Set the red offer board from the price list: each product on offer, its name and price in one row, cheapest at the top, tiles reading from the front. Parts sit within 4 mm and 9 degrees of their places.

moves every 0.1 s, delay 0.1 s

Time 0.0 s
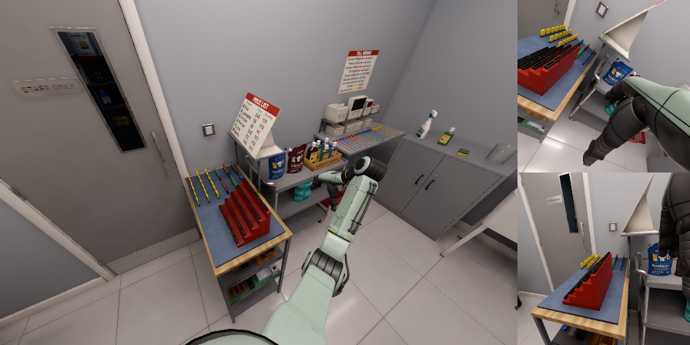C538 R570639385500600500461500592115t519487648i527625649m505626650r484626645e544631303 E477537

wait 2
Ri501500500m501500500r500488501
Ri502500500m502500500r500451492
Ri503500500m502500500r502431465
Rm502500500r503443438
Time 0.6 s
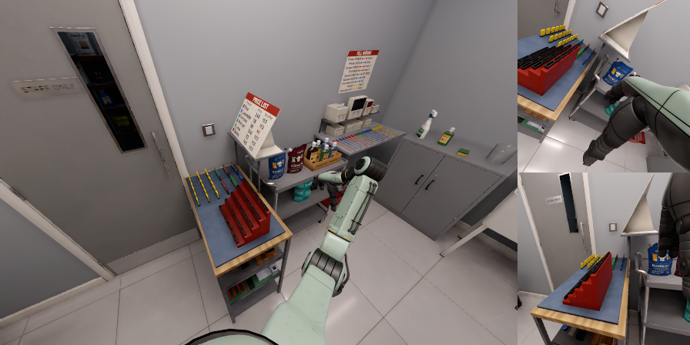C538 R571639385500600500461500592115t519487648i529625649m507626650r483589642e544631303 E477537

Rr504475447
Rr501495472
hold
Ri500499500
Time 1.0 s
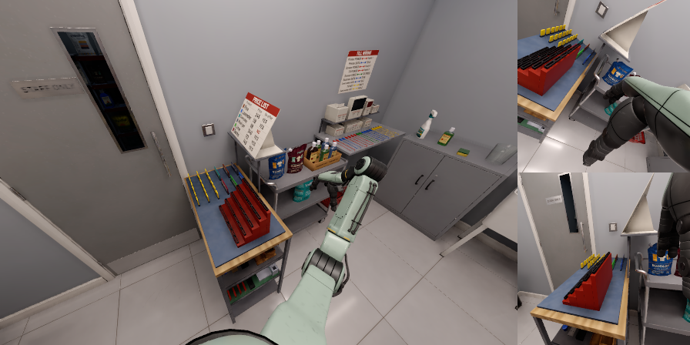C538 R571639385500600500461500592115t519487647i530625649m508626650r487548581e544631303 E477537

R503500497500502500500t500504501i500494501m500496500
R507501494500504500500t500507501i500491501m500493500
R512503489500507500500t500509501i500489500m500490500
R516504484499510499500t500510500i500490500m500490500
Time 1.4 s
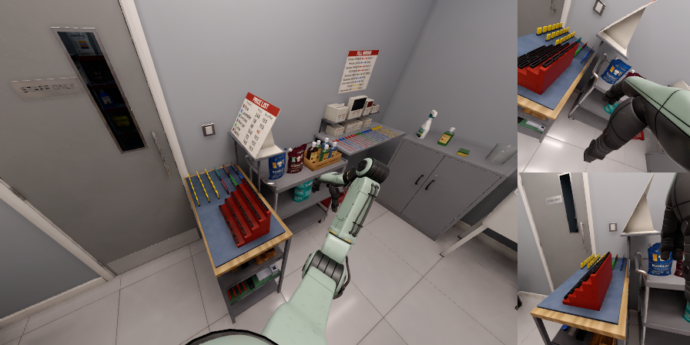C538 R573639383500600500465500594107t520493649i530617650m508620650r487548580e545632302 E477537

R521505479499513499500t500510500i500490500m500489500
R525505474500516499500t500510500i500490500m500489500
R526505471500517499500t500510500i500490500m500489500
R525504469500518499500t500511500i500490500m500490500
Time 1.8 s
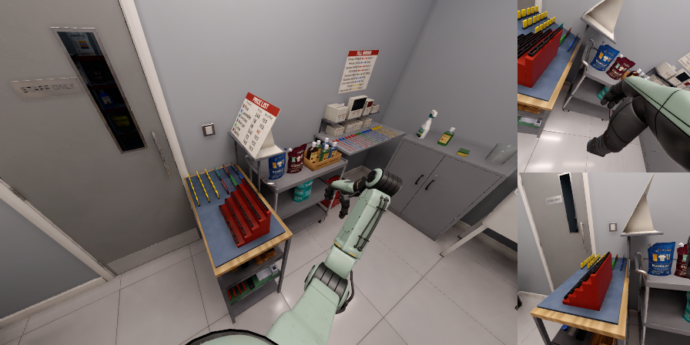C538 R583642373501600500486501599080t520505649i530603650m508606650r487548580e546637295 E477537

R524504469500518499500t500511500i500489500m500490500
R523504469501517499500t500510500i500489500m500490500
R521503468501517499500t500510500i500489500m500489500
R520502466501518500500t500509500i500490500m500489500
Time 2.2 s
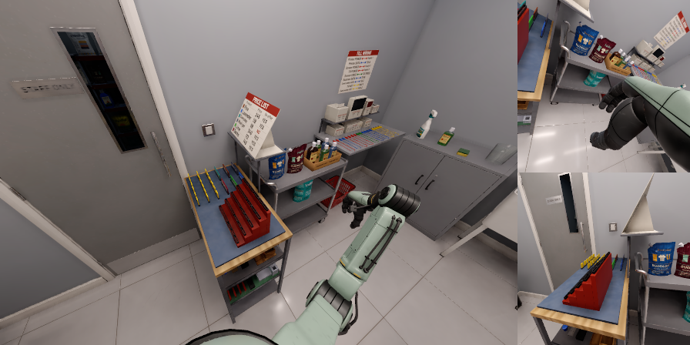C538 R594643359502600501513499599053t520519649i530589650m508593650r487548580e546643286 E477537

R519501466501518500500t500510500i500490500m500489500
R517501466501517499500t500510500i500494500m500489500
R515501465502517499500t500510500i500494500m500495500
R514500465502518499500t500504500m500495500
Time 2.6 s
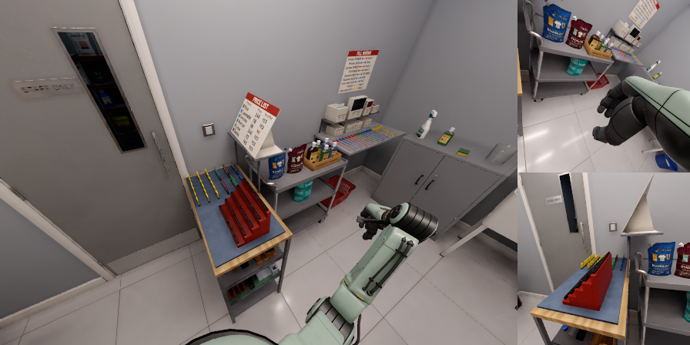C538 R602644344503600503540496592028t520531649i530578650m508578650r487548580e545649278 E477537

R512499468502516499500t500504500
R510499472502513499500t500504499i500497499m500497499r500500499
R507500478501510499500t501511497i500495498m500494498r500500497
R504500485501508500500t500501500i500501500m500501500r500501500
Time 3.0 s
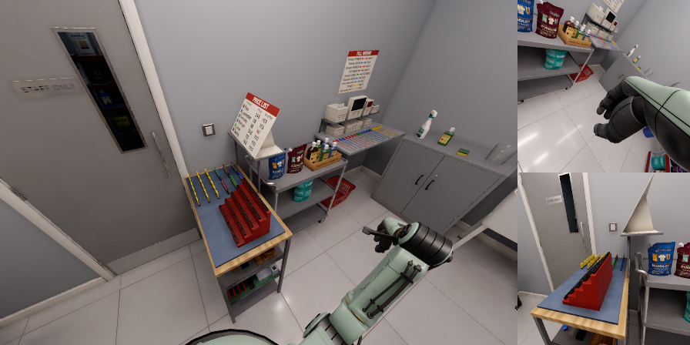C538 R607644332505600506558492581020t520536649i530574650m508575650r487548580e543654270 E477537

R502500491500505500500m500502501r500500501
hold
hold
hold
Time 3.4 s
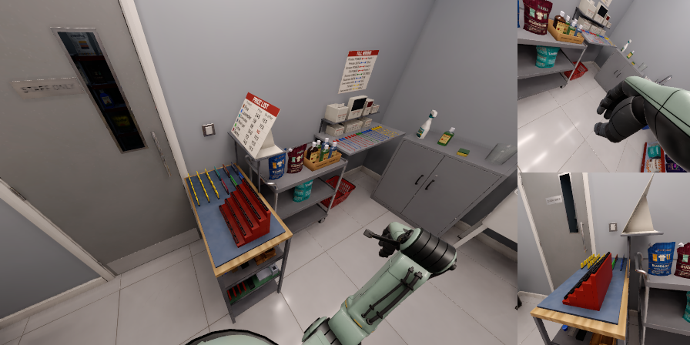C538 R608644327506600507564491576019t520537649i530575650m508575650r487548580e542655268 E477537

hold
hold
B500500505
B500500512
R500500500 B500500521
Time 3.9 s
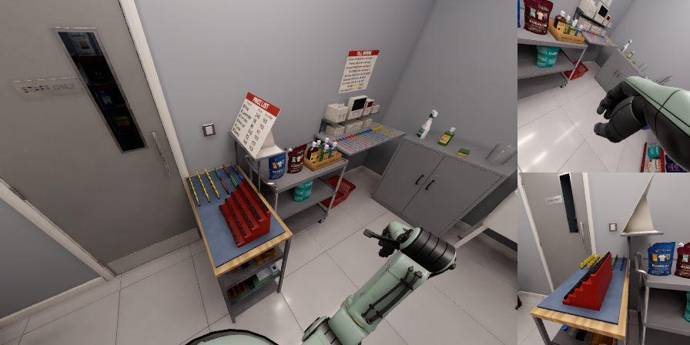C538 R608644327506600506564491576019t520537649i530575650m508575650r487548580e542655268 E477537

B500500529
R499500501 B500500536
B500500542
B500500548
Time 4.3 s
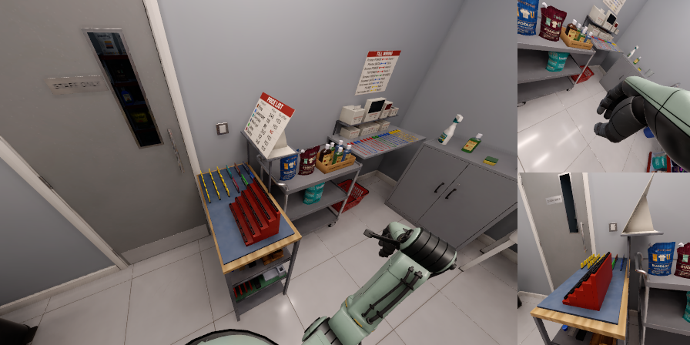C538 R608644327506600506564491576019t520537649i530575650m508575650r487548580e542655268 E477537

R499500500 B500500554
B500500558
R499499500 B500500561
B500500564
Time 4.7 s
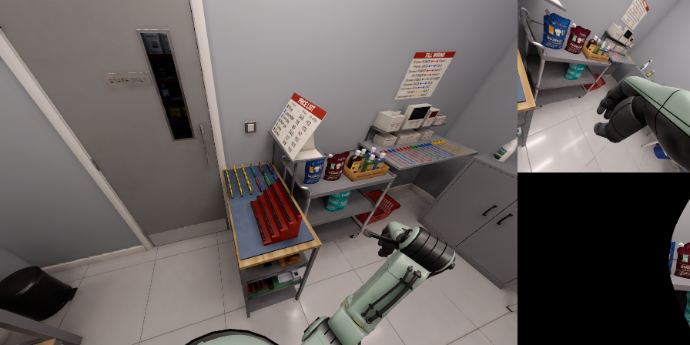C538 R608644327506600506564492576019t520537649i530575650m508575650r487548580e542655268 E477537

B500500566
B500500566
B500500566
B500500564
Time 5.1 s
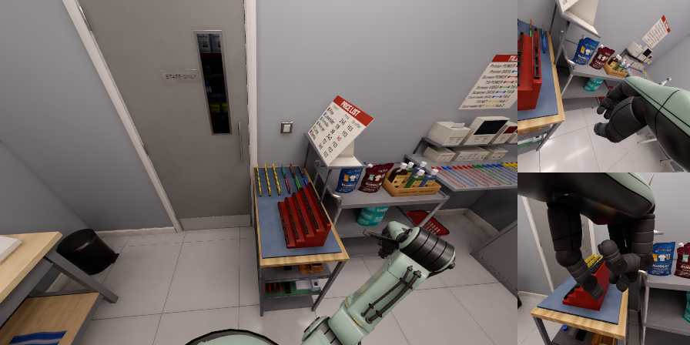C538 R608644327506600506564492576019t520537649i530575650m508575650r487548580e542655268 E477537

B500500561
B500500557
B500500553
B500500548
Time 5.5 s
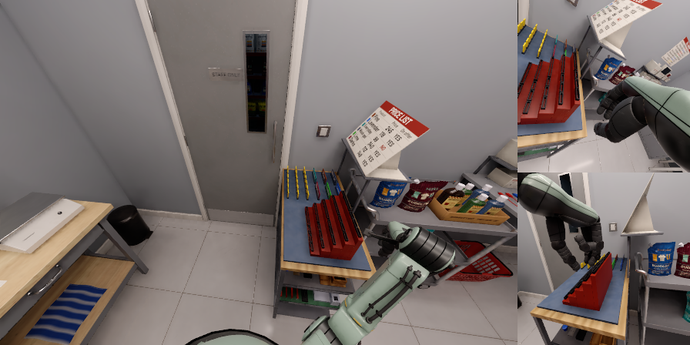C538 R608643327506600506564492576019t520537649i530575650m508575650r487548580e542655268 E477537

B500500542
B500500535
B500500528
R501500499 B500500520
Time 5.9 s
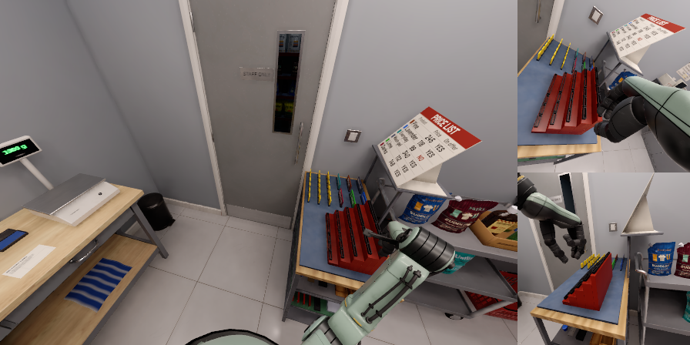C538 R608643327506600506564492576019t520537649i530575650m508575650r487548580e542655269 E477537

B500500512
R501500499 B501500505
B507500506
B518500512
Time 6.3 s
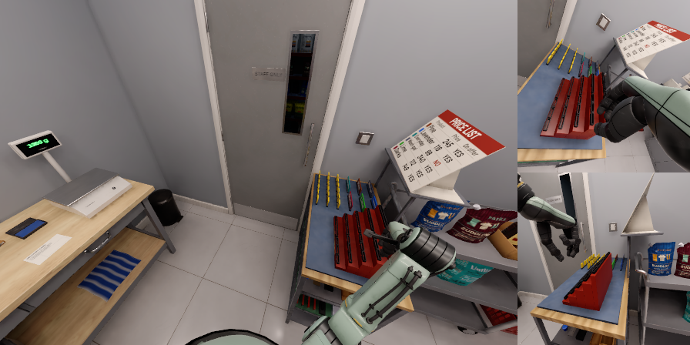C538 R608644327506600506564491576019t520537649i530575650m508575650r487548580e542655268 E477537

B530501521
B540501528
R497501505 B547501533
R498500502 B552502537
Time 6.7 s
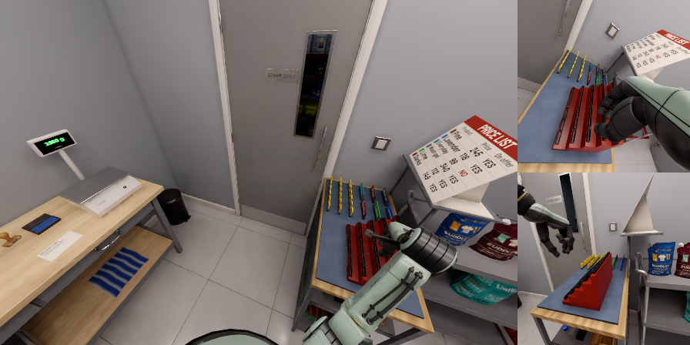C538 R608644327506600507564491576019t520537649i530575650m508575650r487548580e542655268 E477537

B555502540
B554502537
B550502535
B544501531
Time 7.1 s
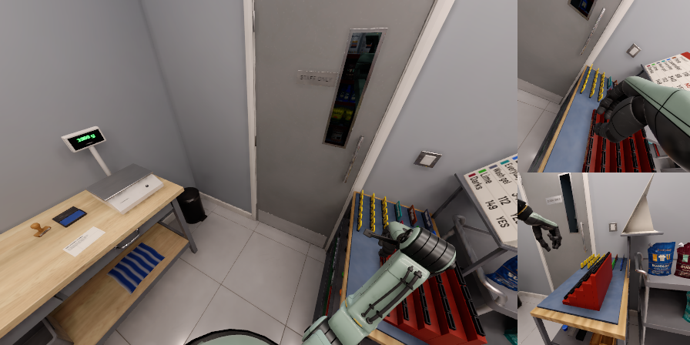C538 R608644327506600506564492576019t520537649i530575650m508575650r487548580e540655271 E477537

B536501525
B526501519
B514500510
B505500500
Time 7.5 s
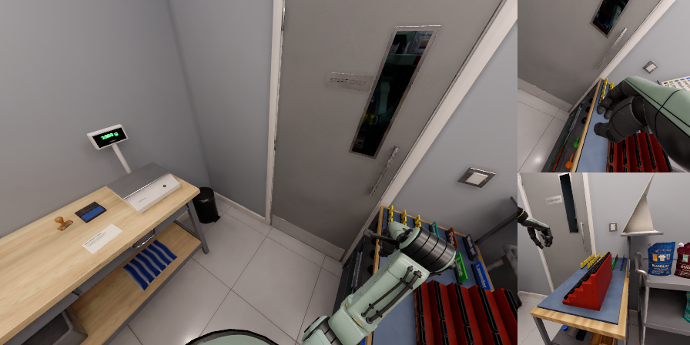C538 R608644327506600506564492576019t520537649i530575650m508575650r487548580e543655267 E477537

R502499496 B504500495
B509500490
B514500485
R498501504 B519500479
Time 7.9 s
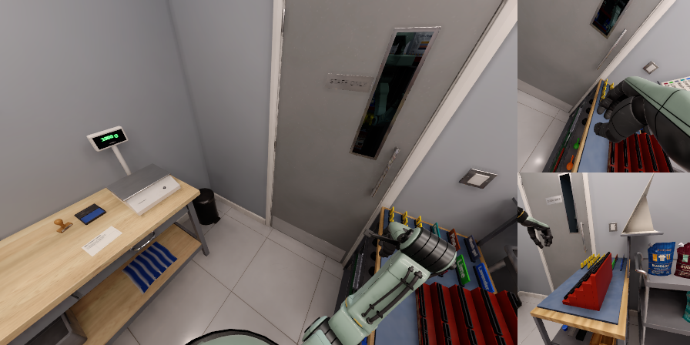C537 R608643327506600507564491576019t520537649i530575650m508575650r487548580e542655269 E477537

B524500474
B529499469
R501500499 B534499464
B538499461
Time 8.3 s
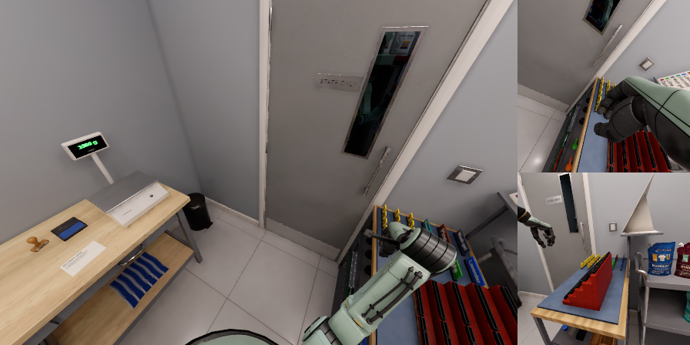C538 R608643327506600506564491576019t520537649i530575650m508575650r487548580e542655268 E477537

B542499457
B545498452
B549498448
B552497446
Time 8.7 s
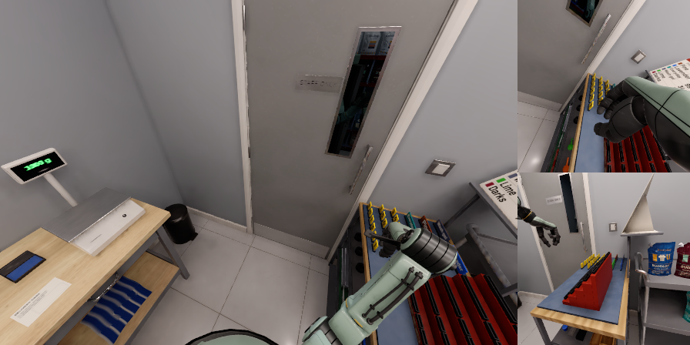C538 R608643327506600506564491576019t520537649i530575650m508575650r487548580e543655268 E477537

B555497442
B558497441
B560497439
R501500500 B562496436
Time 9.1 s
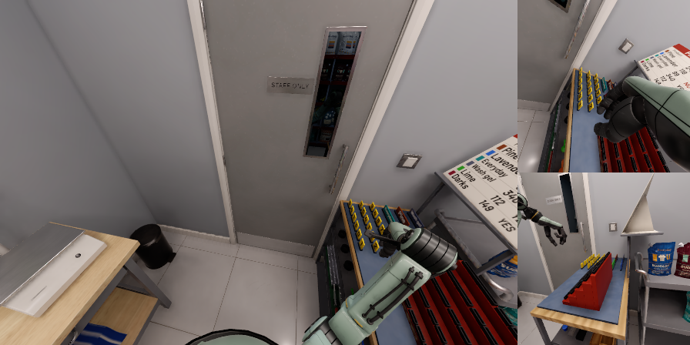C538 R608643327506600506564491576019t520537649i530575650m508575650r487548580e543655268 E477537

B563496434
B564496434
B565496434
B566496433
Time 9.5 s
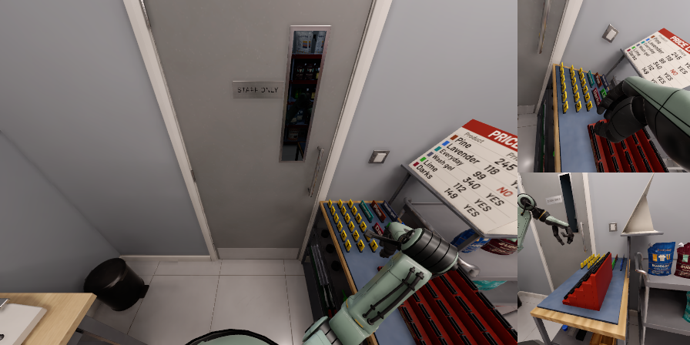C538 R608643327506600506564491576019t520537649i530575650m508575650r487548580e543655268 E477537

B565496433
B565495433
B564496434
B563496437
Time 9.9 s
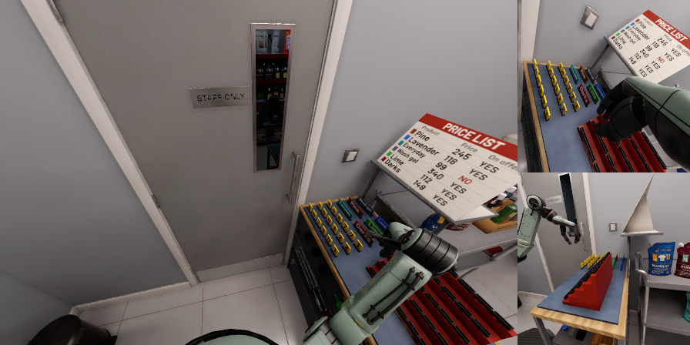C538 R609643327506600506564491576019t520537649i530575650m508575650r487548580e543655270 E477537

B561496438
B559496440
B557496443
B554496445
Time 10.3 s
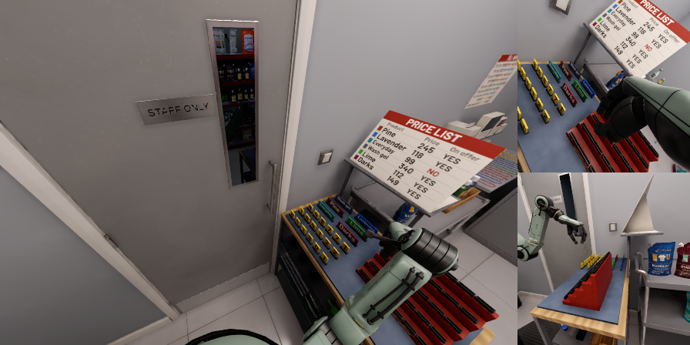C538 R608643327506600506564491576019t520537649i530575650m508575650r487548580e543655268 E477537

B551497449
R500500500 B547497453
B544497456
B540498460
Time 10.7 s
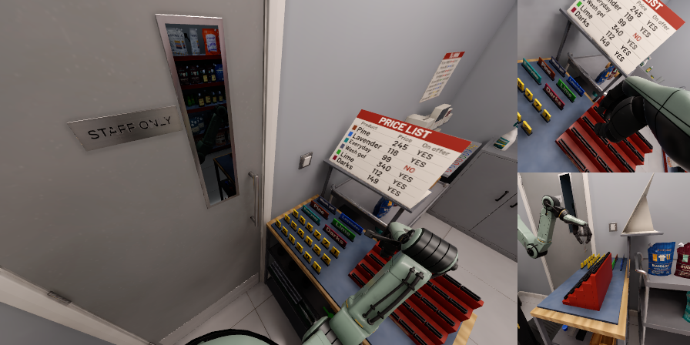C538 R608643327506600506564492576019t520537649i530575650m508575650r487548580e543655268 E477537

B536498465
B532498468
R500500499 B527498473
B522499479
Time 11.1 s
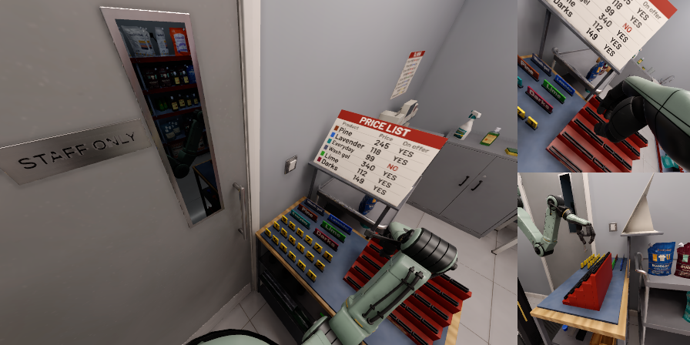C538 R608644327506600506564492576019t520537649i530575650m508575650r487548580e543655269 E477537

B518499485
R499499500 B513499489
B508499493
hold
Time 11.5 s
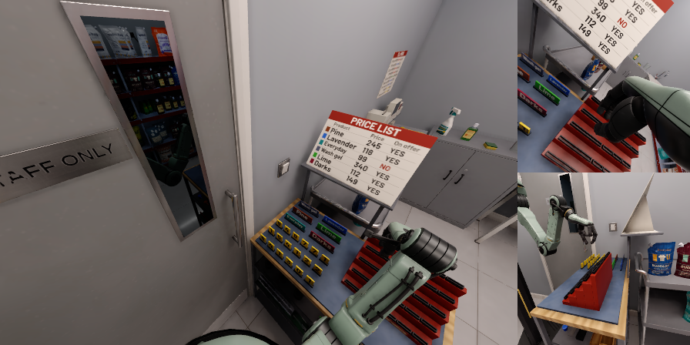C538 R608644327506600506564492576019t520537649i530575650m508575650r487548580e543655268 E477537

hold
hold
hold
hold
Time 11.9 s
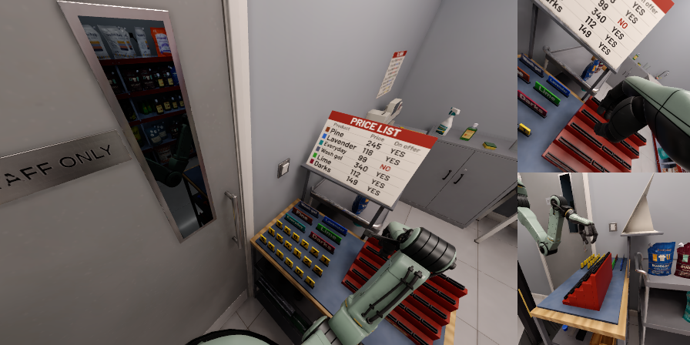C538 R608643327506600506564492576019t520537649i530575650m508575650r487548580e542655268 E477537

hold
hold
hold
B500500500 E492502
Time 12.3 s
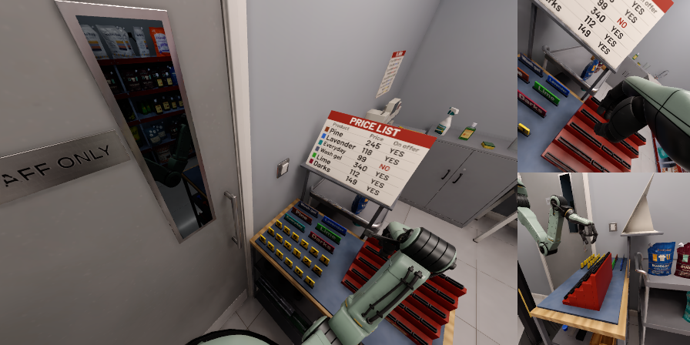C538 R608643327506600506564491576019t520537649i530575650m508575650r487548580e542655268 E477537

E468510
E435519
E405528
E388533
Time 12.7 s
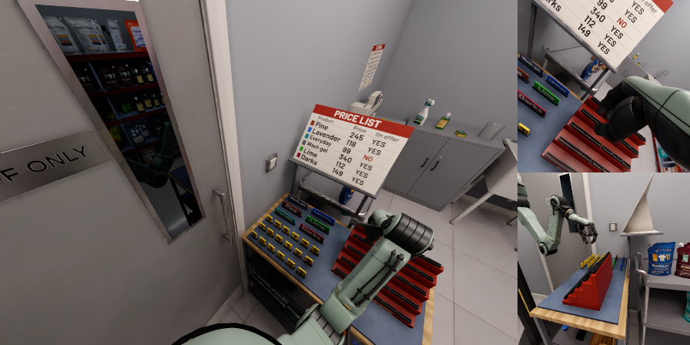C540 R595643339505600507555491583019t520537649i530575650m508575650r487548580e537654273 E470539

E391532
E413526
E447516
hold
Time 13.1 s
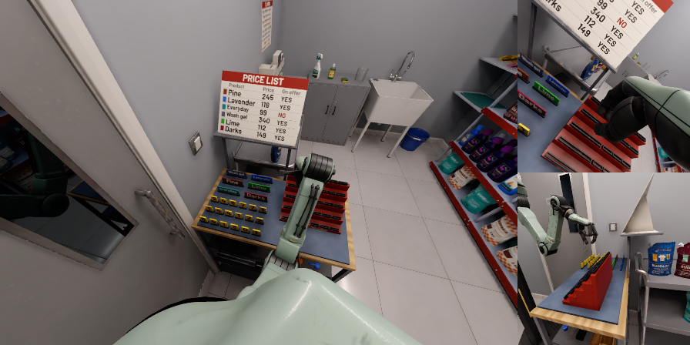C547 R542640370502600508516491598019t520537649i530575650m508575650r487548580e515651286 E446546

hold
hold
hold
hold
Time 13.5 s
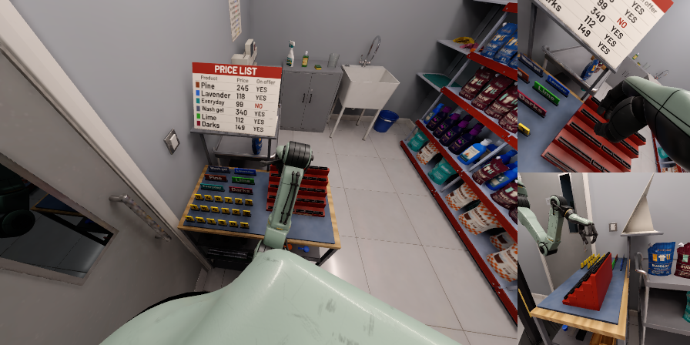C549 R523639375501600508503491600019t520537649i530575650m508575650r487548580e508650288 E439549

hold
R493506495
R484513490499501500500
R473522483
R464530477498502500500
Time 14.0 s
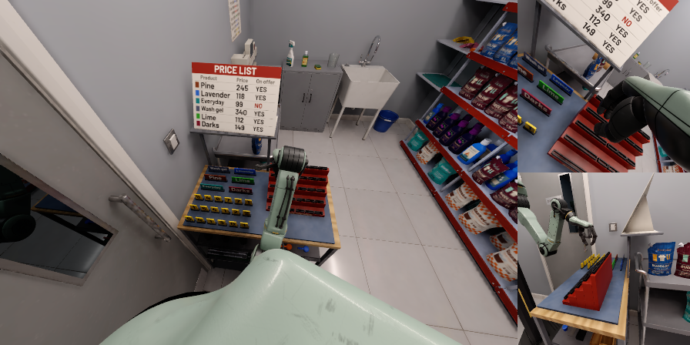C549 R518643372501600508504492600019t520537649i530575650m508575650r487548580e505653285 E439549

R458535473498502500500
R455537472498502501500
R455538471498502501500
R455538471498502500500
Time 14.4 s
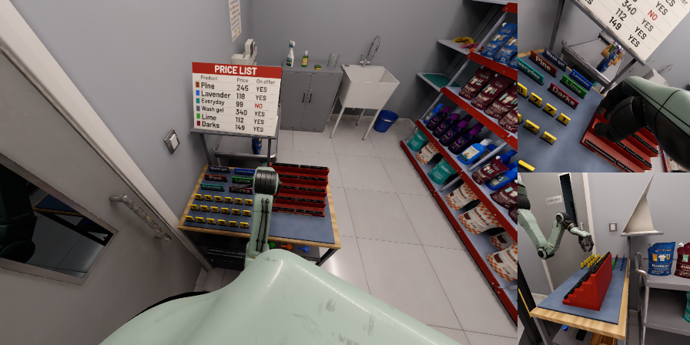C549 R499659360500600505507495600019t520537649i530575650m508575650r487548580e494662268 E439549

R454538471497502500500
R455538471497501501500
R458536473498501501500
R463532476498502501500
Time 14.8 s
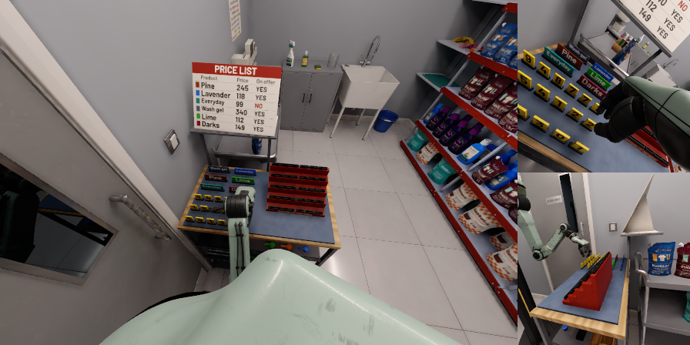C549 R479676347501600502510498599019t520537649i530575650m508575650r487548580e488667247 E439549

R472526482
R482520489
R492511495
R498503499
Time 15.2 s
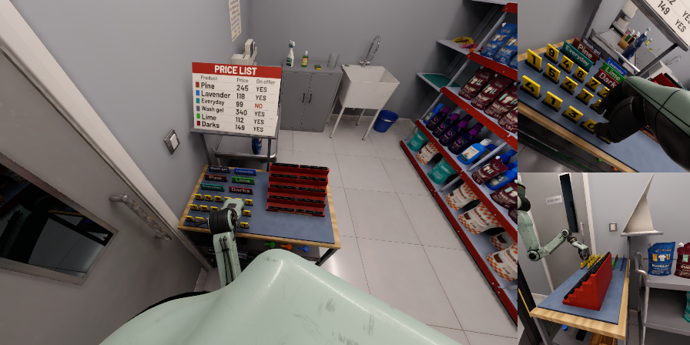C549 R468686340501600500512500599019t520537649i530575650m508575650r487548580e488668235 E439549

hold
hold
hold
R499508499t500504500i500497500m500496500
R499516499499501500500t500505500i500495500m500495500
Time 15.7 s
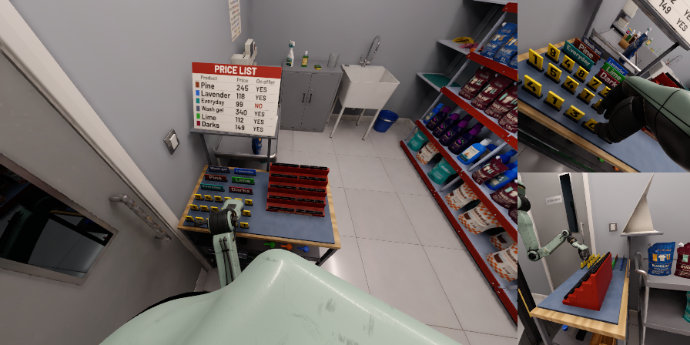C549 R468686340500600500512500599019t520537649i530575650m508575650r487548580e488668235 E439549

R499515499t500505500i500495500m500495500
R500510500t500505500i500495500m500495500
R500505500t499504500i500495500m500495500
Rt499504500i500495500m500494500
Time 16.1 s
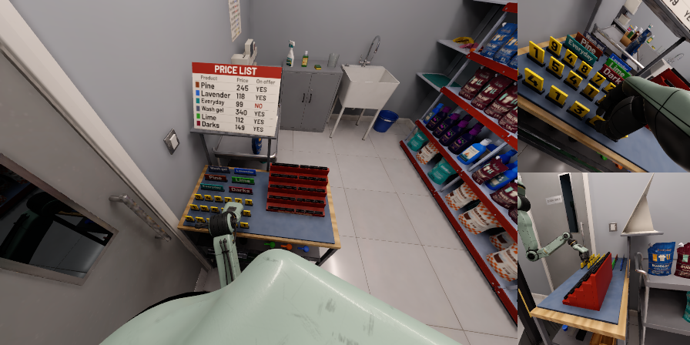C549 R468692339500600499512501599007t520543649i530570650m508569650r487548580e489668233 E439549

Rt500505500i500494500m500494500
Rt500503499i500499499m500499499
Rt501507497i499498498m500498498r500500498
R500499500t501511496i499497498m500497497r500500496
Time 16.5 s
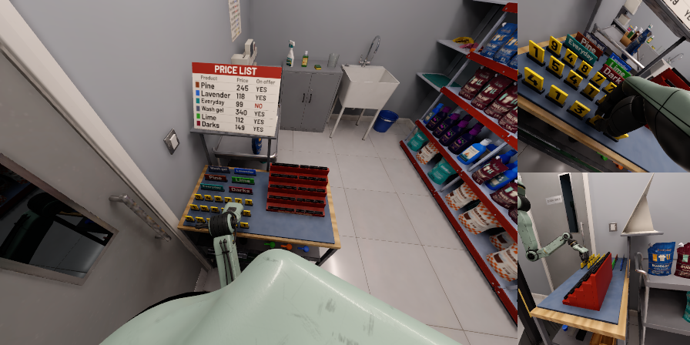C549 R468692340500600499512501599002t519544650i531565651m508565651r487548580e489668232 E439549

R500489500m500496497
R502477500i499495499m499495498r500500496
R506467501i499495498r500500497
R512464502500500501500r500500497
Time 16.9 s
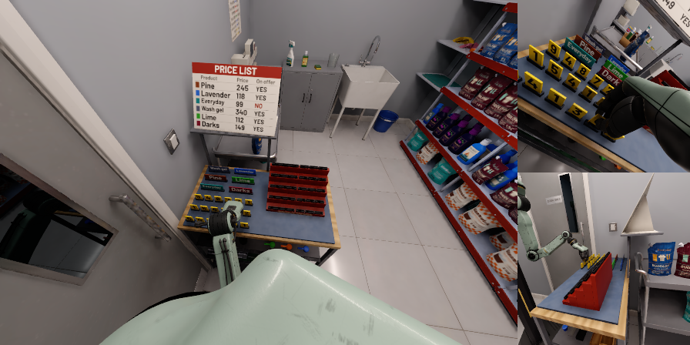C549 R468687339500600500512500599001t520546648i531566650m508566650r487548575e489668234 E439549

R521473503r500501497
R530486504500500501500
R540494505501500501500r500501497
R548498506
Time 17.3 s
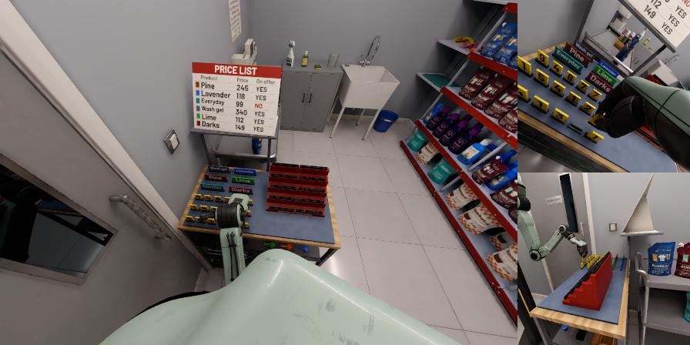C549 R477676341498600500512500599001t519546648i530566650m508566650r487549572e488667240 E439549

R552501506501500501500r500501497
R553502507502500501500
R554502507
R557502507501501500500r499502499
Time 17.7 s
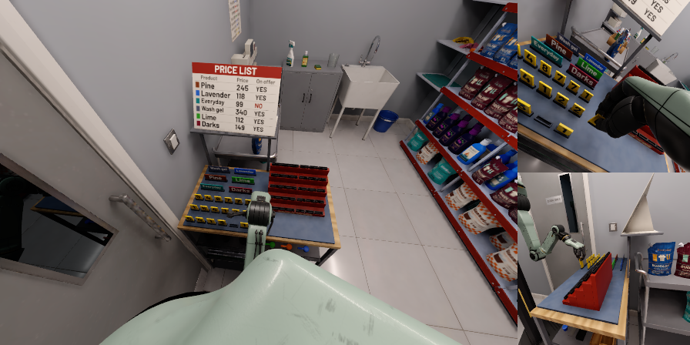C549 R499676344496600502512498599001t519546648i530566650m508566650r487550568e490667242 E439549

R560502508501501501500
R563502509502500501500
R565502509502500501500
R566502508
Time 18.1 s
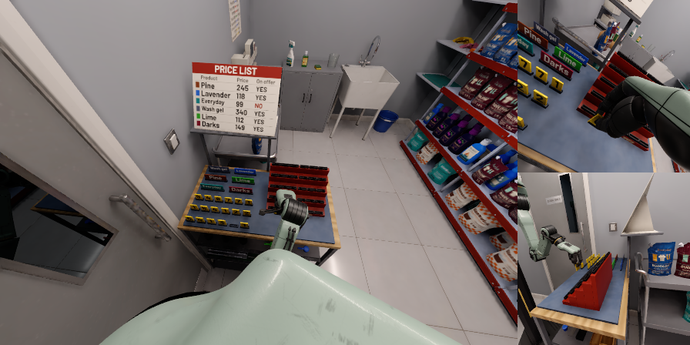C549 R526677348494600504512497599001t519546648i530566650m508566650r486552567e497666250 E439549

R566502508502501500500
R565502509502501501500
R562502508
R553503507501500500500
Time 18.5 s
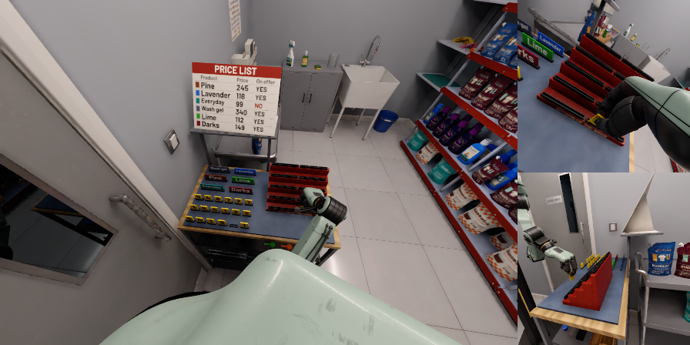C549 R555678352491599506512495599001t519546648i530566650m508566650r486552567e511662260 E439549

R541504505502500500500
R524508503
R509512502
R502509501500501499500
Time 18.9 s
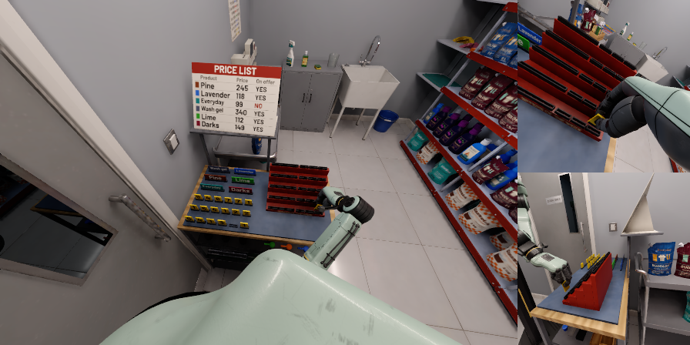C549 R573680354490599508512493599001t519546648i530566650m508566650r486552567e521657265 E439549

hold
hold
hold
hold
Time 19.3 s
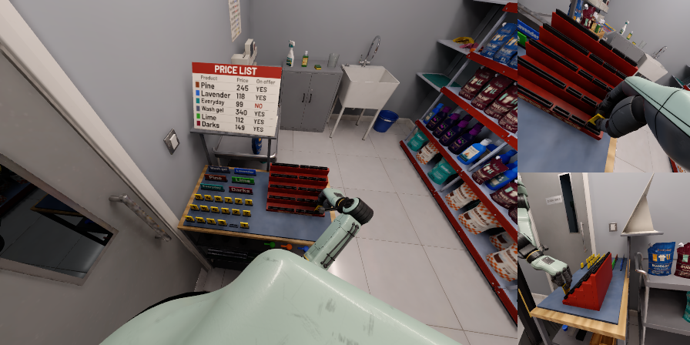C549 R574682354490599508513493599001t519546648i530566650m508566650r486552567e521657264 E439549

hold
hold
R501501499500499500500
R502503499500497500500
R504505499
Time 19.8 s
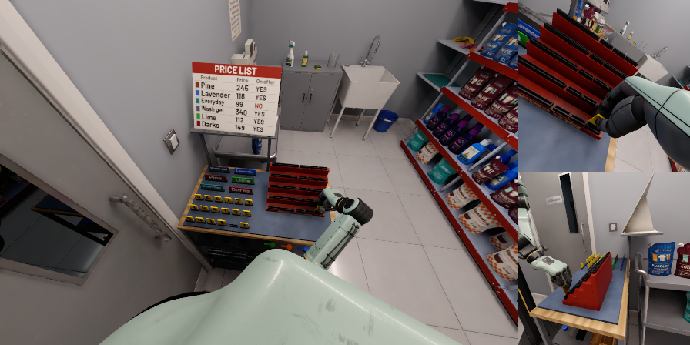C549 R574683354490599508512493599001t519546648i530566650m508566650r486552567e521657264 E439549

R505507499500500499500
R499507500499500493500
R493507501499500488500
R494504501499500491500
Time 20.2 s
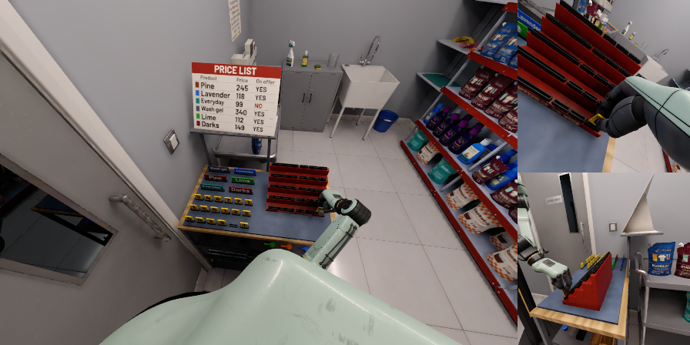C549 R575686354497600507510493599001t519546648i530566650m508566650r486552567e520658264 E439549

R497501500
hold
hold
hold
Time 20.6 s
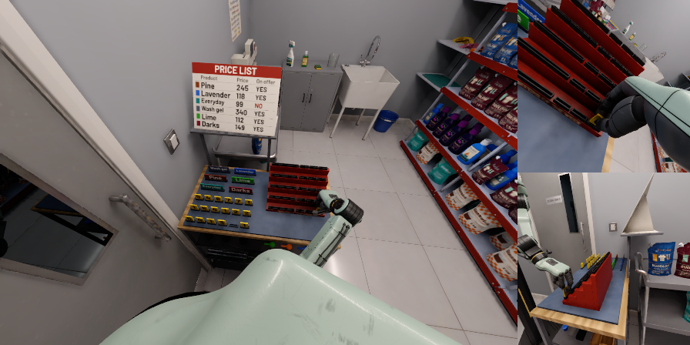C549 R574687354502600506510494599001t519546648i530566650m508566650r486552567e517659263 E439549

hold
hold
hold
R501501500t501505499i500498500m500497499
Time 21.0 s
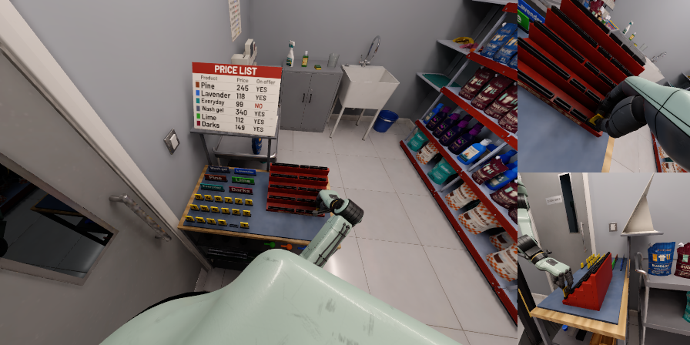C549 R574687354502600506510494599001t519546648i530566650m508566650r486552567e517659263 E439549

R500503500t499500500i500499500m500499500
Rt500499500i500501500m500501500
R499501500
Rt500500499i500501500m500502500
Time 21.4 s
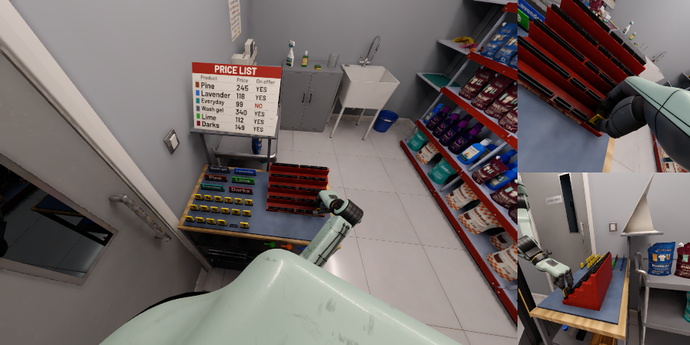C549 R574687354502600506510494599004t519544649i531567650m508566650r486552567e517659263 E439549

R500499500t500499500i500501500m500502500
R500497499t500495500i500505500m500507500r500500501
R500493500t500492500i500507500m500511500r500498505
R499486500t500494500m500511500r500499506
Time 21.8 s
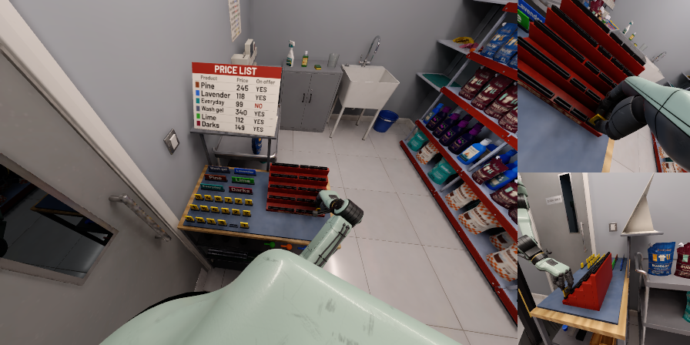C549 R574687354502600506510494599010t519541649i531570650m508570650r486552568e517659263 E439549

R496481500r500499506
R486485500m501500500r501499506
R475492501i500501500m500497500r501498505
R460497502499500500500m500497500r500498504
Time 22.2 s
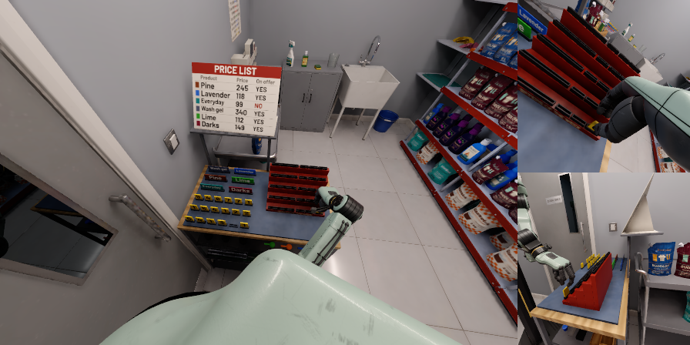C549 R570680354502600506510493599021t519537649i531575650m508578650r486550576e516659263 E439549

R448500502
R441502502
R439502502499500501500r500500501
R439502502
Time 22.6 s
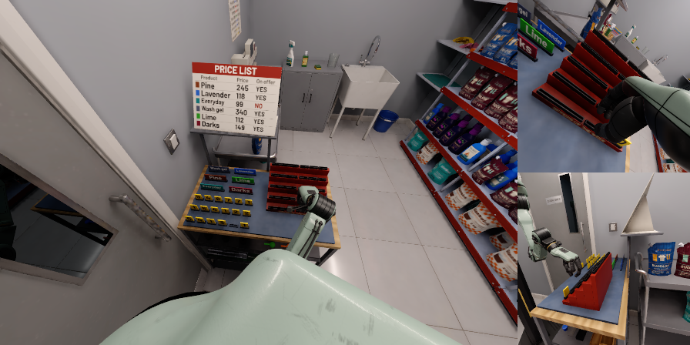C549 R547680355503600505510494599020t519536649i531575650m508576650r486548579e506663258 E439549

R439503503499500501500
R438503503
R438502502499500501500
R438502502
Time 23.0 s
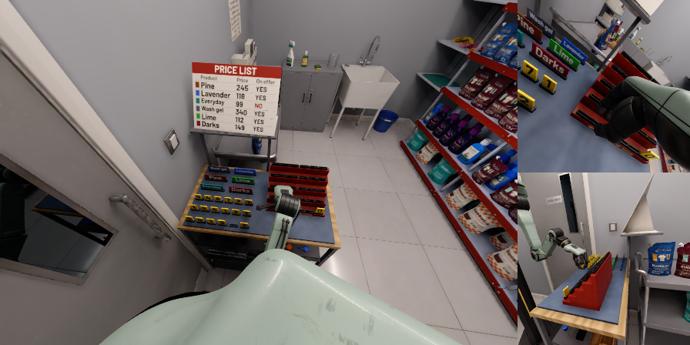C549 R519681356503600504511496599020t519536649i531575650m508576650r486548580e495666252 E439549

R438502503499500501500
R438502502
R438502502499500502500
R438502503
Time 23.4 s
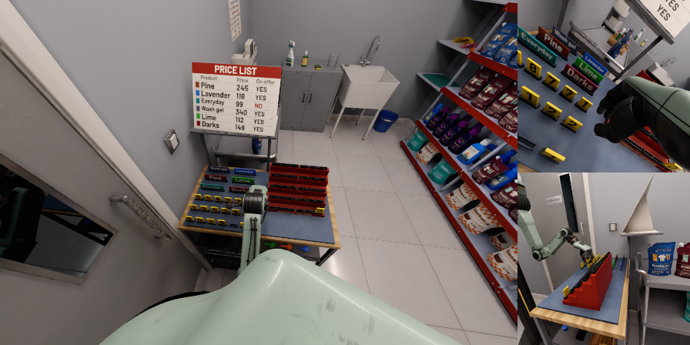C549 R491682356502600502511497599020t519536649i531575650m508576650r486548580e489667249 E439549

R439502503499500501500
R439502502
R439502502499500501500
R443502503
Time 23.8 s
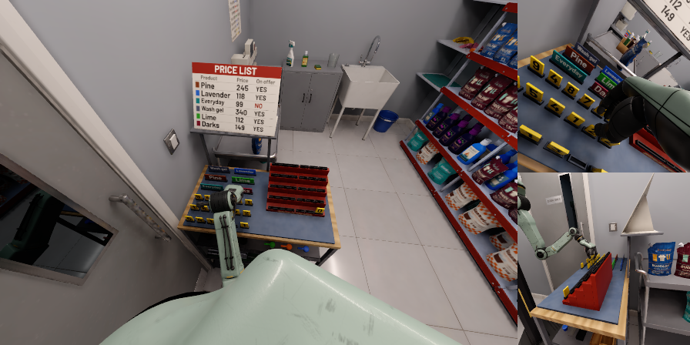C549 R468683357502600501512499599020t519536649i531575650m508576650r486548580e484666252 E439549

R450502502
R463503501499500502500
R476505500
R489503501500500501500
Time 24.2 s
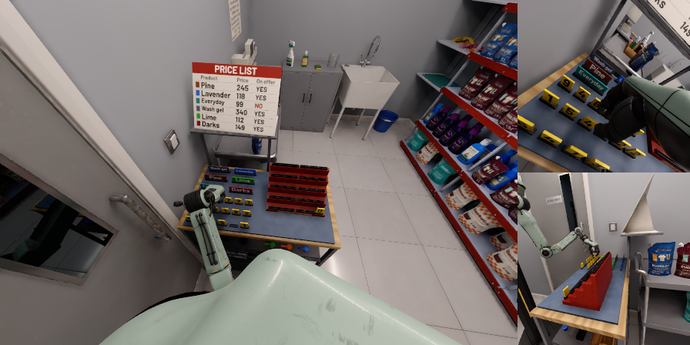C549 R445684358501600500512500599020t519536649i531575650m508576650r486548580e478665257 E439549

hold
hold
hold
hold
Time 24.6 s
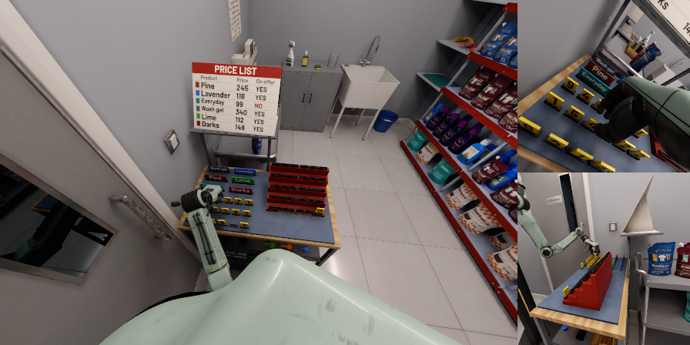C549 R443685358500600500512500599020t519536649i531575650m508576650r486548580e477664258 E439549

R500511499t500503500i500496500m500497500
R500520499t500505500i500495500m500495500
R500519499i500494500m500495500
R500512500t500504500i500494500m500495500
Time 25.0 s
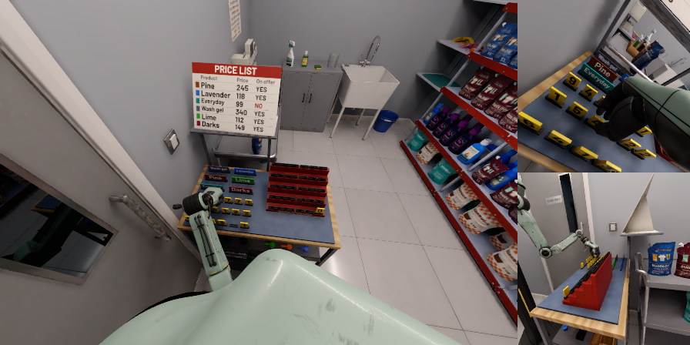C549 R443689358500600500512500599015t519539649i531572650m508573650r486548580e478665256 E439549

Rt500504500i500494500m500495500
R500501500t500504500i500494500m500495500
Rt500504500i500495500m500495500
Rt500501499i500498499m500499499
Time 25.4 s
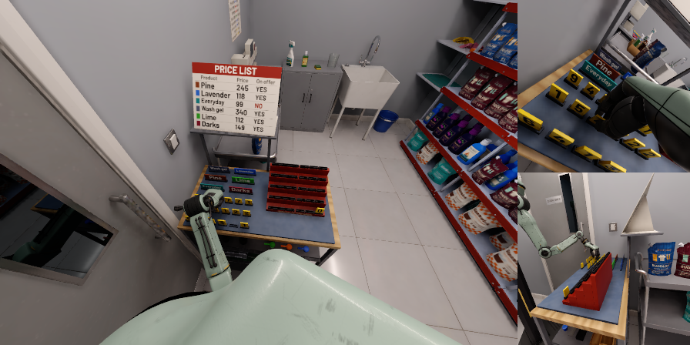C549 R443693358500600500512500599004t519543649i531566651m508567650r486548580e479665255 E439549

Rt501505498i499497498m500499498r500500499
R500499500t501510497i499496498m500498498r500500496
R500489500t501511497i498495498m500497499
R501477500m500496499r500500496
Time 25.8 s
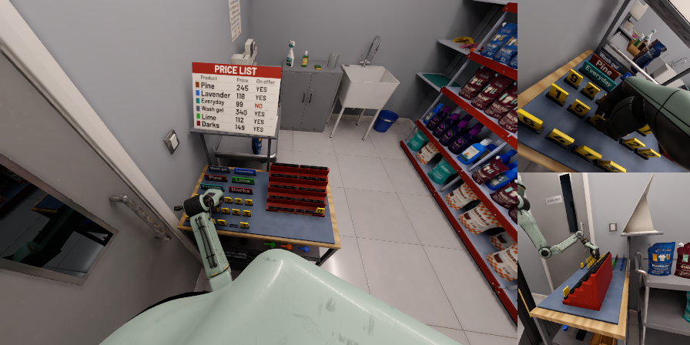C549 R443692358500600500512500599001t520545648i531565650m508566649r486548577e479665255 E439549

R506468499i498494498r500500497
R513464499i499494498r500500497
R522473500500499501500r500501497
R530485500r500501497
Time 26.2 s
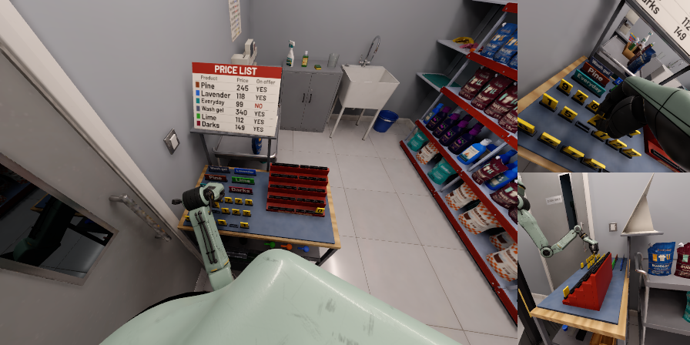C549 R447678358500600501512499599001t519545648i531565650m508566650r486548573e478664258 E439549

R543494499500500501500
R554498498501500501500r500501497
R561500498
R563500497501501501500
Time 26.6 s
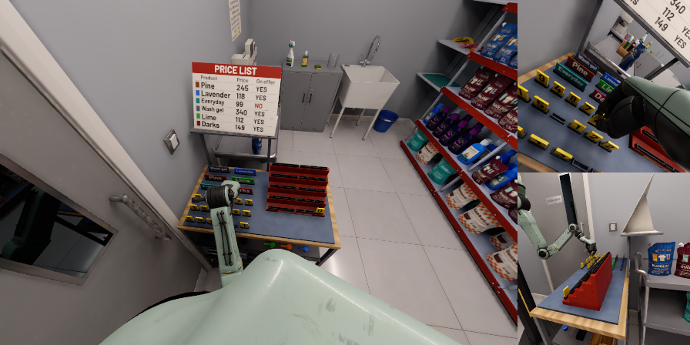C549 R467676357498600502511499599001t519545648i531565650m508566650r486550569e483665256 E439549

R563500498502501501500m499495498r500502498
R563501498
R562501498501500501500
R563502498501500501500
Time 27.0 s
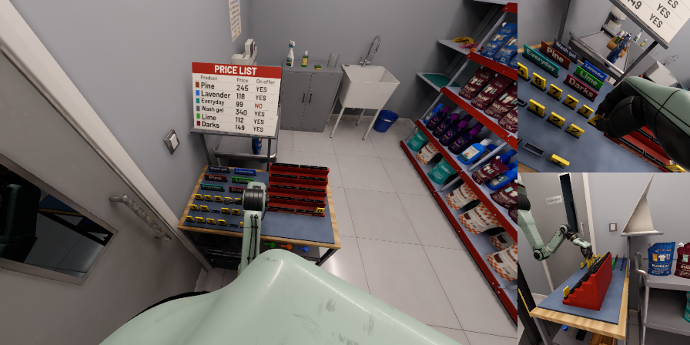C549 R495676357495600503512497599001t519545648i531565650m508565650r486552567e490666252 E439549

R564503499501501501500
R565503499502501501500
R565503498
R565503497501500500500
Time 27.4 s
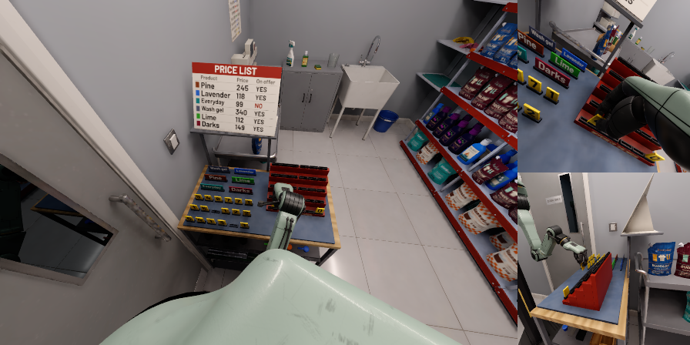C549 R524677356493600506512495599001t519545648i531565650m508565650r486552567e497665254 E439549

R565503497501500501500
R564502498
R555503499501501500500
R544504499501501500500
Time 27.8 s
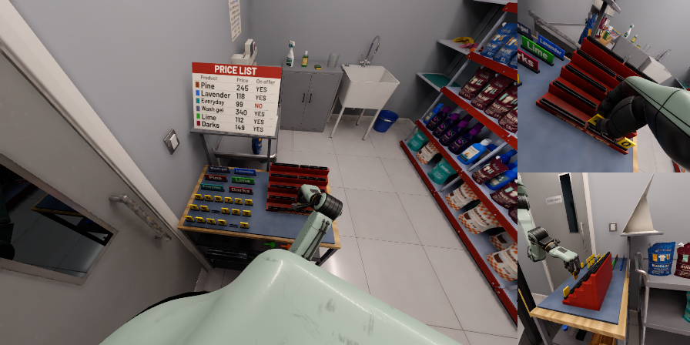C549 R552678355491599507512494599001t519545648i531565650m508565650r486552567e508662260 E439549

R528507499
R513511499
R504510499
R500504500
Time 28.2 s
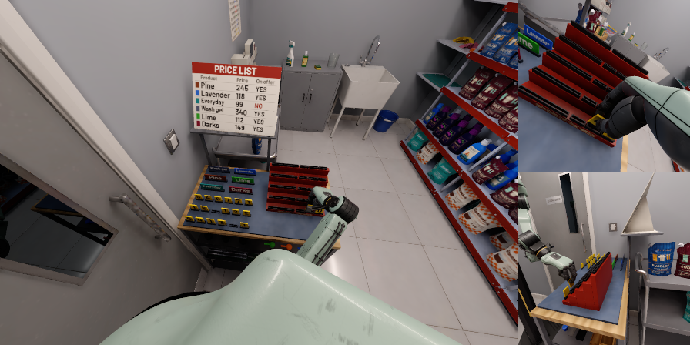C549 R562682355490599508512493599001t519545648i531565650m508565650r486552567e515660262 E439549

R499501500501500500500
hold
R500500500
hold
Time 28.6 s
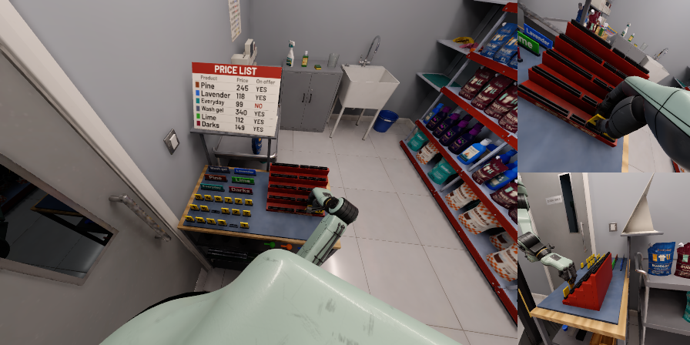C549 R563683355490599509512492599001t519545648i531565650m508565650r486552567e514660262 E439549

hold
R501500500499502500500
R503501500499503500500
R505504500
R505507499500501499500
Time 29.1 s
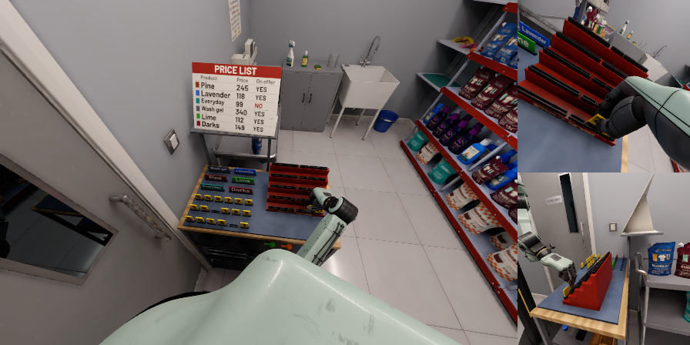C549 R564683355490599508515493599001t519545648i531565650m508565650r486552567e514660262 E439549

R499507500499500493500
R493506501498500488500
R493504501499500491500
R498501500
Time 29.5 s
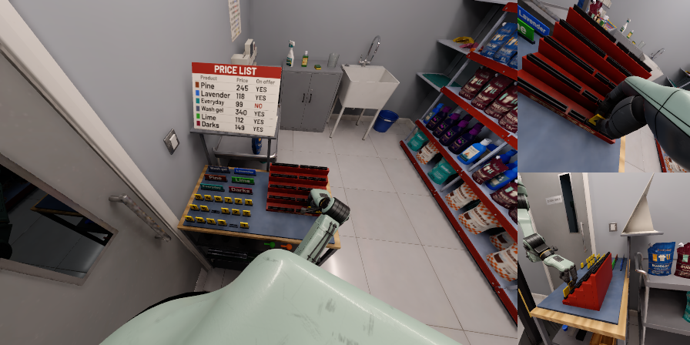C549 R563686355501600506515493599001t519545648i531565650m508565650r486552567e511662260 E439549

hold
hold
hold
hold
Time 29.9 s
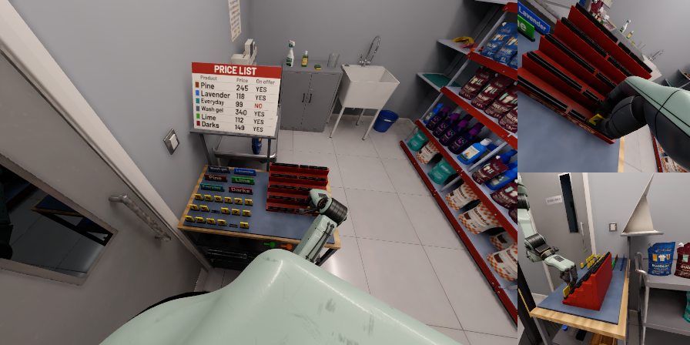C549 R563686355502600507514493599001t519545648i531565650m508565650r486552567e510662260 E439549

hold
hold
R500501500t501504499i499497499m500498499
R500503500t499500500i500499500m500499500
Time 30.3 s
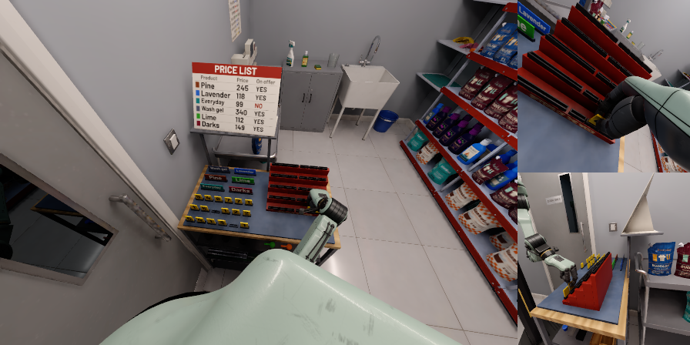C549 R563686355502600507514493599001t519545648i531565650m508565650r486552567e510662260 E439549

R499503500t500499500i500501500m500501500
hold
Rt500500499i500501500m500501500
R500499500t500499500i500502500m500502500
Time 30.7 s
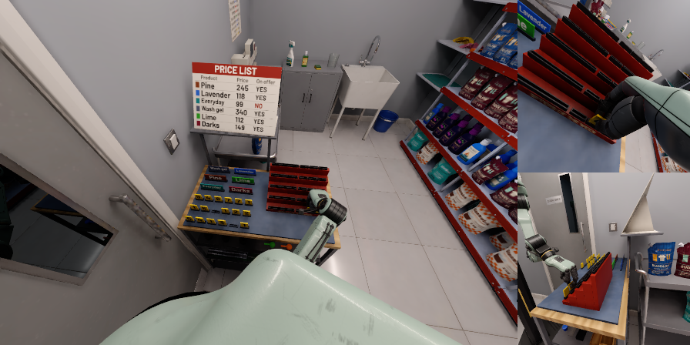C549 R563687355502600507514493599004t519543649i531566650m508567650r486552567e510662260 E439549

R500496500t500495500i500505500m500505500r500500501
R500492499t500492500i500509499m500508499r500498505
R499486499t500494500m500507500r500499506
R495481499t500498500r500499506
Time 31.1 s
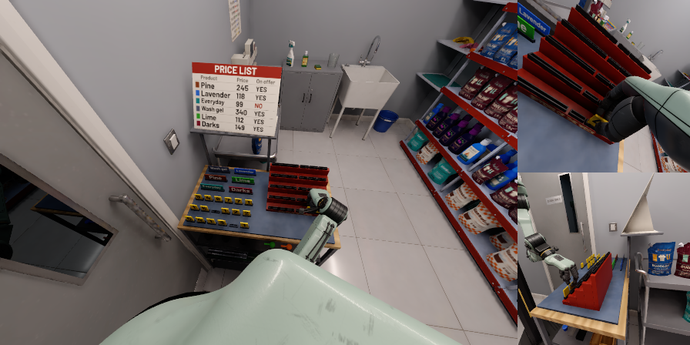C549 R563685355502600507515493599016t519538648i531573650m508573650r486551570e510662260 E439549

R485485498m500501500r500499506
R472493496499500500500r500498505
R456499495r500498504
R444501493499500501500
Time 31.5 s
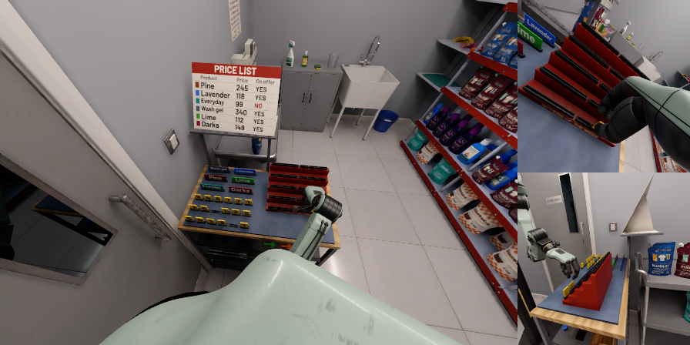C549 R554679354503600506515493599020t519537648i531575649m508575650r486549578e508663259 E439549

R439502492498499501500
R437503492r500500501
R436503492
R436503492499499501500
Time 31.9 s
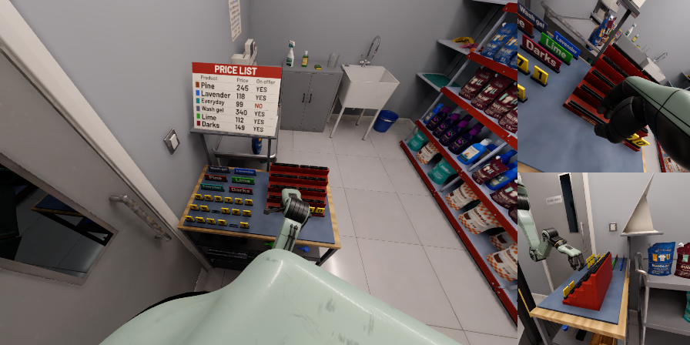C549 R527681350503600505514495599019t519537648i531575649m508575650r486548579e496666250 E439549

R437503492498499501500
R439503492
R440503493499499502500
R441503493499499502500
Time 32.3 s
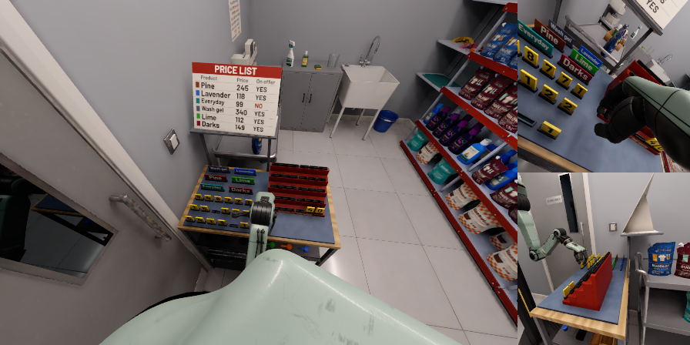C549 R499682347502600503514497599019t519537648i531575649m508575650r486548580e489667241 E439549

R442503493
R442503493498499501500
R443502493
R445502493499499502500
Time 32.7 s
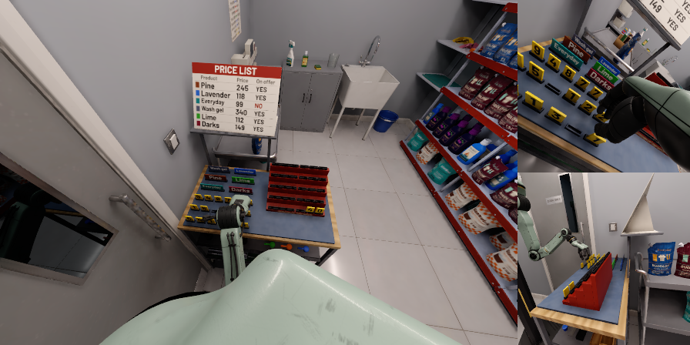C549 R473683343502600501513499599019t519537648i531575649m508575650r486548580e488668238 E439549

R454504494499499502500
R467505496
R481504498
hold
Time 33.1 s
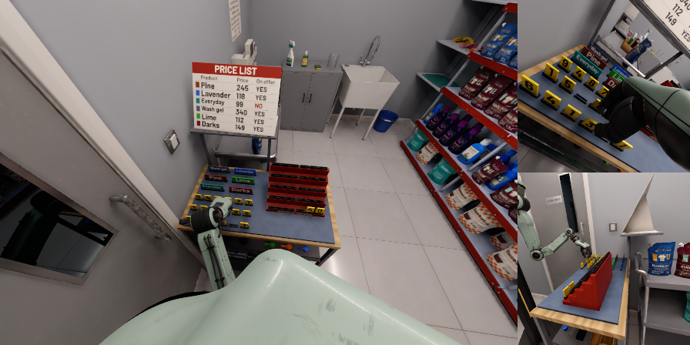C549 R455685341501600500512499599019t519537648i531575649m508575650r486548580e486667240 E439549

R499501500
hold
R500500500
hold
hold
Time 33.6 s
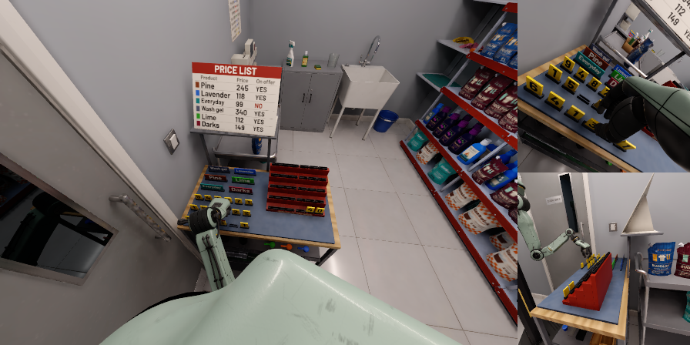C549 R454685341500600500512500599019t519537648i531575649m508575650r486548580e486667240 E439549

R501510500t500503500i500498500m500497500
R501519500t500504500i500497500m500496500
R500518500t500504500i500497500m500495500
R500512500t500504500i500496500m500495500
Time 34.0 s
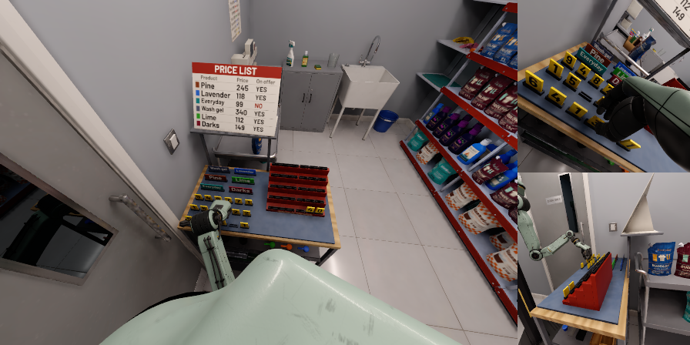C549 R454689341500600500512500599015t519539648i531574649m508573650r486548580e487667238 E439549

Rt500503500m500495500
Rt500503500i500496500m500495500
R500500500t500504500i500496500m500495500
Ri500496500m500495500
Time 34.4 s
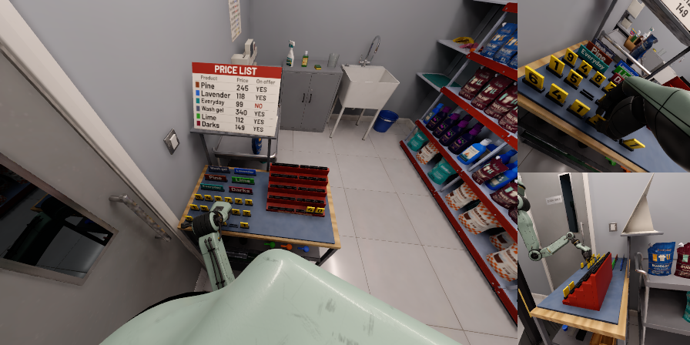C549 R454692341500600500512500599006t519543648i531570650m508567650r486548580e487668237 E439549

Rt500499500i500496500m500501500
R500498500499500500500i500496500m500501499
R500489500t500501499m500498499
R503479501t501507499i499500500m500496499r500500499
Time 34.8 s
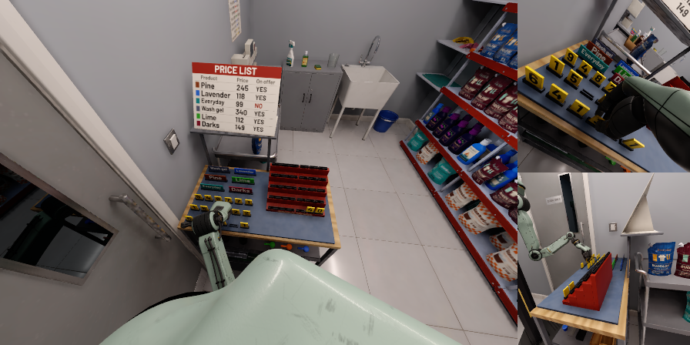C549 R454692341500600499512500599004t519543649i531565650m508566650r486548580e487668238 E439549

R512476502500500501500t501511497i499499499m500494498r500500497
R523475504501500501500t501512496i499497498r500500496
R535475505501500501500t501510497i499495498r500500496
R544477507501500501500m499494497r500500497
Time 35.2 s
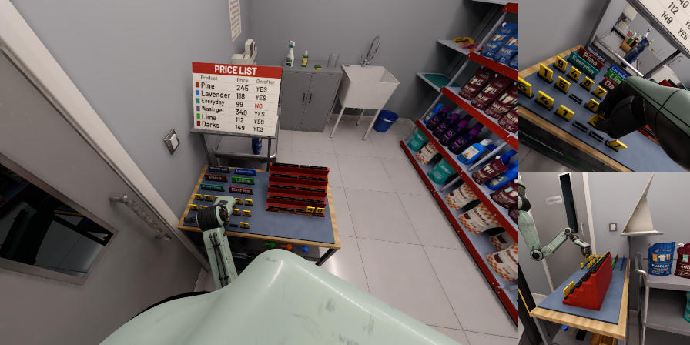C549 R460682342499600500512500599001t520545648i531566650m508564650r486548577e486667240 E439549

R550486508r500500497
R552496509501500501500r500501497
R553501509502501501500
R553502508502501501500m500495498r500501497
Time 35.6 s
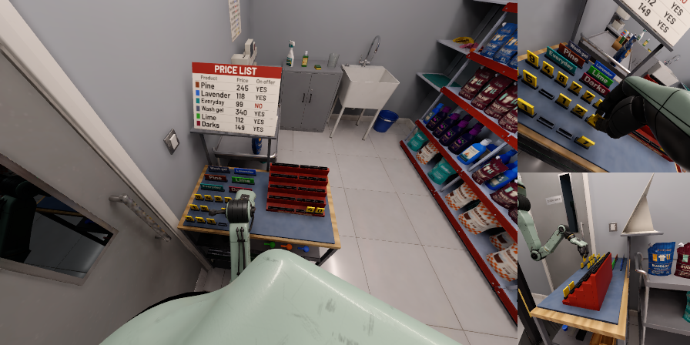C549 R484676346496600502512498599001t520545648i531566650m508564650r486549572e488667242 E439549

R554502508
R556502509501500500500t500510497r500501497
R557502509502500501500
R561502510502501501500
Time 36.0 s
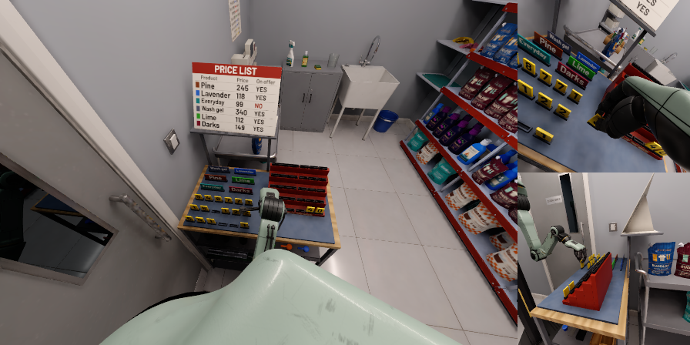C549 R508677350494600504512497599001t520545648i531566650m509564650r486550569e491667246 E439549

R564502510502501501500m499494497r500502499
R565502510
R562503509501500501500
R552503508502500501500
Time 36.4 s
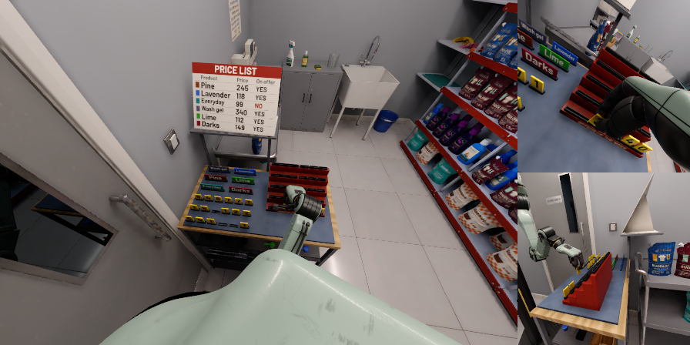C549 R536678354491599506512495599001t519545648i531566650m508564650r486552568e501665255 E439549

R539504506
R522509503
R509512501
R502508500
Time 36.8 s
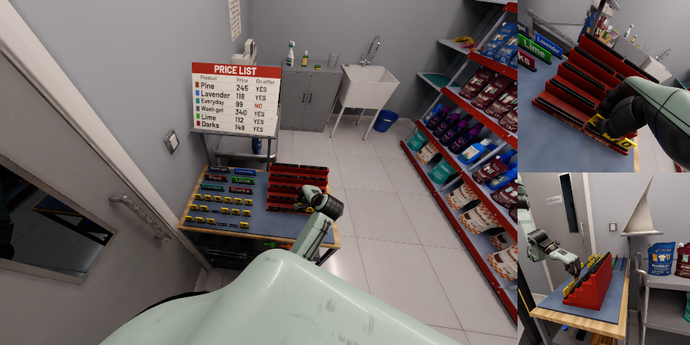C549 R551681357490599508512494599001t519545648i531566650m508564650r486552568e509662260 E439549

R500503500500501500500
hold
hold
hold
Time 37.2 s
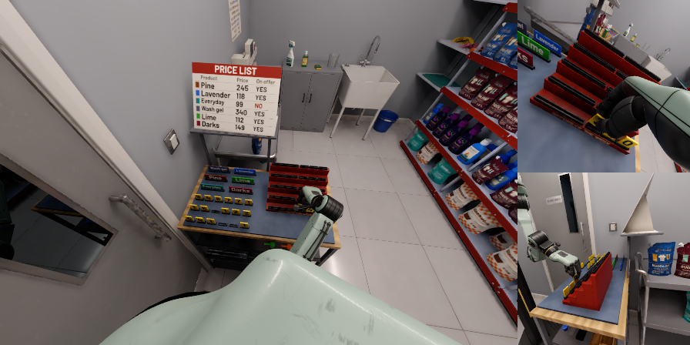C549 R551683357490599508513494599001t519545648i531566650m508564650r486552568e509662260 E439549

R501500501501497499500
R502501501501494499500
R505504500501495500500
R506506500500498500500
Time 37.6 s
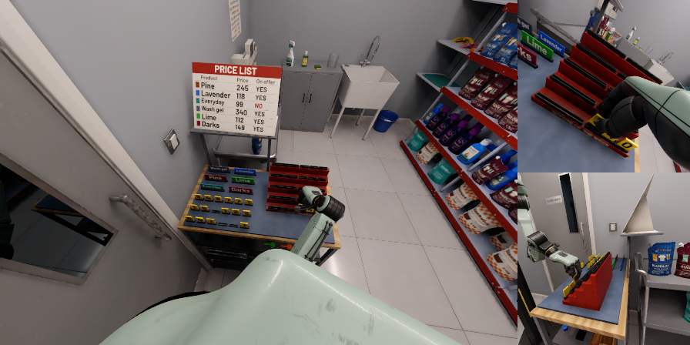C549 R552683357491599508507492599001t519545648i531566650m508564650r486552568e510662260 E439549

R500507500499500495500
R494507500499500490500
R494504500499500492500
hold
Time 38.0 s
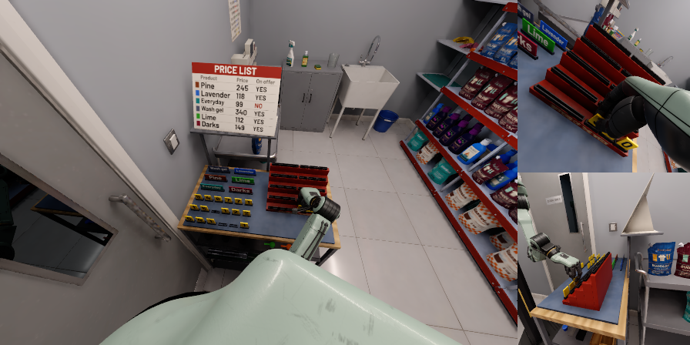C549 R552686357499600507506493600001t519545648i531566650m508564650r486552568e508663259 E439549

hold
hold
R500500500
hold
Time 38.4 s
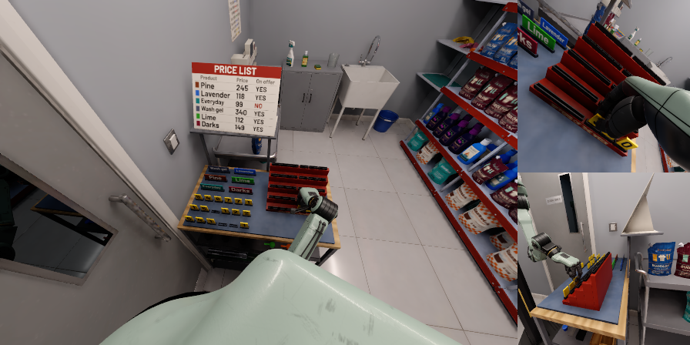C549 R552686357500600507506493600001t519545648i531566650m508564650r486552568e507663259 E439549

hold
hold
R500502500t500505499i500498499m500497499
R500503500t499500500i500499500m500499500
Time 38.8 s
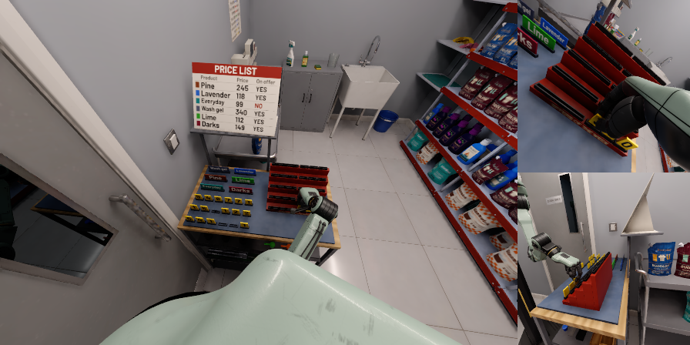C549 R552686357500600507506493600001t519545648i531566650m508564650r486552568e507663259 E439549

R499503500t500499500i500501500m500501500
hold
R500500500t500500499i500502500m500501500
R501499500t500499500m500502500
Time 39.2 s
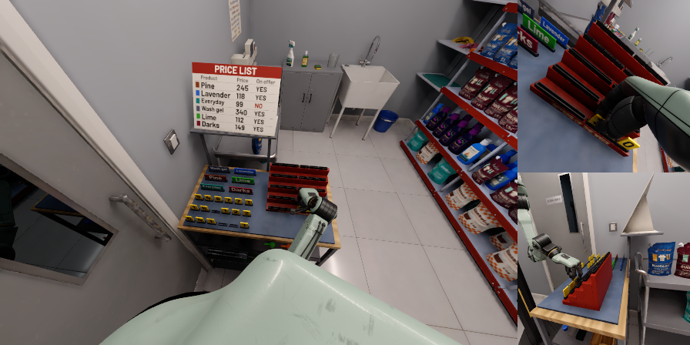C549 R552687357500600507506493600004t519543649i531567650m508565650r486552568e507663259 E439549

R500496500t500495500i500505500m500506500r500500501
R500492500t500492500i500507500m500512499r500498505
R499486500t500495500m500513500r500499506
R496480501m500506500r500499506
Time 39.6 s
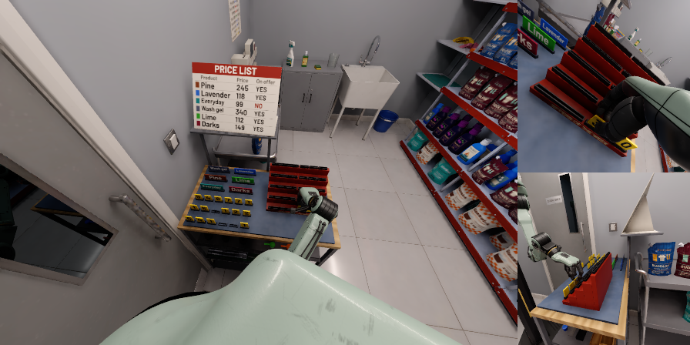C549 R552685357500600507506493600017t519537649i531573650m508574649r486551571e507663259 E439549

R486482505m500500501r500499506
R474486510i500501500m500497500r500498505
R460487517499500500500r500498504
R450487522
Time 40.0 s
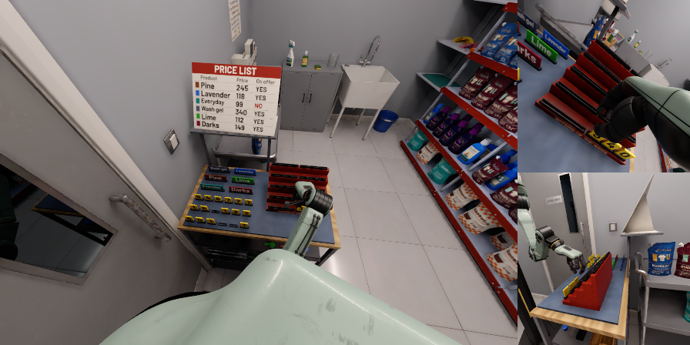C549 R543677360500600507506493600020t519536649i531575650m508576650r486549578e506662261 E439549

R445486525499501500500
R443487526
R443489528499501501500
R443494529
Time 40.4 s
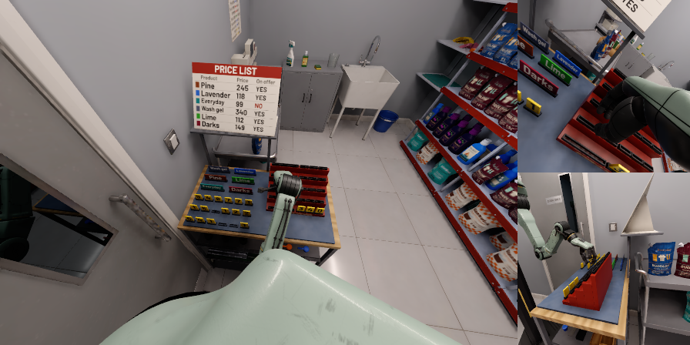C549 R522672370501600505507495600020t519536649i531575650m508575650r486548580e500661267 E439549

R443501531
R444507531500500500500
R445509533500501500500
R447510534500501501500
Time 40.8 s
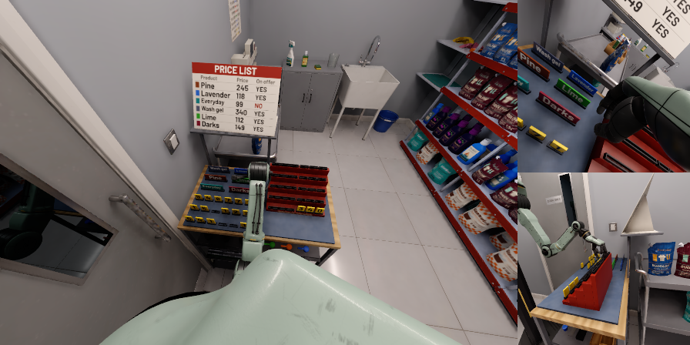C549 R497672383500600504508496600020t519537649i531575650m508575650r486548580e492659276 E439549

R447510535500501501500
R447510536
R449510538500500500500
R450510538
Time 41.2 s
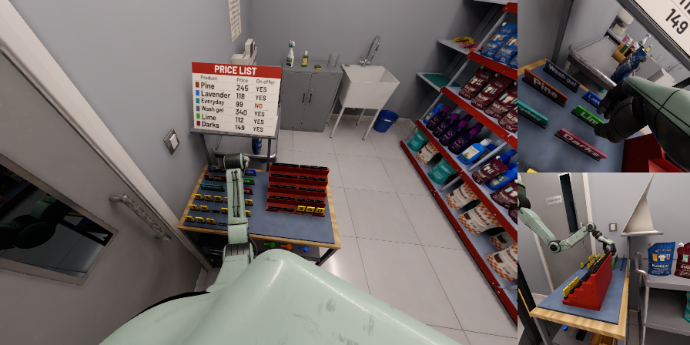C549 R470677401500600502510498599020t519537649i531575650m508575650r486548580e483653288 E439549

R455509536500501501500
R460509533
R466507530
R471506526501500500500
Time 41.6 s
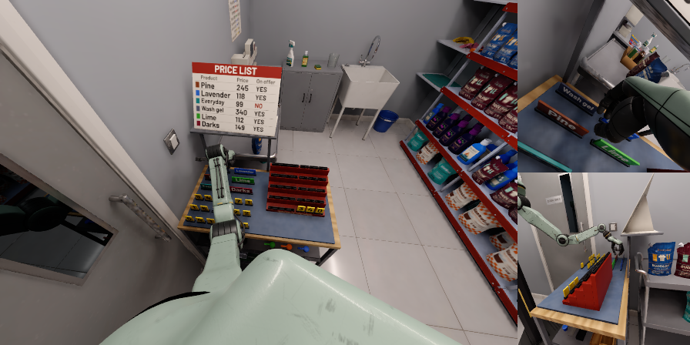C549 R450681416500600500511500599020t519537649i531575650m508575650r486548580e473641301 E439549

R474505525
R477506523501501500500
R482508519
R488507513
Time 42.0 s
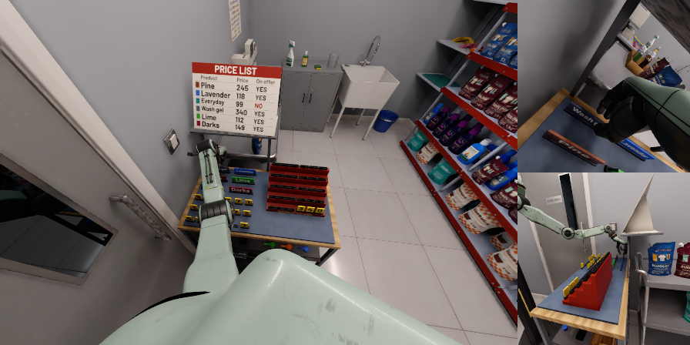C549 R439684426501600500512500599020t519537649i531575650m508575650r486548580e465628312 E439549

R496503506500500501500
R501501501
hold
hold
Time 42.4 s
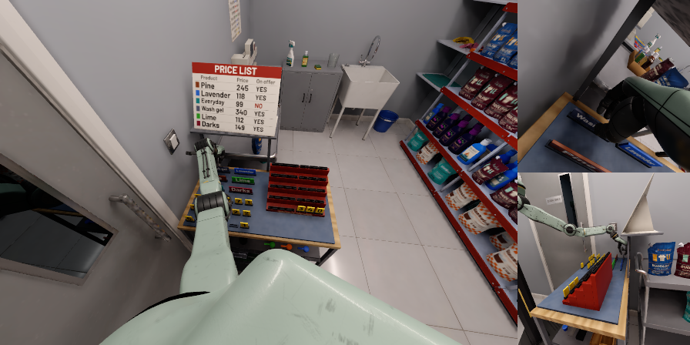C549 R436685428500600500512500599020t519537649i531575650m508575650r486548580e463621316 E439549

hold
R501510500t500501500i500498500m500499500
R502519499501500500500t500505500i500495500m500495500
R501518499i500495500
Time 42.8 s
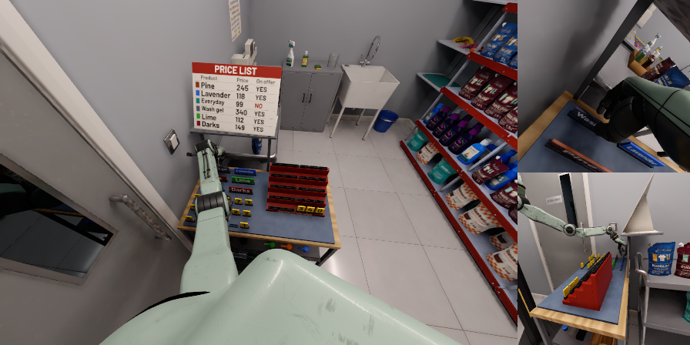C549 R437687429500600500512500599019t519537649i531575650m508575650r486548580e463621316 E439549

R500511500t500505500i500494500m500495500
R500505500t500504500i500494500m500495500
Rt500504500i500494500m500495500
Rt500504500i500494500m500495500
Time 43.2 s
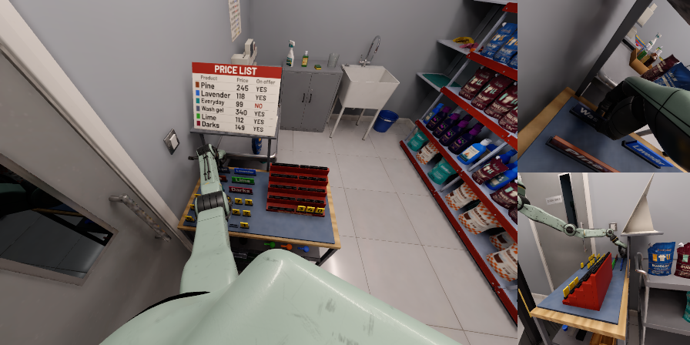C549 R437693428500600501512499599005t520543649i531567650m508568650r486548580e463621316 E439549

Rt500500499i500499500m500495500
Rt500504499i499498499m500499499
R500499500t501509497i499496498m500499498r500501497
R500490500t501512497i499495498m499498498r500500496
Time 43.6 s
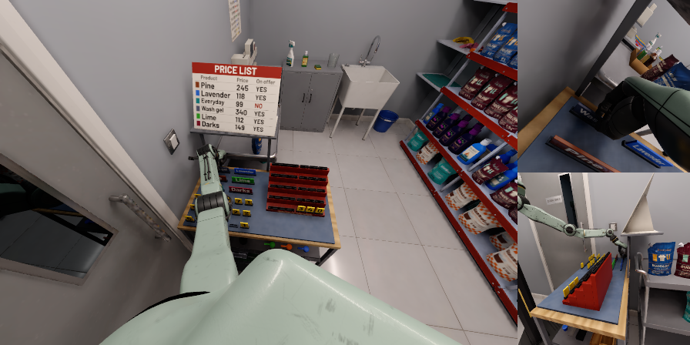C549 R437693428500600501512499599002t519543649i531565650m508565650r486548579e463621316 E439549

R501481499
R506478494i498494498m500496498r500500497
R513479487m500495498r500500497
R518482482500500500500r500500497
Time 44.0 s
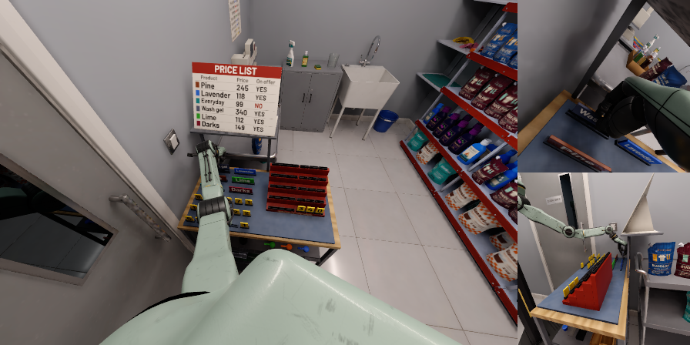C549 R439685427500600501512499599001t519545649i531565650m508566650r486549575e464625314 E439549

R521485478r500501497
R523486476500500500500r500501497
R527487473
R531488469500500500500r500501497
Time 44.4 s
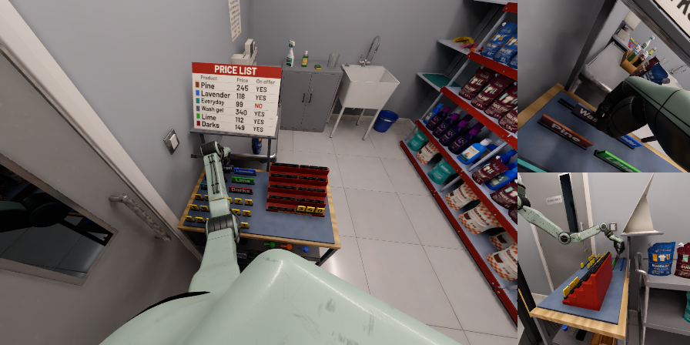C549 R448678417499600502512498599001t519545649i531565650m508565650r486549571e470637305 E439549

R536491465
R541493461500500500500
R544495458500500501500r500502499
R546495457500500501500
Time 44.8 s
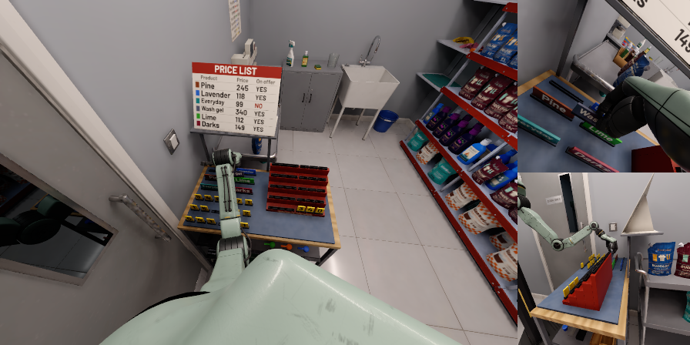C549 R465674401499600504512496599001t519545649i531565650m508565650r486550568e478649292 E439549

R547495458
R546495460500500500500
R547496461
R549497461500500500500
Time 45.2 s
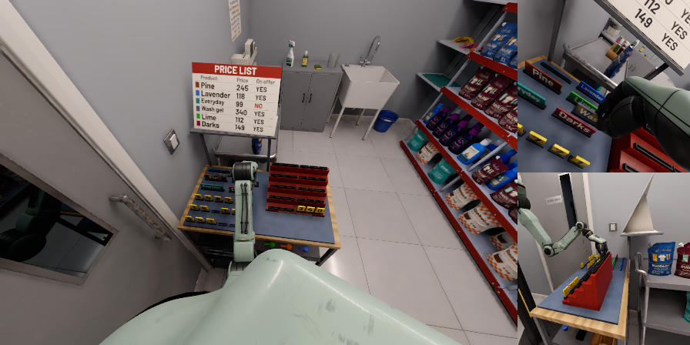C549 R485671383498600506512494599001t519545649i531565650m508565650r486552568e487659276 E439549

R549500463
R549503466500500500500
R549509470
R550515474500500500500
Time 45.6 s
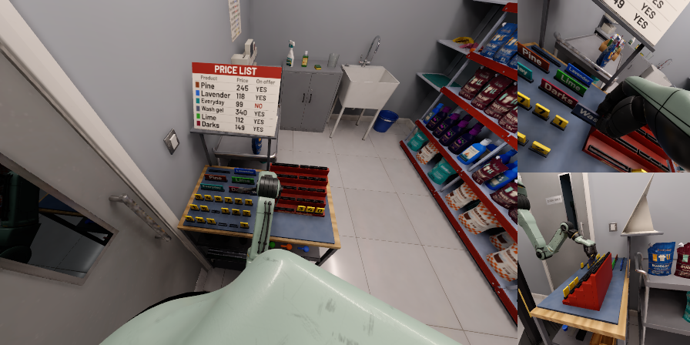C549 R507672367497600508512493599001t519545649i531565650m508565650r486552568e494663263 E439549

R545517481
R536516488500501500500
R524515494
R512515498500500500500
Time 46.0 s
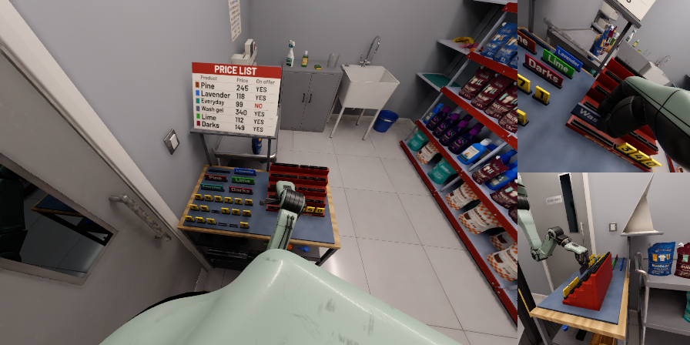C549 R525679360496600508512492599001t519545649i531565650m508565650r486552568e497665256 E439549

R504511500
hold
hold
hold
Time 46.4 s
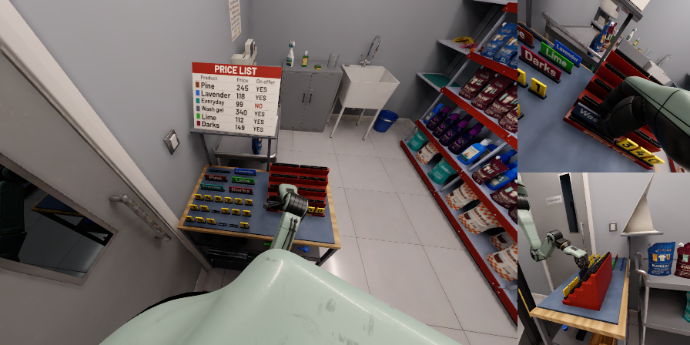C549 R527682360496600508512492599001t519545649i531565650m508565650r486552568e498665254 E439549

hold
R501501500499502500500
R502503499499503501500
R504505499
R505507499500501500500
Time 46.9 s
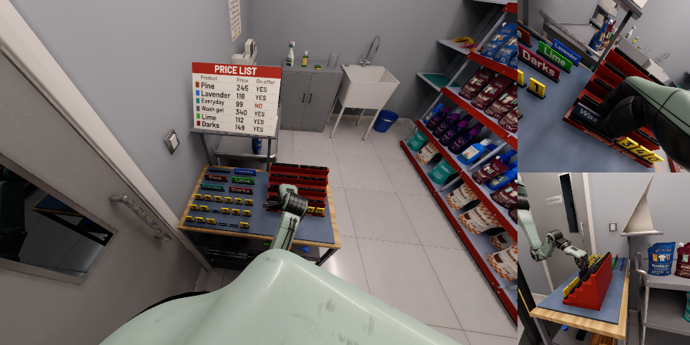C549 R527683360496600507514493599001t519545649i531565650m508565650r486552568e497665254 E439549

R502508499499500498500
R498507500499500496500
hold
R500502500
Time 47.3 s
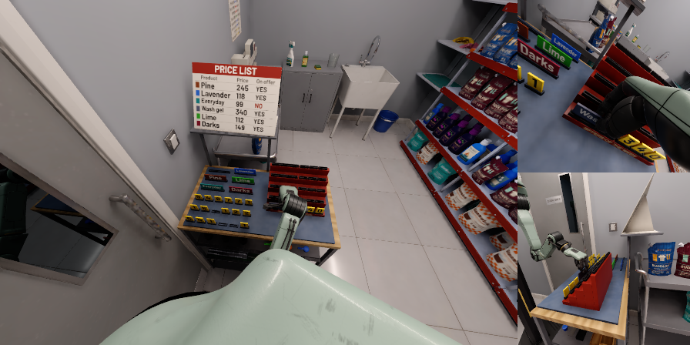C549 R528686359499600507515494599001t520545649i531565650m508565650r486552568e497665253 E439549

hold
hold
hold
R501502500t500505499i500497499m500498499
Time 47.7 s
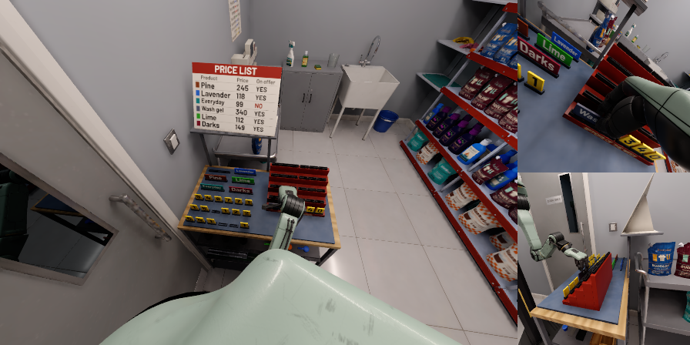C549 R528686360500600507515493599001t520545649i531565650m508565650r486552568e497666253 E439549

R501504500t501500500i500500501m500499500
Rt500499500i500501500m500501500
R500502500
Rt500500499i500501499m500501499
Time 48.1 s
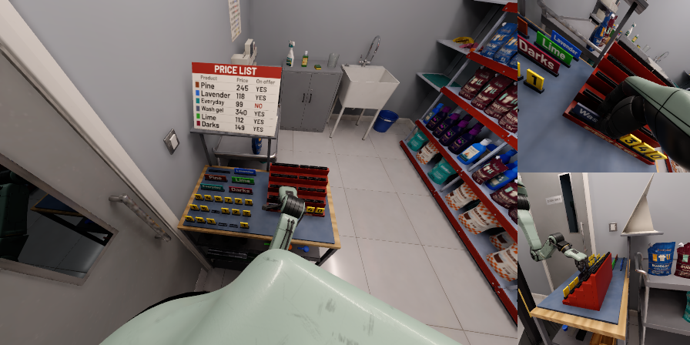C549 R528687359499600507515494599004t520543649i531566651m508566650r486552568e496666253 E439549

R500499500t500499500i500502500m500502500
R500496500t500495500i500505500m500506500r500500501
R500492500t500492500i500509500m500511501r500498505
R498485499t500494500m500511501r500499506
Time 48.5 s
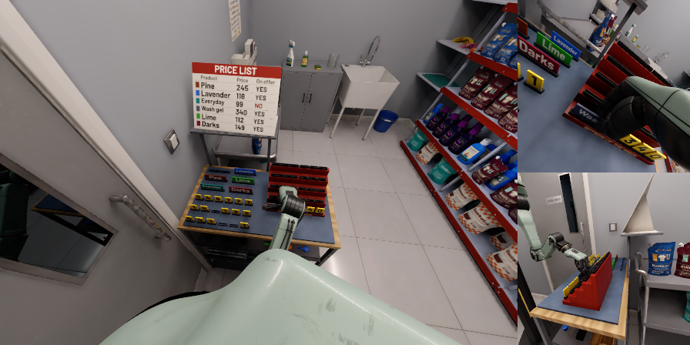C549 R528686359499600507515493599010t520540649i531569650m508570649r486552568e497666253 E439549

R495481500t500498500m500506500r500499506
R484484500500500501500m500499500r500499506
R471491500499500502500r500498505
R456497500499499502500r500498504
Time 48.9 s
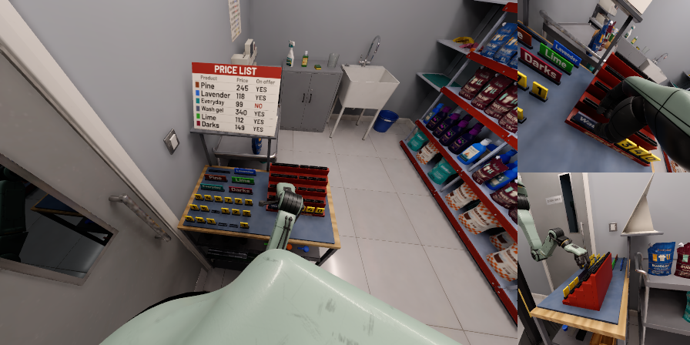C549 R523680359498600507515494599021t520537649i531575650m508577650r486550577e496665254 E439549

R444500501499499503500
R438502501499499503500
R436503500499499503500
R435504500499499504500
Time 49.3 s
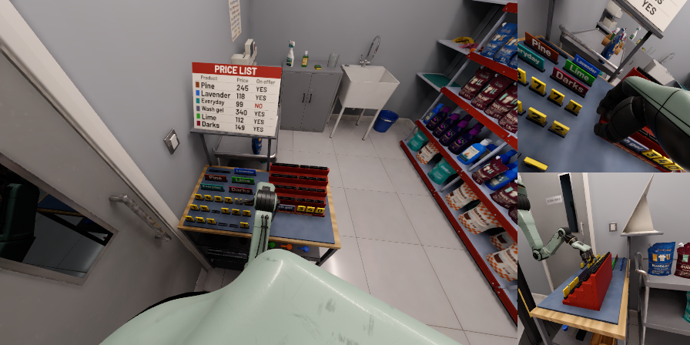C549 R498680359495600505514496599020t520537649i531575650m508576650r486548580e492666252 E439549

R435504501499499505500
R435504501500499504500
R435504501500499504500
R435504500499499504500
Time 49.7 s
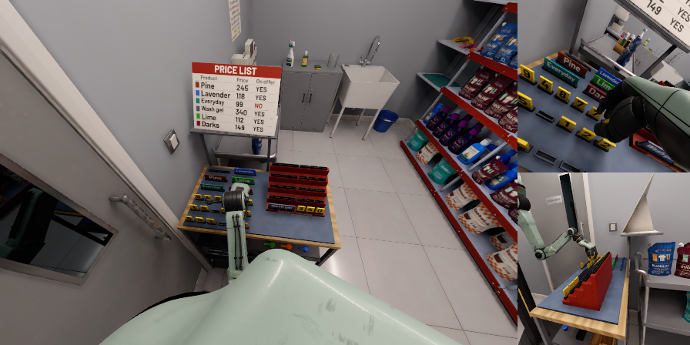C549 R472681360491599504514497599020t520537649i531575650m508576650r486548580e486666251 E439549

R436504500499499504500
R440504501499499504500
R446504501499499504500
R459505500
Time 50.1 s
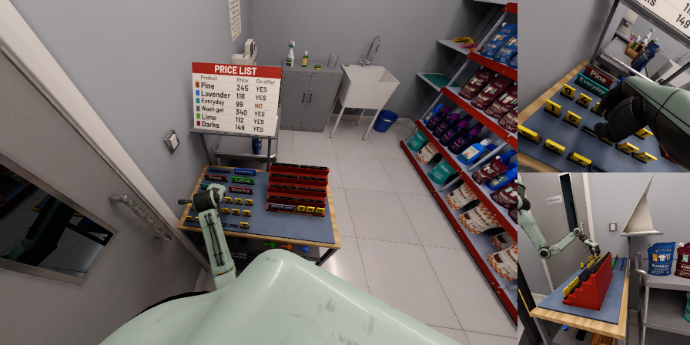C549 R441683360485599502512499599020t520537649i531575650m508576650r486548580e481665255 E439549

R474506500500500502500
R488503500500500502500
hold
R500500500
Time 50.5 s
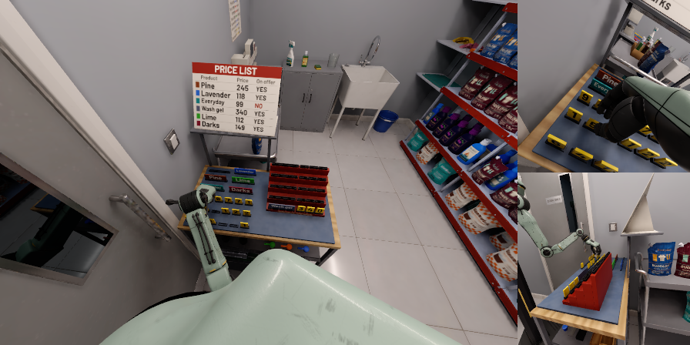C549 R431685360483599502512500599020t520537649i531575650m508576650r486548580e477664258 E439549

hold
hold
hold
R498510500t500502500i500497500m500498500
R497519500500499500500t500505500i500494500m500495500
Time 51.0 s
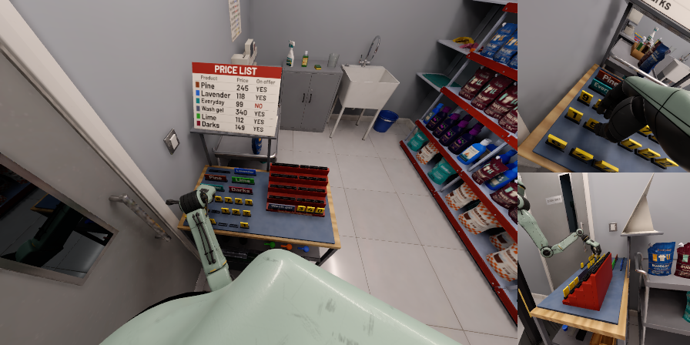C549 R431685360483598502512500599020t520537649i531575650m508576650r486548580e477664257 E439549

R497518500i500493500m500495500
R498511500t500505500i500493500m500494500
R499505500t500505500i500493500m500494500
Rt499505500i500493500m500494500
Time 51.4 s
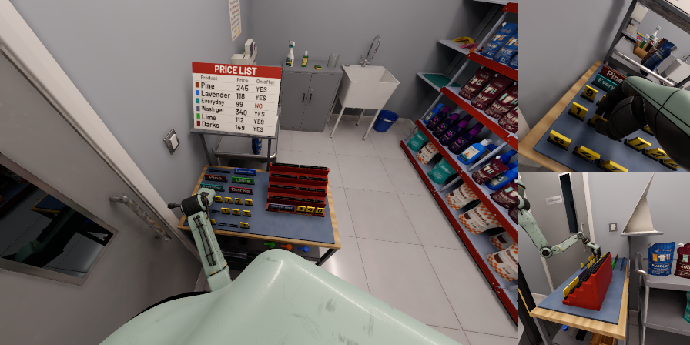C549 R430692360483599502511500599008t520542649i531568651m508570650r486548580e478665256 E439549

Rt499505500i500497499m500494500
Rt500503499i499496498m500499499
Rt501508497i498495498m500498498r500501498
R500498500t501511496i498494498m499497497r500500496
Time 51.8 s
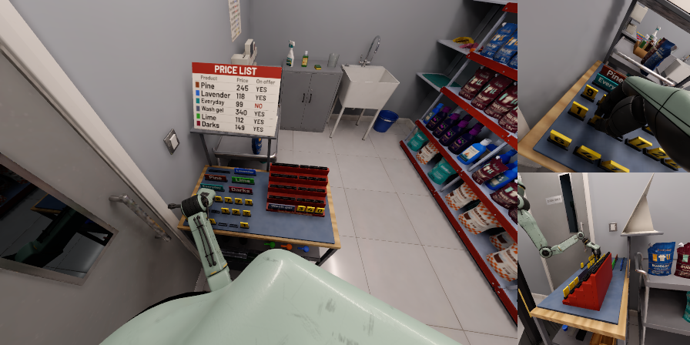C549 R429693360483598502511500599002t519544650i531564651m508565651r486548580e478665256 E439549

R500490500
R502481500r500500497
R510476500r500500497
R519476501500500501500m500496498r500500497
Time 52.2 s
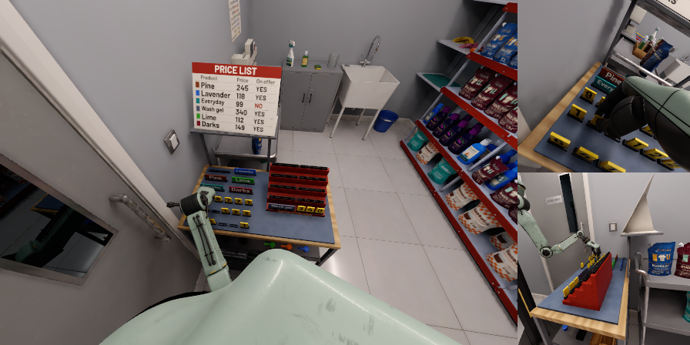C549 R430690360483598502512500599001t519545649i531564651m508566650r486548576e477664257 E439549

R532476501501500501500t502509497r500501497
R543477501r500501497
R550482501501500500500
R553489501501500501500r500501497
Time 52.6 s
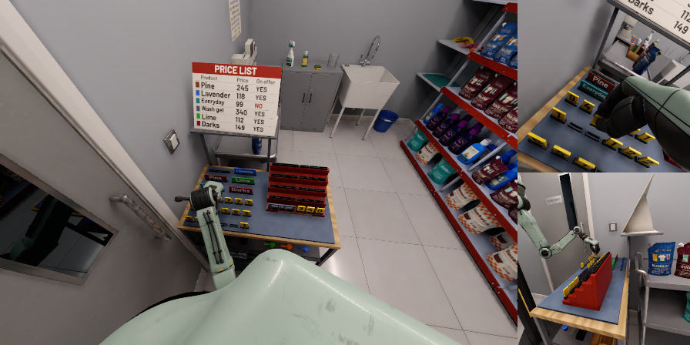C549 R443678360482598503511499599001t519545648i531564651m508566650r486549571e480665257 E439549

R557493501
R561494501501501501500
R563495502r500502498
R563495502501500500500
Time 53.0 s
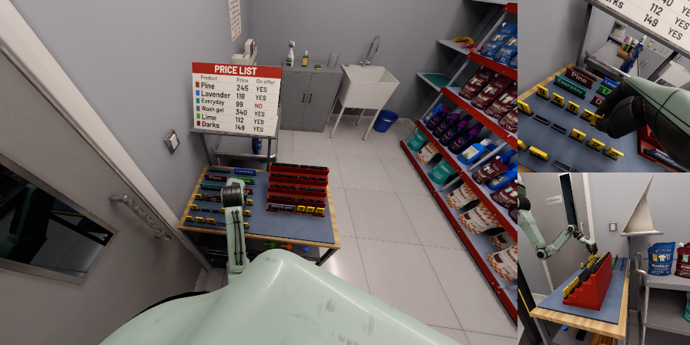C549 R468674361480598505512497599001t519545648i531564651m508566650r486550569e487666255 E439549

R563495502501500500500
R562495501502500501500
R562496501
R563497501501501500500
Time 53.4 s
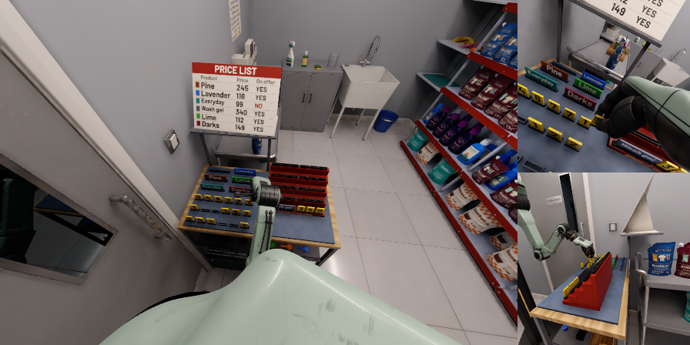C549 R496671362478597507511495599001t519545648i531564651m508566650r486552567e494665257 E439549

R563498502501501500500
R562499502501500501500
R562499501501500501500
R562498501501501500500
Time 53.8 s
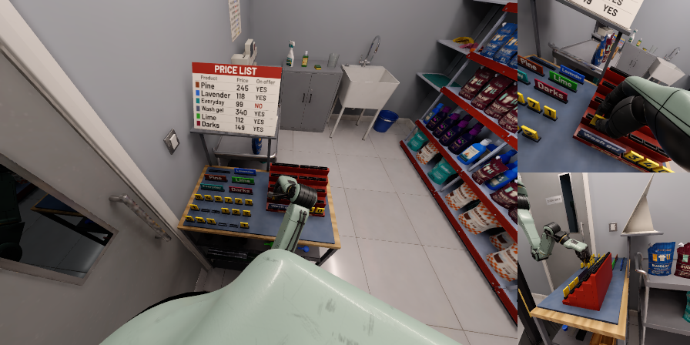C549 R524670363476597509512494599001t519545648i531564651m508566650r486552567e504663262 E439549

R563498501502501500500
R562498501
R561499501501501500500
R558499501501501500500
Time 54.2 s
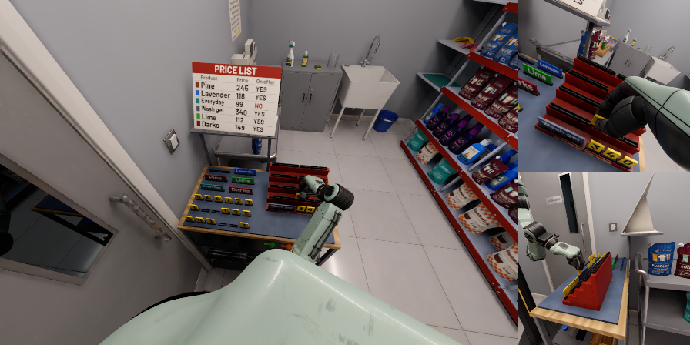C549 R552670363475596511512492599001t519545648i531564651m508566650r486552567e518657268 E439549

R548500501502500500500
R535502501
R520507500
R509511500
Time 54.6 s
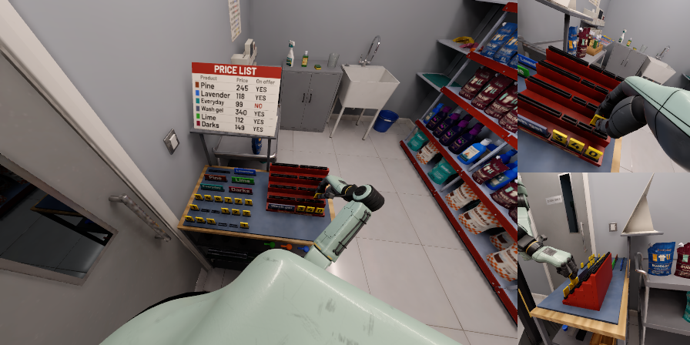C549 R573670364473596513512490599001t519545648i531564651m508566650r486552567e530651272 E439549

R502508500500501500500
hold
hold
hold
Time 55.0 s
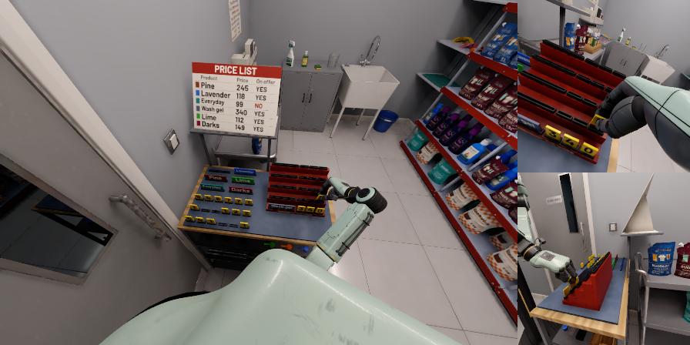C549 R576673364473595513513490599001t519545648i531564651m508566650r486552567e531650272 E439549

hold
hold
R500502501500502500500
R502504501500504501500
R504506500
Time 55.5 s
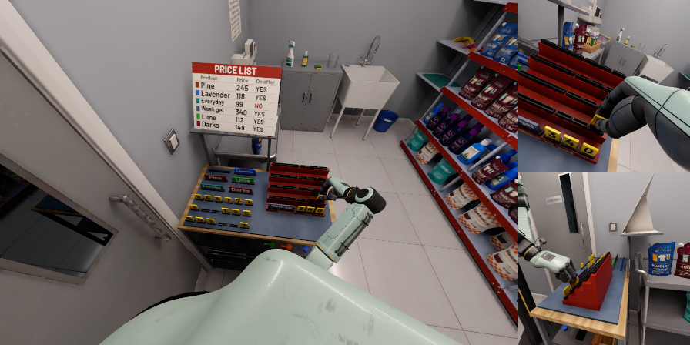C549 R576674364474595514515490598001t519545648i531564651m508566650r486552567e531651272 E439549

R505507500499501500500
R500506500499501495500
R495506501499501491500
hold
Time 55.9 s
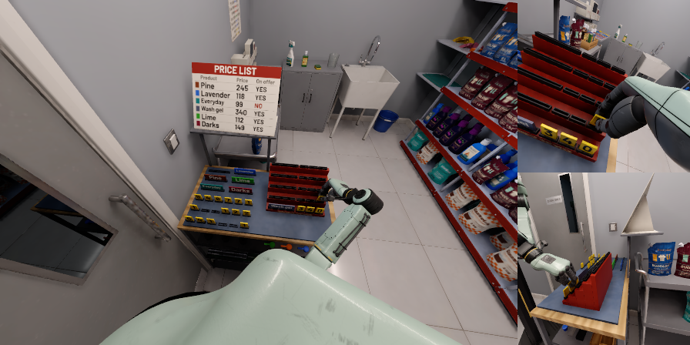C549 R577676364476596513517491598001t520545648i531564651m508566650r486552567e529651271 E439549

R498501500500500498500
hold
hold
R500502500t501505499i499497499m500498500
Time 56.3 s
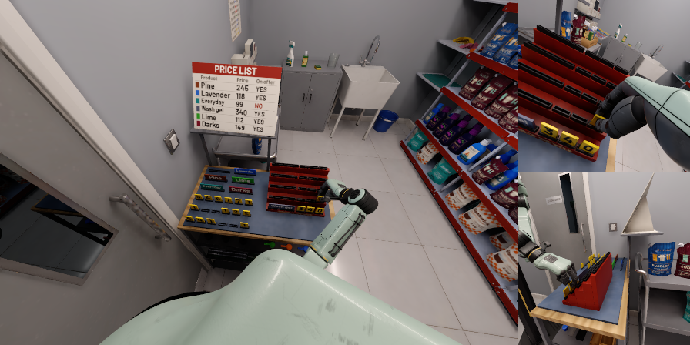C549 R576677364481597513517490598001t519545648i531564651m508566650r486552567e527653271 E439549

R499503500t499500500i500499500m500499500
Rt500499500i500501500m500501500
R500502500
R501501500t500500499i500501500m500502500
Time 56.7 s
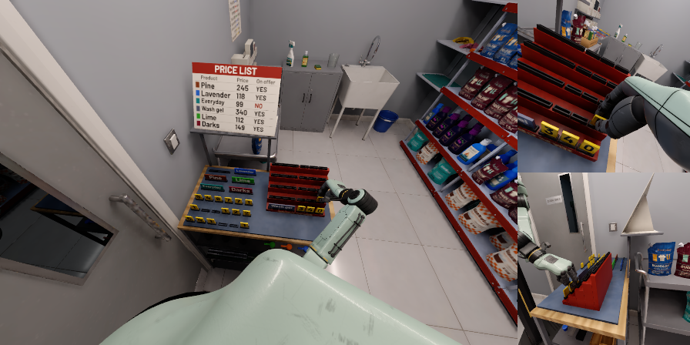C549 R576678364481597513517490598003t519543649i531565651m508566650r486552567e527653271 E439549

R500500500t500499500i500502500m500503500
R500497500t500495500i500505500m500507500r500500501
R500493500t500491500i500511500m500512500r500498505
R499486500t500494500i500508499m500513501r500496508
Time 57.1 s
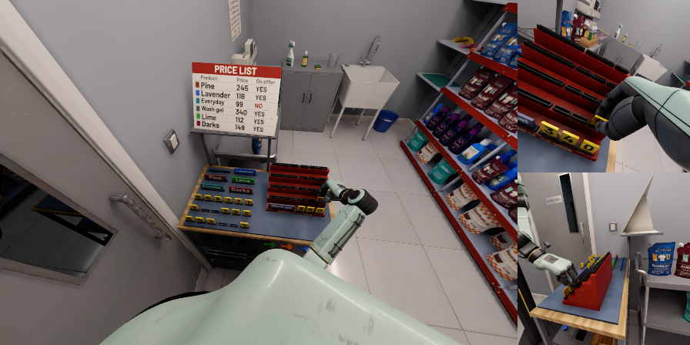C549 R576677364481597513517490598009t519540649i531569651m508568648r486552568e527653271 E439549

R496480501t500498500m500511501r500497508
R487483502499500499500t500501500m500501501r500499506
R475489502m500497500r500500504
R460496503499499499500m500496500r500500503
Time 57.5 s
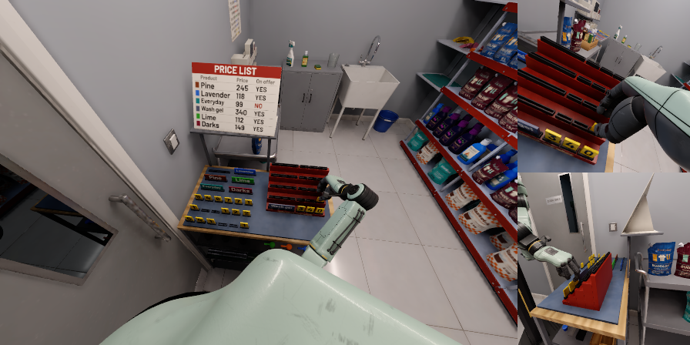C549 R572671365482598513517490598022t519536649i531575650m508579650r486548577e526652272 E439549

R448501504498499498500
R441503505498499498500
R438504506499499498500
R437505505498499498500
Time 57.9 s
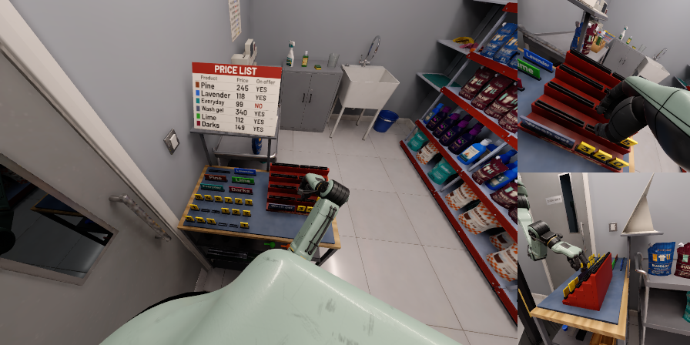C549 R549671366485598510515492598020t519537649i531575650m508576650r486548579e515658269 E439549

R437505505
R437504505499500499500
R438504505498499498500
R438505506498499498500
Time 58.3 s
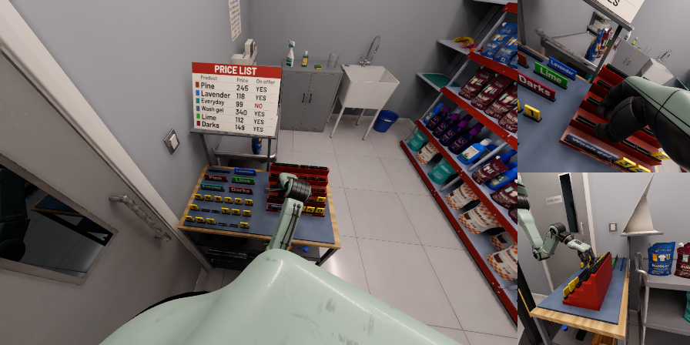C549 R521673368489599508515494599020t519537649i531575650m508576650r486548579e502662265 E439549

R438505506499499498500
R437506505499499498500
R437507505498499498500
R438509505
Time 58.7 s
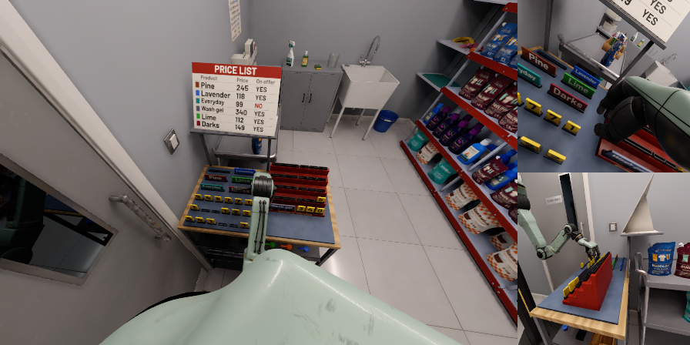C549 R494675371493600505514496599020t519537649i531575650m508576650r486548579e492663263 E439549

R438508505499499499500
R438508505499499498500
R438508506499499498500
R437508506498500498500
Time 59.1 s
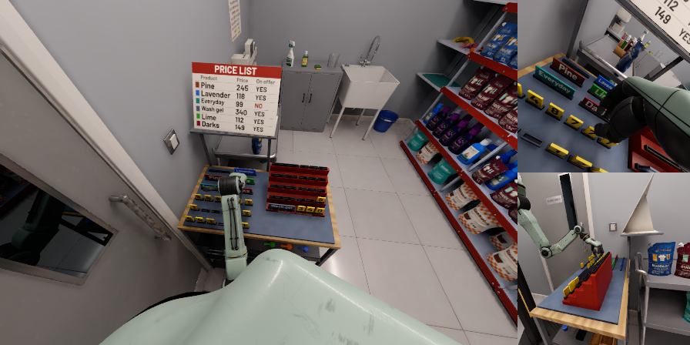C549 R466679373496600503513498599020t519537649i531575650m508576650r486548579e484663265 E439549

R439508505498500498500
R443507505499499499500
R450507504499499499500
R463507503
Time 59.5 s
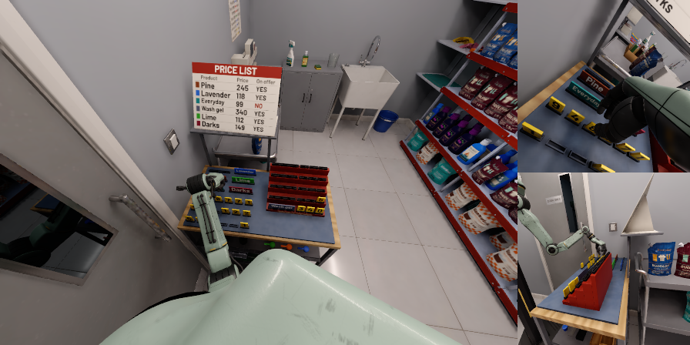C549 R440683375499600500512500599020t519537649i531575650m508576650r486548579e474660271 E439549

R476507502500499500500
R489504501
hold
hold
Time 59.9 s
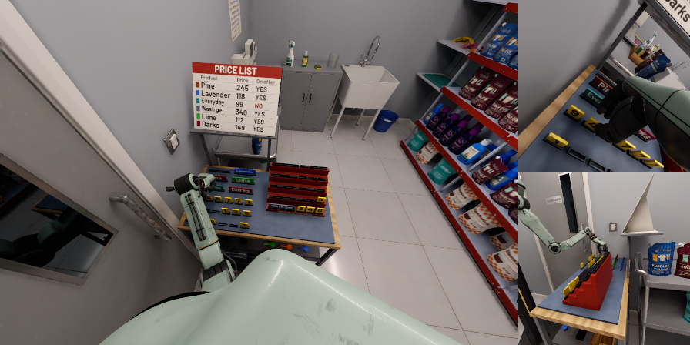C549 R431685376500600500512500599020t519537649i531575650m508576650r486548579e469658273 E439549

hold
hold
R499510500t500501500i500499500m500499500
R499519499500501500500t500504500i500496500m500496500
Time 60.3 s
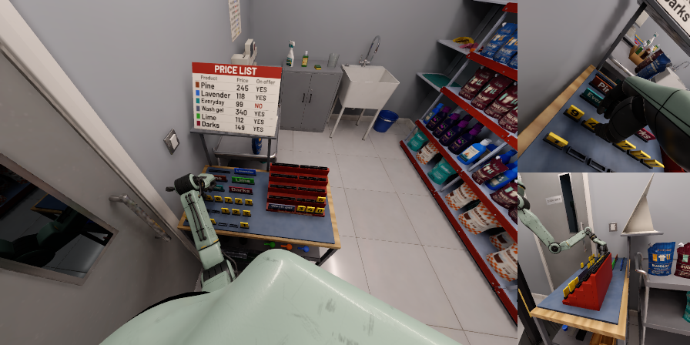C549 R431686376500600500511500599020t519537649i531575650m508576650r486548579e469658273 E439549

R499518499t500504500m500496500
R499511500t500504500i500496500m500496500
R500505500t500504500i500496500m500496500
Rt500504500i500496500m500496500
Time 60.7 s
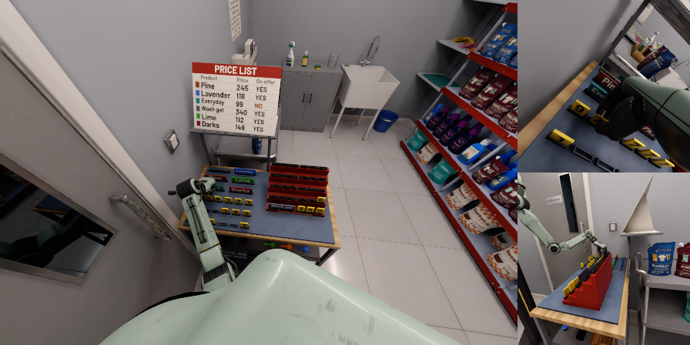C549 R431693375500600500512500599011t519541649i531571650m508571650r486548579e469659272 E439549

R500500500t500504500i500495500m500495500
Rt500504500i500495500m500495500
R500500500t500502500i500495500m500495500
R500498500t500503499i499499499m500500499
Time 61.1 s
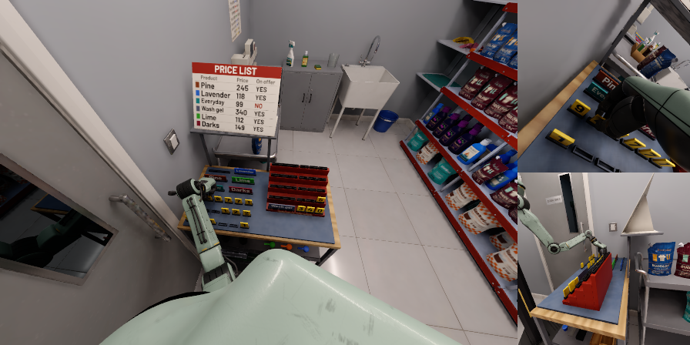C549 R431693376500600500512500599003t519544649i531566650m508566650r486548579e469659271 E439549

R500490500t501507497i499498498m500499498r500500498
R501478500t501511496i499497498m500497498r500500496
R507468499m500496498
R514463499r500500496
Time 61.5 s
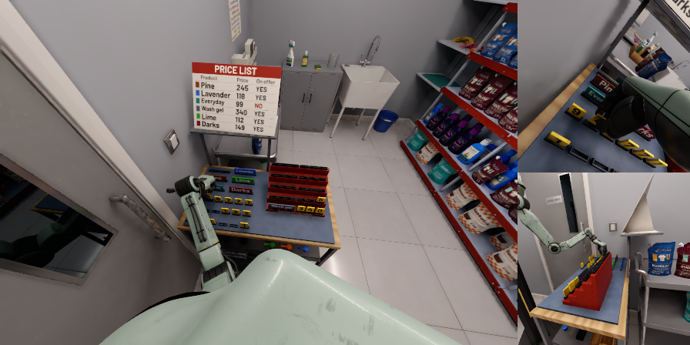C549 R431686375500600500512500599001t519546648i531566650m508566650r486548576e469658272 E439549

R522472498500500501500t501508498i499495499r500500497
R531483498r500501497
R544492496500500500500r500501497
R555495496501500501500
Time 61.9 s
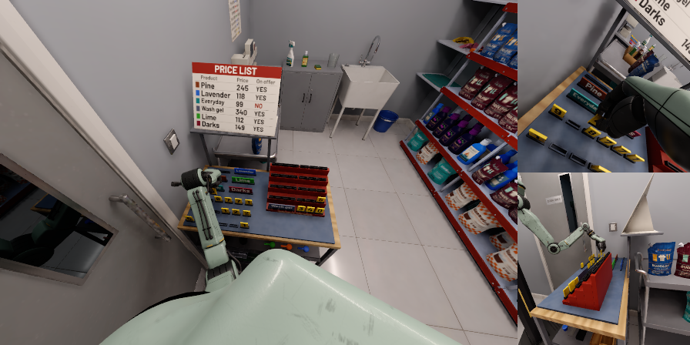C549 R443675375499600501512499599001t519546648i531566650m508566649r486549572e472658274 E439549

R562496495i499496498r500501497
R565495495501500501500
R564495494501500501500
R564496494501500501500r500501498
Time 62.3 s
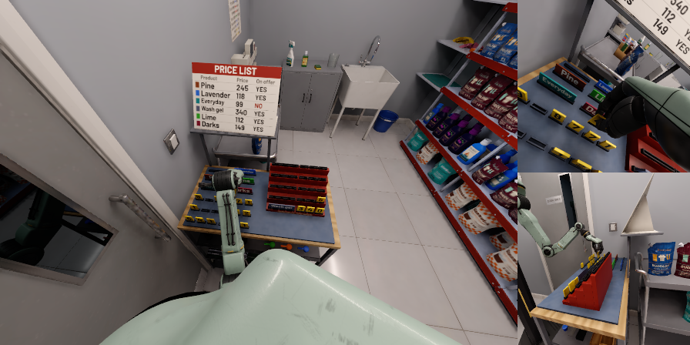C549 R470673373497600503512498599001t519546648i531566650m508566649r486550569e482661269 E439549

R565496495501501501500
R565495495
R565496495501500500500
R564497495501500501500
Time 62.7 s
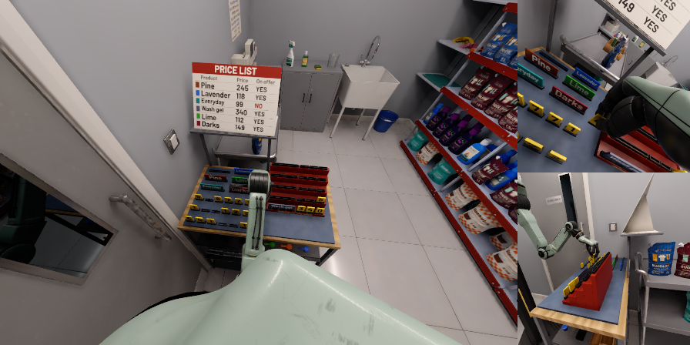C549 R499671370495600504512496599001t519546648i531566650m508566649r486551567e492662266 E439549

R564497495501500501500
R565498495
R565499494501501500500
R564499494501501501500
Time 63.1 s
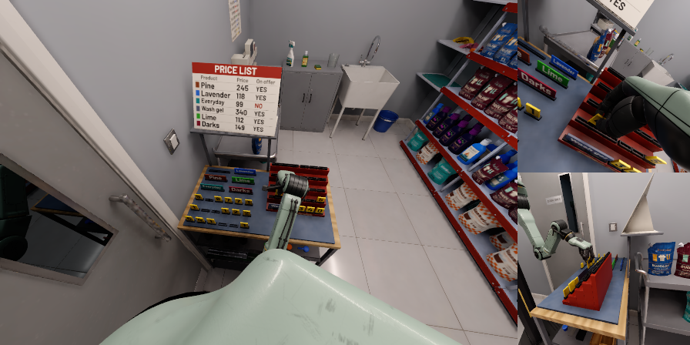C549 R528670368493600506512495599001t519546648i531566650m508566649r486551567e502661268 E439549

R563498495501501501500
R561498495501500501500
R551500496501500500500
R539502497501501500500
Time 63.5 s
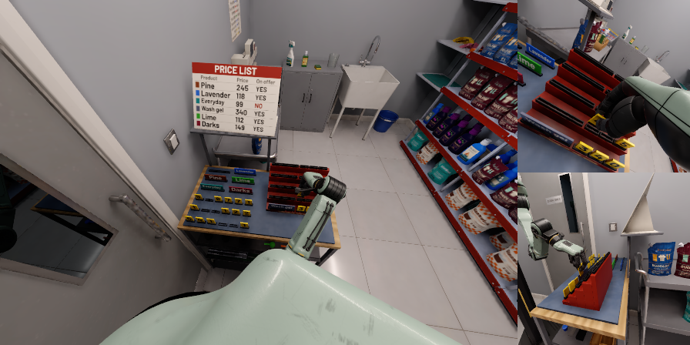C549 R555670366490599507512494599001t519546648i531566650m508566649r486551567e515657271 E439549

R523507498
R510511499
R502509499
hold
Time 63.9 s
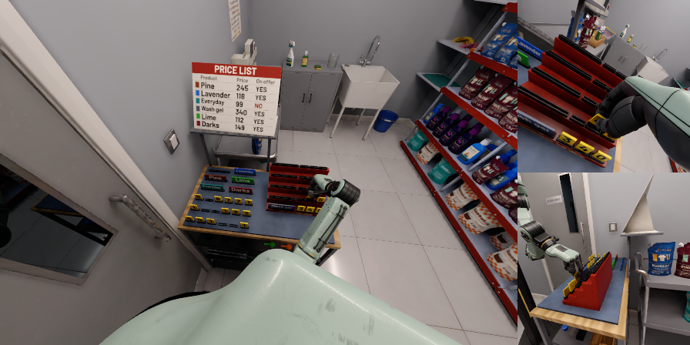C549 R564673366490599508513493599001t519546648i531566650m508566649r486551567e520655272 E439549

hold
hold
hold
R501501501
R502502501
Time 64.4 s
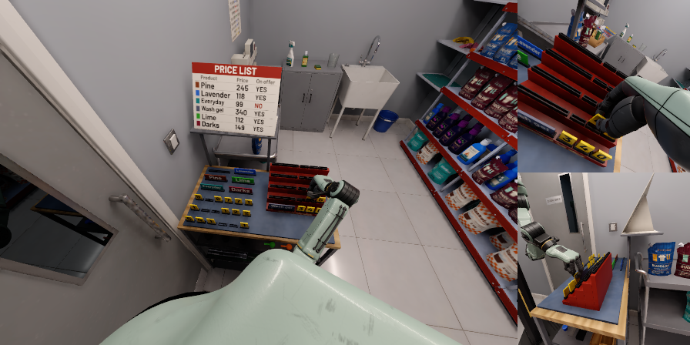C549 R564673366490599508513493599001t519546648i531566650m508566649r486551567e520656271 E439549

R504504500
R505506499500501499500
R500507499500501494500
R494507501499500490500
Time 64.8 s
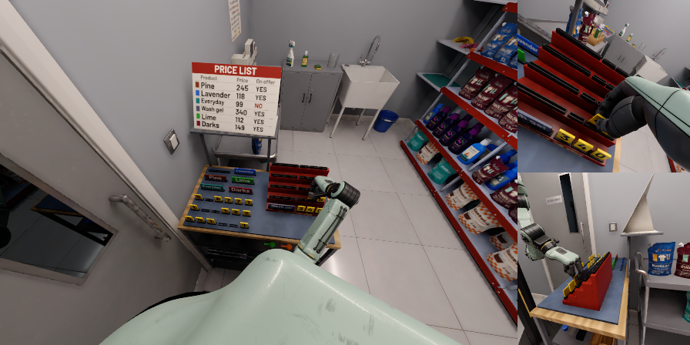C549 R566675366491599508514493599001t519546648i531566650m508566649r486551567e520655271 E439549

R494505501499500492500
hold
hold
hold
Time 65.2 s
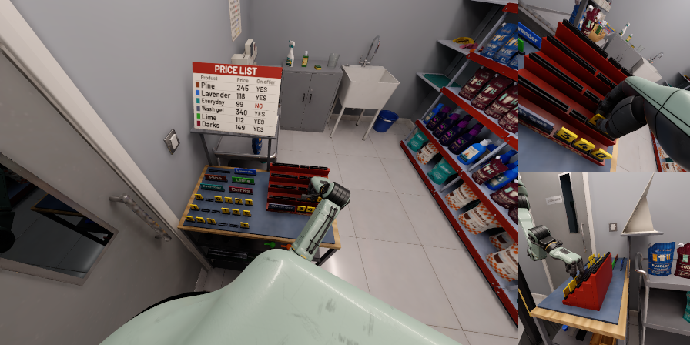C549 R565677366501600507513492599001t519546648i531566650m508566649r486551567e516657269 E439549

hold
hold
hold
hold
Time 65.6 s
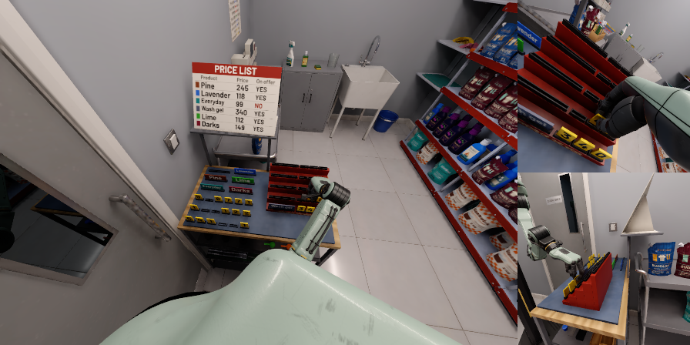C549 R564677366501600507513493599001t519546648i531566650m508566649r486551567e516657269 E439549

R500501500t501504499i500498499m500498499
R500502500t499500500i500499500m500499500
R500503499t500499500i500501500m500501500
hold
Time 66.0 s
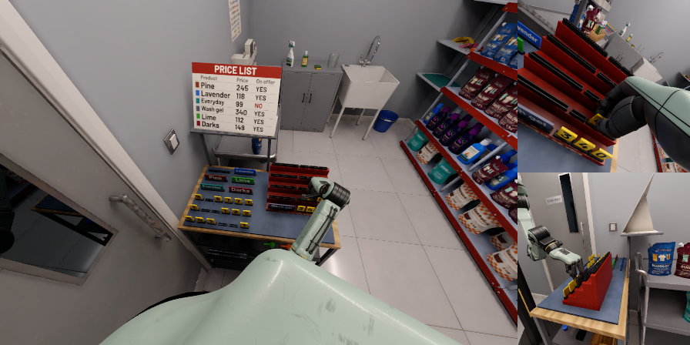C549 R564678366501600507513493599003t519545649i531566650m509567650r486551567e516657269 E439549

Rt500499500i500501500m500502500
R500499500i500502500m500502500
R500496500t500495500i500505500m500506500r500500501
R500492500t500493500i500507500m500510500r500498506
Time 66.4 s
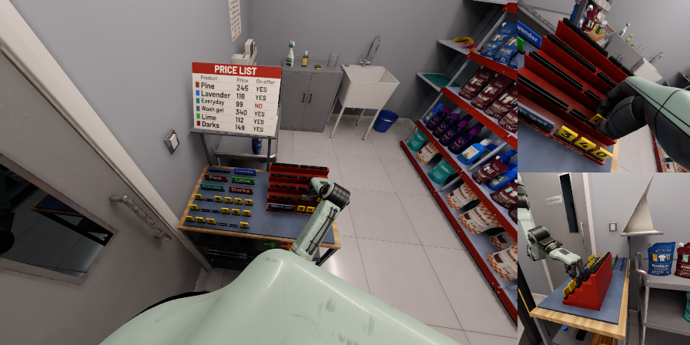C549 R564678366501600507513492599006t519544649i531568650m508568649r486551567e516658269 E439549

R498486500m500510501r500499506
R495481500m500505501r500499507
R484484498499500500500m500499500r500499506
R471492495i500501500r500499505
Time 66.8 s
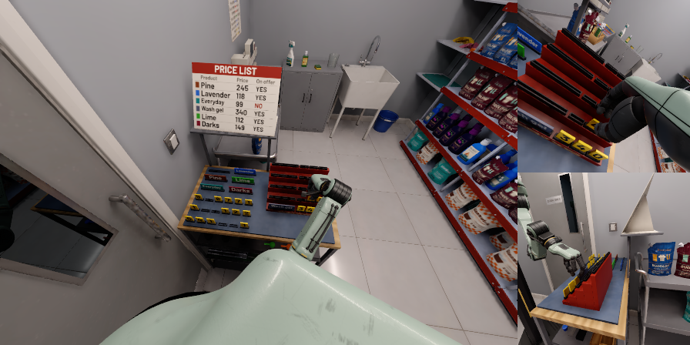C549 R563671365501600508513492599020t519537649i531575650m508578650r486549575e516657270 E439549

R455501493498499501500
R444507492r500500502
R439511491498500500500
R436512491498500500500
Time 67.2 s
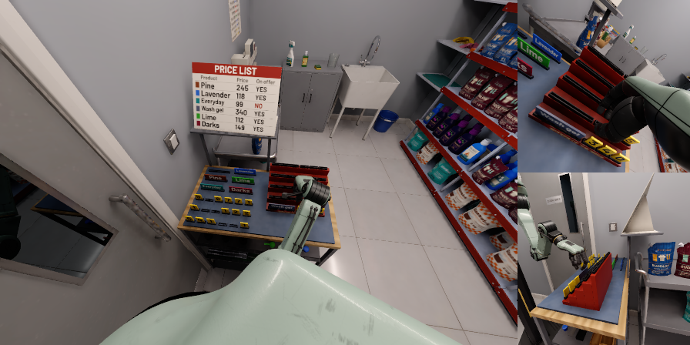C549 R542672362501600505513495599020t519537649i531575650m508576650r486549579e508661266 E439549

R435512491498499501500
R436513490498499501500
R437513490
R437512491498499501500
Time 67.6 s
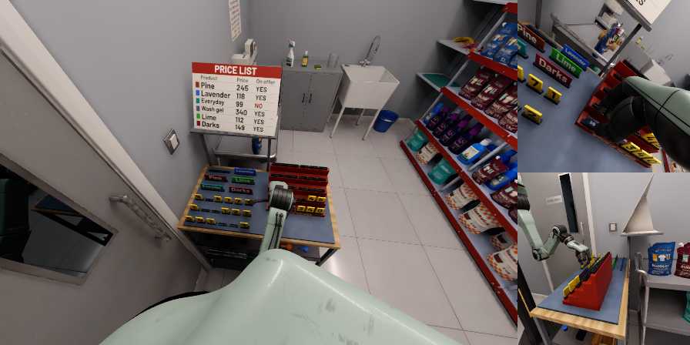C549 R513678358501600503512497599020t519537649i531575650m508576650r486549580e495665256 E439549

R441511491
R447511492498500501500
R460511494
R475509497
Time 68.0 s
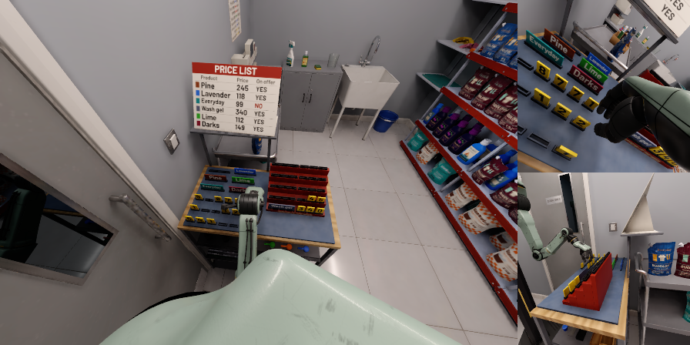C549 R488683354501600500512500599020t519537649i531575650m508576650r486549580e489667248 E439549

R488506498500499501500
hold
hold
hold
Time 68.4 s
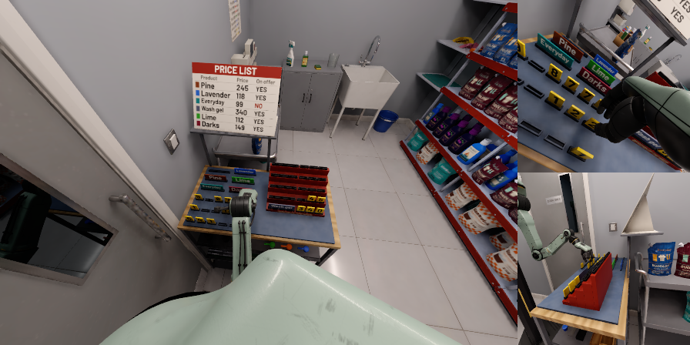C549 R484685353500600500512500599020t519537649i531575650m508576650r486549580e488667246 E439549

hold
R500510501t500502500i500498500m500499500
R500519501t500505500i500495500m500496500
R500518501m500496500
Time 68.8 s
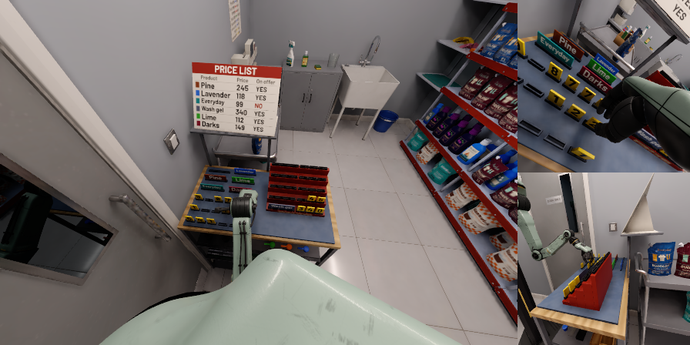C549 R484687353500600500512500599019t519537649i531575650m508575649r486549580e488667245 E439549

R500512500t500505500i500495500m500495500
R500506499t500504500i500495500m500495500
Rt500504500i500495500m500495500
Rt500504500i500495500m500495500
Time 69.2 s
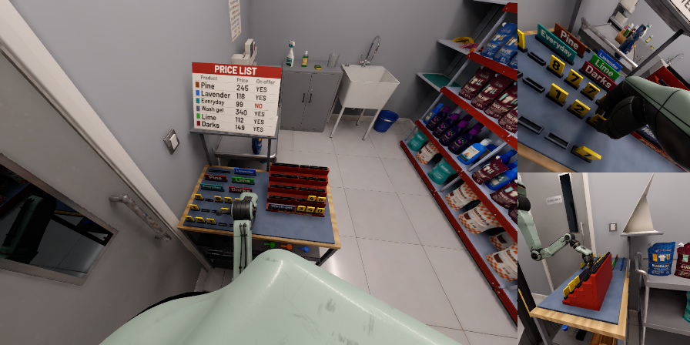C549 R484692353500600500512500599005t519544649i531568650m508569650r486549580e488667243 E439549

Rt500502500i500495500m500495500
Rt500502499i499498499m500499499
R500499500t501507498i499498499m499499499r500500498
R500491500t501511496i499497498m499498498r500500496
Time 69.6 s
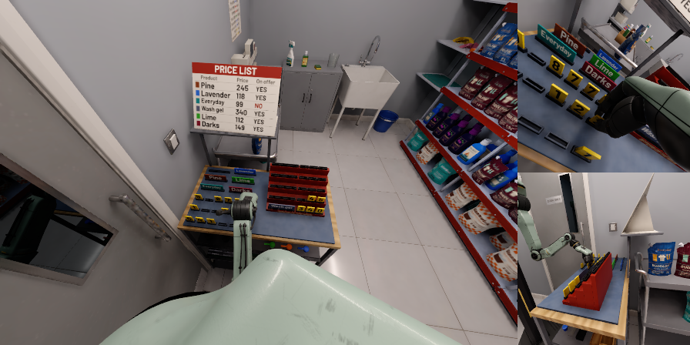C549 R484692353500600500512500599003t519544649i531565650m509566650r486549580e488667243 E439549

R501481501t501511496i499495498m499496498
R508477502500500501500i499494498m500495498r500500496
R518477503r500500497
R530475506501500501500r500500497
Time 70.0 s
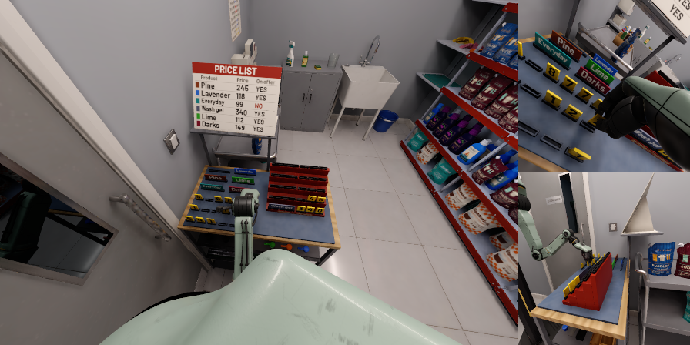C549 R486684354499600500512500599001t519546648i531565650m508566650r486549575e488667246 E439549

R540474508501500502500t501510497r500501497
R545474509501500502500
R547477509501501501500r500501497
R548485509502501501500
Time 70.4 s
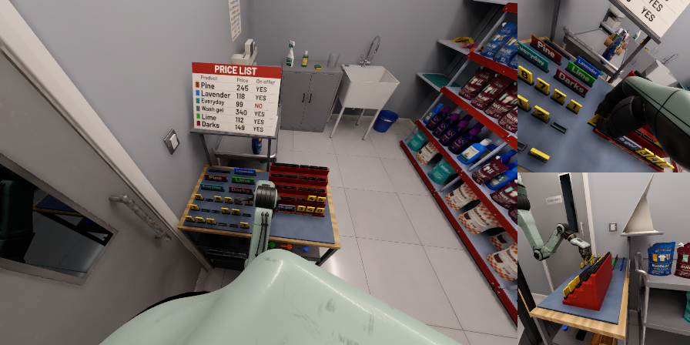C549 R504673357496600502512498599001t519546648i531565650m508566650r486550571e492665255 E439549

R551493509502500502500r500501497
R555497510502500502500
R558497511502500502500
R558498511502501502500
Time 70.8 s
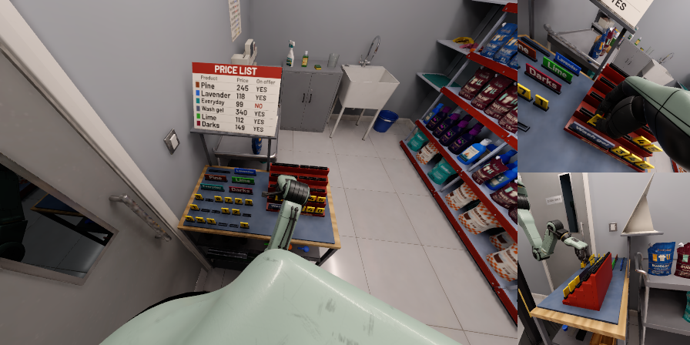C549 R527670362493600505512496599001t519546648i531565650m508566650r486551568e501663263 E439549

R555498510502501501500
R544500508502500501500
R533502506
R519507504
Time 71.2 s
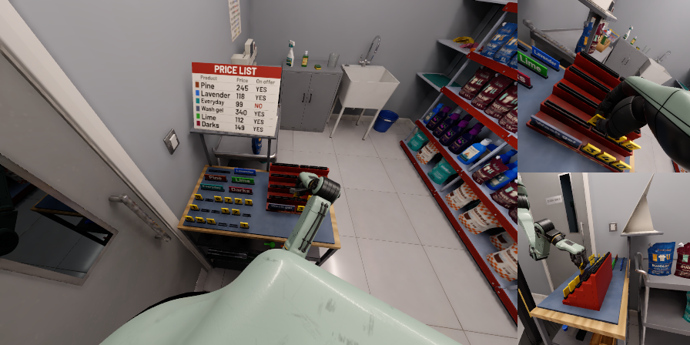C549 R547669366490599507512494599001t519546648i531565650m508566650r486551568e512658270 E439549

R508511502
R501508500
hold
hold
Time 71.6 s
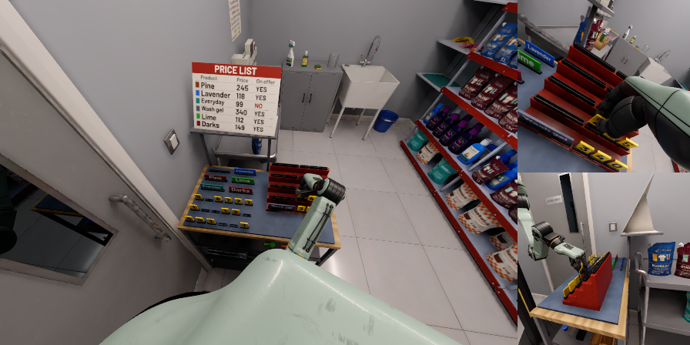C549 R553673367490599508512494599001t519546648i531565650m508566650r486551568e515657270 E439549

R500500500
hold
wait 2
R501501500501503500500
R502503501501505500500
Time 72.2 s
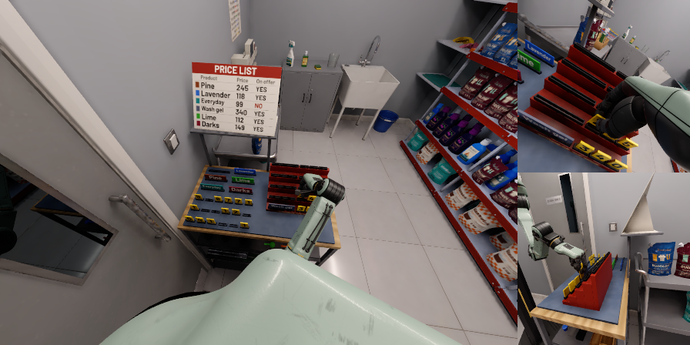C549 R553673367490599508512494599001t519546648i531565650m508566650r486551568e514658270 E439549

R504505500
R505506499500501499500
R500507500499500495500
R494507501499500490500
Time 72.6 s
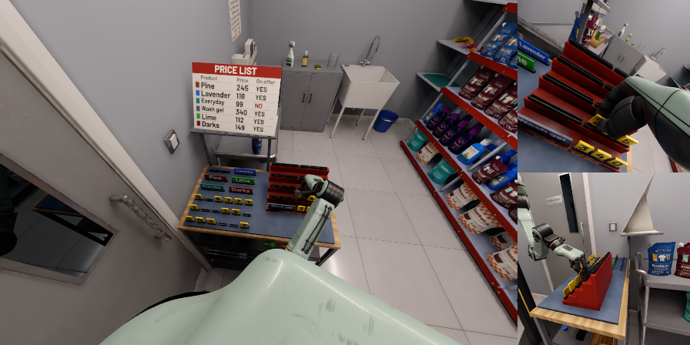C549 R554675367491599509517493598001t519546648i531565650m508566650r486551568e514658269 E439549

R495504500499500492500
hold
hold
hold
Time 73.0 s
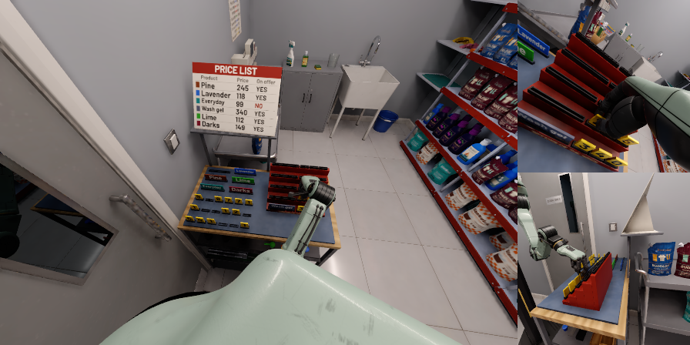C549 R553677367501600507516493598001t519546648i531565650m508566650r486551568e511660268 E439549

R500501500t501505499i499497499m500497499
R499503500t499500500i500499500m500499500
R499503500t500499500i500501500m500501500
hold
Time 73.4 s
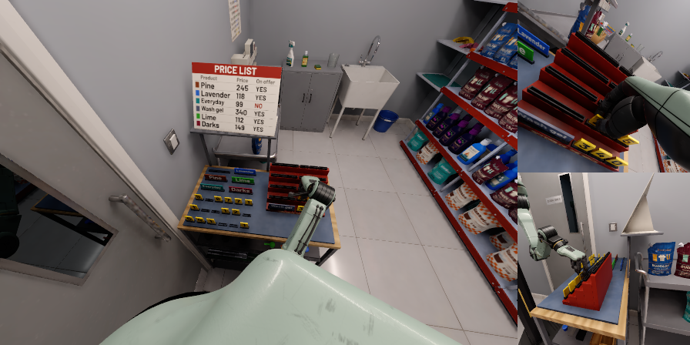C549 R553678367501600507516493598002t519545649i531565650m509566650r486551568e510660268 E439549

Rt500500499i500502500m500502500
Rt500499500m500502500
R500497500t500495500i500505500m500507500r500500501
R500492500t500491500i500509500m500511500r500498505
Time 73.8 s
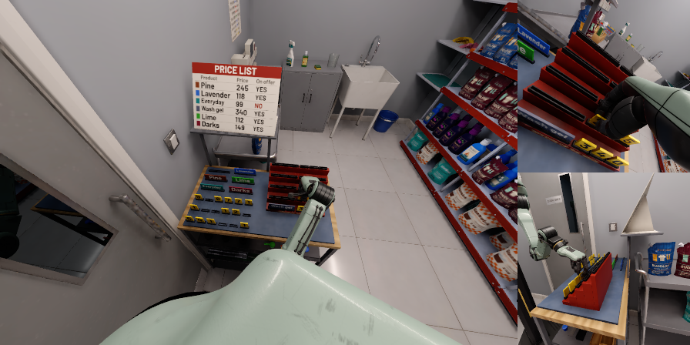C549 R553678367501600507516493598004t519543648i531567650m508567649r486551568e510660267 E439549

R499485501t500494500m500511501r500499506
R495481501t500498501i500504500r500499507
R484485502t500501500m500499500r500499506
R470492505i499500500r500499505
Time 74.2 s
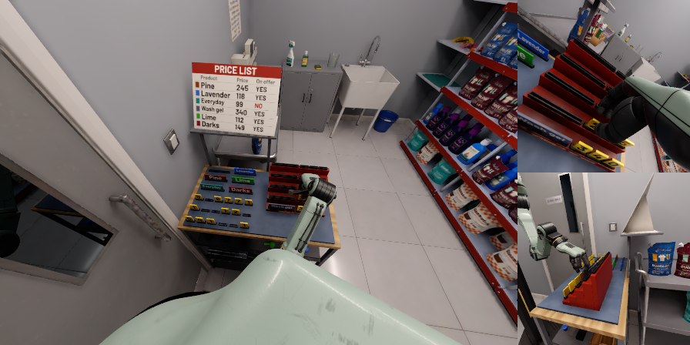C549 R553673367501600508516492598021t519536648i531575650m508578650r486549573e511659269 E439549

R454497508499500500500
R443500511499499500500
R438500514499499500500
R436500516499499501500
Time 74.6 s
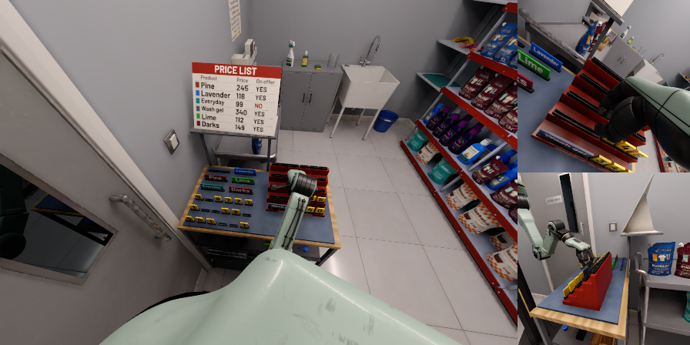C549 R533670371501600507516493599019t519537648i530575650m508576650r486548579e504660269 E439549

R436502517498499501500
R437504518
R437506521
R438509522499499500500
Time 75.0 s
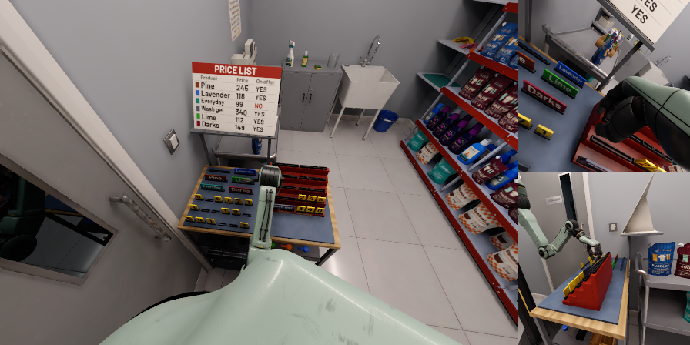C549 R505671378501600504515496599019t519537648i530575650m508576650r486548579e494660273 E439549

R438511523
R439511525499499501500
R441510527
R442511528500499501500
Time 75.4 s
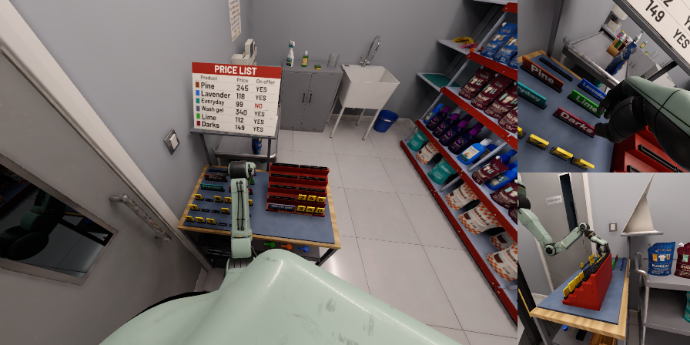C549 R481675387501600503514497599019t519537648i530575650m508576650r486548579e484657280 E439549

R442511529
R443510530500499501500
R447510530
R453509528500499500500
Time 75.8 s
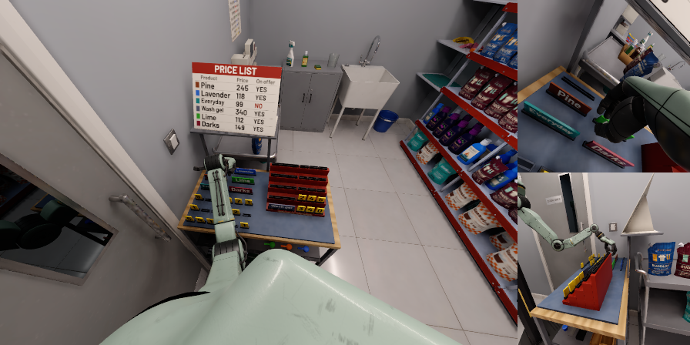C549 R455680399500600501513499599019t519537648i530575650m508576650r486548579e473649291 E439549

R465509522
R478508515501500501500
R491505507
R499500502
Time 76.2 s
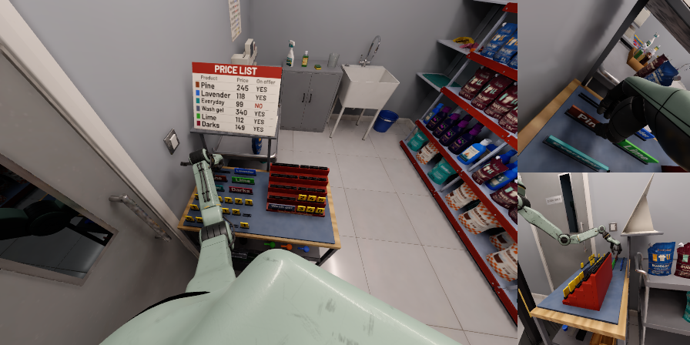C549 R435685410501600499512501599019t519537648i530575650m508576650r486548579e465640300 E439549

hold
hold
hold
hold
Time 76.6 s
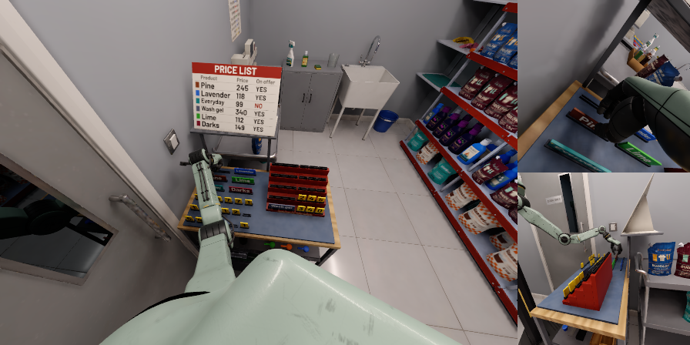C549 R435685411500600500512500599019t519537648i530575650m508576650r486548579e465640300 E439549

R500511500t500502500i500496499m500497500
R500520500499499500500t500504500i500494499m500495500
R500519500i500495500
R500511500t500504500i500497500m500495500
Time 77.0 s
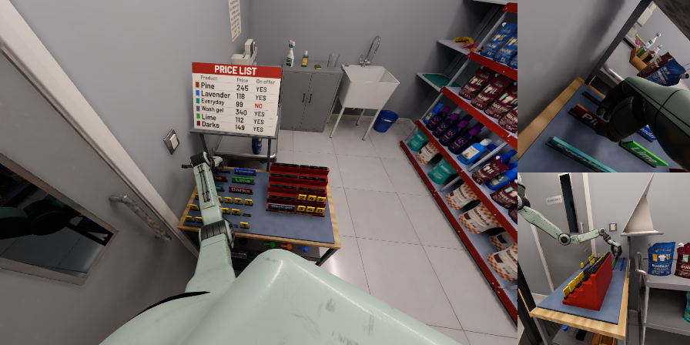C549 R435691411500600499511501599012t519540648i530571649m508572650r486548579e465640300 E439549

R500505499t500503500i500496500m500495500
R500501499t500504500i500496500m500495500
Rt500504500i500496500m500495500
Rt500504500i500496500m500495500
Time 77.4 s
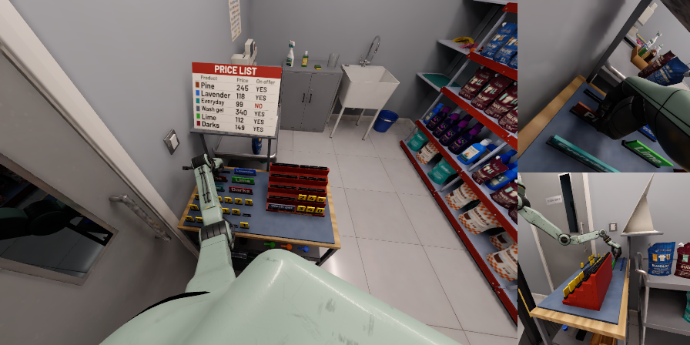C549 R435693411500600499511501599004t519544649i531567650m509566650r486548579e465640300 E439549

Rt500501500i500499500m500499500
R500499500t501505498i500499499m499498498r500500499
R500490500t501509497i499497499m499497498r500500497
R501479499t501510496i499496498m499495497r500500496
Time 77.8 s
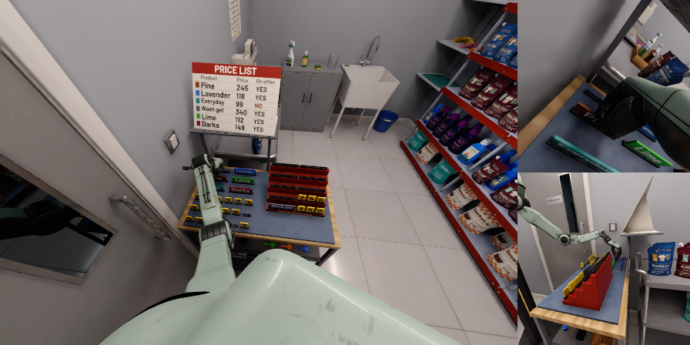C549 R435692411500600499511501599002t520545649i531566650m508565650r486548579e465640300 E439549

R507470494t501509497
R514466489501500500500t501509497i499495498r500500497
R520471485m500495498r500500497
R526481481r500501497
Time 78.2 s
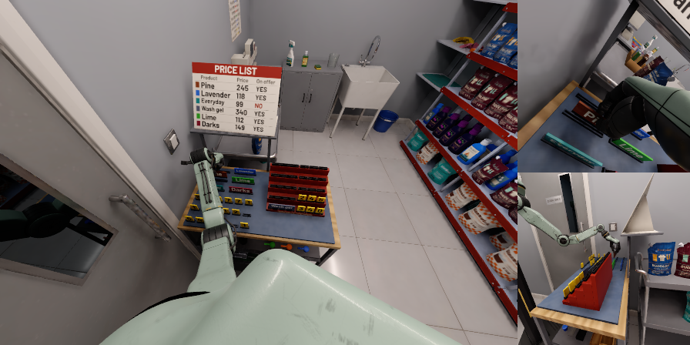C549 R438680409500600501511499599001t520546648i531566650m508565650r486548575e467642298 E439549

R536489475500500500500r500501497
R545494470
R552495468500500500500r500501497
R555495468500500501500
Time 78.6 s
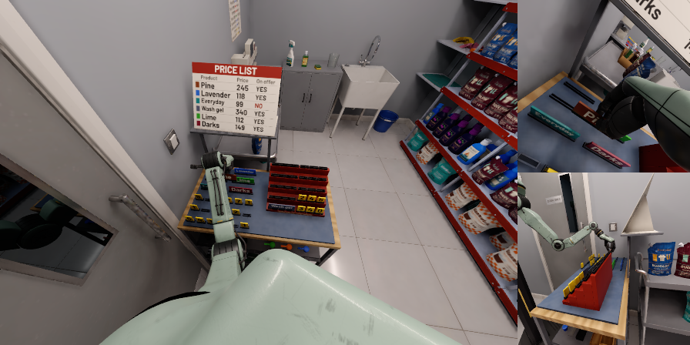C549 R456674396499600502511498599001t520545648i531565650m508565650r486549571e474651289 E439549

R557496469500500501500
R558496472501500500500r500501498
R559495474
R560495476500501500500
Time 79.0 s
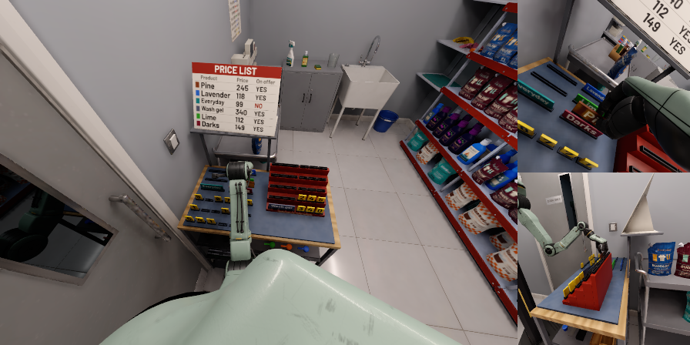C549 R481672384498600505511495599001t520545648i531565650m508565650r486551568e485658277 E439549

R561496478500501500500
R561497480501500500500
R560498483
R558498486500500500500
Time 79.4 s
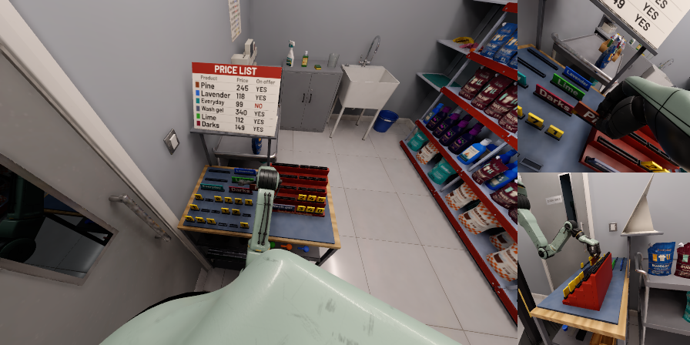C549 R507670374497600507512494599001t520545648i531565650m508565650r486551567e494661270 E439549

R548499489500500500500
R537501493501501500500
R522507496
R510511498
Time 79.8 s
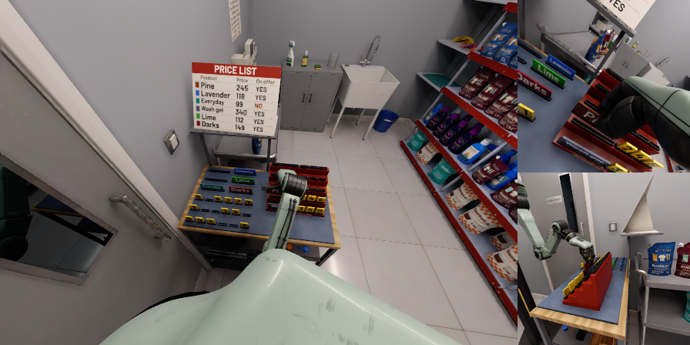C549 R526670370496600508512493599001t520545648i531565650m508565650r486551567e502661268 E439549

R503508499
R500503500
hold
hold
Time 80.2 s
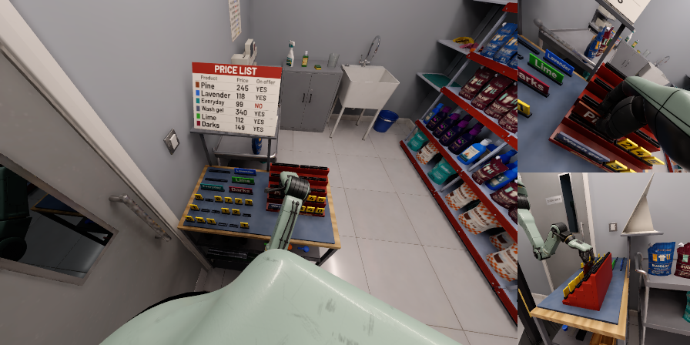C549 R528673370497600508512493599001t520545648i531565650m508565650r486551567e502661267 E439549

hold
R501502500500498500500
R503503501500497501500
R505505501
R505507499500499500500
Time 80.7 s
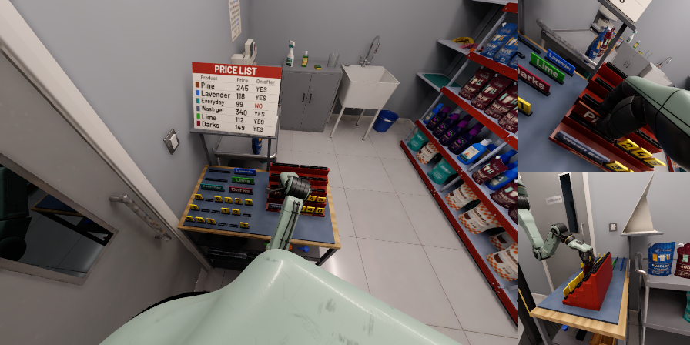C549 R529674370496600508510493599001t520545648i531565650m508565650r486551567e503661267 E439549

R502508499500500498500
R498507500500500496500
hold
hold
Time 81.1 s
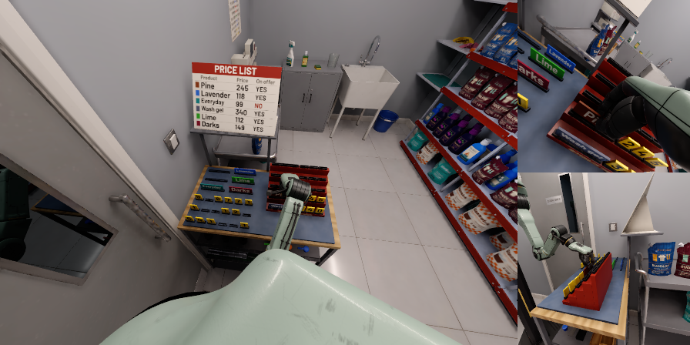C549 R529677370499600507509493599001t520545648i531565650m508565650r486551567e502662266 E439549

Rt500509498r500501500
hold
hold
hold
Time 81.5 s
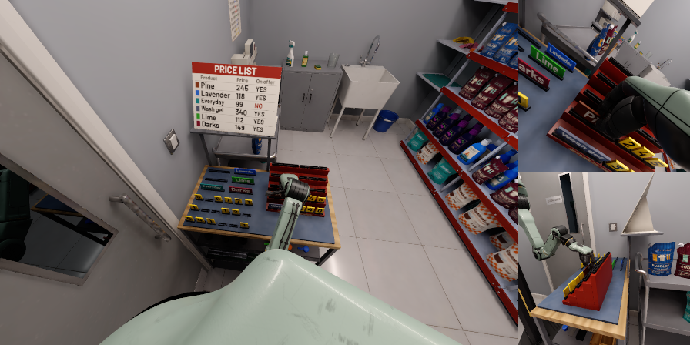C549 R529677370499600507509493599001t519545648i531566650m508565650r486552567e502662265 E439549

R500502500t500506498i499496499m500496498
R500503500t500502499i500499499m500499499
R500503500t500499500i500501500m500501500
hold
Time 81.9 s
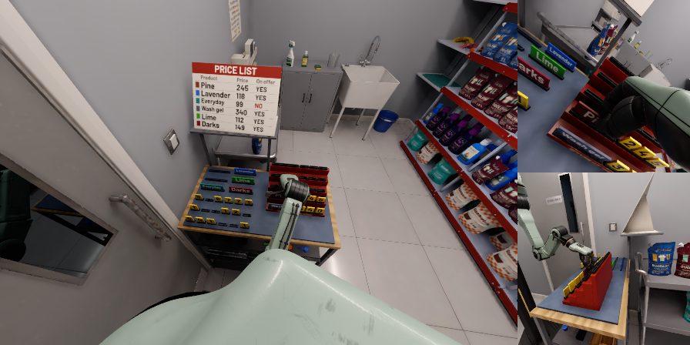C549 R529678370499600507509493599001t519545649i531566650m509565650r486552567e502662265 E439549

Ri500501500m500502500
R500500500t500499500i500501500m500502500
R500497500t500497500i500503500m500505500
R500493500t500493499i500507500m500511500r500498503
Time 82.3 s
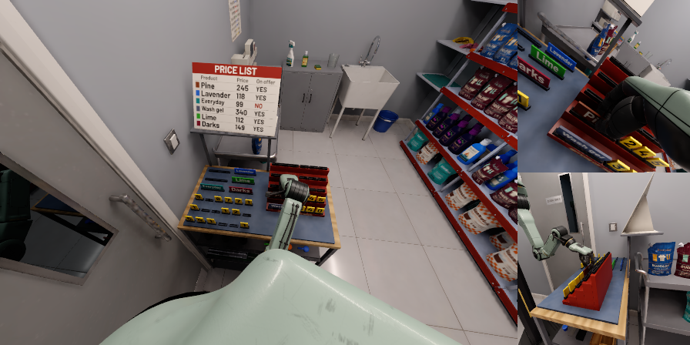C549 R529678370499600508509492599004t519543649i531567650m508566649r486552567e502662265 E439549

R499485500t500493500i500507500m500512501r500497507
R496480501t500496500m500510501r500497508
R485483501499500501500m500501500r500499507
R473489502499500502500m500498500r500500505
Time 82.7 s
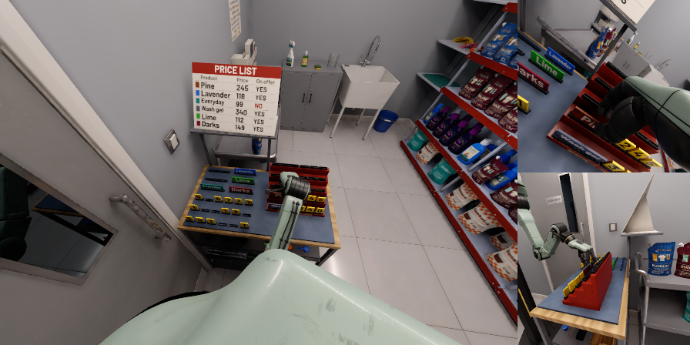C549 R529673370499600508509492599019t519537648i531574650m508577650r486549572e502661267 E439549

R458495503499500503500m500497500r500500504
R445500503499500504500
R438505504499500504500
R436508504499501505500
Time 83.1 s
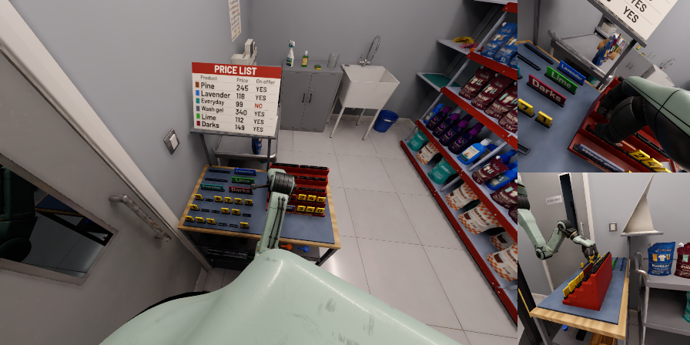C549 R514669371496600506509494599020t519536649i531575650m508576650r486549579e497662268 E439549

R436510505500501505500
R437511504500500505500
R437511504499500506500
R437510504499500506500
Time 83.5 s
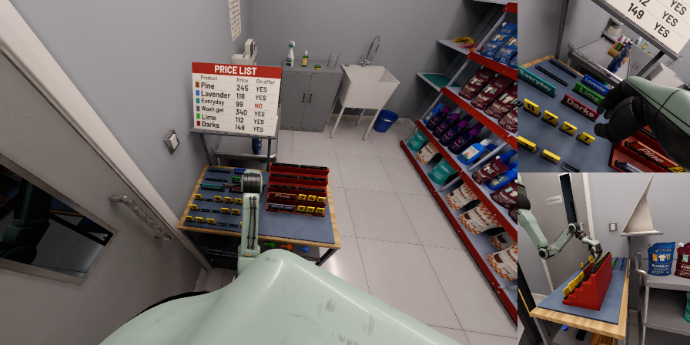C549 R482674373489599505511496599020t519536649i531575650m508576650r486549580e489663266 E439549

R436510504500500505500
R436511504500500505500
R436511504500500505500
R437510505500500505500
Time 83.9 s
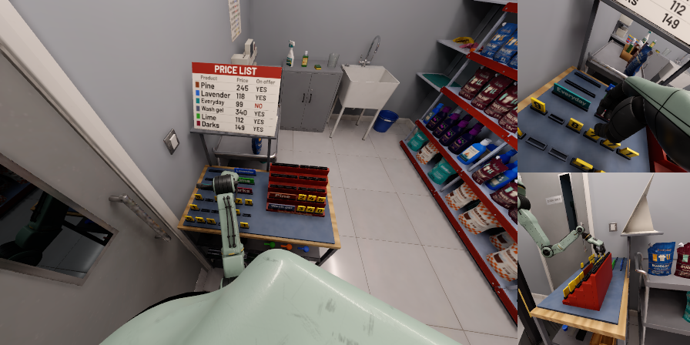C549 R453679375482598504512498599020t519536649i531575650m508575650r486549580e481662267 E439549

R441509505500500505500
R447509503500500505500
R461508502500500504500
R475508502500500503500
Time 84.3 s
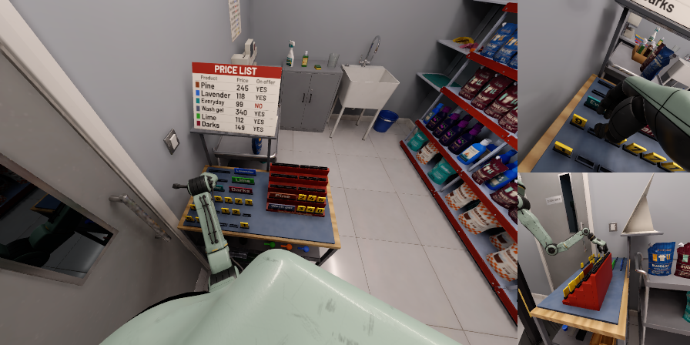C549 R427683376475597503512500599020t519536649i531575650m508575650r486549580e473660270 E439549

R489505502
hold
hold
hold
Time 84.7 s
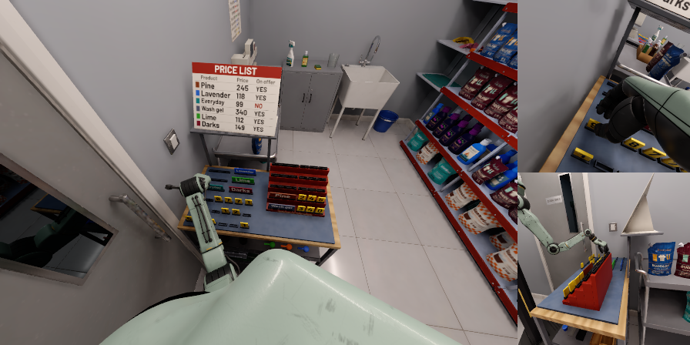C549 R420685377473596503512500599020t519536649i531575650m508575650r486549580e471659271 E439549

hold
R496509500t500501500i500499500m500498500
R494518500t500505500i500496500m500495500
R495518500i500496500m500495500
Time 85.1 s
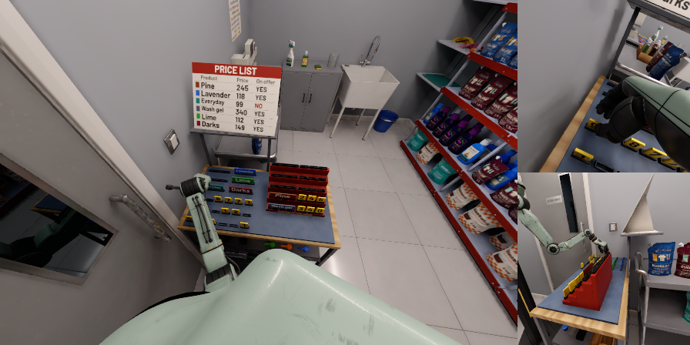C549 R419687377473596503512500599019t519537649i531575650m508575650r486549580e471659271 E439549

R497512501t500504500i500495500m500495500
R499506500t500504500i500495500m500495500
Rt500504500i500495500m500495500
Rt500504500i500495500m500495500
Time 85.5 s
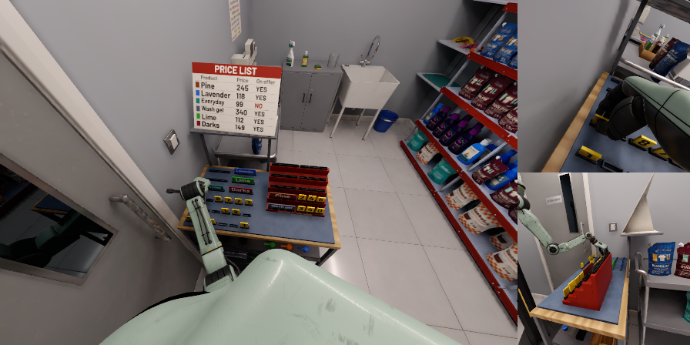C549 R418693377473596503512500599007t520542649i531569650m508568650r486549580e471660270 E439549

Rt500504500i500495500m500495500
Rt500502499i500499499m500498499
R500498500t501507498i499499499m499498498r500500498
R500489500t501511496i499498498m499496497r500500496
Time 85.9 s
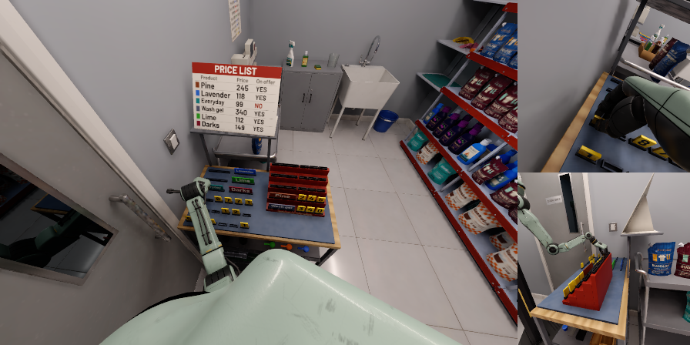C549 R418692377473596503512500599002t519543649i531565650m509565651r486549580e471660270 E439549

R503479500i499496499
R512475500i499495498m500494497r500500496
R524475499i499494498r500500497
R537474499501500501500r500500497
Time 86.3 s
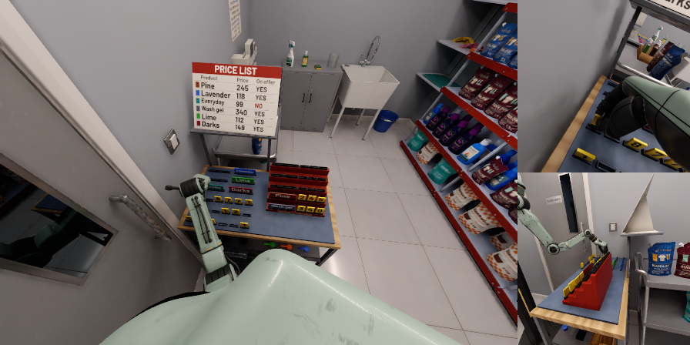C549 R420685377473596503512500599001t520546648i531566650m508565650r486549575e471659271 E439549

R549474499m499495498r500501497
R558479499501500501500
R563485498501500501500r500501497
R565488498501500501500
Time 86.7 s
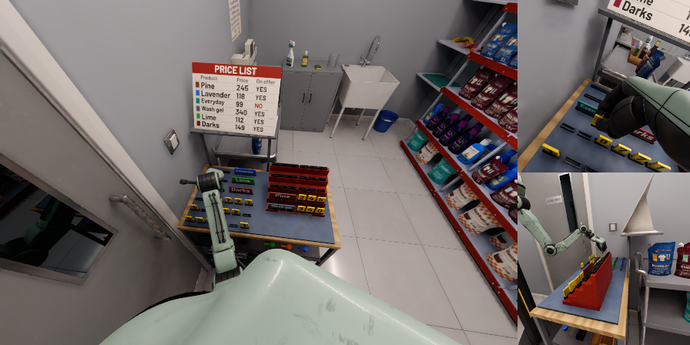C549 R440674377471596505512498599001t520545648i531565650m508565650r486549571e478661270 E439549

R566487499r500501497
R566487499501500500500
R566487499502500501500
R565488498
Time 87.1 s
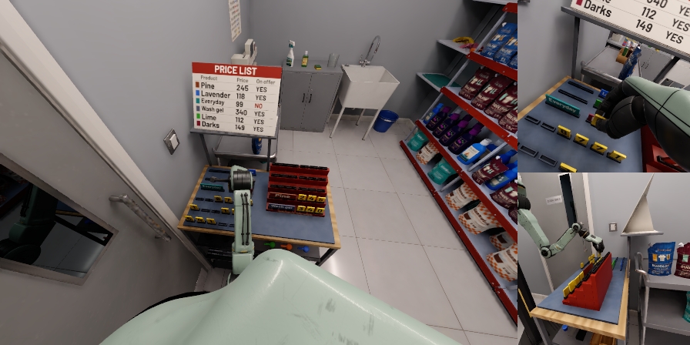C549 R469668376470595507512496599001t520545648i531565650m508565650r486551568e488662268 E439549

R565488498501500500500
R565488499501500500500
R565489499501501501500
R566492498501501501500
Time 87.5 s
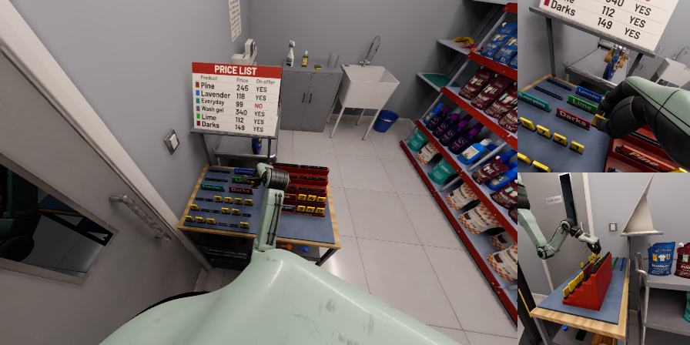C549 R498663376468594510512494599001t520545648i531565650m508565650r486551568e499660271 E439549

R567496498501500501500
R567498498502500500500
R566499498502501500500
R566499499
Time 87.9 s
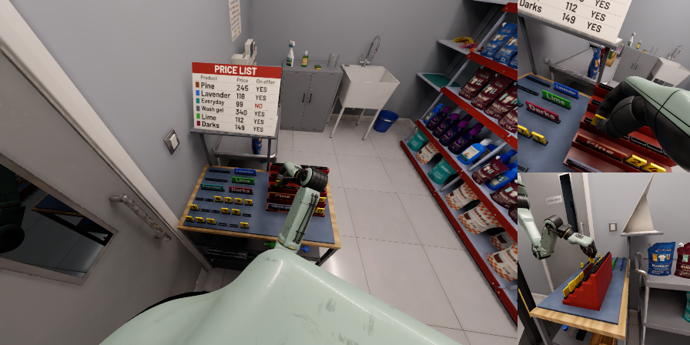C549 R524661375466593511512492599001t520545648i531565650m508565650r486551568e512656275 E439549

R566498499501500501500
R566498498502500501500
R563499498502501500500
R553500498
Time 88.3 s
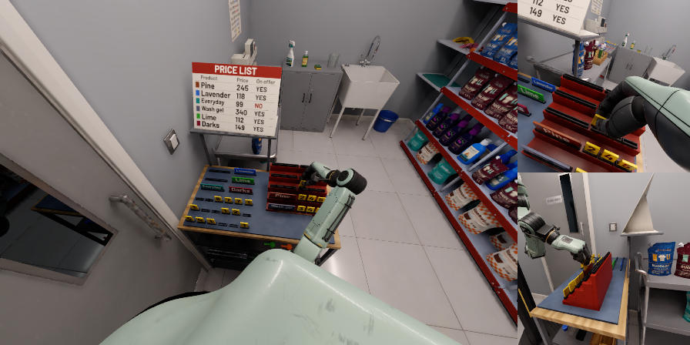C549 R558660375464592514512490599001t520545648i531565650m508565650r486551568e527649278 E439549

R540502498501501500500
R524507499
R511511500
R503509500
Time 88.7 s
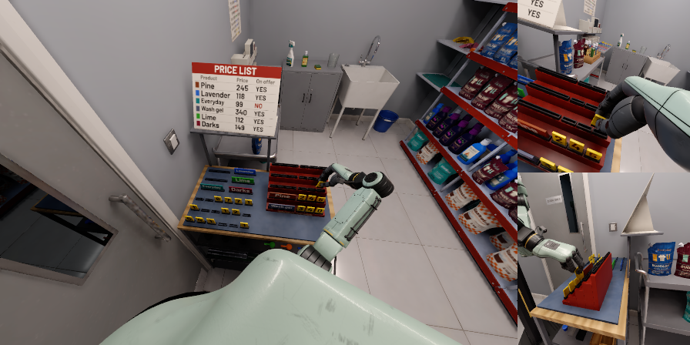C549 R576661374463592515513489598001t520545648i531565650m508565650r486551568e538642280 E439549

hold
hold
hold
hold
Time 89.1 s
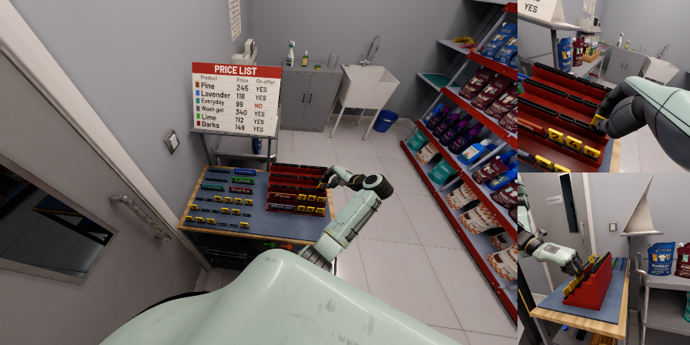C549 R577664374464592516513489598001t520545648i531565650m508565650r486551568e538643280 E439549

R501501501500499500500
R502503502
R505505501
R505507499500500499500
R500507499500500494500
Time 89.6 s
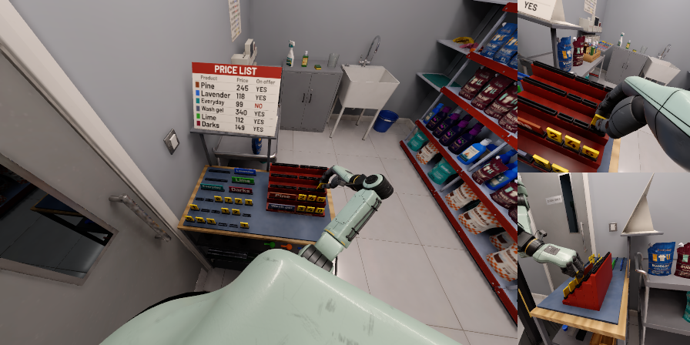C549 R578665375464592515512489599001t520545648i531565650m508565650r486551568e539642280 E439549

R494506500499500489500
R494503501499500492500
hold
hold
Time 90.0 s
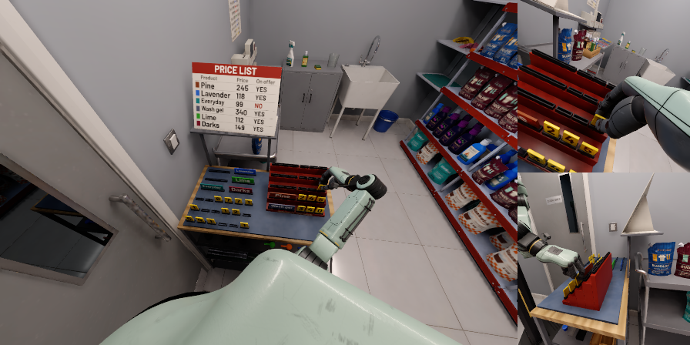C549 R578668375474595514511488599001t520545648i531565650m508565650r486551568e535645279 E439549

hold
R500501500t500504499i499497499m500497499
R499503500t499500500i500499500m500499500
R499503500t500499500i500501500m500501500
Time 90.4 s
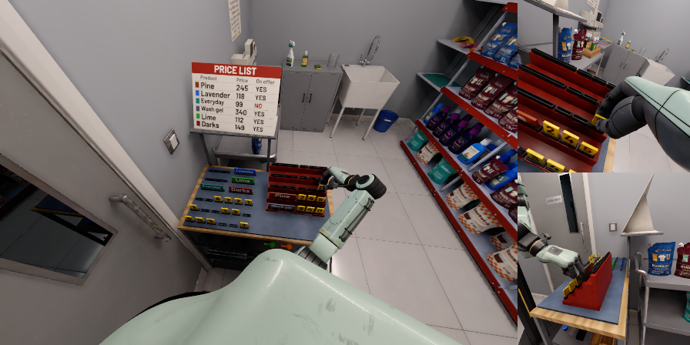C549 R578668375474595514511488599001t520545648i531565650m508565650r486551568e535645279 E439549

R500502500
Rt500500499i500502500m500502500
R500499499t500499500
R500497500t500495500i500505500m500507500r500500501
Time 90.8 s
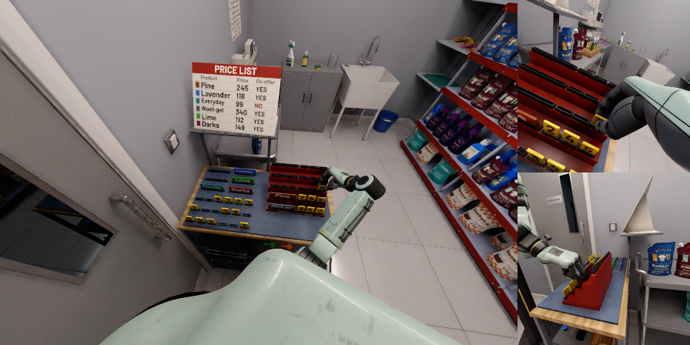C549 R578669375474595514511488599004t519543648i531566650m508565650r486551568e535645279 E439549

R500493500t500492500i500507500m500511499r500498506
R499485500t500495500m500511500r500499506
R496479500i500504500m500510501r500499507
R485483497m500501500r500499506
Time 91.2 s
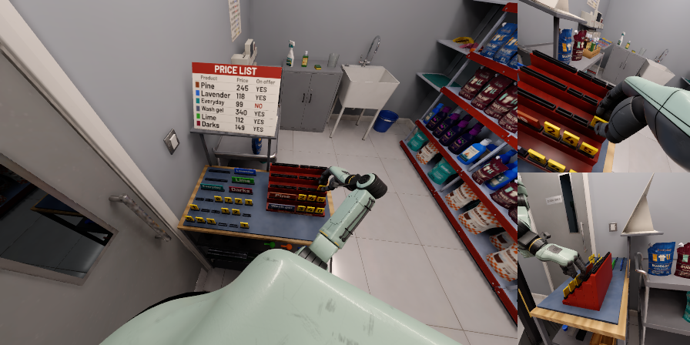C549 R577667374474596514511488599016t519538648i531573650m508573649r486549571e535644280 E439549

R472490494499500499500m500498500r500499505
R457499491498500499500m500497500
R445505490
R439509488498500500500
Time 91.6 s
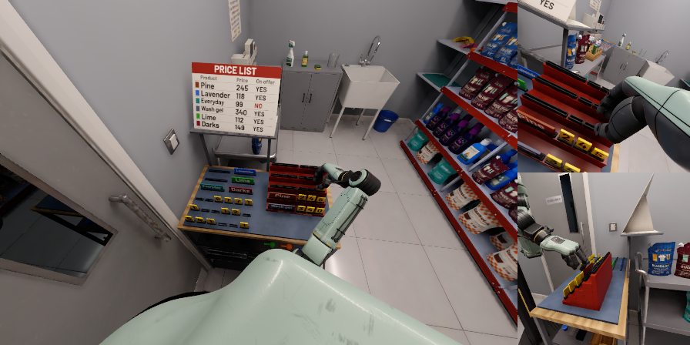C549 R566661372475596514511489599020t519537648i531575650m508576650r486548579e529649278 E439549

R437510488498500499500
R436511487
R436512487498499500500
R437512487497499500500
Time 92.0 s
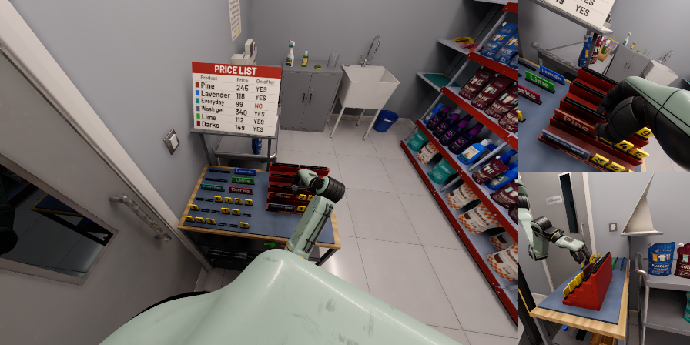C549 R538665366477597512512490599020t519537648i531575650m508576650r486548579e512659269 E439549

R437511488498500500500
R436511488498500500500
R436511487
R437511487498499499500
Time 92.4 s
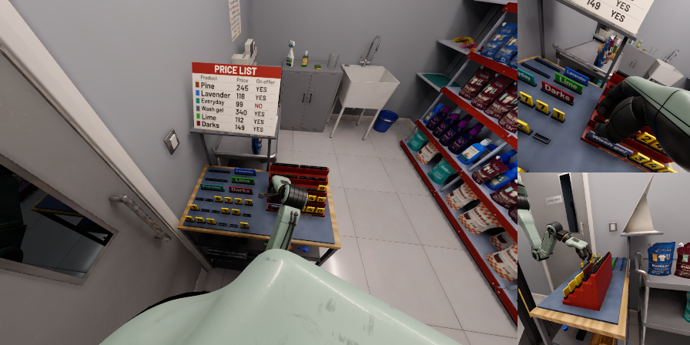C549 R510670361478597509512494599020t519537648i531575650m508576650r486548579e498664258 E439549

R438510487
R440510488499500500500
R442510489498500500500
R442510489
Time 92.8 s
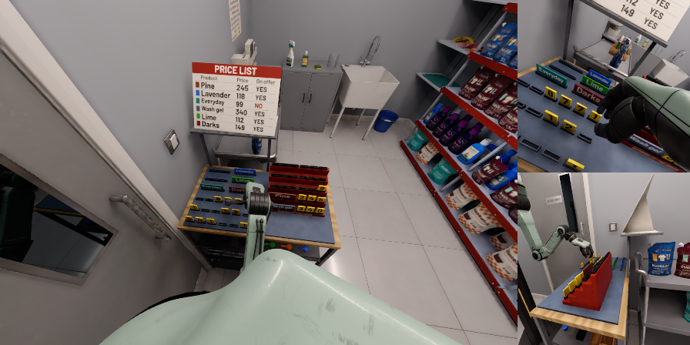C549 R486674355480598507512495599020t519537648i531575650m508576650r486548579e490667248 E439549

R442510489499500500500
R443510488498500500500
R443510488
R444510489499499500500
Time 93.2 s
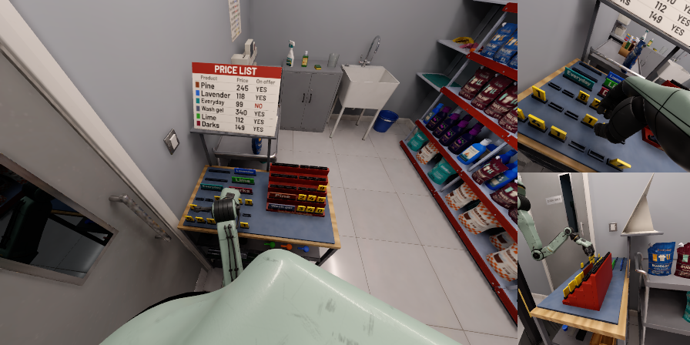C549 R457679350482598504512498599020t519537648i531575650m508576650r486548579e486667244 E439549

R446509490499500499500
R453509491498500500500
R466509493
R481507496
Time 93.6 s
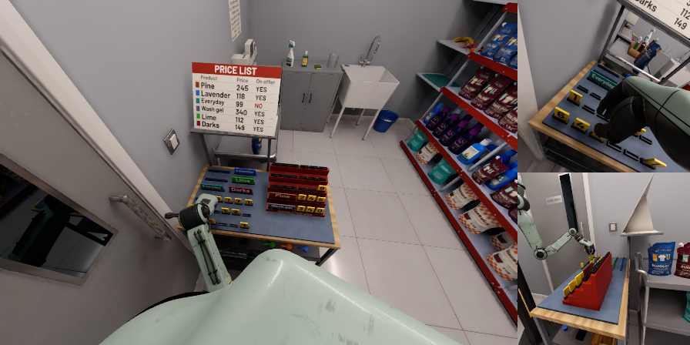C549 R434683345483599503512499599020t519537648i531575650m508576650r486548579e482667246 E439549

R493503498
hold
hold
hold
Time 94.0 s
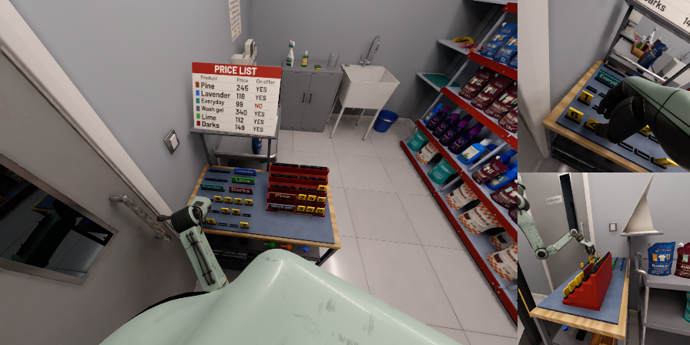C549 R429685344483598502512500599020t519537648i531575650m508576650r486548579e481667246 E439549

hold
R498510501500500499500t500502500i500497500m500497500
R496518501t500504500i500496500m500496500
R496517500i500495500m500496500
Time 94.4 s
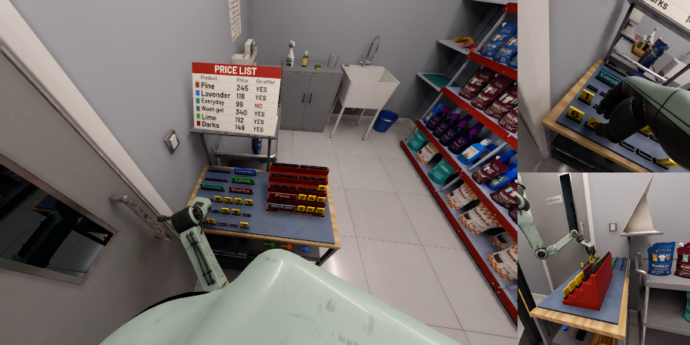C549 R428688344483599502512500599017t519538648i531574650m508574650r486548579e481667246 E439549

R498512500t500503500i500495500m500496500
R500506500t500503500i500495500m500496500
Rt500503500i500495500m500495500
Rt500503500i500495500m500495500
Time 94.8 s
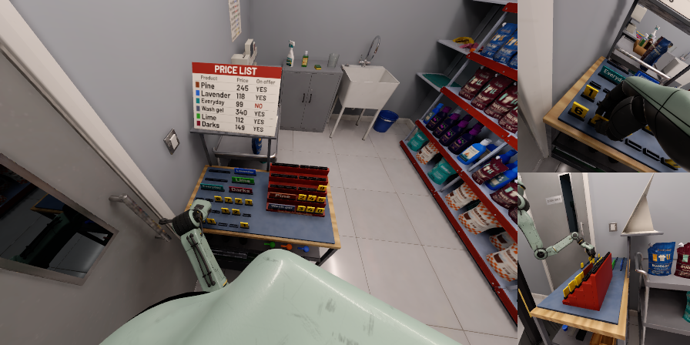C549 R427693344483599502512500599007t520542648i531567650m508569650r486548579e482667245 E439549

Rt500503500i500495500m500495500
Rt500499500i500499500m500500499
R500499500t500504499i499498499m500499499
R500490500t501509497i499497498m500498498r500500497
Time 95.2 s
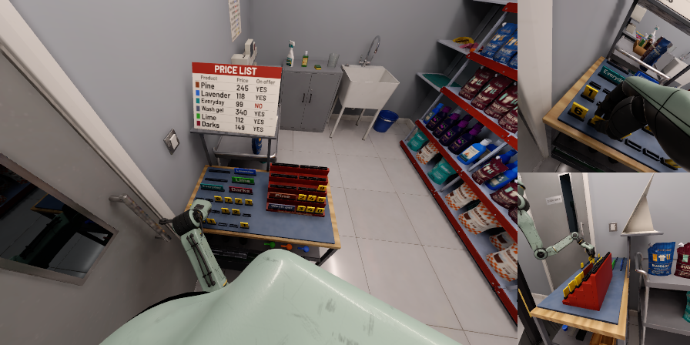C549 R427692344483599502512500599004t520542649i531564650m508565649r486548579e482667245 E439549

R501479500t501511497i499496498m500496499r500500496
R505469501t501509497
R510463503i499495498m499495498r500500497
R517470504r500500497
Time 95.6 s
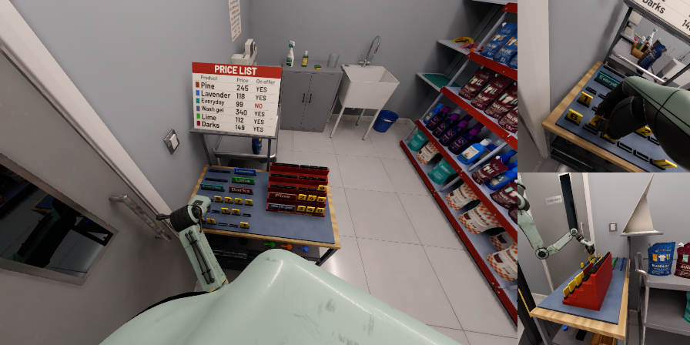C549 R429682344483599502512500599001t520545648i531564650m508565650r486548575e481666247 E439549

R525481506500500500500r500501497
R538488509501500501500r500501497
R550490511501500501500
R557491512501500501500r500501497
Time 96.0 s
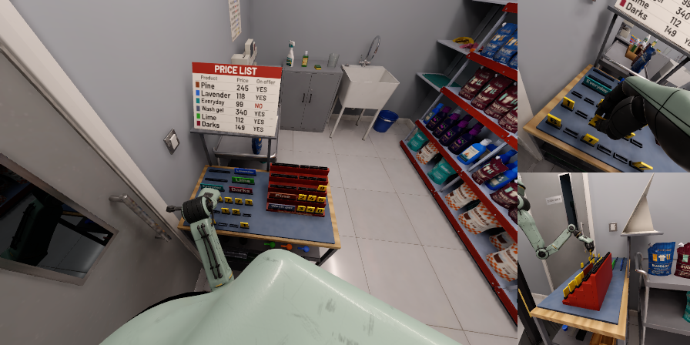C549 R440674347482598503512499599001t520544648i531564650m508565649r486549572e482666250 E439549

R559492513502500501500
R559492513
R558491513501500500500r500501498
R559491514502500501500
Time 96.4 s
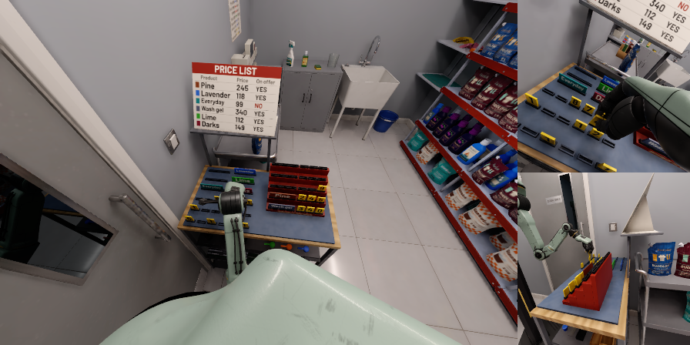C549 R469670353480598505511497599001t520544648i531564650m508565649r486550569e486666250 E439549

R561491514
R562490514501501500500
R561490514502501500500
R561491514
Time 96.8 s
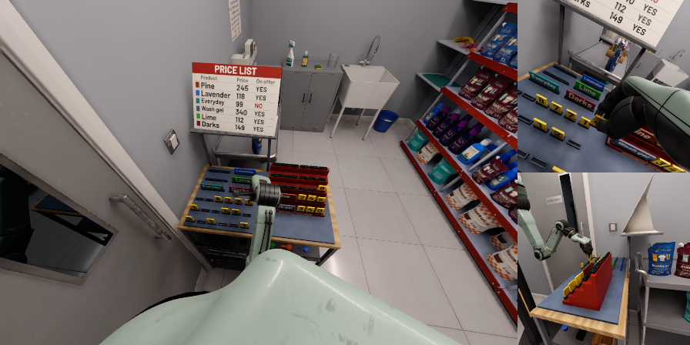C549 R496666360478597507512495599001t520544648i531564650m508565649r486551567e493665258 E439549

R561491513501501500500
R561491513502501501500
R562493514502500501500
R562495514
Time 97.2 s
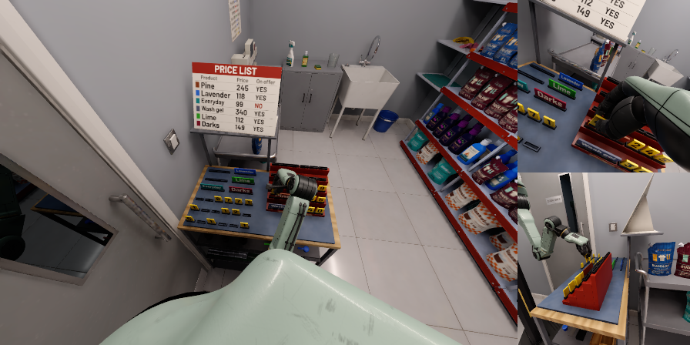C549 R523662366476597510512493599001t520544648i531564650m508565649r486551567e504661267 E439549

R562496514502501500500
R561497514502501501500
R559498512
R550499511502501500500
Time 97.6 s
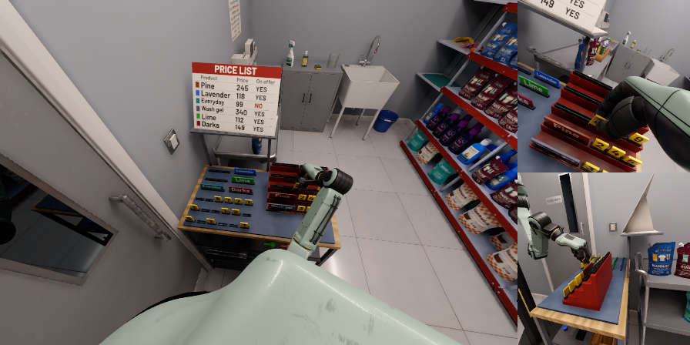C549 R550660372474596511512492599001t520544648i531564650m508565649r486551567e519654276 E439549

R538501509
R523506505
R510511502
R503510501
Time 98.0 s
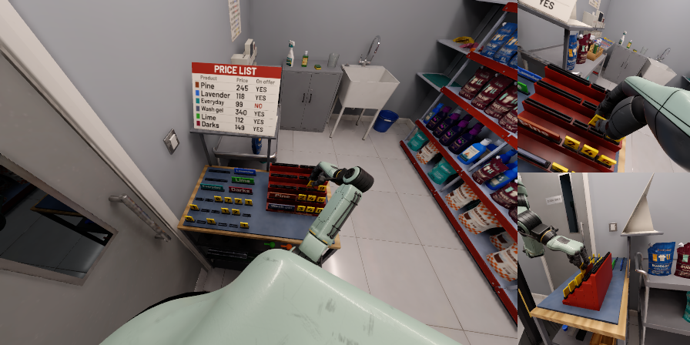C549 R565661376474596513513490599001t520544648i531564650m508565649r486551567e529647280 E439549

hold
hold
hold
hold
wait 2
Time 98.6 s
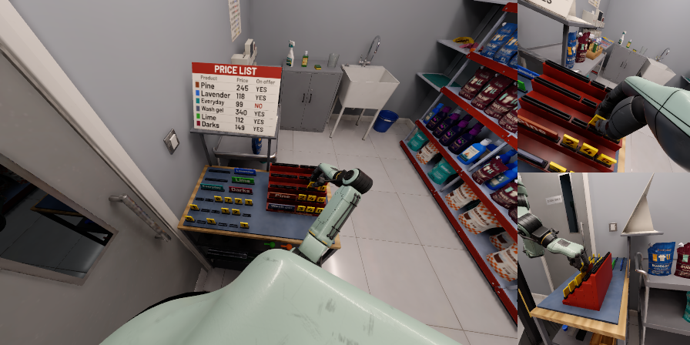C549 R566664376475596513513490599001t520544648i531564650m508565649r486551567e529648279 E439549

R499500500
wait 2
R501500500500501500500
R503502500499502499500
R505504500499502499500
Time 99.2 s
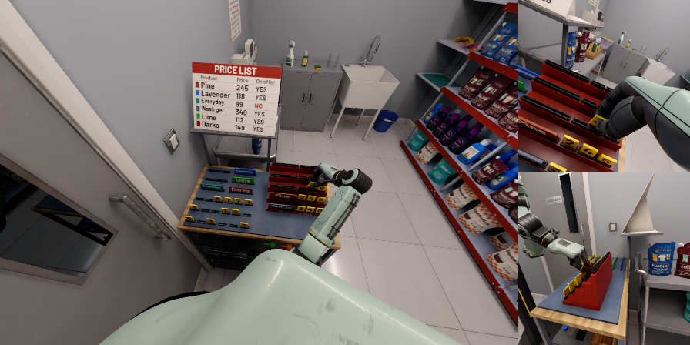C549 R566664376475596513514490599001t520544648i531564650m508565649r486551567e529648279 E439549

R505507499500501499500
R499507500499500493500
R492507501498500487500i499496499m500495497r500501500
R493503501499500490500
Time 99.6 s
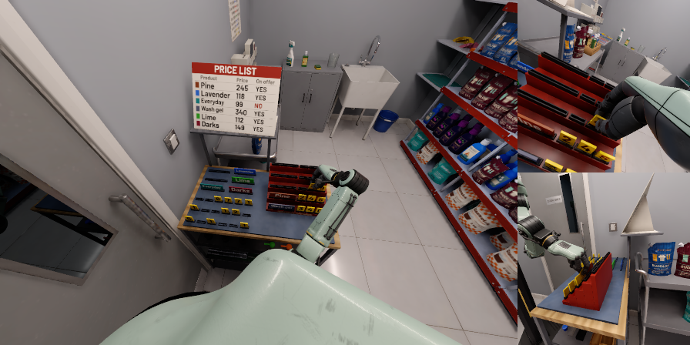C549 R567667376479597512515491598001t520544648i531564650m508565649r486551567e527649279 E439549

hold
hold
hold
hold
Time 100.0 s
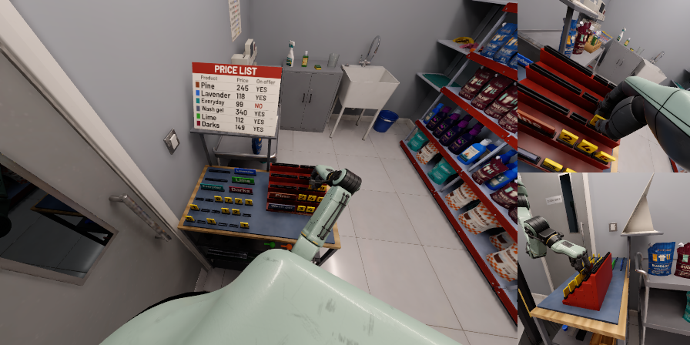C549 R566667376488599511514490599001t520544648i531564650m508564649r486552567e524650279 E439549

R499501500t500506499i499497499m500496499
R499503500t500502500i500499500m500499500
Rt500500499i500501500m500501500
R501502500t500500499
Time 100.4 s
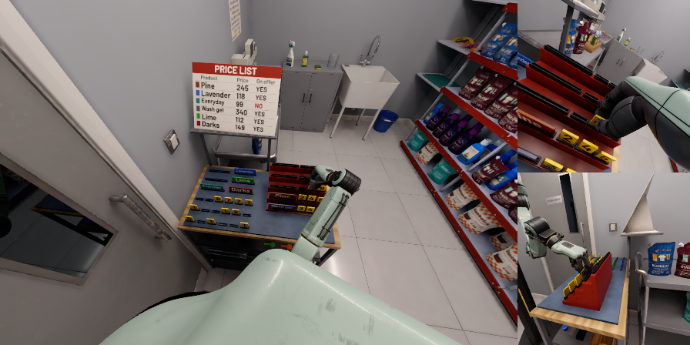C549 R566668376488599511514490599002t520544649i531565650m508565649r486552567e524651278 E439549

R500500500t500499500i500501500
Rt500499500i500501500m500501500
R499496499t500497500i500503500m500503500
R500493499t500493500i500508500m500508500r500498503
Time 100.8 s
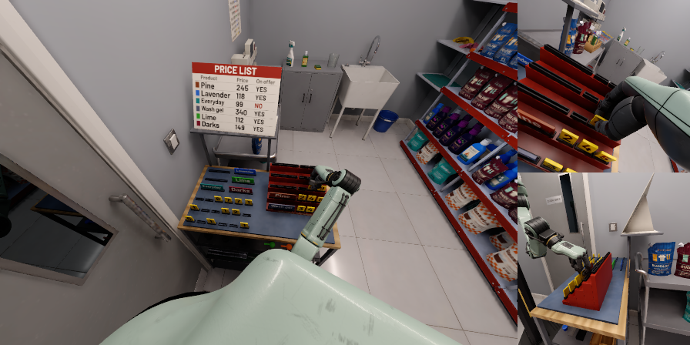C549 R566668376488599511514490599005t519542648i531566650m508566649r486552567e524651278 E439549

R500486500i500509500r500497507
R497481500t500497501m500506501r500497508
R487484499499500499500r500499507
R475491498t500501500r500500505
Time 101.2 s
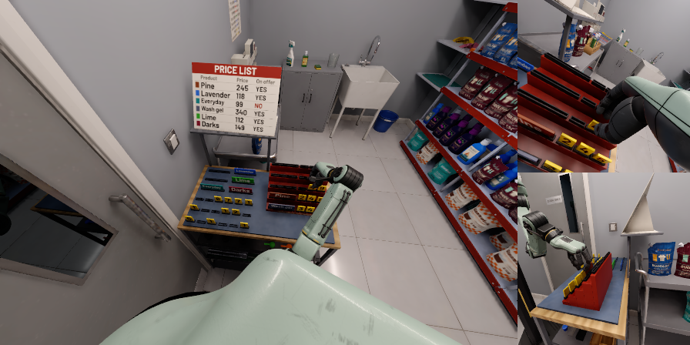C549 R564662376488599511514490599020t519536649i531575650m508574650r486548575e525650280 E439549

R461499497498500499500
R451505496498500498500r500500502
R444509496498500498500
R441511495497499498500
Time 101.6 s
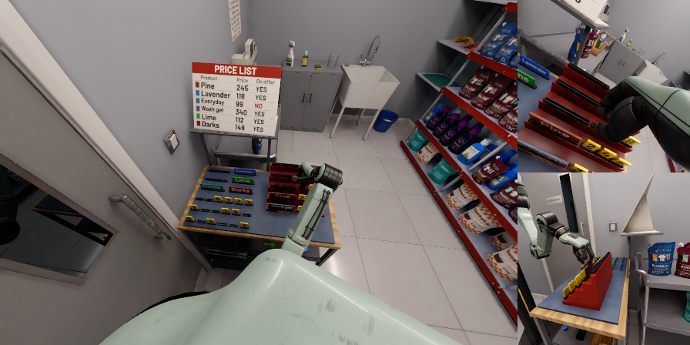C549 R546662374491599509514492599019t519537648i531575650m508575650r486549579e516654278 E439549

R440512495497499498500
R440512496497500498500
R440512496497500498500
R442513496498499498500
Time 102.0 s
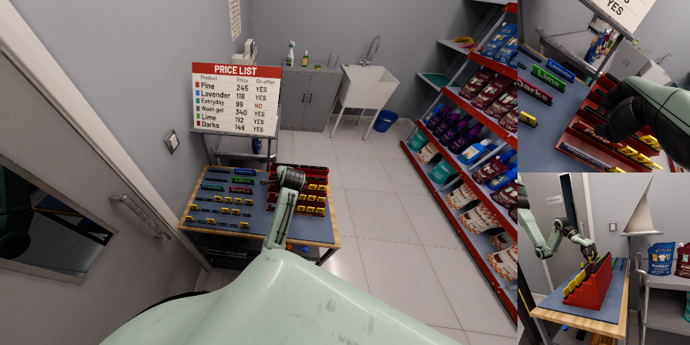C549 R520667372495600505514496599019t519537648i531575650m508575650r486549579e502659272 E439549

R447518496498499498500
R451524496498499498500
R455527496498499499500
R461526497498500499500
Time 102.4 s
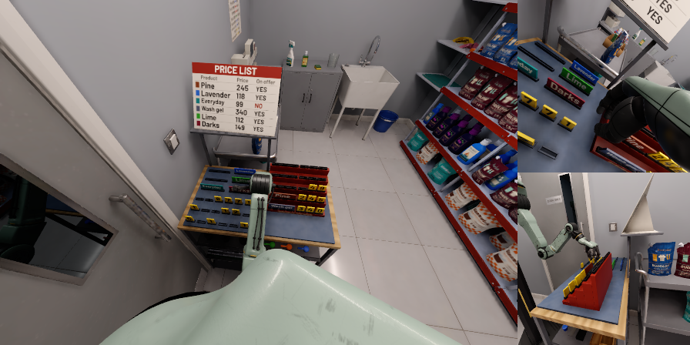C549 R497676370499600502513499599019t519537648i531575650m508575650r486549579e492663266 E439549

R471521498499500499500
R481516498
R492509499
R498503499
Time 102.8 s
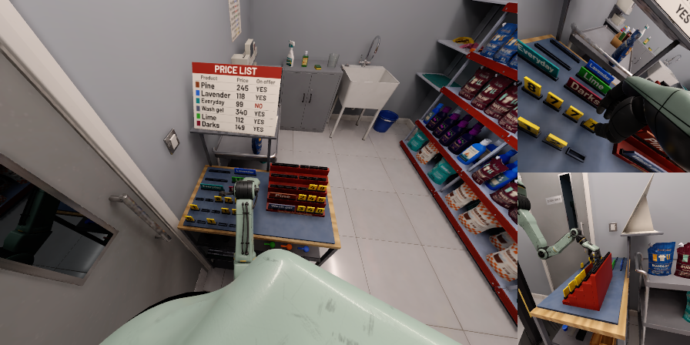C549 R486685369500600500513500599019t519537648i531575650m508575650r486549579e488664261 E439549

hold
hold
hold
R501510500t500503500i499496500m500496500
R501519500499499500500t500504500i499494500m500495500
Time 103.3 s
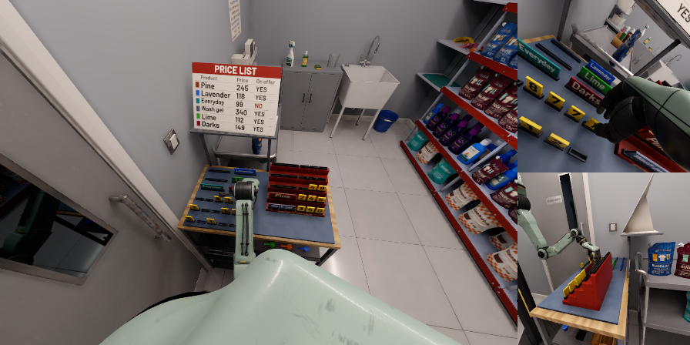C549 R485685369500600500513500599019t519537648i531575650m508575650r486549579e488664260 E439549

R500518500i500494500m500494500
R500511500t500504501i500494500m500494500
R500505500i500494500m500494500
Rt500505500i500494500m500494500
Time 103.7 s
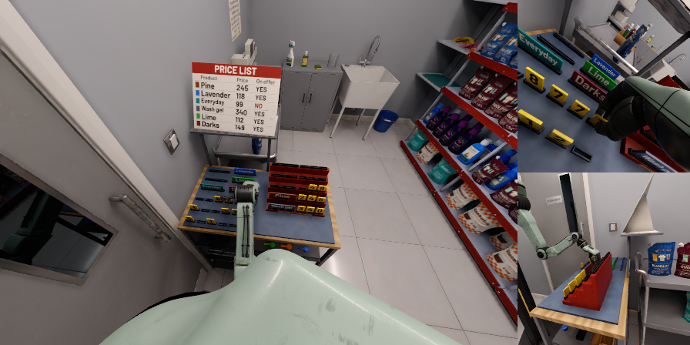C549 R485692369500600499512501599008t519541649i531569650m508568650r486549579e488665258 E439549

R500500500t500507499i500495499
Rt500504499i500498499m500499499
Rt501508498i499497499m499497498r500500499
R500499500t501511496i498495498m499495497r500500496
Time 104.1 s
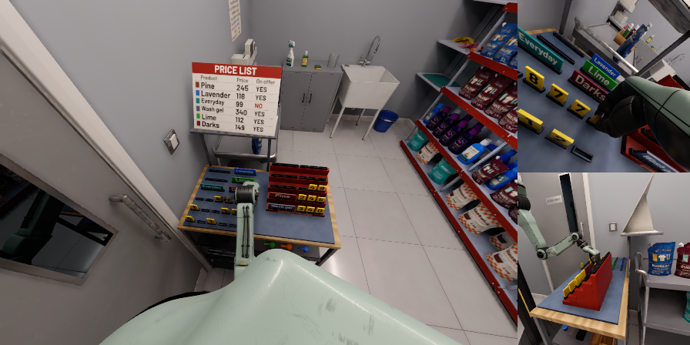C549 R485692369500600499512501599002t519543650i531564650m509565651r486549579e488665258 E439549

R501490500t501511496i498494497
R502480499r500500496
R509475498501500500500i499494498r500500497
R519474496501500501500r500500497
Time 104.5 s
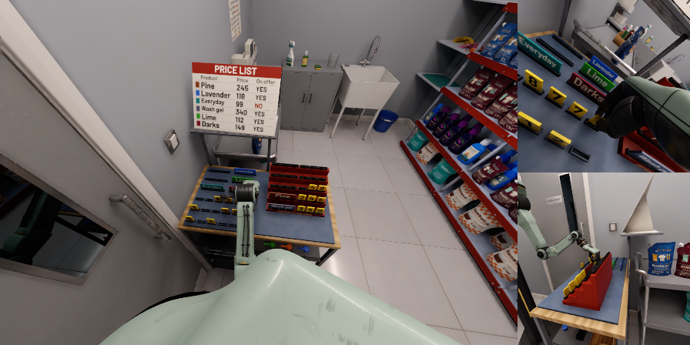C549 R486688369500600500512500599001t519545649i530564650m508565650r486549575e488664259 E439549

R532471495r500501497
R543467494501500502500
R549466496501500502500r500501497
R551467498501500502500
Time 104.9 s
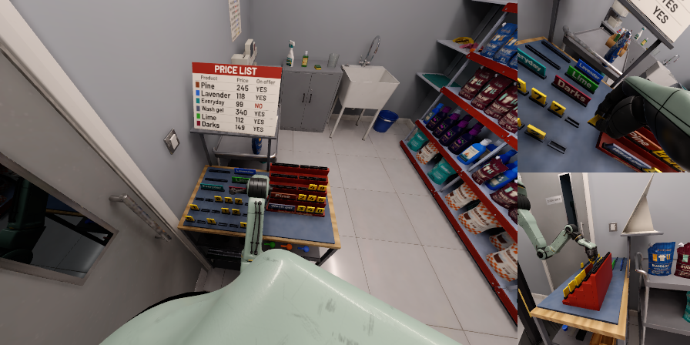C549 R499675367498600502512498599000t519545649i531564650m508565650r486549571e492664263 E439549

R548470501501500502500r500501497
R546476503501500501500
R549485507501500501500
R553493510502501502500
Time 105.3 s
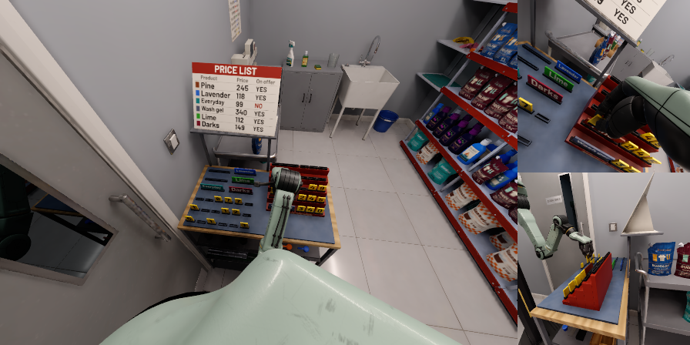C549 R520662367495600504512497599000t519545649i531564650m508565650r486551568e502660271 E439549

R555497514502501502500
R553498517502500501500
R544499516502500501500
R533502513
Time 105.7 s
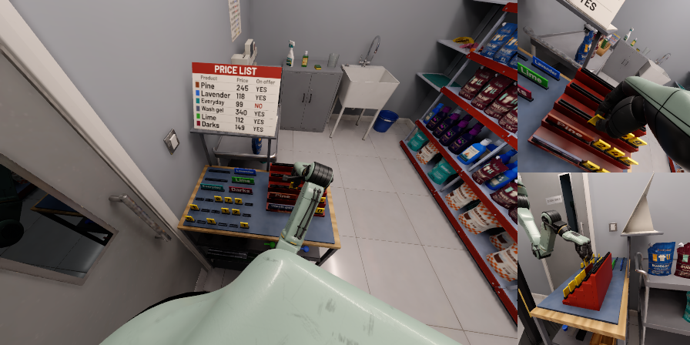C549 R544660373492599506512495599000t519545649i531564650m508565650r486551568e514654278 E439549

R519508508501501500500
R508511504
R502508501
R499503500
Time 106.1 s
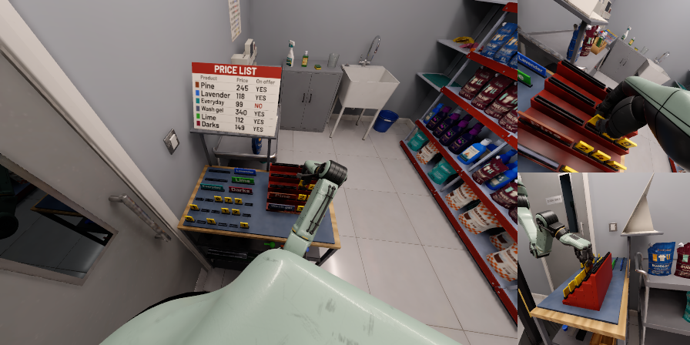C549 R554663377490599507512494599000t519545649i531564650m508565650r486551568e519651281 E439549

hold
R499500500501500500500
hold
hold
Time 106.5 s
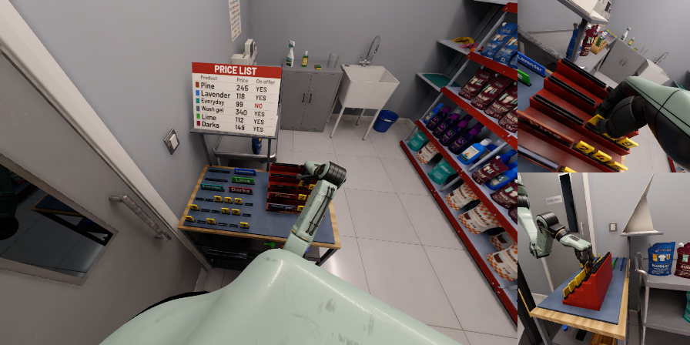C549 R554664378491599508513494599000t519545649i531564650m508565650r486551568e519652280 E439549

R501501500
R502503500
R504505500499500500500
R504507500499500499500
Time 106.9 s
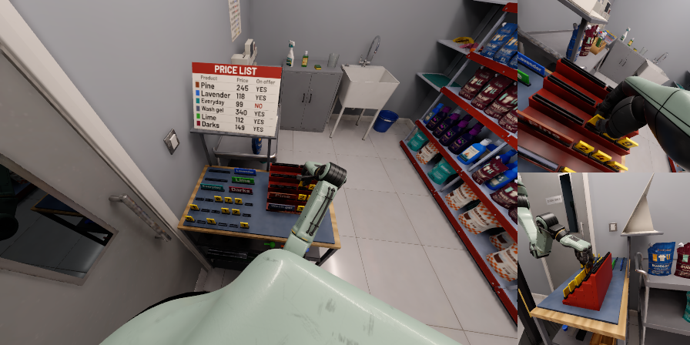C549 R554664378491599508513493599000t519545649i531564650m508565650r486551568e519652280 E439549

R499507500499501494500
R494506500499501490500
R495503500499500492500
R498501500
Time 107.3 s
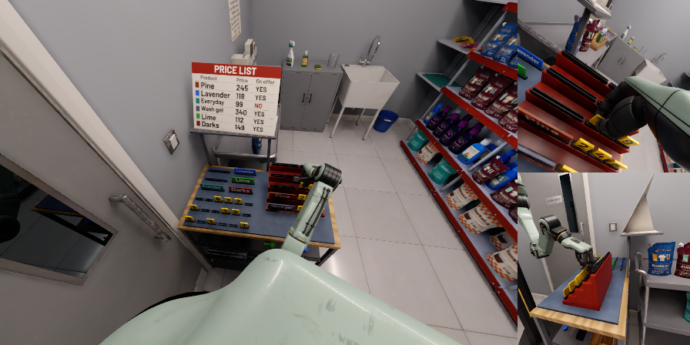C549 R554667378498600507513494599000t519545649i531564650m508565650r486551568e516653279 E439549

hold
hold
R500500500
hold
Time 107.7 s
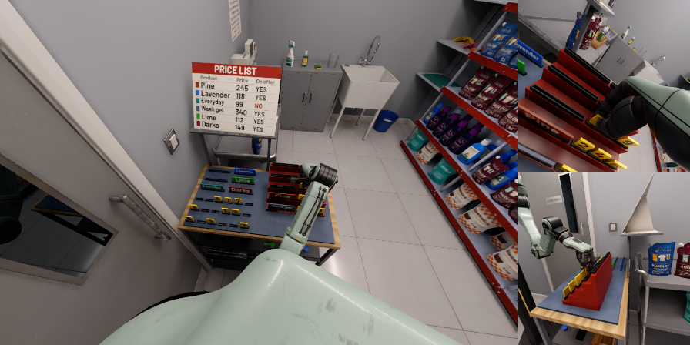C549 R554668378501600506512494599000t519545649i531564650m508565650r486551568e515653279 E439549

Rt501507498i499495498r500501500
R500501500t500502499i500498499m500498499
R500503500t500499500i500501500m500501500r500499500
R500503500r500499500
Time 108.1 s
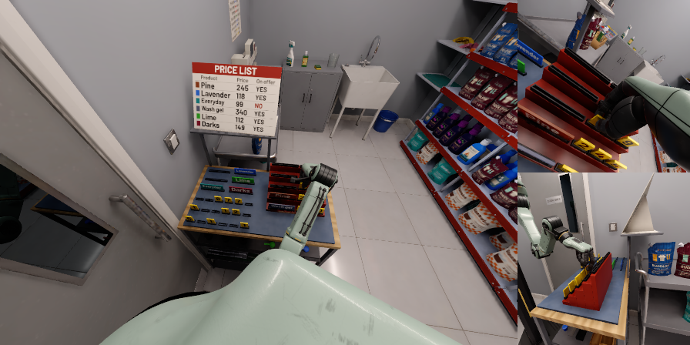C549 R554668378501600506512494599001t519544649i531564650m508565650r486551568e515653279 E439549

Ri500501500m500501500
Rt500499500i500501500m500502500
R500499500t500497500i500503500m500504500
R500497500t500493500i500508500m500510500r500499503
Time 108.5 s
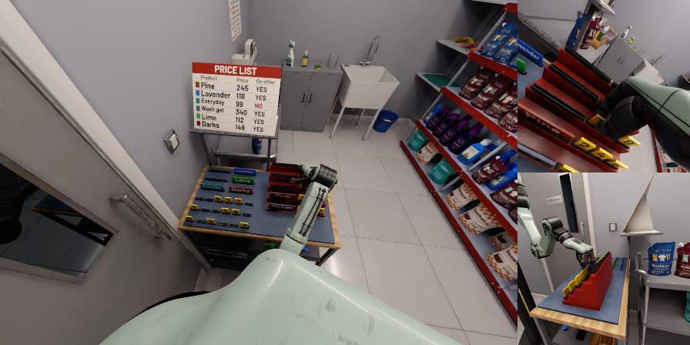C549 R554669378501600506512494599004t519543649i531566650m508565650r486550568e515653279 E439549

R500493500t500493500i500509500m500513500r500499506
R499486500t500496500m500514501r500498509
R496482500t501500500r500499507
R487485498t500501500m500499501r500500505
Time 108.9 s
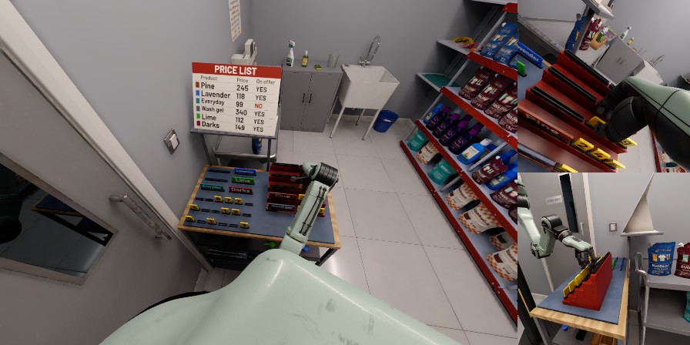C549 R554665378501600506513494599022t519536649i531575650m508578649r486549574e516653280 E439549

R476491496t500501500m500496500
R462499495499500501500m500496500r500500502
R452506496m500498500
R445511498499500500500
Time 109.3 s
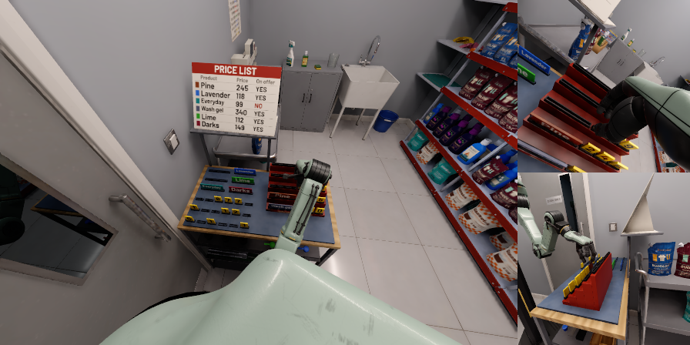C549 R546661376501600506513494599021t519537649i531575650m508577650r486549579e511654279 E439549

R442514500498499500500
R442515503
R442515506499500501500
R443516509499500501500
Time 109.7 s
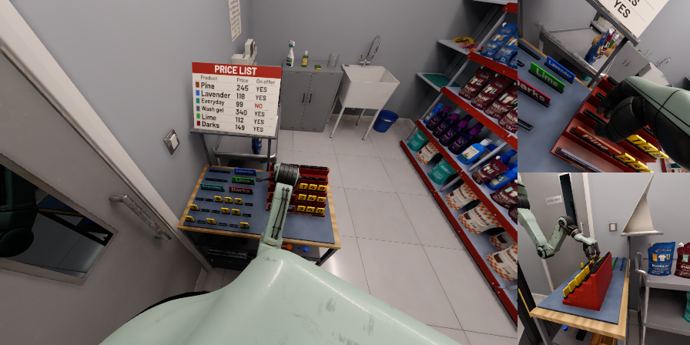C549 R519667376501600504512496599020t519537649i531575650m508576650r486548580e500659275 E439549

R444519511
R445521514499500501500
R447521516498500501500
R452519517
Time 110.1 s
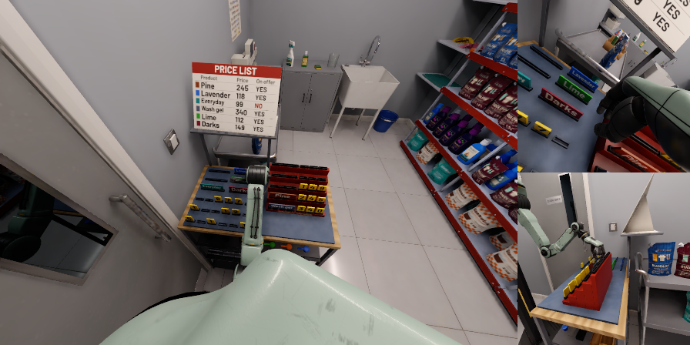C549 R494675381500600502512498599020t519537649i531575650m508576650r486548580e491660274 E439549

R459518517500499500500
R470516513
R482511509
R492506504
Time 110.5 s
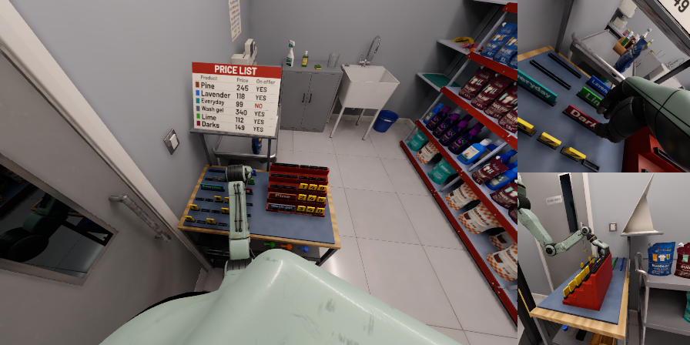C549 R477683387501600500512500599020t519537649i531575650m508576650r486548580e484658277 E439549

hold
R501500500500500501500
hold
R500500500
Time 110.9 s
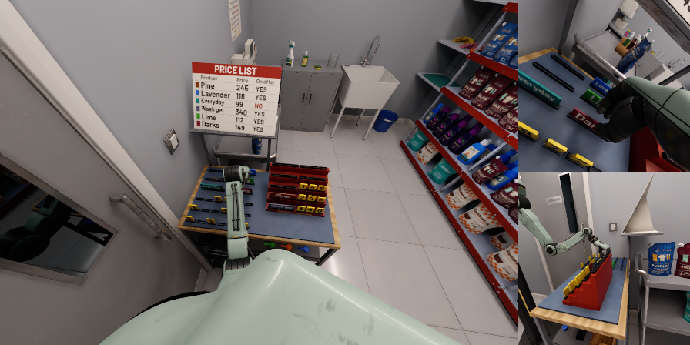C549 R473685389500600500512500599020t519537649i531575650m508576650r486548580e483658278 E439549

hold
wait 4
R501500499
hold
hold
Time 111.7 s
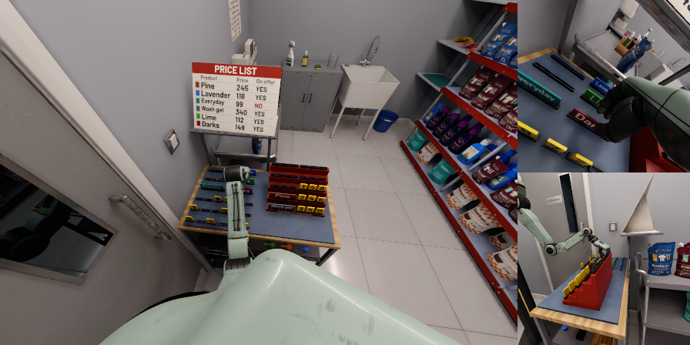C549 R473685389500600500512500599020t519537649i531575650m508576650r486548580e484658278 E439549

hold
R500510501t500504500i500496500m500496500
R500519501500500499500t500505500i500494500m500494500
R500518500t500505500i500494500m500494500
R500511500t500505500i500494500m500494500
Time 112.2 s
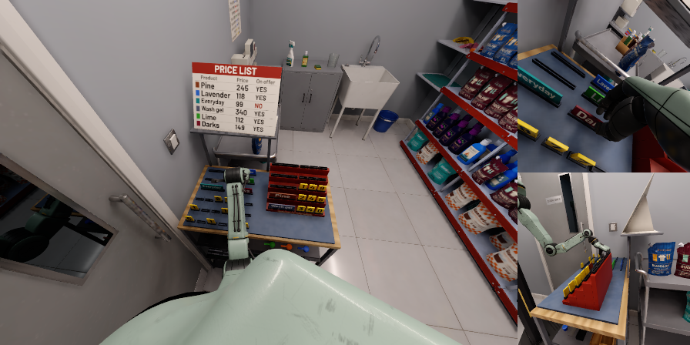C549 R474689389500600500512500599013t519540649i531572650m508572650r486548580e484658277 E439549

R500505500t500505500i500494500m500494500
Rt500505500i500493500m500494500
R500500500t500501499i499498499m500499499
Rt501505498i499498498m500498498r500500499
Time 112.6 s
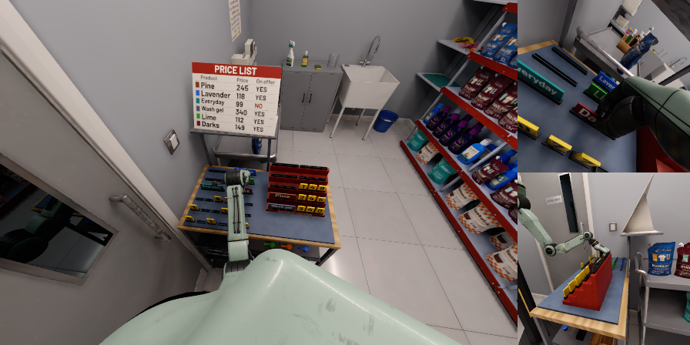C549 R474692389500600500512500599003t519544649i531565651m508566651r486548580e484659276 E439549

Rt501510497i499497498m500497498r500500496
R500498500t501511497i499495498m500496498
R500489499r500500496
R502478499i499494498m499495498r500500497
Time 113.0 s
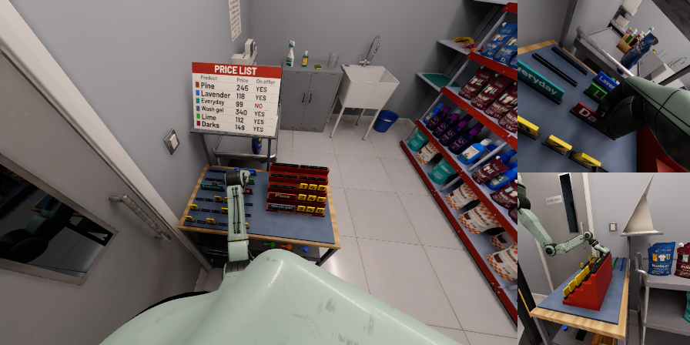C549 R474692389500600500512500599001t520546648i531566650m508566650r486549576e484659276 E439549

R510470498r500500497
R521464497500500501500r500501497
R532459496501500501500
R539456494r500501497
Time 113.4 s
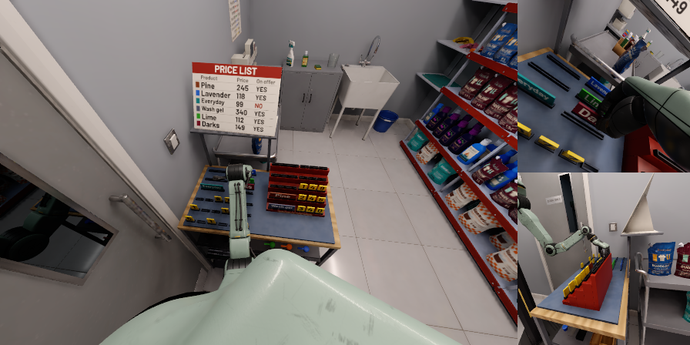C549 R478680388500600501512499599001t519546648i531565650m508566650r486549572e485658278 E439549

R538459494501500501500
R535467495r500501497
R539480494501500500500
R546490493502500500500
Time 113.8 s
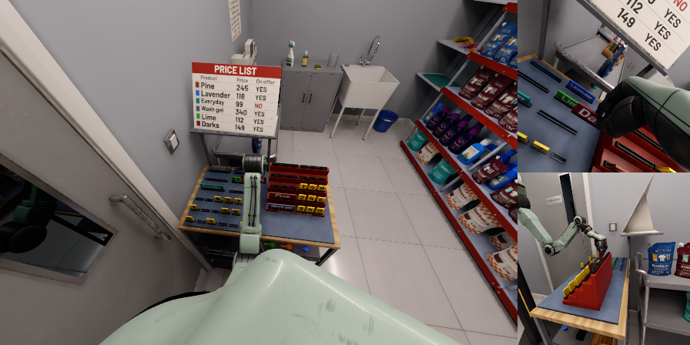C549 R492664386499600503512497599001t519546648i531565650m508565650r486550570e491655283 E439549

R554496491502500501500r500501499
R558497491
R551499492501500501500
R539501494
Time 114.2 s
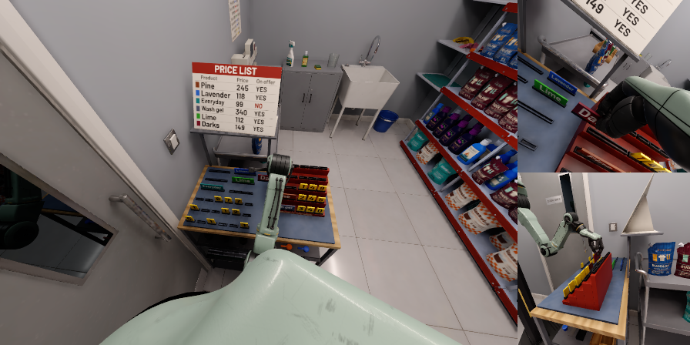C549 R517660382498600506512494599001t519546648i531565650m508565650r486551568e501655282 E439549

R523507496501501500500
R510512498
R503509499
hold
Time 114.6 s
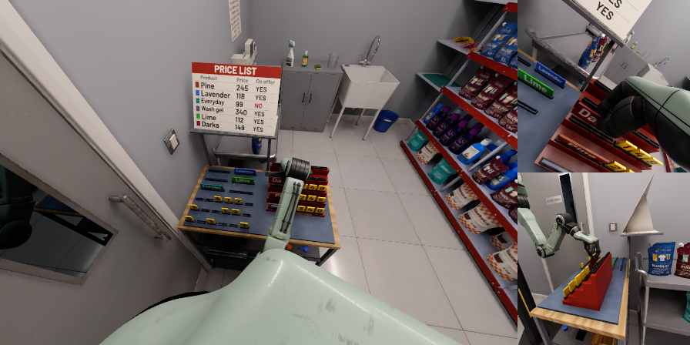C549 R529663381496600507512493599001t519546648i531565650m508565650r486551567e506656279 E439549

hold
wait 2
R500500500
R502501500499501500500
R504505499
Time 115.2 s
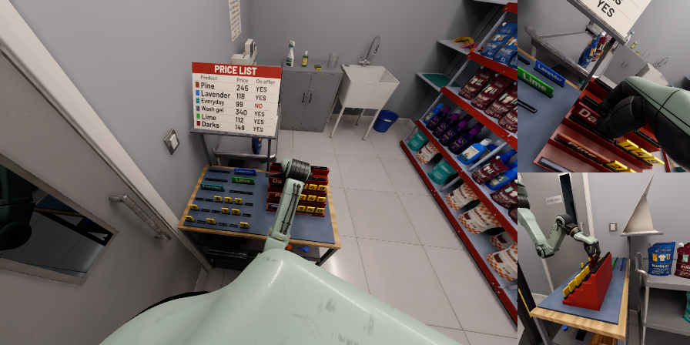C549 R529663381497600508512493599001t519546648i531565650m508565650r486551567e506656279 E439549

R505507499
R501508500499500497500
R497507500499500495500
hold
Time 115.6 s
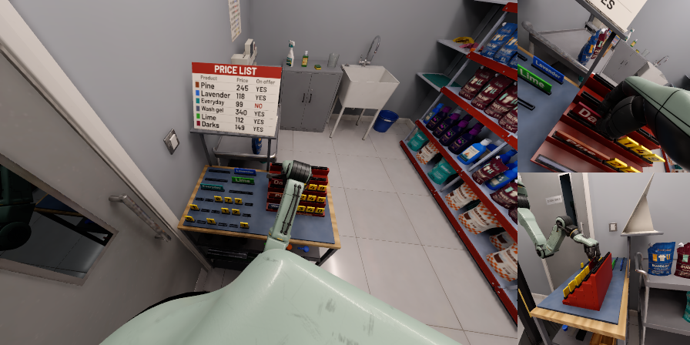C549 R531666380498600506513494599001t519546648i531565650m508565650r486551567e505656278 E439549

hold
hold
hold
R500502500t501505499i499497500m500497499
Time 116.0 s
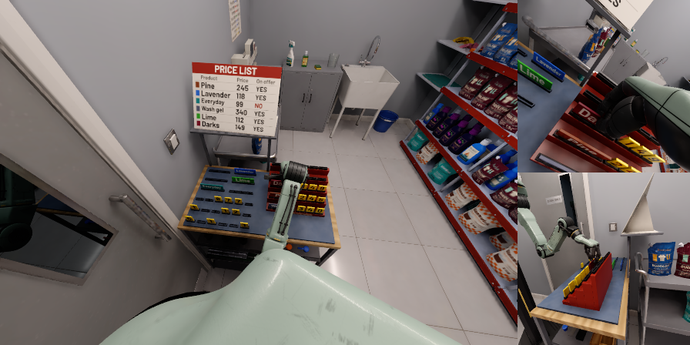C549 R530667380501600506513494599001t519546648i531565650m508565650r486551567e505657278 E439549

R500503500t499500500i500501500m500499500
R500503500t500499500m500501500
hold
Rt500500499i500501500m500501500
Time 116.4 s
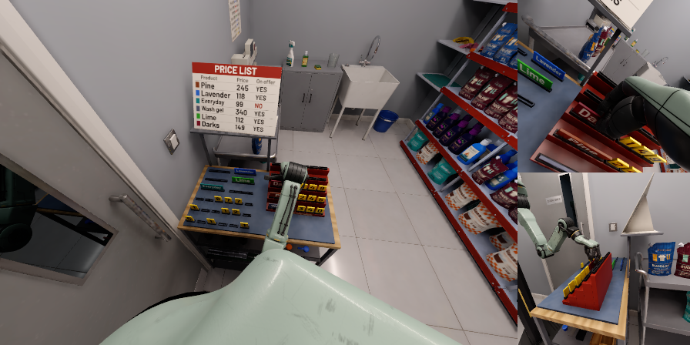C549 R530668381501600506513494599003t519544649i531566650m508566651r486551567e505657277 E439549

R500499500t500499500i500502500m500502500
R500496500t500495500i500505500m500506500r500500501
R499492499t500492500i500508500m500511500r500498505
R499486499t500495500m500511500r500499506
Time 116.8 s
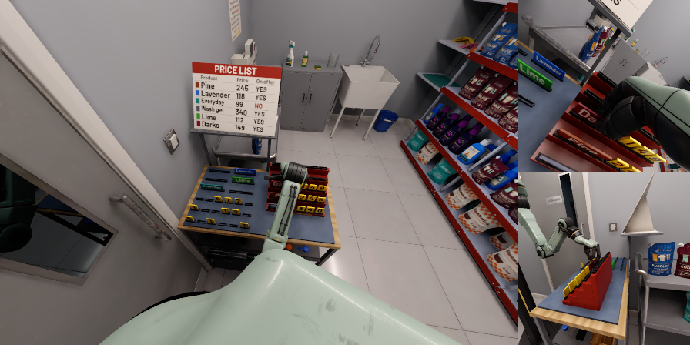C549 R530668380501600506513494599007t519542649i531568650m508568650r486551568e505657278 E439549

R496482500m500505500r500499506
R486485499m500499500r500499506
R474491498i499501500r500499505
R459498497499499500500r500499504
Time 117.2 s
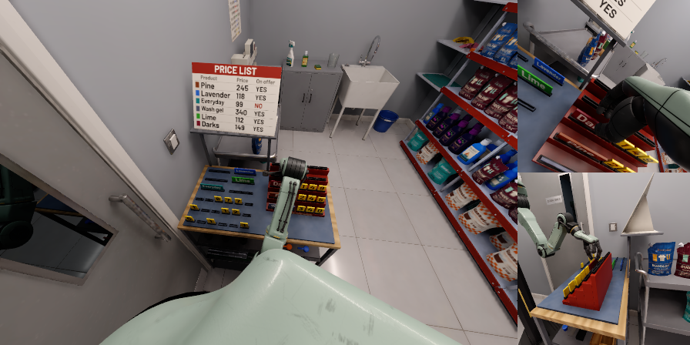C549 R527661380501600506513494599020t519537649i531575650m508577650r486549576e504656280 E439549

R448502497
R444508496498500500500
R443513496
R443518496499499501500
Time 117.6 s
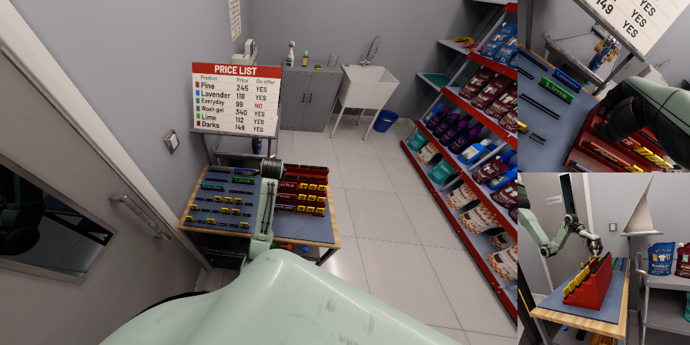C549 R510661379501600505513495599020t519537649i530576650m508575650r486548579e495658278 E439549

R442521496499499501500
R442521496
R441521496499500501500
R442522496
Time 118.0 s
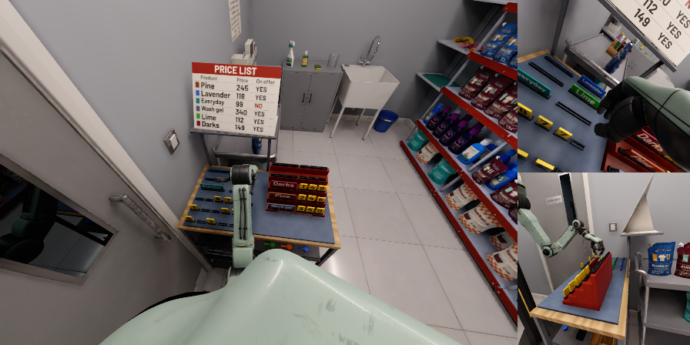C549 R484670377501600503512497599020t519537649i530576650m508575650r486548579e486660272 E439549

R443521496499499501500
R447519496
R453517497
R465515497499500501500
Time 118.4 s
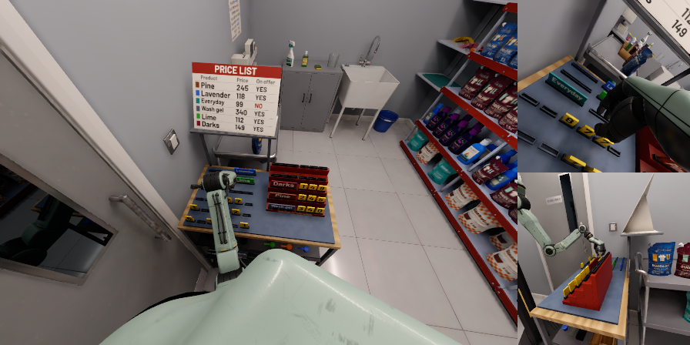C549 R456680375501600501512499599020t519537649i530576650m508575650r486548579e478661270 E439549

R478512498
R490506499
hold
hold
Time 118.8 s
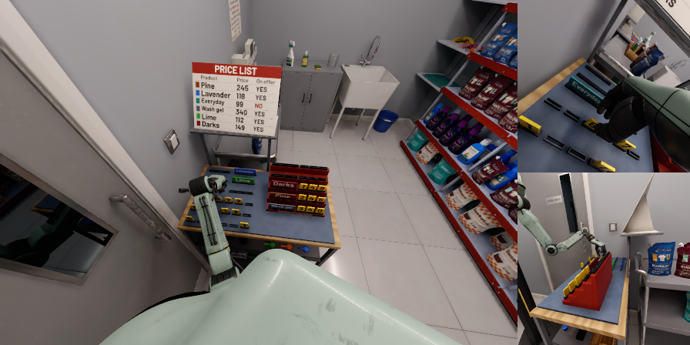C549 R445685374500600500512500599020t519537649i530576650m508575650r486548579e475660269 E439549

R500500500
hold
hold
hold
R500510500t500502500i500498500m501498500
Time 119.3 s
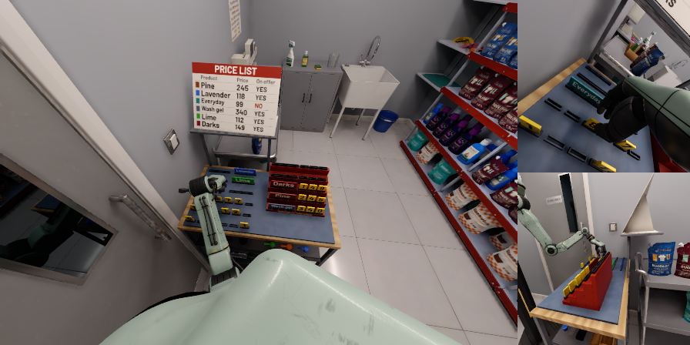C549 R445685374500600500512500599020t519537649i530576650m508575650r486548579e475661269 E439549

R500519500t500505500i500495500m501495500
R500518500500500499500i500495500m500495500
R500511500t500505500i500494500m500494500
R500505500t500505500i500494500m500494500
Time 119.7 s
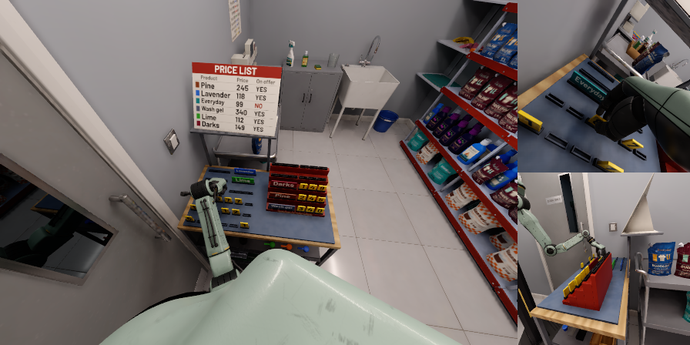C549 R445691374500600500512500599012t519541649i530571650m508571650r486548579e475661268 E439549

Rt500505500i500494500m500494500
Rt500505500i500494500m500494500
Rt500502499i500498499m500498499
Rt501507497i499498498m499498497r500500498
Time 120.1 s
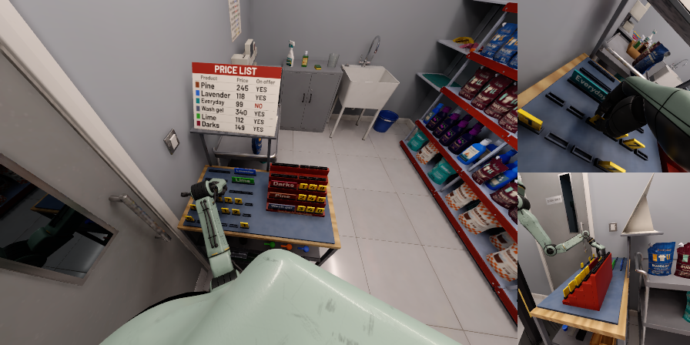C549 R444692374501600500512500599002t519544650i531565651m509565651r486548579e475661267 E439549

R500499500t501511496i499497498m499496497r500500496
R501489500i499496498
R502478500i499495498r500500497
R508467499r500500497
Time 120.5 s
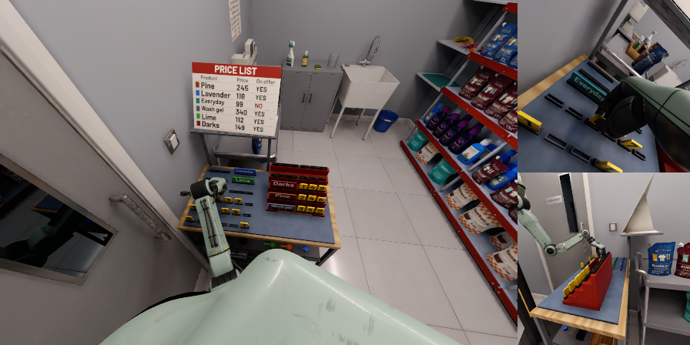C549 R445690374501600500512500599001t519546648i531566650m508566650r486549576e475661268 E439549

R516462499500500501500r500500497
R527469499r500501497
R536478499r500501497
R548483499500500501500
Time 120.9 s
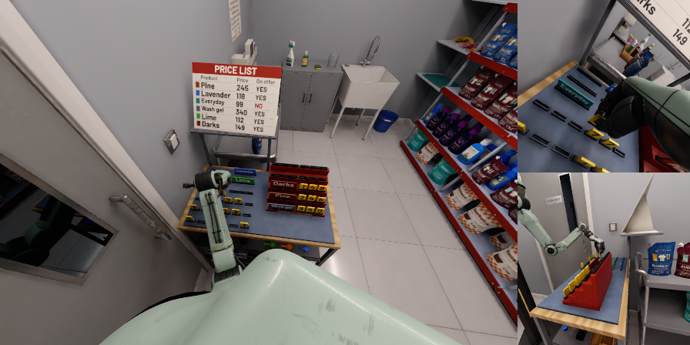C549 R454675374500600501512499599001t519546648i530565650m508565650r486549572e477660271 E439549

R558484498501500501500r500501497
R563484498501500501500
R564483499501500501500
R563483500501500501500r500502499
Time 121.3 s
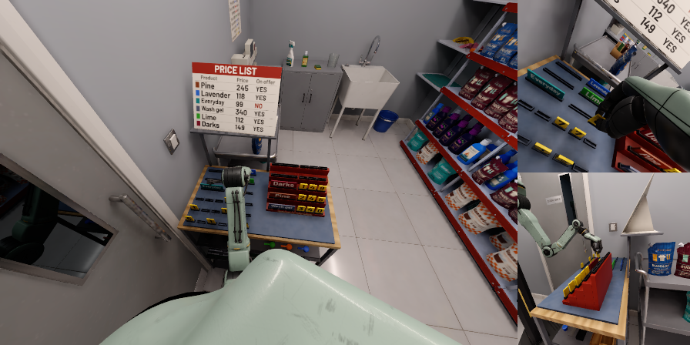C549 R479668373497600502511498599001t519546648i530565650m508565650r486550568e485661271 E439549

R563483500
R564483500501501501500
R564483501
R563484502501500501500
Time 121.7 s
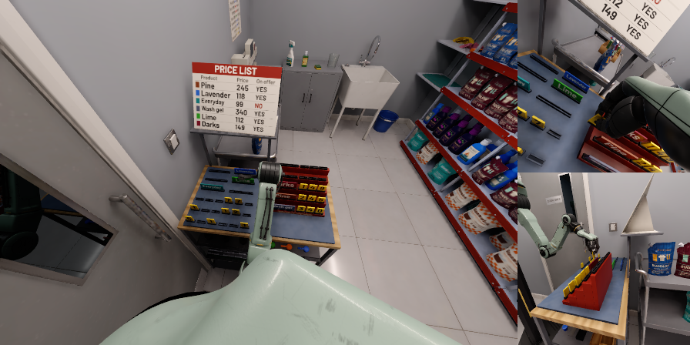C549 R508660373495600504512496599001t519546648i530565650m508565650r486552568e496659275 E439549

R563483503
R564484504501501500500
R564485505501501501500
R564490506501500501500
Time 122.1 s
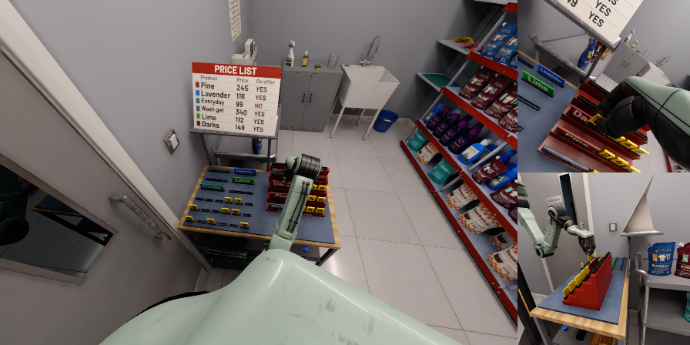C549 R536653375494600505512495599001t519546648i530565650m508565650r486552568e510654281 E439549

R564494508502500500500
R563497511502501501500
R559498514
R549499516
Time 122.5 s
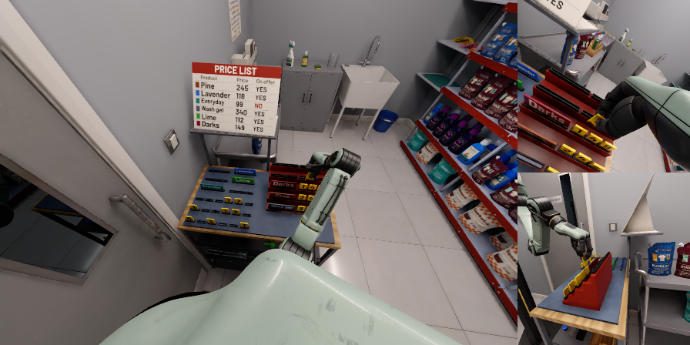C549 R564651379491599507512494599001t519546648i530565650m508565650r486552568e526645287 E439549

R536501515501500500500
R520507511
R508512506502501499500
R501509503
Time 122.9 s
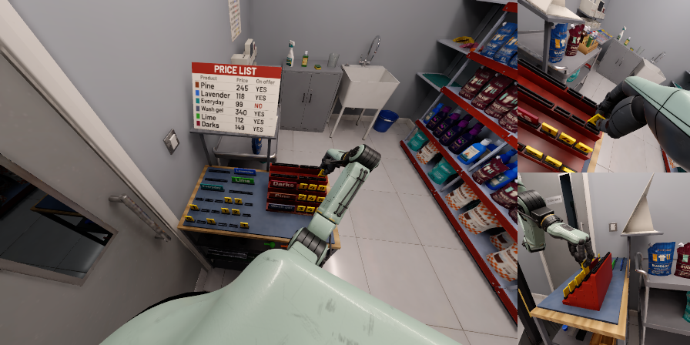C549 R578653385490599507512494599001t519546648i530565650m508565650r486552568e535636291 E439549

hold
R499500500
hold
hold
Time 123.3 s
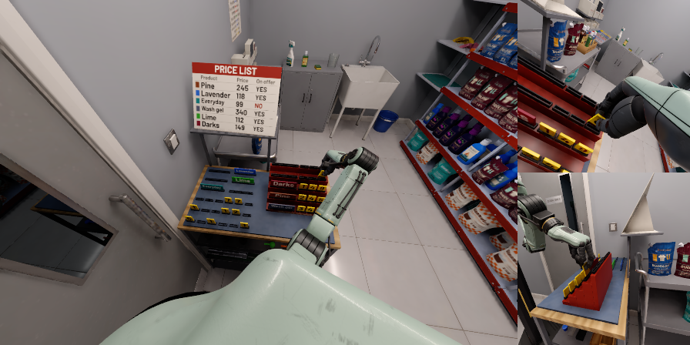C549 R578654385491599509513493599001t519546648i530565650m508565650r486552568e535637290 E439549

R500501500499500500500
R501503500498499500500
R503505500
R505507500499500499500
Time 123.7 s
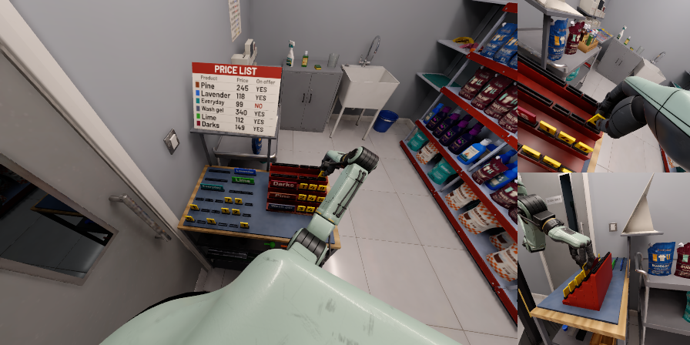C549 R579655385491599507512494599001t519546648i530565650m508565650r486552568e535637291 E439549

R500507500499500493500
R493507500499500488500
R493504500499501491500
hold
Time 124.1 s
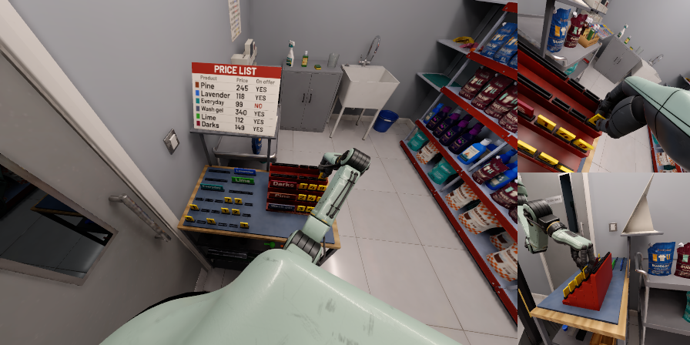C549 R578658385500600506511494599001t519546648i530565650m508566650r486552568e532639290 E439549

R500500500
hold
hold
hold
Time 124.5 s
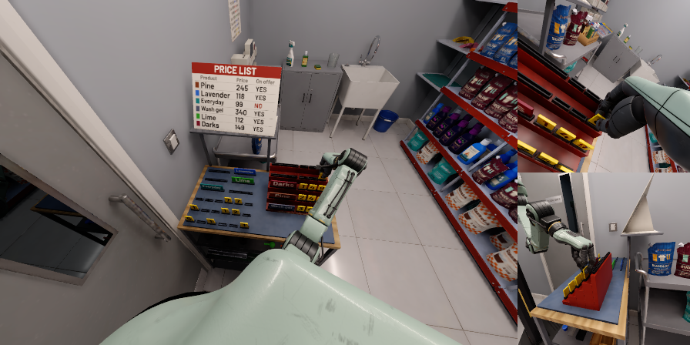C549 R578658385503600505512495599001t519546648i530565650m508566650r486552568e530640290 E439549

hold
hold
R501501500t500505499i500498500m500497499
R500503500t499500500i500499500m500499500
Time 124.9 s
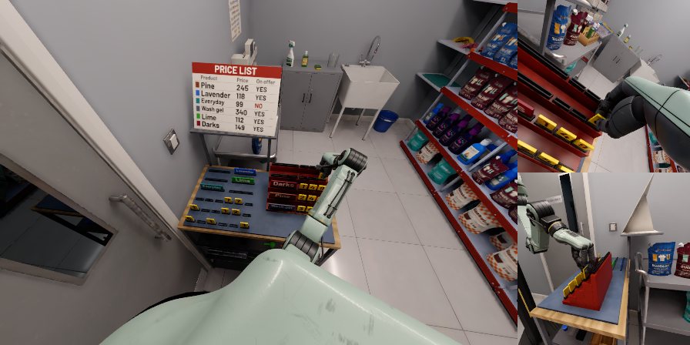C549 R578658385503600505512495599001t519546648i530565650m508566650r486552568e531640290 E439549

Rt500499500i500500499m500501500
R499502500i500501500
R500501500t500500499i500502500m500502500
R500500500t500499500i500502500m500503500
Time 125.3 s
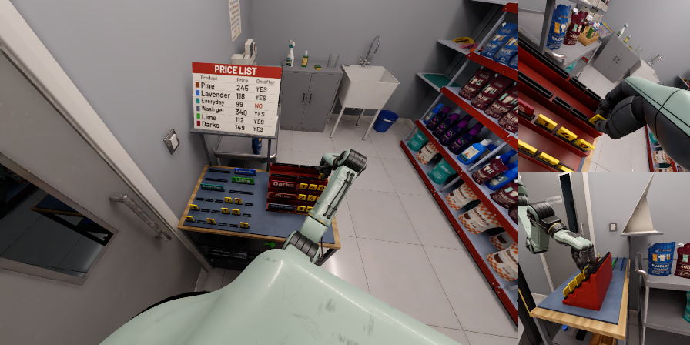C549 R578659386503600505512494599004t519544649i531567650m508566650r486552568e531640290 E439549

R500497500t500495500i500505500m500507500r500500501
R500493500t501492500i500507500m500512500r500498505
R499485500t501494500i500506500m500513501r500499506
R496480498t500498500m500511501r500499506
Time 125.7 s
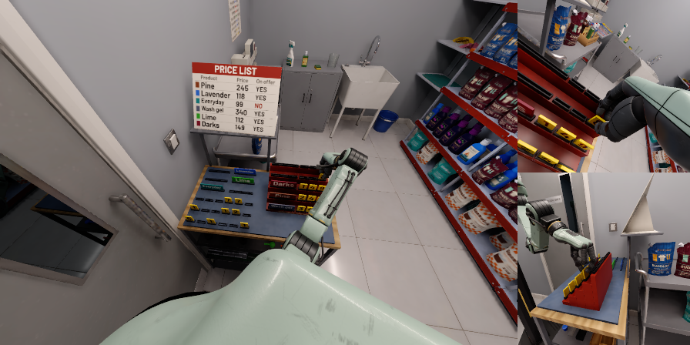C549 R578657385503600505512494599017t519538648i531573650m508574649r486551571e531640290 E439549

R485484493m500501500r500499506
R473492487499499500500i500501500m500496500r500498505
R460503480r500498504
R450511476499500501500
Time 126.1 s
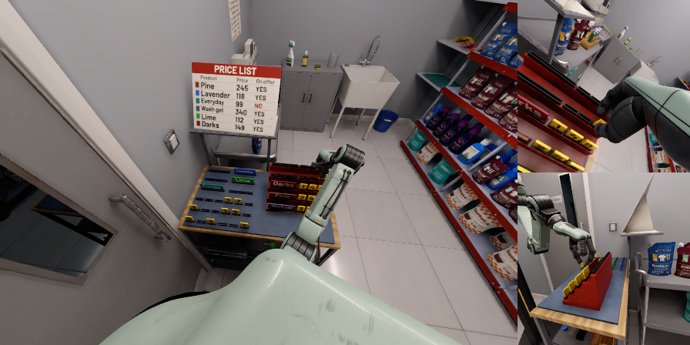C549 R572652382503600505511495599020t519537648i531575650m508578650r487549578e528641290 E439549

R445518473
R443521472498500501500
R443522472
R443522472
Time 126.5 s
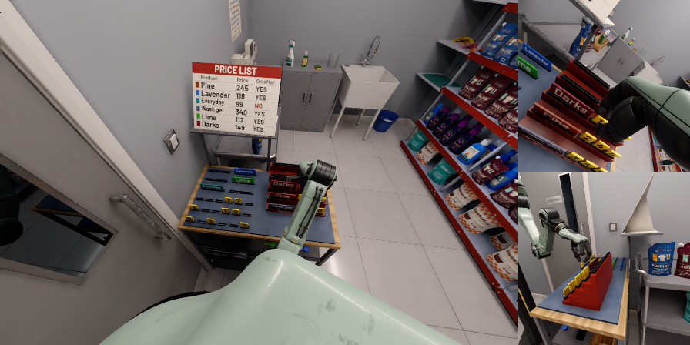C549 R546659369503600504512496599019t519537648i531575650m508576650r487548580e514654278 E439549

R443523472498499502500
R443523472
R443522472498500501500
R442522472498500501500
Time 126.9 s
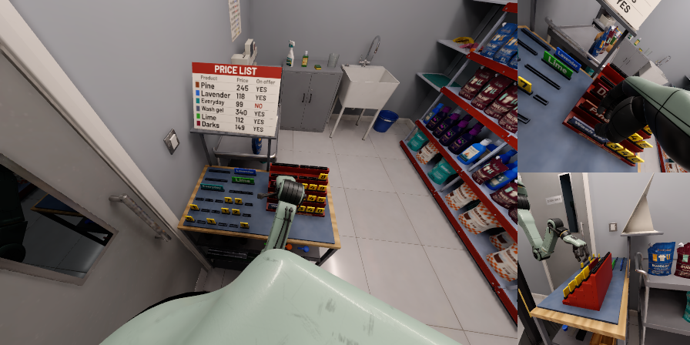C549 R520669357502600503512497599019t519537648i531575650m508576650r487548580e499663262 E439549

R443522472
R444522472
R448520474499500502500
R454518477
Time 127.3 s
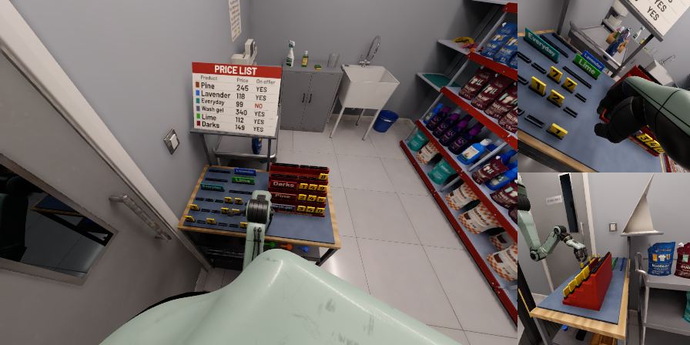C549 R498677346502600501512498599019t519537648i531575650m508576650r487548580e490667243 E439549

R466516483499499501500
R477513489499499501500
R489508495
hold
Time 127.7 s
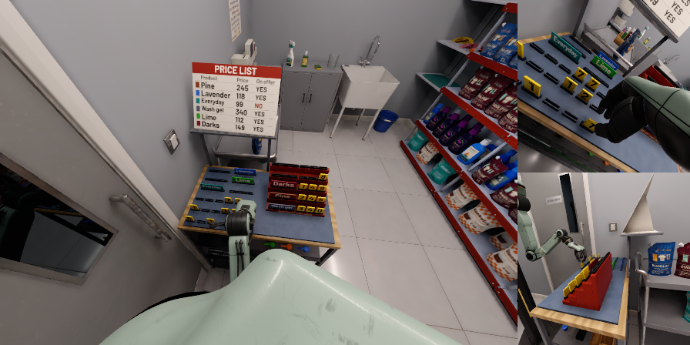C549 R482685337501600500511500599019t519537648i531575650m508576650r487548580e489668231 E439549

R500500500
hold
hold
R500510500t501503500i500497500m500497500
R500519500500501500500t501504500i500496500m500495500
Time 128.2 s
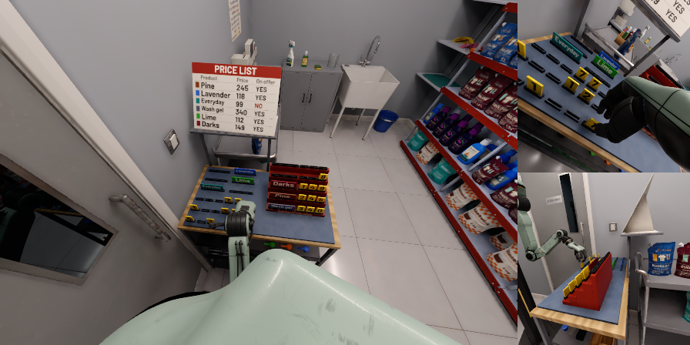C549 R482685337500600500511500599019t519537648i531575650m508576650r487548580e489667231 E439549

R500518500t500504500i500496500m500495500
R500512500t500504500i500496500m500495500
R500506500t500504500i500496500m500495500
R500502500500500500500t500504500i500496500m500495500
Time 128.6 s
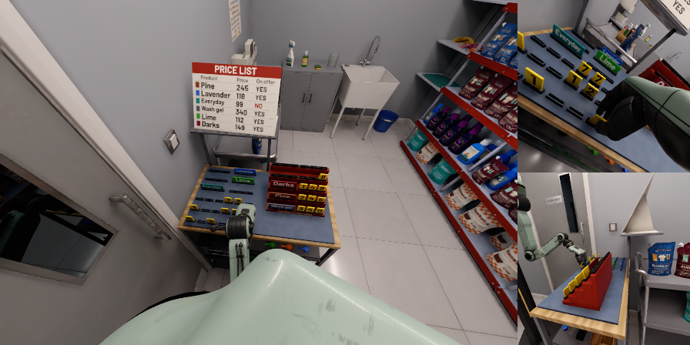C549 R482691337500600500512500599011t520541648i531571650m508571650r487548580e489667228 E439549

R500500500t500504500i500495500m500495500
Rt500502500i500495500m500499500
Rt500499500i500495500
R500498500t500504498i499499499m500497498
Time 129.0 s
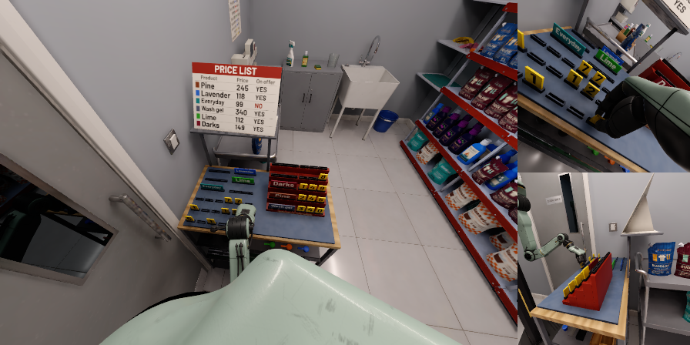C549 R482692337500600500512500599003t520544649i531566650m508566651r487548580e489667227 E439549

R500490500t501509497i499499498m500495498r500501497
R502482501t501513496i499498498m500495498r500500496
R508479504t501511497i499496499
R516479509r500500497
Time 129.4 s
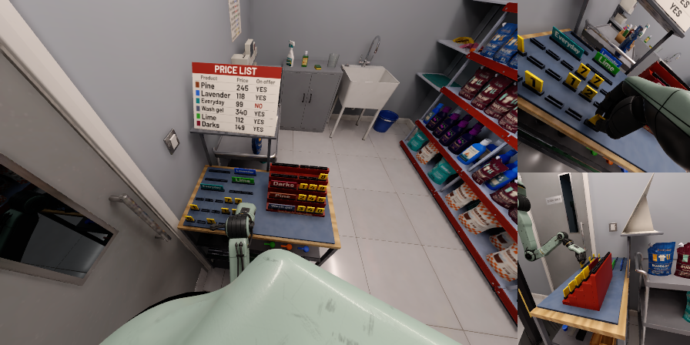C549 R482689337500600500512500599001t520545648i531566650m508565650r486549578e489667229 E439549

R527479517501500501500i499494498r500500497
R538478523501500502500m499495498r500500497
R545477526i499495498r500501497
R548475527501500501500r500501497
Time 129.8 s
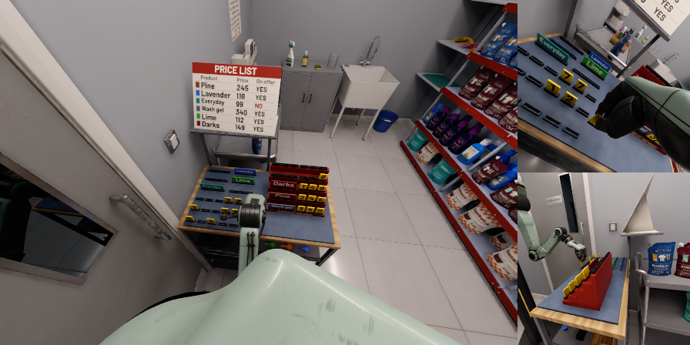C549 R493679344498600501512499599001t520546648i531565650m508565650r487548573e489667241 E439549

R549474528502500501500
R549474528502501501500r500501497
R549474527
R549474527501500501500
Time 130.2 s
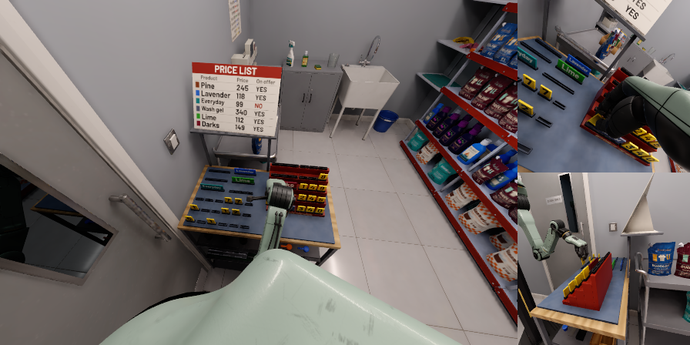C549 R515668357496600503512498599001t520546648i531566650m508565650r486550570e497664260 E439549

R549474528502500501500r500502499
R549475528502501501500
R547478527502501501500
R546481526502500501500
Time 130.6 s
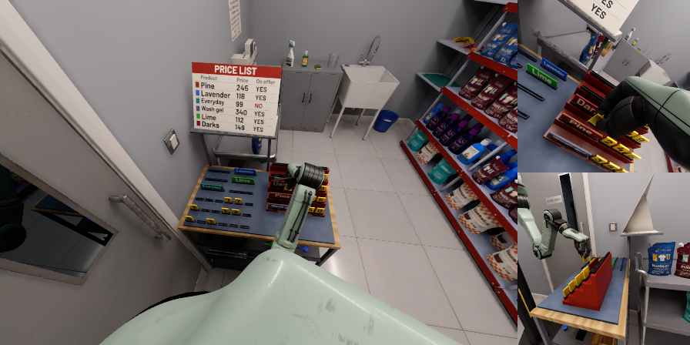C549 R537656369493600504512496599001t520546648i531566650m508565650r486552568e511655277 E439549

R546488527502500501500
R546494527502501501500
R540499523
R531502517502500500500
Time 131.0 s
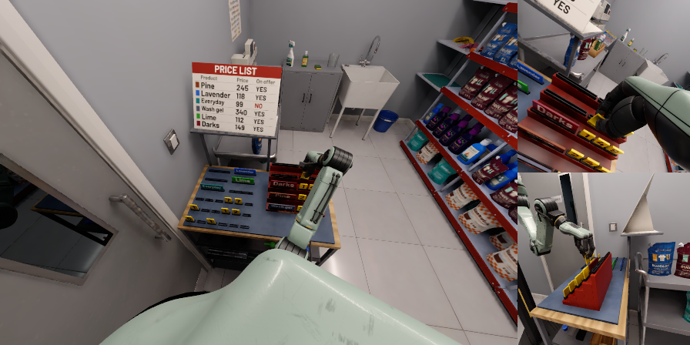C549 R555651380491599506512495599001t520546648i531566650m508565650r486552568e524644288 E439549

R517507510
R507511504
R500509501
hold
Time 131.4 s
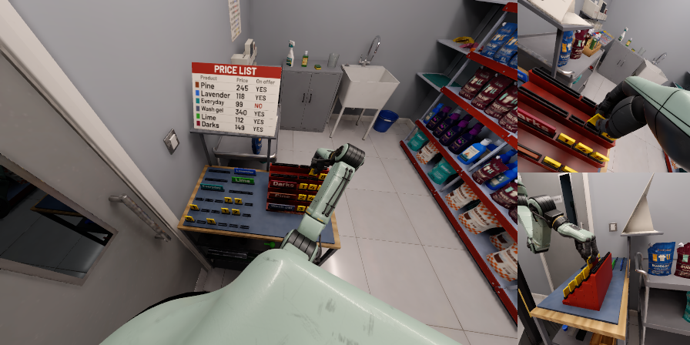C549 R567653386490599507512494599001t520546648i531566650m508565650r486552568e529640291 E439549

R499501501
hold
hold
hold
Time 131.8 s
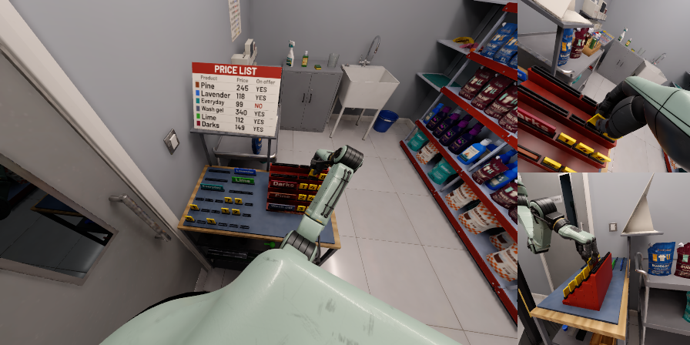C549 R567654387490599508512494599001t520546648i531566650m508565650r486552568e529641291 E439549

R501501500501498500500
R503502500501496500500
R505504500
R505507499500499499500
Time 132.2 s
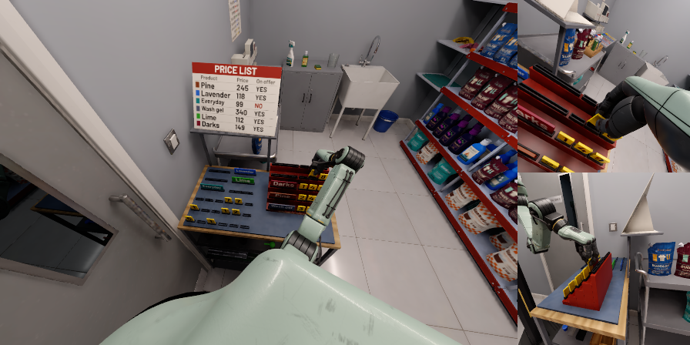C549 R567655387490599508509493599001t520546648i531566650m508565650r486552568e530640290 E439549

R499508500499500493500
R492507500499500487500
R492503501499500490500
R497501500
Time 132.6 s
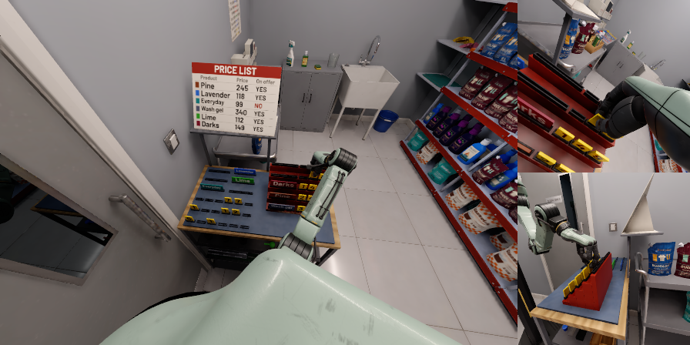C549 R567658387502600507508493599001t520546648i531566650m508565650r486552568e526643289 E439549

hold
hold
Rt500509498m500494497
hold
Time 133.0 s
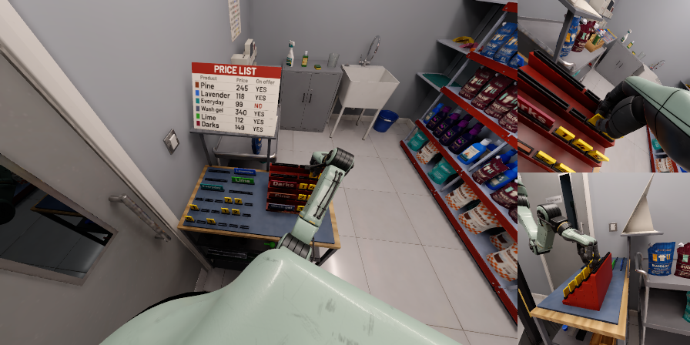C549 R567658387503600507508493599001t520546648i531566650m508565650r486552568e525643290 E439549

hold
hold
R501501500t500505498i500498499m500497498
R500503500t500500499i500499500m499500500
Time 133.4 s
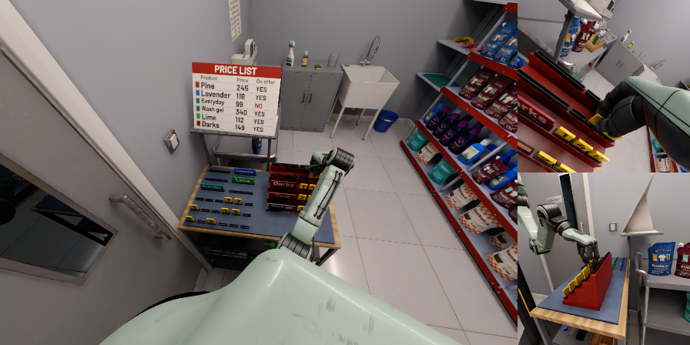C549 R567658387503600507508493599001t520545649i531566650m509565650r486552568e525643290 E439549

Rt500499500i500501500m500501500
R499502500
R500501500t500499500i500501500m500501500
R500499500i500502500m500502500
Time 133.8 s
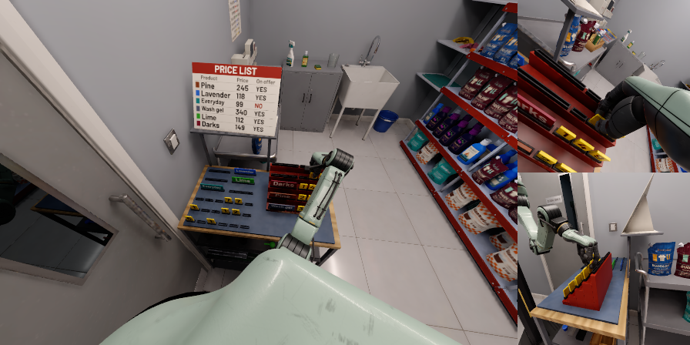C549 R567659387503600507508493599004t519543649i531567650m508565650r486552568e525643289 E439549

R500496500t500495500i500505500m500507500r500500501
R500493500t500493500i500508500m500513500r500498505
R499486499t500495500i500506500m500513500r500499506
R496481498r500499506
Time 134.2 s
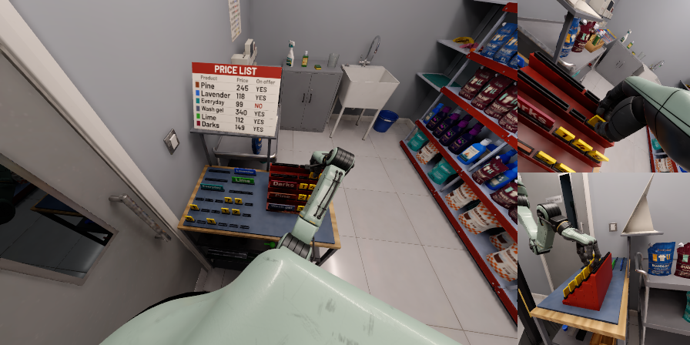C549 R567657387503600507508493599017t519538649i531573650m508575650r487551571e525643290 E439549

R486485496m500499500r500499506
R474493493r500498505
R460502489499501500500m500497500r500498504
R450508487499501501500
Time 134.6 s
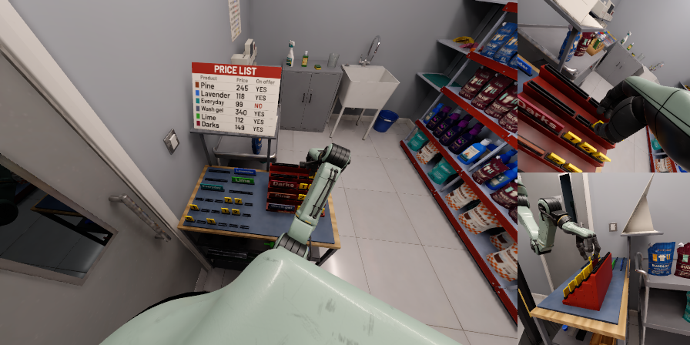C549 R558651384503600507508493599020t519537649i531575650m508576650r487549578e523644290 E439549

R444512485498500501500m500499500
R441514485498500501500
R441515484
R441515484498501501500
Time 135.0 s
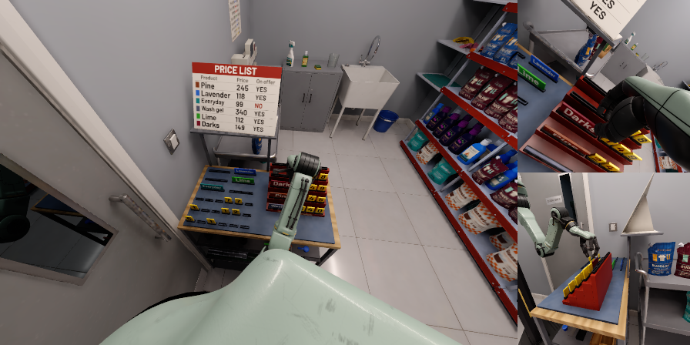C549 R534657378503600505509495599019t519537649i531575650m508575650r487548580e510653283 E439549

R441517484
R442519484
R442521485499500501500
R443521485498500501500
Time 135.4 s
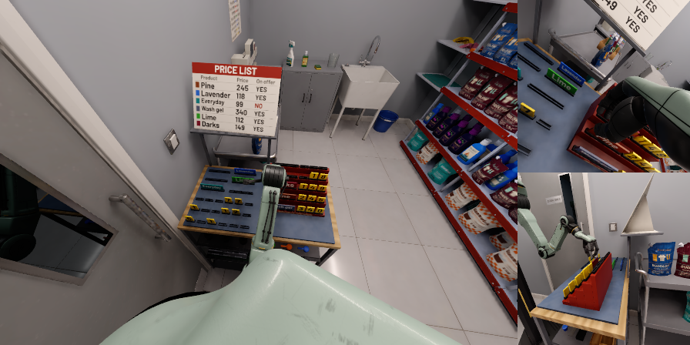C549 R511663371502600504510496599019t519537649i531575650m508575650r487548580e497660272 E439549

R443521484498500501500
R443521485
R443522485499500502500
R444521485499501502500
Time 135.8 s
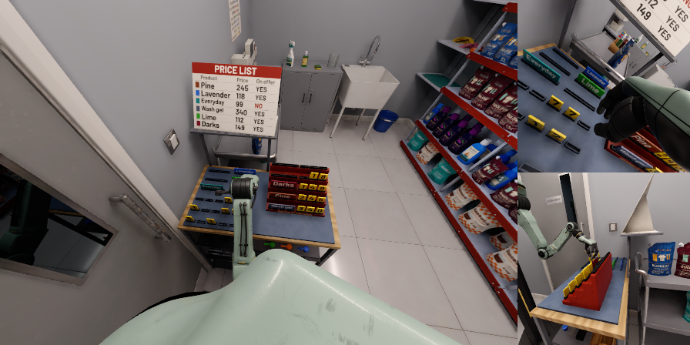C549 R485673364502600502511498599019t519537649i531575650m508575650r487548580e488664261 E439549

R448520486
R454518487499500501500
R466515490
R479512494
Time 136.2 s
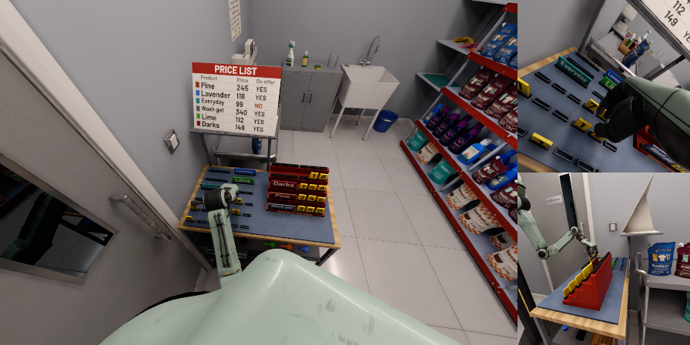C549 R460683357501600501512499599019t519537649i531575650m508575650r487548580e483666254 E439549

R490507497
hold
hold
hold
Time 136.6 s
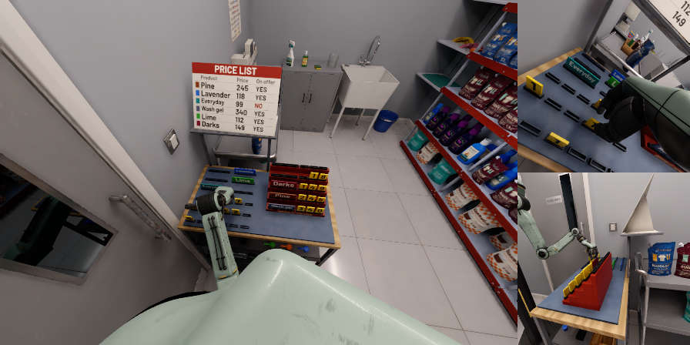C549 R456685356500600500512499599019t519537649i531575650m508575650r487548580e482666252 E439549

hold
R500510501499500500500t500504500i500497500m500497500
R500520501t500505500i500495500m500495500
R500519500t500505500i500495500
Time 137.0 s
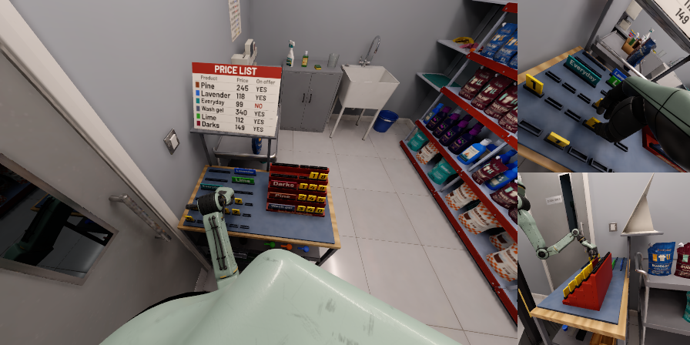C549 R456688357500600500512500599016t519539649i531573650m508574650r487548580e482666252 E439549

R500512500t500505500i500495500m500495500
R500505500t500505500i500495500m500495500
Rt500505500i500495500m500495500
Rt500505500i500494500m500495500
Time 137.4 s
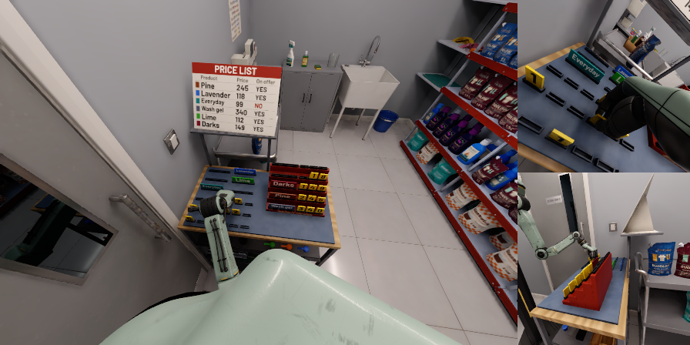C549 R456693357500600499512500599004t520545649i531567650m508567650r487548580e483666250 E439549

Rt500502499i499499499m500499499
Rt501507497i499498498m500498498r500500499
R500499500t501511496i499497498m499497498r500500496
R500489500i499495498m499496498
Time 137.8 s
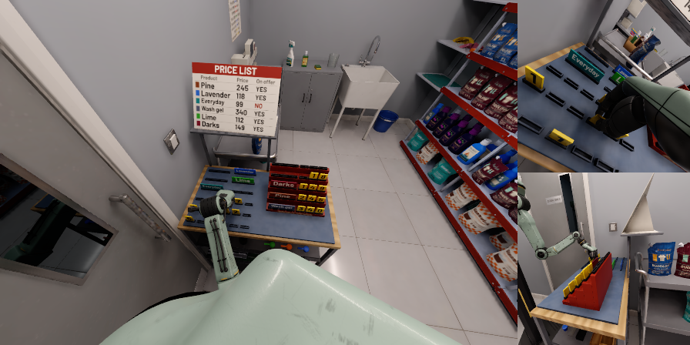C549 R456692357500600500512500599002t520546649i531566650m508566650r487548579e483666250 E439549

R501477500r500500496
R506467502r500500497
R513462504500500501500r500500497
R522467507500500501500r500501497
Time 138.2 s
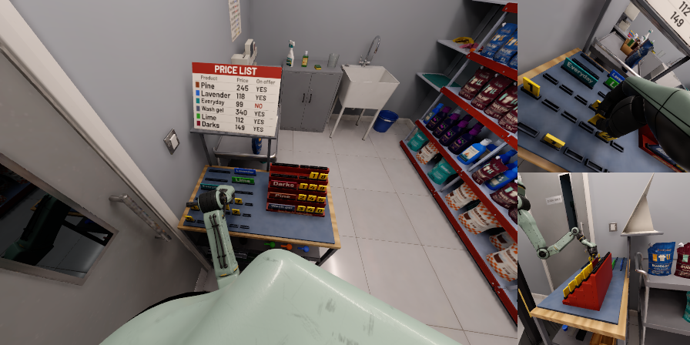C549 R458681357500600500512500599001t519546648i531566650m508566649r487548574e482666254 E439549

R532475511500500501500
R544479514501500501500r500501497
R554479517501500501500
R558477518501500501500r500501497
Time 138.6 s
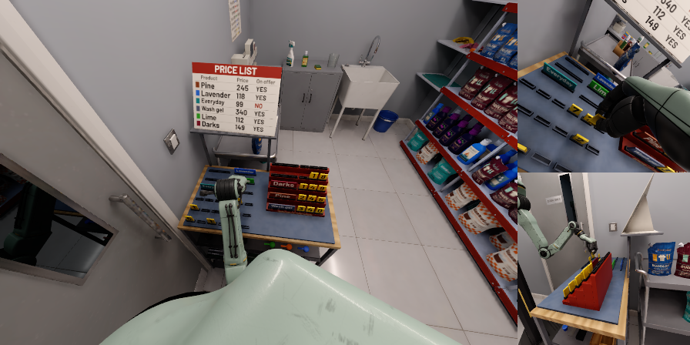C549 R474670362498600501512499599001t519546648i531566650m508566649r487550570e484664261 E439549

R559477518502501501500
R559477519502501501500
R559477519501500501500r500502499
R559477518501500501500
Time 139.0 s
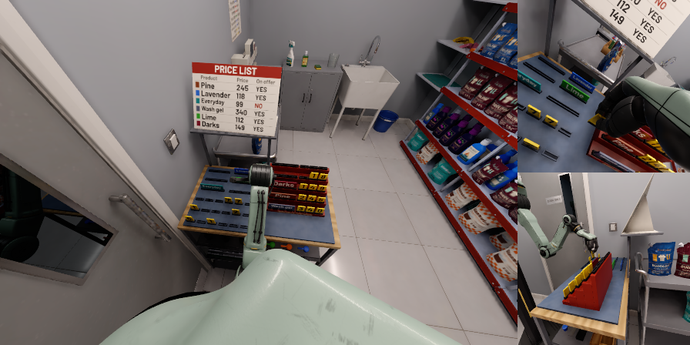C549 R501660371495600503512497599001t519546648i531566650m508566649r487550568e493660272 E439549

R560479518502501501500
R560484518502501501500
R559490518502500501500
R560494519502500501500
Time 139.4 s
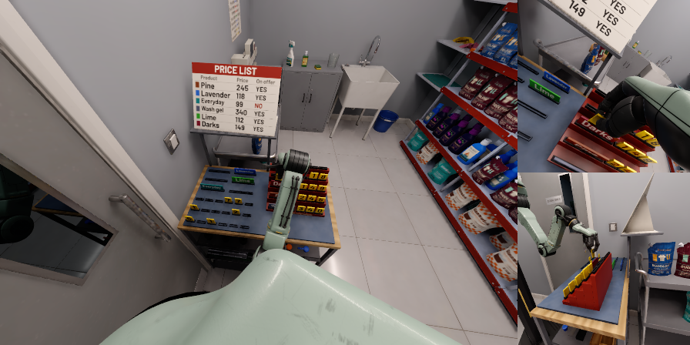C549 R527652379493600505512496599001t519546648i531566650m508566649r486552567e506653284 E439549

R559497518502501501500
R550499515502501501500
R538501512502500501500
R522507507
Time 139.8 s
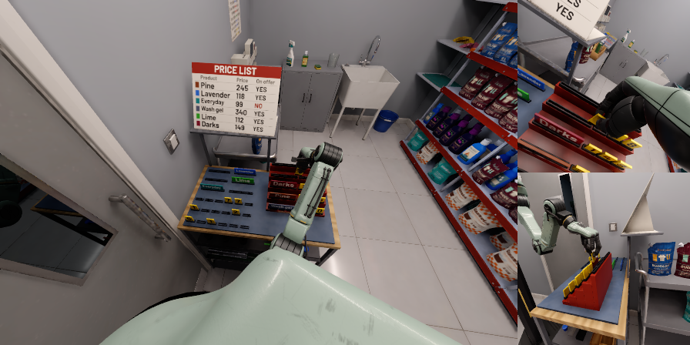C549 R548651386490599507513495599001t519546648i531566650m508566649r486552567e520645290 E439549

R509512503
R502509501
hold
hold
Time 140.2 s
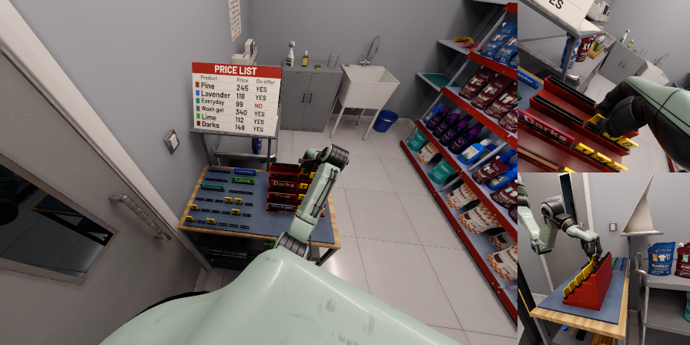C549 R555654388490599508512494599001t519546648i531566650m508566649r486552567e523643290 E439549

hold
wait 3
R499500500
hold
hold
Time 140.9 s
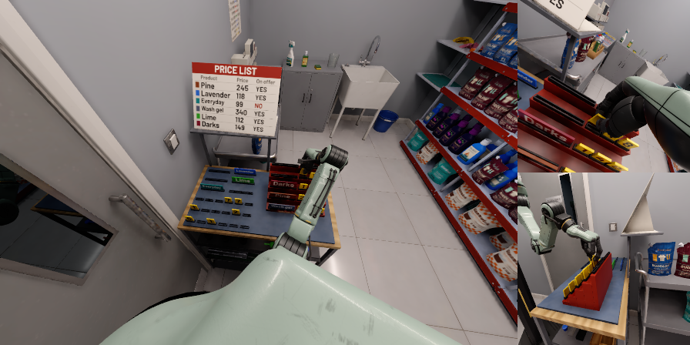C549 R555654388490599508512493599001t519546648i531566650m508566649r486552567e523644290 E439549

hold
R501501498
R502502497500501500500
R504504498
R505507499500500499500
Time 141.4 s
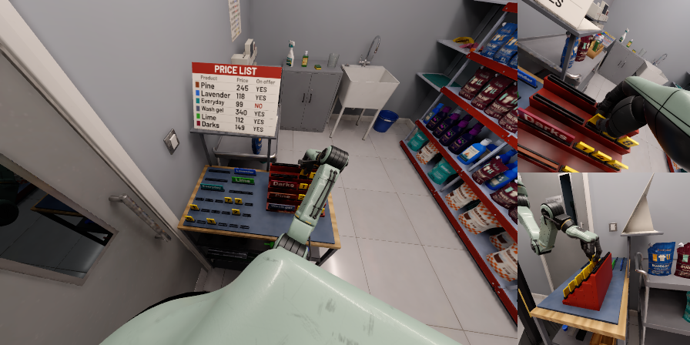C549 R556655388490599508513493599001t519546648i531566650m508566649r486552567e523644290 E439549

R499508500499500493500
R493507501498500489500
R493504501499500491500
hold
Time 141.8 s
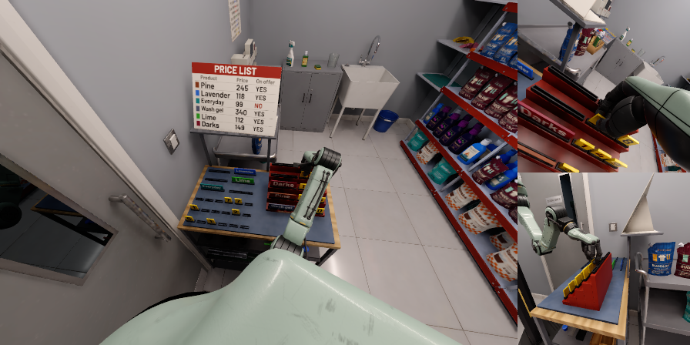C549 R555658388501600506512494599001t519546648i531566650m508566649r486552567e520646289 E439549

hold
hold
hold
hold
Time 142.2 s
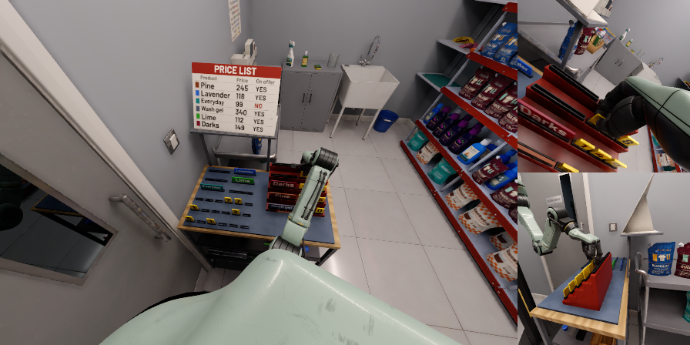C549 R555658388502600507512493599001t519546648i531566650m508566649r486552567e518647289 E439549

R500501500t500507498i499496499
R500502500t500502500i500499500m500499500
R500502499t500499500i500501500m500501500
R500502499
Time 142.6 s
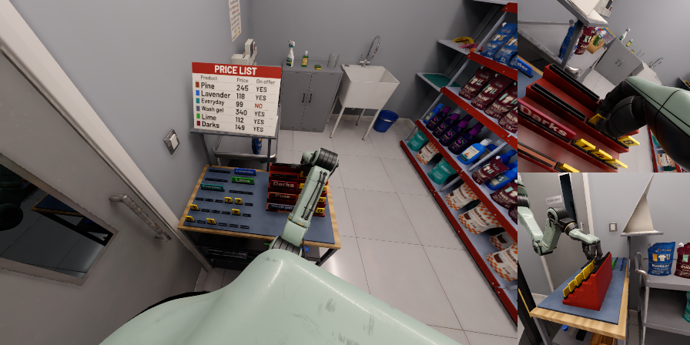C549 R555659388502600507512493599002t519545649i531566650m508567650r486552567e519647289 E439549

R500500500i500501500m500501500
Rt500499500i500501500m500501500
R500496500t500497500i500503500m500504500
R500492500t500492500i500506500m500508500r500498503
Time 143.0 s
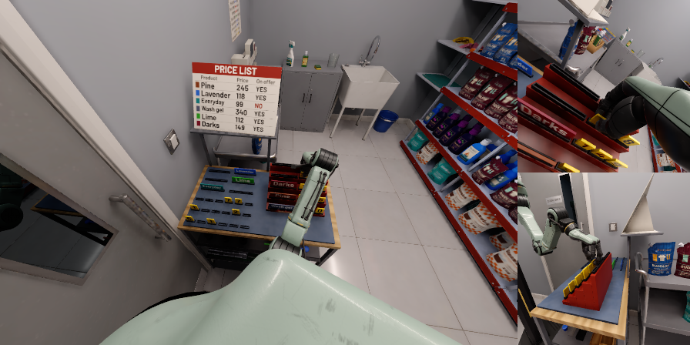C549 R555659388502600507512493599004t519544649i531568650m508568650r486552567e519647288 E439549

R499486499i500506500m500508500r500497507
R496481499t500496500i500505500m500504500r500497508
R485484498r500499507
R473491498499500500500r500499505
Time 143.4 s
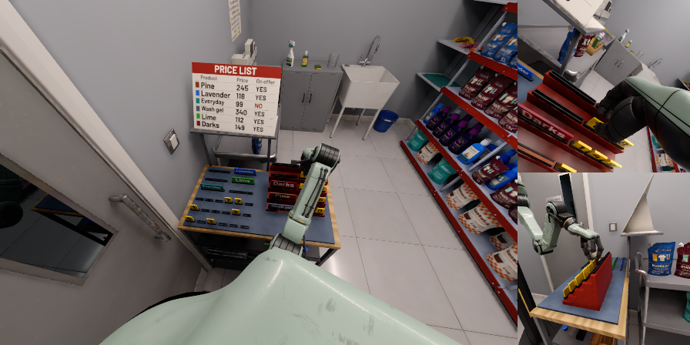C549 R554653387502600507512493599019t519537649i531574650m508576649r487549574e519645290 E439549

R458497499
R446501501498500501500r500500502
R440503505
R439502509498500501500
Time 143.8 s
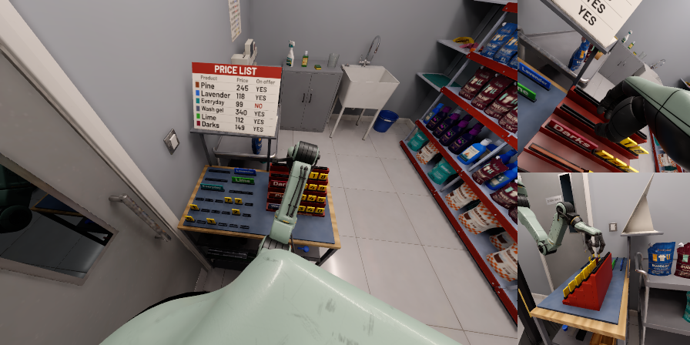C549 R534651387502600505513495599019t519537649i531575650m508576649r487548579e511648290 E439549

R441502515
R446504519
R455511520499499501500
R462518521
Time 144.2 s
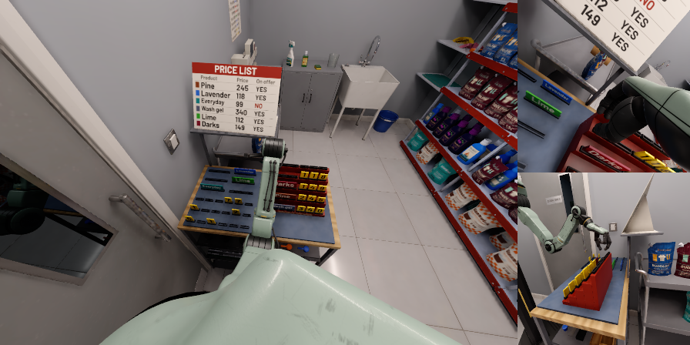C549 R509653394501600503513497599019t519537649i531575650m508576649r487549579e499648293 E439549

R463527525499500500500
R462535529499500500500
R462538534
R465538536500500501500
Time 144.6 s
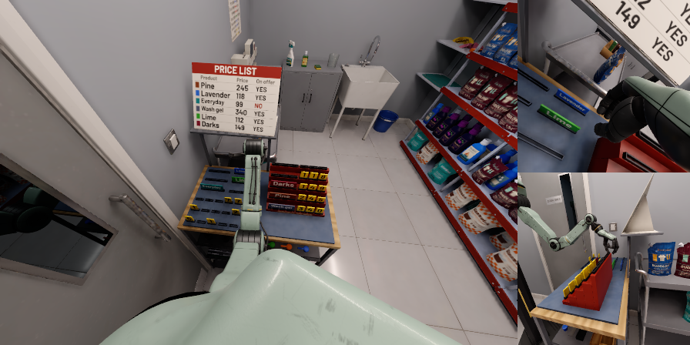C549 R492666406501600500512500599019t519537649i531575650m508576649r487549579e491646297 E439549

R471535535
R476530531
R483524524
R490519516501500500500
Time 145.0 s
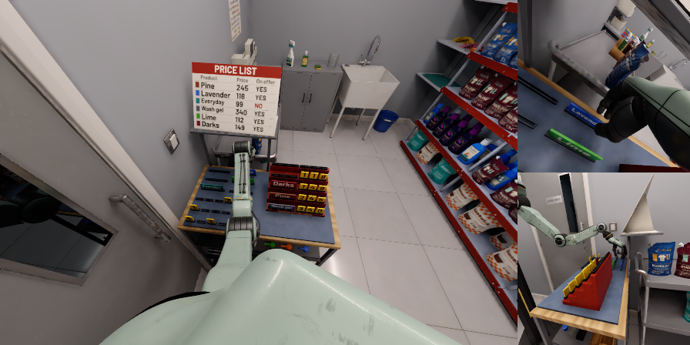C549 R480680419500600499512501599019t519537649i531575650m508576649r487549579e485640305 E439549

R496510508
R499503502
hold
hold
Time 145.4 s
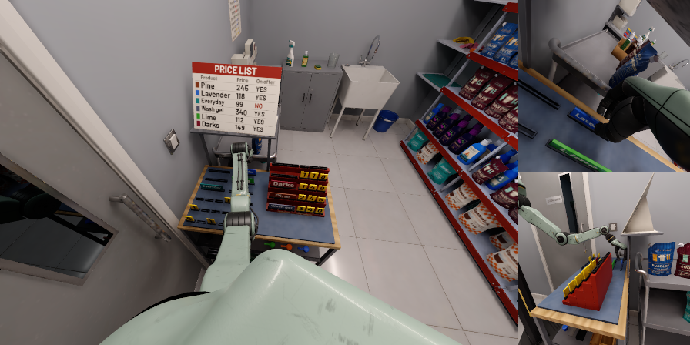C549 R477685423500600499512501599019t519537649i531575650m508576649r487549579e484636308 E439549

hold
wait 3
R501500500
hold
hold
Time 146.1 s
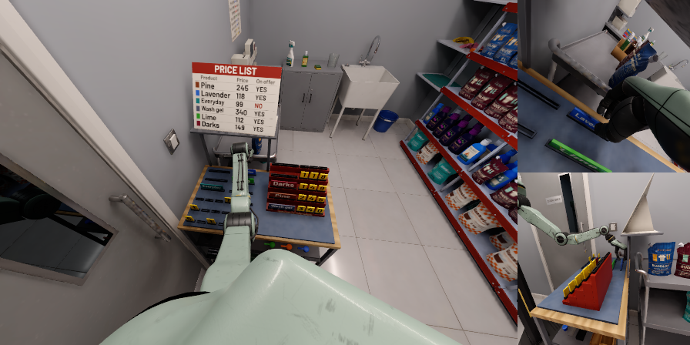C549 R477685423500600500512500599019t519537649i531575650m508576649r487549579e484637308 E439549

hold
R500510500t500503500i500497500m500498500
R500519500500499501500t500505500i500495500m500496500
R500518500t500505500i500495500
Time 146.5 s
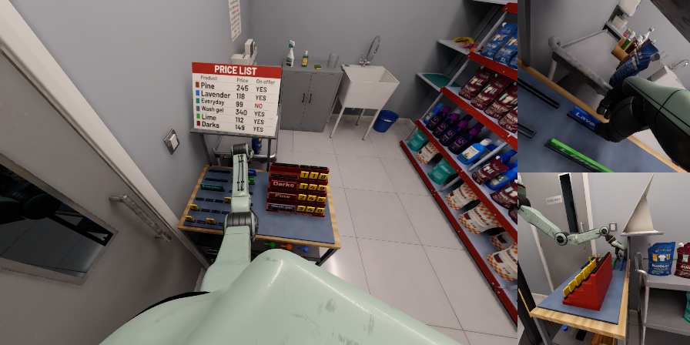C549 R478687424500600500512500599018t519538649i531575650m508575649r487549579e484637308 E439549

R500512500501500500500t500505500i500495500m500496500
Rt500505500i500495500m500496500
Rt500504500i500495500m500496500
Rt500505500i500494500m500496500
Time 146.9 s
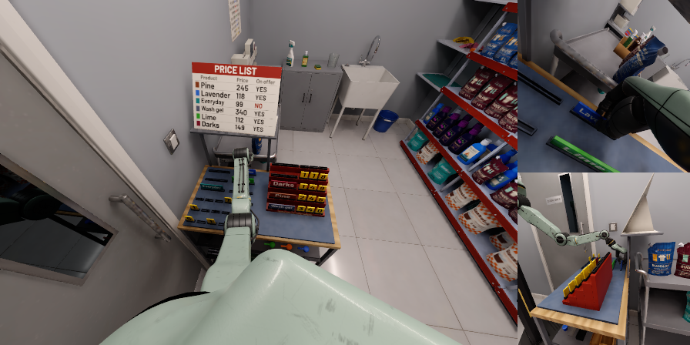C549 R478692423500600500512500599005t519545649i531568650m508569650r487549579e484637307 E439549

Rt500500499i500499500m500496501
Rt500500499m500496500
R500499499t500505499i499496499m500500499
R500491499t501510498i499494499m500499499r500500498
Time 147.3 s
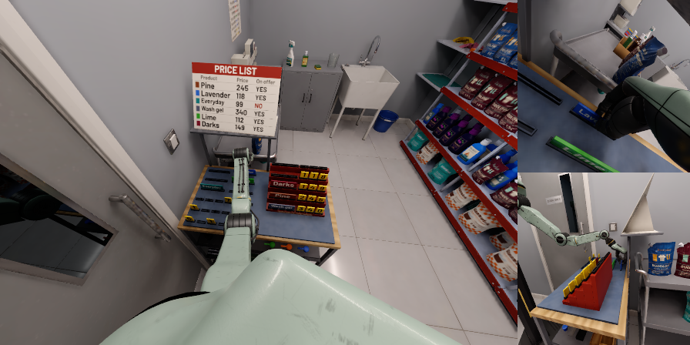C549 R478692424500600500512500599003t519544649i531566651m508566651r487549579e484637307 E439549

R500481498t501514497i499493498m500497498r500500496
R502474492t501513496i498492497m500496498
R504472483m500495497r500500497
R506470475500500500500t502511496r500500497
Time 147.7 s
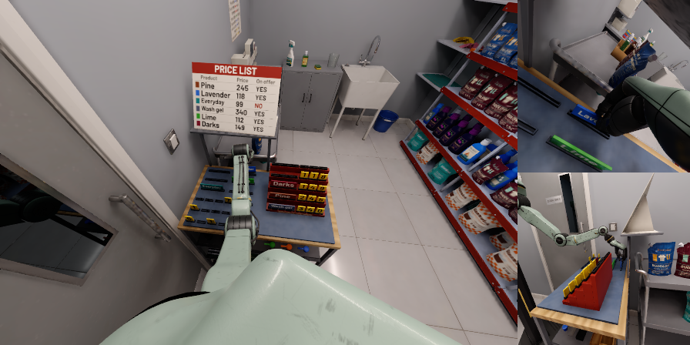C549 R478685422500600501512499599000t519547649i531565651m508567650r487549576e484639305 E439549

R508469470501500501500r500500497
R512467466r500501497
R517465463r500501497
R521462464500500500500
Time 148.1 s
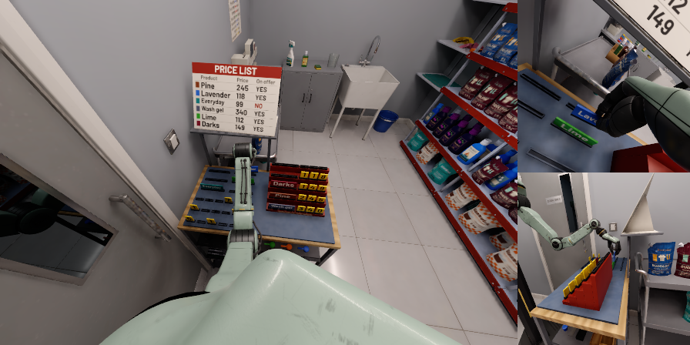C549 R483669407499600503512497599000t519546649i531565651m508567650r487549572e486646297 E439549

R525461466500500501500r500501497
R528466470500500501500
R530475477
R535485482r500501499
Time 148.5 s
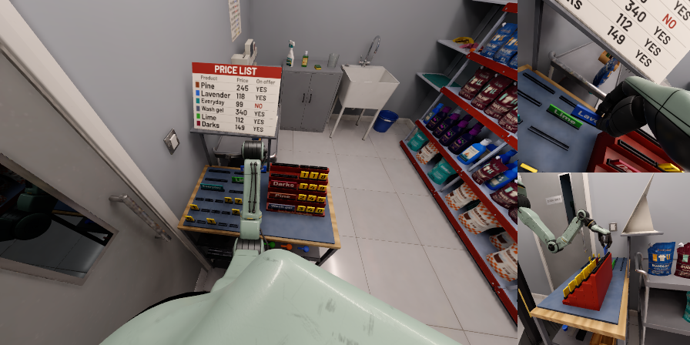C549 R492655395498600505512495599000t519546649i531565651m508567650r487550569e491650292 E439549

R544492486500500501500
R552496491501500501500
R556497498501500501500
R551498504
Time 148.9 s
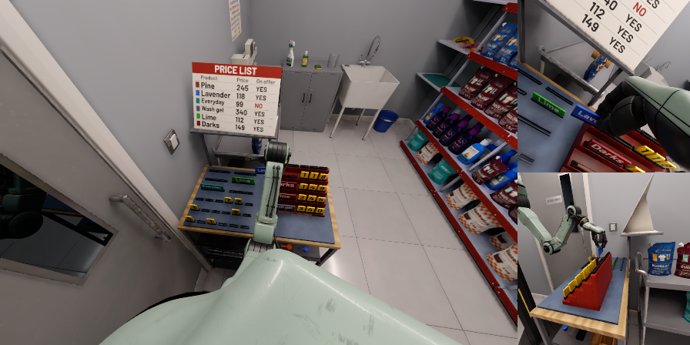C549 R514651388497600506512494599000t519546649i531565651m508567650r486551568e500651290 E439549

R540500506501500500500
R527504506
R514509503
R505510501
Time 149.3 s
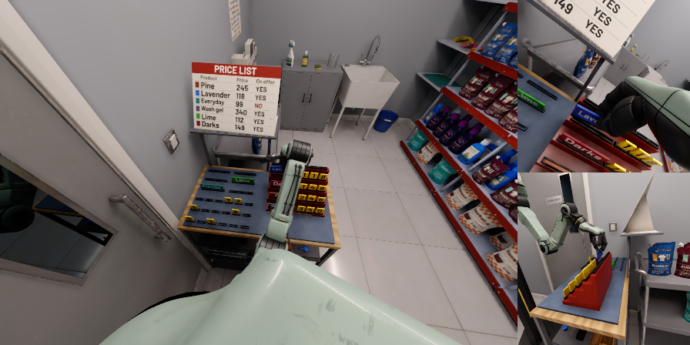C549 R530652391496600507511493599000t519546649i531565651m508567650r486551568e509648291 E439549

hold
R500501500
hold
hold
hold
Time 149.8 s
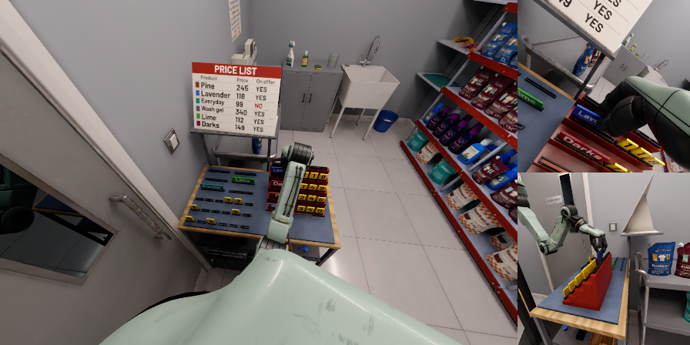C549 R530654391497600507512493599000t519546649i531565651m508567650r486551568e509648290 E439549

R500500500500503501500
R501500499500505503500
R501501499500506503500
R502502499500506502500
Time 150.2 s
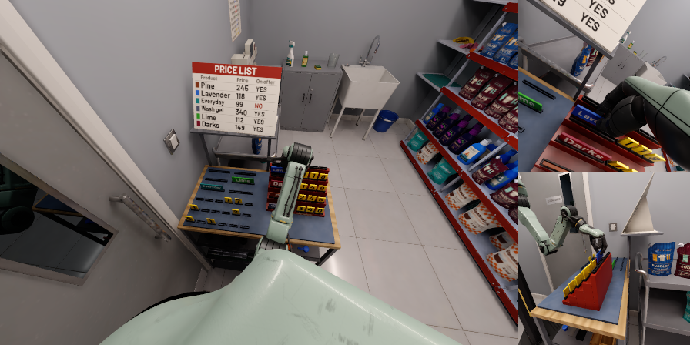C549 R530654391494600508517493598000t519546649i531565651m508567650r486551568e509649290 E439549

R503504499
R504506499
R502507499500500499500
R499507499500500497500
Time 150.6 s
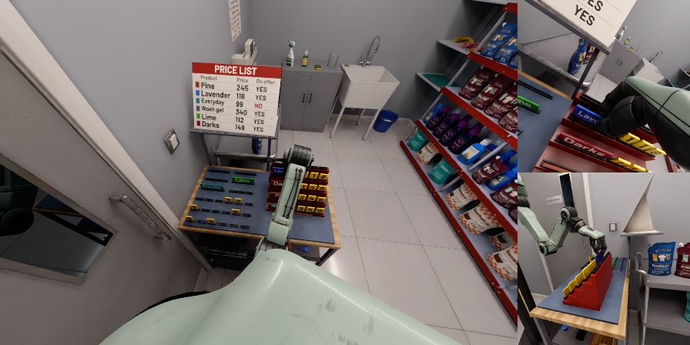C549 R532656391494599508521494598000t519546649i531565651m508567650r486551568e509649289 E439549

R498504500500500497500
hold
hold
Rt503511497
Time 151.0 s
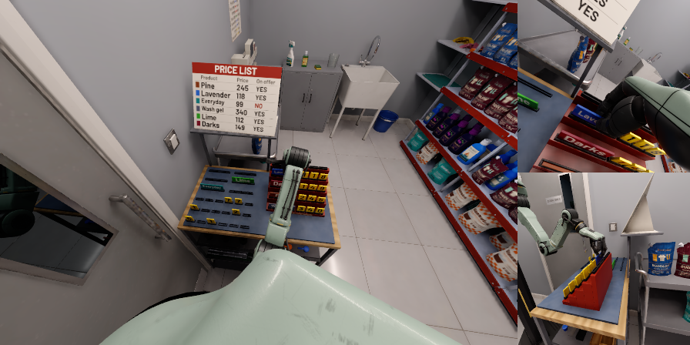C549 R532658391497600508521493598000t519546649i531565651m508567650r486551568e508650288 E439549

hold
hold
R499501500t502508497i499495498m499496498
R500503500t501503499i500498499m500499499
R500503500t500499500i500501500m500501500
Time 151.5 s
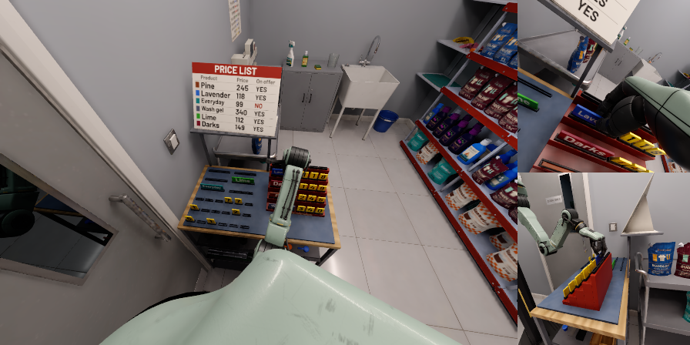C549 R531658391496600508521493598001t519546649i531565651m508567650r486551568e508650288 E439549

hold
Rt500499500i499501500m500501500
R500499500t500499500m500501500
R500496500t500497500i500503500m500503500
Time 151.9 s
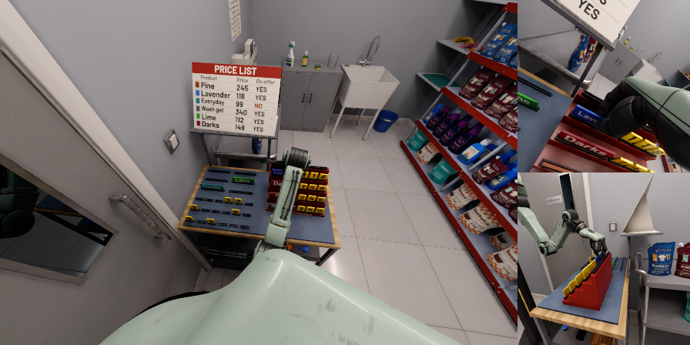C549 R531659391496600508521493598004t519544649i531566651m508568650r486551568e507651288 E439549

R500492499t500494500i500508500m500508500r500499503
R499486499t500493500i500509500m500508500r500498507
R496481497m500504500r500497508
R486485492499500500500r500499507
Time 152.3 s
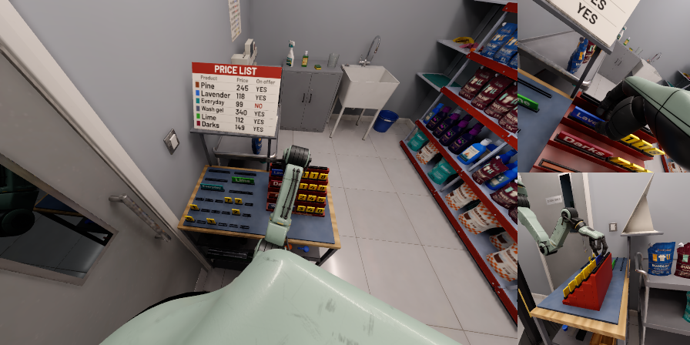C549 R531655390496600508521493598016t519539649i531573650m508575650r487550571e508650289 E439549

R475493486499499500500i500500499m500499500r500500505
R466504481498498499500r500500503
R459513477t501500500
R455522475498498499500
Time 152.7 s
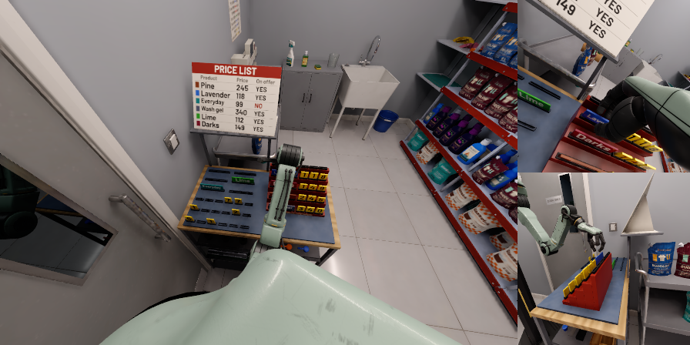C549 R521652385497600507519494598020t519536649i531575650m508576650r487549579e503652287 E439549

R452530472497498499500
R451532472497498500500
R450532472498498500500
R450532472498498499500
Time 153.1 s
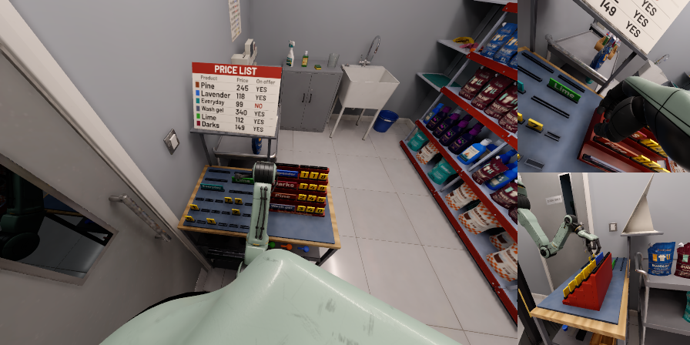C549 R501664373498600504517497598020t520536649i531575650m508575650r487548579e493660272 E439549

R451532472498498499500
R454530474498498500500
R460527477498498500500
R471522483
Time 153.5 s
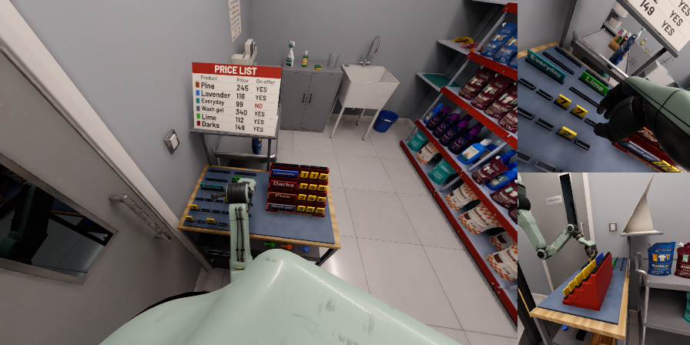C549 R482676362500600501515499599020t520536649i531575650m508575650r487548579e486665256 E439549

R481517489499499501500
R491509495499499501500
hold
hold
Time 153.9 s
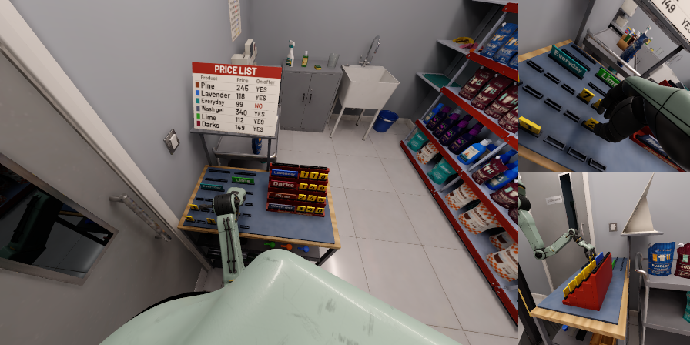C549 R470685355500600500513500599020t520536649i531575650m508575650r487548579e486666249 E439549

hold
hold
R500510500t500505499i500498500m500497500
R500519500501499500500t500506499i500496500m500495500
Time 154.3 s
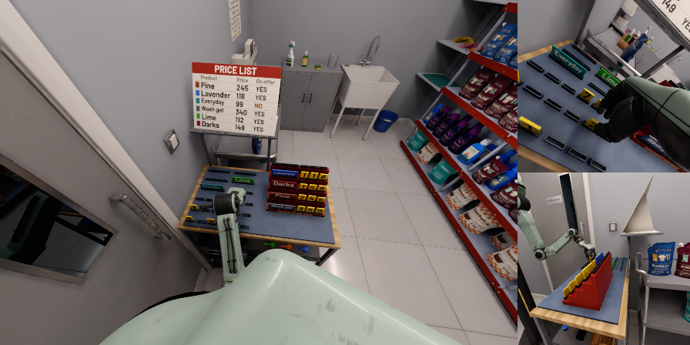C549 R470685355500600499513501599020t520536649i531575650m508575650r487548579e485666249 E439549

R500518499t500505500
R500511499t500503500i500496500m500495500
R500506500t500503500i500496500m500495500
Rt500504500i500496500m500495500
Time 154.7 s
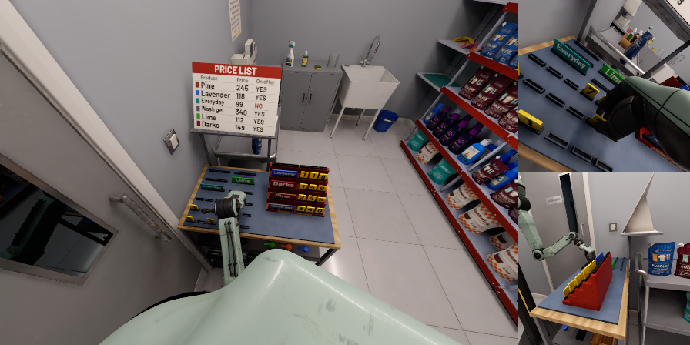C549 R470692355500600500512500599009t520542649i531571650m508570650r487548579e486667246 E439549

Ri500496500m500495500
Ri500496500m500499500
Rt499499500i500495500
R500498500t500503499i499500500m500498499
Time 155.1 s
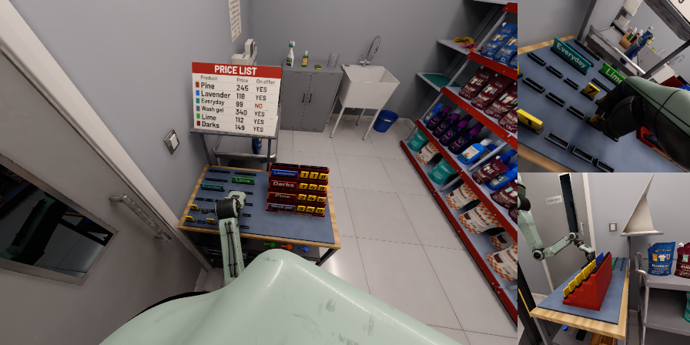C549 R470692355500600500512500599003t520544649i531566650m509566650r487548579e486667246 E439549

R500490500t500507498i499499499m499496498r500500499
R502480501t501512497i499498499m499495498r500500496
R510476503t501512496i499496498m499495498
R520475507500500501500t501510497i499495498r500500496
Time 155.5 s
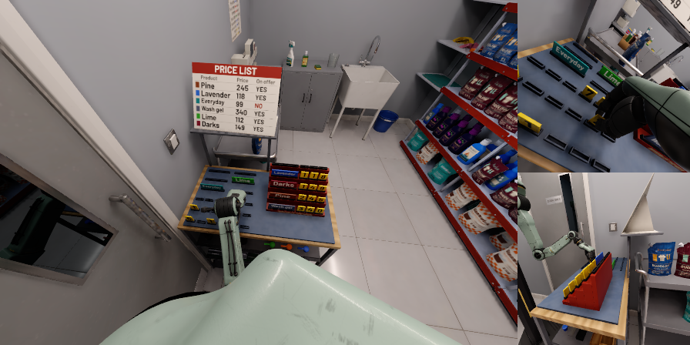C549 R470688355500600501512499599001t520545649i530566650m508565650r487548578e486667248 E439549

R533473513m500494498r500500497
R543470516500500501500r500500497
R549468518501500501500r500501497
R552467519501500501500
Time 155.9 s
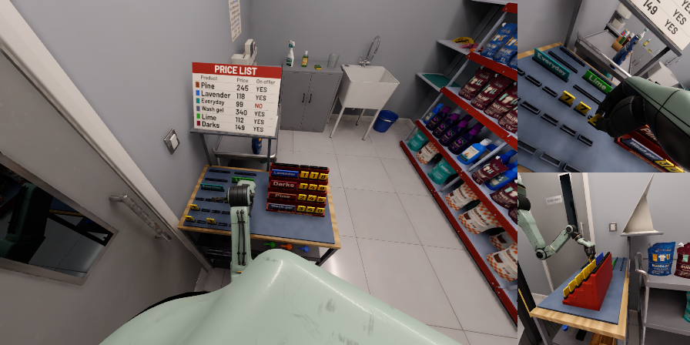C549 R484676360498600501512499599001t520546649i530566650m508565650r487549573e488665257 E439549

R553467519r500501497
R553468519501500501500
R554471520t500510497r500501497
R555474520501501501500
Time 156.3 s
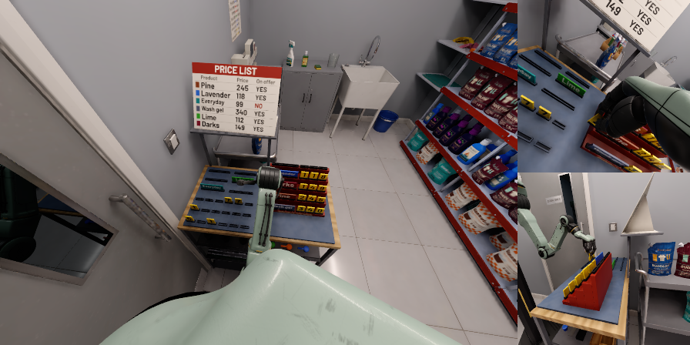C549 R504663368497600502511498599000t520546649i530566650m508565650r487550570e497660272 E439549

R555475521
R555476520501500501500r500501499
R555475520
R556476520501500501500
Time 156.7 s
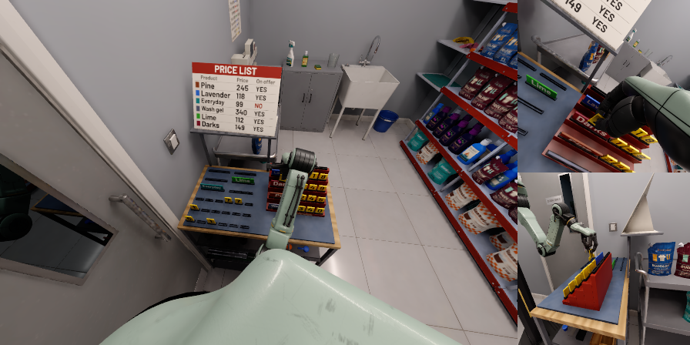C549 R531650378494600503512498599001t520546649i530566650m508565650r487551567e511651286 E439549

R555481520502501501500
R555488520502501501500
R555493520
R555496520502500500500
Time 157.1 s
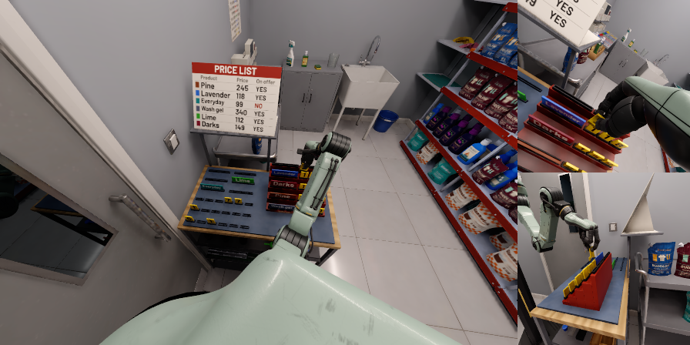C549 R556642387491600504512497599001t520546649i530566650m508565650r487551567e526638296 E439549

R547499518502500501500
R535502513502501500500
R521507508502501499500
R508512504
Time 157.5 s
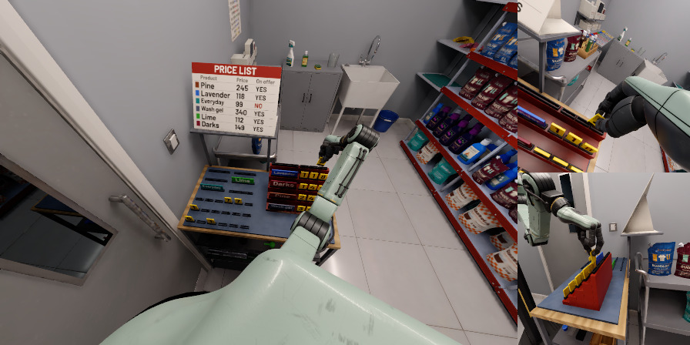C549 R576641395490599505512496599001t520546649i530566650m508565650r487551567e538626300 E439549

R501509501
R499504500
hold
hold
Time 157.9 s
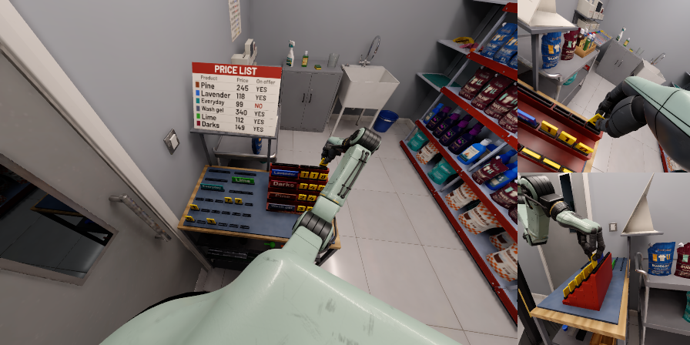C549 R579644396490599506512495599001t520546649i530566650m508565650r487551567e539626300 E439549

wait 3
R499499500
hold
hold
R500500500
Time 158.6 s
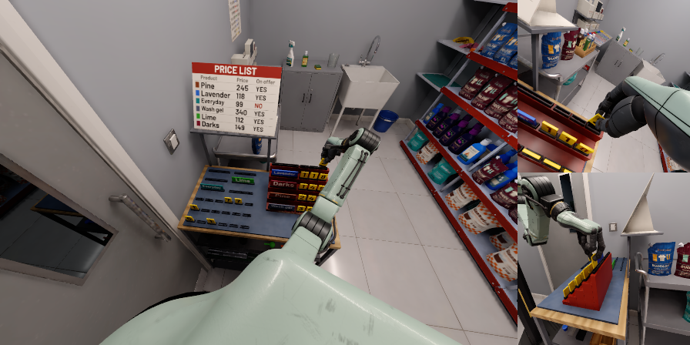C549 R579645396490599506512495599001t520546649i530566650m508565650r487551567e538626300 E439549

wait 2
R501501500500496500500
R503503500500493500500
R506505499500495500500
R506506499
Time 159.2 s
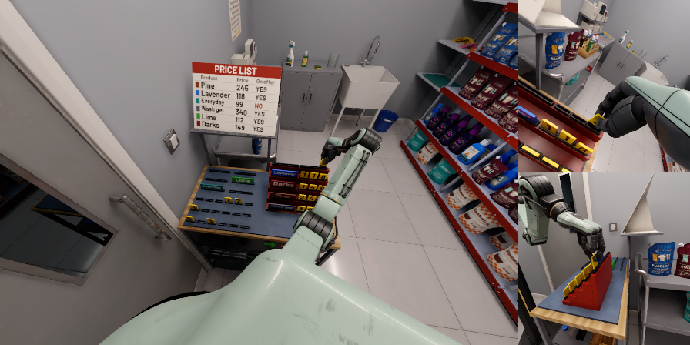C549 R579645396490599506508495600001t520546649i530566650m508565650r487551567e540625300 E439549

R500507500500500494500
R493507501499500488500
R493504501499500491500
hold
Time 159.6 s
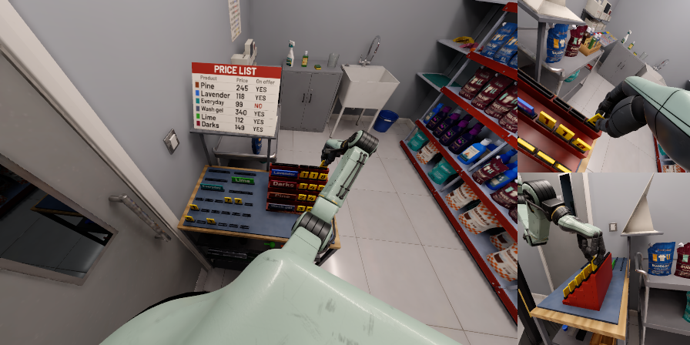C549 R580648396499600505505495600001t520546649i530566650m508565650r487551567e537627300 E439549

R500500499500500499500
hold
hold
Rt500509497m499494496
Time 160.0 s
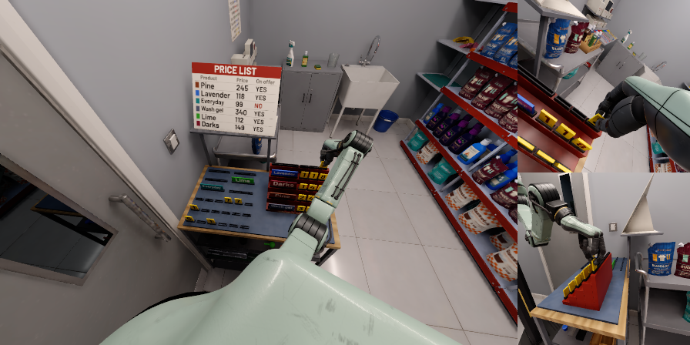C549 R579649396502600505505495600001t520546649i530566650m508565650r487551567e535628300 E439549

Rt500507498i500496499m499495498
R500502500t500502499i500499499m500499499
R501503500t500499500i500501500m500501501
R500503500
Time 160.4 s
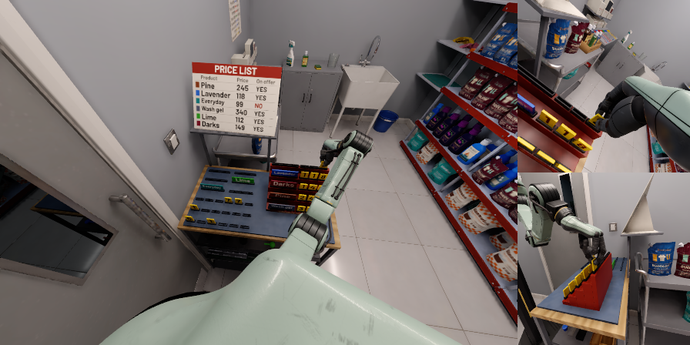C549 R580649396502600505505495600001t520545649i531566650m508565650r487551567e536628299 E439549

Ri500501500m500501500
Rt500499500i500501500m500501500
R500499500t500497500i500503500m500504500
R500496500t500493500i500507500m500508500r500499504
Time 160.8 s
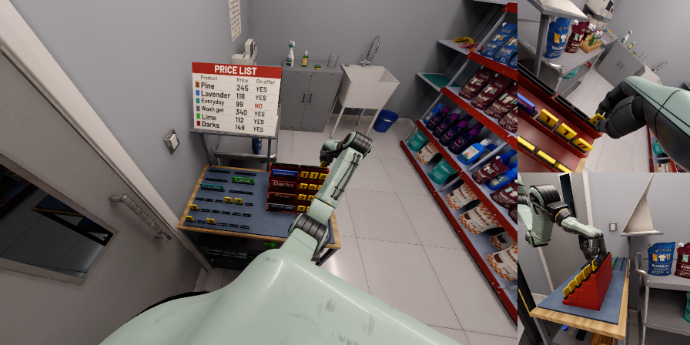C549 R580650396502600505505495600004t520544649i531568650m508566651r487551567e536629299 E439549

R500492500i500507500m500508499r500498506
R498485499i500504500r500499506
R495481498r500499507
R485485494r500499506
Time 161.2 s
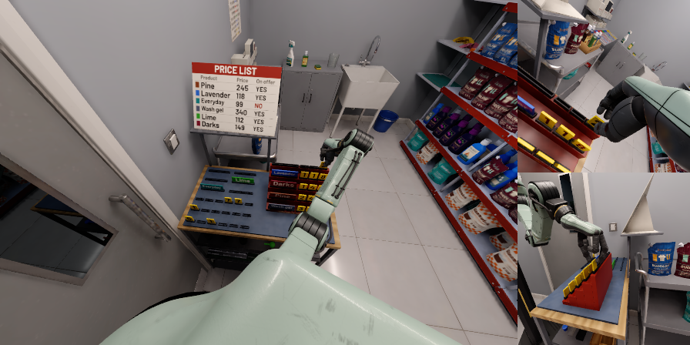C549 R579647396502600505505495600018t520538649i531575650m508574650r487550572e536628300 E439549

R473493489499500500500r500499505
R458503484
R448510481499501501500
R443516478
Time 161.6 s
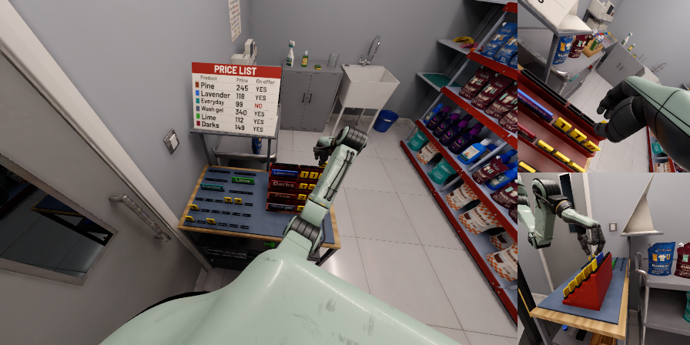C549 R568642392502600505505495600019t520537649i531575650m508575650r487549579e530633298 E439549

R441519477498501501500
R440521477
R440521478
R441520478499501501500
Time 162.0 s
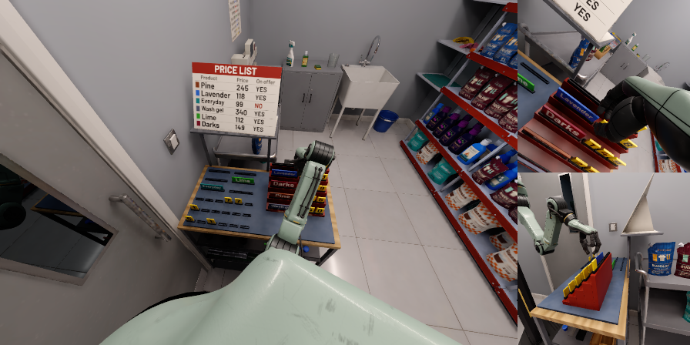C549 R546649383502600504507496600019t520537649i531575650m508575650r487549579e515648289 E439549

R441520477498501501500
R441520477
R441520478499500501500
R441520478499501501500
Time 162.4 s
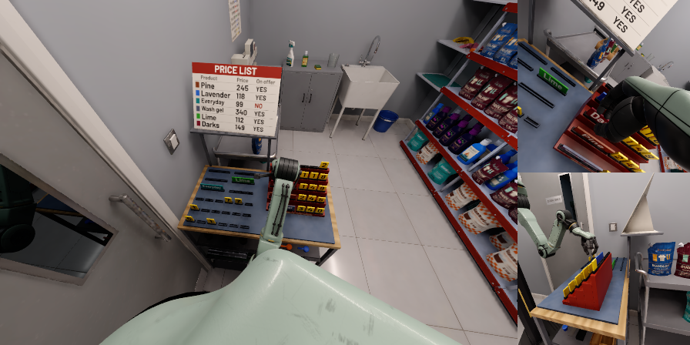C549 R516659372502600503508497600019t520537649i531575650m508575650r487549579e500658276 E439549

R441519477
R441519477499501501500
R442519478
R442520478498500501500
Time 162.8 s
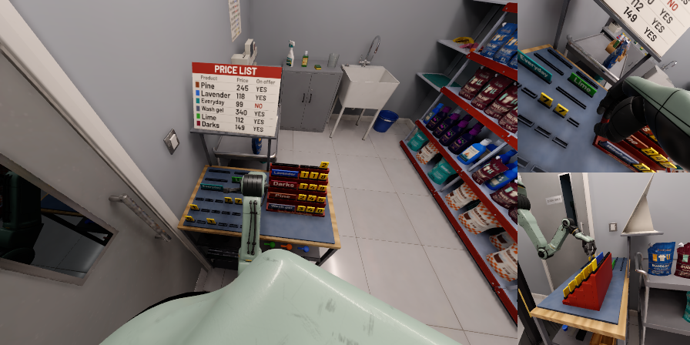C549 R493666363501600502509498600019t520537649i531575650m508575650r487549579e489664262 E439549

R441520478
R441519478499501501500
R442519478
R446518479
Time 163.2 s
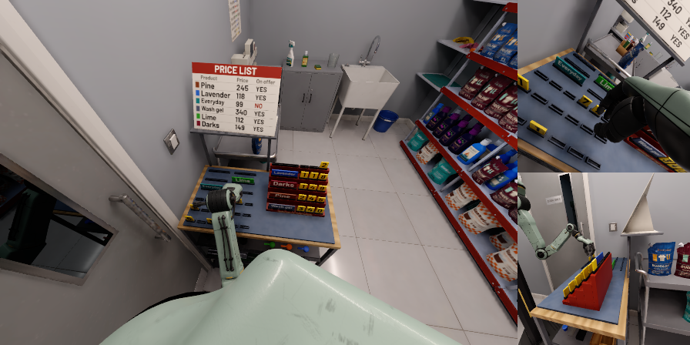C549 R464676352501600501511499599019t520537649i531575650m508575650r487549579e484666251 E439549

R452516481499500501500
R464514487
R477512492
R490507496
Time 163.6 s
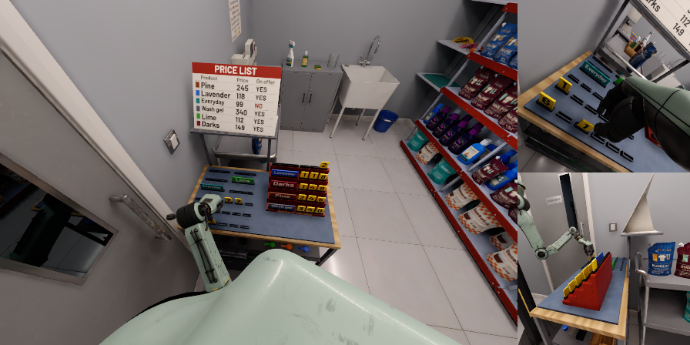C549 R443683344501600500512500599019t520537649i531575650m508575650r487549579e481667247 E439549

hold
hold
R500499500
hold
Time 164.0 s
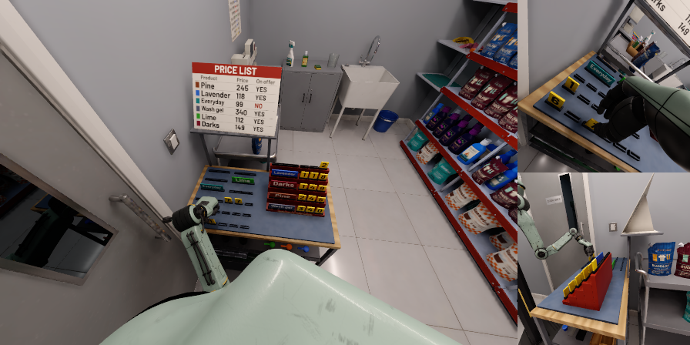C549 R440685342500600500511500599019t520537649i531575650m508575650r487549579e481667246 E439549

hold
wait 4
R501500500
hold
hold
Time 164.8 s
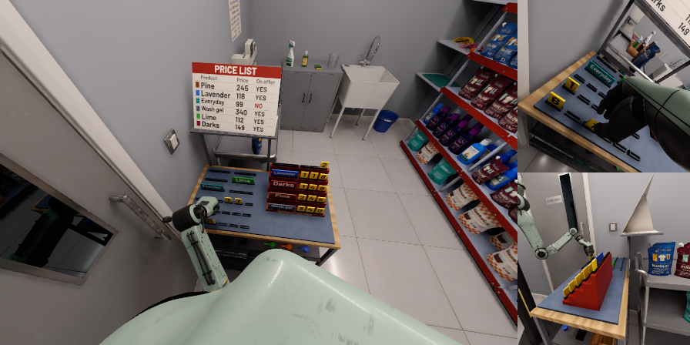C549 R440685342500600500511500599019t520537649i531575650m508575650r487549579e481667246 E439549

hold
R500511500500501500500t500504500i500497500m500497500
R500520500t500505500i500496500m500495500
R500518499t500505500i500495500m500495500
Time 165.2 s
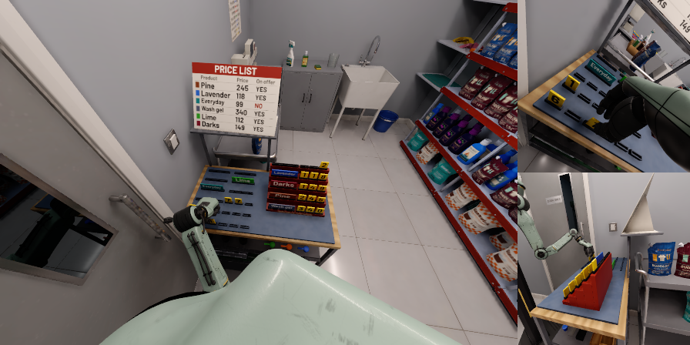C549 R441688342500600499512501599016t520539649i531573650m508574650r487549579e482667246 E439549

R500512499t500505500i500495500m500495500
R500506500t500505500i500495500m500495500
Rt500505500i500495500m500495500
Rt500505500i500495500m500495500
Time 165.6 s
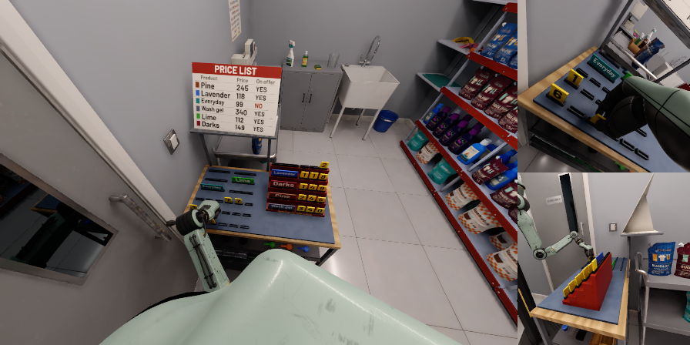C549 R441693342500600500512500599005t520544649i531568650m508568650r487549579e483667244 E439549

Rt500502499i500499499m500499499
Rt500507497i499498498m500498498r500500499
R500499500t501511496i499497498m500497497r500500496
R500489500i499496499m500496498
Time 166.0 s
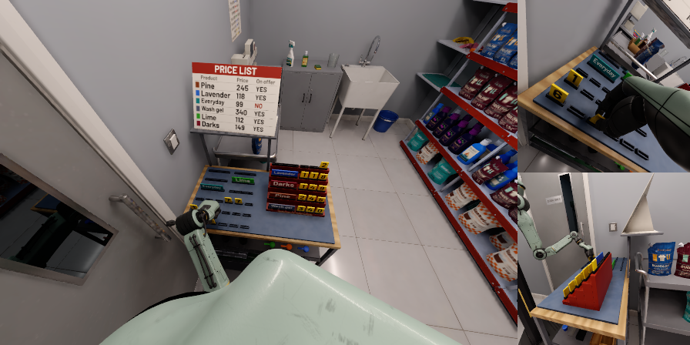C549 R441693342500600500512500599002t520546649i531566650m508566650r487549579e483667244 E439549

R502479501i499495499m499495498r500500496
R511478505r500500497
R521480509500500501500r500500497
R535479515r500501497
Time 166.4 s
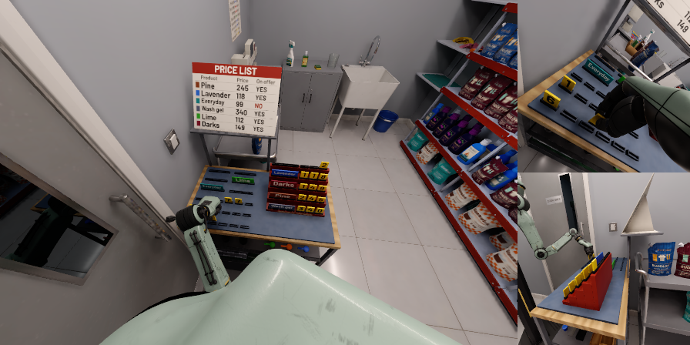C549 R444685344500600500512500599001t520546649i531566650m508566650r487549574e482667246 E439549

R547478520501500501500
R554477523m500496498r500501497
R556477524501501501500
R557476524r500501497
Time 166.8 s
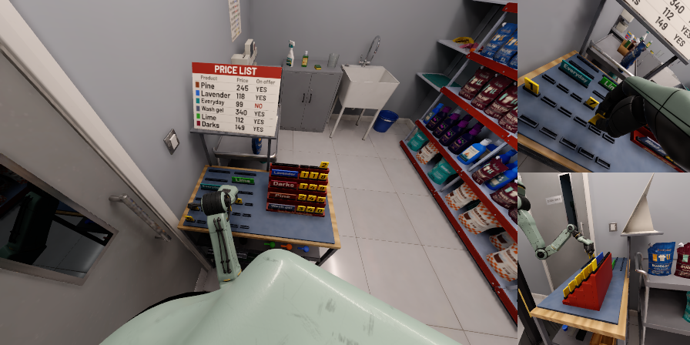C549 R462676352498600501512500599001t520546649i531566650m508566649r487550571e484666251 E439549

R557476524501500500500
R557476525501500501500
R557476524
R557476524501500500500
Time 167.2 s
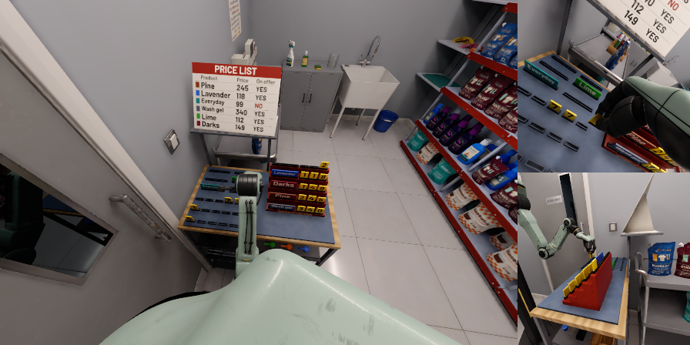C549 R490664364495600502512499599001t520546649i531566650m508566649r487551568e489663264 E439549

R557476524502500500500
R556476524501501501500
R556476524501501501500
R557475524
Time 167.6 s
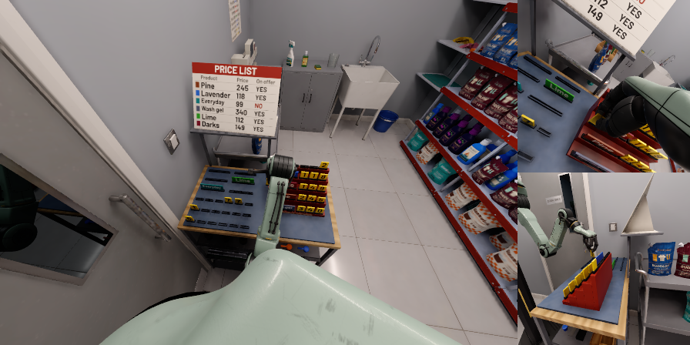C549 R515654375493600503512498599001t520546649i531566650m508566649r487551568e501656280 E439549

R557476524501500501500
R556478524502500501500
R556482524
R557488524502501500500
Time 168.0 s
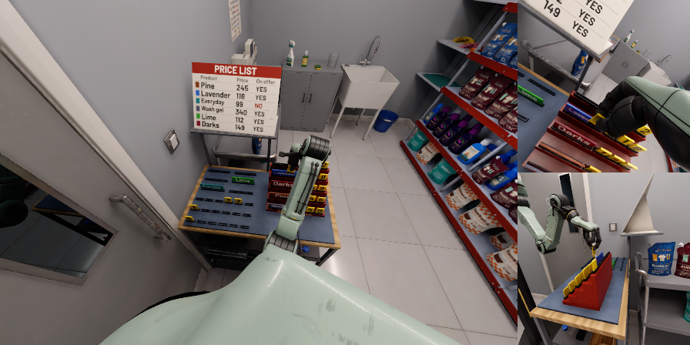C549 R541644386492600504512497599001t520546649i531566650m508566649r487551568e516645293 E439549

R556494524502501501500
R548498520
R537501515
R522507510
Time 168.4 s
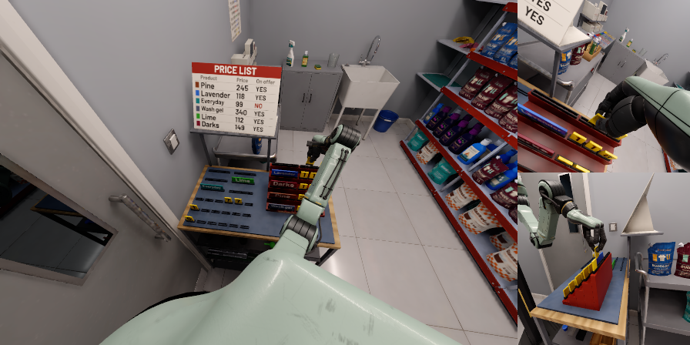C549 R561641394490599505512497599001t520546649i531566650m508566649r487551568e530632300 E439549

R509512505
R501509502
R499504500501500500500
hold
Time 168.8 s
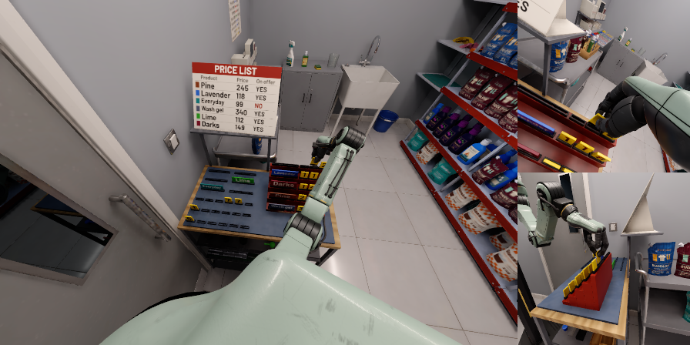C549 R568644397490599506513496599001t520546649i531566650m508566649r487551568e533630301 E439549

hold
hold
hold
hold
R500501500500499500500
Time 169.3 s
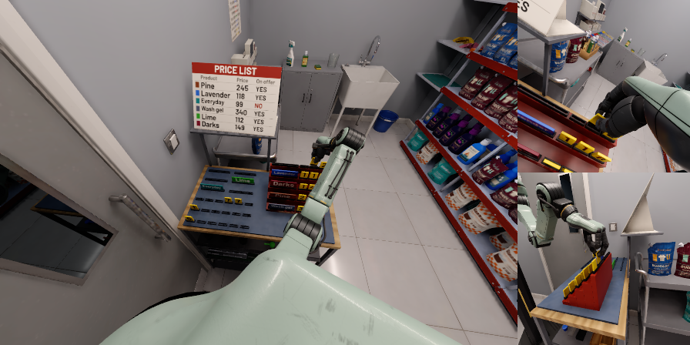C549 R568645397490599506513495599001t520546649i531566650m508566649r487551568e532630300 E439549

R501502499500498500500
R503504499
R504506499500500499500
R500508499499500495500
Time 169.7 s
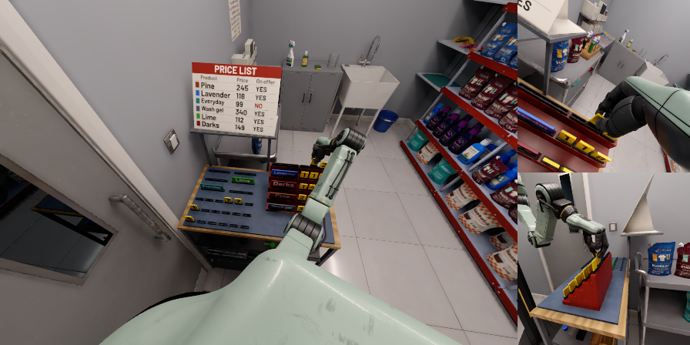C549 R568645397490599506511495599001t520546649i531566650m508566649r487551568e533630300 E439549

R496507500499500492500
R495504500500500494500
R498500500500500497500
R500500500
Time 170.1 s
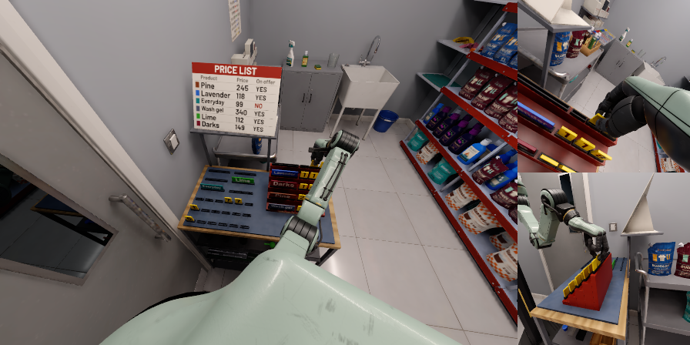C549 R568649397498600505511495599001t520546649i531566650m508566649r487551568e530633299 E439549

hold
hold
hold
hold
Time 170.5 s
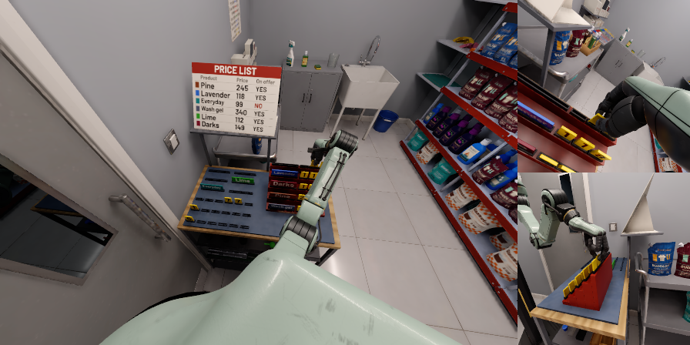C549 R568649397499600505510495599001t520546649i531566650m508566649r487551568e530633299 E439549

hold
R500501500t500504499i499497499m500498500
R500503500t500501500i500499500m500499500
Rt500499500i500501500m500501500
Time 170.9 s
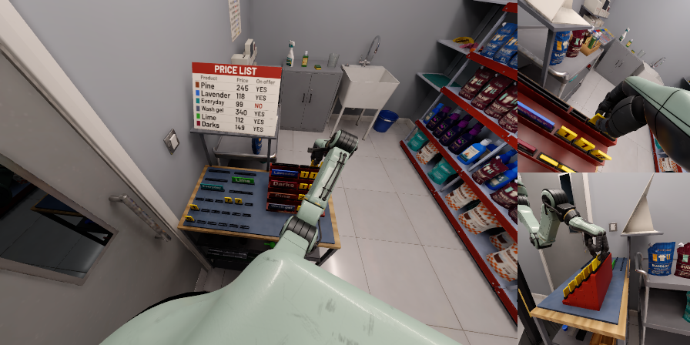C549 R568649397499600505510495599001t520546649i531566650m508566649r487551568e530633299 E439549

R500502499i500501500
Rt500499500i500502500m500501500
R500499500m500501500
R500496500t500495500i500505500m500505500r500500501
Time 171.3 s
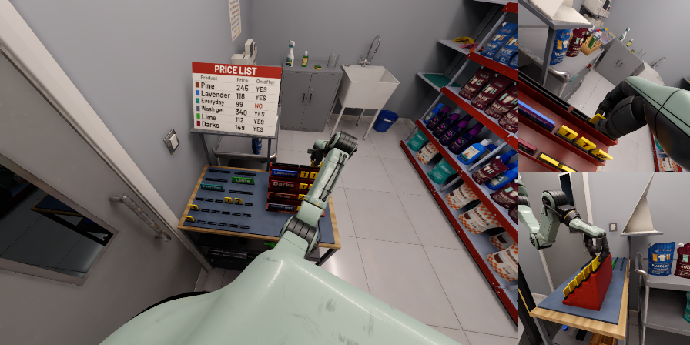C549 R568650397499600505510495599004t520544649i531568650m508568650r487551568e530633299 E439549

R499492500t500493500i500507500m500507500r500498506
R499485500r500497507
R497480499m500503500r500498507
R488482497500500501500r500500506
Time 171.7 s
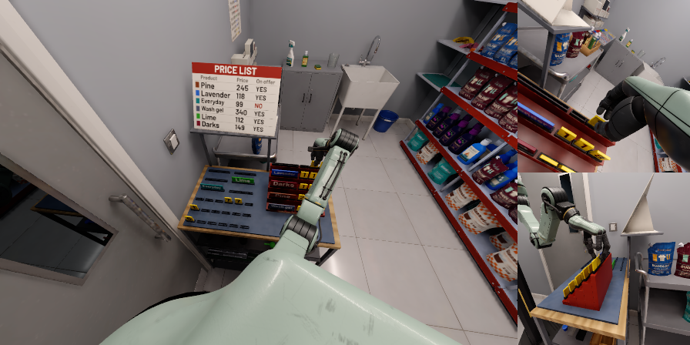C549 R568646397499600505510495599017t520538649i531575650m508574650r487548573e530632300 E439549

R477488494500500503500
R464498491500500504500
R452505489500500504500r500500501
R444511487499500505500r500500501
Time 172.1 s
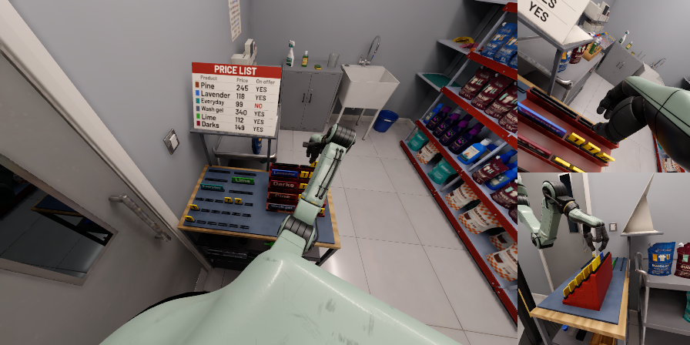C549 R558641395495600506511495599019t520537649i531575650m508575650r487548579e526634300 E439549

R442513485499500506500
R441514485499500506500
R441514486500500506500
R441514485500499506500
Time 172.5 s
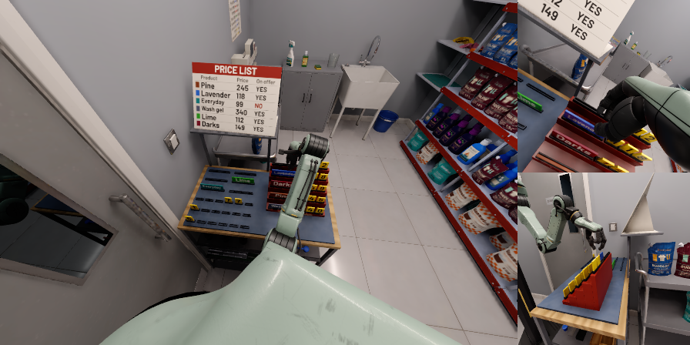C549 R536645389489599505511496599019t520537649i531575650m508575650r487548580e514645293 E439549

R441515485499499507500
R442518486499500507500
R442521486500500506500
R443521486500500506500
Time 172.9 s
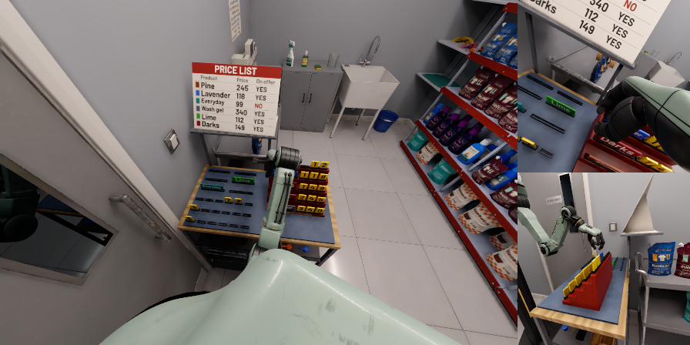C549 R506653382479598505512497599019t520537649i531575650m508575650r487548580e502653284 E439549

R443521486500500506500
R443521486500499506500
R443521486500499506500
R443521486500500506500
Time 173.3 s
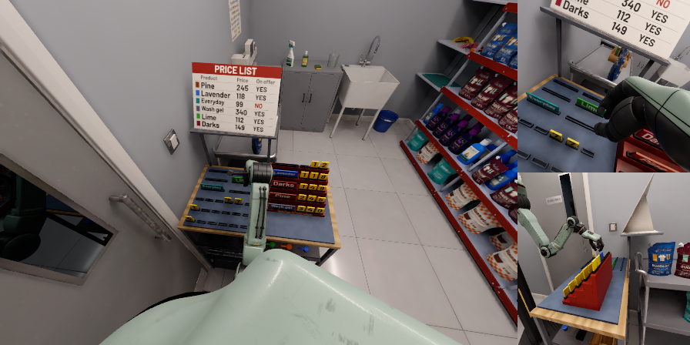C549 R481662376472596506512498599019t520537649i531575650m508575650r487548580e492660273 E439549

R444521486500500506500
R444521486500500506500
R444521485500500505500
R444521485500500506500
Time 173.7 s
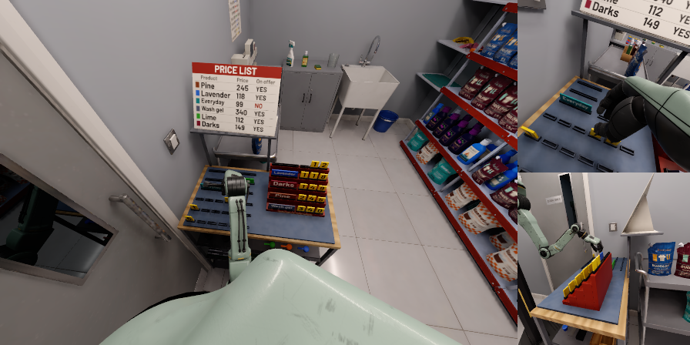C549 R455671370464593506512499599019t520537649i531575650m508575650r487548580e485664262 E439549

R444521486500500506500
R448519487500500505500
R455517489501500505500
R467516492501499504500
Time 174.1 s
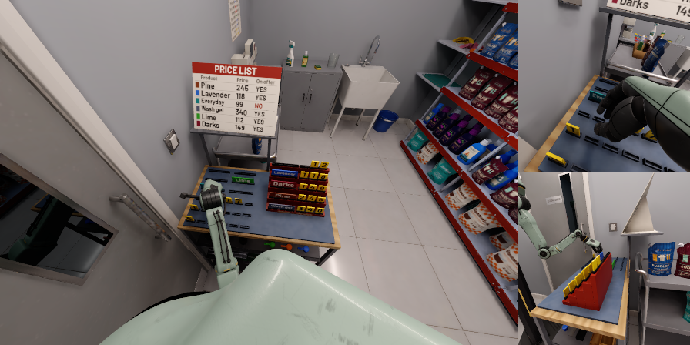C549 R430680363457590505512500599019t520537649i531575650m508575650r487548580e481665255 E439549

R479513495500499503500
R491507498
hold
hold
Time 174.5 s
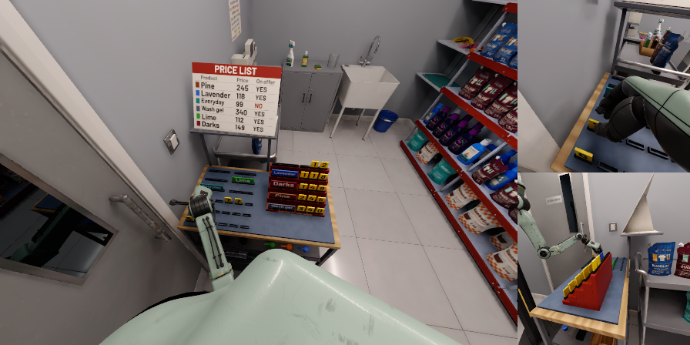C549 R420686361453588505511500599019t520537649i531575650m508575650r487548580e480666253 E439549

hold
hold
R494510501500501500500t500503500i500497500m500498500
R489519502t500506500i500494500m500495500
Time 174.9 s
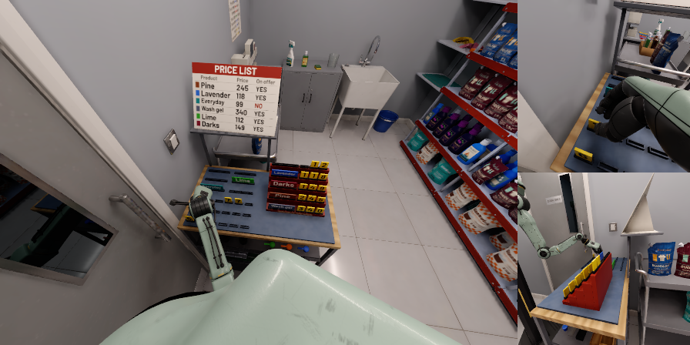C549 R420686361453588505511500599019t520537649i531575650m508575650r487548580e480666253 E439549

R491518502i500494500m500495500
R495511501t500505500i500493500m500495500
R499505500t500505500i500493500m500495500
Rt500505500i500493500m500495500
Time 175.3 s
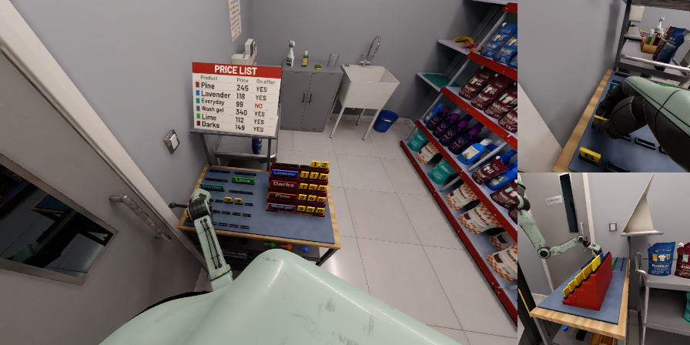C549 R416693361453588506512500599007t520543649i531569651m508570650r487548580e480666253 E439549

Rt500501500i500498499m500494500
Rt500504498i499496498m500499499
Rt500509497i499495498m500498498r500500498
R500499500t501513495i499494498m499497497r500500496
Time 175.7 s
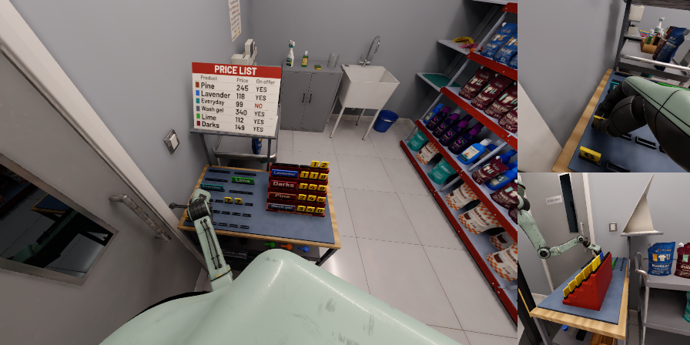C549 R416693361453588506512500599002t520544650i531565650m508565651r487548580e480666253 E439549

R500490500
R502480501r500500496
R510478503t501511497i498494498r500500497
R520479505m500495498r500500497
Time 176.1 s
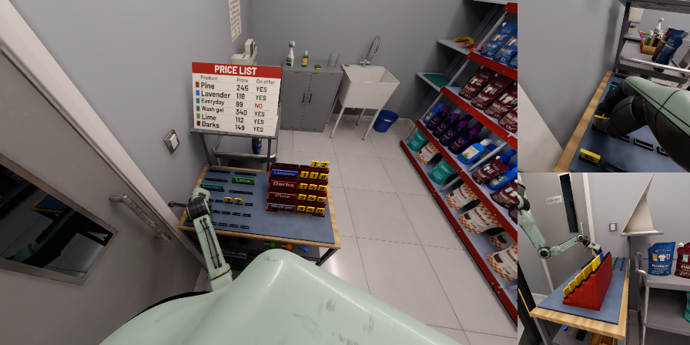C549 R416690361453588506512500599000t520546648i531564650m508566649r487548576e479665253 E439549

R534479508500500501500r500501497
R547479512501500501500
R554478514r500501497
R556476515500500501500
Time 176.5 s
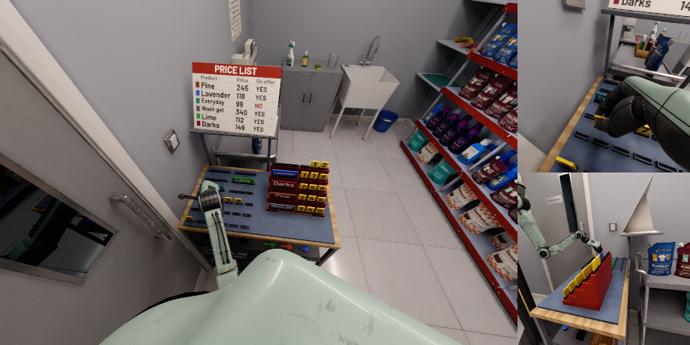C549 R428681364452588506513500599000t520546649i531564651m508566650r487549572e482665255 E439549

R557476515500500501500r500501497
R557476515501500501500
R558476515
R558475515501500501500r500501499
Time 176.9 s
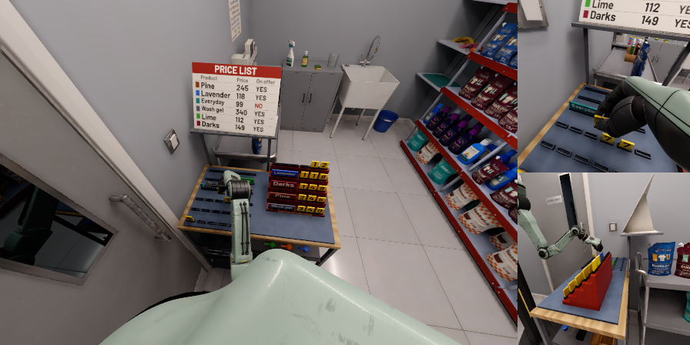C549 R456669372450587507512499599000t520546649i531564651m508566650r487550568e488664262 E439549

R558476515
R557476515
R557476516500500501500
R557476515
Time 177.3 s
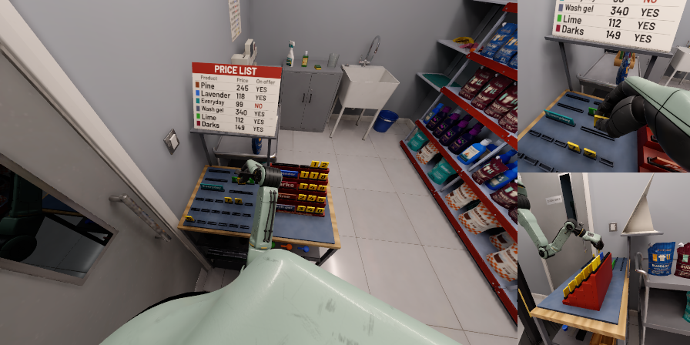C549 R482658379449586508512498599000t520546649i531564651m508566650r487551567e497660273 E439549

R558476515501500500500
R558476515501501500500
R556478514501501501500
R555481514
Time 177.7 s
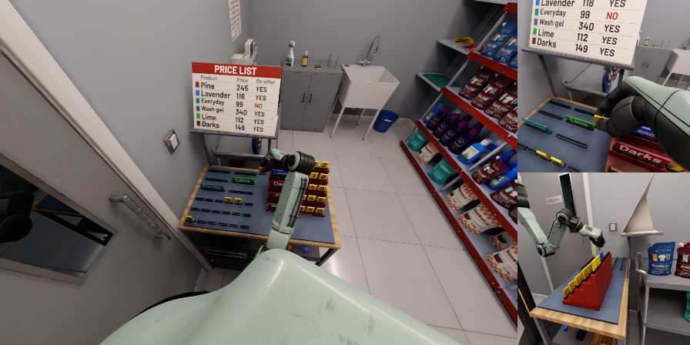C549 R507647386448585509512497599000t520546649i531564651m508566650r487551567e510651285 E439549

R557489515
R559495515501500501500
R560498515
R558499515501501501500
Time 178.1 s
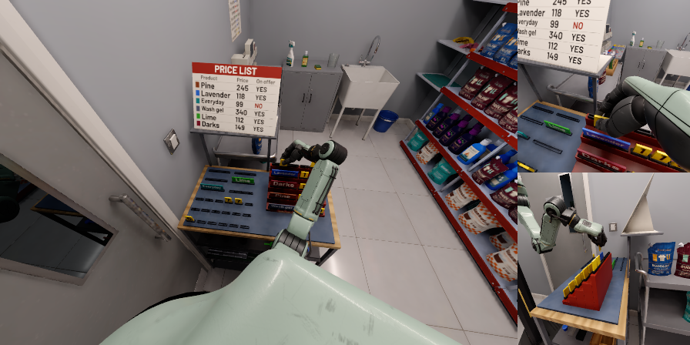C549 R533642392446584510512496599000t520546649i531564651m508566650r487551567e525641293 E439549

R549500513
R537503509
R521508506501501499500
R508512503
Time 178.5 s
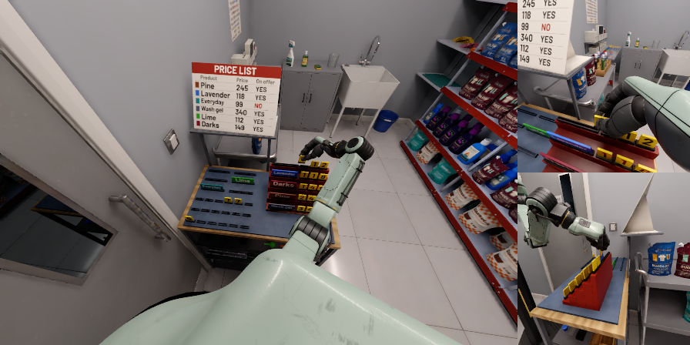C549 R554642398445583510512496599000t520546649i531564651m508566650r487551567e537629298 E439549

R501509501
hold
R500501500
hold
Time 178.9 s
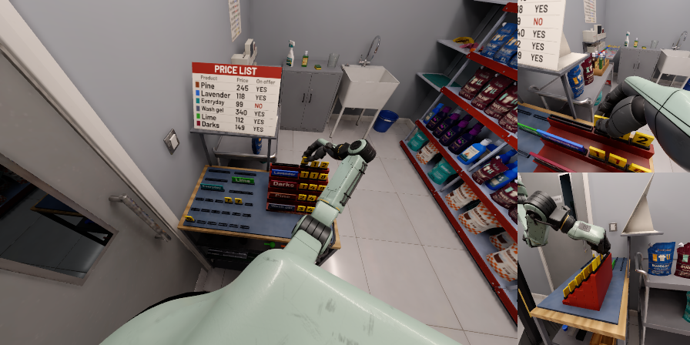C549 R557645399445583511513495599000t520546649i531564651m508566650r487551567e538628298 E439549

hold
hold
R500502499499504501500
R501504498498507502500
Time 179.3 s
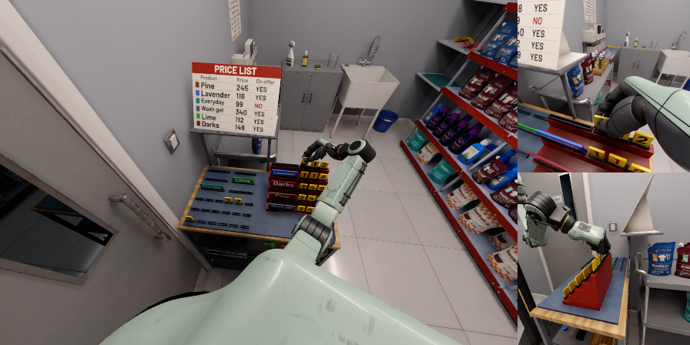C549 R557645399445583511514495599000t520546649i531564651m508566650r487551567e538628298 E439549

R503505498499505501500
R505506499
R501507500499500496500
R496506501498500491500
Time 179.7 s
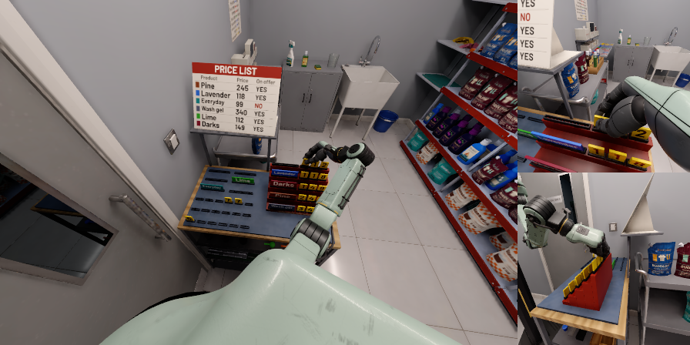C549 R559648398445583513520497598000t520546649i531564651m508566650r487551567e537631296 E439549

R495504500499500493500
hold
hold
hold
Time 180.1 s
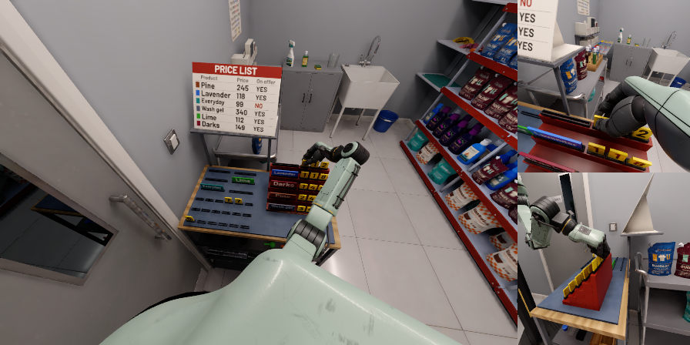C549 R558650398452587512519497598000t520546649i531564651m508566650r487551567e535632296 E439549

hold
hold
hold
hold
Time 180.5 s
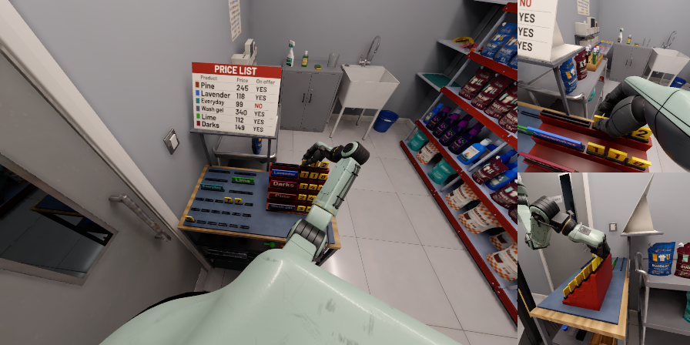C549 R558650398452587512519497598000t520546649i531564651m508566650r487551567e535632296 E439549

R500501500t501505499i499497499m500498499
R500503500t499500500i500499500m500499500
R500503500t500499500i500501500m500501500
hold
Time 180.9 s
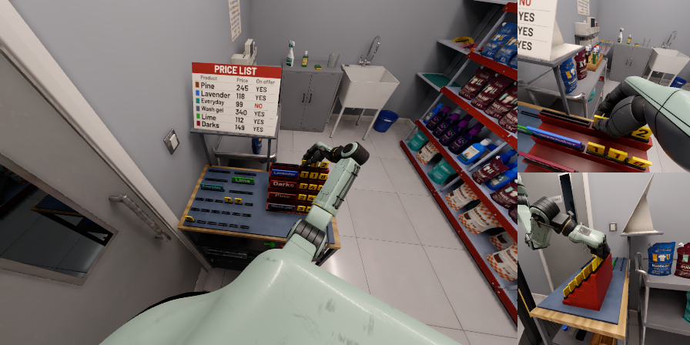C549 R558650398452587512519497598002t519544649i531565651m508567650r487551567e535632296 E439549

Rt500500499i500501500m500502500
R500499500t500499500i500502500
R500496500t500495500i500506500m500505500r500500501
R500492500t500492500i500510499m500508500r500498506
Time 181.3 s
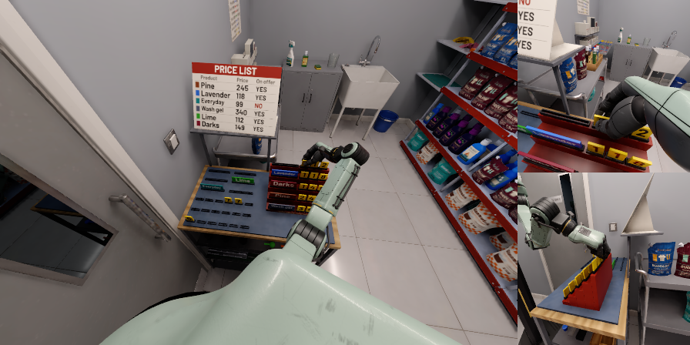C549 R558650398452587512519497598006t519543649i531567651m508569650r487551567e535632296 E439549

R499485500t500494500m500506500r500497508
R497479499i500504500r500497508
R490480498499500498500r500499506
R480486496499500496500r500500504
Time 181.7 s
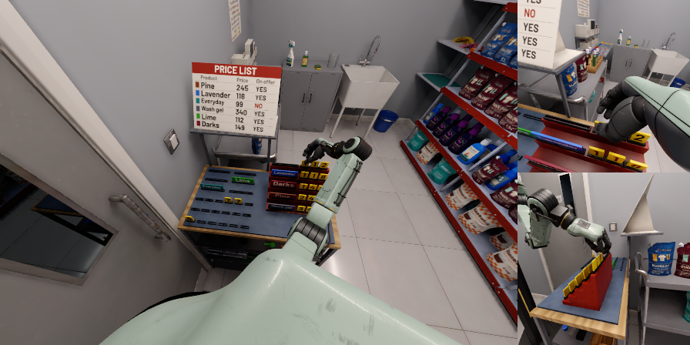C549 R557643398452587512520497598020t519537649i531576650m508575650r487548576e535631297 E439549

R465496495499499494500
R452504494498498492500t500501500
R443510495497498491500r500500501
R439513497497498490500
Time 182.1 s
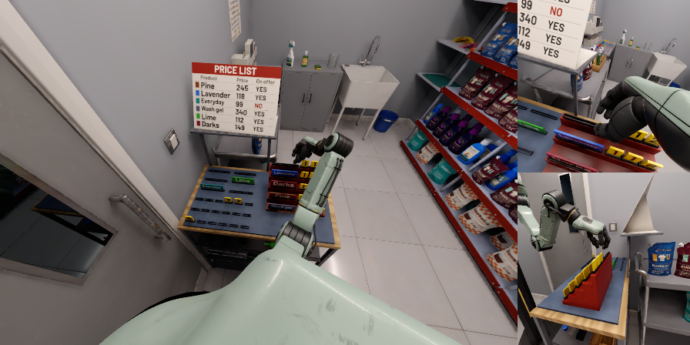C549 R543642396460591511518497598020t519536649i531576650m508576650r487548579e526637297 E439549

R437514500497498490500
R438514502497498490500
R443517505498499490500
R449521507498499491500
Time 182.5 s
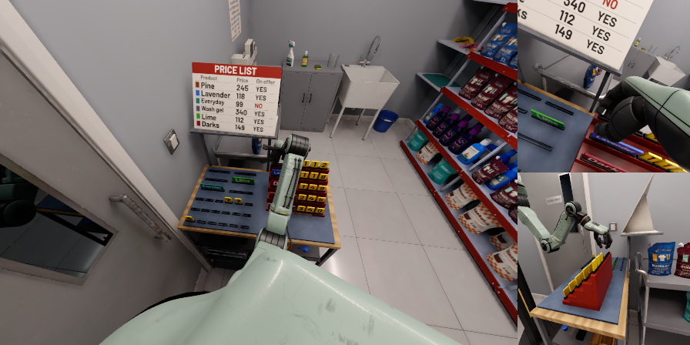C549 R514649396477597506516498599019t519537649i531576650m508576650r487548580e509645295 E439549

R452529509498498492500
R453536511498498492500
R454541513499499492500
R457543513499499493500
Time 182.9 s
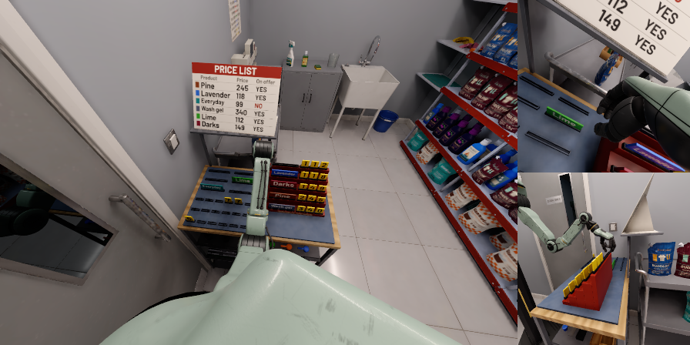C549 R493663400489599502513499599019t519537649i531576650m508576650r487548580e495648294 E439549

R463542512499499494500
R469538511500499495500
R479531509500500496500
R487522506
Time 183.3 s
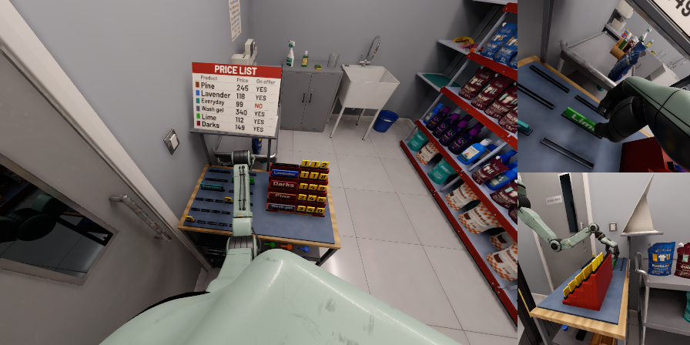C549 R478681405499600500512500599019t519537649i531576650m508576650r487548580e485649293 E439549

R494510503501500499500
hold
R501500499
hold
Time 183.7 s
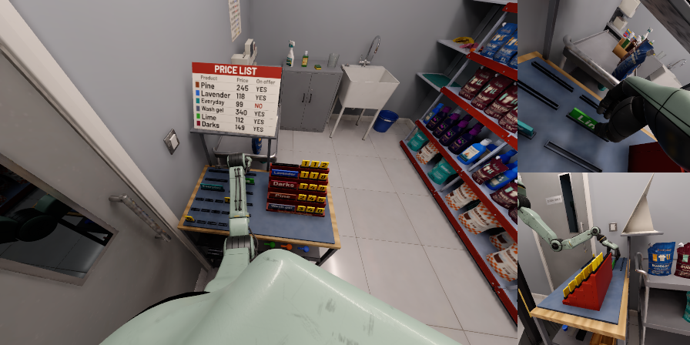C549 R475685406501600500512500599019t519537649i531576650m508576650r487548580e483649293 E439549

hold
hold
R500510500t500504500i500495500m500496500
R500519500499500501500t500505500i500494500m500495500
R500519500t500505500i500493500m500495500
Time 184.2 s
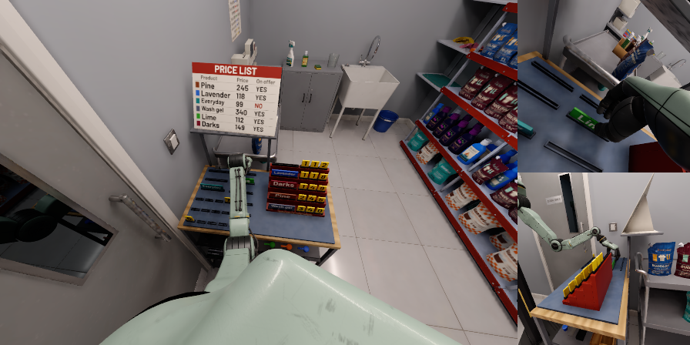C549 R476685406500600501512499599019t519537649i531575650m508575650r487548580e484650292 E439549

R500512500t500505500i500493500m500494500
Rt500505500i500493500m500495500
R500501499t500505500i500494499m500494500
R500500500t500501500i499497499m500499500
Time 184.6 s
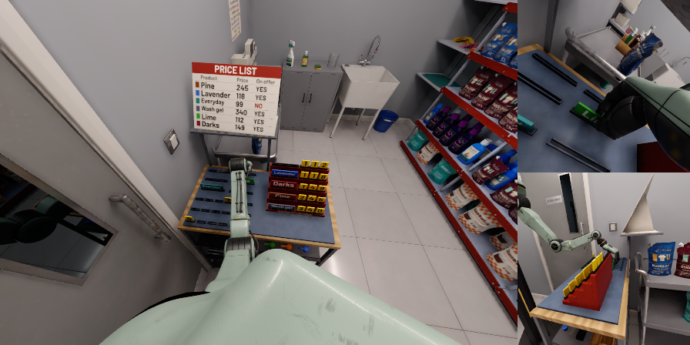C549 R476693406500600499512501599003t519544649i531566651m508567650r487548580e484650291 E439549

Rt500505498i499496498m500499499r500500499
Rt501510496i498495498m500497498r500500497
R500498500t501512496i499494498m500496498r500500496
R500489500r500500496
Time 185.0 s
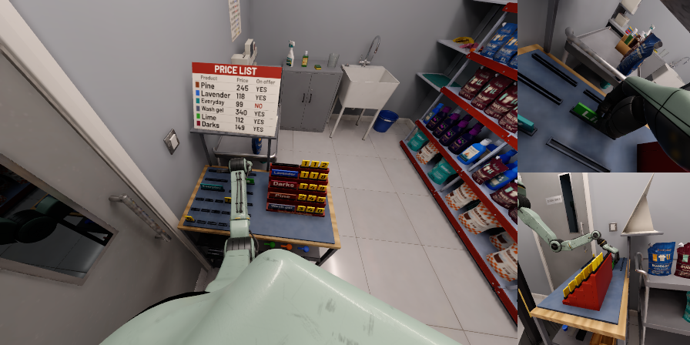C549 R476693406500600499512501599001t519545649i531565650m508566650r487548578e484650291 E439549

R501477499t501510497i499493498m499496498r500500497
R508464497r500500497
R516454495501499500500r500500497
R523447494r500501497
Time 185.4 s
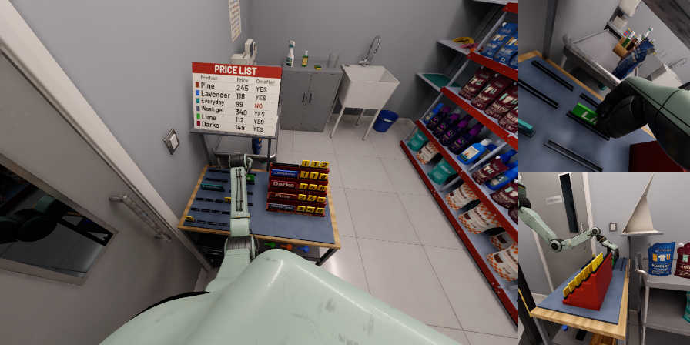C549 R477683406500600500512500599000t519545649i532564651m508566650r487548574e484649292 E439549

R527443493r500501497
R528441493500500501500
R528444493r500501497
R528452493
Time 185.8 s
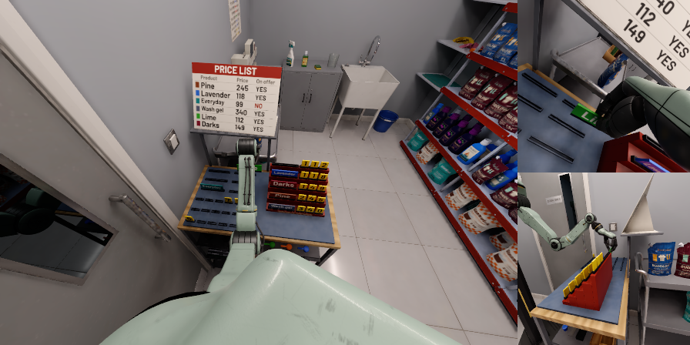C549 R488659403499600502512498599000t519545649i532564651m508566650r487549570e489646297 E439549

R530462493500500500500
R539477492500500501500t502510497r500502499
R548488492501500501500
R556495495
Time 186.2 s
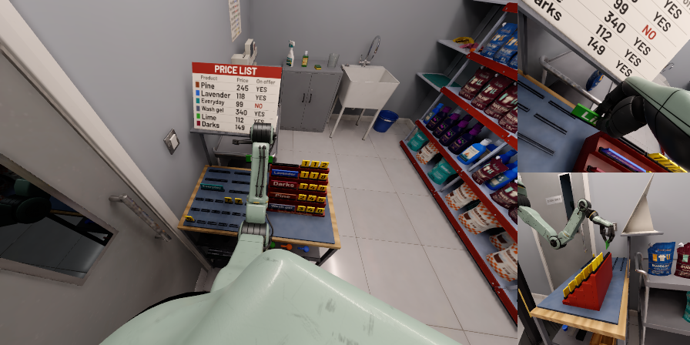C549 R502643400498600503512497599000t519545649i532564651m508566650r487551568e497642302 E439549

R558496498501501501500
R549498504
R537501509501500500500
R521507508501500500500
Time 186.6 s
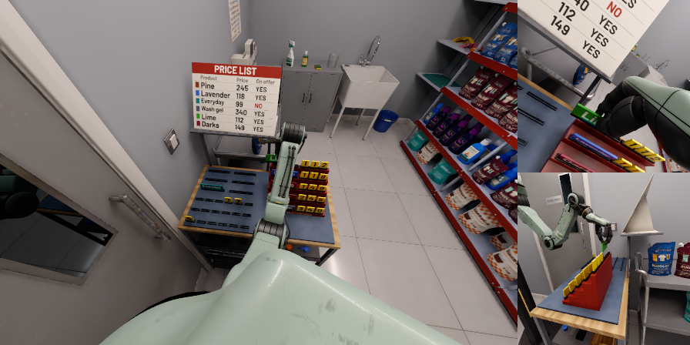C549 R525641399496600504512496599000t519545649i532564651m508566650r487552567e509639302 E439549

R508511505
R502508501
R500503500
R500500500
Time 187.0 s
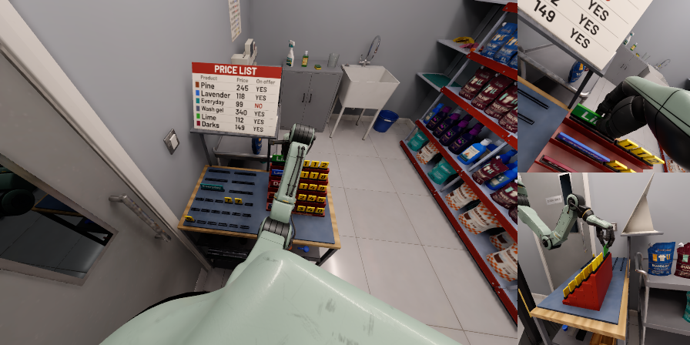C549 R532644402496600505512496599000t519545649i532564651m508566650r487552567e512638302 E439549

hold
hold
hold
R500501500501504500500
R502502500501507501500
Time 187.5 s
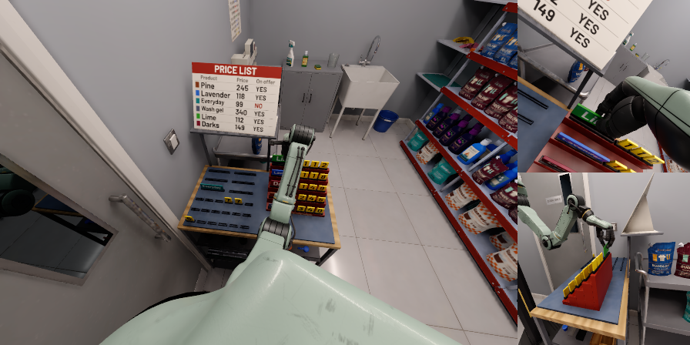C549 R532644402496600505512495599000t519545649i532564651m508566650r487552567e512638302 E439549

R504504499
R505506498
R502508499500500498500
R498508500499500496500
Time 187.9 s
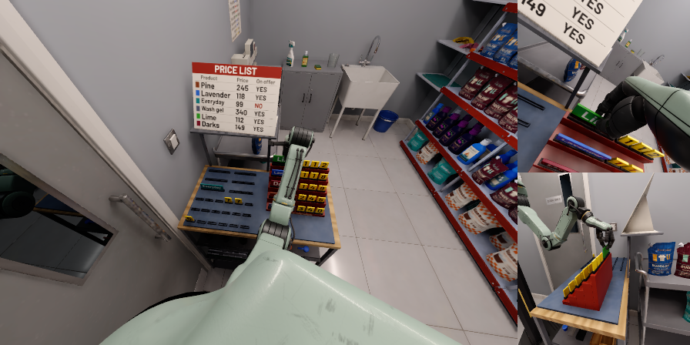C549 R533646401496600506518495598000t519545649i532564651m508566650r487552567e512640301 E439549

hold
hold
hold
hold
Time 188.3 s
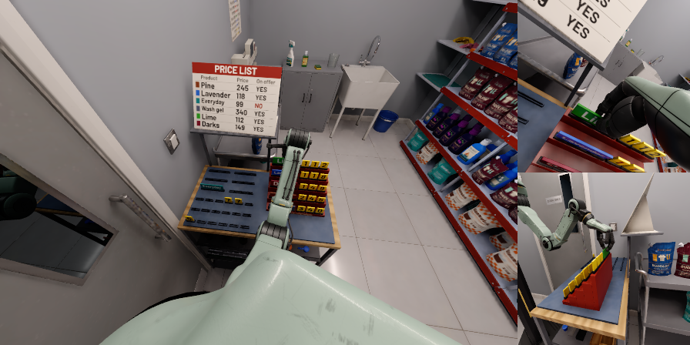C549 R533649401499600505518495598000t519545649i532564651m508566650r487552567e510641300 E439549

R500501500t501505499i499497499m500498499
R500503500t499500500i500499500m500499500
R500503500t500499500i500501500m500501500
R500501500
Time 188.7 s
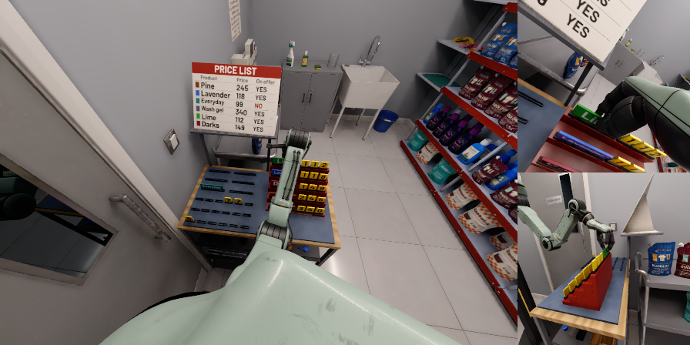C549 R533649402499600505518495598002t519544649i532564651m508566650r487552567e510641300 E439549

Rt500500499i500501500m500501500
R500499500t500499500i500502500m500502500
R499496500t500495500i500505500m500505500r500500501
R499492500t500492500i500511500m500508500r500498505
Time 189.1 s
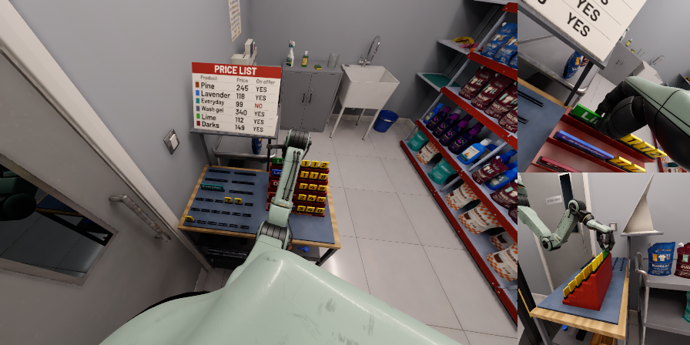C549 R533650402499600505518495598004t519543649i532566651m508567650r487552567e510641300 E439549

R499485499t501490500i499512499m500510500r500499506
R496481496t501490500i499512499m500510500r500499506
R486485490t500489500i499510500m500511500r500499506
R474492483499499500500t500489500i500510500m500511500r500498505
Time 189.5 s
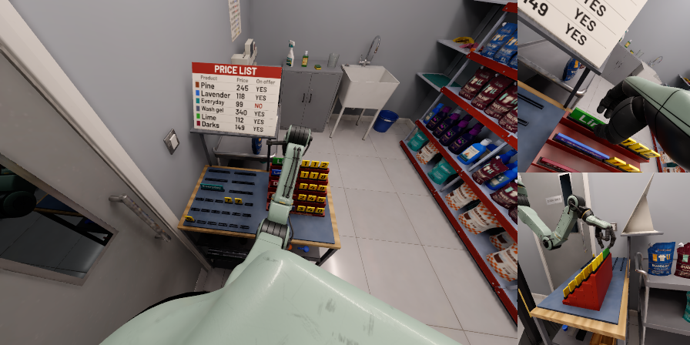C549 R532645401499600505518495598024t519534649i531577650m508577650r487551573e510639302 E439549

R459498477498498500500i500507500r500498504
R448501474498498500500t500497500
R441503476498498500500
R437503480497498500500
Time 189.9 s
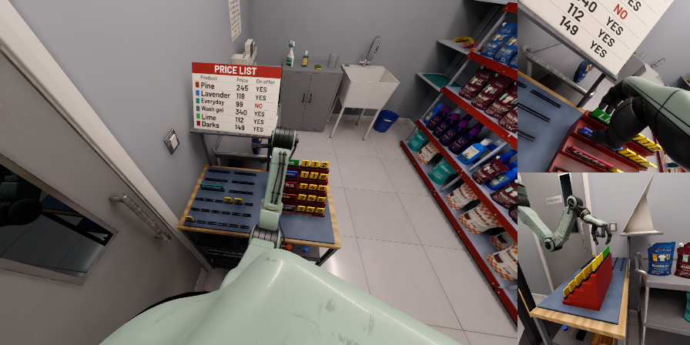C549 R515642392499600505516496599048t519522649i531589650m508590650r487548579e502645297 E439549

R438503486497498500500
R444503493497498500500
R457502497498498500500
R470501499
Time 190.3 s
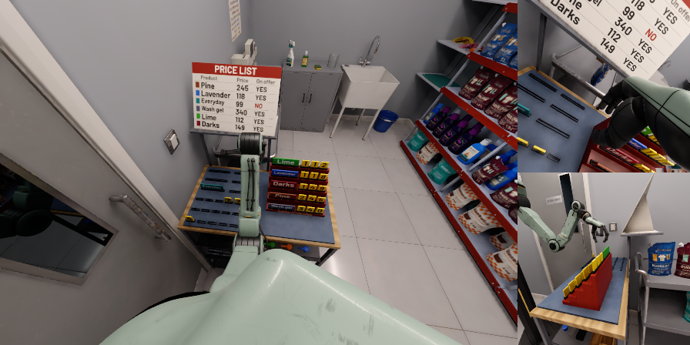C549 R489643385500600502514498599048t519523649i531589650m508590650r487548579e489648295 E439549

R485501500
hold
hold
hold
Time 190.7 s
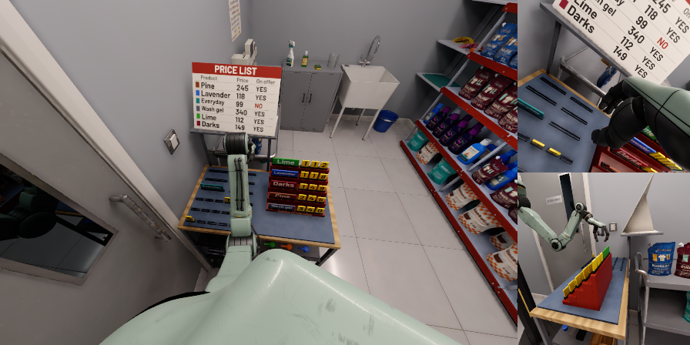C549 R481643385500600501513499599048t519523649i531589650m508590650r487548579e485648295 E439549

hold
hold
hold
hold
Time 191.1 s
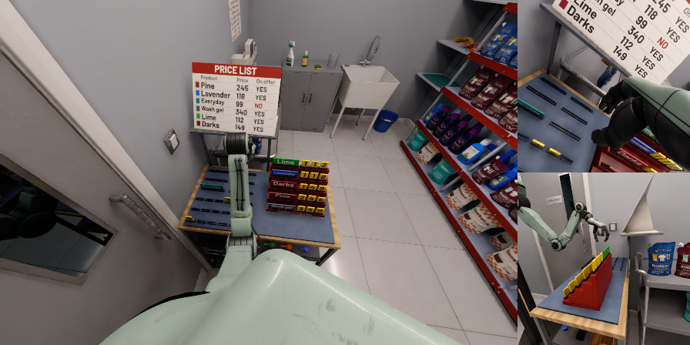C549 R481643385500600501512499599048t519523649i531589650m508590650r487548579e485648294 E439549

hold
hold
hold
hold
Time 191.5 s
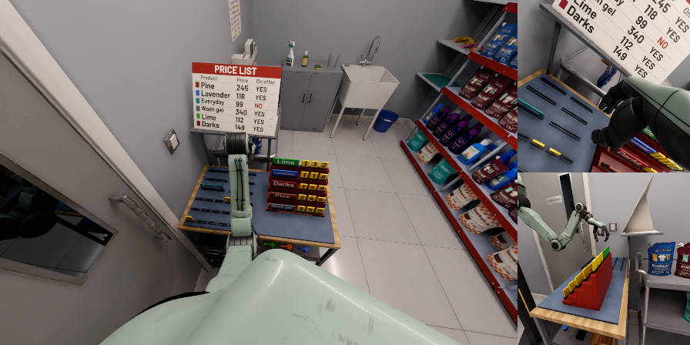C549 R481643385500600501512499599048t519523649i531589650m508590650r487548579e485648294 E439549

done
